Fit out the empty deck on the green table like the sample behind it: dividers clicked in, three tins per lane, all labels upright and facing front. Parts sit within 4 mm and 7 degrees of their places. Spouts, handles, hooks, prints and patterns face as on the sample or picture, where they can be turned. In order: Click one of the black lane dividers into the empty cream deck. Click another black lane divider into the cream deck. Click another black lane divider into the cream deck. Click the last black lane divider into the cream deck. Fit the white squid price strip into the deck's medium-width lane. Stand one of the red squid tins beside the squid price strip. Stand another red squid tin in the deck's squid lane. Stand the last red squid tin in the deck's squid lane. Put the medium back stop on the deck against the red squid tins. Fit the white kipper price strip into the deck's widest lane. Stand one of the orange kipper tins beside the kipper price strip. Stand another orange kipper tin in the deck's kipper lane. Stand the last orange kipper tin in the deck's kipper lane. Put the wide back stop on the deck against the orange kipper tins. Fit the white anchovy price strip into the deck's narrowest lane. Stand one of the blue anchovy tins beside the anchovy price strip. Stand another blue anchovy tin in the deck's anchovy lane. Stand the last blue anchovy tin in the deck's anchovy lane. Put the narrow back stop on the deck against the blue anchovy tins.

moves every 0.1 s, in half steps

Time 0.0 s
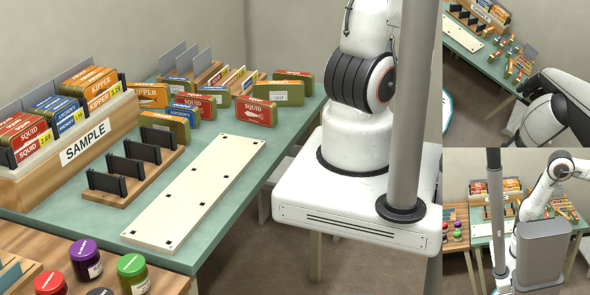C531 R620636616499600500410499543136t521485675i530648677m506649678r482650673l460647646e581540539

R497498500
hold
Ri501500500m501500500r500485502l500497502
Ri503500500m502500500r501441491l502469509
Rm503500500r502417458l509424494
Ri502501500r503433425l510416453
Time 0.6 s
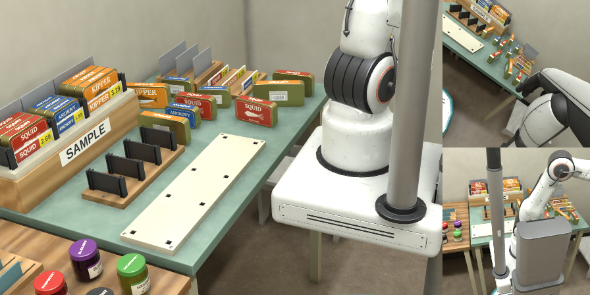C531 R620636616499600500410499543136t521485675i533648677m508649678r484570643l467584648e581540539

Rr501473440l505452435
Rr501495474l502489452
Rr501500497l500500484
Rr501500497l501500497
R499504498r501500497l501500497
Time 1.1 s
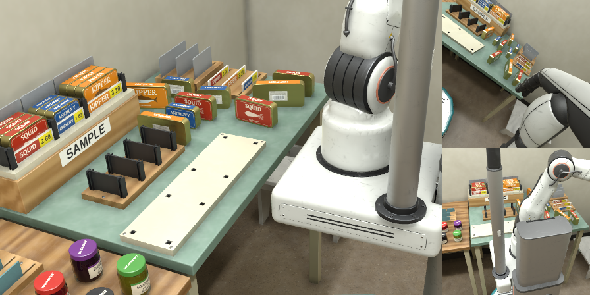C531 R620636616499600500410499543136t521484675i533648677m509649678r486557598l470555588e581540539

R499516498r500500497e500516500
R497532497r500500497e499534498
R496544498l500501499e500544500
R497552500r500501498e501544502
R497548500e501542502
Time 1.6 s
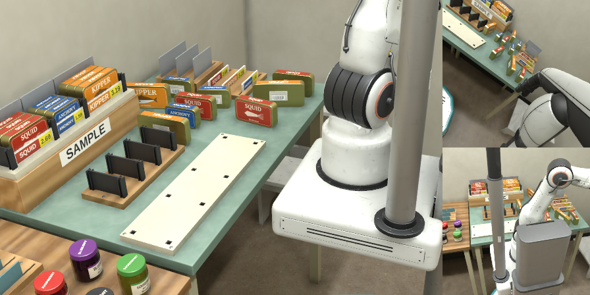C531 R620647616499600500410499543136t521484675i533648677m509649678r486557595l470556585e581548539

R499542498r500500499e500542500
R499538498e499542498
R499540498e499542498
R497540500e499540498
R497536500e499540498
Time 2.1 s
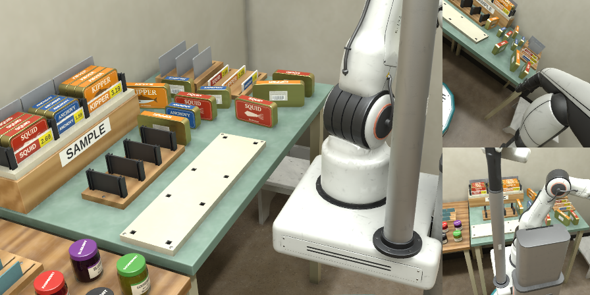C531 R620658616499600500410499543136t521484675i533648677m509649678r486557594l470556585e581560539

R497526500e497540497
R499512498e497524497
hold
hold
hold
hold
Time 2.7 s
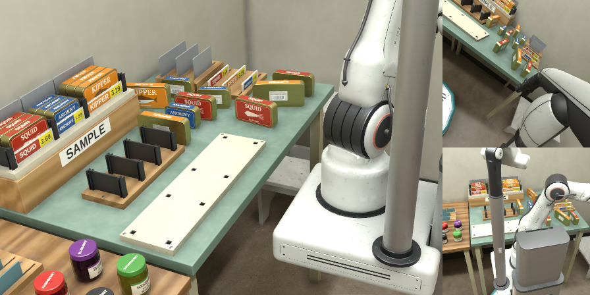C531 R620661616499600500410499543136t521484675i533648677m509649678r486557594l470556585e581565539

R485500495500498500500t500502501i501497501m500498500
R471500491500494500500t500507502i501492501m500492500
R450500485500490500500t500513501i500488500m500488500
R433502481500486500500t500513501i500493499m500488500
R413502475500482500500i500497498m500488500
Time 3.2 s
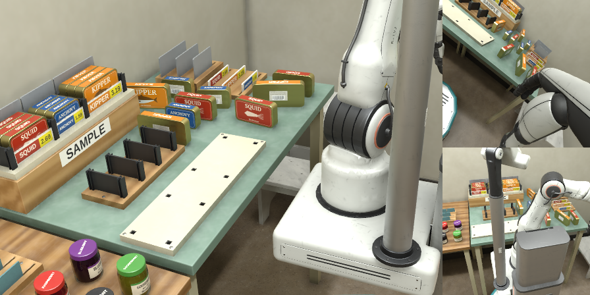C531 R610661613499600500407499537118t521497678i533634679m509637678r486557594l470556585e576563535

R399504471500480500500i500494499m500488500
R390504467500478500500t500503498i500489500m500488500
R389504466498478501500t500508499i500489500m500488500
R391504465498478501500t500510500i500489500m500488500
R391504465500478503500t500512500i500489500m500488500
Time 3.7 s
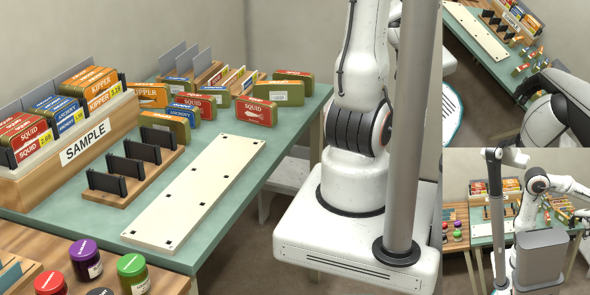C531 R582662605501600500402501517090t521508677i533621678m509617678r486557594l470556585e562559524

R391504465500478503500t500511500i500489500m500488500
R391504465498476504500t500510500i500488500m500488500
R391504465498476504500t500510500i500488500m500488500
R391504465500478503500t500510500i500487500m500488500
R389504463500478503500t500510500i500487500m500495500
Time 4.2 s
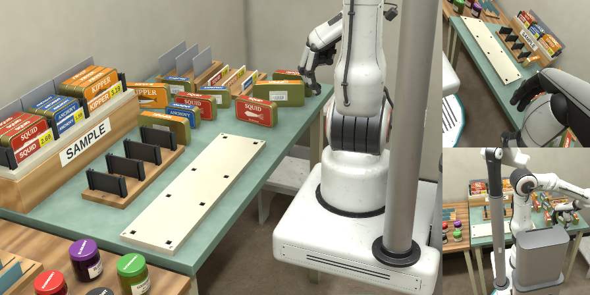C531 R556663596501600500400501498057t521523677i533603678m509599678r486557594l470556585e556559511

R392504463498478504500t500511500i500494500m500495500
R391504462498476504500t500511500i500495500m500496500
R391504462501476504500t500506500i500498500m500499500
R392504460501478504500t501510498i499492498m500494498r500500498l500500498
R392504460500478506500t500502500i500499500m500499500r499500500l500499500
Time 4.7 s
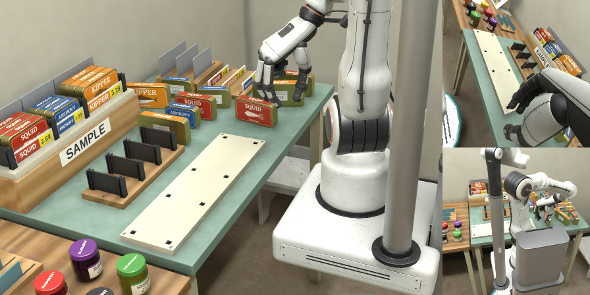C531 R526665586502600500403502476033t522538677i533592678m509592678r486557594l470556585e559560504

R392504460500478506500t500505499i500498499m500498499
R392504460498478504500t501518495i499492498m500492497r500501497l501500498
R394502459498476504500t500501500i500501500m501500500r501500500l501500500
R394502459500476506500i501505501m500504502r500500501
R393504458500478506500t499490503
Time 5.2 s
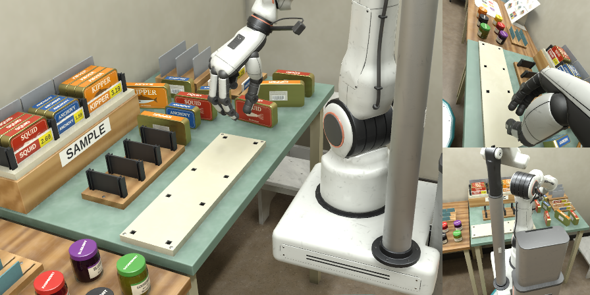C531 R495666574502600500412502453022t522545675i533589677m509589677r486557593l470555584e562560509

R393504458500478506500
R393504458500476506500
R393502455500476506500
R394502454498478504500
R396502455498478504500
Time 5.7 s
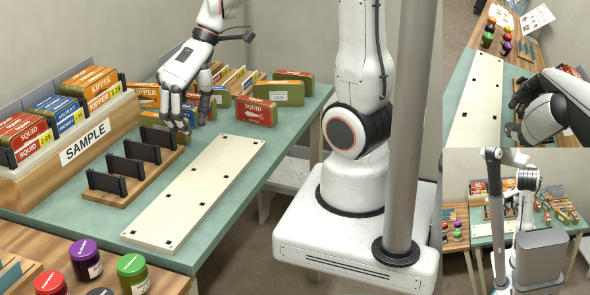C531 R466668562502600500424502435028t521541677i534591678m509591678r486557594l470555585e554559522

R394504454500478506500
R396504452500476506500
R396504452498476504500
R399504452498478504500
R400506451498478504500
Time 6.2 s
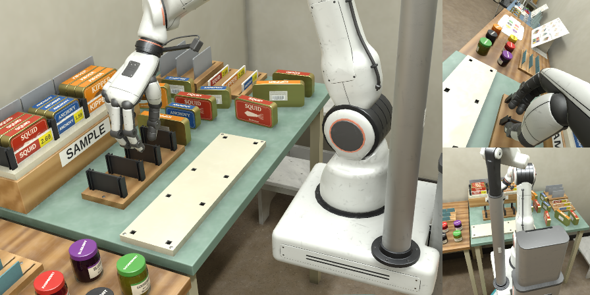C531 R439669549502600500440501420028t521541677i534591678m509591678r486557594l470555585e535563531

R407506453500478503500
R418508460500482503500
R432510466498486504500
R452512478498490504500
R471512488498494504500
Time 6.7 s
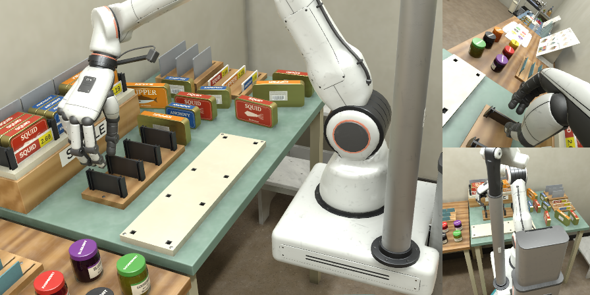C531 R418672539502600500454501411028t521541677i534591678m509591678r486557594l470555585e518570534

R488508495
hold
R501498502
hold
hold
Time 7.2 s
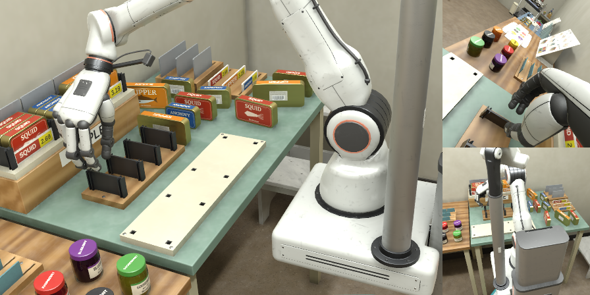C531 R417673538500600500454500411028t521541677i534591678m509591678r486557594l470555585e517571534

hold
hold
R504498502
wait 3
R506510498500498500500t500506500i500496500m500495500
R510524494
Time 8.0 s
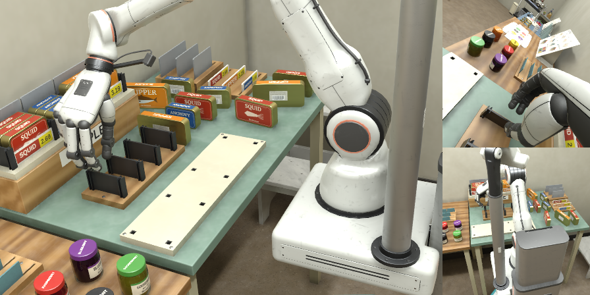C531 R417674538500600500455500411026t521543677i534590678m509590678r486557594l470555585e517571534

R510536494t500505500i500496500m500494500
R509540495t500504500i500496500m500495500
R506540498t500504500i500496500m500495500
R503530500t500504500i500496500m500494500
R503516500t500504500i500496500m500494500
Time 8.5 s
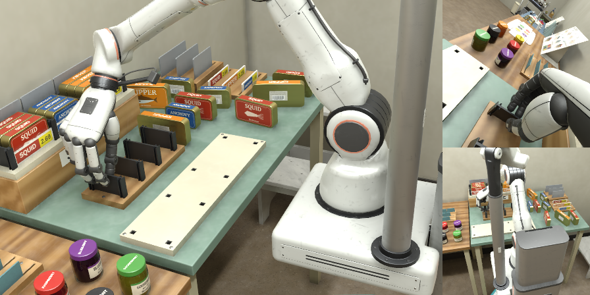C531 R418684537501600500455500411010t522551677i534583678m509580678r486557594l470555585e514573535

Rt500504500i500496500m500494500
Rt500504500i500495500m500495499
Rt499500500i500495500m500499499
R501498502i500495500
Rt500502499i500499500m500498499
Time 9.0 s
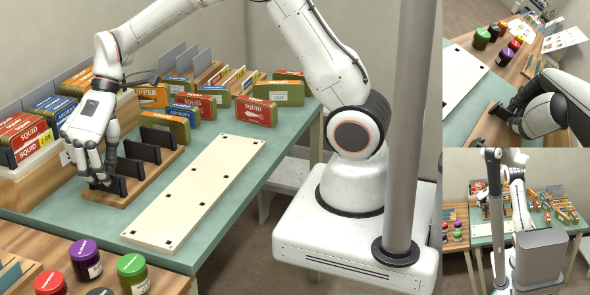C531 R419685537500600500455500411003t521553677i534576678m509576678r486557594l470555585e514573535

Rt500507498i499500499m500497499r500500499l500501499
Rt501511497i499498498m500495498r500500496l500501497
Rt501512497i499496499m500494498l501500496
Rt501510497i499496499r500500496l501501496
Rm499494497r500500496l501501496
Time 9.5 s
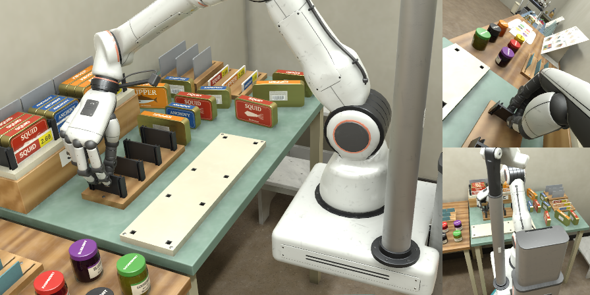C531 R418685537500600500455500411000t522555677i534577678m509576678r486557589l470556580e514573535

Rr500501496l501501497
Rr500501496l500501497
R503496500r500501496l500501497
R503486500
R502476499r500501496l500501497
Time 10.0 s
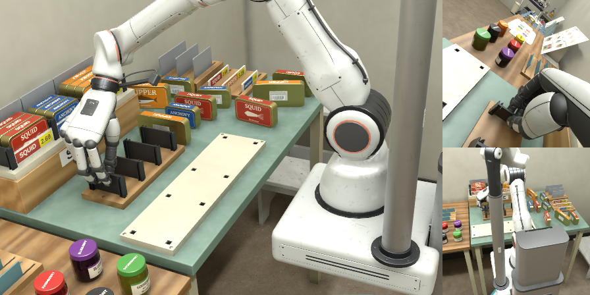C531 R419685537500600500455500411000t521555677i533576678m509576678r486558584l469558576e514573535

R506472492
R516474481
R528478462r499502499l500501499
R538484446
R548488430
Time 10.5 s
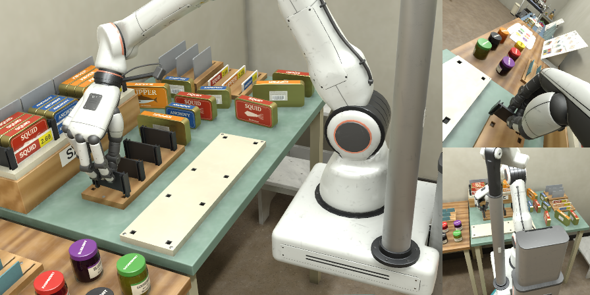C531 R422679532500600500455500411000t522555676i533577678m509575678r486559580l469559573e521568531

R556492421r500502499
R559494415
R559496415
R559498418
R556500421
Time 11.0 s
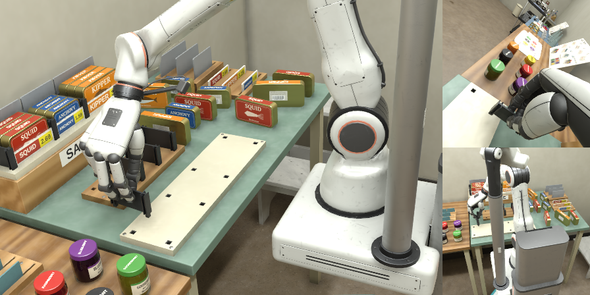C531 R438677508500600501455501411000t522555676i533577678m509575678r486561579l469560572e537562521

R549502431
R541504444
R528508462
R517510477
R508508491
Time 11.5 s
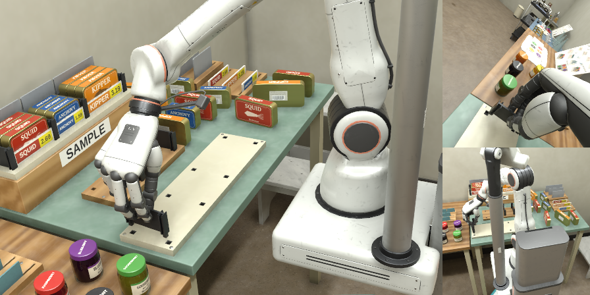C531 R448680494500600501455501411000t522555676i533577678m509575678r486561579l469560572e545560518

hold
hold
hold
hold
R504502502497494500500
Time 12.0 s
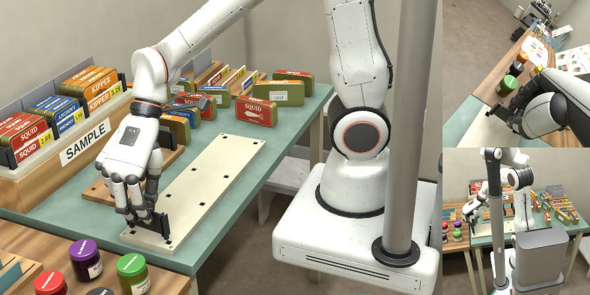C531 R448680493500600500456500410000t522555676i533577678m509575678r486561579l469560572e545560518

R504506502494490502500
R504512502496492501500
R504514502497496500500
R501514502
R501512502
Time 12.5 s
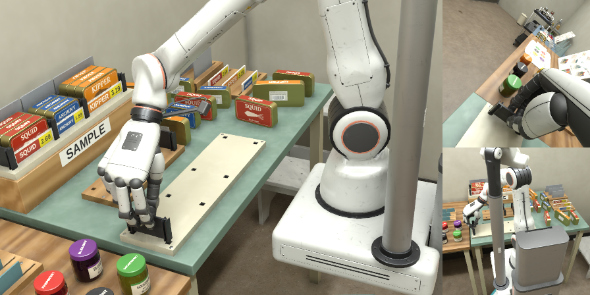C531 R448683494500600497460497408000t522555676i533577678m509575678r486561579l469560572e541561519

R503508500
hold
hold
hold
R501498502t501520493i498490496m499490495r500499502l501499501
R501500502t504536485i496483493m499483491l501499502
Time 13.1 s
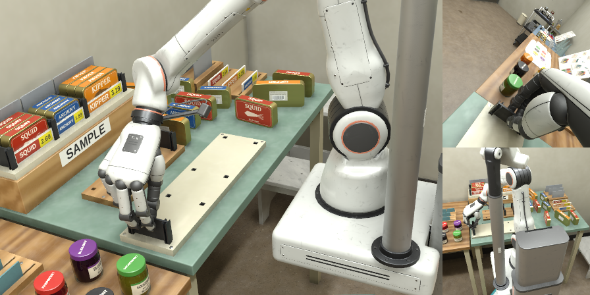C531 R448684493500600497460497408000t521556676i533576678m509575678r486561581l469559573e541561519

R501504502t506545477i495478489m498478487l501499501
R501510502m498477487r499501499
R501516502t505545477i495477489l500501499
R503522500r500501498
R501528502t507545477i497477490
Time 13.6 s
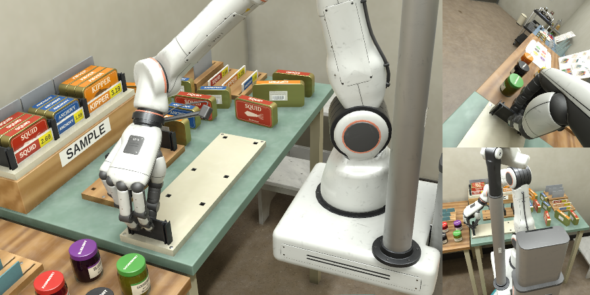C531 R449685493499600496460497408000t520557676i527576677m507575677r486561580l469560573e540561519

R498532501
R498532501
hold
R498522501
R498512501
R498502501
R498494501
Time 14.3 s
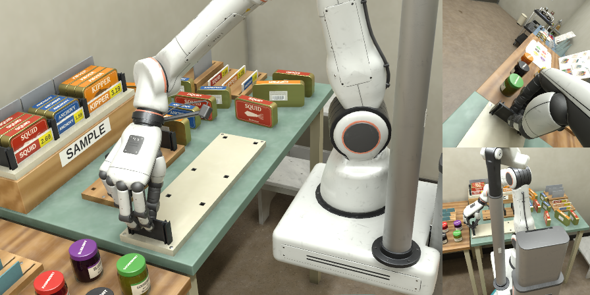C531 R449685493500600497460497408000t520557676i528576677m507575678r486561580l469560573e540561519

R498494501
R498494501
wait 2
Rt503524490i501487495m500488494
R498490501t500501500i500499500m500499500
R498484501t500499500i499501500m500501500
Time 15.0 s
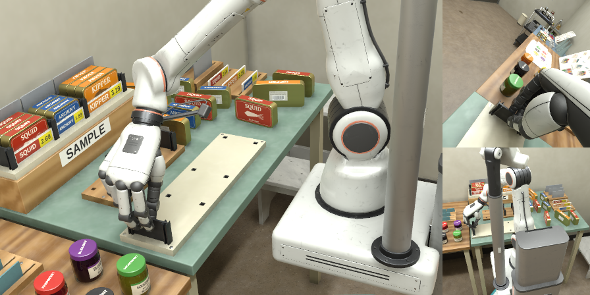C531 R449685493500600497460497408000t521555677i529577678m507576679r486561580l469560573e540561519

R498478501t500499500i499501500m500501500
R501472502t500499499i499502499m500502499
R501468504t500499499i499503499m500503499
R497458515t500492499i501509500m500509499r500497504l501498503
R492452531t500488500i504513501m501513500r500496505l500498504
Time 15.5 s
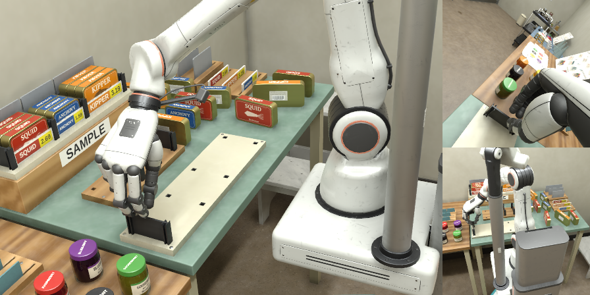C531 R448675496499600497460497408014t521549676i528585677m507583677r486559582l469558575e545560519

R483456551502502499500t501490501i504509501r500498509l501497507
R476464570i504504501m501505501r500499507l501499505
R471480586502502499500i502500500r500500506l500501504
R469494590502502499500i502500500m501500500l500500502
R467502594503502497500r500500503l500500502
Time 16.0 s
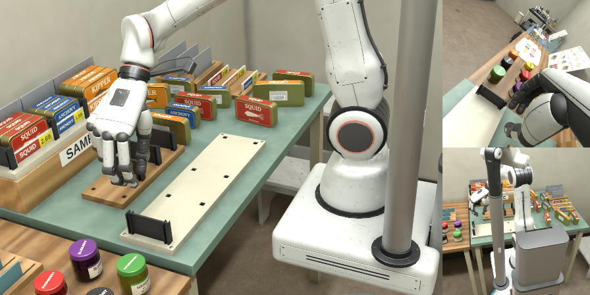C531 R440669516500600497459497409028t521542677i533591678m509591678r486558592l469557582e540561522

R467508597504502499500
R467510597503504500500l501500502
R468512595l501499501
R470512591503502500500l501499501
R471514586504502499500l501499501
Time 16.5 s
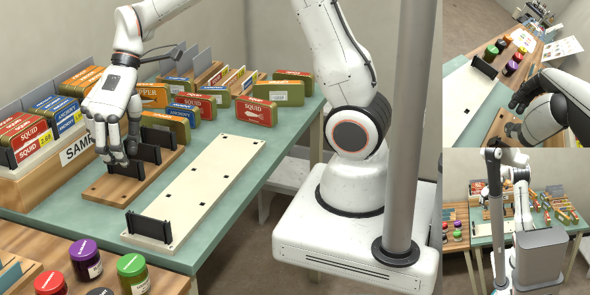C531 R432672539500600498457498410028t521542677i534591678m509591678r486557593l470556584e527566532

R474514575
R480516559503502500500
R488514542
R494512524
R498508510
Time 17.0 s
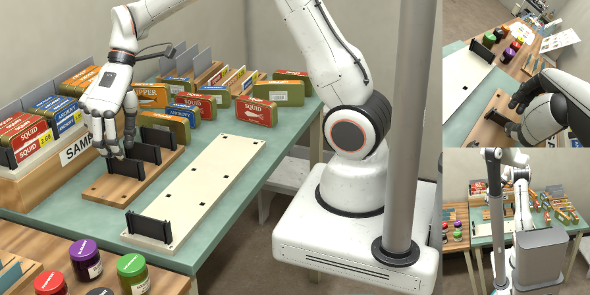C531 R427676554501600499456500410028t521542677i534591678m509591678r486557593l470555584e520571539

R500502503
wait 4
R502498499
hold
R502498499
hold
hold
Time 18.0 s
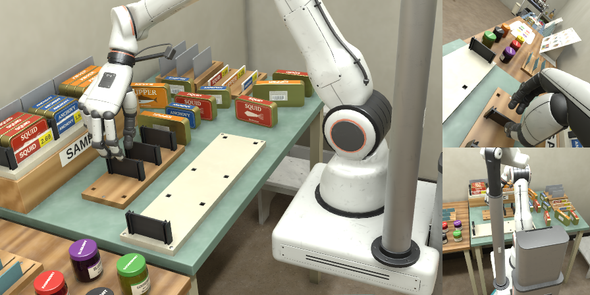C531 R427676554500600500455500410028t521542677i534591678m509591678r486557593l470555584e520571539

R502506499t500505500i500494500m500495500
R500516497
R502526499t500505500i500494500m500495500
R503530500t500505500i500494500m500495500
R503528500t500504500i500494500m500495500
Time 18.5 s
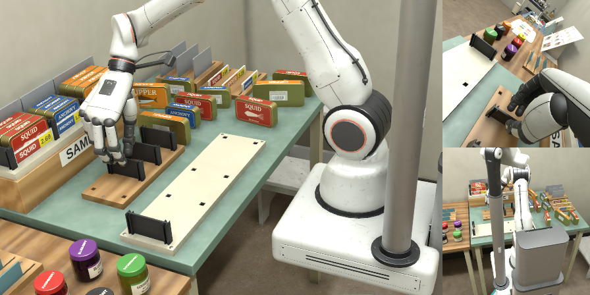C531 R427682554501600500455500410015t522548677i534583678m509584678r486557593l470555584e518572540

R502522499t500505500i500494500m500495500
R502512499t500505500i500494500m500495500
Rt500505500i500494500m500495500
Rt500505500m500495500
Rt500502499i499497499m500500499
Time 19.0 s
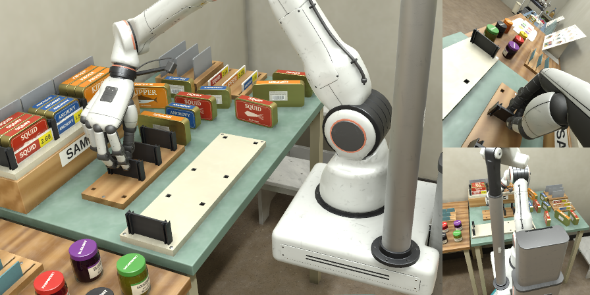C531 R426685554500600500455500410002t522553677i534575679m509577678r486557593l470555584e517573541

Rt500506498i499496498m500499499r500500499l500500499
Rt501510497i498495498m499497498r500500496l500500496
R503496500t501511497i498494498l501500496
R503486500i498493498m500496499r500500496l501501496
R504474499m500496498r500500496l501501496
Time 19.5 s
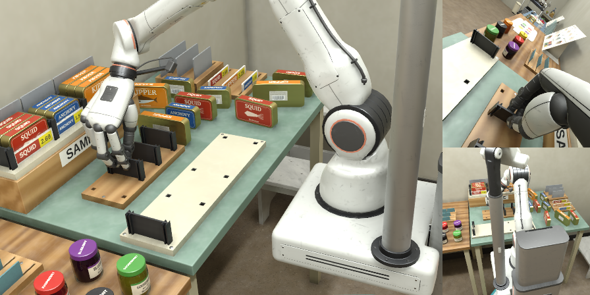C531 R427684554500600500455500410000t521555677i534575679m509576678r486557589l470556580e517573541

R512470492r500500496
R524472482r500501496l500501497
R545478467r500501496l500501497
R563484454
R577488442r499501497l500501497
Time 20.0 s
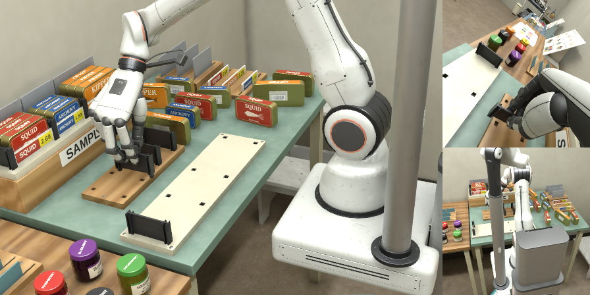C531 R435678547500600500455500411000t521555677i534575679m509576677r486558583l470558575e527567535

R586492437
R587496436r499502498l500501498
R586500437
R577502442
R565504453r500502499
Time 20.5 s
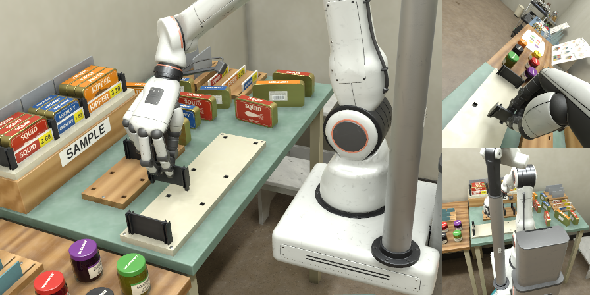C531 R457677530499600501455500411000t521555677i534575679m509576677r486560580l469559572e548560522

R545510469
R527512482499500498500
R512508492
hold
hold
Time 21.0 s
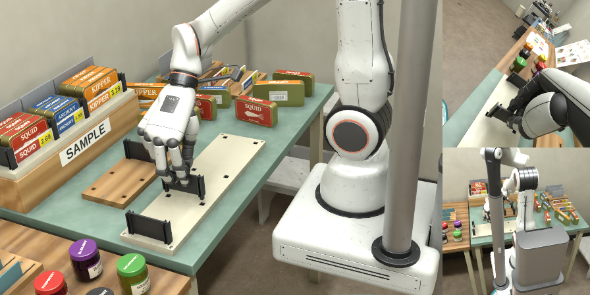C531 R464679525500600501455500411000t521555677i534575679m509576677r486561580l469559572e553559520

hold
hold
R500502500497504500500
R501506502494506500500
R501510502494506500500
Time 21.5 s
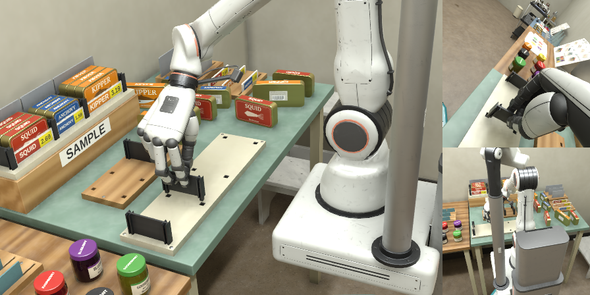C531 R464680525500600498453499412000t521555677i534575679m509576677r486561580l469559572e552559520

R501512502494506500500
R501512502496504501500
R501512502
R501512502
R501510502
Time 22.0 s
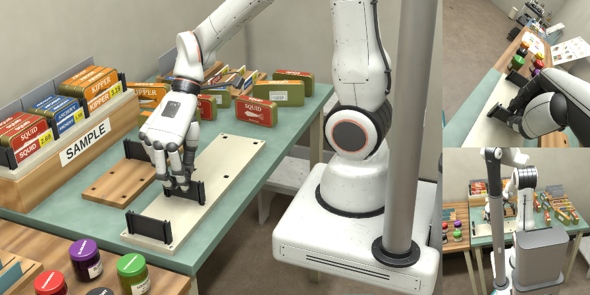C531 R464684525500600495451496413000t521555677i534575679m509576677r486561580l469559572e550560522

R502504499
R502500499
hold
hold
Rt502522492i498489495m499491496r500499501l501500502
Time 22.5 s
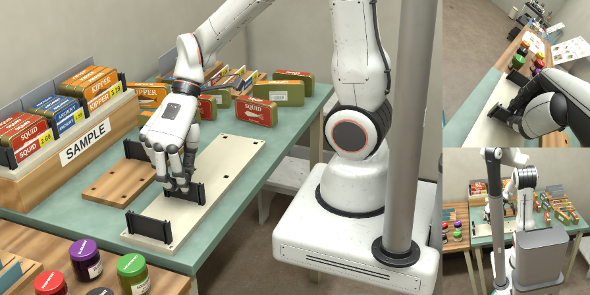C531 R464684525500600496451496413000t521555677i534574679m509576677r486561580l469559572e549560522

R501500502t505537483i495481491m499483491r500499502
R501506502t507547476i494476489m498479488r500500501
R500512500i494476489m498479488r499501499l500500499
R500518500t506545477i496475488m496479488
R501524502i498474488r500500498
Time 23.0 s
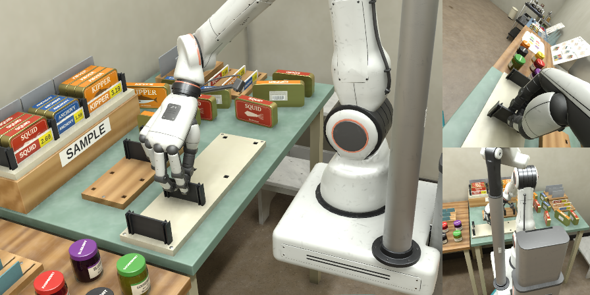C531 R464685525500600495451496413000t522557676i533574678m507576677r485561580l469559573e549560522

R501530502i495475488
R503534500
R502534499
R502532499
R502524499500500497500
R502514499
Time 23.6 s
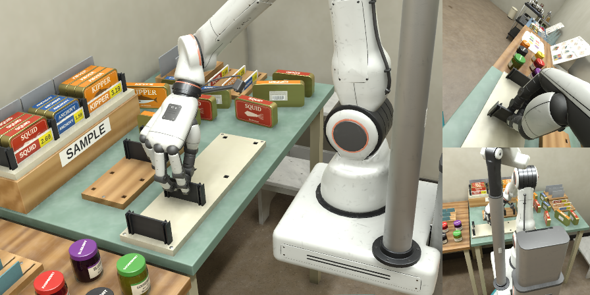C531 R464685526500600495450496413000t522556676i534574678m506575676r486561580l469559572e549560522

R502504499
R502496499
R502494499
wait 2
R502494499t502525491i497488495m501489495
R502492499t500501500i499500500m500499500
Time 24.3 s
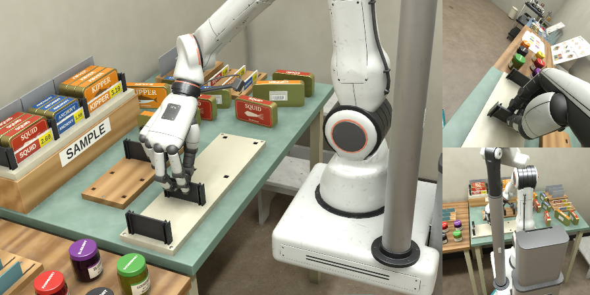C531 R464685526500600495451496413000t522556676i534574678m507575677r486561580l469559572e549560522

R502484499t500499500i500501500m500501500
R500476500t500499499i500502500m499502499
R500468503t501500499i500502500m499502499
R497466508t500499499i500503500m499503500
R485460526t500493500i500510500m501509501r500499502l500500503
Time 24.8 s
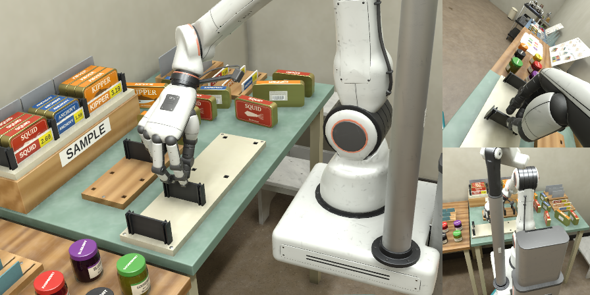C531 R464680526500600495450496413003t522553676i534577678m506578677r486561580l469559572e552559520

R472458547502498499500t500489501i500514500m502513501r500497509l500498505
R458468568503498500500m502510501r500499507l501497508
R447482582503498500500m502504500r500499504l501498506
R442494592504498499500m501501500r500500503l500500504
R440504593504496499500l501500502
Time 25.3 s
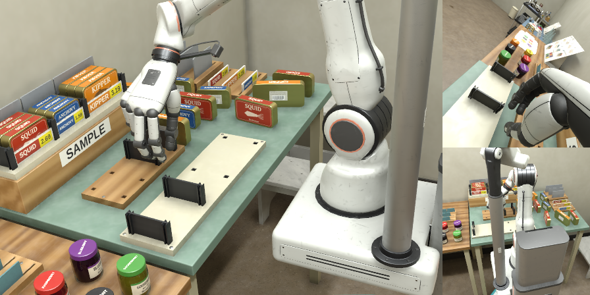C531 R452671545500600497452498412028t522542677i534591678m509591678r486558588l469556581e541562528

R440508593r500500503l501500502
R445510589503498500500r500500503l501500502
R450510580504498502500l500500502
R458512565504498502500r500499502
R471514546504498502500r500499502
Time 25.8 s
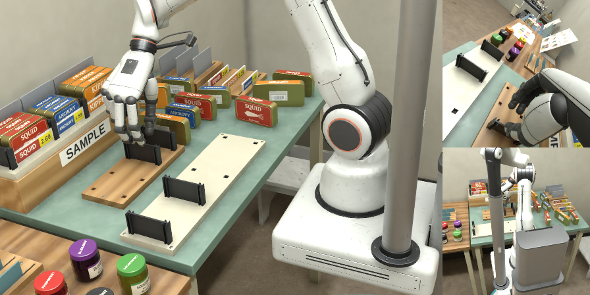C531 R437674567501600499455499411028t522542677i534591678m509591678r486558592l469556584e524570543

R484514527
R496508511
R500502503
hold
hold
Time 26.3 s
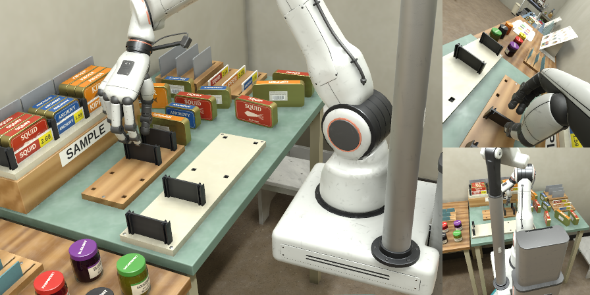C531 R435676571500600499455500411028t522542677i534591678m509591678r486557594l469556584e521572545

R502508499t500504500i500496500m500498500
R502518499t500506500i500494500m500495500
R502526499t500506500i500494500
R502530499501500502500t499506500i500493500m500495500
R503528500t499505500i500494500m500495500
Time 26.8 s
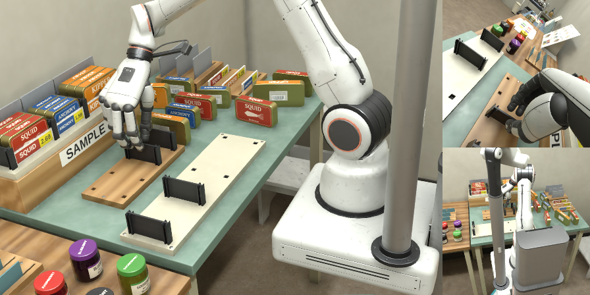C531 R435681571500600500455500411017t522548677i534585679m509586678r486557594l469556584e520573546

R503522500t500505499i500493499m500495500
Rt500506499i500493499m500495500
R502502499t500505500i500494500m500495500
Rt500499500i499500500m500495500
Ri499501500m500495500
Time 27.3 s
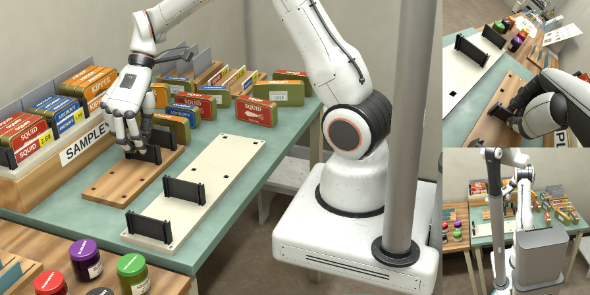C531 R435685571500600500455500411002t521553677i534576679m509577678r486557594l469556584e519574547

Rt500504499i500497499m500500499
Rt501509498i500494499m500500499r500500498l501500498
Rt501512497i499493498m500498498r500500496l501501496
Rt501511497m500496498r500500496
Rr500500496l501501496
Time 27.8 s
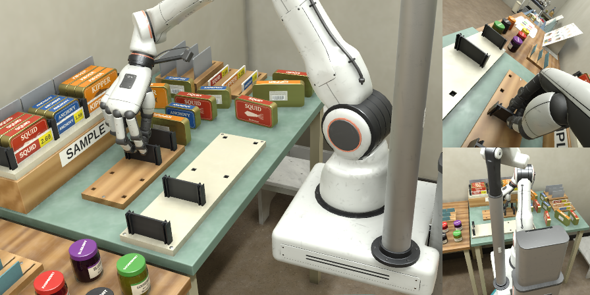C531 R435685571500600500455500411000t521555677i534575679m509577677r486557591l470557581e519574547

Rr500500496l501501497
Ri498493498r500500496l500501497
Rr500501496l500501497
hold
R503496500r499501496l500501497
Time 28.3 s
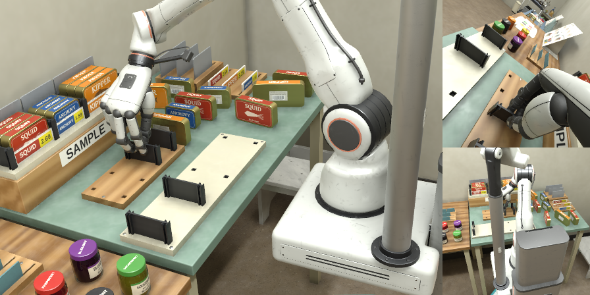C531 R435685571500600500455500411000t521555677i534575679m509577677r486558584l470558576e519574547

R503486500
R504476499r499501497l500501497
R512472495
R526472488r500502498
R550478478
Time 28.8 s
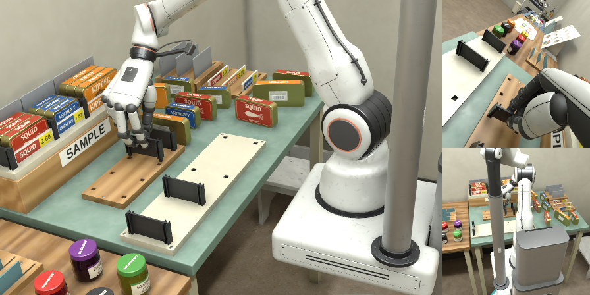C531 R437680570500600500455500411000t521555677i534575679m509577677r486559580l469560572e523571544

R572484470
R588490461
R597494456
R601496455
R600498457
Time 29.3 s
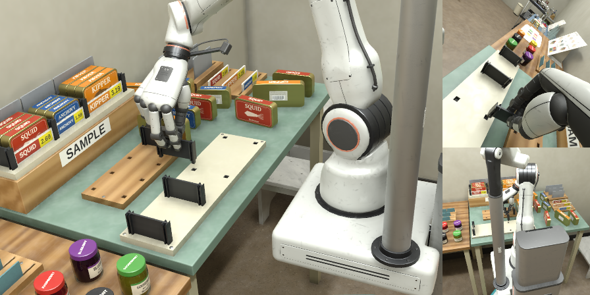C531 R460677560498600501455500411000t521555677i534575679m509577677r486560580l469560572e541562532

R585502464
R571506469
R550510478
R531514487
R515510495
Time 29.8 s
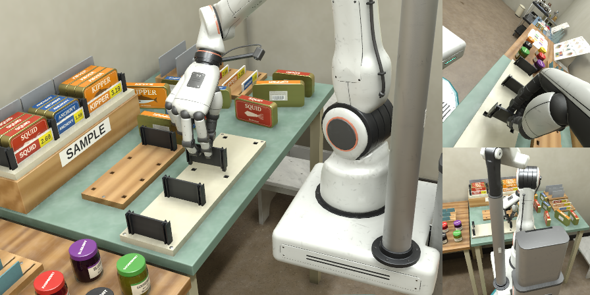C531 R477679552499600501455500411000t521555677i534575679m509577677r486560580l469560572e551560524

hold
hold
hold
R500502500497504497500
R500504500495508497500
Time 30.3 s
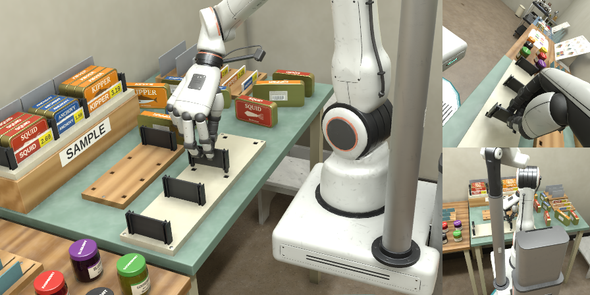C531 R477680552500600500454500411000t521555677i534575679m509577677r486560580l469560572e551560524

R500508503493510498500
R500510503492510499500
R501512502
R503512500t502510497i498493497m500497499r500501499
R502512499
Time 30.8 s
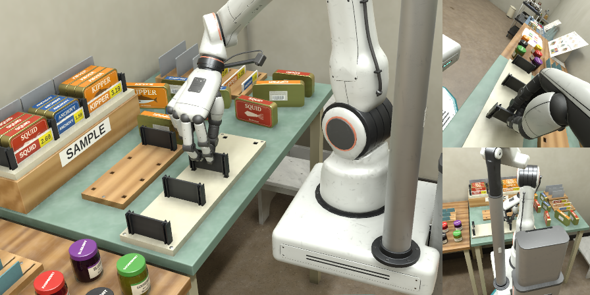C531 R477683552501600494448496414000t521555677i534574679m509577677r486560579l469560572e548560527

R500510500
R502506499
hold
hold
hold
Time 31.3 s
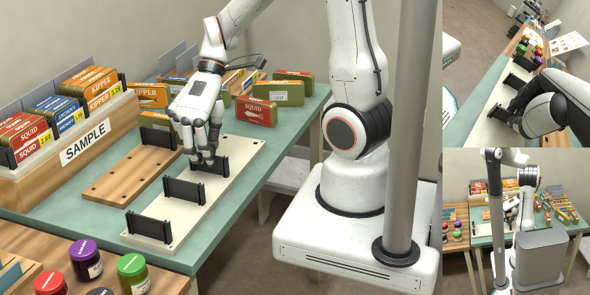C531 R477684552501600495448496414000t521555677i533575678m509577678r486561579l469560572e548560528

Rt504521492i497487495m499492496r499500502l501499502
R501500502t506537484i495480491m498485492
R501506502t507546477i494475488m498480489
R500512500i494474487r500501499l500500499
R500518500t508545477m499480489
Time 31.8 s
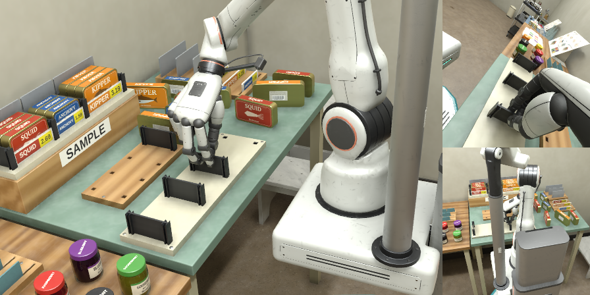C531 R477685552501600494448496415000t521557676i533574678m508576677r486561581l469559573e547560528

R501524502
R501530502t507546476i494476488m499479488r500500499
R500534500
hold
Ri494476489m495480490
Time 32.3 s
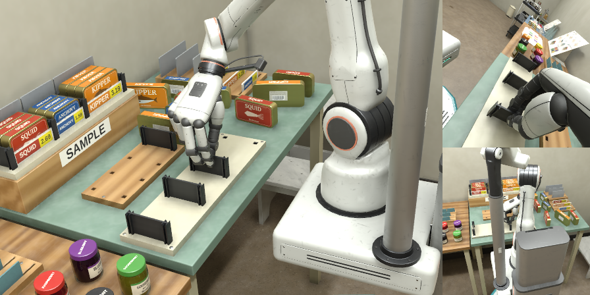C531 R477685553501600494448496415000t522557676i533574678m512576676r486561580l469559573e547560529

R503524497
R502514499
R499504498
R497496500
R497494500
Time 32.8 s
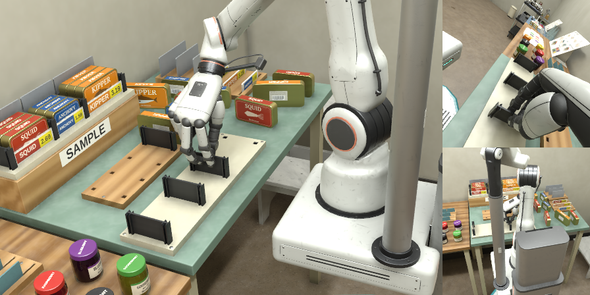C531 R478685552502600494449496414000t520557676i533574678m502576677r486561580l469559573e547561528

hold
hold
Rt503525491i498488495m504488494
R498492501t500501500i500499500m500499500
R500486500t500499500i500501500m499501500
R500478500t500499500i499501500m499501500
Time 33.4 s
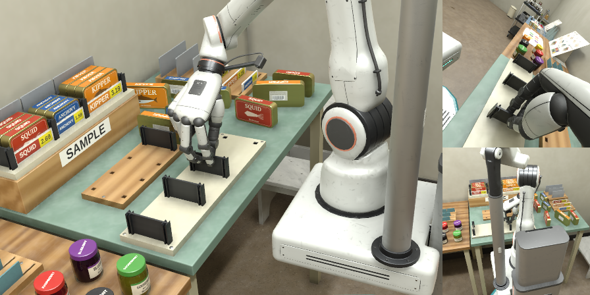C531 R477683552501600495449496414002t520554677i533576679m502578678r486561580l469559573e548560528

R498470501t500499499i499502499m499502499
R497468505t500499499i500503499m499502499r500500501l500500501
R485460516t501493500i500511500m502510500r500499502l500499502
R471456530503498500500t501489500i501514500m504514500r500497509l501497508
R452466549m504510500r500499506l501498505
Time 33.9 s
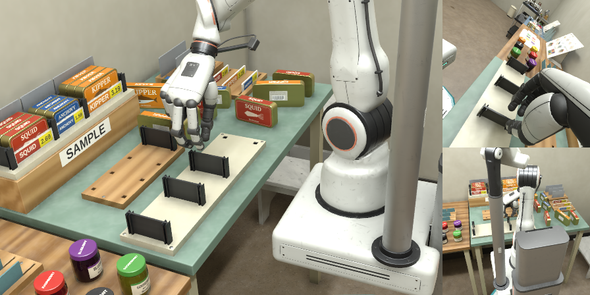C531 R474674556501600496449497414019t521547676i533586678m504588678r486559584l469557576e549560526

R438480563503496500500i501505500m504503500r500499503
R429494574503496500500r500500503l501500502
R427502575503496500500m502499500
R429506574504496502500r500500503l501500502
R431508573505494503500r500500503l500500502
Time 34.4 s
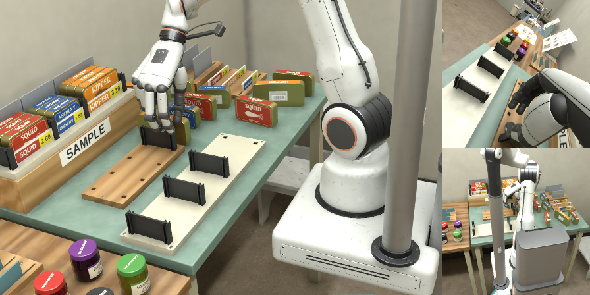C531 R455672575502600498452499412028t521542676i534591678m508591677r486558590l470556581e533566542

R441512564r500500503l500500502
R451514553504498502500l500500502
R467514536504498502500r500499502l501500502
R482514518
R494510508
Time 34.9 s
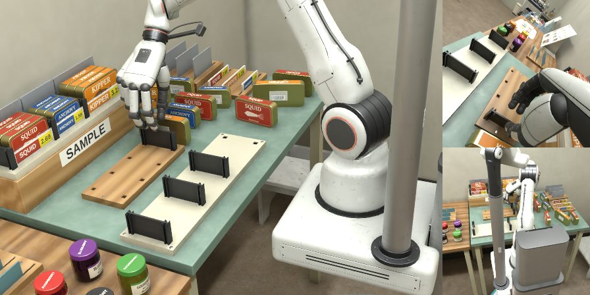C531 R443676587501600499455500411028t521542676i534591678m508591677r486557594l470556584e523574552

R500502503503500503500
hold
hold
R502508499t500501500i500498500m501498500
R502518499t500503500i500496500m501496500
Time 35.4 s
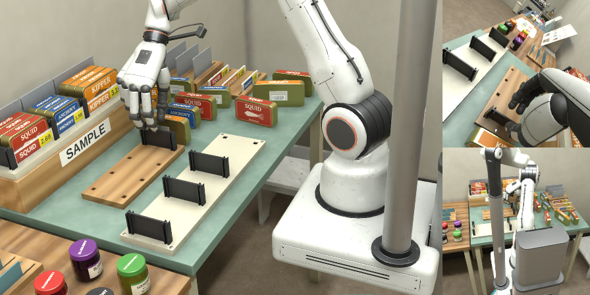C531 R443678588500600501455501411026t521543676i534590678m509590677r486557594l470556584e523574552

R503528500i500495500m500496500
R503530500t500503500i500495500m500496500
R501526502i500495500m500496500
R502518499t500502500i500495500m500496500
R502510499t500503501i500495500m500496500
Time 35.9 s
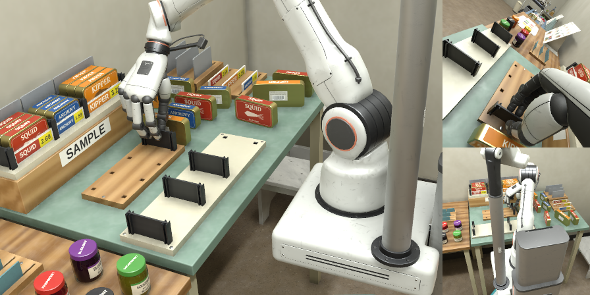C531 R443685588500600500455500411015t521547676i534582678m509583678r486557594l470556584e521576554

Ri500495500m500496500
Rt500504500i500495500m500496500
Rt500506500i500495500m500495500
Ri500495500m500495500
Rt500505500m500495500
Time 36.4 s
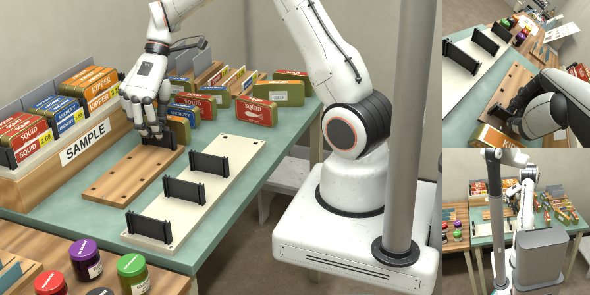C531 R443685588500600500455500411002t521552677i534575679m509576678r486557594l470556584e521576554

Rt500502499i499498499m500500499
Rt500506498i499497499m500499499r500500498l500500498
Rt501510497i499495498m499498498r500500496l501500496
Rt501510497r500500496
Rt501510497i498493497m500495498r500500496l501501496
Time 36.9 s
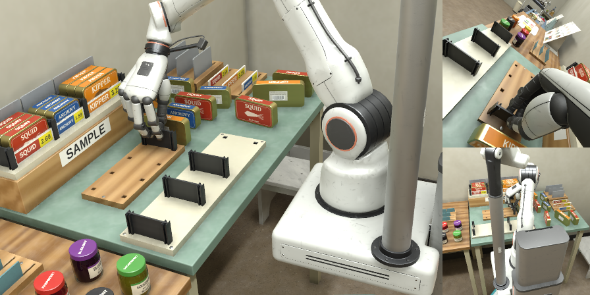C531 R443685588500600500455500411000t521554676i534575678m509576677r486557590l470556581e521576554

Rr500500496l501501496
Rm500496499r500500496
R502496499r500501496l500501497
R502486499i499494498r500501496l500501497
R503470500
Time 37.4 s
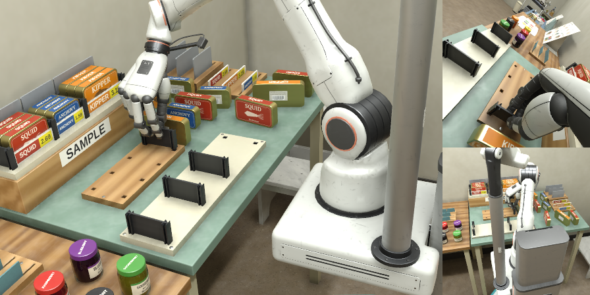C531 R443683588500600500455500411000t521554677i534575678m509575678r486558583l470558575e521576554

R507450499r499501497l500501497
R516434500
R533424501r499502498
R552426503
R576440503
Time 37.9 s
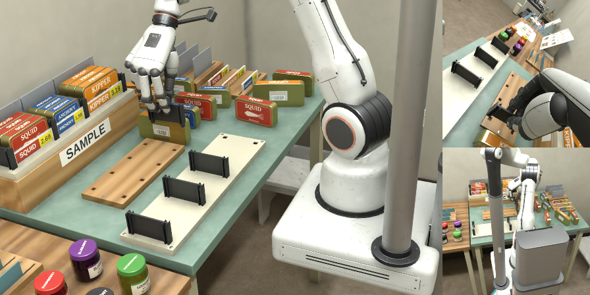C531 R452665588499600501455500411000t521554677i534574678m509576678r486560580l469559573e529570548

R593460504r500502499l500501500
R603478504497500497500
R610492503
R609504504
R607516506
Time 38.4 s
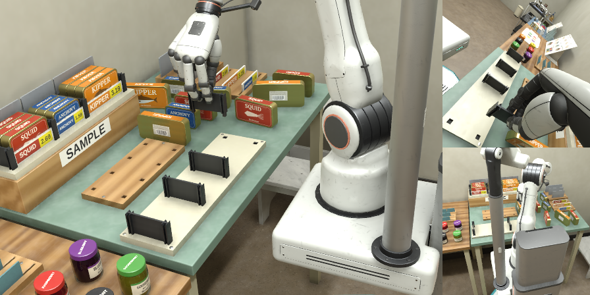C531 R477661589499600501455500411000t521554677i534574678m509576678r486561580l469560572e543563540

R596532505
R581548502
R558562500
R535566501
R517554501
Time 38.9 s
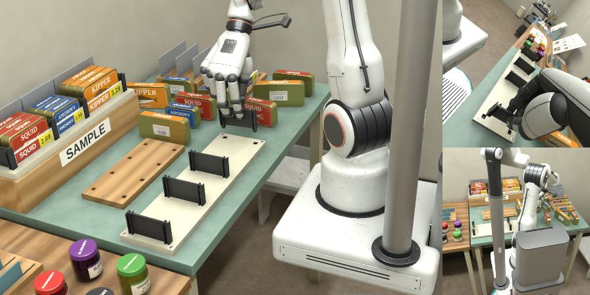C531 R496676590499600500455499411000t521554677i534574678m509576678r486561580l469560572e547563540

R507536499
R503518500
R502506499502500499500
hold
hold
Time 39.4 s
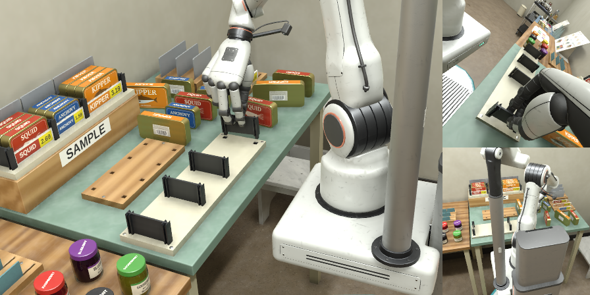C531 R496680590501600500455500411000t521554677i534574678m509576678r486561580l469560572e546563542

R502502499498502501500
R499506498498506504500
R499510498500506506500
R500512497500506506500
R502512499
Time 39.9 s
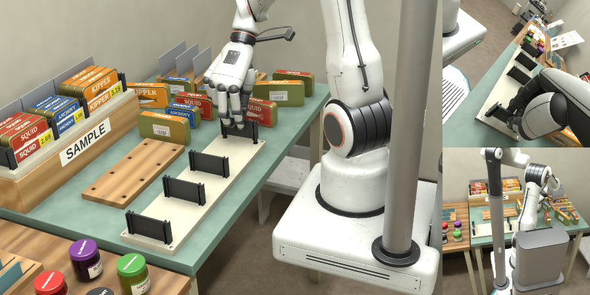C531 R496682590497600499451498413000t521554677i534574678m509576678r486561580l469560572e546564542

R502510499
R500510497
R500510497
R500506500
hold
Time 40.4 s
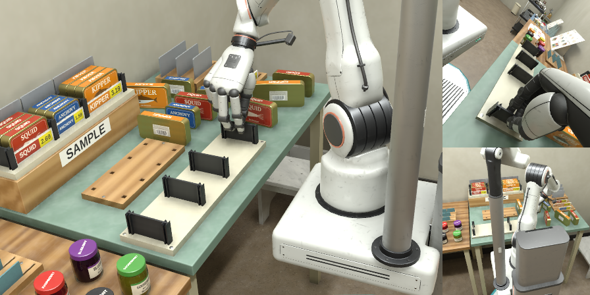C531 R496684590497600499451498413000t521554677i534574678m509576678r486561580l469560572e546564543

hold
Rt502514495i498492497m499493496l501499501
Rt504529489i496485494m499487493r500499502l501499502
R502506499t506543479i494478490m498480488
R502512499t507546477i493476489m498479488r499500500l501500500
R502520499m497479488r499501498l500500499
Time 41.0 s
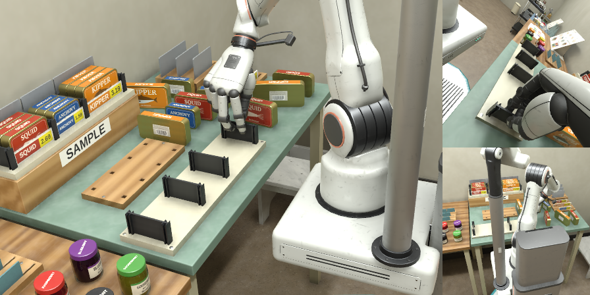C531 R495685590497600499450498413000t522555676i537572678m509574677r486560582l469559574e546564544

R503526500t506546477
R501532502l500500499
R502536499
R500536497
R500534497
R502526499
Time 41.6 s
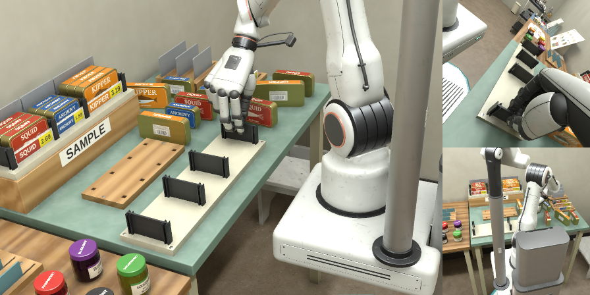C531 R496685590496600500450498413000t522556676i533573678m511574676r485561580l469559573e546564544

R502516499
R500506497
R500498497
R500496497
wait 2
Rt502524491i497488495m497489495
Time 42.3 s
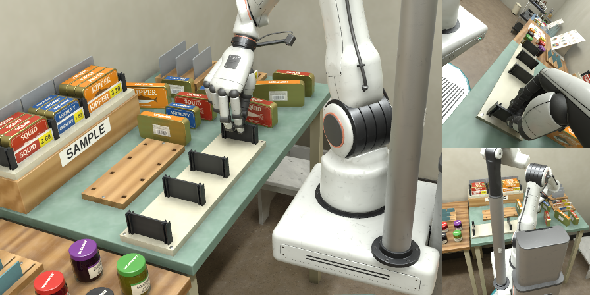C531 R496685590497600499451498413000t522556676i533573678m511575677r485561580l469559573e546564544

R500494497t500499500i500499500m500499500
R502486499i500501500m501501500
R502480499t500499500i500502500m501501500
R502472499t500500499m500502499
R499466498t500499499i500502499m500502499
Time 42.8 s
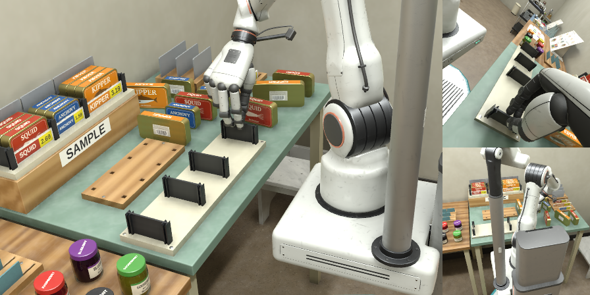C531 R496680590497600499451498413003t521552676i533576678m511577677r485561580l469559573e547563542

R499456498500500497500t500493500i500510500m499509500r500499502l501498503
R502448499500500494500t500487501i500516500m499514501r501497509l501496505
R502452499502500496500t500490501m498512501r500499507l501498507
R500468500r500499503
R500484500500500497500t500499500r500500503l501500502
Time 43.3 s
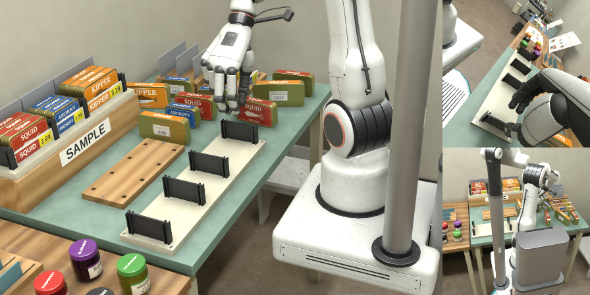C531 R496669590499600501451500413030t521541677i533592678m510592678r486559587l469556580e549562536

Rl501500502
Rr500500503l500500502
Rr500500503l500500502
Rr500500503l500500503
Ri501500500r500499502l501500502
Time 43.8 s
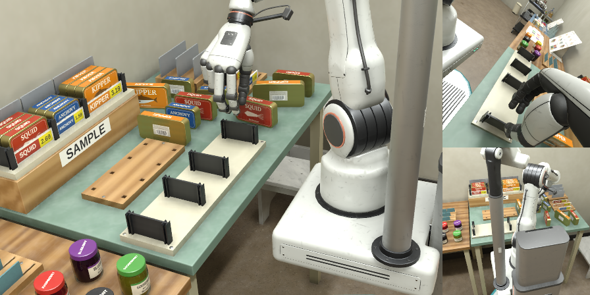C531 R496669590500600500451500413030t521541677i533592678m509592678r486558592l469556584e549562536

Rr500499502l501500502
R499500498
hold
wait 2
B500498500
B499491500
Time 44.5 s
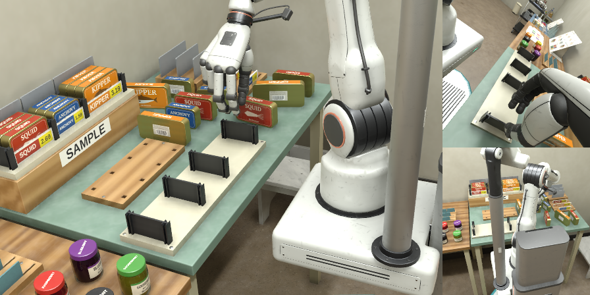C531 R496669590500600500451500413030t521541677i534592678m509592678r486557594l470556585e549562537

B497480500
B495469500
B493460499
B492452499
B492445499
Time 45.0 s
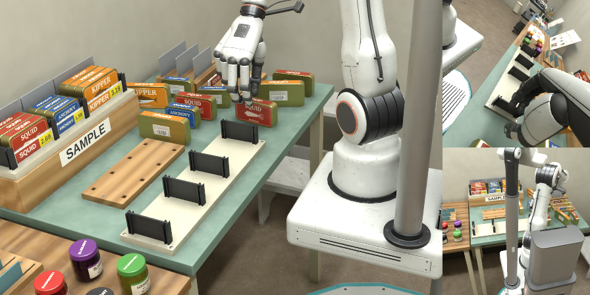C531 R506669604500600501451501413030t521541677i534592678m509592678r486557594l470556585e559562551

B491441500
B490436500
B490435499
B490433499
B490434499
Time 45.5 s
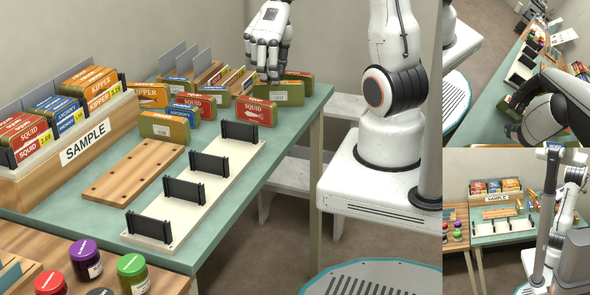C531 R526669633500600500451500413030t521540677i534592678m509592678r486557594l470556585e579562580

B491437499
B491441499
B492448500
B493456500
B495464500
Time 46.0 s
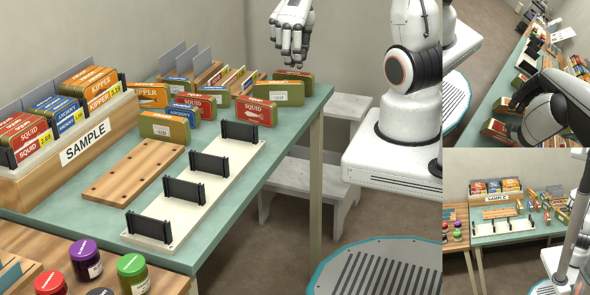C531 R543669659500600500450500413030t521540677i534592678m509592678r486557594l470556585e596562605

B496473500
B497482500
hold
hold
hold
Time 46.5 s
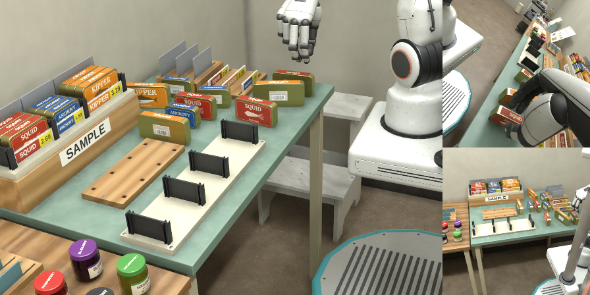C531 R548669666500600500450500413030t521540677i534592678m509592678r486557594l470556585e601562612

hold
hold
hold
hold
R494500502498504501500t500505500i500494500m500495500
R484500506498510501500
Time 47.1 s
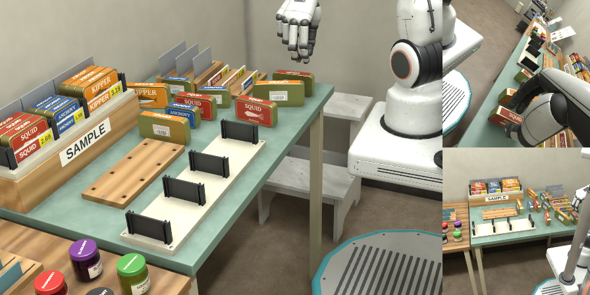C531 R547669666500600500449500414028t521542677i534591678m509591678r486557594l470556585e601562612

R472502511497518503500t500505500i500494500m500495500
R462502514495526504500t500505500i500496500m500496500
R452502520495534504500t501510497i499494498m499495498r500500498l500500499
R440502525495542507500t500501500i500499500m500498500r500499500l500499500
R433504526495546510500t499499500i500501500r500500501
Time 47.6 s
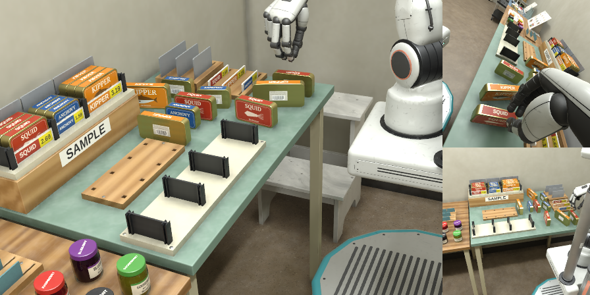C531 R536670670497600495428495431009t522552675i534582677m509583677r486557593l470555584e599563616

R431504527496548511500m500501501r500500501
R431504527498548513500l500501500
R430504526498550513500
R430504526499550514500
R428502527502550514500l501500500
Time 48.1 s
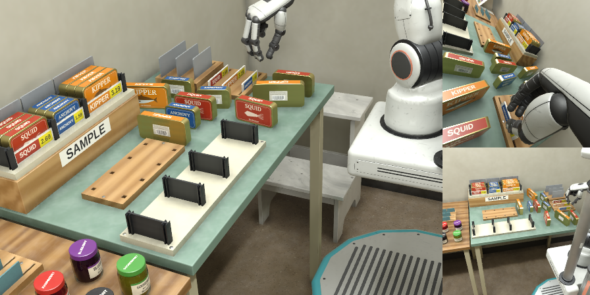C531 R516672678487599494406486469014t521549676i534584678m509584678r486557594l469556585e597564617

R427502526502550514500
R429502524503550513500
R429504524503550513500t500500501
R430504523505548515500
R434504522506546513500
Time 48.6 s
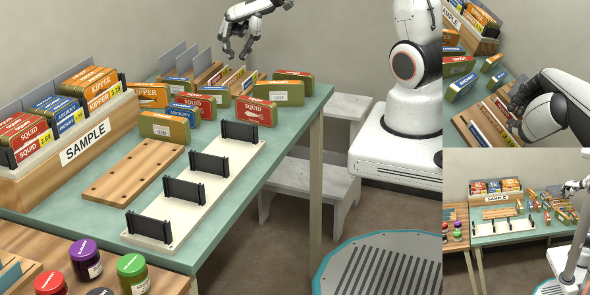C531 R496674686477597502404477514014t521549677i534584678m509584678r486557594l470556585e595563614

R440504519506542510500
R449508514505536509500
R459510511505528509500
R472510508505520506500
R485508505505512503500
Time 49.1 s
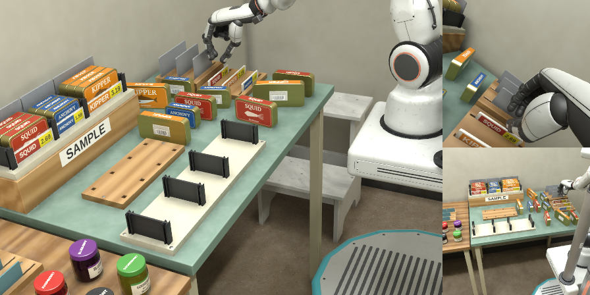C531 R483677690473595512414470541014t521549677i534584678m509584678r486557594l470556585e590564614

R494504502503506503500
R498500501501502502500
hold
hold
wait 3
R503496497
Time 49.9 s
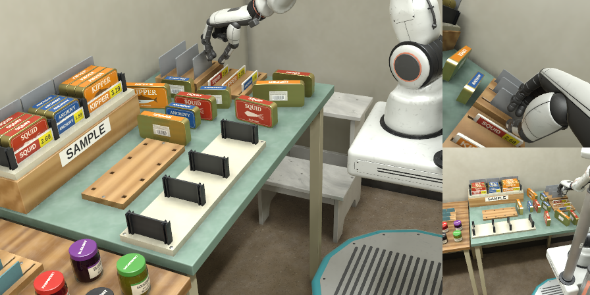C531 R482677691472595514415469543014t521549677i534584678m509584678r486557594l470556585e589564614

hold
hold
hold
R503508500
R504518499
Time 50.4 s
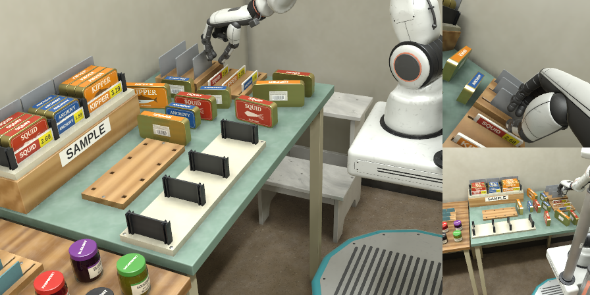C531 R482678691472595514415469542014t521549677i534584678m509584678r486557594l470556585e589564614

R504532499
R504538499
R504540499
R503536497
R502528499
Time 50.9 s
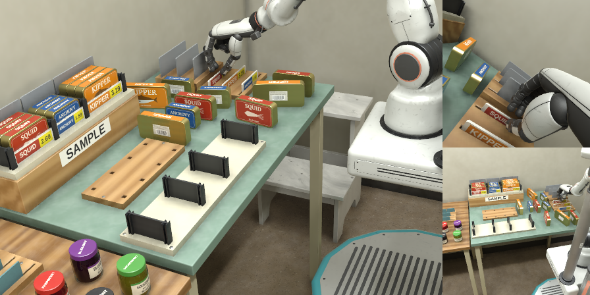C531 R483687691472595514415469543014t521549677i534584678m509584678r486557594l470556585e585567618

R502520499
R502510499500502500500
R502502499
hold
Rt501499500
Rt501503500i500498500m500497500
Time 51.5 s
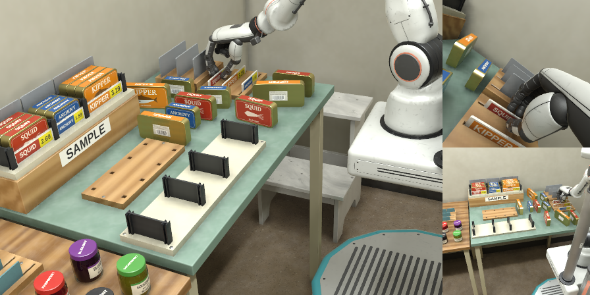C531 R483691691473595514415469543013t521550677i534584678m509584678r486557594l470556585e584567619

Rt500505500i500496500m500495500
Rt500505500i500496500m500495500
Rt500505500i500495500m500495500
Rt500505500i500495500m500495500
Rt500499500i500495500m500500499
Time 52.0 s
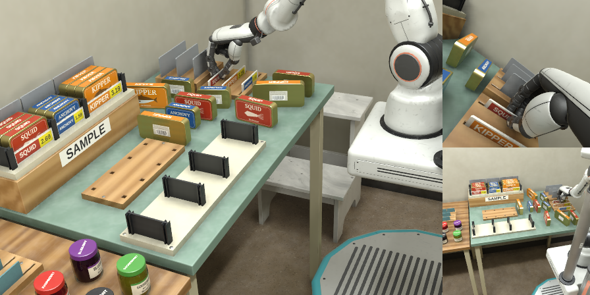C531 R483691691473595514415469543002t521555677i534578678m509578679r486557594l470556585e584568620

Rt500504498i499499499m500498498r500500499l500500499
Rt501509497i499499499m500497498r500501496l500500497
Rt501512496i499498498m500495498r500500496l501500496
Ri499496498r500500496l501501496
Rm499495498r500500496l501501496
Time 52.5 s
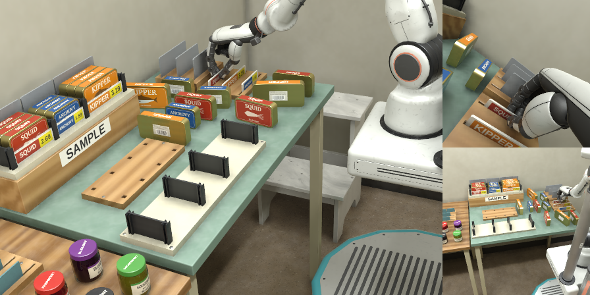C531 R483691691473595514415469543000t521556676i534578678m509578678r486557590l470556581e583568620

Rr500500496l501501497
Rr500501496l500501497
R500496500r500501496l500501497
R502484499
R502470499r499501496l500501497
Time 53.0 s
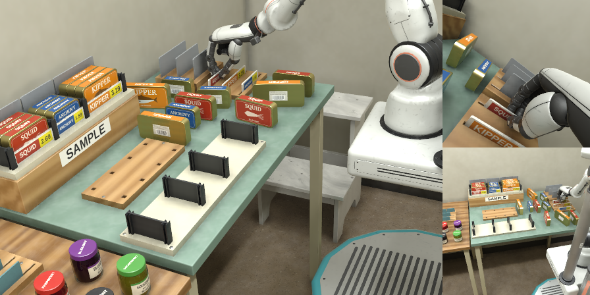C531 R483690691473595514415469543000t521556676i534578677m509578678r486558584l470558576e584567619

R502454490500496500500
R502442477499492498500
R502442456499488498500r500502498l500501498
R502448438497484497500
R502458419496480495500
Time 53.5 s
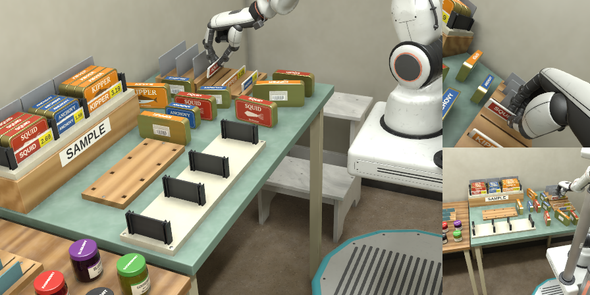C531 R483676682473596511412470536000t521556676i534578677m509577677r486560580l469560572e592563610

R500464408496476493500
R501472399496472493500
R501478394495472494500
R500482392493474492500
R499486391495474491500
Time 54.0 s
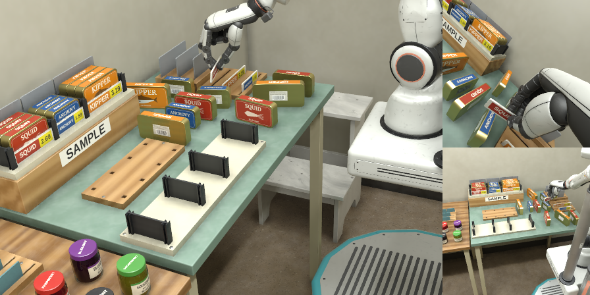C531 R483669655477597503404477516000t521556676i534578677m509577677r486560579l469560572e601560600

R499488391497480490500
R500492389495486488500
R498494396495492488500
R499494406495496488500
R499496419495498491500
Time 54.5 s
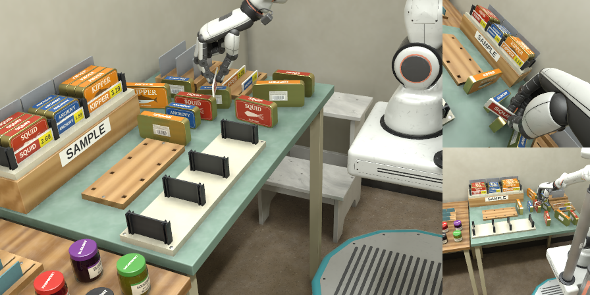C531 R482667627487599499401487505000t521556676i534578677m509577677r486560579l469560572e608559594

R498498430496502493500
R499500435497504490500
R499498440497504490500
R499498443496506493500
R499500446498506494500
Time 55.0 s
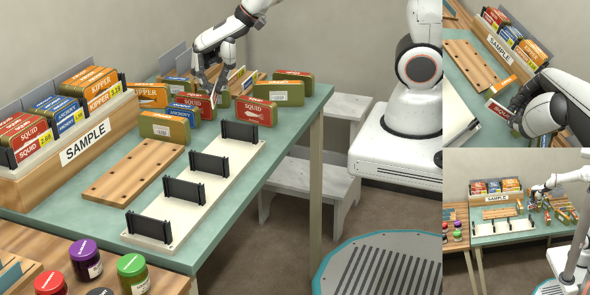C531 R482667611494600497400495508000t521556676i534578677m509577677r486560579l469560572e610559593

R497500442498506494500
R498500436496506493500
R497500432495508494500
R496500427496508495500
R495500420497508497500
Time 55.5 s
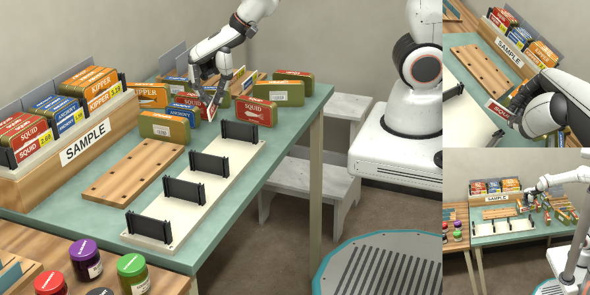C531 R481668592500600495401501516000t521556676i534578677m509577677r486560579l469560572e609559593

R492500414497510497500
R490500406496510498500
R488500400497510500500
R488498397497512503500
R486498394498512504500
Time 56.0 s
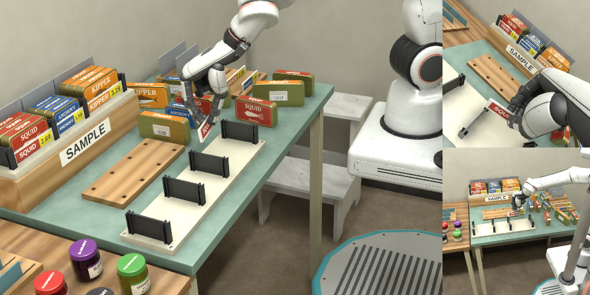C531 R478668566501600494403502525000t521556676i534578677m509577677r486560579l469560572e602559591

R484498392498510507500
R484498392499510508500
R485498397499510508500
R484500398499510508500
R484502401500510506500
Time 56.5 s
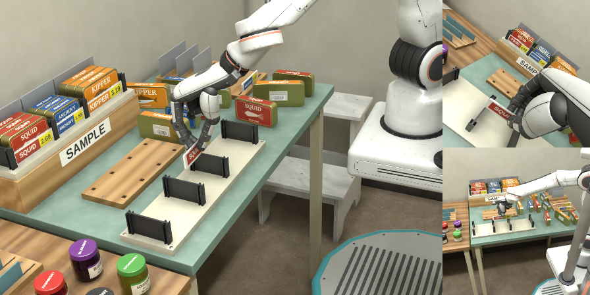C531 R473668537493600496407495535000t521556676i534578677m509577677r486560579l469560572e591562581

R485500400500510506500
R486500404501510507500
R486502407499508508500
R487506417500506506500
R490506433500506506500
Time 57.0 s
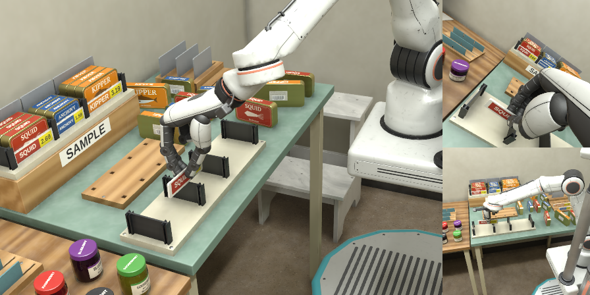C531 R468669512488599498410489543000t521556676i534578677m509577677r486560579l469560572e580568567

R494508453500504506500
R498508470500502503500
R498504489
R500500497
hold
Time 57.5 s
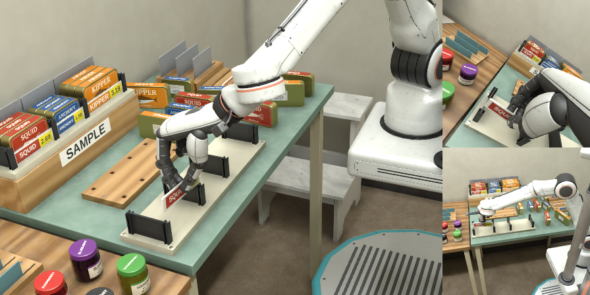C531 R467671504485599499412487545000t521556676i534578677m509577677r486560579l469560572e577572561

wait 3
R501498504500502500500
hold
R500498503
hold
hold
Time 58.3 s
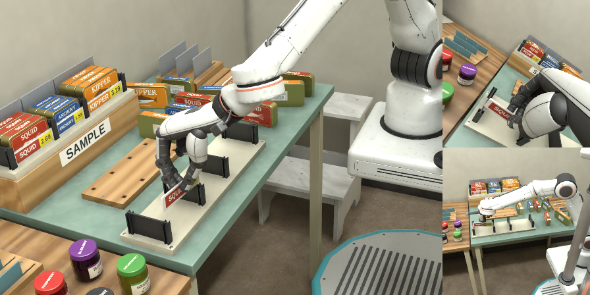C531 R467671504485599499412487546000t521556676i534578677m509577677r486560579l469560572e577572561

R501504502502498499500
R501510502504496499500
R501514502
R503514500500498500500
R503512500500498500500
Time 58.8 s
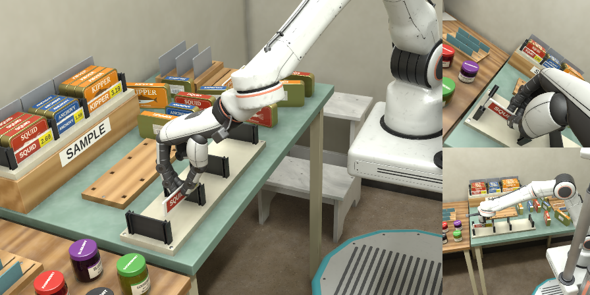C531 R467674504486599501411487544000t521556676i534578677m509577677r486560579l469560572e576573560

R503510503
hold
hold
R501498502
Rt500510497m500497499r499501500
hold
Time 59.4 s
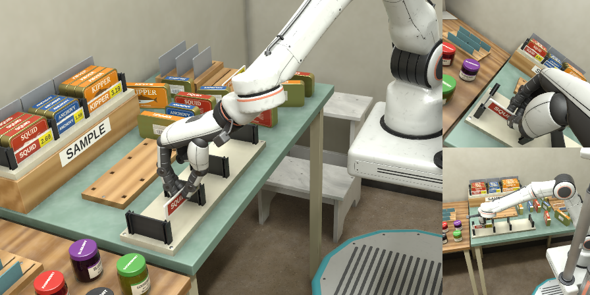C531 R467676505486599501411487543000t521556676i534578677m509577678r486560579l469560572e576573560

R503502503502500499500
R502504506503500497500
R501508504503502497500
R501514502503502497500
R500524497507500496500
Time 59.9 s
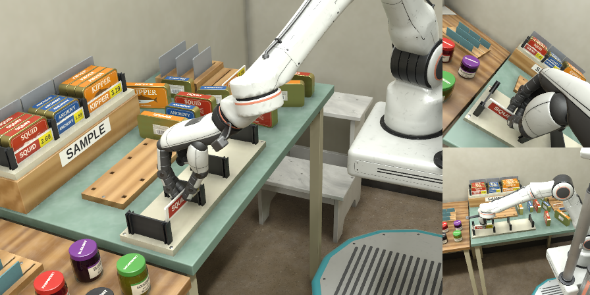C531 R467678505488599503411488544000t521557676i534578677m509578678r485561579l469560572e575574559

R500530497507500496500
R502536499
R500534500
R501528502500498500500
R501520502
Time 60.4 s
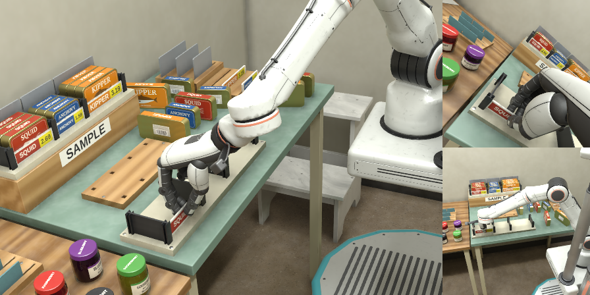C531 R467687505490599507411488543000t521557676i534578677m509578678r485561579l469560572e571578555

R501510502
hold
hold
Rt500507498i499497499
R501494502t500502500i500499500m500499500
R501488502t500499500i500501500m500501500
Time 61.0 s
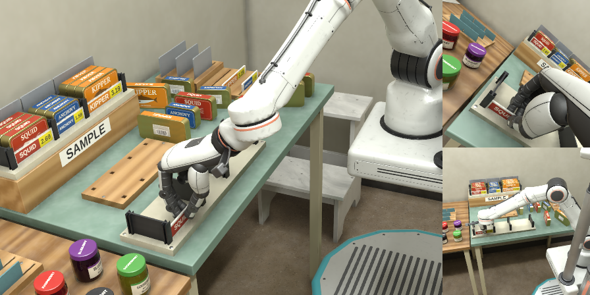C531 R467688505490599507410488543001t521556677i533578678m509578678r485561579l469560572e571578555

R501482502i500501500m500501500
R503476503500502500500t500499500i500502500m500502500
R504470505t500498500i500503500m500503500
R507462518500506500500t500494500i500506500m500506500r500499502l500499502
R512456532500514500500t500488500i500511500m500511500r501496505
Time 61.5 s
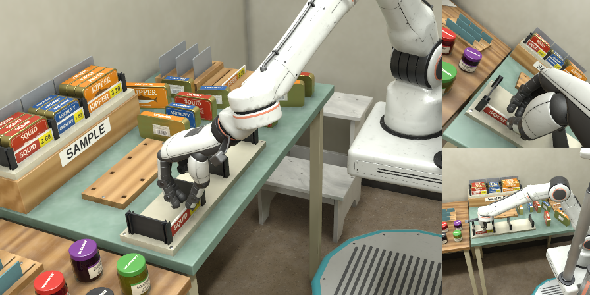C531 R468683505490599507411488544007t521553677i534581678m509581678r485561580l469560572e573576557

R519458553499522498500t500484500i500515500m500514500r500497509l501497507
R524466571499530498500t500485500i500515501m500514500r500499506l502496506
R531476589497536497500i500508501r500500504l501498507
R534486598499540496500i500503500r500500503l501500505
R536492604499544496500t501498500r500500503l500501504
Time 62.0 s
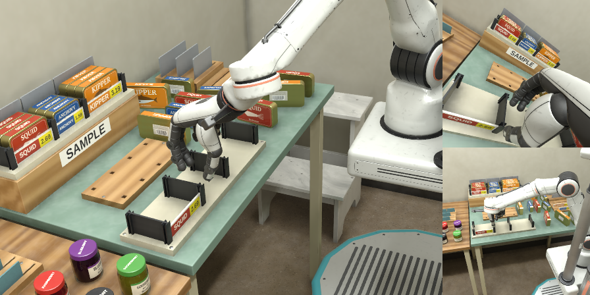C531 R475673526493600507427490568045t521534677i534600678m509600678r486557589l470555582e578570565

R536496606500546497500r500500503l500500503
R536496606500546497500r500500503
R537496605500544497500
R537496605497544497500l501500500
R537496608499546498500
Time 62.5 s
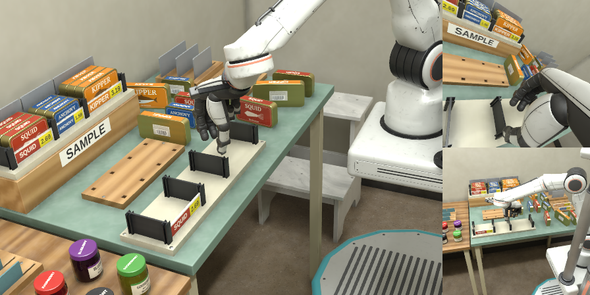C531 R484672550497600506457493590046t522533677i534600678m509600678r486557593l469555585e582566574

R536496606499544498500
R539496607499544498500
R539496607499546498500
R537496608500546497500
R537496605499544498500
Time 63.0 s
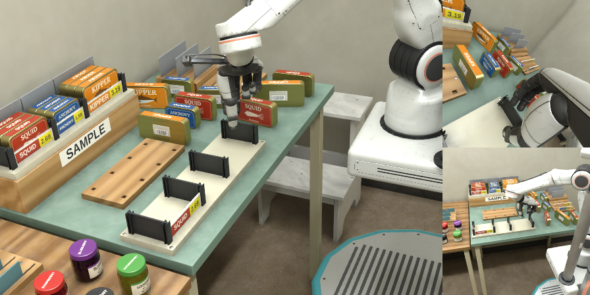C531 R495671581500600503501497600046t522533677i534600678m509600678r486557593l470556585e586563582

R539496607500544500500
R539498607500544500500
R536500604500544500500
R535502599500542500500
R531506589500536500500
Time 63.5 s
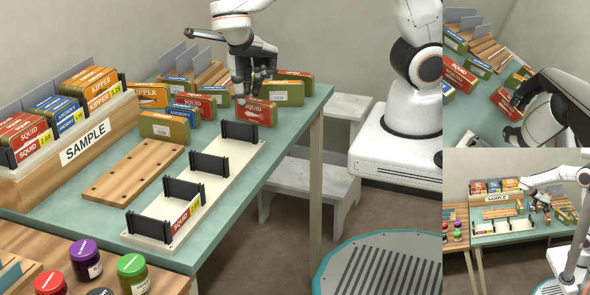C531 R504671608500600500540500592046t522533677i534600678m509600678r486557593l470556585e588562589

R527512572500530500500
R523518557502524499500
R514520538502516499500
R507520520502508499500
R504512507
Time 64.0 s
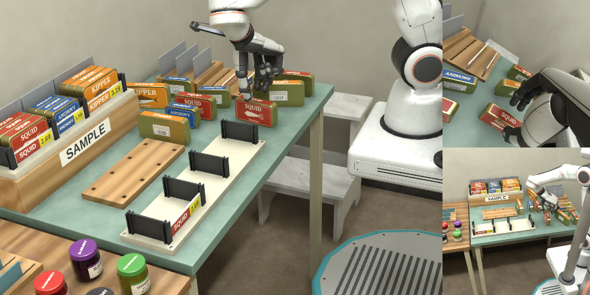C531 R509676621500600499557500582046t522533677i534600678m509600678r486557593l470556585e586563592

hold
R503500500501500502500
hold
hold
R501502502t500503500i500498500m500497500
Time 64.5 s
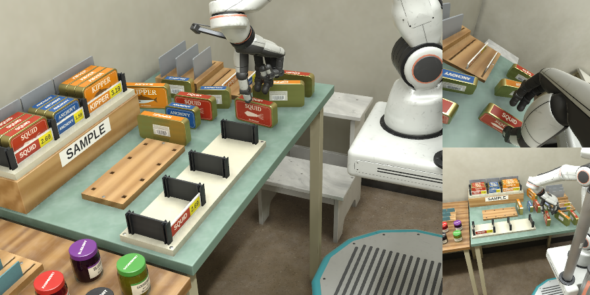C531 R509677621500600500557500582046t522533677i534600678m509600678r486557593l470556585e586563592

R503510500t500505500i500495500m500495500
R503518500t500505500m500495500
R502522499t500505500i500495500m500495500
R500522500t500504500i500495500m500495500
R501522502t500504500i500495500m500495500
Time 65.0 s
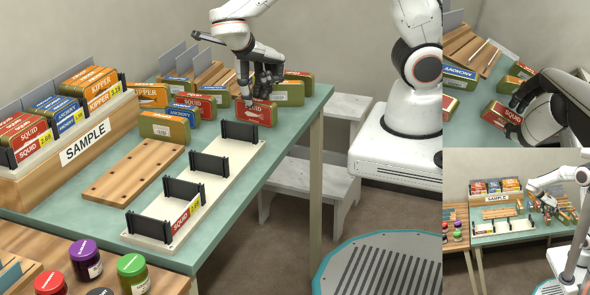C531 R509681621500600500557500582033t522540677i534594678m509593678r486557593l470556585e583563592

R501518502t499504500i500495500m500495500
R503514500t499504500i500495500m500495500
R503506500t500504500i500495500m500499500
Rt500502499i500499499m500498499
Rt501506498i499498499m500497498r500500498l500500498
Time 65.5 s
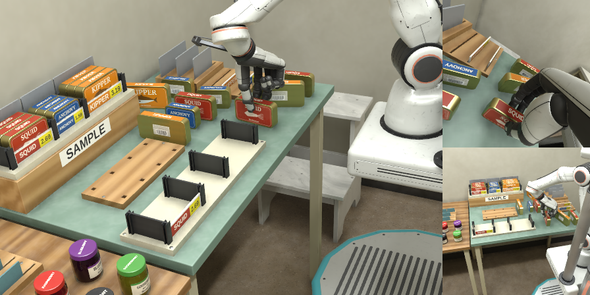C531 R509685621500600500557500582024t521543677i534588678m509588678r486557593l470556585e582564592

Rt501510497i499496498m500494497r500500496l501500496
Rt501511497i499495499r500500496
Rr500500496l501501496
Rr500500496l501501496
Rr500501496
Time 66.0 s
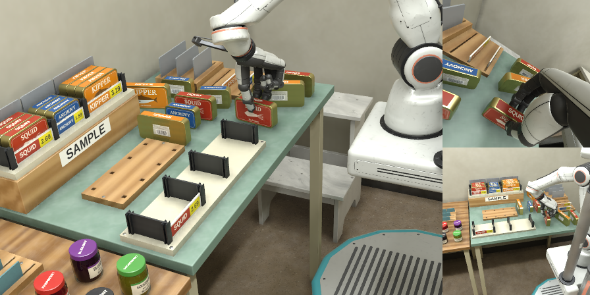C531 R509685621500600500557500582022t521545676i533588678m509587678r486557587l470556579e582564592

R501490502r500501496l500501497
R501478502r500501496l500501497
R500460497500498500500
R498442491500496500500r499501497l500501497
R492428478500490500500
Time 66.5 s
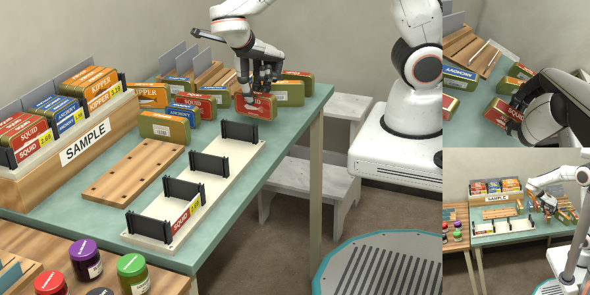C531 R509677620500600500556500583022t521545676i533588678m509588678r486558582l470558574e586563592

R485426458500482500500
R477436436500472500500i499495498r500502499l500501499
R467454418500464500500
R463474408500460500500
R461488402500458500500r499501499
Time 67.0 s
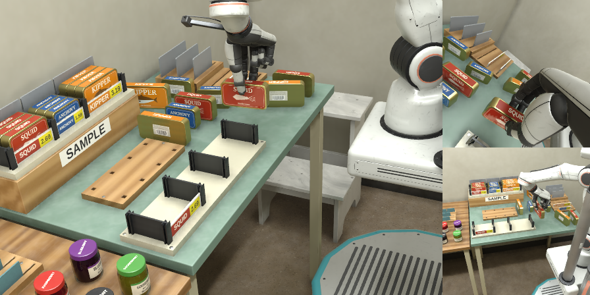C531 R501663602500600501531499595022t521545676i533588678m509587678r486560580l469559573e591561589

R460496400500456500500
R460498398498456501500
R460500398496456501500
R458498399496456501500
R458498399498456501500
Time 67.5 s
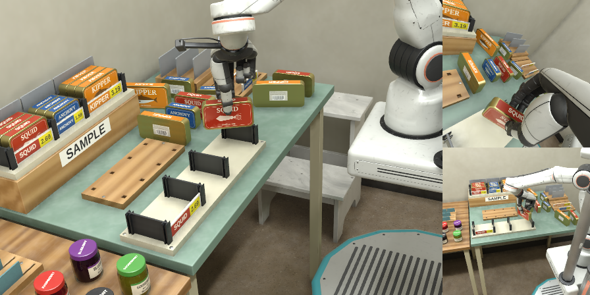C531 R491663577501600501494499600022t521545676i533588678m509587678r485561580l469560572e586563582

R460498400498456501500
R458498399497454503500
R457496397497454503500
R460496398497456503500
R458498396497454503500
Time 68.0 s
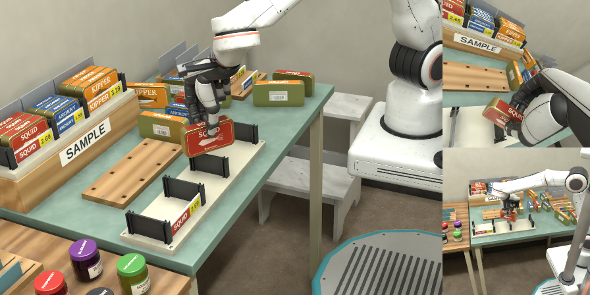C531 R478662546500600502451499587022t521545676i533588678m509587678r485561580l469560572e581566574

R458498399497454503500
R458498402496456501500
R461498405496458501500
R462500409497460503500
R468502422497466503500
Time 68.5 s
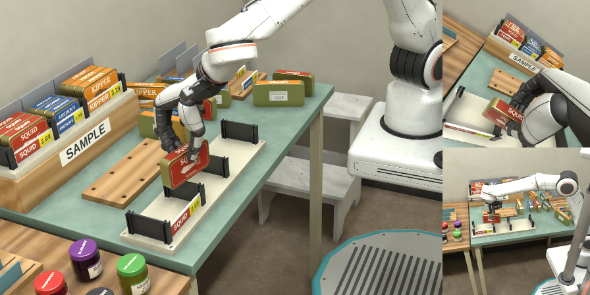C531 R467663519500600501421499561022t521545676i533588678m509587678r485561580l469560572e575571565

R472506437497470503500
R479508454497478503500
R487510469497486503500
R493508485497492503500
hold
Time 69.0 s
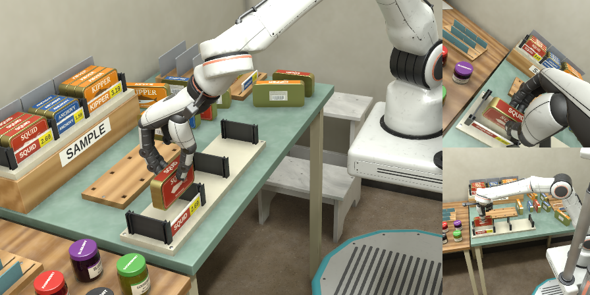C531 R462666507500600501411499545022t521545676i533588678m509587678r485561580l469560572e572574561

hold
hold
hold
R501508502497500500500
R501522502496498498500
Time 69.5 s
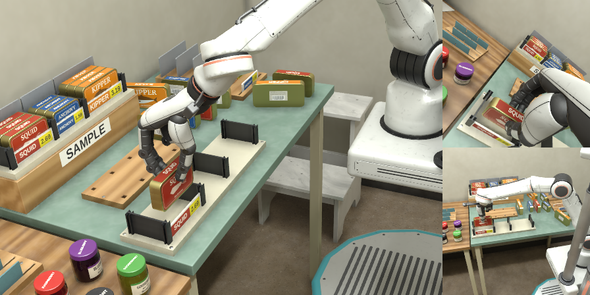C531 R462666507499600500411499545022t521545676i533588678m509587678r485561580l469560572e572574561

R503538500497498497500
R503544500
R503546500
R503542500
R506532498
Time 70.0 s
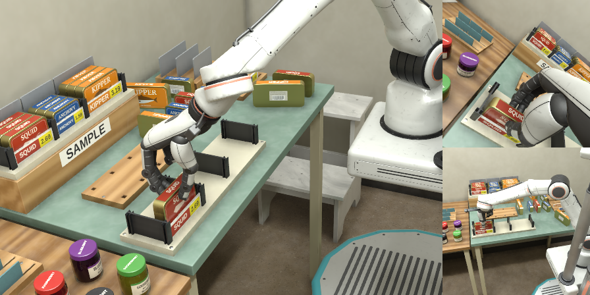C531 R462679507501600499410501544022t521545676i533588678m509587678r485561580l469560572e569576560

R506518498
R506504500
R504498502
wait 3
Rt500508498i500496499m499496499
R501496502t500503500i500499500m500499500
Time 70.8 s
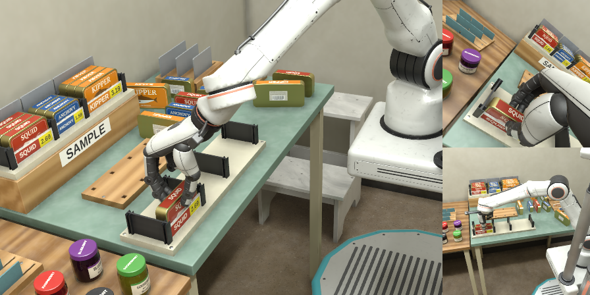C531 R463681507501600498410501544022t521545676i533588678m509587678r485561580l469560572e569577559

R501490502t500499500i500501500m500501500
R501484502t500499500i500501500m500501500
R501482502t500498500i500502500m500502500
R503482503t500498500i500503500m500503500
R505478509500498500500t500495500i500506500m500507500r500499502l500499502
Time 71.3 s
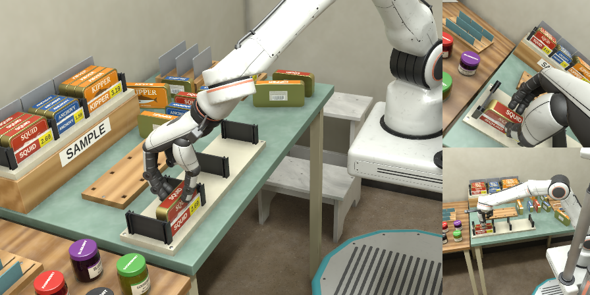C531 R463678507501600498410501544028t521542677i534590678m509590678r485561580l469560572e570576560

R510470518500496500500t500492500i500509500m500510500r501496504l500500504
R520468538500490500500t500493500r500498508l500499505
R528472558500484500500r500499506l502497508
R537478577500478500500i500502500r500500504l501497506
R543484587500474500500i500501500r500500503l500499503
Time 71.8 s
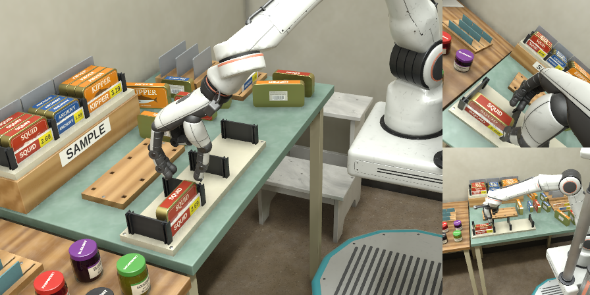C531 R469671518500600499406501533045t521533677i534600678m509600678r486557588l469556581e579568570

R548490599502472499500r500500503l500500502
R548494599502472499500r500500503l501500502
R548498599500472500500r500500503
R548498599500472500500r500500503l501499501
R544498591502474499500
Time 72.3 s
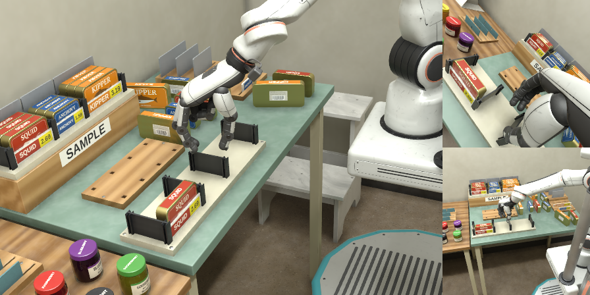C531 R481670545500600498400500506046t521533677i534600678m509600678r486557593l470556584e599560588

R538496581502478499500
R533498569502482499500
R529498562502484499500
R527498553502484499500
R523498549502486499500
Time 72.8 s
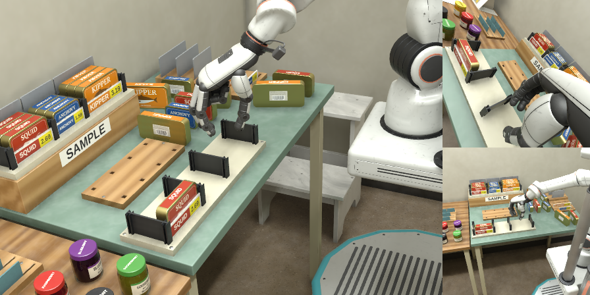C531 R489670561500600499401500490046t521533677i534600678m509600678r486557594l470555584e612559593

R522498547502486499500
R523500546502488499500
R523498546502488499500
R523500546502486499500
R523498549500486500500
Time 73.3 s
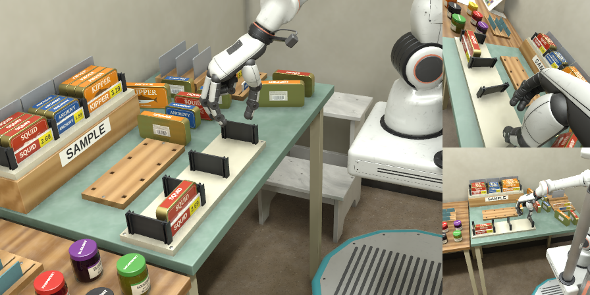C531 R496669575501600499403500476046t521533677i534600678m509600678r486557594l470555584e619560593

R524500550500486500500
R524498553502484499500
R527500559502482499500
R531500563502482499500
R533500569502480499500
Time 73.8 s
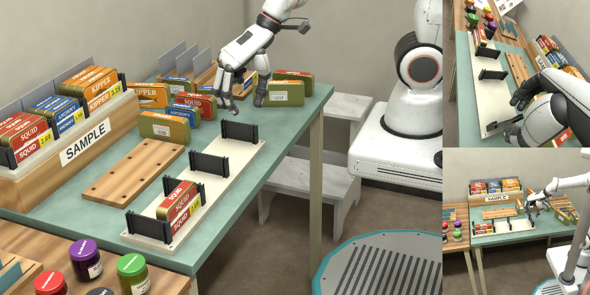C531 R503669589500600499408500462046t521533677i534600678m509600678r486557594l470555584e623560590

R535498575502478499500
R538500581502476499500
R543500590503474497500
R546502597502472496500
R548502599502472496500
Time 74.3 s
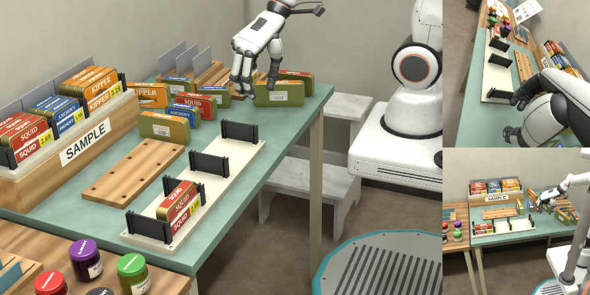C531 R512668609499600499417498444046t521533677i534600678m509600678r486557594l470555584e618560588

R549500603502470496500
R552500603503470495500
R550502602503470495500
R549502600503470495500
R549502600502470493500
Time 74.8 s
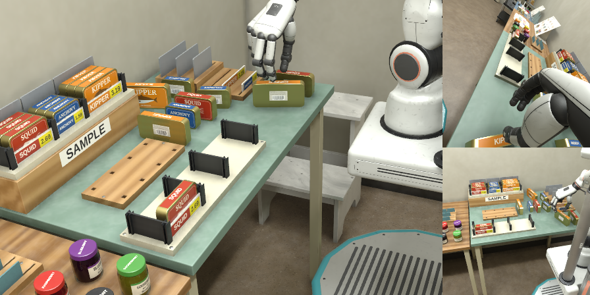C531 R526668638498600499437498422046t521533677i534600678m509600678r486557594l470555584e606559598

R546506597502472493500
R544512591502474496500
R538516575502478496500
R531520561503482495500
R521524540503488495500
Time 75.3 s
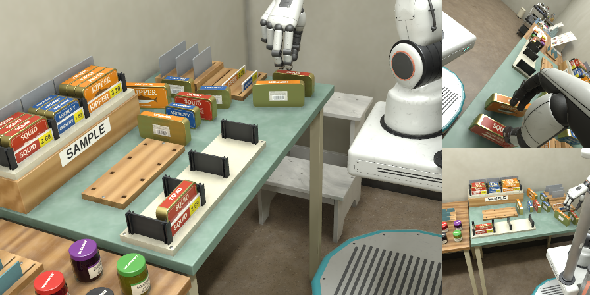C531 R536671660498600499456498410046t521533677i534600678m509600678r486557594l470555584e597563614

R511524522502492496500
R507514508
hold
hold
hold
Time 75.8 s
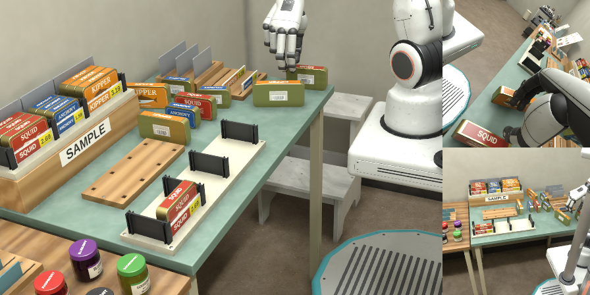C531 R538674663500600500459499409046t521533677i534600678m509600678r486557594l470555584e595564617

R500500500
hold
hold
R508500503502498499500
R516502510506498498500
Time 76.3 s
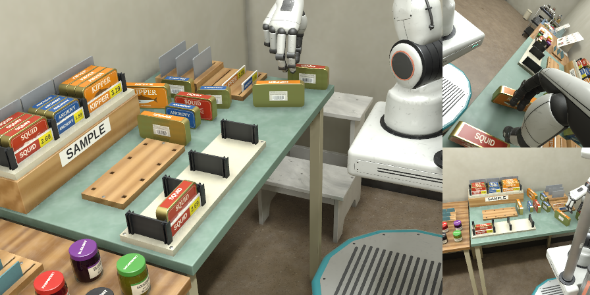C531 R538675664500600500460500409046t521533677i534600678m509600678r486557594l470555584e595564617

R527504519507496496500
R536506527510494497500
R540510531512494495500
R539512527512496495500
R530518519509496495500
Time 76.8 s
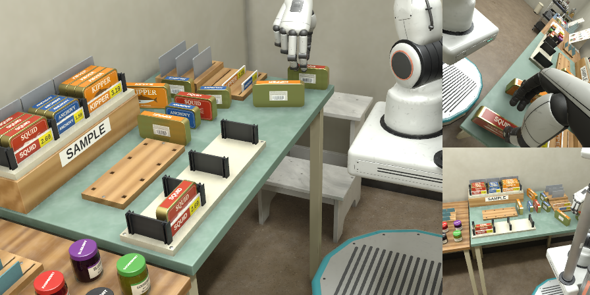C531 R547677671503600509464510407046t521533677i534600678m509600678r486557594l470555584e597563617

R518524511
R505526503
R500524500
R500514497
R502504499
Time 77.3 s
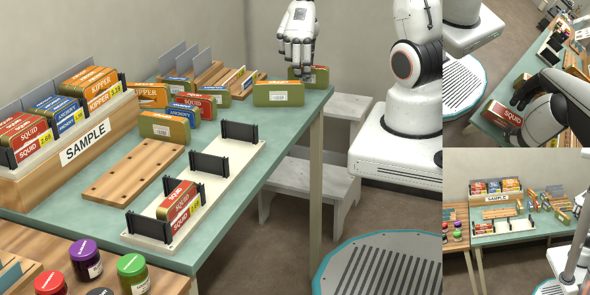C531 R550683673505599511465512407046t521533677i534600678m509600678r486557594l470555584e596564619

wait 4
R500500497
hold
hold
hold
Rt500505500i500496500m500495500
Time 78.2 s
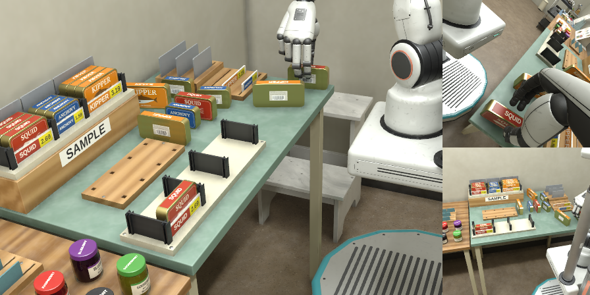C531 R550683673504599511465512407046t521533677i534600678m509600678r486557594l470555584e596564619

hold
Rt500505500i500496500m500495500
Rt500504500i500496500m500495500
Rt500499500i500496500m500495500
Ri500495500m500495500
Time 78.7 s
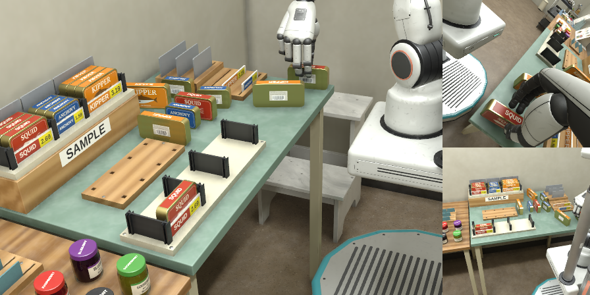C531 R550683673504599511465512407033t521538677i534593678m509591678r486557594l470555584e596564619

Ri500496500m500495500
Ri500495500m500495500
Ri500495500m500495500
Ri500495500m500495500
Ri500495500m500495500
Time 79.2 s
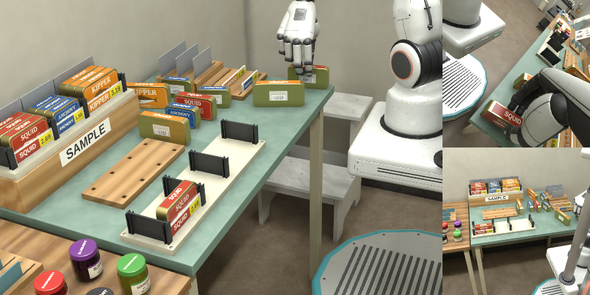C531 R550683673504599511465512407027t521536677i534585678m509583678r486557594l470555584e596564619

Ri500495500m500494500
Ri500495500m500499500
Ri500495500
Rt500504500i500499500m500498499
Rt501509499i499499499m500496499r500500499
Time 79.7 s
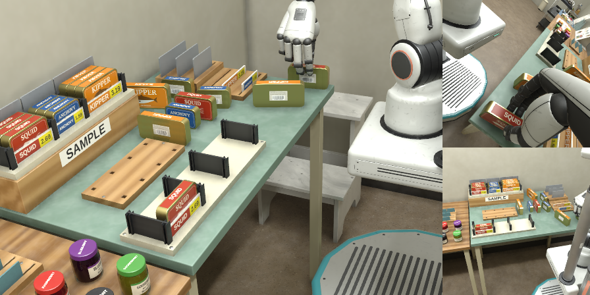C531 R550683673504599511465512407024t521535677i534580678m509580678r486557594l470555584e596564619

Rt501513497i499497498m499494498r500500496l500501497
Rt501515497i499495498m499493497l501501496
R500500497i499494498r500500496l501501496
Rt501513497r500500496l501501496
Rr500500496
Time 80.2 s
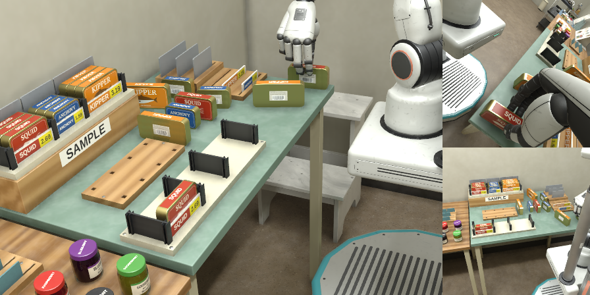C531 R550683672504599511465512407022t521537677i534580678m509580678r486557587l470557579e596564619

Rr500501496l500501497
Rr500501496l500501497
R502494499
R502480499r500501496l500501497
R499460498
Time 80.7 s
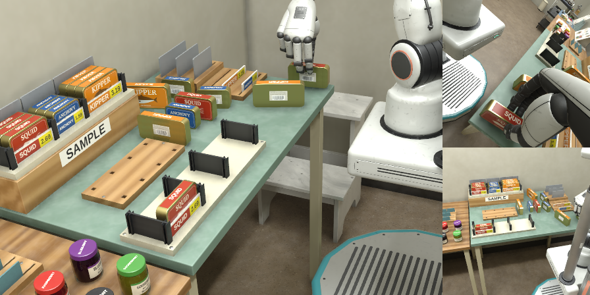C531 R550681672504599511465512407022t521538677i534581678m509580678r486558582l469558574e597564618

R495440494502502499500
R490424482502506499500t500512497r499502498l500501499
R481416469502510499500
R471424454502514499500
R460438434502518499500
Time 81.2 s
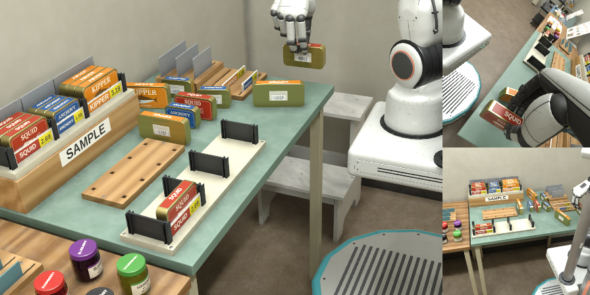C531 R544661665506599513457514411022t521537677i534581678m509580678r486560580l469560572e602561607

R451456421503524500500
R444474413503526500500
R442486408503528500500
R441494406503528500500
R439498407501528502500
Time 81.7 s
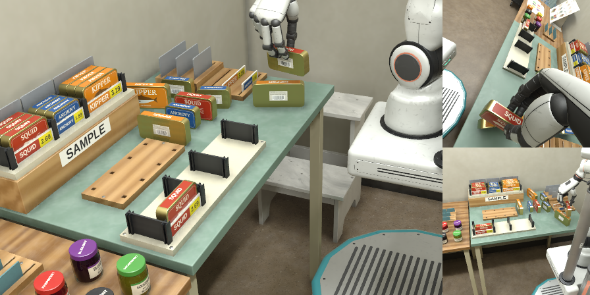C531 R529657640513598514437519425022t521537677i534581678m509580678r486560579l469560572e610559593

R438500406501530502500
R439500407501528502500
R441500406501528502500
R443498412501528502500
R443500415501526502500
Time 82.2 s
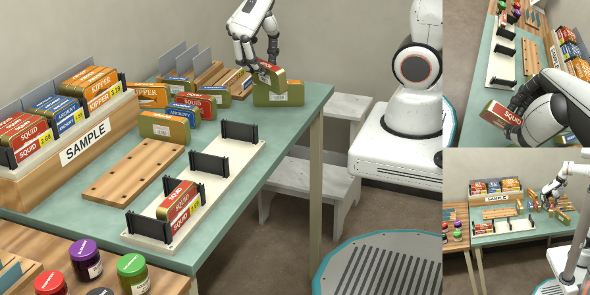C531 R513657616519597512420523445022t521538677i534581678m509580678r486560579l469560572e616559590

R443500415501526502500
R445500418501526502500
R445498418500526503500
R444498419498524501500
R444500419500524500500
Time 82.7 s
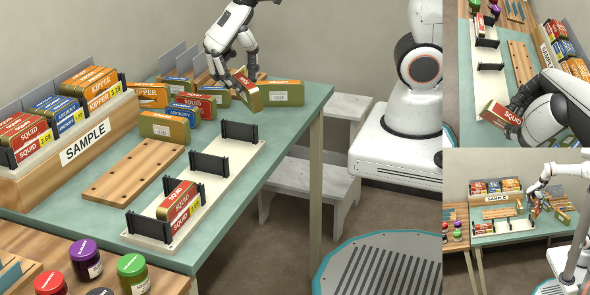C531 R498657593524597509410526466022t521538677i534581678m509580678r486560579l469560572e612559592

R444500416500526500500
R443500415500526500500
R439500410499528498500
R438500409499528498500
R439500410500528497500
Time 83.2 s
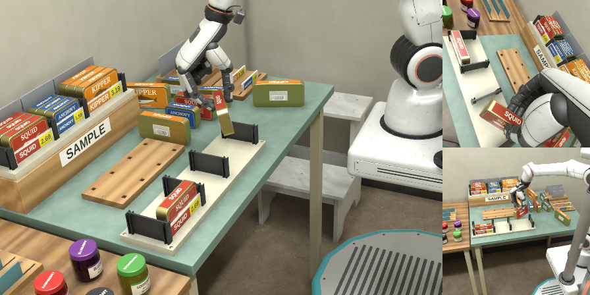C531 R484658571528596504405529488022t521538677i534581678m509580678r486560579l469560572e597560591

R439500407500530497500
R440500409499528498500
R440498409499528498500
R442498410499528498500
R442500410499528498500
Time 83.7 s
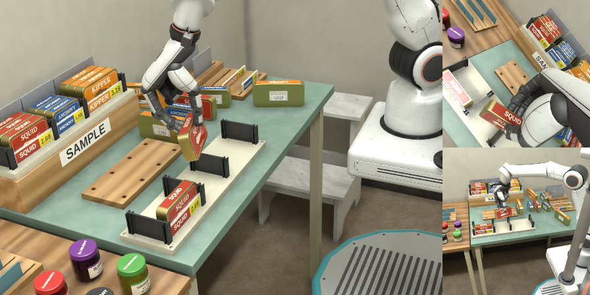C531 R466658543532594495407533517022t521538677i534581678m509580678r486560579l469560572e576567581

R443500412499528498500
R443502415497528497500
R445504418496526498500
R452510425497524500500
R461514436497520500500
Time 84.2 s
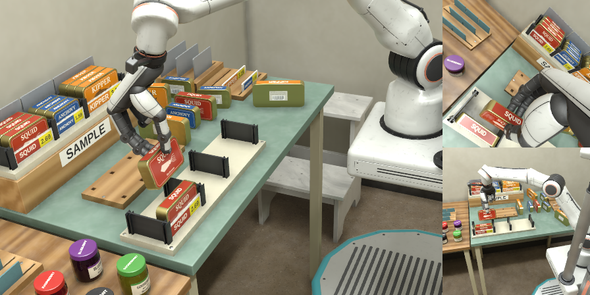C531 R451661520533594486415535539022t521538677i534581678m509580678r486560579l469560572e556582567

R472518452497514500500
R482518473497508500500
R492514488497504500500
R499506498
hold
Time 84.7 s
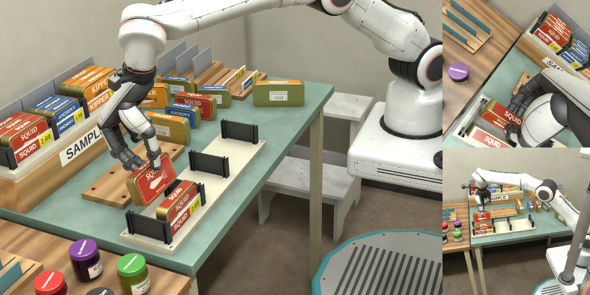C531 R447665514532593484417536543022t521538677i534581678m509580678r486560579l469560572e549591562

hold
R503496500
Rt499512498m500492496r500501500
hold
R504494502
hold
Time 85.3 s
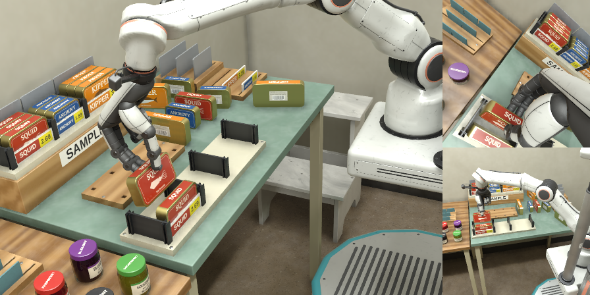C531 R447665514532593483417536543022t521537677i534580678m509580678r486561580l469560572e549590562

hold
hold
R501504504500500497500
R499510508499502496500
R502522506499502496500
R508526501
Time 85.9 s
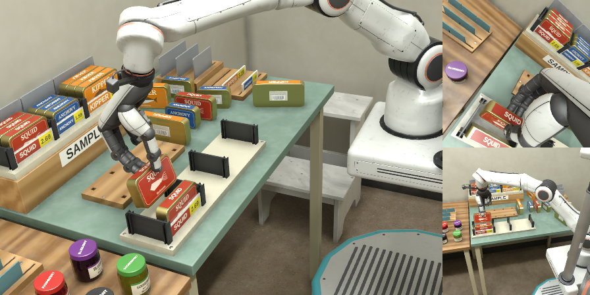C531 R447668515534592483419538544022t521537677i533580678m509580678r486561580l469560572e548592563

R513534497
R515536495
R515536495
R513532497
R510522497
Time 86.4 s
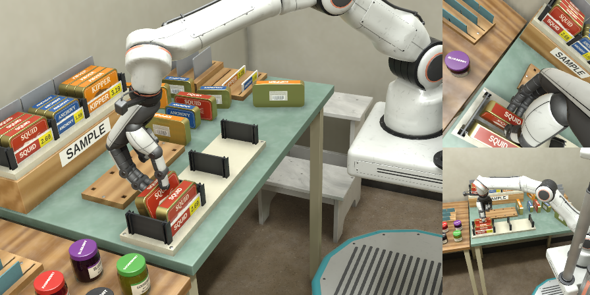C531 R450678514535592483419539544022t521537677i533580678m509580678r486561580l469560572e549591562

R509512498
hold
hold
hold
Rt501510498i499496499m499494498
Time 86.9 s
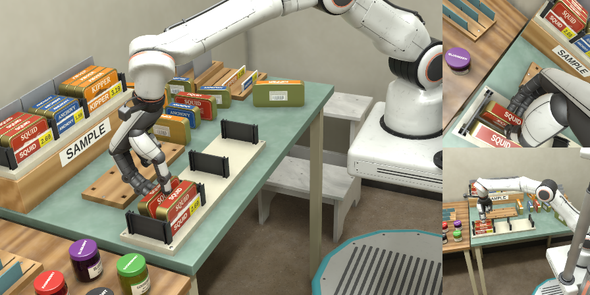C531 R451680514534592483419538544022t520537677i533580678m509580678r486561580l469560572e550591562

Rt500503499i500499499m500498499
R503490500t500499500i500501500m500501500
R503482500t500499500i500501500
R501478502t500498500i500502500m500501499
R503480503t500498500i500503500m500502500
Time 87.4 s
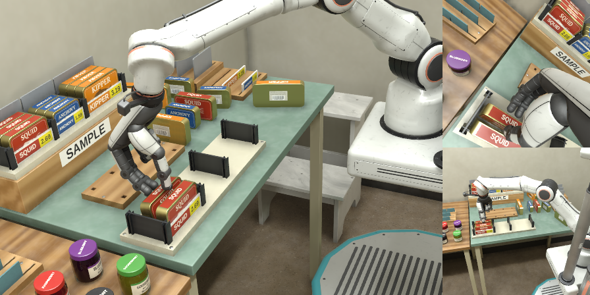C531 R451677514534592483419538544026t520535677i534582678m509582678r486561580l469560572e550590562

R505482515500504500500t500495500i500507500m500507500r500499502l500499502
R508482530501510502500t501497500i500512500m500513500r500498506l500500504
R510482552501518504500t501500500r500498505l500498505
R513484568502524506500t501504500r500498509l501497508
R515488585505530506500t500505500l502497505
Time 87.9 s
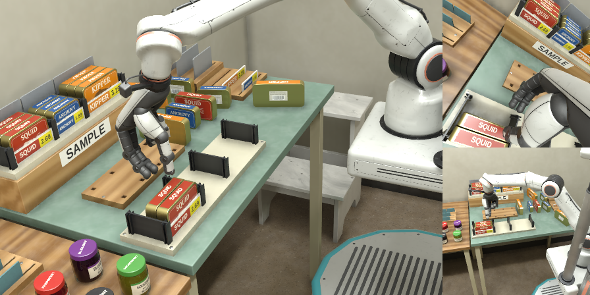C531 R452673523529593479424536554041t521533677i534595678m509595678r486558587l469557579e555583567

R518492598507534508500t500504500r500499506l501498504
R519492605508536506500l501500502
R519494608508538506500t500502500r500500502l500500502
R517496606510538505500
R519496605511538504500l500500501
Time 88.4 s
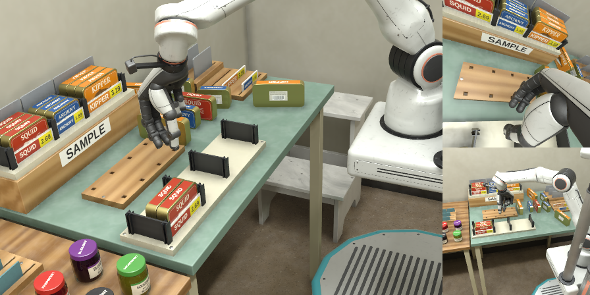C531 R456672551516596477445528578036t521538677i534595678m509595678r486557593l469556584e563574576

R519496605511538504500
R516496605511536504500
R517496606511538504500
R517496606513538502500
R516496605511538501500
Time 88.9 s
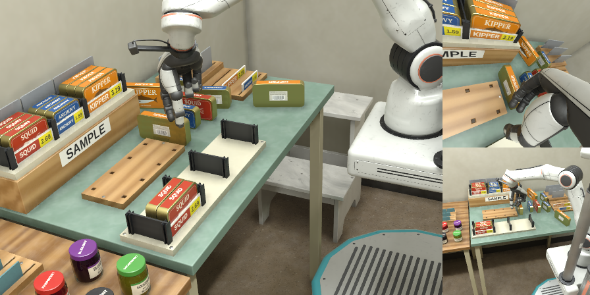C531 R460671582504598483478518596036t522538677i534595678m509595678r486557593l469556584e567571583

R516496605513538500500
R514496606513538500500
R515498603513538500500
R516498605511538498500
R515498603511538498500
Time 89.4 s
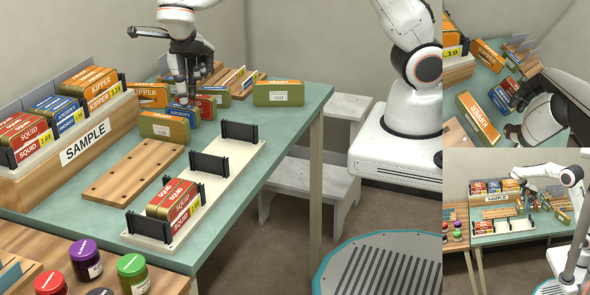C531 R463671611499600492513509599036t522538677i534595678m509595678r486557594l469556584e564572589

R513502602511538498500
R513506595510534497500
R511512580510528497500
R509518563509524498500
R507522542506516498500
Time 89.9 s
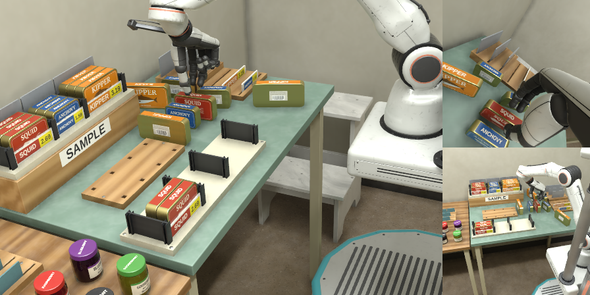C531 R466673631499600499538501592036t522538677i534595678m509595678r486557594l469556584e557577595

R505522522502508499500
R502510509
R503502503
hold
hold
R501506502
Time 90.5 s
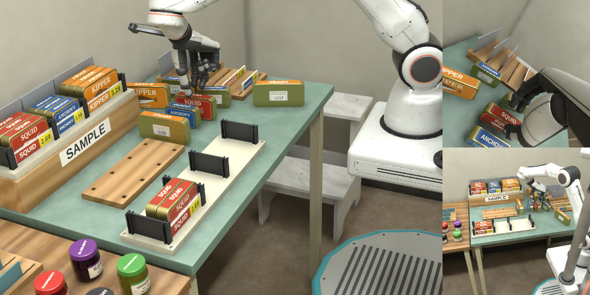C531 R466676634500600500542500591036t522538677i534595678m509595678r486557594l469556584e555578596

R501514502
R501522502502500499500
R501524502
R503522500
R503516500
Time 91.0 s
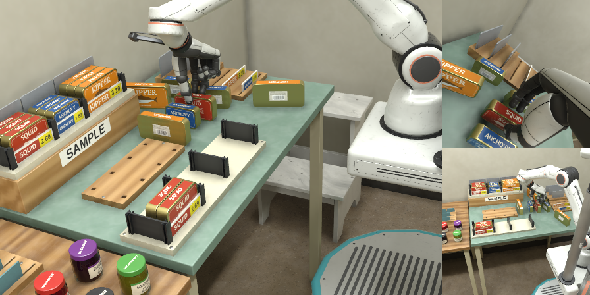C531 R466682635501600500541499591036t522538677i534595678m509595678r486557594l469556584e553580596

R503508500
hold
hold
hold
Rt500506500i500496500m500495500
hold
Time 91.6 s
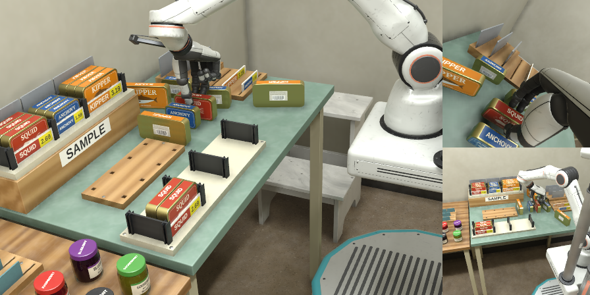C531 R466683634501600500542499591033t522540677i534594678m509594678r486557594l469556584e553580596

Rt500506500i500496500m500494500
Rt500505500i500495500m500494500
Rt500505500m500498500
Rt500502499i499500500m499498499
Rt500506498i500499499m499497498r500500499l501500499
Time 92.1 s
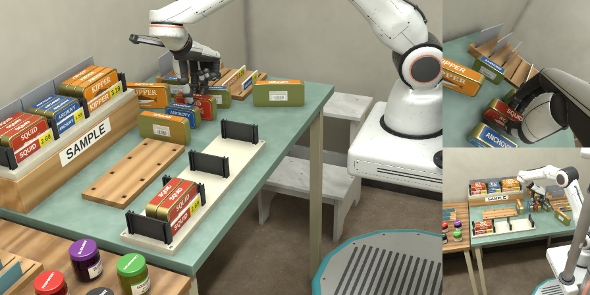C531 R466683635501600500541499591023t522545678i534589678m509589679r486557594l469556584e553580596

Rt500510497i499496499m499494498r500500496l501501496
Rt501513497i500495499m500494498
Rm500494498r500500496l501501496
Rm500494498r500500496l501501497
Ri499495498r500500496l501501497
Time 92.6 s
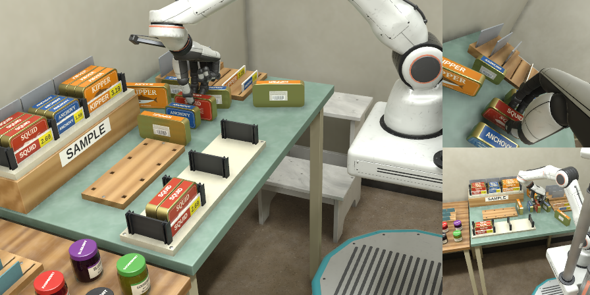C531 R466683634501600500541499591022t522546677i534589678m509588678r486557588l470557579e553580596

Rr500501496l500501497
Rr500501496l500501497
hold
R503490500r499501496l500501497
R503478500
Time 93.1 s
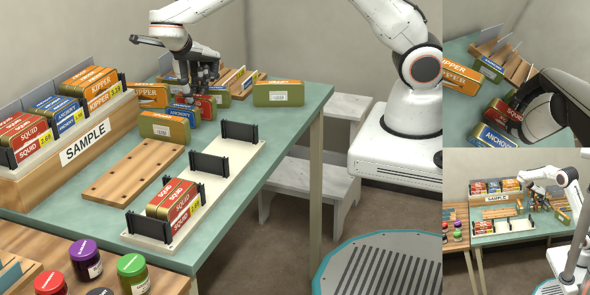C531 R466683634501600500542499591022t522546677i534589678m509589678r486558582l470559574e553580596

R503458500
R503438497r500502499l500500499
R499420490498496501500
R496408480498492501500
R496412464498486501500t500511497r499502499
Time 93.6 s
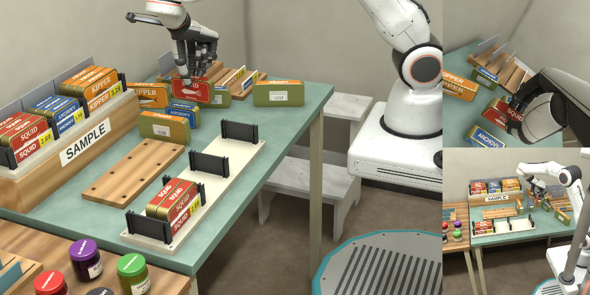C531 R465666632500600500539500592022t522546677i534589678m509589678r486560580l469559572e558576595

R493422446496480501500
R489440428496474501500
R484460414496468501500
R483480406493464501500
R482496405491462502500
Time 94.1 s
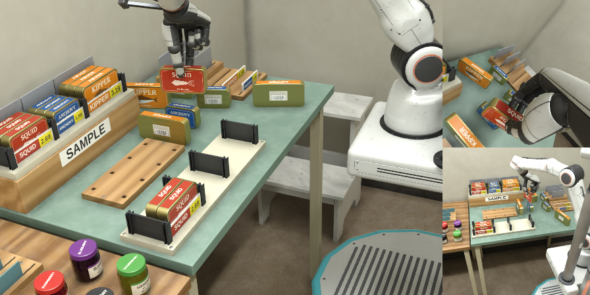C531 R461653611500600496513504599022t522546677i534589678m509589678r485561579l469559572e565572589

R482504402491462502500
R482508402493462501500
R482508402492462499500
R482508402492462499500
R481506401490462501500
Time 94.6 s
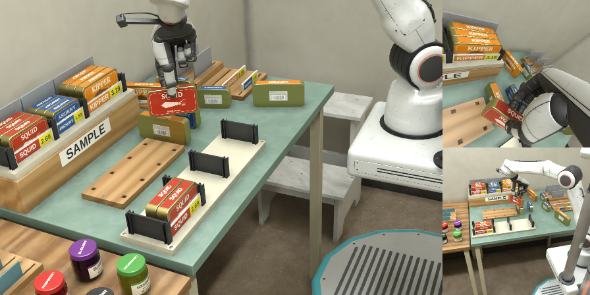C531 R456655587503599490482510598022t522546677i534589678m509589678r485561579l469559572e566571583

R479508399490462501500
R479508399492462499500
R479508399492462499500
R478506400490462498500
R478508400492462497500
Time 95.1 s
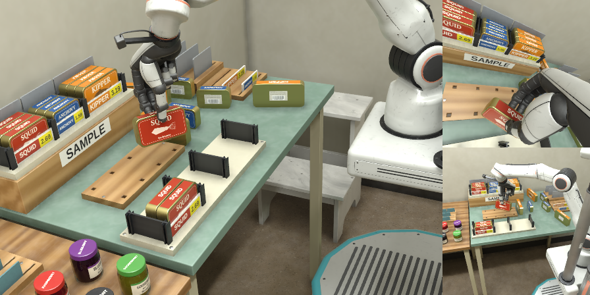C531 R451657559510599486449517584022t522546677i534589678m509589678r485561579l469559572e563575576

R479508402493464498500
R479508399492464497500
R479508402492464497500
R480510406493464498500
R482512415493468498500
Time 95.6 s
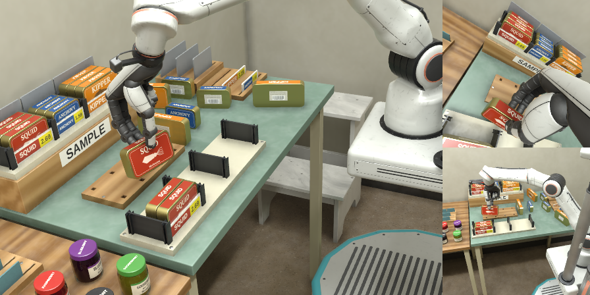C531 R445661530520597487423524559022t522546677i534589678m509589678r485561579l469559572e555583567

R486512428495474497500
R488512449496482498500
R493512467494488500500
R497510484496494501500
hold
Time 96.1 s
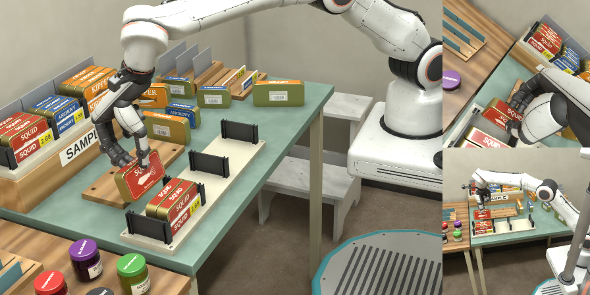C531 R442665517525596488415527544022t522546677i534589678m509589678r485561579l469559572e550590562

hold
hold
hold
hold
R504504499500498497500
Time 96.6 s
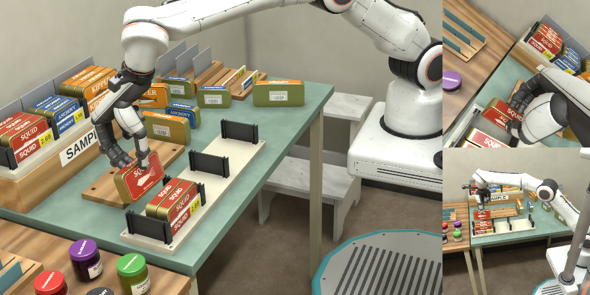C531 R442665517524596487415527544022t522546677i534589678m509589678r485561579l469559572e550590562

R506514498500496494500
R509530495500496497500
R513540494
R518544493
R516540494
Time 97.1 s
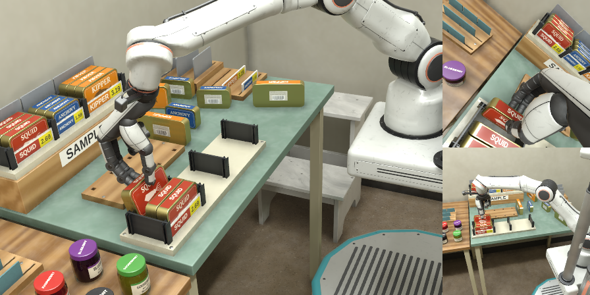C531 R445675515527596488414529542022t522546677i534589678m509589678r485561579l469559572e550591562

R513530497
R511518498
R507506499
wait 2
Rt500506499i500497500m500496499
R503496500t499500500i500500501m500499500
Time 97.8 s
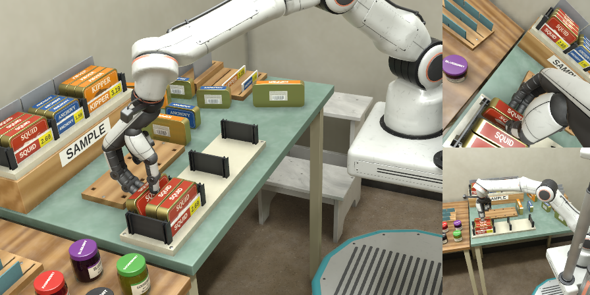C531 R446679515526596488414529543022t522546677i534589678m509589679r485561579l469559572e551590561

R503490500t500499500i500501500m500501500
R501484502t500499499i500502499m500502499
R501480502t500499499i500503499m500502499
R504482505t500498500i500503500m500503500
R505482515t500493500i500506500m500505500r500498505l501498504
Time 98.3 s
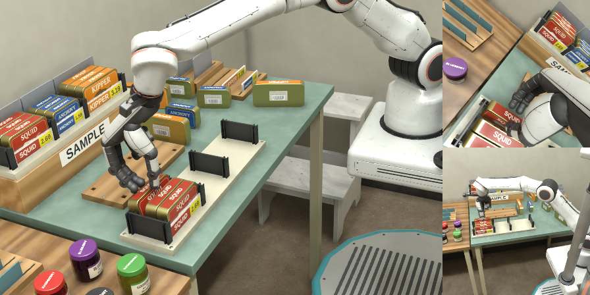C531 R446676515526596488414529543028t521543677i534593678m509592678r485561579l469559572e551589562

R503480531501500502500t500494500i500503500
R506480556m500502500r500497509l501497508
R508480577503500503500t500499500r500499506l500499505
R508484593502500506500r500500505l500500504
R508486601502500506500r500500503l501500502
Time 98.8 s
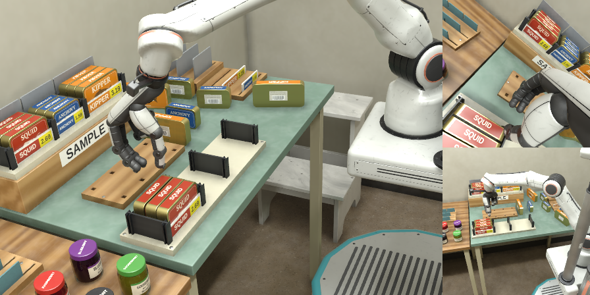C531 R447672531524597490413526543037t521537677i534596677m509595678r486558589l469556581e557581570

R509490606502500506500r500500503l501500502
R510492607504500505500l501500502
R511492609504500505500r500499502l501500502
R510490610504500505500
R510490613505502506500r500499501
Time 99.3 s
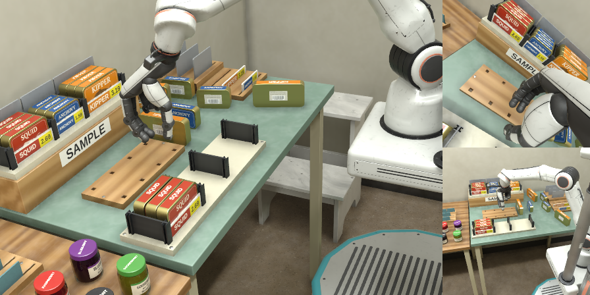C531 R449670561519598491412521543037t521537677i534596677m509595678r486557593l470556584e565572582

R510492610505502506500
R510492610504500505500
R510492610504500505500
R511492612504500507500
R510492610504500507500
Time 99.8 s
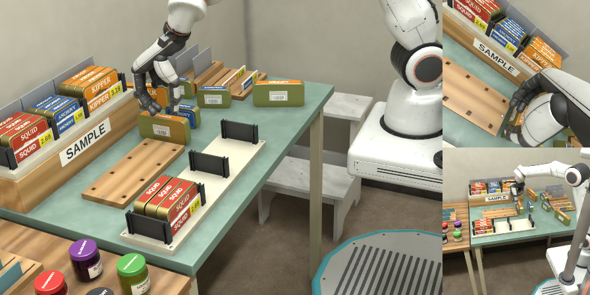C531 R451668591514599494411515544037t521537677i534596677m509595678r486557594l470556584e572567591

R509490608504500505500
R510492613504502505500
R510492610505502506500
R510492610505500506500
R510490610504500507500
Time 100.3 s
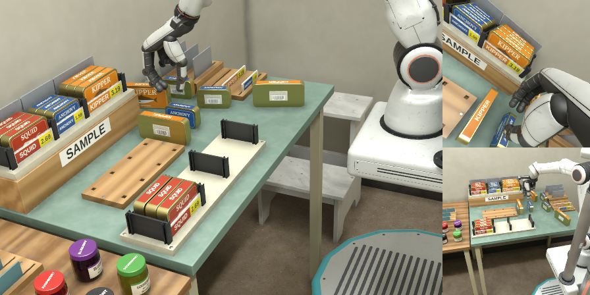C531 R452667620509600496411509544037t521537677i534596677m509595678r486557594l470556584e576566598

R511492612504500507500
R510492610
R511492612504502505500
R511492612505502506500
R510492610505500506500
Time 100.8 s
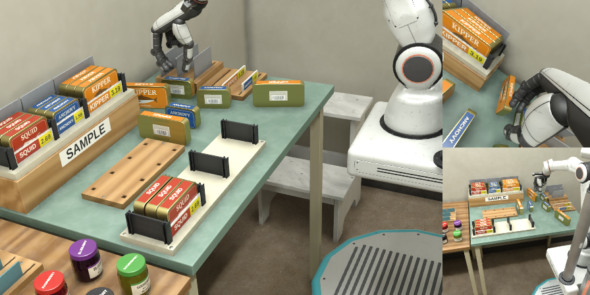C531 R454665650504600499411504545037t521537677i534596677m509595678r486557594l470556584e576567606

R508492611504500507500
R508492611504500507500
R510492607504502507500
R510494607505502506500
R509498603505500506500
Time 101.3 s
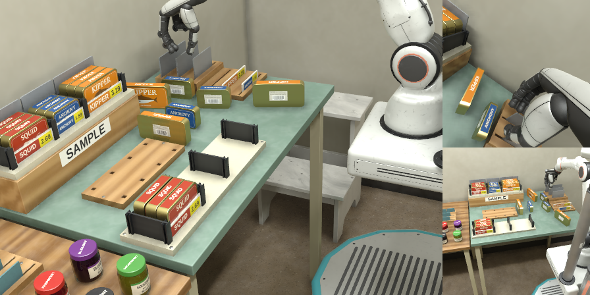C531 R456663681498600501411498545037t521537677i534596677m509595678r486557594l470556584e573571616

R509502597504500505500
R509508587502500506500
R506514571502502506500
R506518547
R504518523
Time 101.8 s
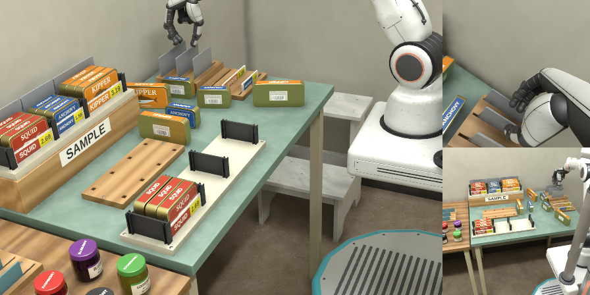C531 R457667702495600502411494545037t521537677i534596677m509595678r486557594l470556584e570576626

R502512509
hold
hold
hold
hold
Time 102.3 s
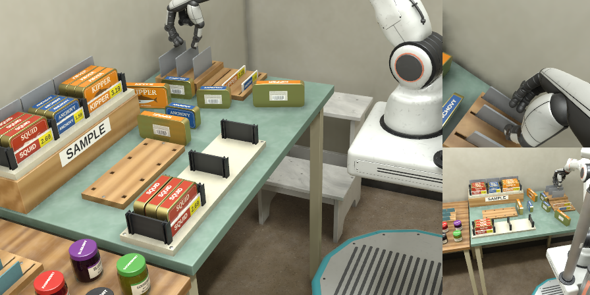C531 R457668703494600503411493545037t521537677i534596677m509595678r486557594l470556584e569577627

hold
hold
R500498497
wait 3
R502504499501498502500t500506500i500497501m500494500
R502510499
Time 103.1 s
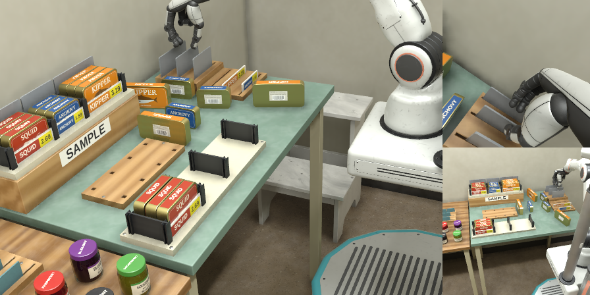C531 R457669703494600503411493545035t521539677i534595678m509594678r486557594l470556584e569577627

R502518499t500505500i500495500m500494500
R500522500t500504500i500494500m500494500
R499524498t500504500i500494500m500494500
R502524499t500504500i500494500m500494500
R502520499t500505500i500494500m500494500
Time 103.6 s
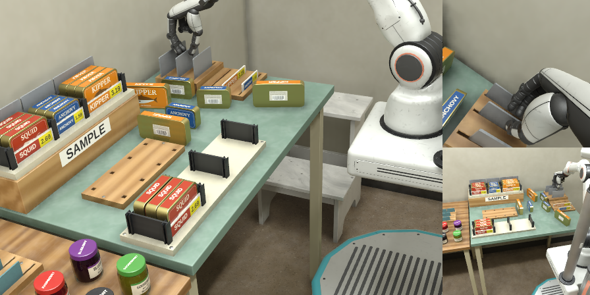C531 R457674703494600503411493544018t521546677i534587678m509584678r486557594l470556584e568578628

R502514499t500505500i500494500m500494500
R502506499t500505500i500494500m500494500
Rt500505500i500493500m500494500
Rt500505500i500493500
Rt500501499i500498499m500498499
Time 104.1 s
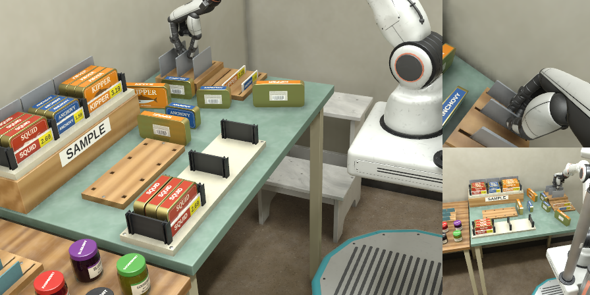C531 R457677703494600504411493544002t522553677i534576679m509575679r486557594l470556584e568579628

Rt500505498i499499499m499497498r500500499l500500499
Rt501509497i499498498m499495497r500500496l500500496
R502494499t501511497i499497498l501501496
R502484499t501510497r500500496l501501496
R502470499i499496499m500494497r500500496l501501497
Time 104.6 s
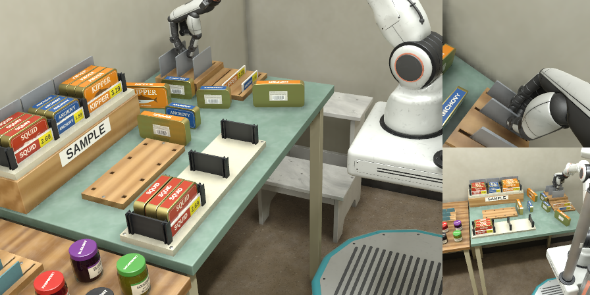C531 R457676703494600503411493544000t521554676i533576677m509575678r486557589l470557580e568578628

R503454500r500501496l501501497
R503444497r500501496l500501497
R501434492
R500424479r500501496l500501497
R499424456
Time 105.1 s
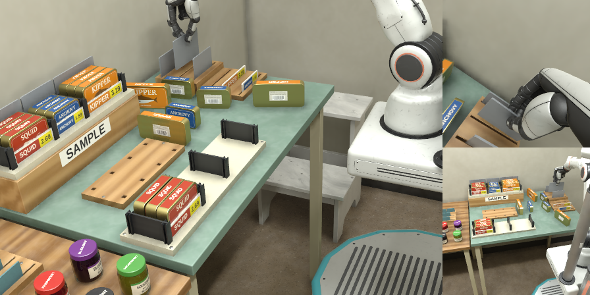C531 R457661701493600504411492544000t522554676i533576678m509575678r486558583l469558575e571575625

R499432435r500501497l500501497
R498450415
R496464403497500500500r499502498
R496478393
R496488390
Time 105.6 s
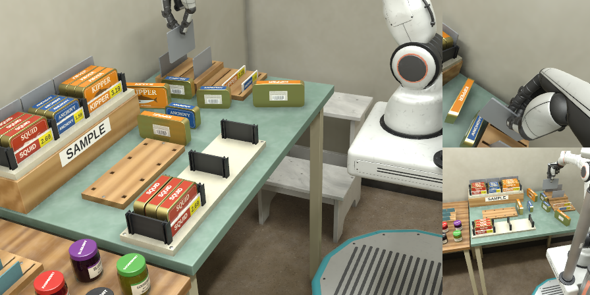C531 R455649678493600503411492545000t522554676i533576678m509575678r486560580l469559572e579567612

R497494389498500501500
R496496388
R497498389
R494498389497498500500
R496498388
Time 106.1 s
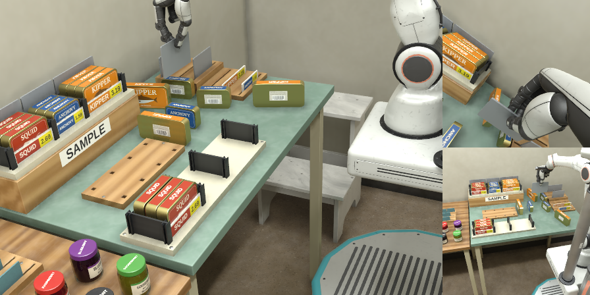C531 R454648651492600503411491545000t522554676i533576678m509575678r486560580l469559572e586563602

R497498389
R497498389497500500500
R496498388
R497498389497500500500
R497498386
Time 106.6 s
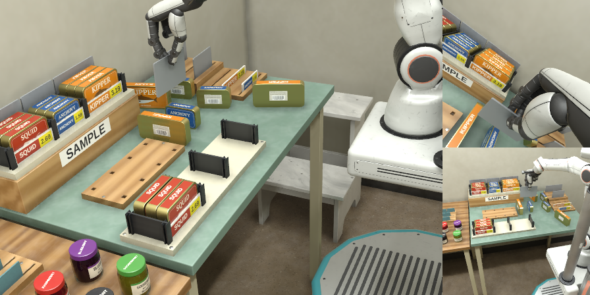C531 R452648617492600502411492545000t522554676i533576678m509575678r486560580l469559572e590562595

R496496388497500503500
R496498390
R496498388
R496498388497498500500
R496498390
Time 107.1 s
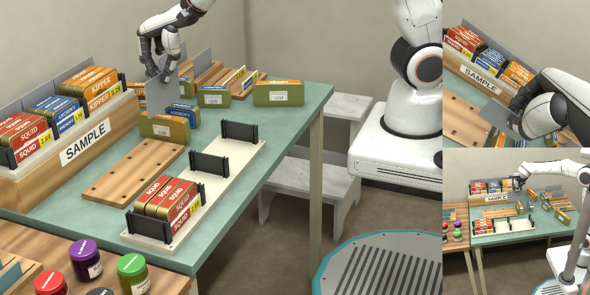C531 R450648587490600502411491545000t522554676i533576678m509575678r486560580l469559572e588562590

R497498389
R497498389496500501500
R497498389
R497498392
R497498392
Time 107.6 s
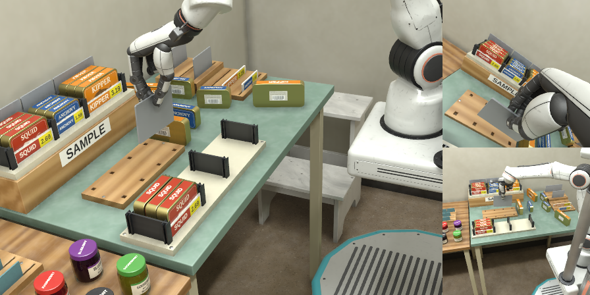C531 R449648556490599500411491545000t522554676i533576678m509575678r486560580l469559572e582564582

R497498392498498501500
R496500393
R497502398t500509497i500497499m499494497r500501499
R496506400496500501500
R498512412
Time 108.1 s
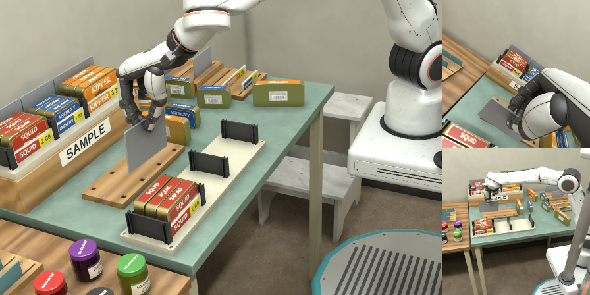C531 R447649527489599500411491545000t522554676i534576678m509575678r486561579l469559572e573570570

R499516428
R498520452498498501500
R500520476
R502512493
hold
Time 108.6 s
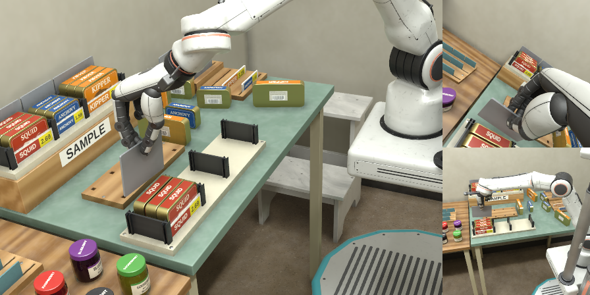C531 R447654515489599499411490545000t522554676i534576678m509575678r486561579l469559572e569574564

hold
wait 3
R501496504
hold
hold
hold
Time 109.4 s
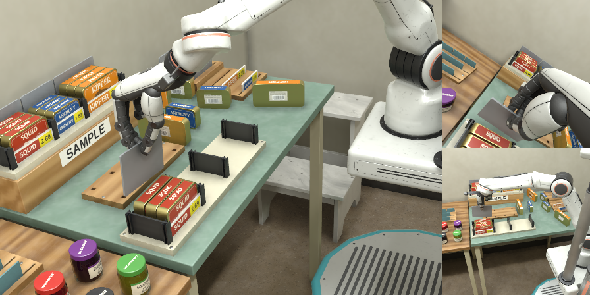C531 R447654516489599499411491545000t522554676i534576678m509575678r486561579l469559572e570574565

R501502502499496498500
R500508500499492498500
R501514502499494498500
R504520502
R504522502
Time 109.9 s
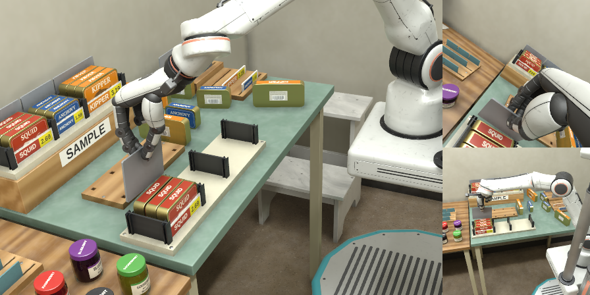C531 R447658515490599498409492542000t522554676i534576678m509575678r486561579l469559572e569574565

R503520500
R503514500
R504512502500498500500
R503506503
hold
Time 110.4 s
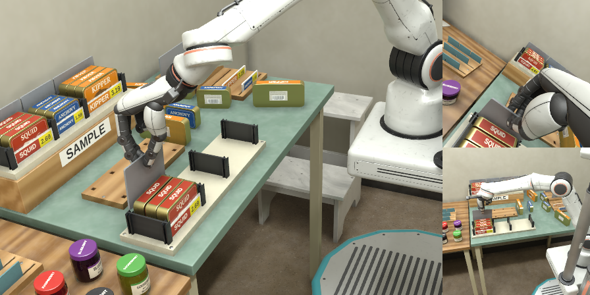C531 R447662516490599498409492541000t522554676i534576678m509575678r486561579l469559572e569574565

hold
R503498500
hold
R501502502499500498500
R500506503500500497500
R498510501502500496500
R500514497505500496500
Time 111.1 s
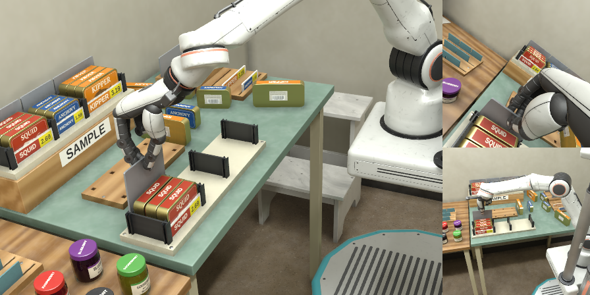C531 R447664515493600498409494541000t522554676i534576678m509575678r486561579l469559572e568575564

R500518494506500498500
R499526493507500496500
R499532496
R500536500
R501528502
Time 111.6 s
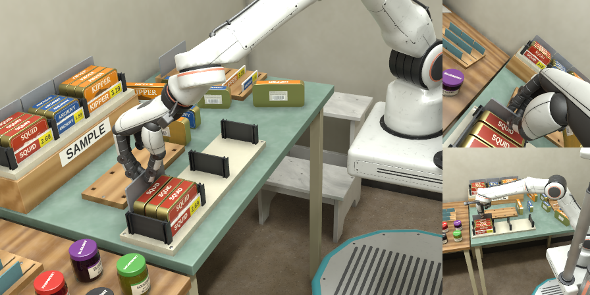C531 R446672514495600502409494541000t522554676i534576678m509575678r486561579l469559572e564579561

R501520502
hold
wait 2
Rt499507498i499498499m500496498
R501496502t500502499i500499499m500499499
R501490502t500499500i500501500m500501500
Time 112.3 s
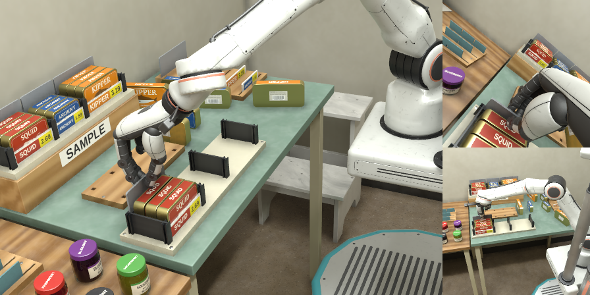C531 R446674514495600502409494541001t521553676i534576678m509575678r486561579l469559572e563580561

R503482503t500499500i500501500m500501500
R503472503t500499500i500502500m500502500
R504468507t500498500i500503500m500502500
R510462523t500494500i500507500m500507500r500499502l500499502
R516460547t500489500i500512500m500513500
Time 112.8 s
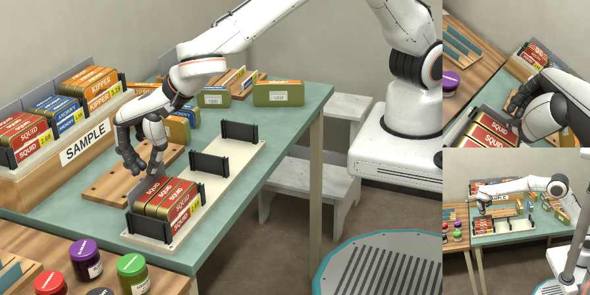C531 R447667518495600502409494541013t521548676i534582678m509581678r486560581l469559573e566577563

R523466573t500493500r500497508l501497507
R526478589r500498506l501499504
R528492600l501498507
R529500604500502497500r500500503l501499506
R530504603
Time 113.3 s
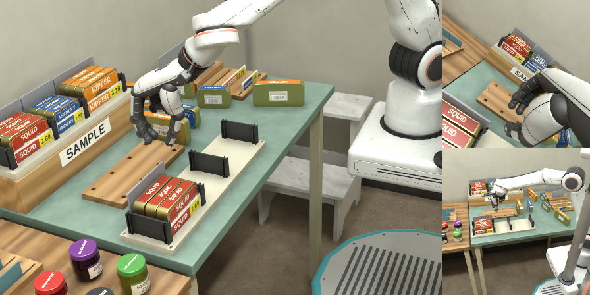C531 R454663543495600501409495541026t521543676i534590678m509590678r486558589l469555583e577567576

R530506603r500500503
R531510607502502499500r500500503
R530510606r500500503l500500501
R530510606r500500503
R532508605502502499500
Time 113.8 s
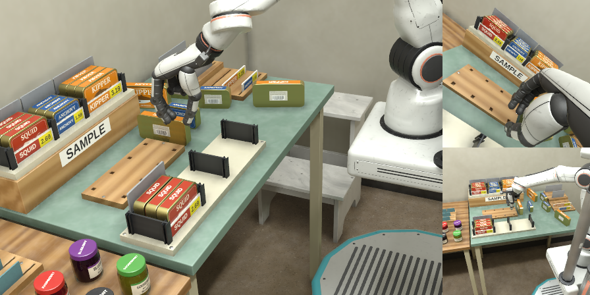C531 R462666571496600501409496542026t521543676i534590678m509590678r486558593l469556585e588562586

R532508605l501500500
R530508606
R530510606500502497500
R530510606
R530508606
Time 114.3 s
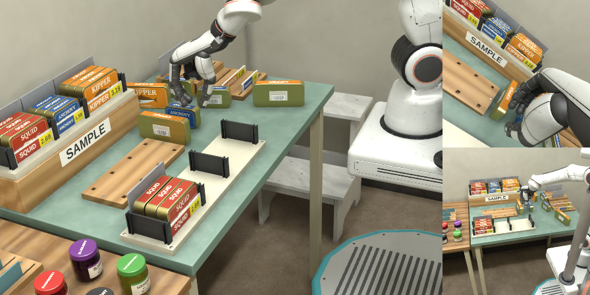C531 R470669600497600501409497542026t521543676i534590678m509590678r486558594l470556585e597560592

R531508607
R531508607502502499500
R532508605
R531508607
R531510607502502499500
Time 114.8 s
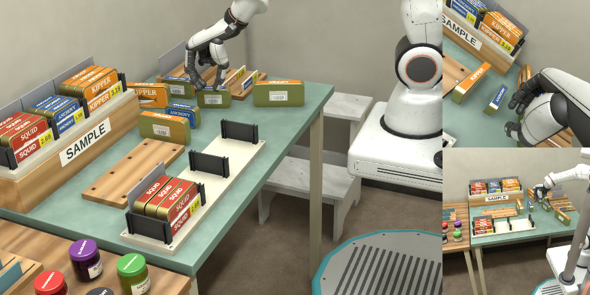C531 R477672626498600500410498543026t521543676i534590678m509590678r486558594l470556585e600560595

R530510606
R529508604
R529508602
R531510600502502499500
R530510603
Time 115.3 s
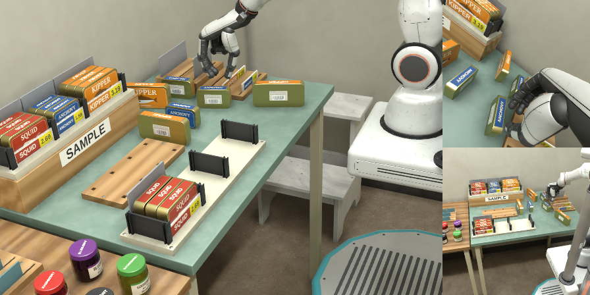C531 R486675656499600500410499544026t521543676i534590678m509590678r486558594l470556585e598560600

R530512603
R529514599503500497500
R530518593
R524522580
R520526567
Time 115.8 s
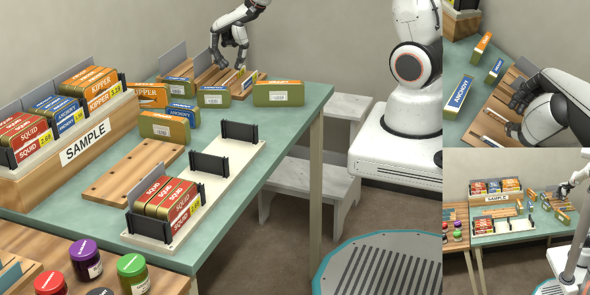C531 R493680681500600500410500544026t521543676i534590678m509590678r486558594l470556585e591563610

R514526544502502499500
R508522522
R502512506
hold
hold
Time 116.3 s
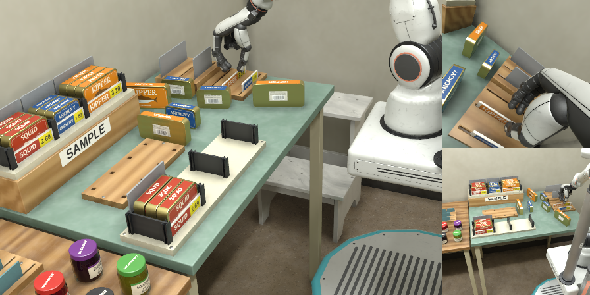C531 R494684685500600500411500545026t521543676i534590678m509590678r486558594l470556585e589564614

hold
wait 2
R500498497
hold
hold
R502500499
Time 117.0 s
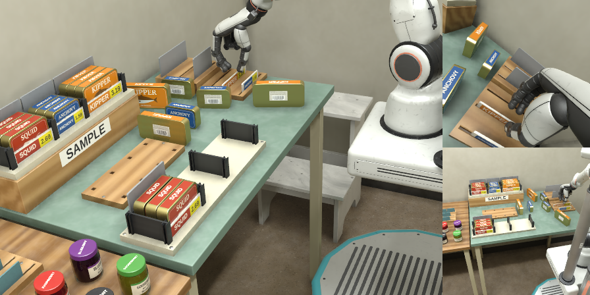C531 R494684685500600500411500545026t521543676i534590678m509590678r486558594l470556585e589564614

hold
Rt500502500i500498500m500497500
R502504499t500504500i500496500m500495500
R502512499t500504500m500495500
R502522499t500504500i500496500m500495500
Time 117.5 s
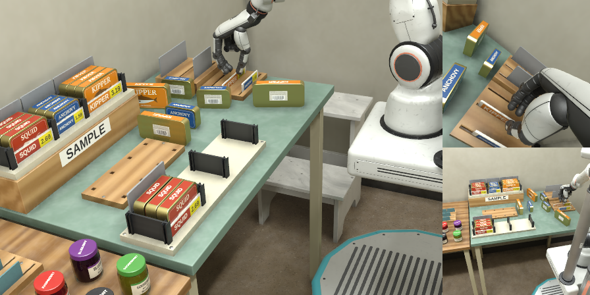C531 R494686685500600500411500545018t521547676i534587678m509585678r486558594l470556585e588565614

R502526499t500504500i500496500m500495500
R502522499t500504500i500496500m500495500
R502516499t500504500i500496500m500494500
Rt500504500i500496500m500494500
R502502499t500504500i499495500m500494500
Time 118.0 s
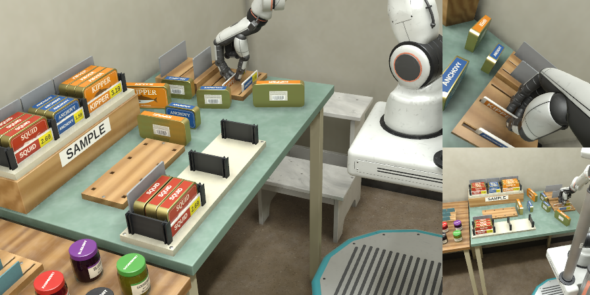C531 R494691685500600500411500545005t522553677i534580678m509576678r486558594l470556585e586566616

Rt500504500i499495500
Rt500499500i500495500m500500499
Rt500502500i500499500m500497499
Rt500506498i500500499m499495498r500500499l500500499
Rt500510497i499499499m499494498r500500496l500500496
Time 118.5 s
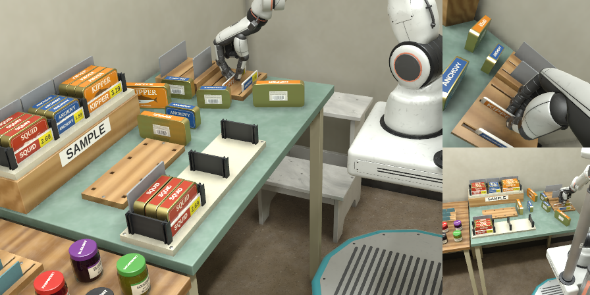C531 R494691685500600500411500545001t522554677i534576678m509575679r486558593l470556584e586566616

Rt501512497i499497499m499493497l501500496
Rt501510497r500500496l501501496
Rr500500496l501501496
Rr500500496
Rr500501496l500501497
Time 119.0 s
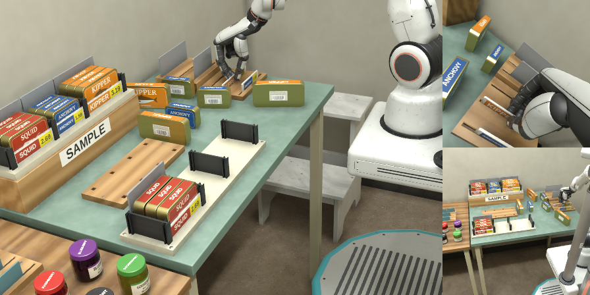C531 R494691685500600500411500545000t521554677i533576678m509575679r486557586l470557577e586566616

Rr499501496l500501497
R502496499
R502486499r500501496l500501497
R502472499
R503452495
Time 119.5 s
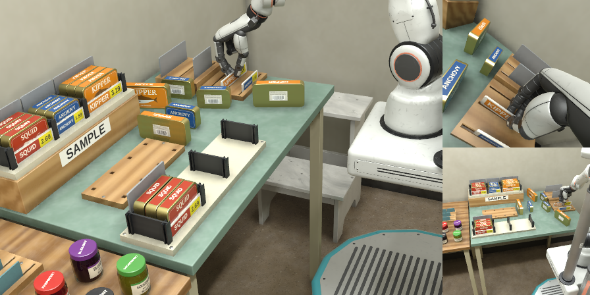C531 R494687685500600500411500545000t522554677i533576678m509574679r486559581l469559573e587565615

R503436485r499502499l500501499
R503428466
R503432445498500501500
R504446425
R505460411
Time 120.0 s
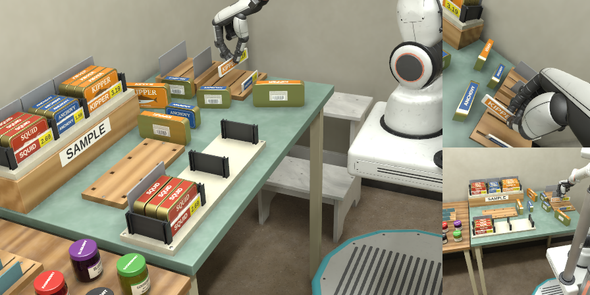C531 R494672673499600500411499545000t522554677i533577678m509574679r486560580l469559572e598561603

R505476401498500501500
R505486395
R506494393
R504498394498498501500
R504502394
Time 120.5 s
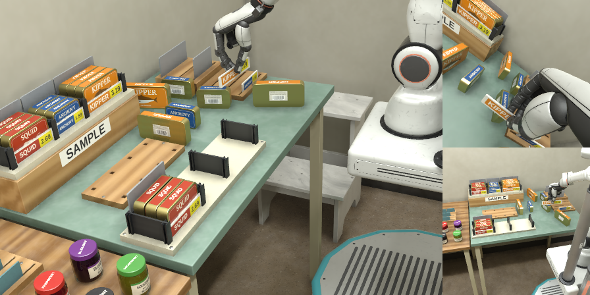C531 R495668646498600501411497545000t522554677i533577678m509574679r486560580l469559572e611559592

R504502394496500501500
R504500397
R504502400t500509497i499496498m500495497r500501499
R502502395496498501500
R504502394
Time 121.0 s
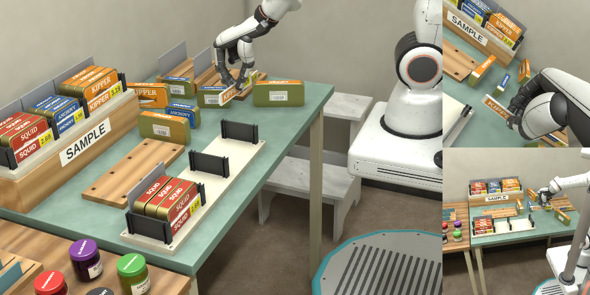C531 R496668618496600500411497545000t522554677i533576677m509574678r486561579l469560572e622560590

R506502393
R504502391496500501500
R503502392
R504504394
R504506397496498501500
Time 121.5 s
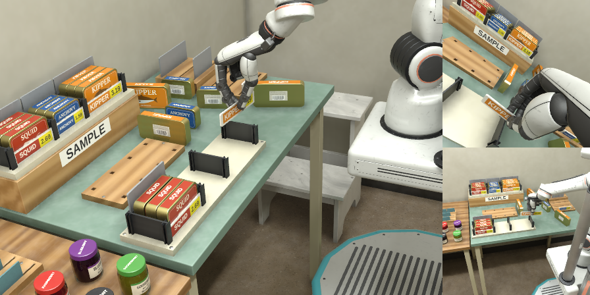C531 R497669586495600500411495545000t522555676i533576677m509574678r486561579l469560572e624560595

R504508400
R504508412
R504510428
R503514448
R502514469497500500500
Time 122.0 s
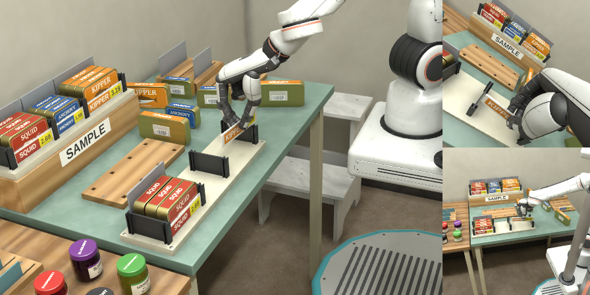C531 R497671567494600499411495545000t522555676i533576677m509574678r486561579l469560572e617559596

R500508487
hold
hold
hold
hold
hold
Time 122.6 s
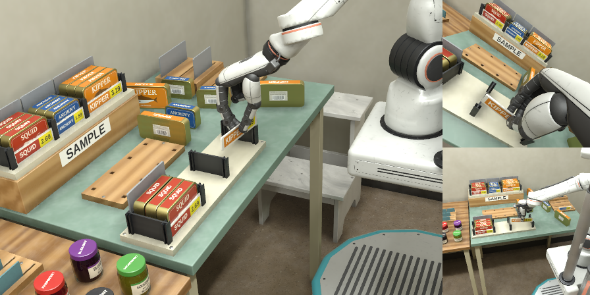C531 R497672566494600498411495545000t522555676i533577677m509574678r486561579l469560572e615559595

R503500503
hold
hold
hold
R500500503500494500500
R500502503500488500500
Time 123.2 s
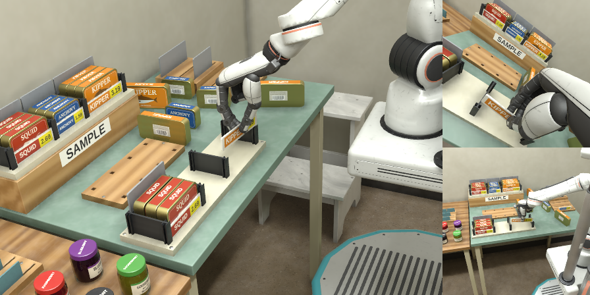C531 R497672566494600498410496543000t522555676i533576677m509574678r486561579l469560572e616559595

R503506503498488501500
R503508503498492501500
R501510502
R501510502
R501508502
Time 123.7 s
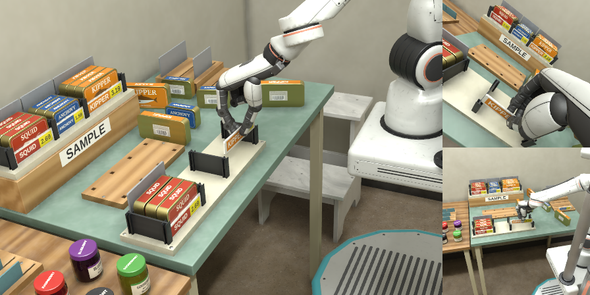C531 R497675566494600497408495538000t522555676i533577677m509574678r486561579l469560572e616559595

hold
hold
hold
R503500503503498500500
R504504505t499509497m499495498
R503510503504500499500
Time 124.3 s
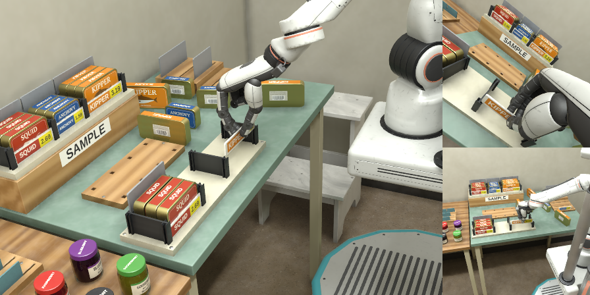C531 R498676567494600498407495537000t522555676i533576677m509574678r486561579l469560572e616559595

R500516500
R499524498506500498500
R499530498507500496500
R499536498
R500536500
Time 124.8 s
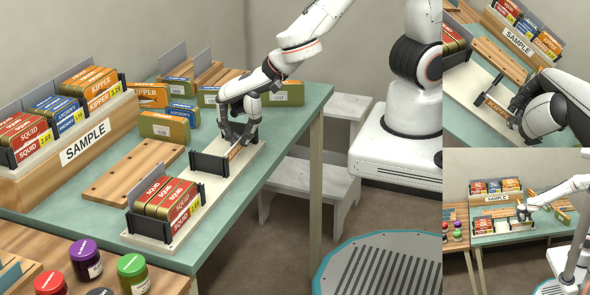C531 R497682566496600503407495537000t521555676i533577677m509574679r486561579l469560572e608559592

R501530502
R501520502
R501508502
hold
hold
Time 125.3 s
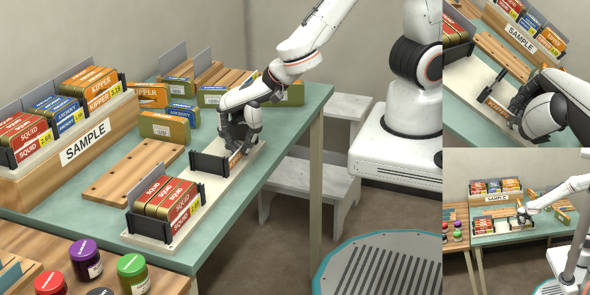C531 R497688566496600503407495537000t521554676i533576677m509574679r486561579l469560572e605559590

Rt499507498i500497499m500496498
R501496502t500502500i500499500m500499500
R501490502t500499500i500501500m500501500
R501482502t500499500i500501500m500501500
R501474502t500498500i500502500m500502500
R500468503500498500500t500498500i500503500m500503500
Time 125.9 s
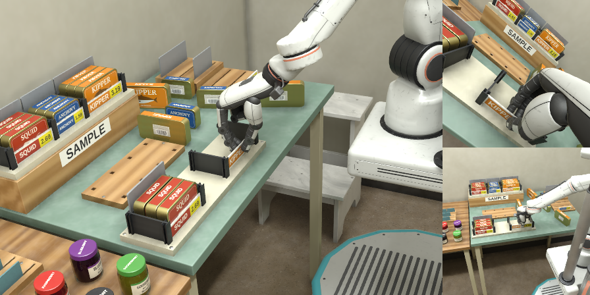C531 R497686566496600503407495537003t521552677i533578678m509576679r486561579l469560572e607559591

R494456508500492500500t500495500i500506500m500507500r500499502l500499502
R485448513499486498500t500490499i500511500m500514499
R476450521499480498500t500486499i500516500m500517499r500497508l501497507
R468462524499474498500t500485500i500516500m500516499r500498506l501499504
R467474526500472500500t500491501i500510501m500510500l501498507
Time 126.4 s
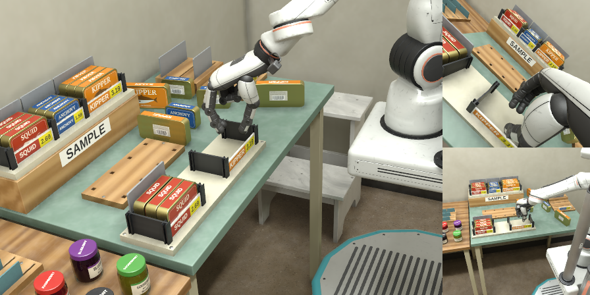C531 R492674570497600502403497522038t521537676i533596677m509596678r486558586l469557578e614559594

R470482523500474500500r500500503l501499506
R474488522500476500500t500499500l501498504
R476492521500480500500r500500503l501500502
R480498520500482500500r500500503l501500501
R480498517501482502500r500500503
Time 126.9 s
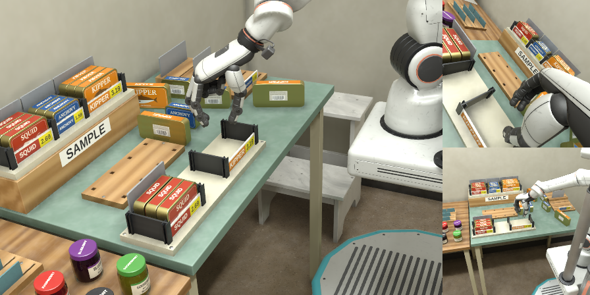C531 R485671575497600501400497501046t521533677i533600678m509600678r486558591l470555584e610559593

R482498516501484502500r500500503l500500501
R482498516500484500500r500499502
R483498517500484500500
R483500517500484500500
R482500516500482500500
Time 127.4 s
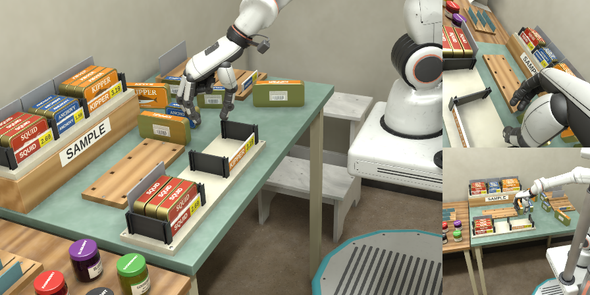C531 R479671579497600501401498486046t521533677i533600678m509600678r486557594l470555585e605559592

R479500515500482500500
R476498518500480500500
R474500522500478500500
R468500524500474500500
R465500527500470500500
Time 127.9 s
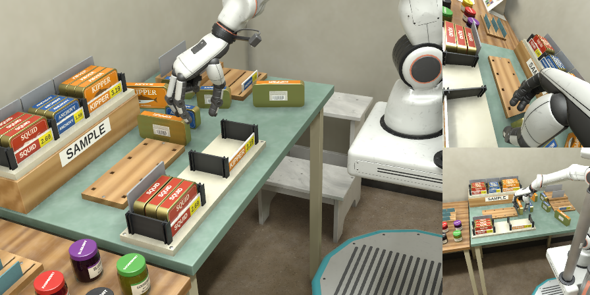C531 R472671584498600501406498466046t521533677i533600678m509600678r486557594l470555585e595560594

R458500534500462500500
R450500537499458498500
R444500542499454498500
R443502544500452500500
R444504542502452499500
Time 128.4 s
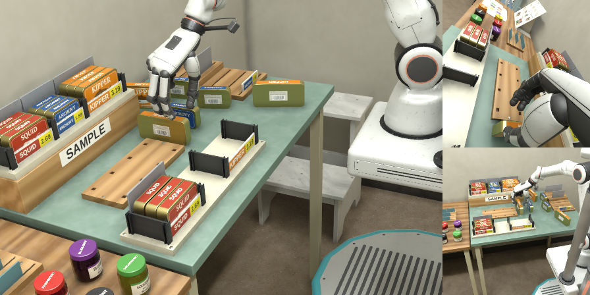C531 R458671594499600500427499431046t521533677i533600678m509600678r486557594l470555585e573568601

R446504538502454499500
R453506535500462500500
R464508528500470500500
R477510520500480500500
R486512512500488500500
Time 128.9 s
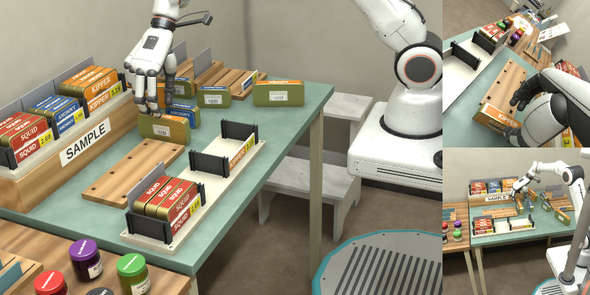C531 R446674602500600500454500411046t521533677i533600678m509600678r486557594l470555585e554581608

hold
R501500502500498500500
hold
hold
R504502499t500503500i500496500m500497500
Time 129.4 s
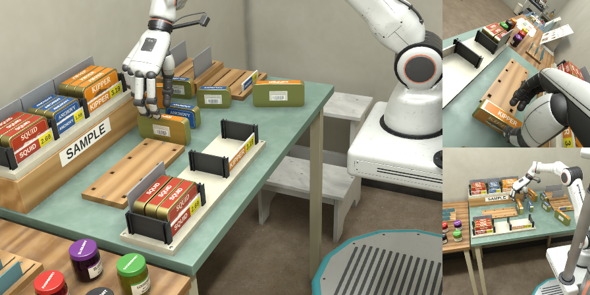C531 R445675603500600500456500410046t521533677i533600678m509600678r486557594l470555585e552583609

R507508499t500505500i500493500m500495500
R507516499500498500500i500493500m500495500
R504520499t500504500i500493499m500495500
R503524500t500504500i500493499m500495500
R503524500t500504500i500494500m500495500
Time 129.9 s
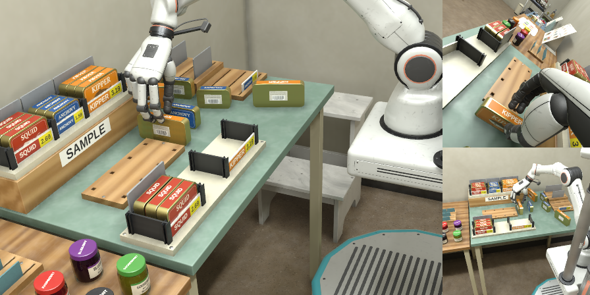C531 R446680602500600500457500410031t521539677i533589678m509593678r486557594l470555585e551584609

R503518500t500504500i500496500m500495500
R503512500t500504500i500502500m500495500
Rt500505500m500495500
Rt500501500i500499500m500499500
Rt500504499i500495500m500498499r500500499l501500499
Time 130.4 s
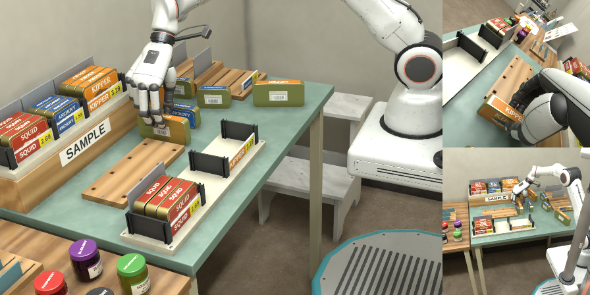C531 R446683602500600500457500410024t521543677i534590678m509587679r486557594l470555585e550584609

Rt501509498i499494499m500496498r500500496l501500496
Rt501511496i499494498m500495497r500500496
Rt501511497r500500496l501501496
Rt501512497i499493498m499494498r500500496l501501496
Rr500500496
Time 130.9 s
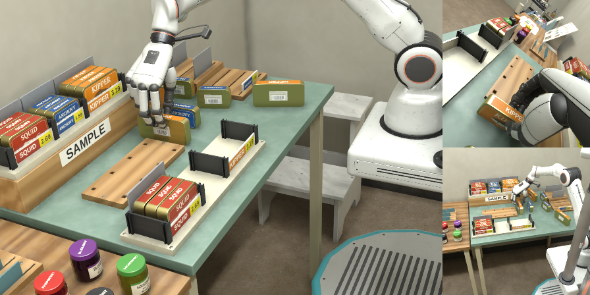C531 R446683602500600500457500410022t522544676i533587678m509587677r486557588l470556579e550584609

Rr500501496l500501497
R503496500r500501496l500501497
hold
Rm500495498r499501497l500501497
R502496499
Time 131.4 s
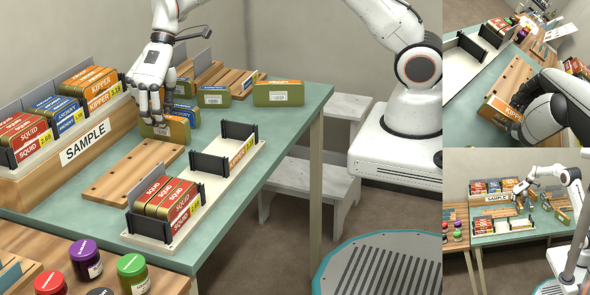C531 R446683602500600500457500410022t521544677i533586678m508586678r486558583l470558575e550584609

Rr499502498l500501498
R503490500
R503480500
R509472498501506502500r500502498l500501499
R516468491501512502500
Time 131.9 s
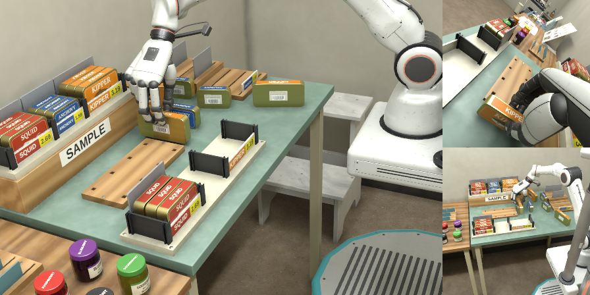C531 R447681602500600501456500410022t521544677i533586678m509586678r486560580l469559573e552583609

R525464484500522500500
R535464476498532501500
R546464471498540501500
R551464467500546500500
R552464466500548500500
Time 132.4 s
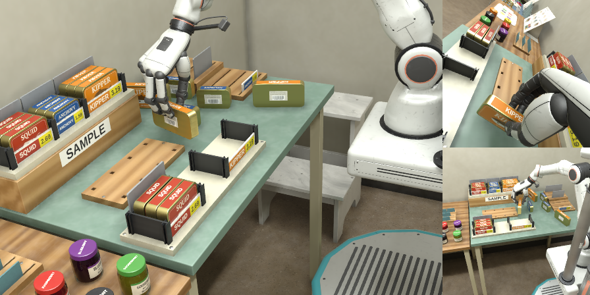C531 R456672595500600500430500429022t521544677i533586678m509586678r486561579l469560572e570569602

R553466463501548502500
R548468467501544502500
R543472471500540500500
R539476475500536500500
R536478474500532500500
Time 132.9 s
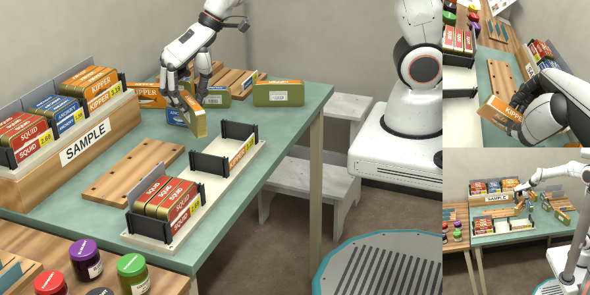C531 R468665587500600500407500463022t521544677i533586678m509586678r486561579l469560572e593561594

R531478478500528500500
R528480481502526499500
R527482482502524499500
R527482482499524498500
R527482482499524498500
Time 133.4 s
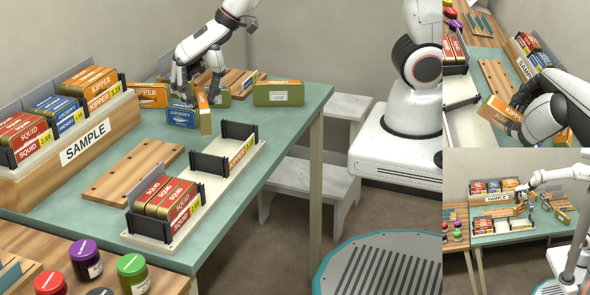C531 R476661581500600501401500487022t521544677i533586678m509586678r486561579l469560572e605559593

R525482484500524500500
R527484482500524500500
R528484481500526500500
R530484480500528497500
R531484478500530497500
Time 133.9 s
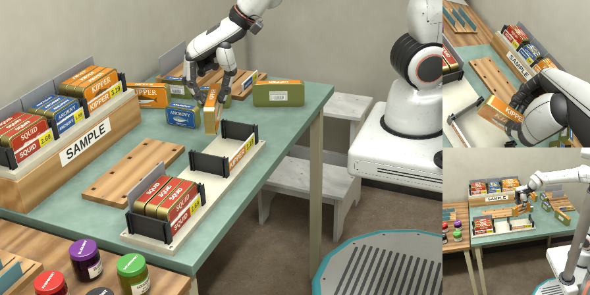C531 R483657576500600501401500511022t521544677i533586678m509586678r486561579l469560572e613559593

R536490477500532500500
R539498475500536500500
R535510476499534498500
R528528481500530497500
R521538487500520497500
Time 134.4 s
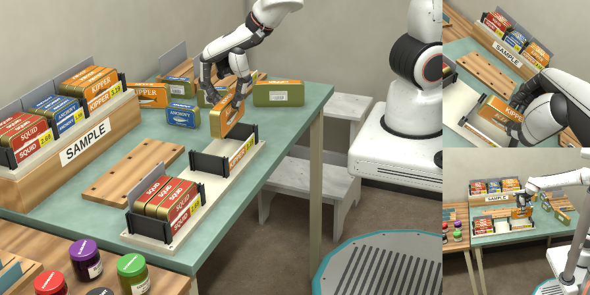C531 R492659570500600501409499541022t521544677i533586678m509586678r486561579l469560572e616559595

R512536492
R504522499499502498500
R501508502
hold
hold
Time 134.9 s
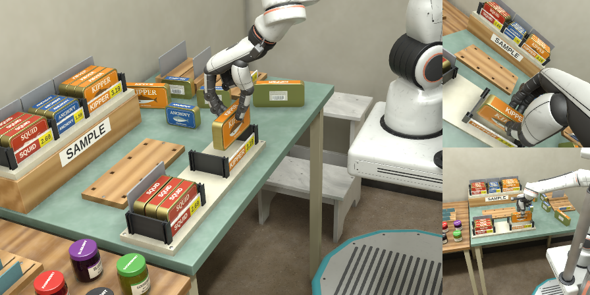C531 R493665568501600500410500545022t521544677i533586678m509586678r486561579l469560572e613559594

hold
R503498503
R503500503
R500508503
R498518504502498499500
R500534503
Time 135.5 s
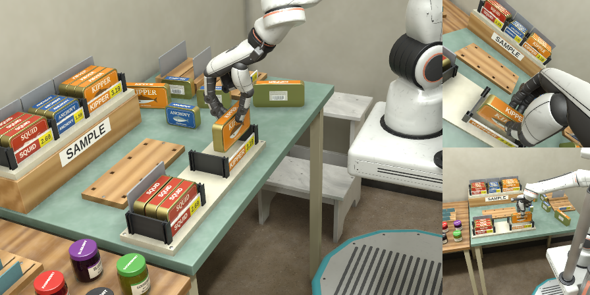C531 R493667569501600501410501544022t521544677i533586678m509586678r486561579l469560572e612559593

R501542502
R503546500
R503542500
R504528499
R507516499
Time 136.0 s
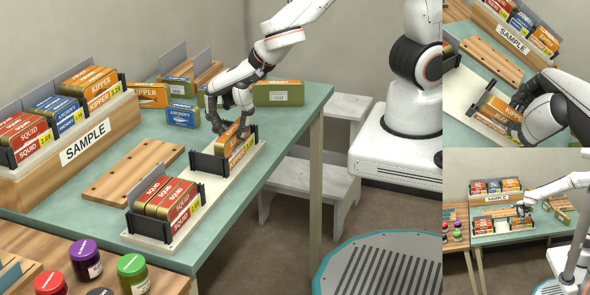C531 R493679569502600501410501544022t521544677i533586678m509586678r486561579l469560572e606559591

R506504500
hold
hold
R503500500t500506498i500497499m500497499
R503498500t501500500i500499500m500499500
R501492502t500499500i500501500m500501500
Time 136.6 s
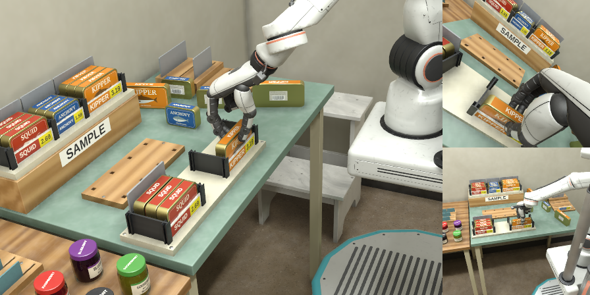C531 R494679568501600501410501544024t522542677i534587678m509587678r486561579l469560572e606559591

R501486502t500499500i500502500m500502500
R501482502t500499500i500503500m500503500
R503480503t500498500i500503500m500503500
R504474507499496498500t500492500i500509500m500509500r500498505l501498504
R506470516499490498500t500490500i500510500m500510500l500498504
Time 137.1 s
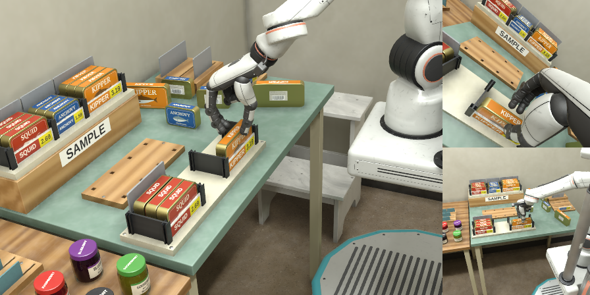C531 R494674569502600501409501542038t521536677i534595678m509595678r486559582l469558574e609559592

R512472529499480498500t500494500m500508500r500498510l501497508
R519478541499472498500l500499505
R521484546499470498500t500501500r500499506l500500504
R519490541502472499500r500500503l501500502
R516494537502474499500r500500503l501500502
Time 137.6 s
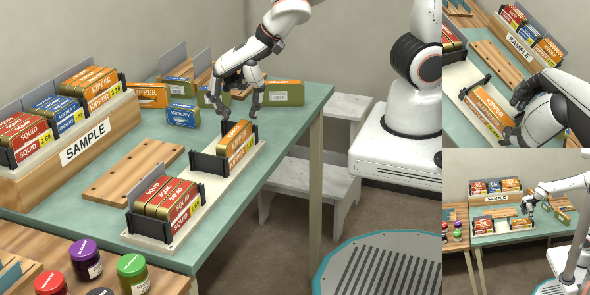C531 R498670578503600501402503520046t521533677i534600678m509600678r486558591l469557581e621560595

R513496534499478498500r500500502l501500502
R513498534499480498500l500500502
R513500531502480499500l500499502
R513500528502480499500
R513500528502480499500l501499501
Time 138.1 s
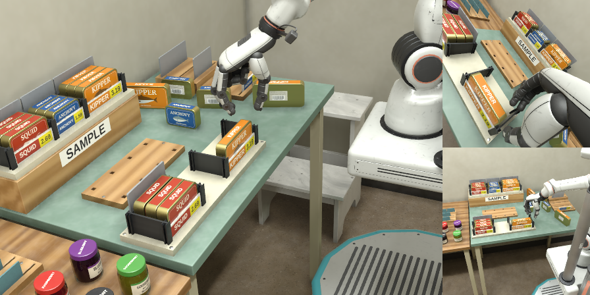C531 R502669587504600501400504499046t521533677i534600678m509600678r486557593l469556584e626561593

R511500528502482499500
R512500529500482497500
R513502531500480497500
R513502531500478497500
R515502532502476499500
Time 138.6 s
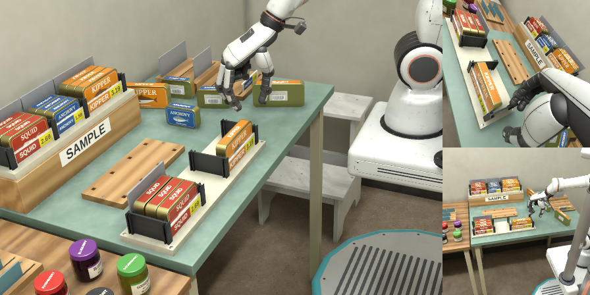C531 R505670595505600502402505480046t521533677i534600678m509600678r486557594l470555585e626561590

R516500537502474499500
R518500540500472497500
R518502543500470497500
R520502548500466497500
R523502554502464496500
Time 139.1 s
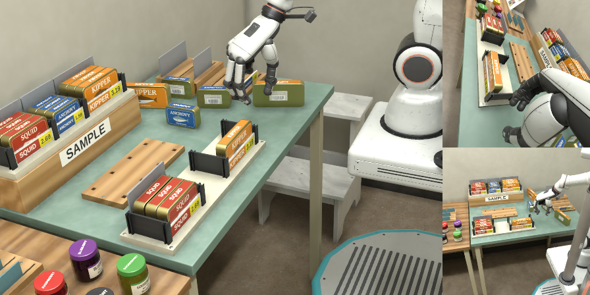C531 R510670606505600504412506453046t521533677i534600678m509600678r486557594l470555585e621560588

R524502559502460496500
R528504563502456496500
R530504569503450495500
R530504572503448495500
R531506573503448495500
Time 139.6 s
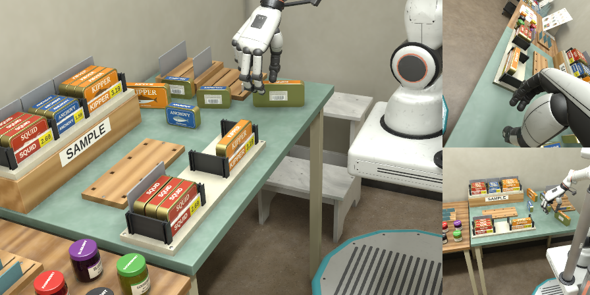C531 R517670624503600507441508420046t521533677i534600678m509600678r486557594l470555585e608559594

R534506574505448493500
R531506571505450493500
R529506567505452493500
R527510559505460493500
R523512549505468496500
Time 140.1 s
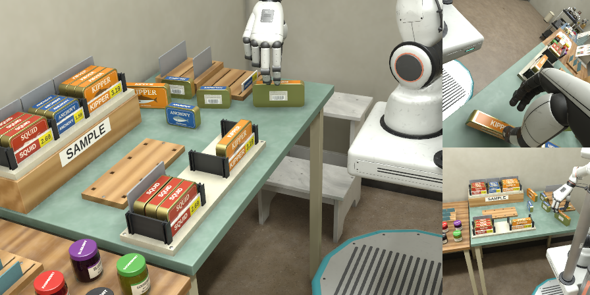C531 R524672640501599510476510403046t521533677i534600678m509600678r486557594l470555585e597561605

R517514533505476496500
R511514519505484496500
R505508509
hold
hold
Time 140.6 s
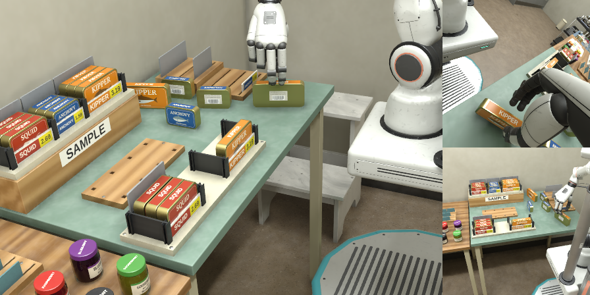C531 R526674645501599512488512401046t521533677i534600678m509600678r486557594l470555585e594562608

hold
hold
R502500499
R502502499
hold
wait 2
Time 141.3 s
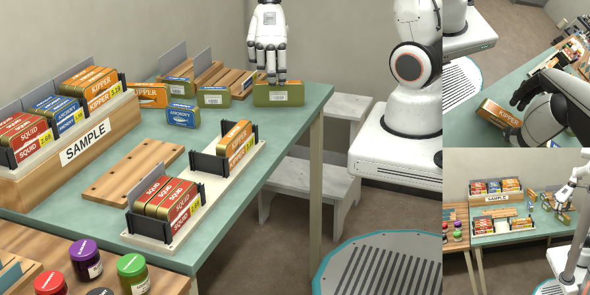C531 R526675645501599513488513401046t521533677i534600678m509600678r486557594l470555585e593562608

R502502499t500506500i500494500m500495500
R502508499
R503514500t500505500i500494500m500495500
R503518500t500505500i500494500m500495500
R503520500t500505500i500494500m500495500
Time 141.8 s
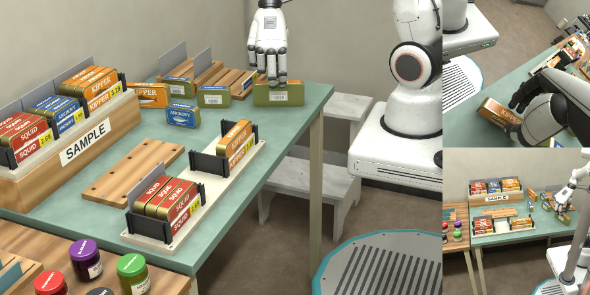C531 R526678645501599513488513402030t522541677i534591678m509593678r486557594l470555585e593562609

R502520499t500505500i500494500m500495500
R502516499t500504500i500494500m500495500
R502510499t499500500i500499500m500495500
Rm500494499
R501502502t500506499i499496499m500499499
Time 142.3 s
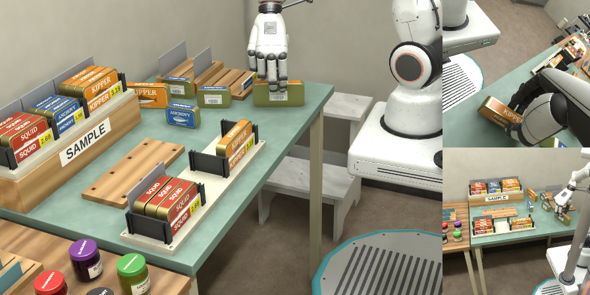C531 R526681644501599513488513401024t521541677i534587679m509586678r486557594l470555585e591563610

Rt501511497i499493498m500498498r500500497l500501497
Rt501515496i499492498m500496498r500500496l501500496
Rr500500496l501501496
R502500499r500500496l501501496
R502498499r500500496
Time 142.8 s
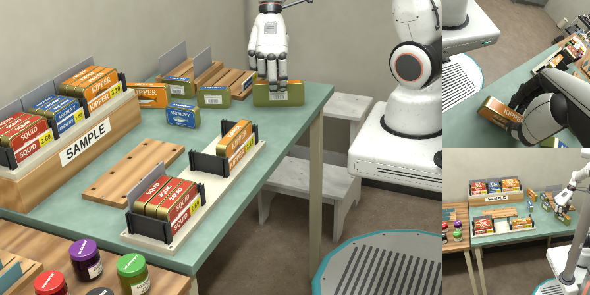C531 R526682645501599513488513402022t521544677i534586679m509587678r486557588l470557579e591563610

R502490499t502513497r500501496l500501497
R500480497500502500500r500501496l500501497
R494470490500508500500
R486468478500516500500t502512497r499501496l500501497
R479466466503526500500
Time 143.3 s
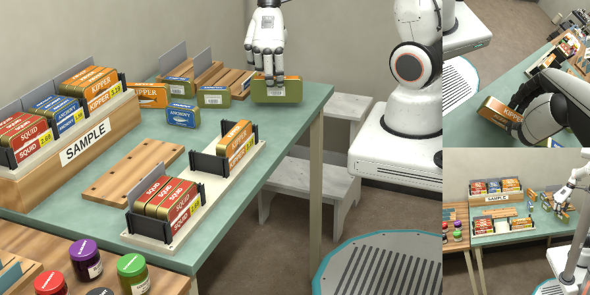C531 R524676642503599513480513403022t521544677i534587679m509588678r486559582l469558574e594562607

R474462457504534499500
R466458448504540499500r500502498l500501498
R462462443506544500500
R461464442506546500500
R462464443503544500500
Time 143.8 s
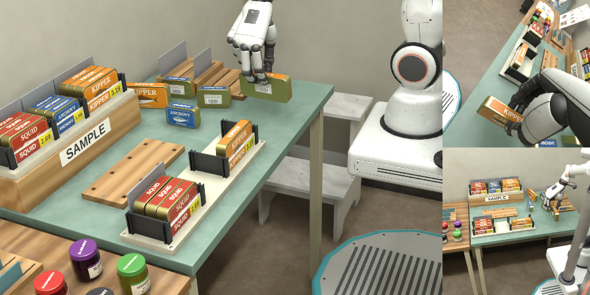C531 R514666627511598516445519419022t521544677i534587679m509588678r486560580l469560572e603560597

R464468446503542500500
R463468447503542500500
R464468449503540500500
R465468453503538500500
R467470455503538500500
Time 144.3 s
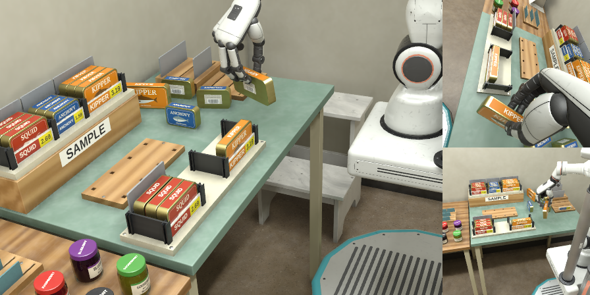C531 R505659614520597513419524446022t521544677i534587679m509588678r486560580l469560572e609559593

R467470455503538500500
R468472456502536499500
R468472456502536499500
R468472456500536497500
R468470454500538497500
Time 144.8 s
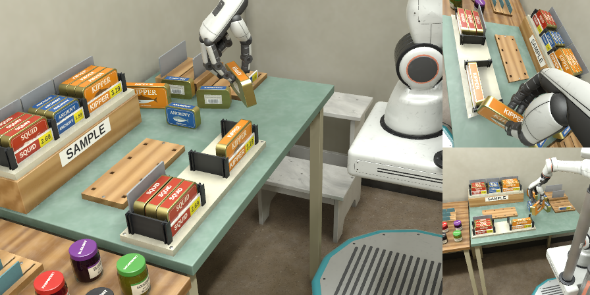C531 R496652601527596506407528478022t521544677i534587679m509588678r486560580l469560572e609559593

R465468453500540497500
R466468451500540497500t503512497i498491497m499494498r499501499
R463470447500544497500
R462472446499546496500
R462484446499546496500
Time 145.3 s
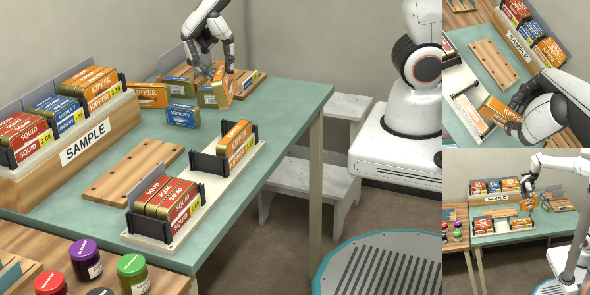C531 R487645588531595496406531512022t522544677i534587679m508587678r485561579l469560572e602559593

R460502447498546494500
R468528456498538494500
R476548465497530497500
R486560478499520498500
R492562488500510500500
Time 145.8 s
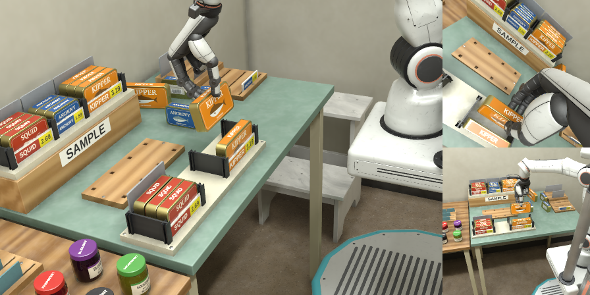C531 R479656576532593485416536542022t522544677i534587679m508587678r485561579l469560572e590562590

R497552497498504501500
R503532500
R504514502
hold
hold
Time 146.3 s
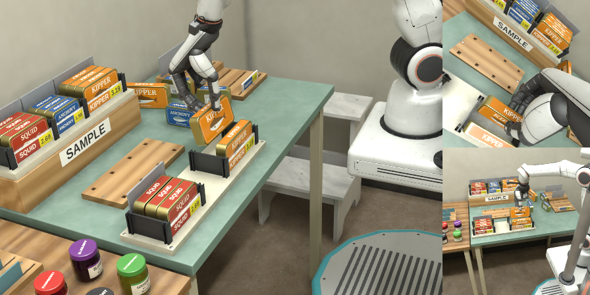C531 R479663576532594484417535543022t522544677i534587679m508587678r485561579l469560572e587562590

hold
hold
R503496503500502500500
hold
R503494503
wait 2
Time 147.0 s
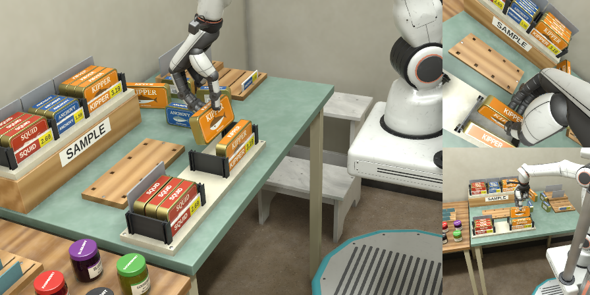C531 R479663576531594484417535543022t522544677i534587679m508587678r485561579l469560572e588562590

hold
R503508500502496499500t501512497m500496498
R506520498
R510534497499496498500
R513542497
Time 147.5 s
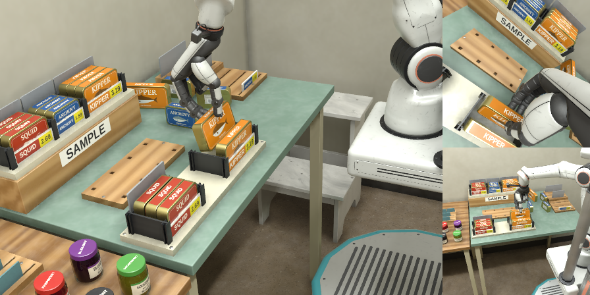C531 R480668575533593485416536541022t521544677i534587679m509587678r485561579l469560572e586562589

R515546495
R513542494
R512530495
R509518498
R506506500
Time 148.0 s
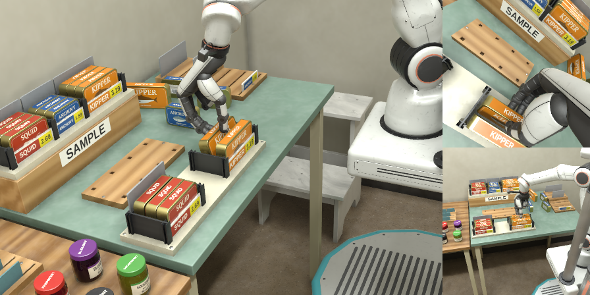C531 R482678574533593485416536541022t521544677i534587679m509587678r485561579l469560572e585563589

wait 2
R503498500t501509498i499494498m500496499
R503496500t500503499i500498499m500499499
R501490502t500499500i500501500m500501500
R501486502t500499500i500501500m500501500
R503482503t500499500i500502500m500502500
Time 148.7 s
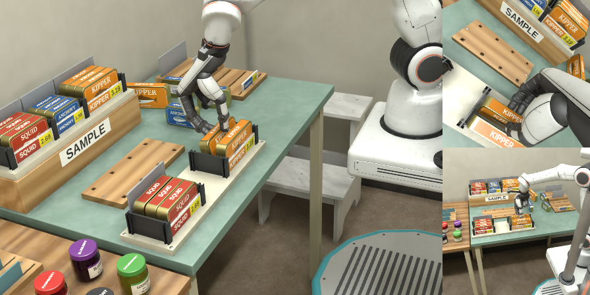C531 R482676574533593485416536541025t521542677i534588679m509589678r485561579l469560572e586563589

R503482503500502500500t500498500i500502500m500503500
R496480511501504502500t500495500i500507500m500506500r500499502l500499502
R491480521501508502500t500490500i500511500m500510500
R483482536501516504500t500493500r500497509l501497507
R473486549502522506500r500498506l502496506
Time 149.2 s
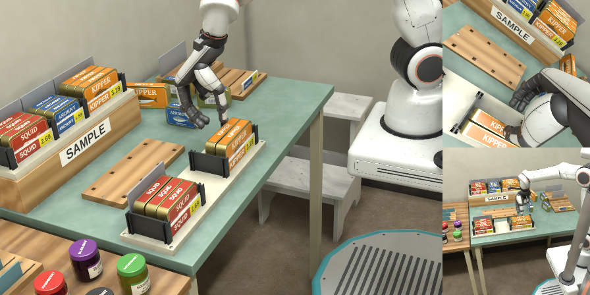C531 R480672578530594484419534547044t521533677i534599679m509599678r486559583l469558575e587562590

R465488564505528506500l501498507
R460492574507532508500r501498504l501500505
R457494579507536508500r501498505
R457494579507536508500r500499504l501500503
R457496579509536508500r499501502
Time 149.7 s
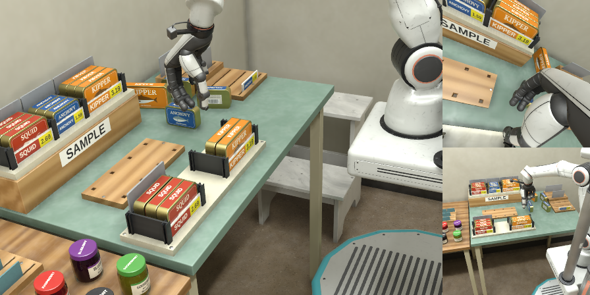C531 R468670597519596480435527571046t521533677i534600679m509600678r486556592l470556584e580564592

R455496580511536509500r499501502
R456496577511536507500
R454496579511536507500
R454498576511536507500
R454496579511536507500
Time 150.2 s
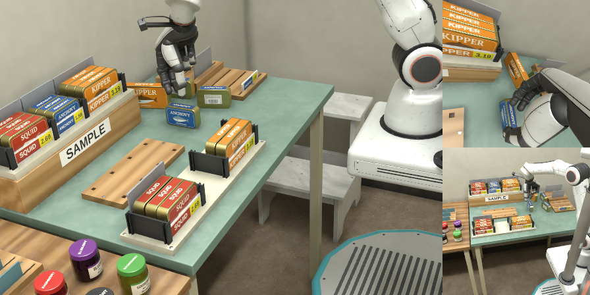C531 R455669618507598484462517591046t521533677i534600679m509600678r486557593l470556585e567570595

R454496579511536504500
R454496579513536502500
R454498576513536502500
R455498573511536504500
R455502573510534502500
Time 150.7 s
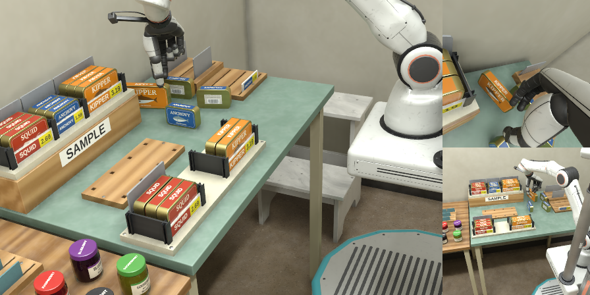C531 R443669638501600492491508599046t521533677i534600679m509600678r486557593l470556585e550583600

R456508572511532501500
R463514561510528499500
R472518545507522499500
R483520530506514500500
R493520516504506502500
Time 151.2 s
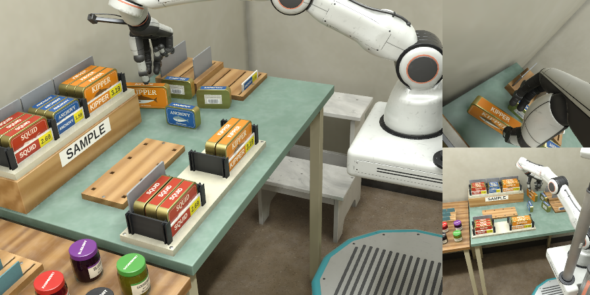C531 R432673655500600499518501598046t521533677i534600679m509600678r486557593l470556585e534604605

R498512507501502502500
hold
hold
hold
hold
hold
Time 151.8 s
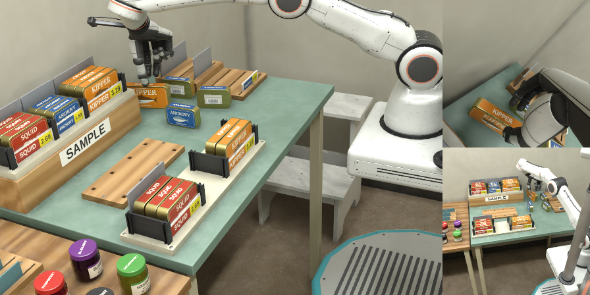C531 R432675656500600500519500598046t521533677i534600679m509600678r486557593l470556585e533606606

R502502499t500506500i500493500m500495500
R502508499
R502514499t500506500i500493500m500495500
R503518500t500505500i500493500m500495500
R503520500t500505500i500493500m500495500
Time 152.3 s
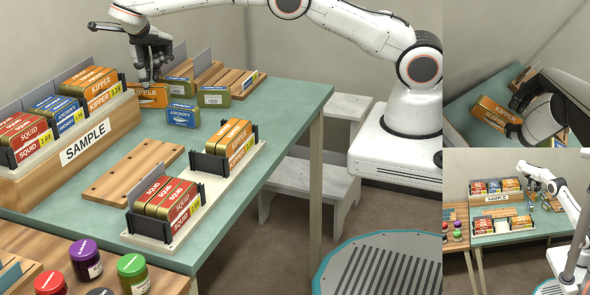C531 R432679655500600500519500598029t521541677i534590679m509592678r486557593l470556585e533606605

R503520500t500505500i500493500m500495500
R503514500t500505500i500497499m500495500
R503510500t500500499m500495500
Rt500500499m500498500
R503502500t501511497i499492498m500497498r500501499l500500498
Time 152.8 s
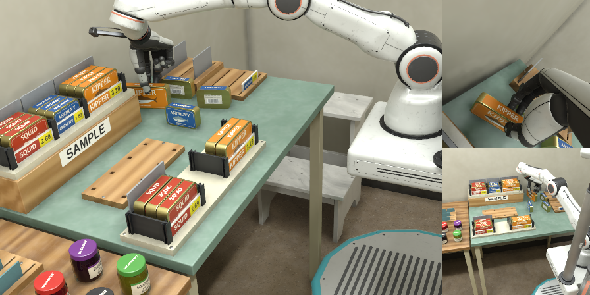C531 R432682655500600500519500598024t521542677i534587678m509587678r486557593l470556585e533606606

Rt502522494i498489497m500493496r500500496l501500496
Rt503528492i497486496m499489495r500500496
Ri497485496r500500496l501501496
Rr500500496l501501496
Rr500501496
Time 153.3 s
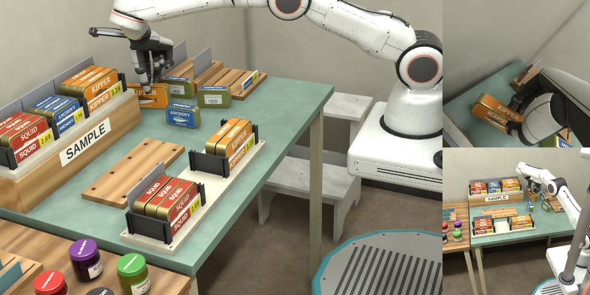C531 R432682655500600500519500598020t520545677i534586679m508587678r486557587l470557578e533606605

R503488500r500501496l500501497
R506476500500498500500i498486495r500501496l500501497
R516460497497494500500
R529452494496490501500m500489495r500501497l500501497
R545444491494482502500
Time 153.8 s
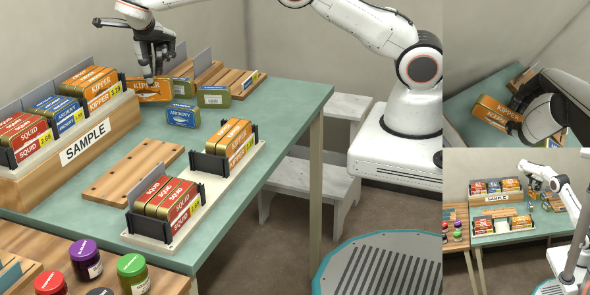C531 R435674654500600498513502599020t520545677i534586679m509587678r486558582l469558574e537599605

R558440485493476501500r499502498l500501498
R567436480490472501500
R571438476489470499500
R570448461489466499500r500502499
R563462444490462498500
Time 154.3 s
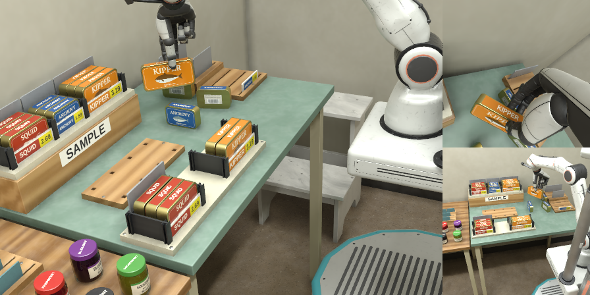C531 R451661647501599490488510599020t520545677i534586679m509587678r486560580l469559573e561575602

R553480423492458497500
R541494410492458497500
R530506400493460498500
R524512398493460498500
R522510397495460497500
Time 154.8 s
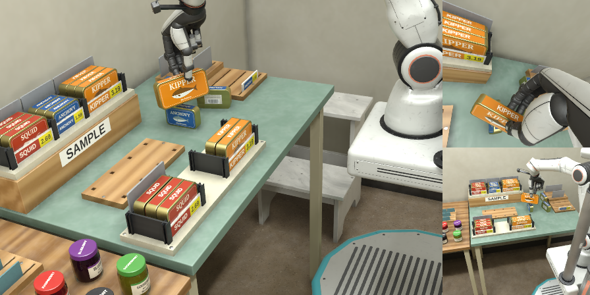C531 R462661620509599486448517584020t520545677i534586679m509587678r486561580l469559572e577565596

R524504395493460495500
R529490396492458497500
R533480400492458497500
R534476408493462495500
R532480417493466495500
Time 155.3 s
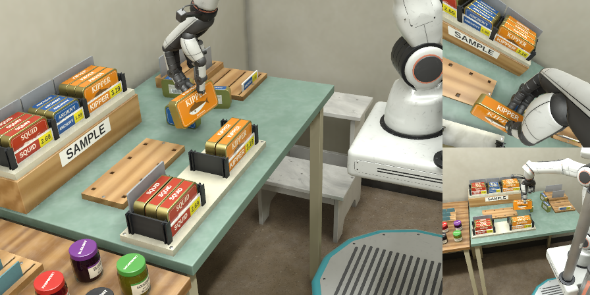C531 R471658593518597487422523558020t521545677i534586679m509587678r486561580l469559572e588562592

R527492433495470497500
R521506448495476497500
R515516466496486495500
R507520486496494498500
R502514496497498500500
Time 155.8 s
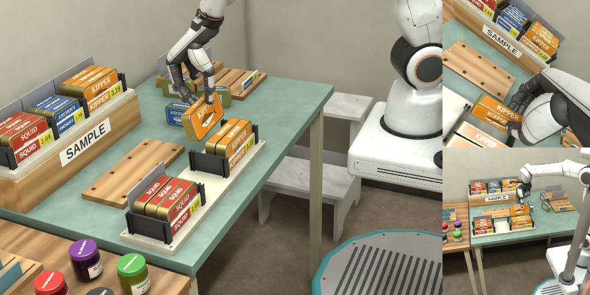C531 R475662582523597488414526545020t521545677i534586679m509587678r486561580l469559572e590561591

hold
R501496502
hold
hold
R503500503496504501500t505526492i497485495
R503506503494506502500
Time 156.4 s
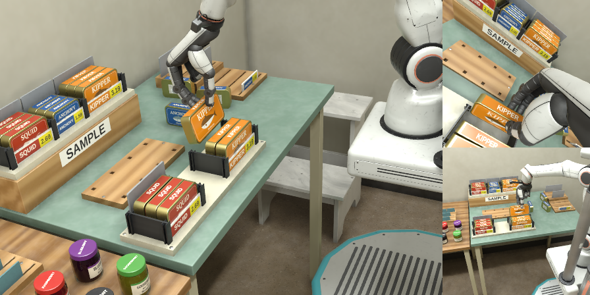C531 R475663582522596486415526546020t521545677i534586679m509587677r486561580l469559572e590561591

R504514502494506502500
R507522499496504501500
R511530498
R513536497
R512538495
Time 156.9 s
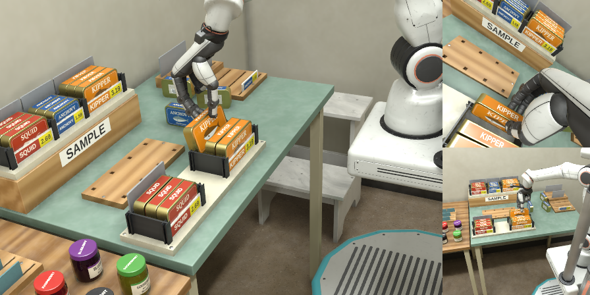C531 R477671581521596483416527547020t521545677i534586679m509587677r486561580l469559572e590562591

R512536495
R510526497
R509516498
R506508500
hold
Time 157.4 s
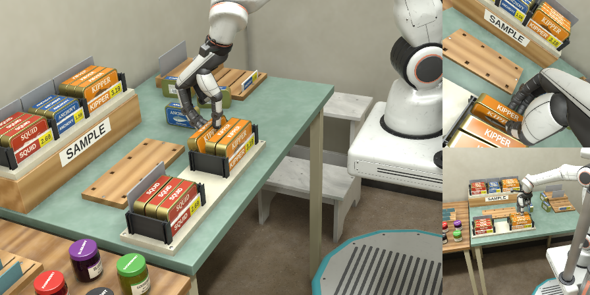C531 R478677581521596483416527547020t521545677i534586679m509587677r486561580l469559572e588562590

hold
Rt503522493i498487495m499491496
Rt501509498i499495499m500496499
R503490500t500499500i500501500m500501500
R503484500t500499500i500501500
R501480502t500499500i500501500m500502500
R500482503t500499500i500502500m500502500
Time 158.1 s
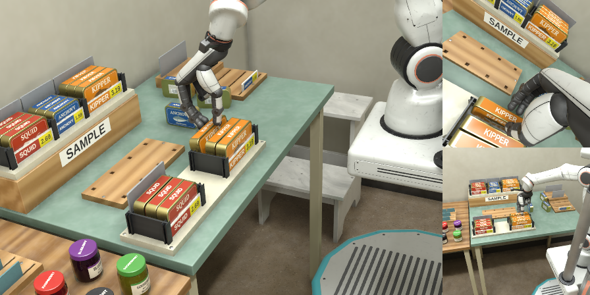C531 R478675581521596483416527547024t521543677i534588679m509589678r486561580l469559572e589562591

R499482511t500496500i500505500m500504500r500500501l500500501
R498480525501500502500t500494500i500508500m500506500r500500504l500499502
R492480546t501496500i500506499m500504500r500499506l501497507
R485484566503500503500r500495507l501498504
R481486582504500505500r500496506l501498507
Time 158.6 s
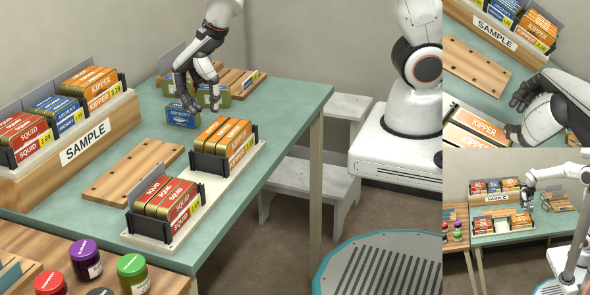C531 R476670590520597484415525547037t521538677i534596678m509595678r486559586l469556578e590561592

R479486592504500505500i500499500r500499506l501499506
R477488599504498505500i500499500r500501505
R476490602505498506500r500500503
R478492603505500506500r500500502l500500501
R476492605505500506500
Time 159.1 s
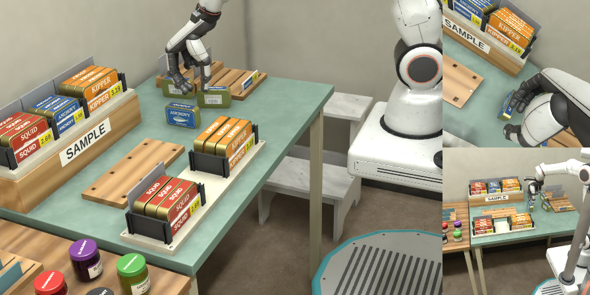C531 R468668619515598487414520547036t522537677i534595678m509595678r486557594l469555584e586563597

R476492602505498506500
R475492603505498506500
R475490603505500506500
R476492602505500506500
R476492602507500508500
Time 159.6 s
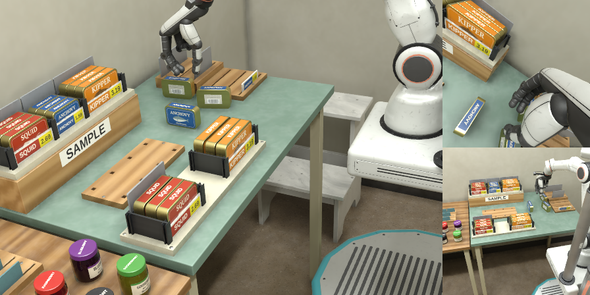C531 R461666644512599490413515546036t522537677i534595678m509595678r486557594l469555584e578566605

R478492603507500508500
R476490602505500506500
R475492600505500506500
R476492602507498508500
R478492600507498508500
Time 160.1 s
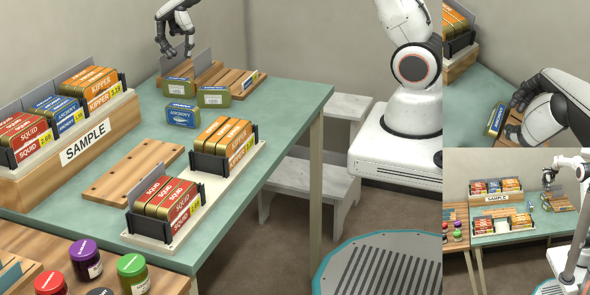C531 R454665672507600494411509545036t522537677i534595678m509595678r486557594l469555584e570572616

R477492599505500506500
R475494597505500506500
R476498595505500506500
R479502589505500506500
R481508579505500506500
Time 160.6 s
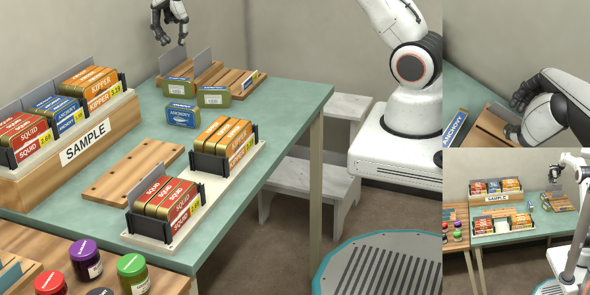C531 R447664701503600498411503545036t522537677i534595678m509595678r486557594l469555584e561584629

R485514566505500506500
R490518540
R494518521
R497510505
hold
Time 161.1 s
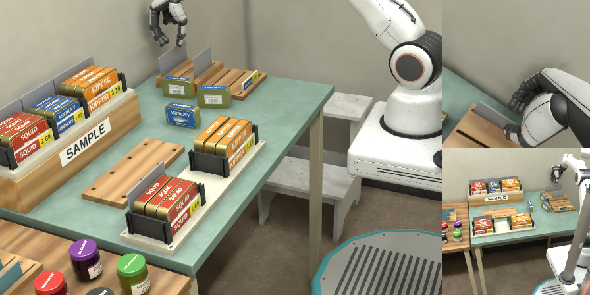C531 R445669710501600500411501545036t522537677i534595678m509595678r486557594l469555584e557591635

hold
hold
hold
R500498497
R499498496
hold
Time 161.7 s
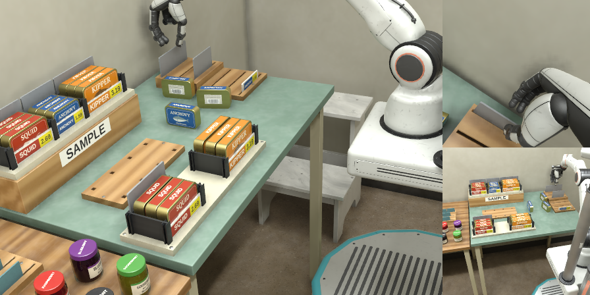C531 R444669709500600500411500545036t522537677i534595678m509595678r486557594l469555584e557591635

hold
hold
R502504499t500506500i500495500m500495500
R502510499
R502518499t500506500i500495500m500495500
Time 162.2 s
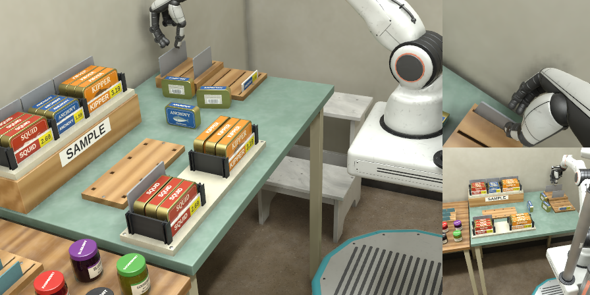C531 R444670709500600500411500545027t522543677i534590678m509590678r486557594l469555584e557591635

R502522499t500506500i500495500m500495500
R502524499t500505500i500495500m500495500
R502524499t500505500i500495500m500495500
R503518500t499505500i500495500m500495500
R503514500t499505500i500495500m500495500
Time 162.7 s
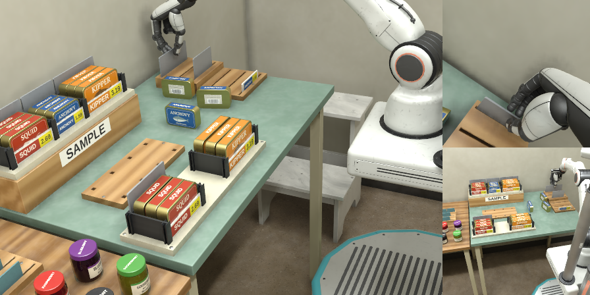C531 R444676709500600500411500545011t521551677i534583678m509582678r486557594l469555584e556592636

Rt500506500i500495500m500495500
R502500499t500506500i500495500m500495500
Rt500506500i500494500m500495500
Rt500501500i500494500m500499500
Rt500505498i499498499m500498499r500500499
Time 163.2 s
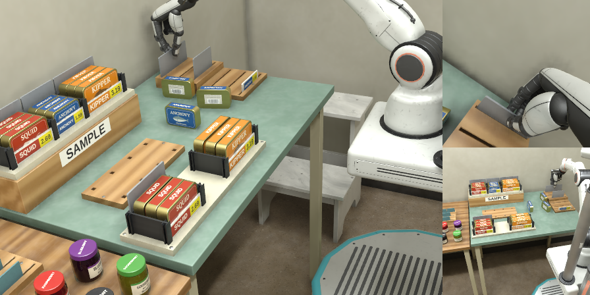C531 R444677709500600500411500545002t521554678i535576679m509577679r486557594l469555584e556592636

Rt501510496i498498498m500497498r500500496l501501497
Rt501513496i498497498m500496498l501501496
Ri499496498r500500496
R502490499i499495498m499495497r500500496l501501496
R502478499r500500496
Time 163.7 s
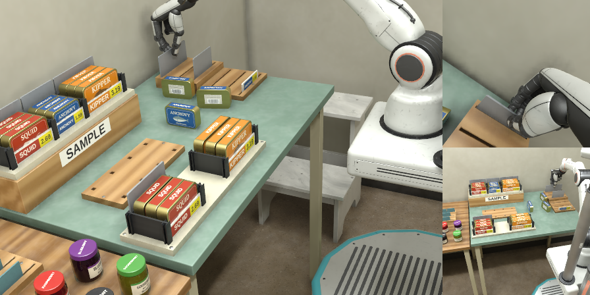C531 R444676709500600500411500545000t521557677i533577678m509577678r486557588l470557579e556592636

R502462499r500501496l501501497
R503450497m500495498r500501496l500501497
R503440495
R505430488r499501496l500501497
R509426471
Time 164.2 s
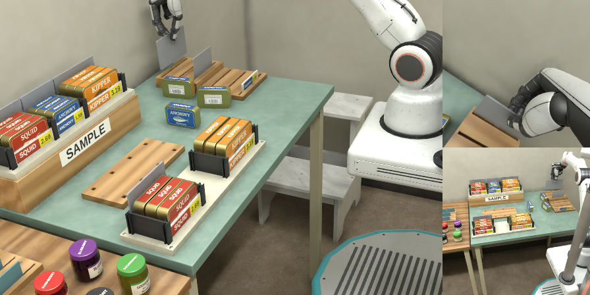C531 R445662707500600500411500545000t521557677i533577678m509578678r486558582l470559574e558589634

R514426451498500501500r499501497l500501497
R520436431
R524452414r500502499
R525468403500498500500
R526482398
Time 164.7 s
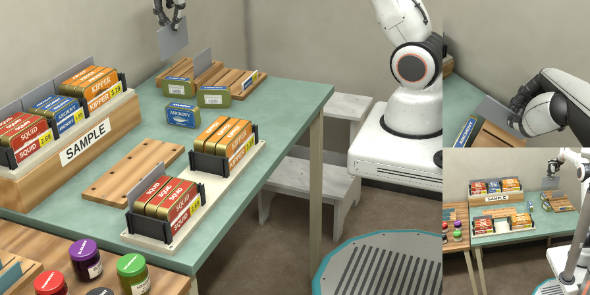C531 R450648686498600500411498545000t521557677i533577678m509578678r486560580l469559572e568575621

R528490394497500500500
R530494393
R528496392497500500500
R528496392498500501500
R528498394
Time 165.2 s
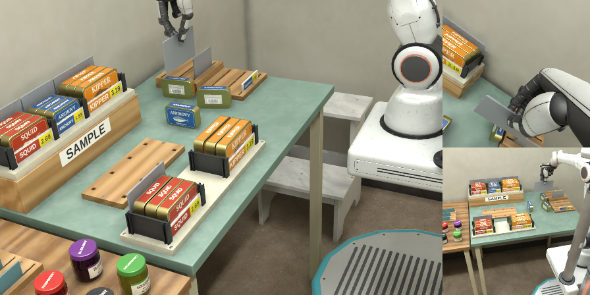C531 R457647657497600500411497545000t521557677i533577678m509578678r486560580l469559572e583564606

R530496393
R528496394497498500500
R528496394
R530498393497500500500
R528496392
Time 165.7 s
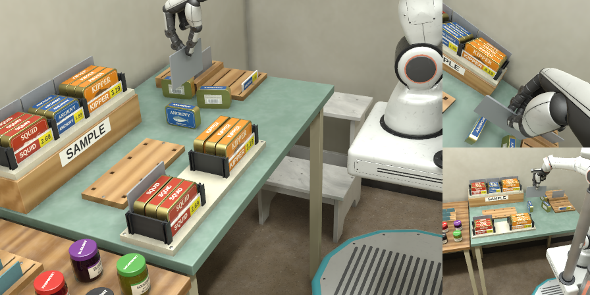C531 R464647628496600499411496545000t521557677i533577678m509578678r486560580l469559572e597560596

R528496392497500500500
R528496392
R528498394497500500500
R528498397
R528500397496498501500
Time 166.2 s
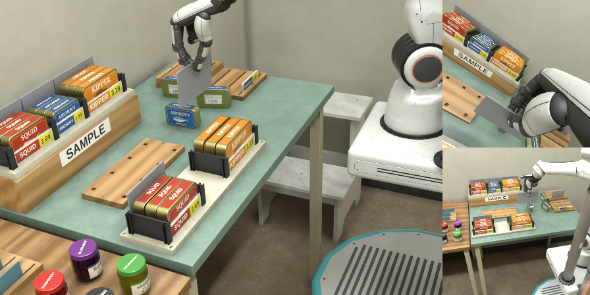C531 R472646599494600499411495546000t521557677i533577678m509578678r486560580l469559572e607559593

R526502398
R523510410
R520516419
R515520440
R508520467497500500500
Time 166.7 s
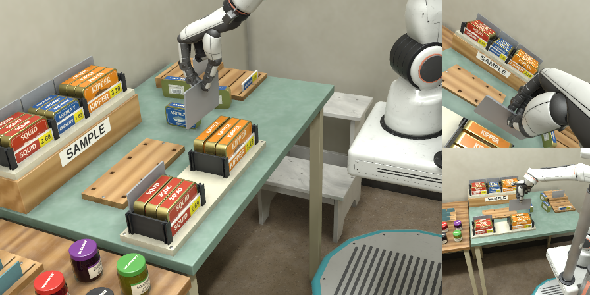C531 R476650578494600498411495545000t521557677i533577678m509578678r486560580l469559572e610559593

R505518485
hold
hold
hold
hold
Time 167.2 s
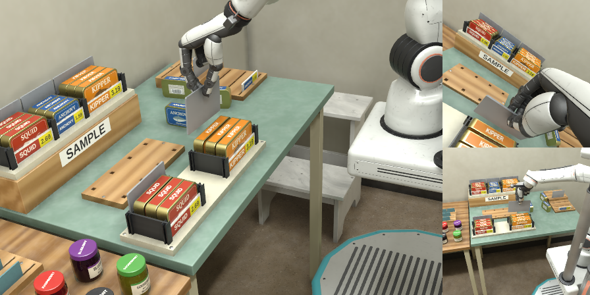C531 R477652577494600497411496545000t521557677i533577678m509578678r486560580l469559572e609559592

hold
R501498504
R502498506
hold
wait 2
R502508499500500497500t502517494i499492497m499492496l500500501
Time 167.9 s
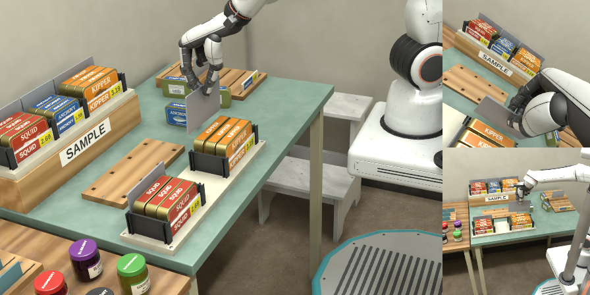C531 R477652577494600497411496545000t521557677i533577678m509578678r486560580l469559572e609559592

R500516497500500494500t503523491i498489496m499489495
R499518498
R500516500l501500500
R501516502r499501499
R503514500
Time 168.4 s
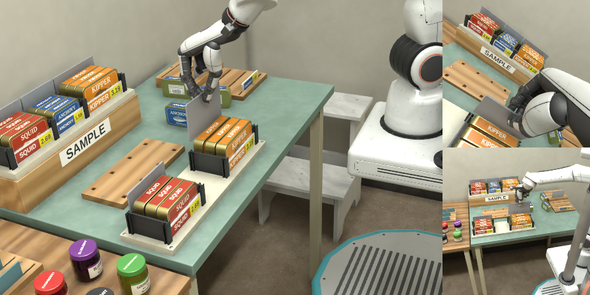C531 R477657577497600498411498545000t521558676i534577678m509577678r486561580l469560573e606559592

R500512500501500502500
R502512499
R506508498
R511504498
hold
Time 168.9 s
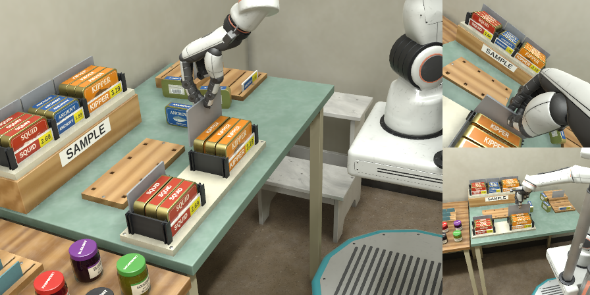C531 R478660576496600498411497545000t521558677i534577678m509577678r485561580l469559572e606559592

hold
hold
R503500500500498497500
R504502502499496496500
R504506505
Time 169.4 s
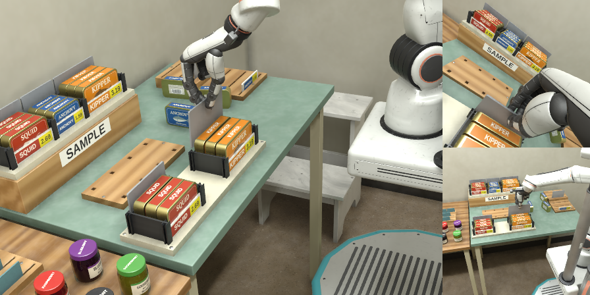C531 R478660576498600498410499544000t521558677i534577678m509577678r485561580l469559572e606559592

R504506505497500500500
R503504503
hold
hold
R501502504500500497500
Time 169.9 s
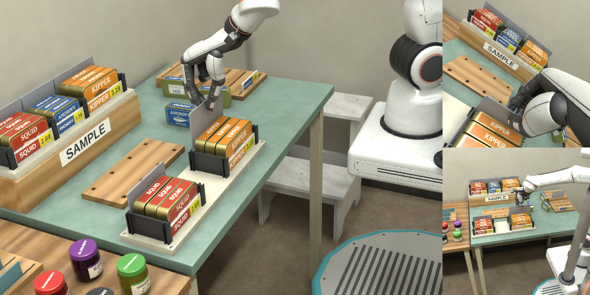C531 R478661576498600497410499544000t521558677i534577678m509577678r485561580l469559572e606559592

R500504506499502496500
R500510503500502497500
R499514498503500497500
R499518496506500498500
R499518496506500498500
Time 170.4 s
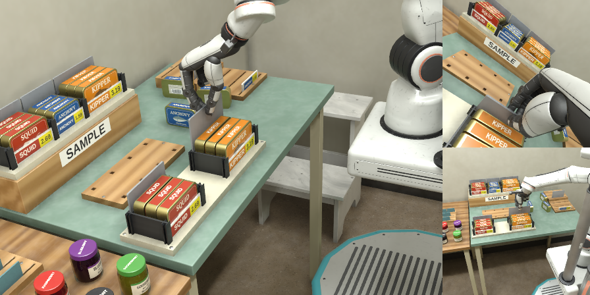C531 R478665576501600500411501545000t521558677i534577678m509577678r485561580l469559572e602560591

R500520497
R502520499502500499500
R503522500
R503522500
R501520502
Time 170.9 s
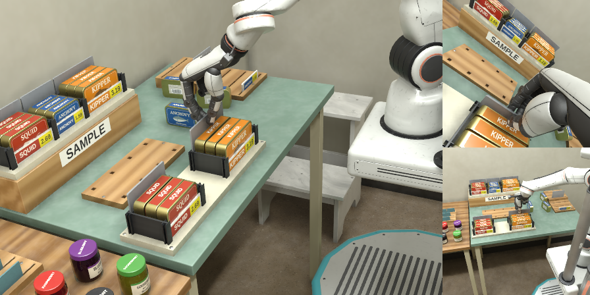C531 R478671576502600501411501545000t521558677i534577678m509577678r485561580l469559572e598560589

R501516502
hold
R503502500
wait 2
Rt501511497i499494498m499495498
R501498502t500499500i500499500m500499500l500500501
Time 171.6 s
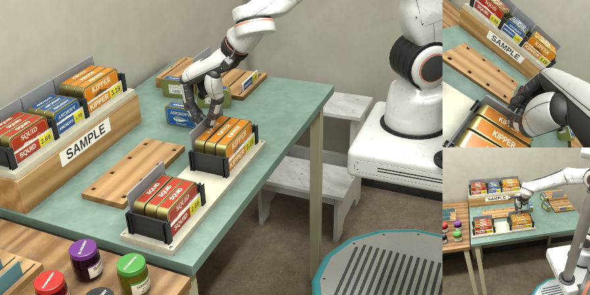C531 R478673576502600501411501545000t521557677i534577678m509578678r485561580l469559572e597560589

R503492500i500501500m500501500l500500501
R504484502t500499500i500502500m500502500l501500500
R503474503t500499500i500503500m500502500l501500500
R503466510t500498500i500503500m500503500
R509462529t500492500i500508500m500508500r501497504l501498503
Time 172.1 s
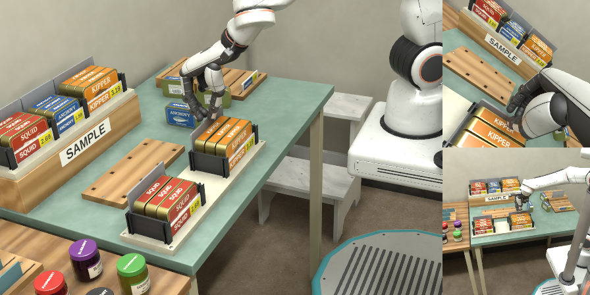C531 R478667577502600501411501545007t521553677i534581678m509581678r485561580l469559573e600560590

R516464552t500489500i500510500m500510500r501496505l500499505
R522474578r500498508l500499505
R527488596i499503500r500499506l501499503
R530502603l502497505
R530510606501500502500r500500503
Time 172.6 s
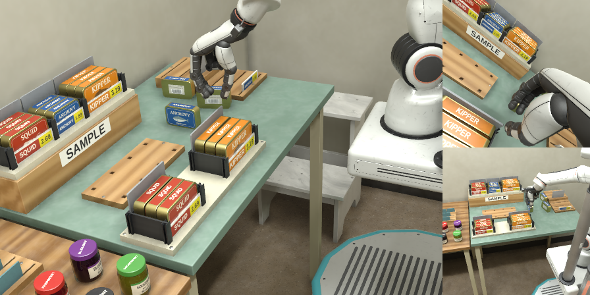C531 R484664600501600500410501544026t521543677i533590678m509590678r486557589l470556581e610559593

R531514607r500500503l501499504
R533516609r500500503
R531518607r500500503l500500502
R531520610
R531518607
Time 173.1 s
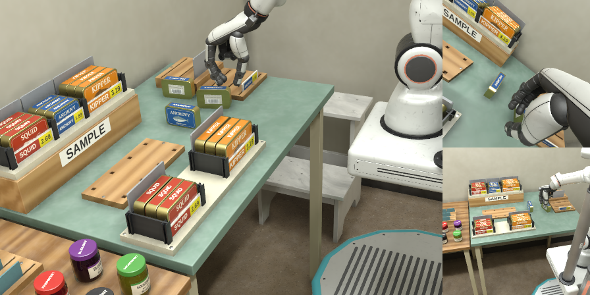C531 R492668626501600500410501544026t521543677i533590678m509590678r486557593l470555584e614559592

R530516606
R529518602
R528518597
R527516593
R527518593
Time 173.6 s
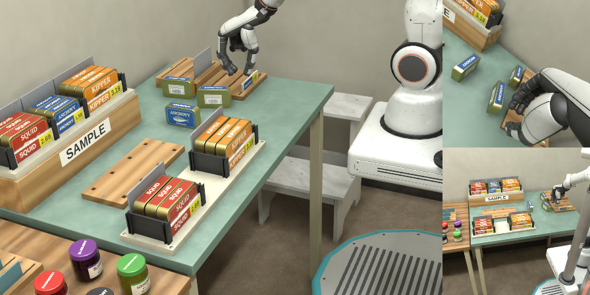C531 R500673655500600500410500545026t521543677i533590678m509590678r486557594l470555585e608559594

R528522594501500502500
R527526593
R525528581
R522532568
R514530544
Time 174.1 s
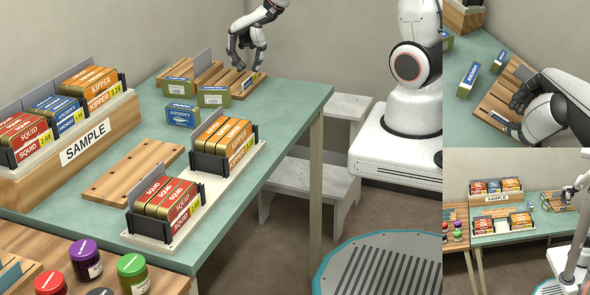C531 R506681677500600499410500545026t521543677i533590678m509590678r486557594l470555585e599560604

R507526523
R504514507
hold
R502498499
hold
hold
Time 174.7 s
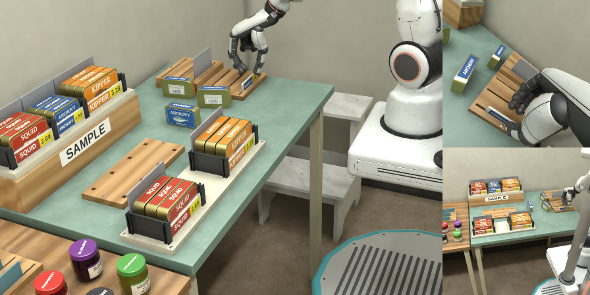C531 R506684679500600500410500545026t521543677i533590678m509590678r486557594l470555585e597561607

hold
R500500497
hold
hold
R502498499
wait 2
R502506499t500506500i500494500m500494500
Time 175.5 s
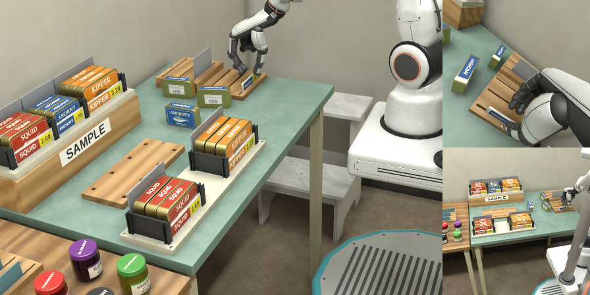C531 R506684679500600500410500545025t521543677i533590678m509590678r486557594l470555585e597561606

R500514497
R499522498t500506500i500494500m500494500
R500524500t500506500i500494500m500494500
R502522499t500505500i500494500m500494500
R502516499500502500500t500506499i500494499m500494499
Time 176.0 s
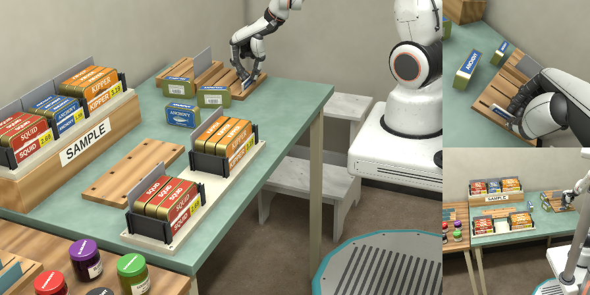C531 R506690678500600500411500545005t521553677i533579678m509579678r486557594l470555585e595562609

R502508499t500506499i500494499m500494499
Rt500503500i500495500m500495500
Rt500503499i500499500m500499499r500500499
Rt501508497i499498499m500498498r500501496l500501497
Rt501511496i499497498m500497497r500500496l501501496
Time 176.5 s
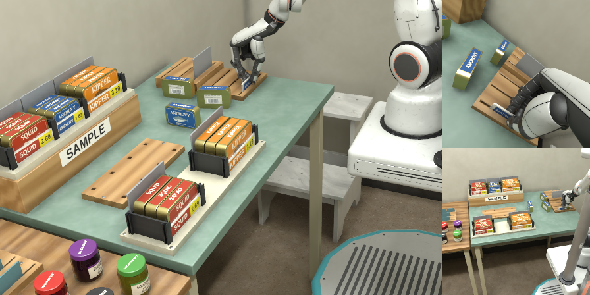C531 R506691678500600500411500545000t521555676i534577678m509577678r486558591l470556583e594562609

Rr500500496
Rt501510497i499495498m499495498r500500496l501501496
R500486500r500500496
R502470499r500501496l501501497
R500450494r500501496l500501497
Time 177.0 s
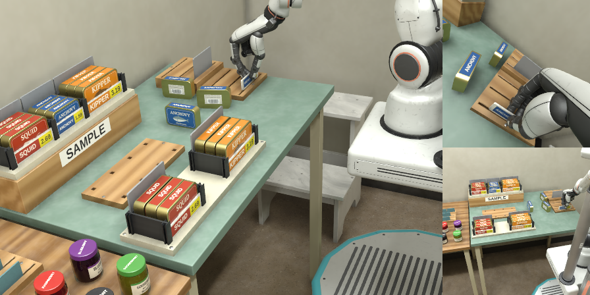C531 R506687678500600500411500545000t521556676i534577678m509577678r486558585l470557577e596562608

R501436486
R497428469r499501496l500501497
R493428448
R489438428498500501500r499501497l500501498
R487452414
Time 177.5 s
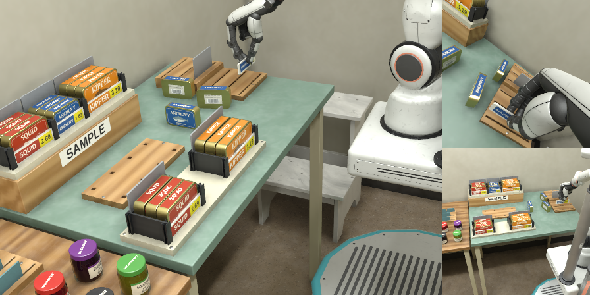C531 R504670668499600500411499546000t521556676i534577678m509577678r486559581l469559573e606559596

R486464404r500502499l500501499
R485474400497498500500
R483482394496498501500
R483486394496500501500
R481488392496500501500
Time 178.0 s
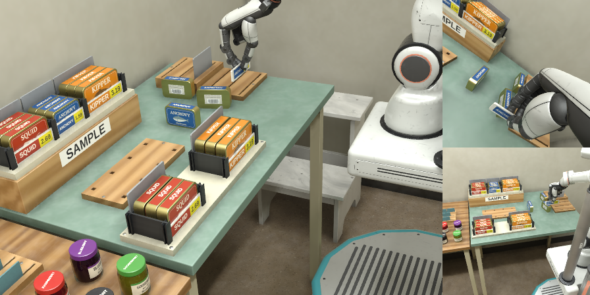C531 R500664640498600500411499545000t521556676i534577678m509577678r486560580l469560572e619560588

R481488392
R483490394497500503500
R483490391
R483490391494498502500
R481488392
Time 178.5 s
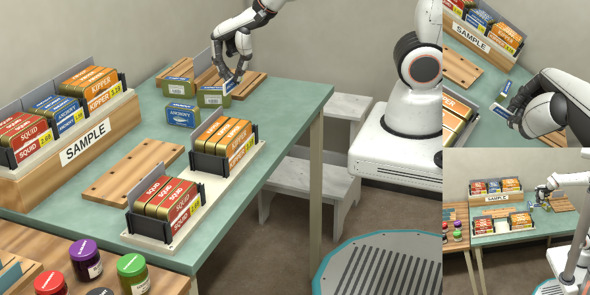C531 R495661611496600499411497546000t521556676i534577678m509577678r486560580l469560572e625560591

R483488394
R483490391496500501500
R482490389
R483490391496498501500
R483490394496498501500
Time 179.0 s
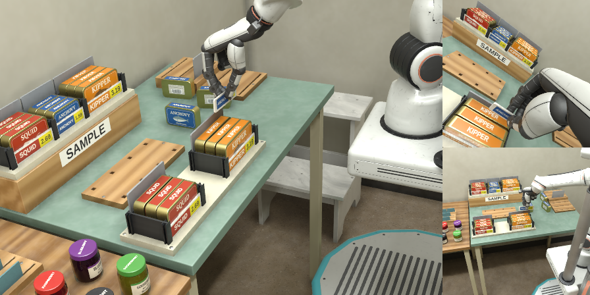C531 R489657580495600498411496546000t521556676i534577678m509577678r486560580l469560572e620560595

R483490394496500501500
R483490394496500501500
R484494395496498501500
R484500395496498501500
R485508402
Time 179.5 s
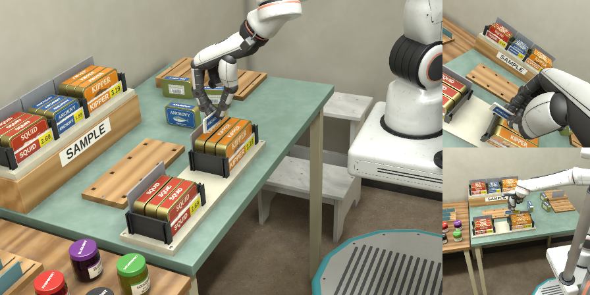C531 R484656551493600497411496546000t521556676i534577678m509577678r486560580l469560572e608559591

R486524410496500501500
R488538418
R492552441
R494556463
R498548483496498501500
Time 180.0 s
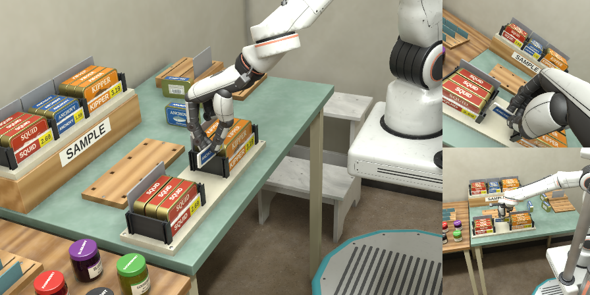C531 R482668534493600496411496546000t521556676i534577678m509577678r486560580l469560572e595561582

R500534494
R501516502
hold
hold
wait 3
R501498504
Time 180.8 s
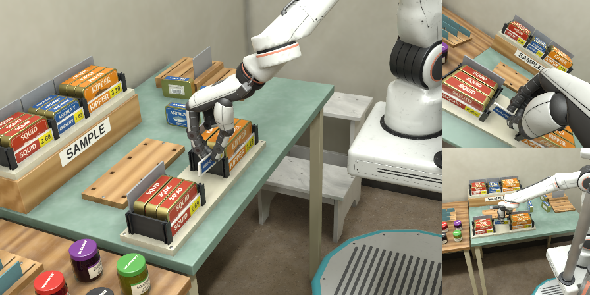C531 R481671533493600494411496546000t521556676i534577678m509577678r486560580l469560572e593562581

hold
hold
R503498503
hold
R501500502
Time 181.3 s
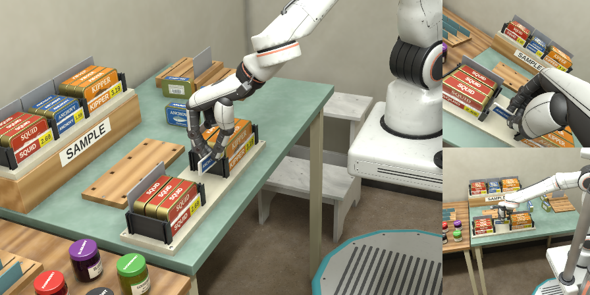C531 R482671534493600494411496546000t521556676i534577678m509577678r486560580l469560572e594561581

R501508502502500499500t501509497i499494498
R501514502
R501516502
R501514502
R501508502
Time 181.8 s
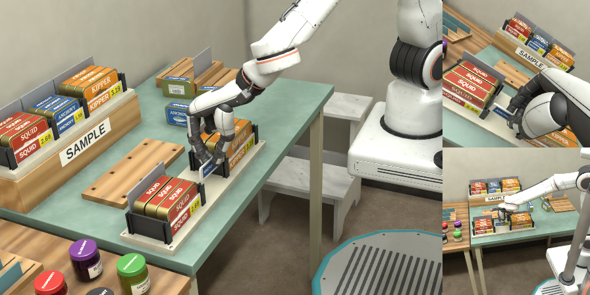C531 R482675534493600495411496546000t521556676i534576678m509577678r486560580l469560572e592562580

hold
hold
R503500503502502499500
R501502504505502496500
R501508502505502496500
R500514500506502498500
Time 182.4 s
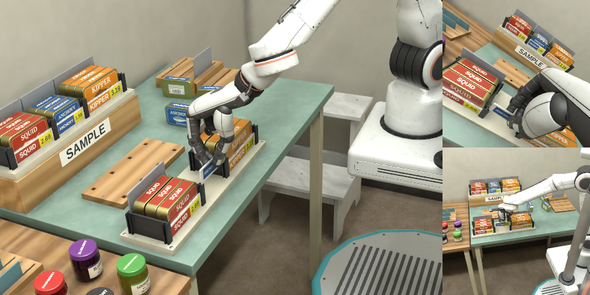C531 R482676535495600497412497547000t521556676i534576678m509577678r486560580l469560572e590563579

R499522496507500496500
R499528496509500495500
R499534498
R500536500
R501532502
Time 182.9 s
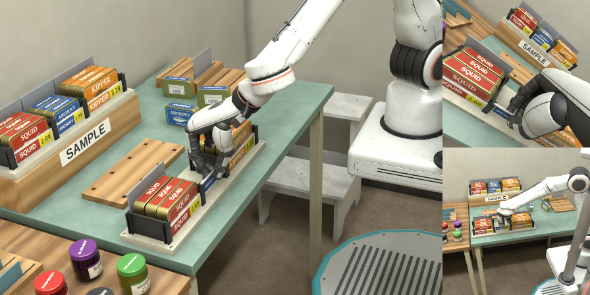C531 R481685534498600503412497547000t521556676i534576678m509577678r486560580l469560572e584565574

R503520500
R504510502500500500500
R501502502
hold
hold
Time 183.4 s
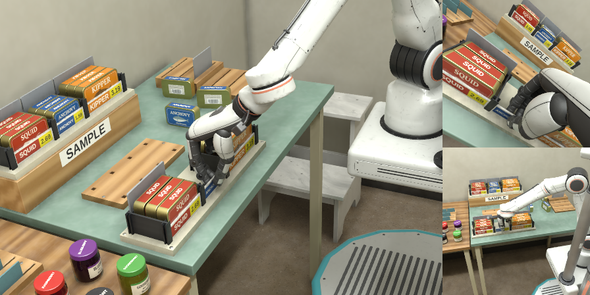C531 R482688534498600503412497547000t521556676i534576678m509577678r486560580l469560572e583566573

Rt501507498i499496498m500496498
R501494502t500502499i500499499m500499499
R501488502t500499500i500501500m500501500
R501482502t500499500i500501500m500501500
R501476502t500498500i500502500m500502500
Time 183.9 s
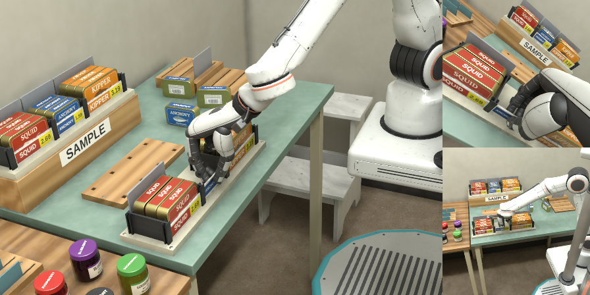C531 R481686534498600503412497547002t521554676i534577678m509578678r486560580l469560572e584565573

R501470502t500498500i500503500m500503500
R501454504500498500500t500495500i500506500m500506500r500499502l500499502
R502436509500496500500t500490500i500511500m500511500r500496504l500500504
R502420517500492500500t500485500i500515500m500514500r500498508l500498505
R501416528500488500500t500485500i500516500m500515500r500499506l501497508
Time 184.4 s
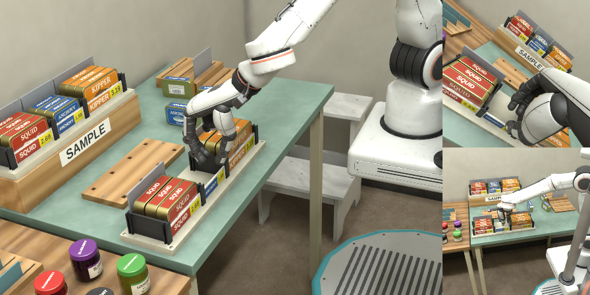C531 R482672536498600503410497543026t521543676i534590677m509590678r486557585l468559576e591562579

R501422547500480500500r500500504l502497505
R501434562502474499500r500500503l501498504
R500454577502468499500r500500503l500500502
R498476581500464500500r500500503l500500503
R500494577500464500500r500500503
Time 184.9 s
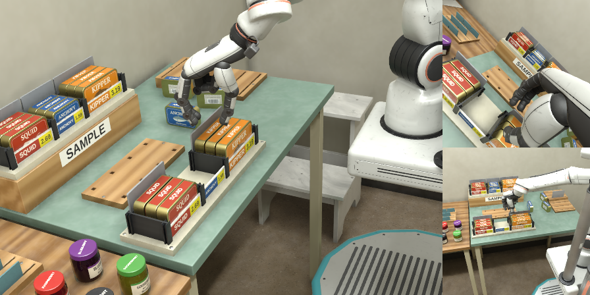C531 R481657552498600502402497519046t521533676i534600678m509600678r486557591l469556584e605559590

R500504571500468500500r500500503
R501508560500474500500
R500506552500478500500
R501504544500480500500
R501504541500482500500
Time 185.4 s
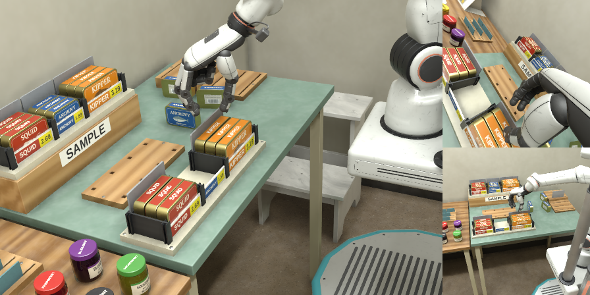C531 R481659566498600501400498495046t521533676i534600678m509600678r486557594l469556585e610559593

R500504540500484500500
R501506538500484500500
R501506538502484499500
R501506538502482499500
R500504540500482500500
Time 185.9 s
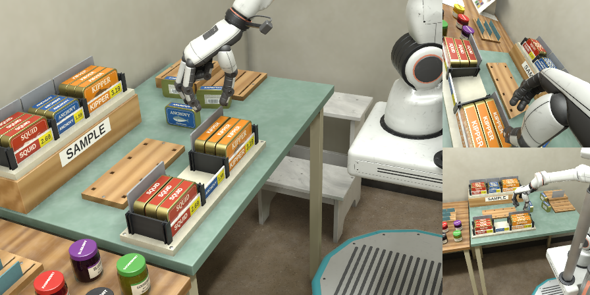C531 R480660577498600501403498478046t521533676i534600678m509600678r486557594l469556585e610559593

R501506541500482500500
R501506544500480500500
R499506548500478500500
R499506554500476500500
R500508558502474499500
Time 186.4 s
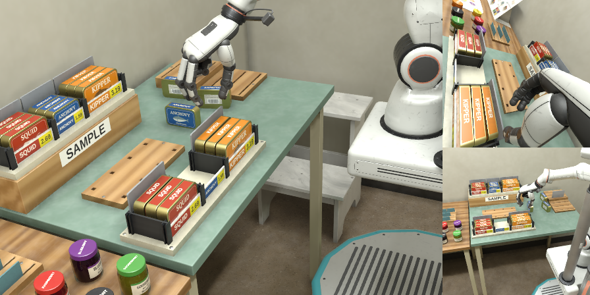C531 R480662589498600500409498459046t521533676i534600678m509600678r486557594l469556585e604559594

R501510565502470499500
R499510572502468499500
R498512584502464499500
R499514591500458497500
R499516598500454497500
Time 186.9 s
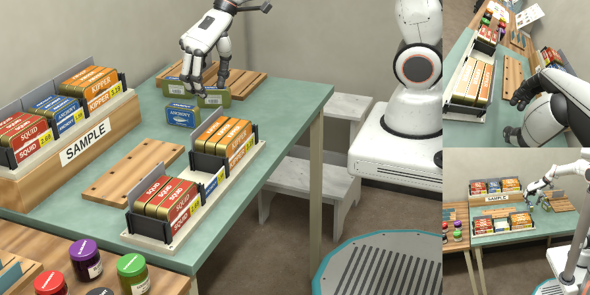C531 R479665610498600499427498432046t521533676i534600678m509600678r486557594l469556585e590562601

R499516603500454497500
R499518606502452496500
R499520603503452497500
R498522596503456497500
R501522584502462496500
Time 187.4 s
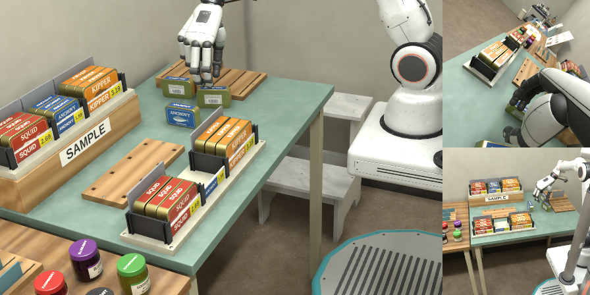C531 R479670637498600499463498407046t521533676i534600678m509600678r486557594l469556585e570573618

R502526570502468496500
R500528552503476497500
R499528533503486497500
R500524516503492497500
R502514506
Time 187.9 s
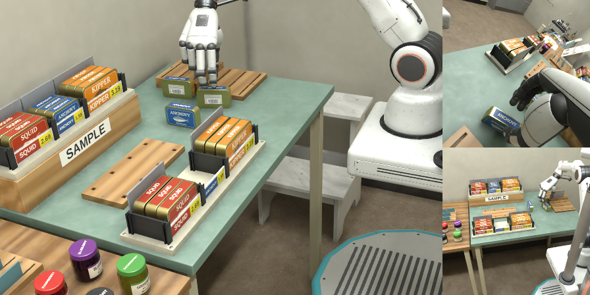C531 R478677649500600499481499402046t521533676i534600678m509600678r486557594l469556585e561583627

R503502500503498500500
hold
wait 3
R502498499
hold
hold
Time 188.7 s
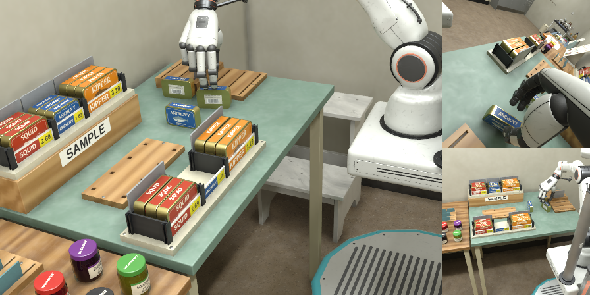C531 R478678649500600500482500402046t521533676i534600678m509600678r486557594l469556585e561583627

hold
R503504497t500505500i500497500m500495500
R503510495
R502518496t500504500i500497500m500495500
R502522499t500504500i500497500m500495500
R503524500i500497500m500495500
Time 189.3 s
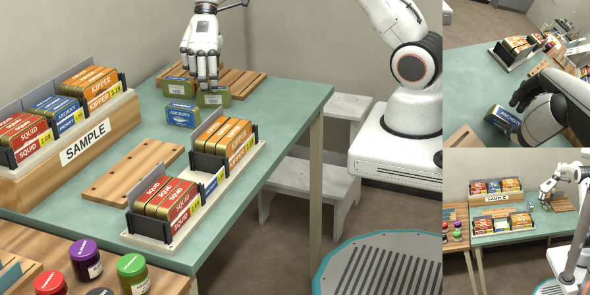C531 R479682649500600500482500402035t521539676i534596678m509594678r486557594l469556585e560583627

R503524500t500504500i500497500m500495500
R502520499t500504500i500497500m500495500
R502514499t500504500i500497500m500495500
Rt500499500i500497500m500495500
R503500500i500497501m500500499
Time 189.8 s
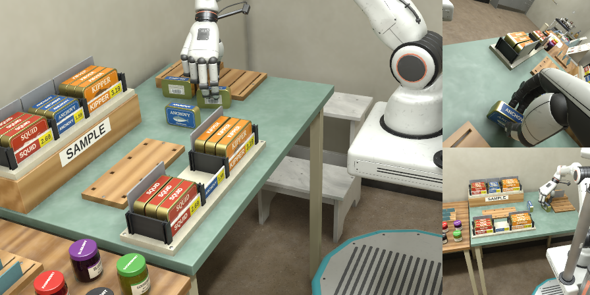C531 R479686649500600500482500402026t521542677i534592678m509587678r486557594l469556585e559584628

Ri500497501m500501500
Ri500495500
Ri500493500
R502498499i500494500
Rt500504499i499499499m500498499r500500499
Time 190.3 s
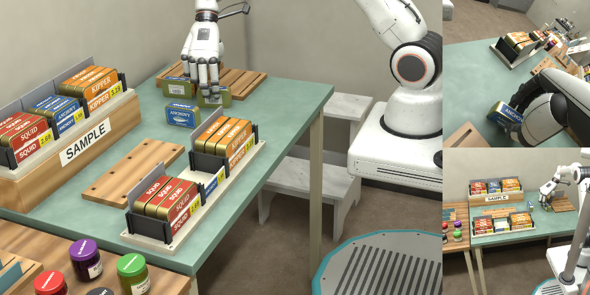C531 R479686649500600500482500402025t521540677i534585679m509588678r486557594l469556585e559584628

Rt501509498i499499498m500496498r500500497l501500497
Rt501514497i499497498m500494498r500500496l501501496
Rt501511497i499495498r500500496
Rt501510498r500500496l501501496
Rr500500496
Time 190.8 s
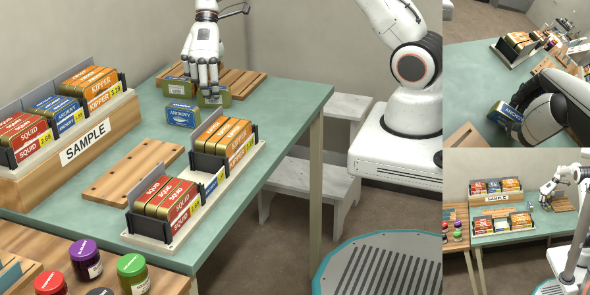C531 R479687649500600500482500402022t521543676i534586678m509586678r486557589l470557580e559584628

Rr500501496l501501497
R502496499i499495499r500501496l500501497
R502484499
R502470499r499501496l500501497
R502446499500502500500
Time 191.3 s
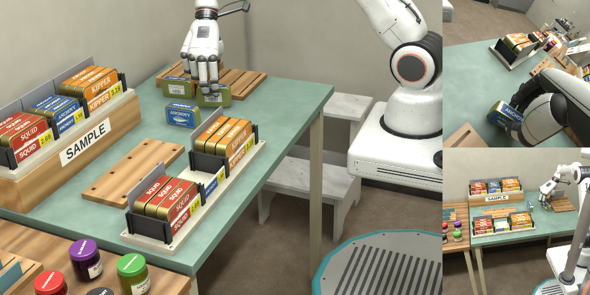C531 R479684649500600500482500402022t521543676i533586678m509586678r486558583l470558575e560583628

R503428495r499501497l500501497
R503414485500506500500
R501412473500512500500r500502499
R500412457500522500500
R502422441500528500500
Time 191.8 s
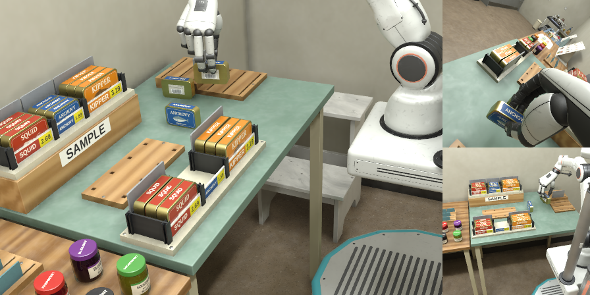C531 R479662643500600500473500404022t521543676i533586678m509586678r486560580l469559572e568575621

R501440418500536500500
R500460405498544501500
R501480397498548501500
R501492397498550501500
R501498399500548503500
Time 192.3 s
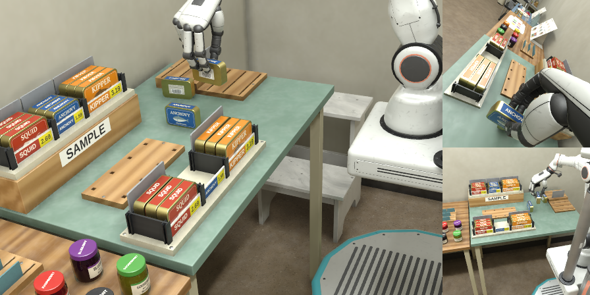C531 R478653618501600500437501422022t521543676i533586678m509586678r486560580l469559572e585563604

R502498404500546503500
R501498412500542503500
R501498418500538503500
R502498425500534503500
R501498431500532503500
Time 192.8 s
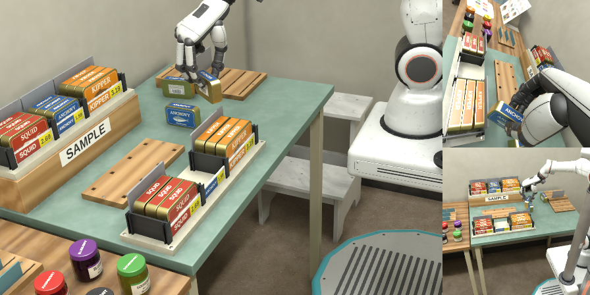C531 R478654595502600500412502452022t521543676i533586678m509586678r486560580l469559572e601560595

R500498439500530503500
R500498445500526503500
R501496449500524503500
R501496452498522501500
R499498453498522501500
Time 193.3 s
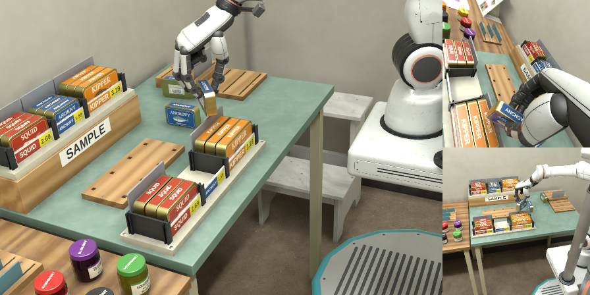C531 R478654580501600500403501475022t521543676i533586678m509586678r486560580l469559572e607559593

R499498456498520501500
R502498456498520501500
R502496456500520500500
R501498455500522500500
R499498453500522500500
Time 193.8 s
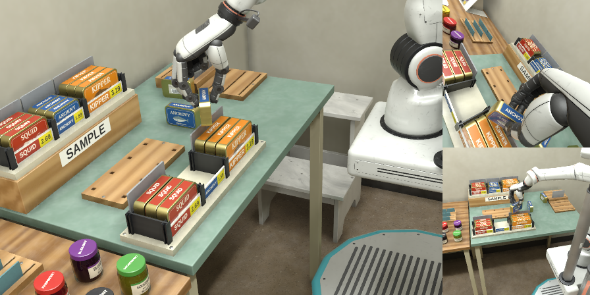C531 R477654569501600500400501493022t521543676i533586678m509586678r486560580l469559572e607559592

R501498449498524501500t500510498i500496499r499501499
R500498445498528501500
R501500436500532500500m499494497
R500506429500534500500
R499516425500536500500
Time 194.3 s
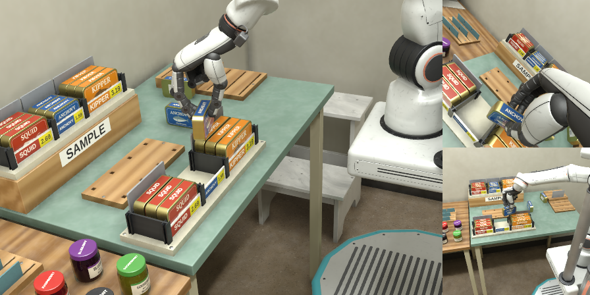C531 R477655551501600500402501522022t521543677i534586678m509586677r485561579l469559572e601560589

R499528422497536500500
R500540439499528498500
R500548460500520500500
R500542479498510501500
R502530493
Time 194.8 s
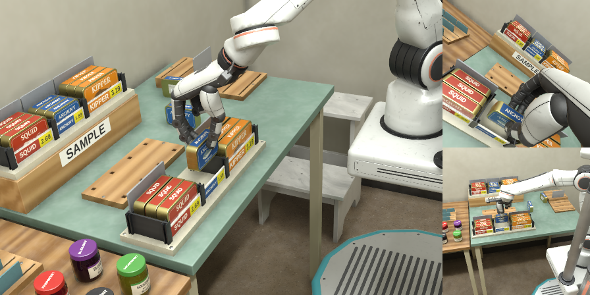C531 R476666536501600500410500544022t521543677i534586678m509586677r485561579l469559572e589563579

R503514500499500498500
hold
hold
hold
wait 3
R501498504
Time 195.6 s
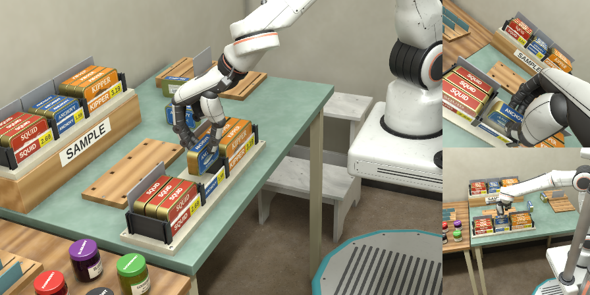C531 R477668536501600500410501544022t521543677i534586678m509586677r485561579l469559572e588563579

hold
hold
hold
R501508502
R500520503497500500500
R501536504
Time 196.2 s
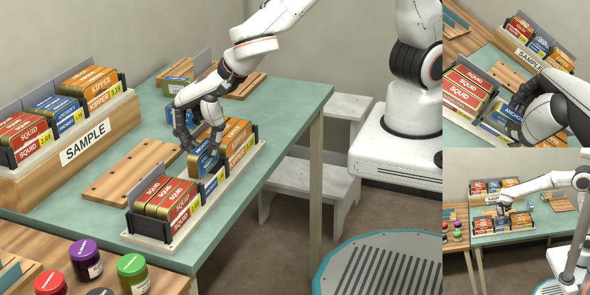C531 R476671537501600499410502544022t521543677i534586678m509586677r485561579l469559572e588563578

R503544503
R504546502
R503542500
R504530499
R507518499
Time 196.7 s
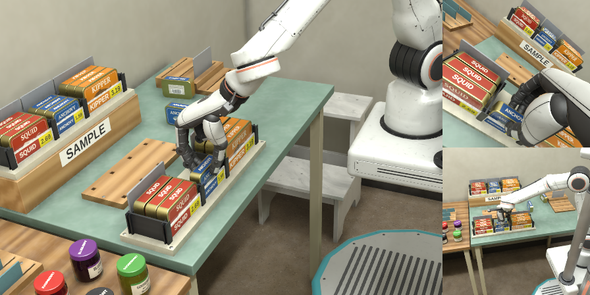C531 R477682537502600499410502544022t521543677i534586678m509586677r485561579l469559572e584565576

hold
R503498500
hold
R501498502
Rt500508498i499497499m500496499
Rt500503500i500499500m500499500
R501496502t500499500i500501500m500501500l500500501
R501490502t500499500i500501500l500500501
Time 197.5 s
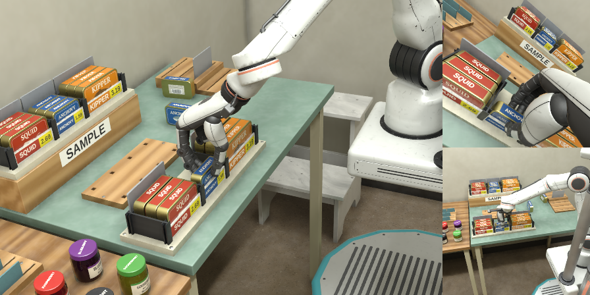C531 R477683536501600499410502544024t521542677i534587678m509587678r485561579l469559572e584565576

R501484502t500498500i500502500m500502500l501500500
R501482502t500498500i500503500m500502500l501500500
R501482502t500495500i500507500m500506500r500499502l501499501
R503474503t500491500i500511500m500511500r500500505l500499502
R502462506500502500500t500494500r500498505l501496505
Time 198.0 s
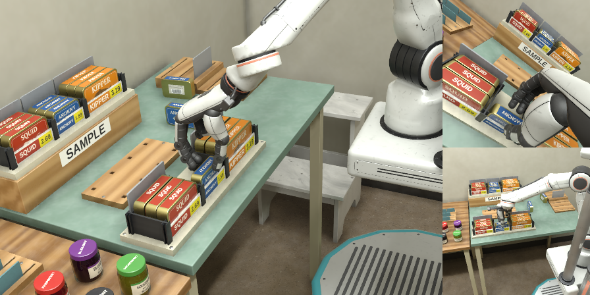C531 R477679536501600499410502544034t521537677i534593678m509592678r485560581l469559573e586564577

R499446514500508500500m500506500r500497509l501497508
R495436525500514500500
R492440546500522500500r500499507l501500505
R486448567500532500500r500500503
R484468582502542499500r500500502l501500502
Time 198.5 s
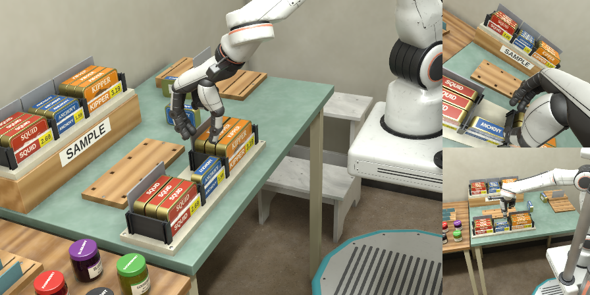C531 R475663546500600498419502559046t521533677i534600678m509600678r485557593l469555583e589562581

R480486593502548499500
R478500598502550499500
R478508598503550500500
R480510596503550500500
R480512596503550500500
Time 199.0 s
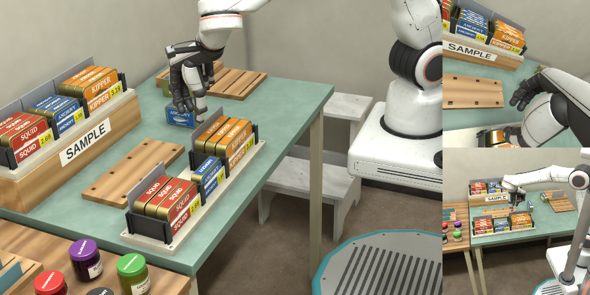C531 R470662568500600498449502586046t521533677i534600678m509600678r486557593l470555584e581565582

R480510599503550500500
R480510599503550500500
R480510599503552500500
R478512598502552499500
R480514599502550499500
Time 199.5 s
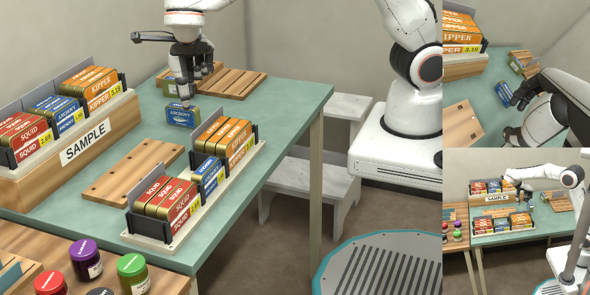C531 R464665597500600498499502600046t521533677i534600678m509600678r486557593l470555584e567571584

R480516596503548500500
R482522589503546500500
R484526580502542499500
R488534563502532499500
R494538545503522500500
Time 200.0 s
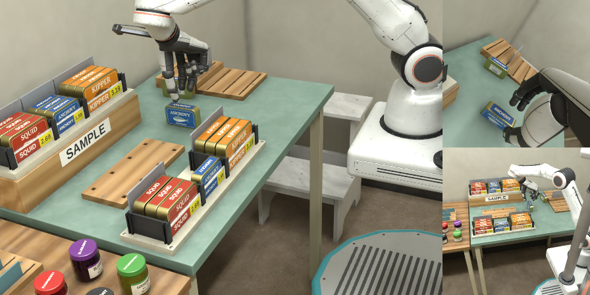C531 R458672619500600499539501592046t521533677i534600678m509600678r486557593l470555584e551582591

R498534525503512500500
R499526511501506502500
R500514503
hold
R503498500
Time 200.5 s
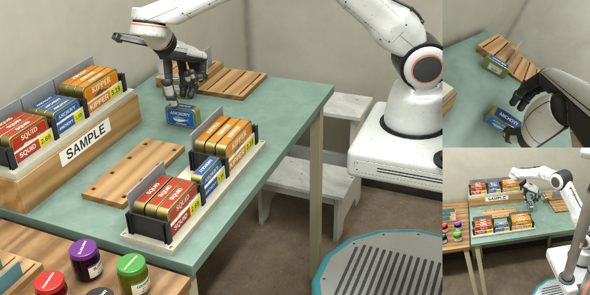C531 R458678623500600500544500590046t521533677i534600678m509600678r486557593l470555584e547585592

hold
hold
hold
R501502502t501507500i500494500m500495500
R503508503
R503514503t500506500i500494500m500495500
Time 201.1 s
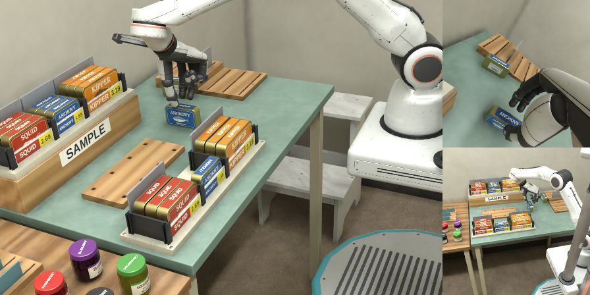C531 R458679623500600500544500590037t522538677i534595678m509596678r486557593l470555584e547585592

R503518500t500506500i500494500m500495500
R501520502t500505500i500494500m500495500
R501518502t500505500i500494500m500495500
R503514500t500505500i500494500m500495500
R503510500t500501499i499499499m500495500
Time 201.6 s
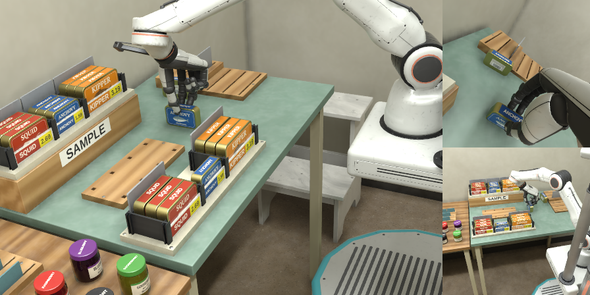C531 R458684623500600500544500590024t522544677i534588679m509589678r486557593l470555584e546586592

Rt500503499i499496499m500499500
R503502500t500508498i499495499m500499499r500500499l501500499
Rt501513497i499493499m500497498r500500496l501501497
Rt501515496i499493498m500495498l501501496
Rr500500496l501501496
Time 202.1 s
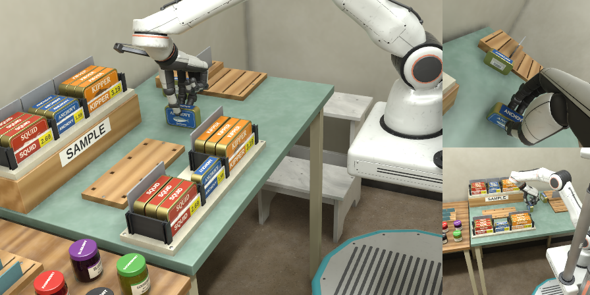C531 R458685623500600500544500590022t521545677i534587679m509588678r486557591l470556582e546587592

Rt502513497r500500496l501501497
R503498500r500501496l501501497
R503488500r500501496l500501497
R503478497500498500500
R498468486498492501500r500501496l500501497
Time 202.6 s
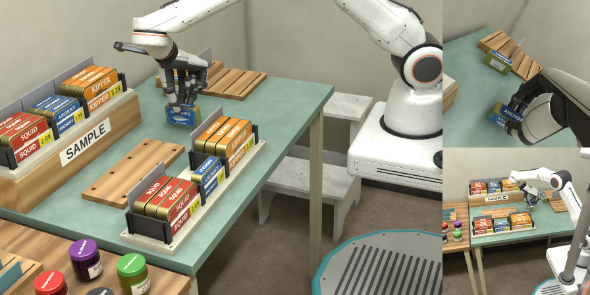C531 R458683623500600500544500590022t521545677i534587679m509588678r486558584l469558576e546586592

R495464467497486503500
R493464448496478501500r500501497l500501497
R488464434494472502500r500502498l500501498
R485464418491464502500
R483464406490458503500r499502498
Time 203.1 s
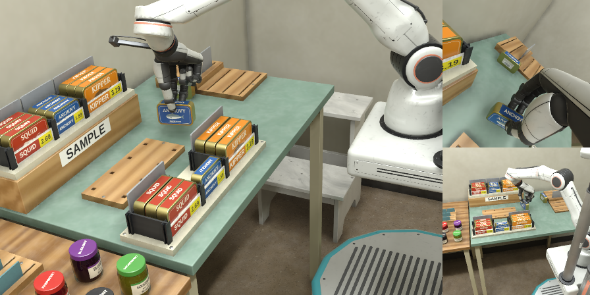C531 R454675607499600495522505597022t521545677i534587679m509588678r486560580l469559572e552581587

R486466401490458503500
R485466397490458501500
R488466397490458501500
R488468397490458501500
R491466397490458501500
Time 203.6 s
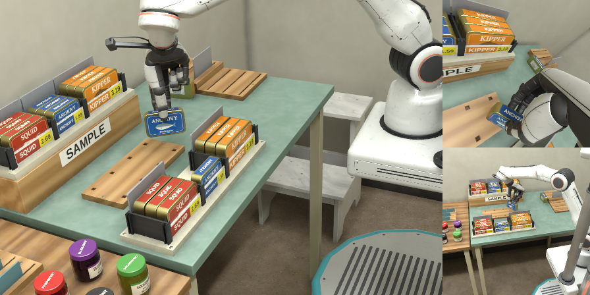C531 R450666578503599487482513598022t521545677i534587679m509588678r485561579l469559572e558577580

R491466397492458499500
R494466397492456499500
R497466398490454498500
R500462405490454498500
R507460415490454495500
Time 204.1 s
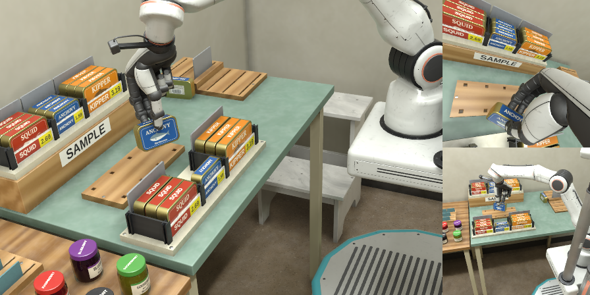C531 R449658551512598483445521581022t521545677i534587679m509588678r485561579l469559572e561577574

R519460442490458495500
R526462469490462495500
R534468494490464495500
R540482510493468495500
R539508514493474495500
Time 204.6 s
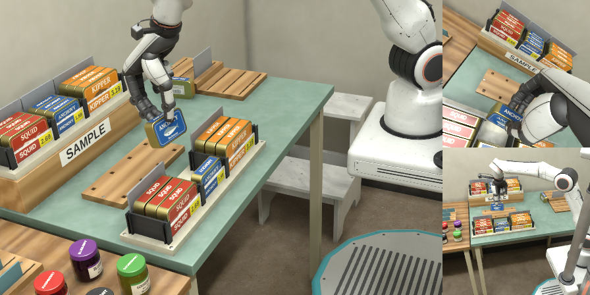C531 R456650542523596483421529555022t521545677i534587679m509588678r485561579l469559572e568572577

R533532511495480494500
R522556507496486495500
R512564505499492498500
R507552505500496500500
R504534502
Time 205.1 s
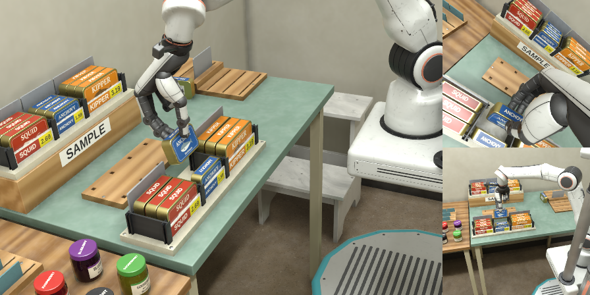C531 R462664544529595484416533544022t521545677i534587679m509588678r485561579l469559572e570570578

R501514502
R503502500
hold
hold
R503502500500504500500
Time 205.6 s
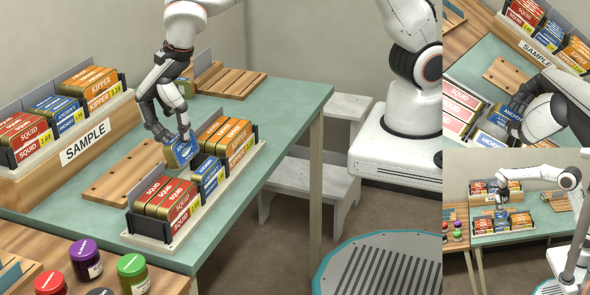C531 R462666544528595484416532544022t521545677i534587679m509588678r485561579l469559572e569570578

R506510498502506499500
R510520497
R513528497500502500500
R515534495
R515536495
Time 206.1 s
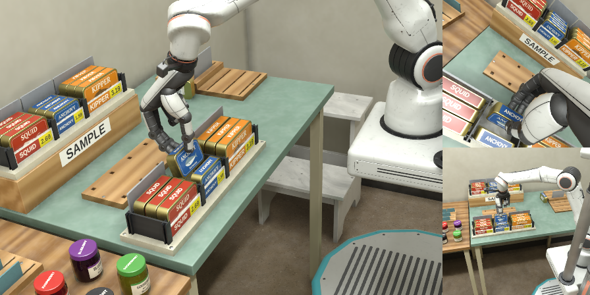C531 R464673543528595484418533547022t521545677i534587679m509588678r485561579l469559572e569571577

R513534494t503513497
R513532494
R512522495
R509514498
hold
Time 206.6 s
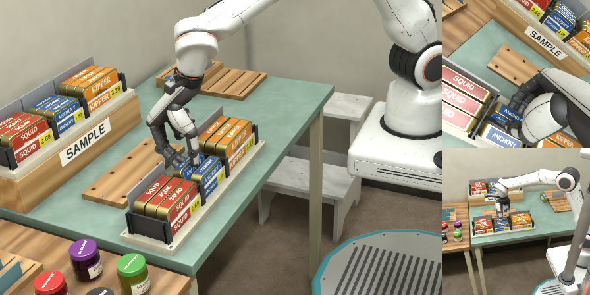C531 R467681541528595484418533547022t522545677i534587679m509588678r485561579l469559572e569571577

hold
hold
R503498500t502509497i499494498
R503496500t501503499i500498499m500499499
R503490500t500499500i500501500m500501500
R501484502t500499500i500502500m500502500
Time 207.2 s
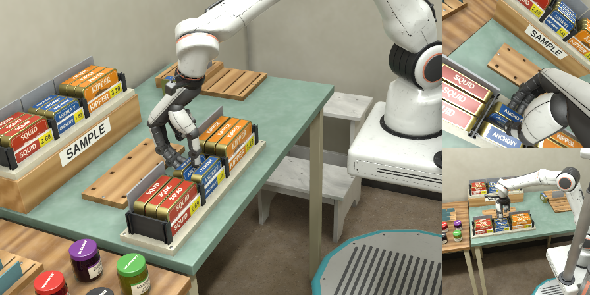C531 R467680541528595484418533547024t522544677i534588679m509589678r485561579l469559572e569571577

R501480502t500499500i500502500m500502500
R503478503t500498500i500502500m500502500
R503472503t500495500i500506500m500505500r500499502l500499502
R502464509500498500500t500490500i499510500m500510500
R500452524500490500500r500497508l501497507
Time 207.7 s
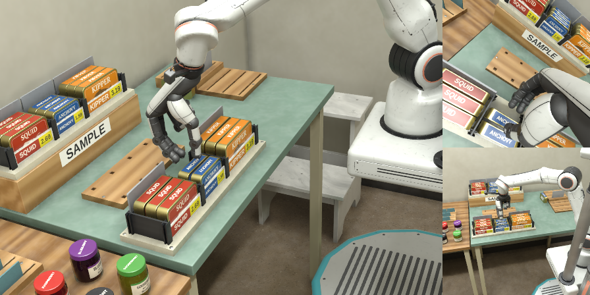C531 R467674542528595484417532546037t522538677i534596679m509596678r486560581l468559573e571570578

R498448544501482502500m500504500r500498506l501499504
R495456568501474502500l501498507
R495472586503466503500r500500503l501499506
R492488599501460504500
R493498603501458504500r500500503
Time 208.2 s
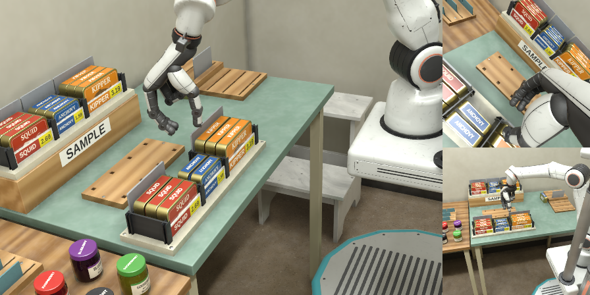C531 R465665561529595493407530522046t522533677i533600679m509600678r486558589l469556583e576566585

R494506600501460504500r500500503l501500502
R494506595501464504500r500500503
R496506590500466506500r500500503
R498508586500466506500r500499502
R496508585502466506500
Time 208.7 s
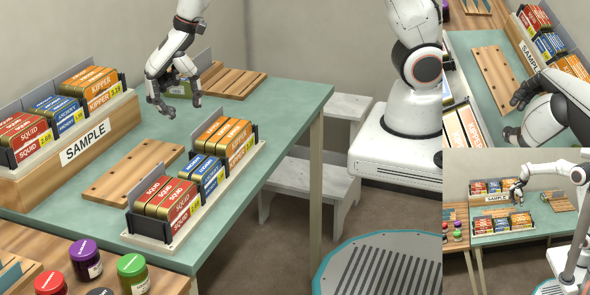C531 R463667587526597502404526488046t522533677i533600679m509600678r486557594l470555585e577566593

R495506580501468504500
R496504582498468504500
R496506585498466504500i500500499
R496508585498466504500
R496508588500466503500
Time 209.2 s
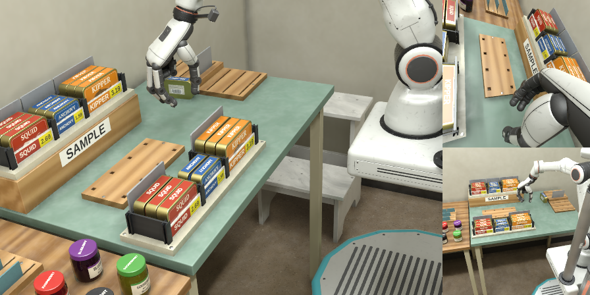C531 R460669610520598509411522459046t522533677i533600678m509600678r486557594l470555585e572568601

R497508592500464503500
R497508595498464504500
R495508602498462504500
R493508603497460503500
R494510607497456503500
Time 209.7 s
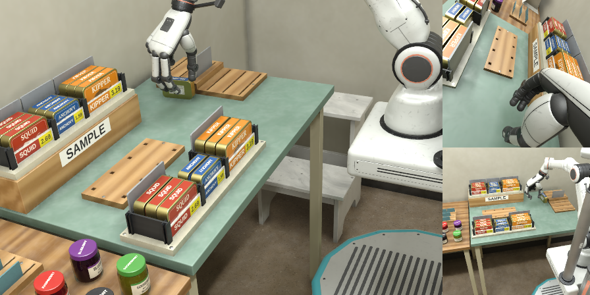C531 R458672636512598512431517430046t522533677i533600678m509600678r486557594l470555585e562577615

R496512609497458503500
R495512605497460503500
R494512592497464500500
R495514578499470498500
R498516562500476500500
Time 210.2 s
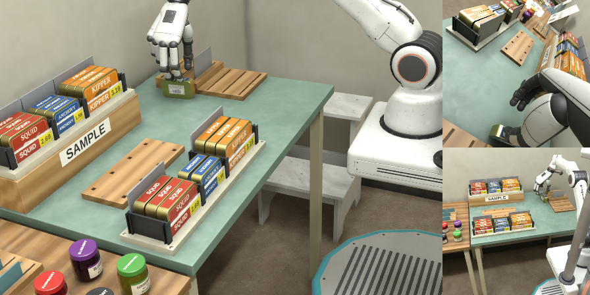C531 R456675662505599511459512409046t522533677i533600678m509600678r486557594l470555585e549597632

R498514541500484500500
R500514524500490500500
hold
hold
R502498499502500499500
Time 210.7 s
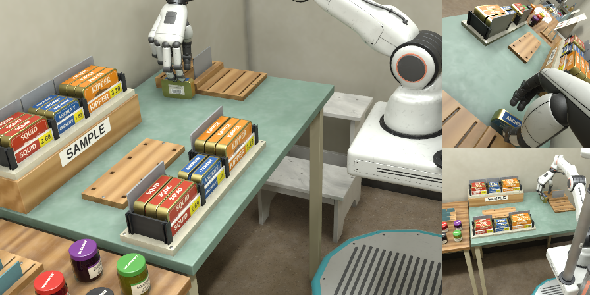C531 R456678668503599511467511406046t522533677i533600678m509600678r486557594l470555585e545606637

hold
hold
hold
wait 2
R503496497
hold
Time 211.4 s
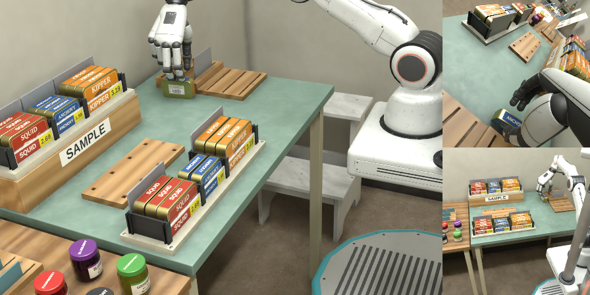C531 R456678668504599511468512406046t522533677i533600678m509600678r486557594l470555585e545606637

R502498499
hold
hold
R502502499t500507499i500496500m500495500
R503508497
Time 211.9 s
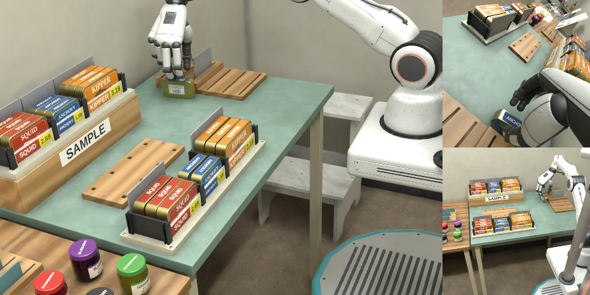C531 R455678668504599511468512406044t522534677i533599678m509599678r486557594l470555585e545606637

R503514497m500495500
R503518497t500503500i500496500m500495500
R503520500m500495500
R503520500t499503500i500496500m500495500
R503516500t499503500i500496500m500495500
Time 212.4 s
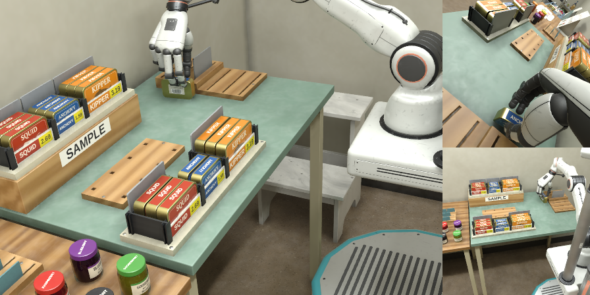C531 R456684668504599511468512406029t522541676i533593678m509590678r486557594l470555585e545606637

R502510499t500503500i500496500m500495500
R502504499t500498500i500496500m500495500
Rt500498500i500496500m500500499
Ri500496500
Ri500496500m500502500
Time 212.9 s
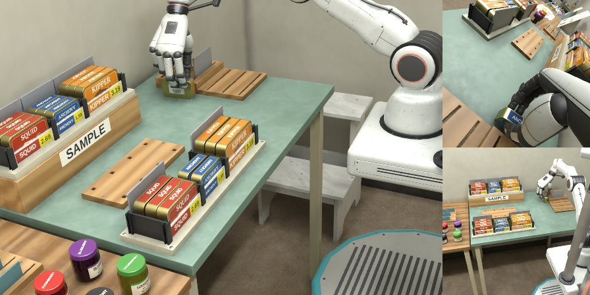C531 R456685668504599511468512406026t521540677i533586678m509587677r486557594l470555585e545606637

Rt500502500i500501500m500500501
Rt501512498i499497499m500495499r500500498l500500498
Rt502521494i499493497m499491496r500500496l501500496
Rt502525493i498488496m499489495r500500496
Rt502522493r500500496l501501496
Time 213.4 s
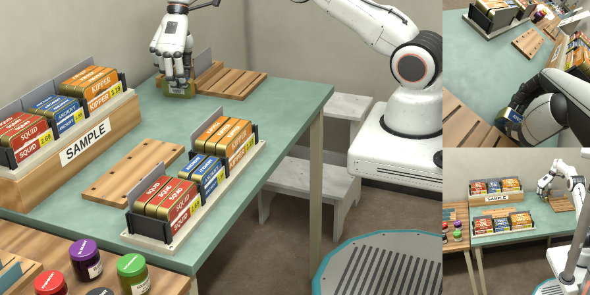C531 R456685668504599511467512406021t521544676i533586678m509586678r486557590l470556582e545606637

Rt502522493i498487496m499488495r500500496l501501496
Rr500501496
Rr500501496l500501497
Rr500501496l500501497
R502496499
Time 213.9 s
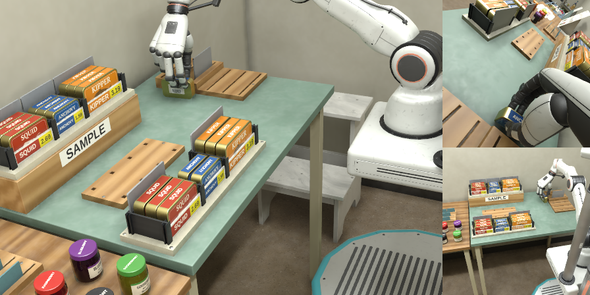C531 R456685668504599511467512406021t521544676i533586678m508585677r486558584l470557576e545606637

R502486499r499501497l500501497
R502474496500502500500
R502466480503508500500r500502498l500501498
R499464462503516500500
R496466440503524500500r500502499l500501499
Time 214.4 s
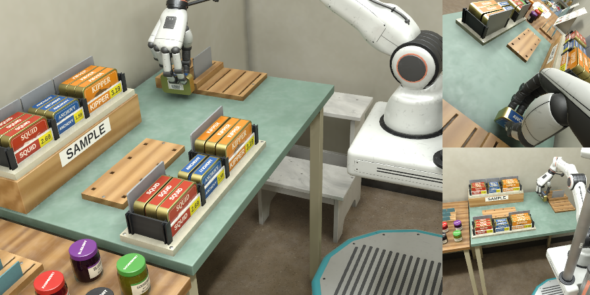C531 R456680664505599512462513409021t521544676i533586678m508585678r486559580l469559573e547600633

R496468425504530499500
R495474415506534498500
R493476406504536499500
R492480404504538499500
R489482401504538499500
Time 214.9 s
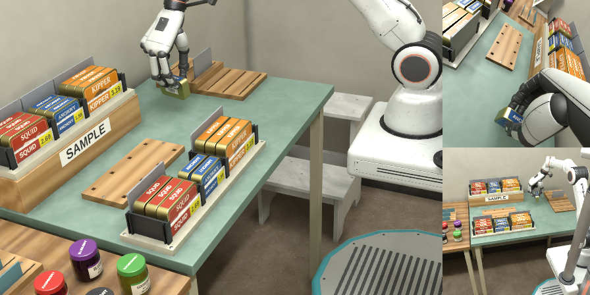C531 R454674644512598514438518424021t521544676i533586678m508585678r486560580l469560572e556583618

R488486400504538499500
R488488400503536497500
R485488397502536499500
R484490401502536499500
R485490402502536499500
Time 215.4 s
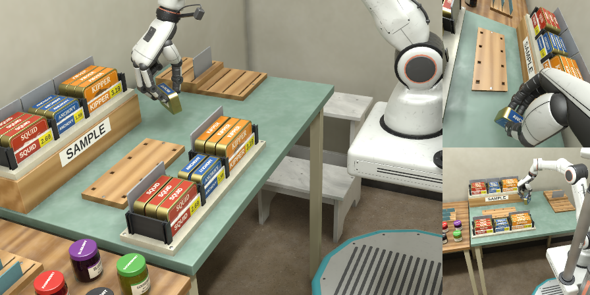C531 R450671614521597511415524454021t521544676i533586678m508585678r486560580l469560572e561575604

R485490402503534497500
R485492405503534497500
R483492404500534497500
R485492402500534497500
R484492398500536497500
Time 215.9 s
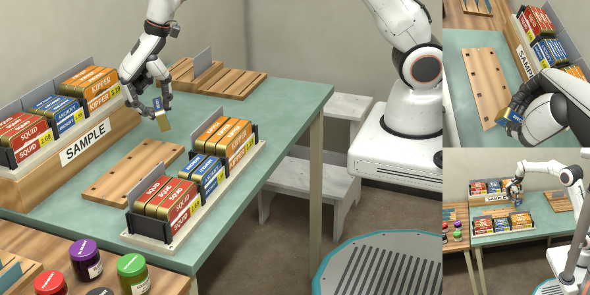C531 R445670587528596505405528484021t521544676i533586678m508586678r486560580l469560572e560575593

R485492400500538497500
R487490398500538497500
R491490397499538496500
R493490403499536496500
R498490415498534494500
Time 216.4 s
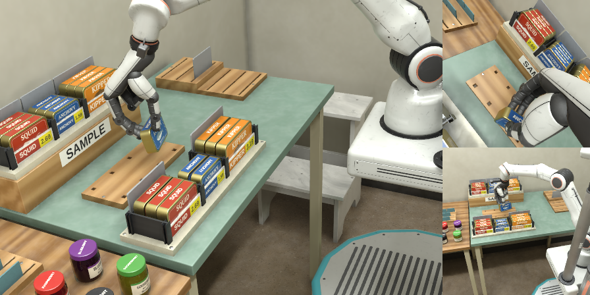C531 R442668559531595494407532518021t521544676i533586678m508586678r486560580l469560572e554580582

R506488427498530494500
R515486450498522494500
R524486466498518494500
R533486477498516494500
R541488481496516493500
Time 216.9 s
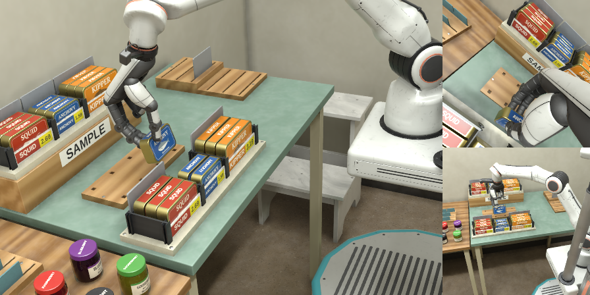C531 R446665545534593485415537537021t521544676i533586678m508586678r486560580l469560572e554581576

R535498489498512494500
R523506493499506496500
R513506497500502497500
hold
hold
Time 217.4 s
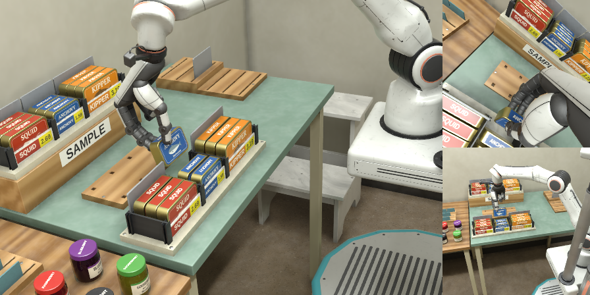C531 R451666542536592482419540542021t521544676i533586678m508586678r486560580l469560572e556579576

R501496502499500498500
hold
hold
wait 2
R504498502
hold
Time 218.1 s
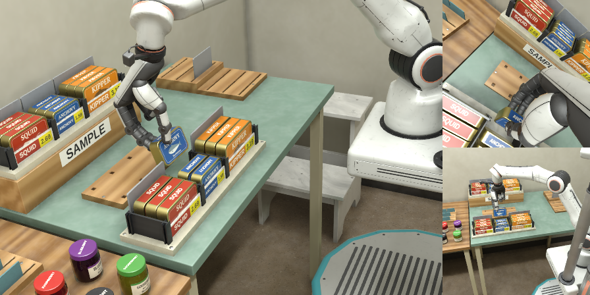C531 R451666543537591482419541542021t521544676i533586678m508586678r486560580l469560572e556580576

hold
hold
R504506499503498500500
R507516496
R512530495503498500500
R515538495
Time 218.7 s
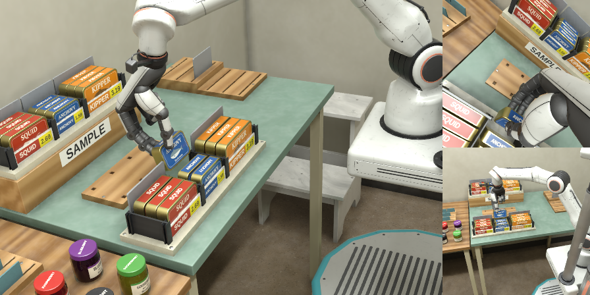C531 R453670542537592484418540541021t521544676i533586678m508586678r486560580l469560572e556580575

R516542494
R516540494t502522493i498486495m500488495r499501499
R516532494
R515522495
R512510495
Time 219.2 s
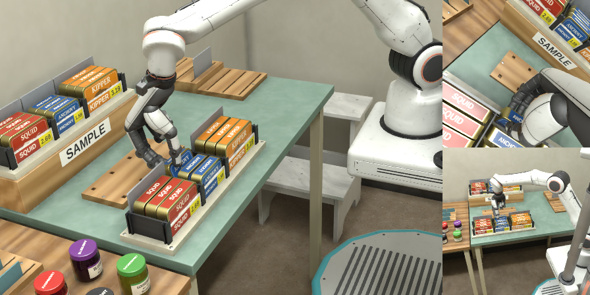C531 R456680540537592484418540541021t520544676i533585678m509586678r485561579l469560572e557579575

R512502495
R513498497
R513496497
hold
hold
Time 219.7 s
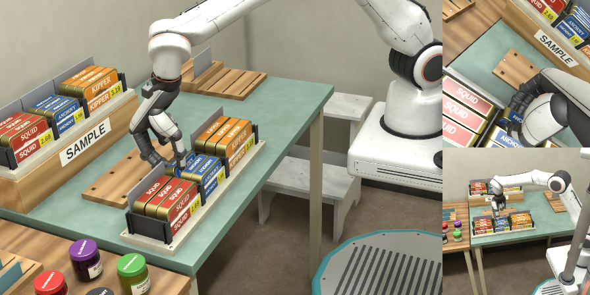C531 R459681539536592484418540541021t520544676i533585678m509586678r485561579l469560572e558578574

R498498504
R495500504
hold
R501498502
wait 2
Rt501511497i499493498m500494497
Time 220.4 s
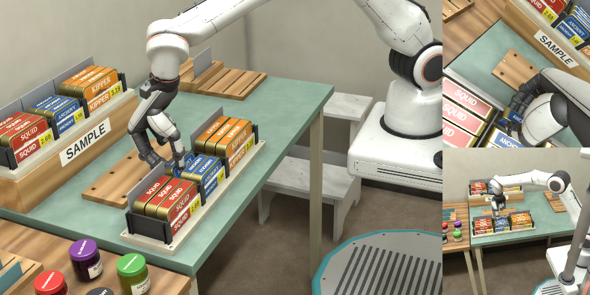C531 R458682539537592484418540541021t520544676i533585677m509586678r485561579l469560572e557579574

R501496502t501500500i500500501m500499500
R501490502t500499500i500501500m500501500
R503484500t500499500i500502500m500502500
R503480500t500499499i500502499m500502499
R501478502t500498500i500502500m500503500
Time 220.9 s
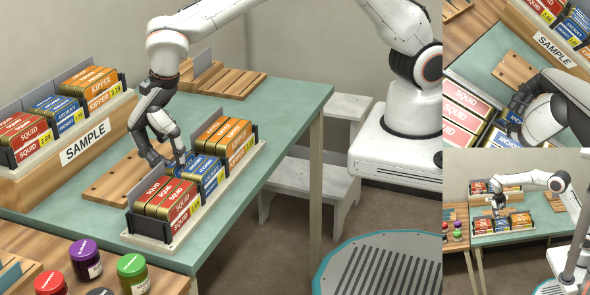C531 R458679539537592484418540541026t520541676i534588678m509588678r485561579l469560572e558578574

R502472506498500501500t500496500i500506500m500507500r500498505l501497503
R503464510t501497500i500506500l500498504
R506452529501500502500t501499500i500505500r501496506l501497508
R508446549503500503500r500498507l501499505
R510452573502500506500r500499506
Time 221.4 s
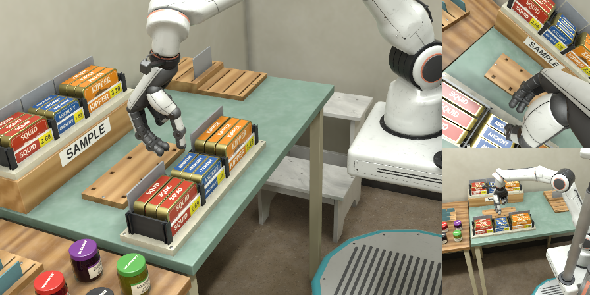C531 R458669545535592484418538542036t521538676i534595678m509595678r486557587l469556580e562575578

R510464592502500506500r500501505l501500502
R511478602502500506500r500500503l501500502
R510486604504500507500r500500503l500500502
R510494607505500506500l500500502
R513496610505500506500l500500502
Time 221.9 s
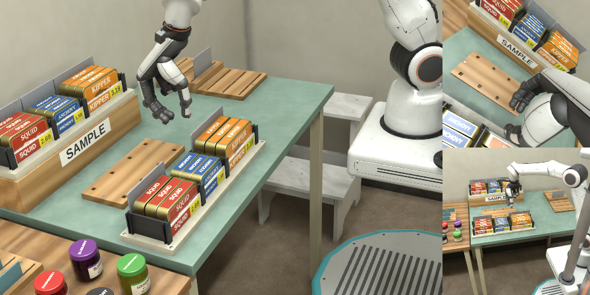C531 R460664572529595486415532542036t521538676i534595678m509595678r486557593l469556583e572568587

R511500609507500508500
R511500609505500509500l501499501
R513500607504500507500
R513500610505500506500
R511498609507500508500
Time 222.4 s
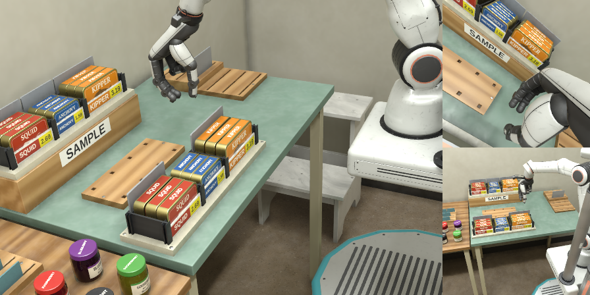C531 R462664602523597489413525543036t521538676i534595678m509595678r486557594l470555585e579565594

R511498609505500509500
R513498610505500509500
R511500609505500509500
R511500609507502508500
R511500609505502506500
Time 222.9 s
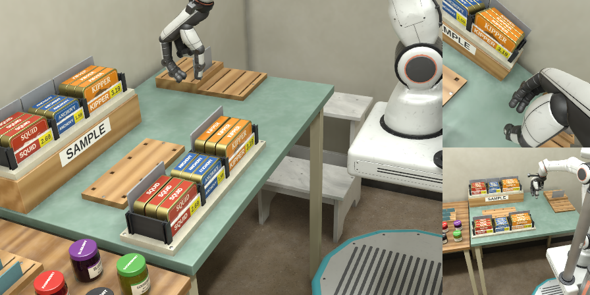C531 R464665632515599493412517544036t521538676i534595678m509595678r486557594l470555585e582564601

R511500609504500507500
R511500609505500509500
R513500607505500509500
R513498607505500509500
R510500607507500508500
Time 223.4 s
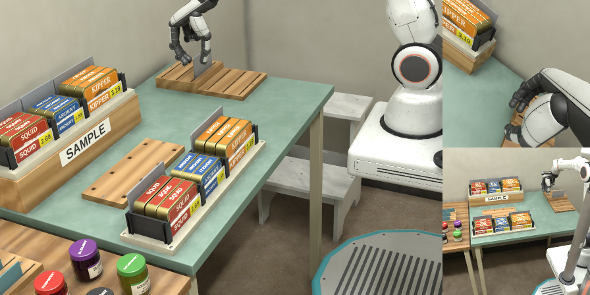C531 R467665662508600495411510544036t521538676i534595678m509595678r486557594l470555585e581566609

R512502606507502508500
R511502602504502507500
R512502597504500507500
R510504586505500506500
R509506572505500506500
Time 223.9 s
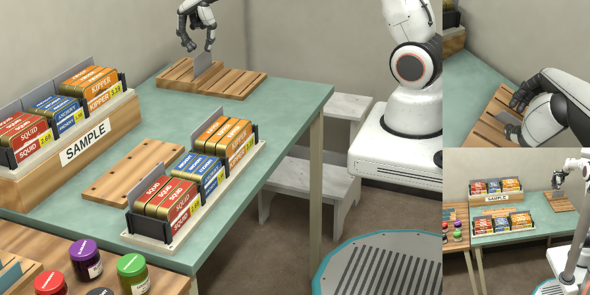C531 R469666689503600498411503545036t521538676i534595678m509595678r486557594l470555585e577570619

R506510553
R505512530503500503500
R502506511
hold
hold
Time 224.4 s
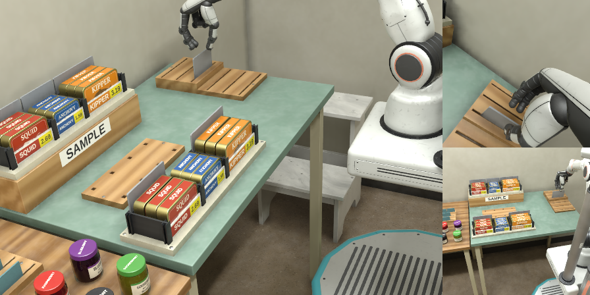C531 R469669697500600500410500544036t521538676i534595678m509595678r486557594l470555585e576572623

R502498499
hold
hold
R500498497
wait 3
R502506499t500503500i500496500m500495500
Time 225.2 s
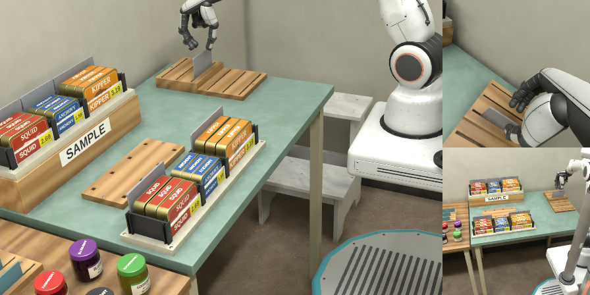C531 R469669697500600500410500545036t521538676i534595678m509595678r486557594l470555585e576571622

R499514498
R499522498i500496500m500495500
R502524499t500503500i500496500m500495500
R503526500t500502501i500496500m500495500
R502526499t500503501i500496500m500495500
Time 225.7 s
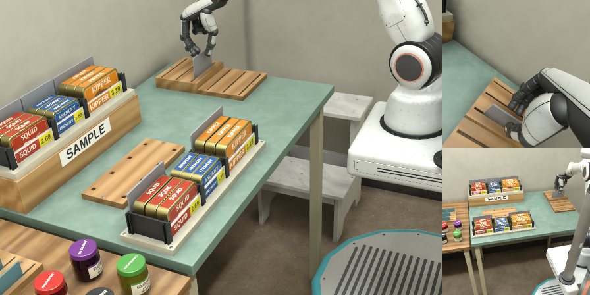C531 R469675697500600500410500545024t521542676i534588678m509586678r486557594l470555585e574573624

R502522499t500504500i500496500m500495500
R502516499t500506500i500495500m500495500
R502508499t500505500i500495500m500495500
R502500499t500505500i500495500m500495500
Rt500505500i500495500m500495500
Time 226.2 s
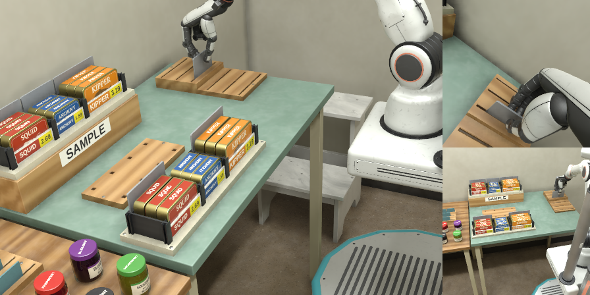C531 R469679697500600500410500545009t522549677i534581678m509578678r486557594l470555585e574574625

Rt500505500i500495500m500495500
Rt500505500i500495500
Rt500502499i500499499m499499499
R502496499t500505498i499499499m499497498r500500498l500501499
R502486499t501509497i499498499m499495498r500500496l501500496
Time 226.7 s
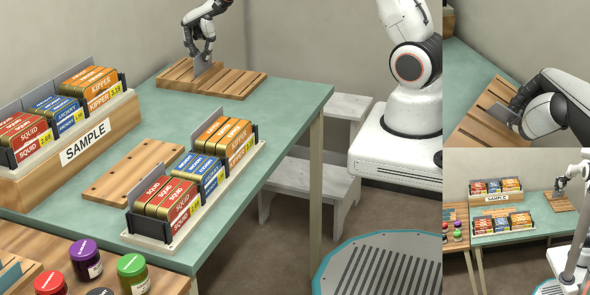C531 R469679697500600500410500545002t521553677i534576677m509575678r486557594l470555584e574573624

R503472500t501510497i499497499m500495498r500500496l501501496
R503460500i499496499m500494497r500500496l501501496
R502454499r500500496l501501496
R501460489r500500496
R501470473r500501496l500501497
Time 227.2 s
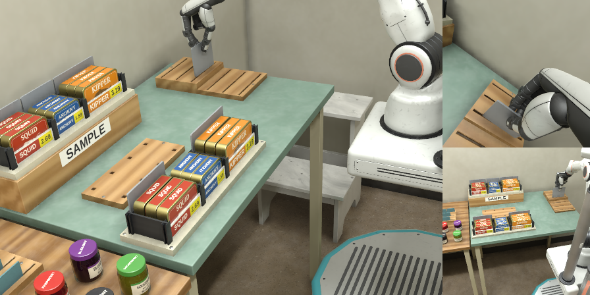C531 R469669696500600500410500545000t522554676i533576678m509574678r486557587l470557578e576571622

R500478450498502501500r500501496l500501497
R499480428
R497482410r499501497l500501497
R496484400498498501500
R496486393r499502498l500501498
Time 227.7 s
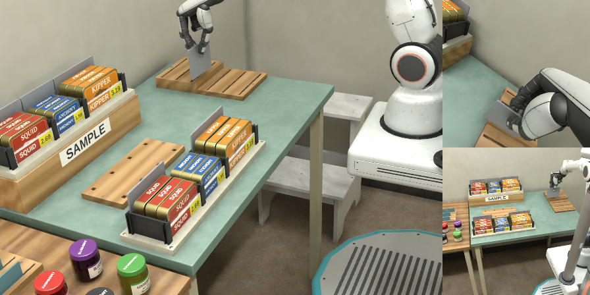C531 R468665676499600500411499545000t522554676i533576678m509574678r486558581l469559573e582566612

R496488393497500500500
R494490389497500500500
R497490392498500501500r500502499
R497490389497500503500
R497488389
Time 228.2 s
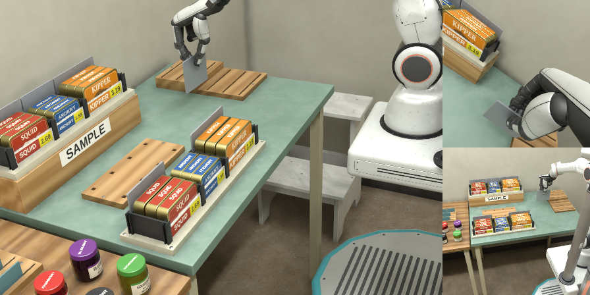C531 R466662650497600499411498545000t522554676i533576678m509574678r486560580l469559572e590562601

R496490390
R494490389496498501500
R497490389
R497488389
R497490392496500501500
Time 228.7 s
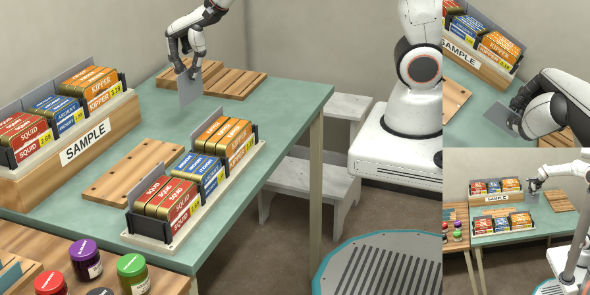C531 R465660620496600498411497545000t522554676i533576678m509574678r486561580l469559572e596560595

R496490390
R497490392
R496490390497500503500
R496490390t499509498
R497490392
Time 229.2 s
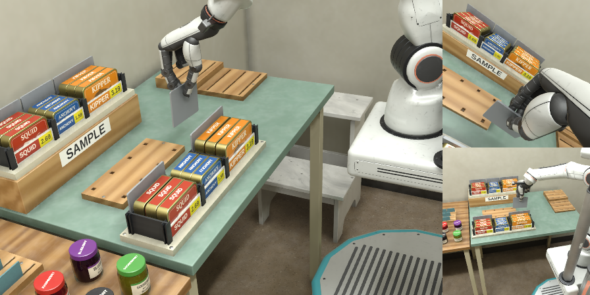C531 R463657587494600497411496546000t522554676i533576678m509574678r486561580l469559572e596560591

R496490390497498500500
R496490393496498501500
R497492398
R498494402
R498496412497500503500
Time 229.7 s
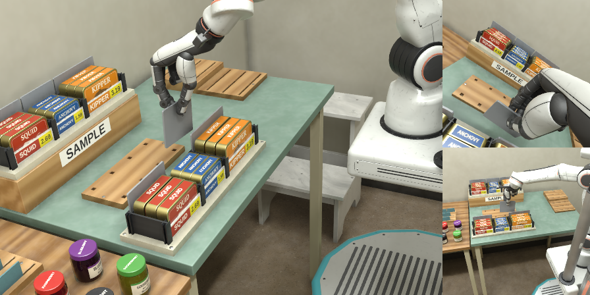C531 R462655558494600496411496545000t521554677i533576678m509575678r486561580l469559572e590562585

R497500426
R500506448
R500508469
R500506487
hold
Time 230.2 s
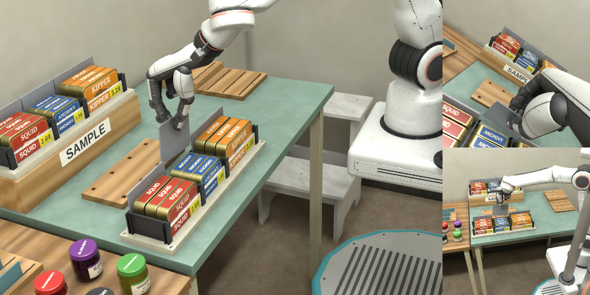C531 R461657545493600496411496545000t521554677i533576678m509575678r486561580l469559572e586563581

R503496500
hold
hold
hold
R503498503
R501498504
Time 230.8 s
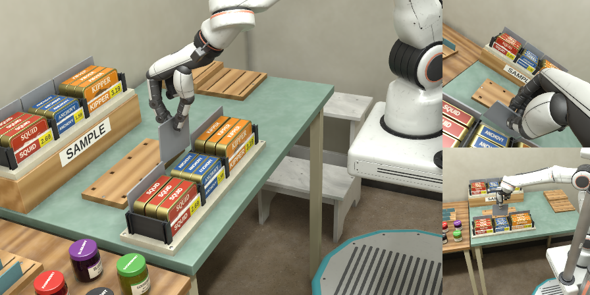C531 R461657545493600495411496545000t521554677i533576678m509575678r486561580l469559572e587563581

hold
hold
hold
R501502502498496501500
R504506502497492500500
R504510502496492498500
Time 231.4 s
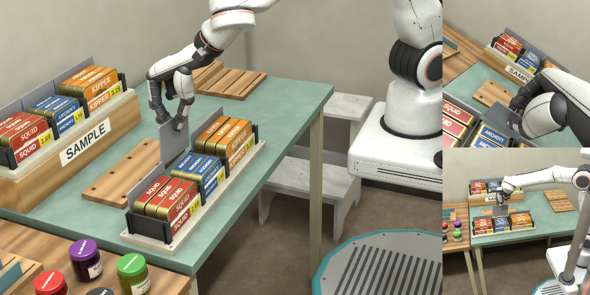C531 R461658545493600494410496543000t521554677i533576678m509575678r486561580l469559572e587563582

R504514502496494498500
R504516502497496500500
R506516500
R503512500
R503510500
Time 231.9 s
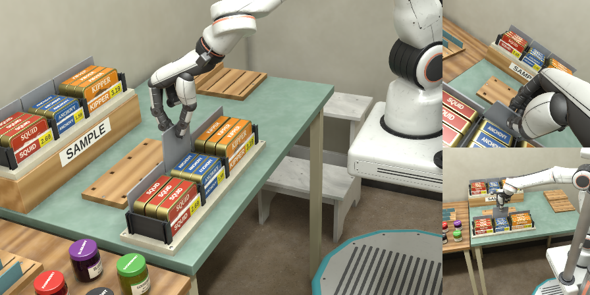C531 R461662545494599492408498540000t521554677i533576678m509575678r486561580l469559572e587563582

R503504500
hold
R501498502
hold
Rt499509497i500497499
R503498503503500500500
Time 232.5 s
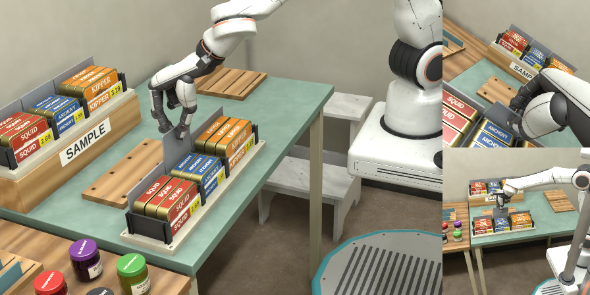C531 R461663545494599492408498540000t521554677i533576678m509575678r486561580l469559572e586563582

R503502503504500499500
R503508500506500498500
R500514497506500498500
R499520493507500496500
R498528491509500495500
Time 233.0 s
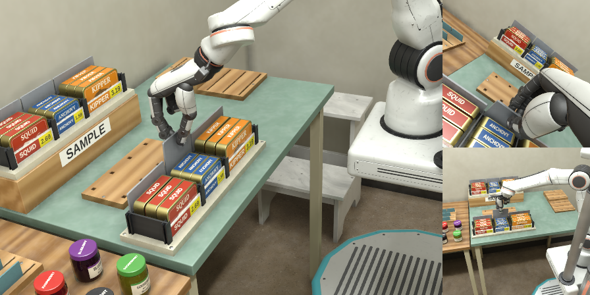C531 R461667544497600498408498540000t521554677i534576678m509575678r486561580l469559572e583564580

R498534494
R499538498
R501532502
R503520500
R503508500
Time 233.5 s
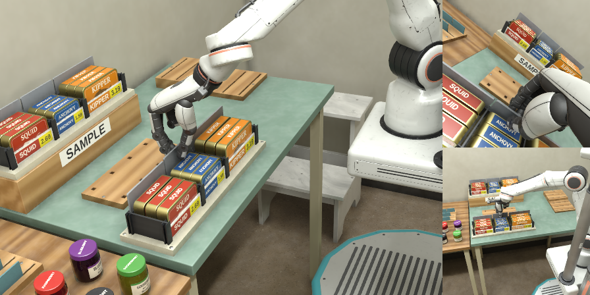C531 R461676544498600500408498540000t521554677i534576678m509575678r486561580l469559572e579566577

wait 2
Rt500507498i500498499m499496498
R501496502t500502499i500499499m500499499
R501488502t500499500i500501500m500501500
R501482502t500499500m500501500
R501476502t500498500i500502500m500502500
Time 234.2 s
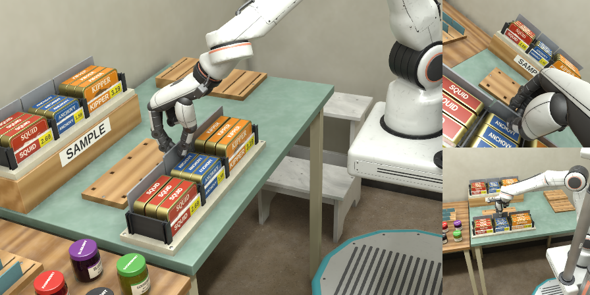C531 R461673544498600500408498540003t521553677i534578678m509576678r486561580l469559572e579566578

R504472502t500498500i500503500m500502500
R505460503t500495500i500506500m500507500r500499502l500499502
R511448504t500490500i500511500m500512500r500498506
R528442508502502499500t500486500i500514500m500516500r500499505l501497507
R550444512t500484500i500516500m500517500r500498509l501498505
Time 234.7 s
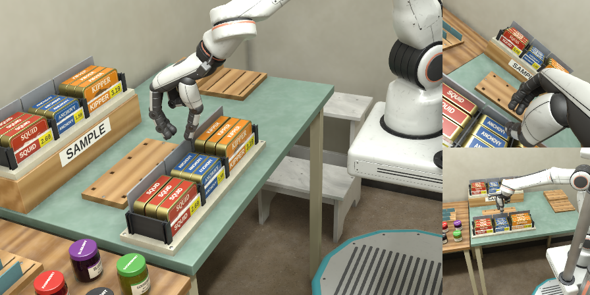C531 R465661545498600500409498540032t521539677i534592678m509592678r486559586l469556577e585564580

R572454517499502498500t500485500i500515500m500515500
R586462521499504498500t500492500r500499506l500500502
R593474523500504497500l500500502
R597480525502504496500t500499500r500500502l500500502
R596482526l501500502
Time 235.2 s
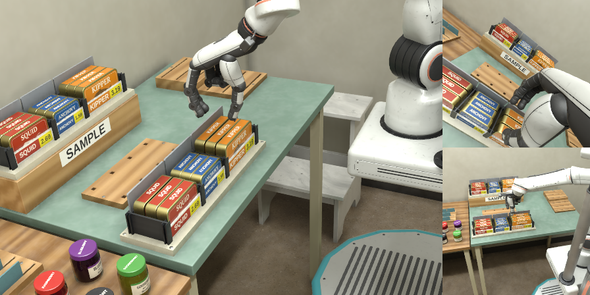C531 R488653550498600500410498543055t521528677i534604678m509604678r486557593l469556581e606559590

R593482523500502497500l501500502
R581486520499502496500l501500503
R564490516500502494500
R546492513
R532494510502502496500
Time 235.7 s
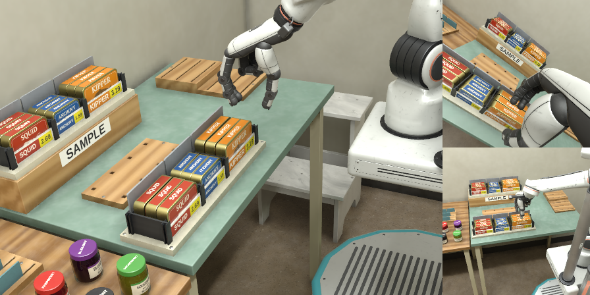C531 R506650554499600500410499544055t521528677i534604678m509604678r486557594l470556584e622560600

R517498504
hold
R500500503
hold
hold
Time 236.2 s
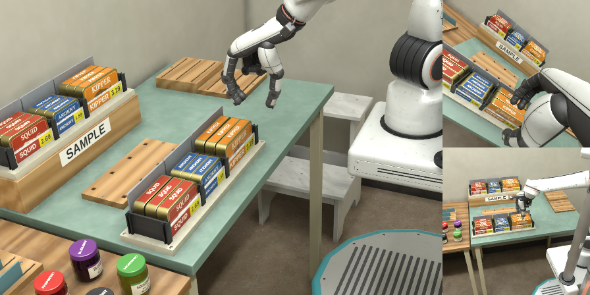C531 R507650555500600500411500545055t521528677i534604678m509604678r486557594l470556584e623560601

hold
hold
hold
hold
hold
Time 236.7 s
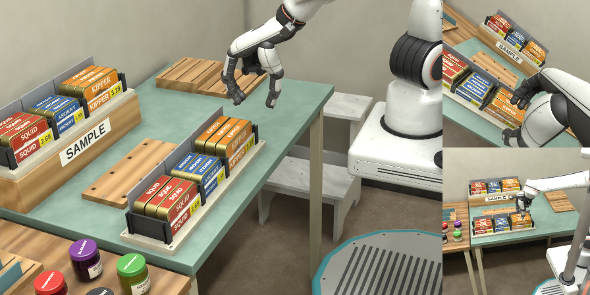C531 R507650555500600500411500545055t521528677i534604678m509604678r486557594l470556584e623560601

hold
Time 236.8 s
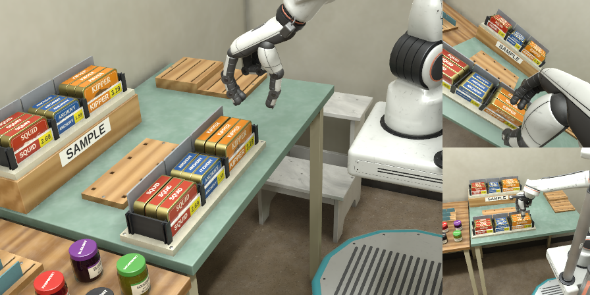C531 R507650555500600500411500545055t521528677i534604678m509604678r486557594l470556584e623560601

R501498502
done
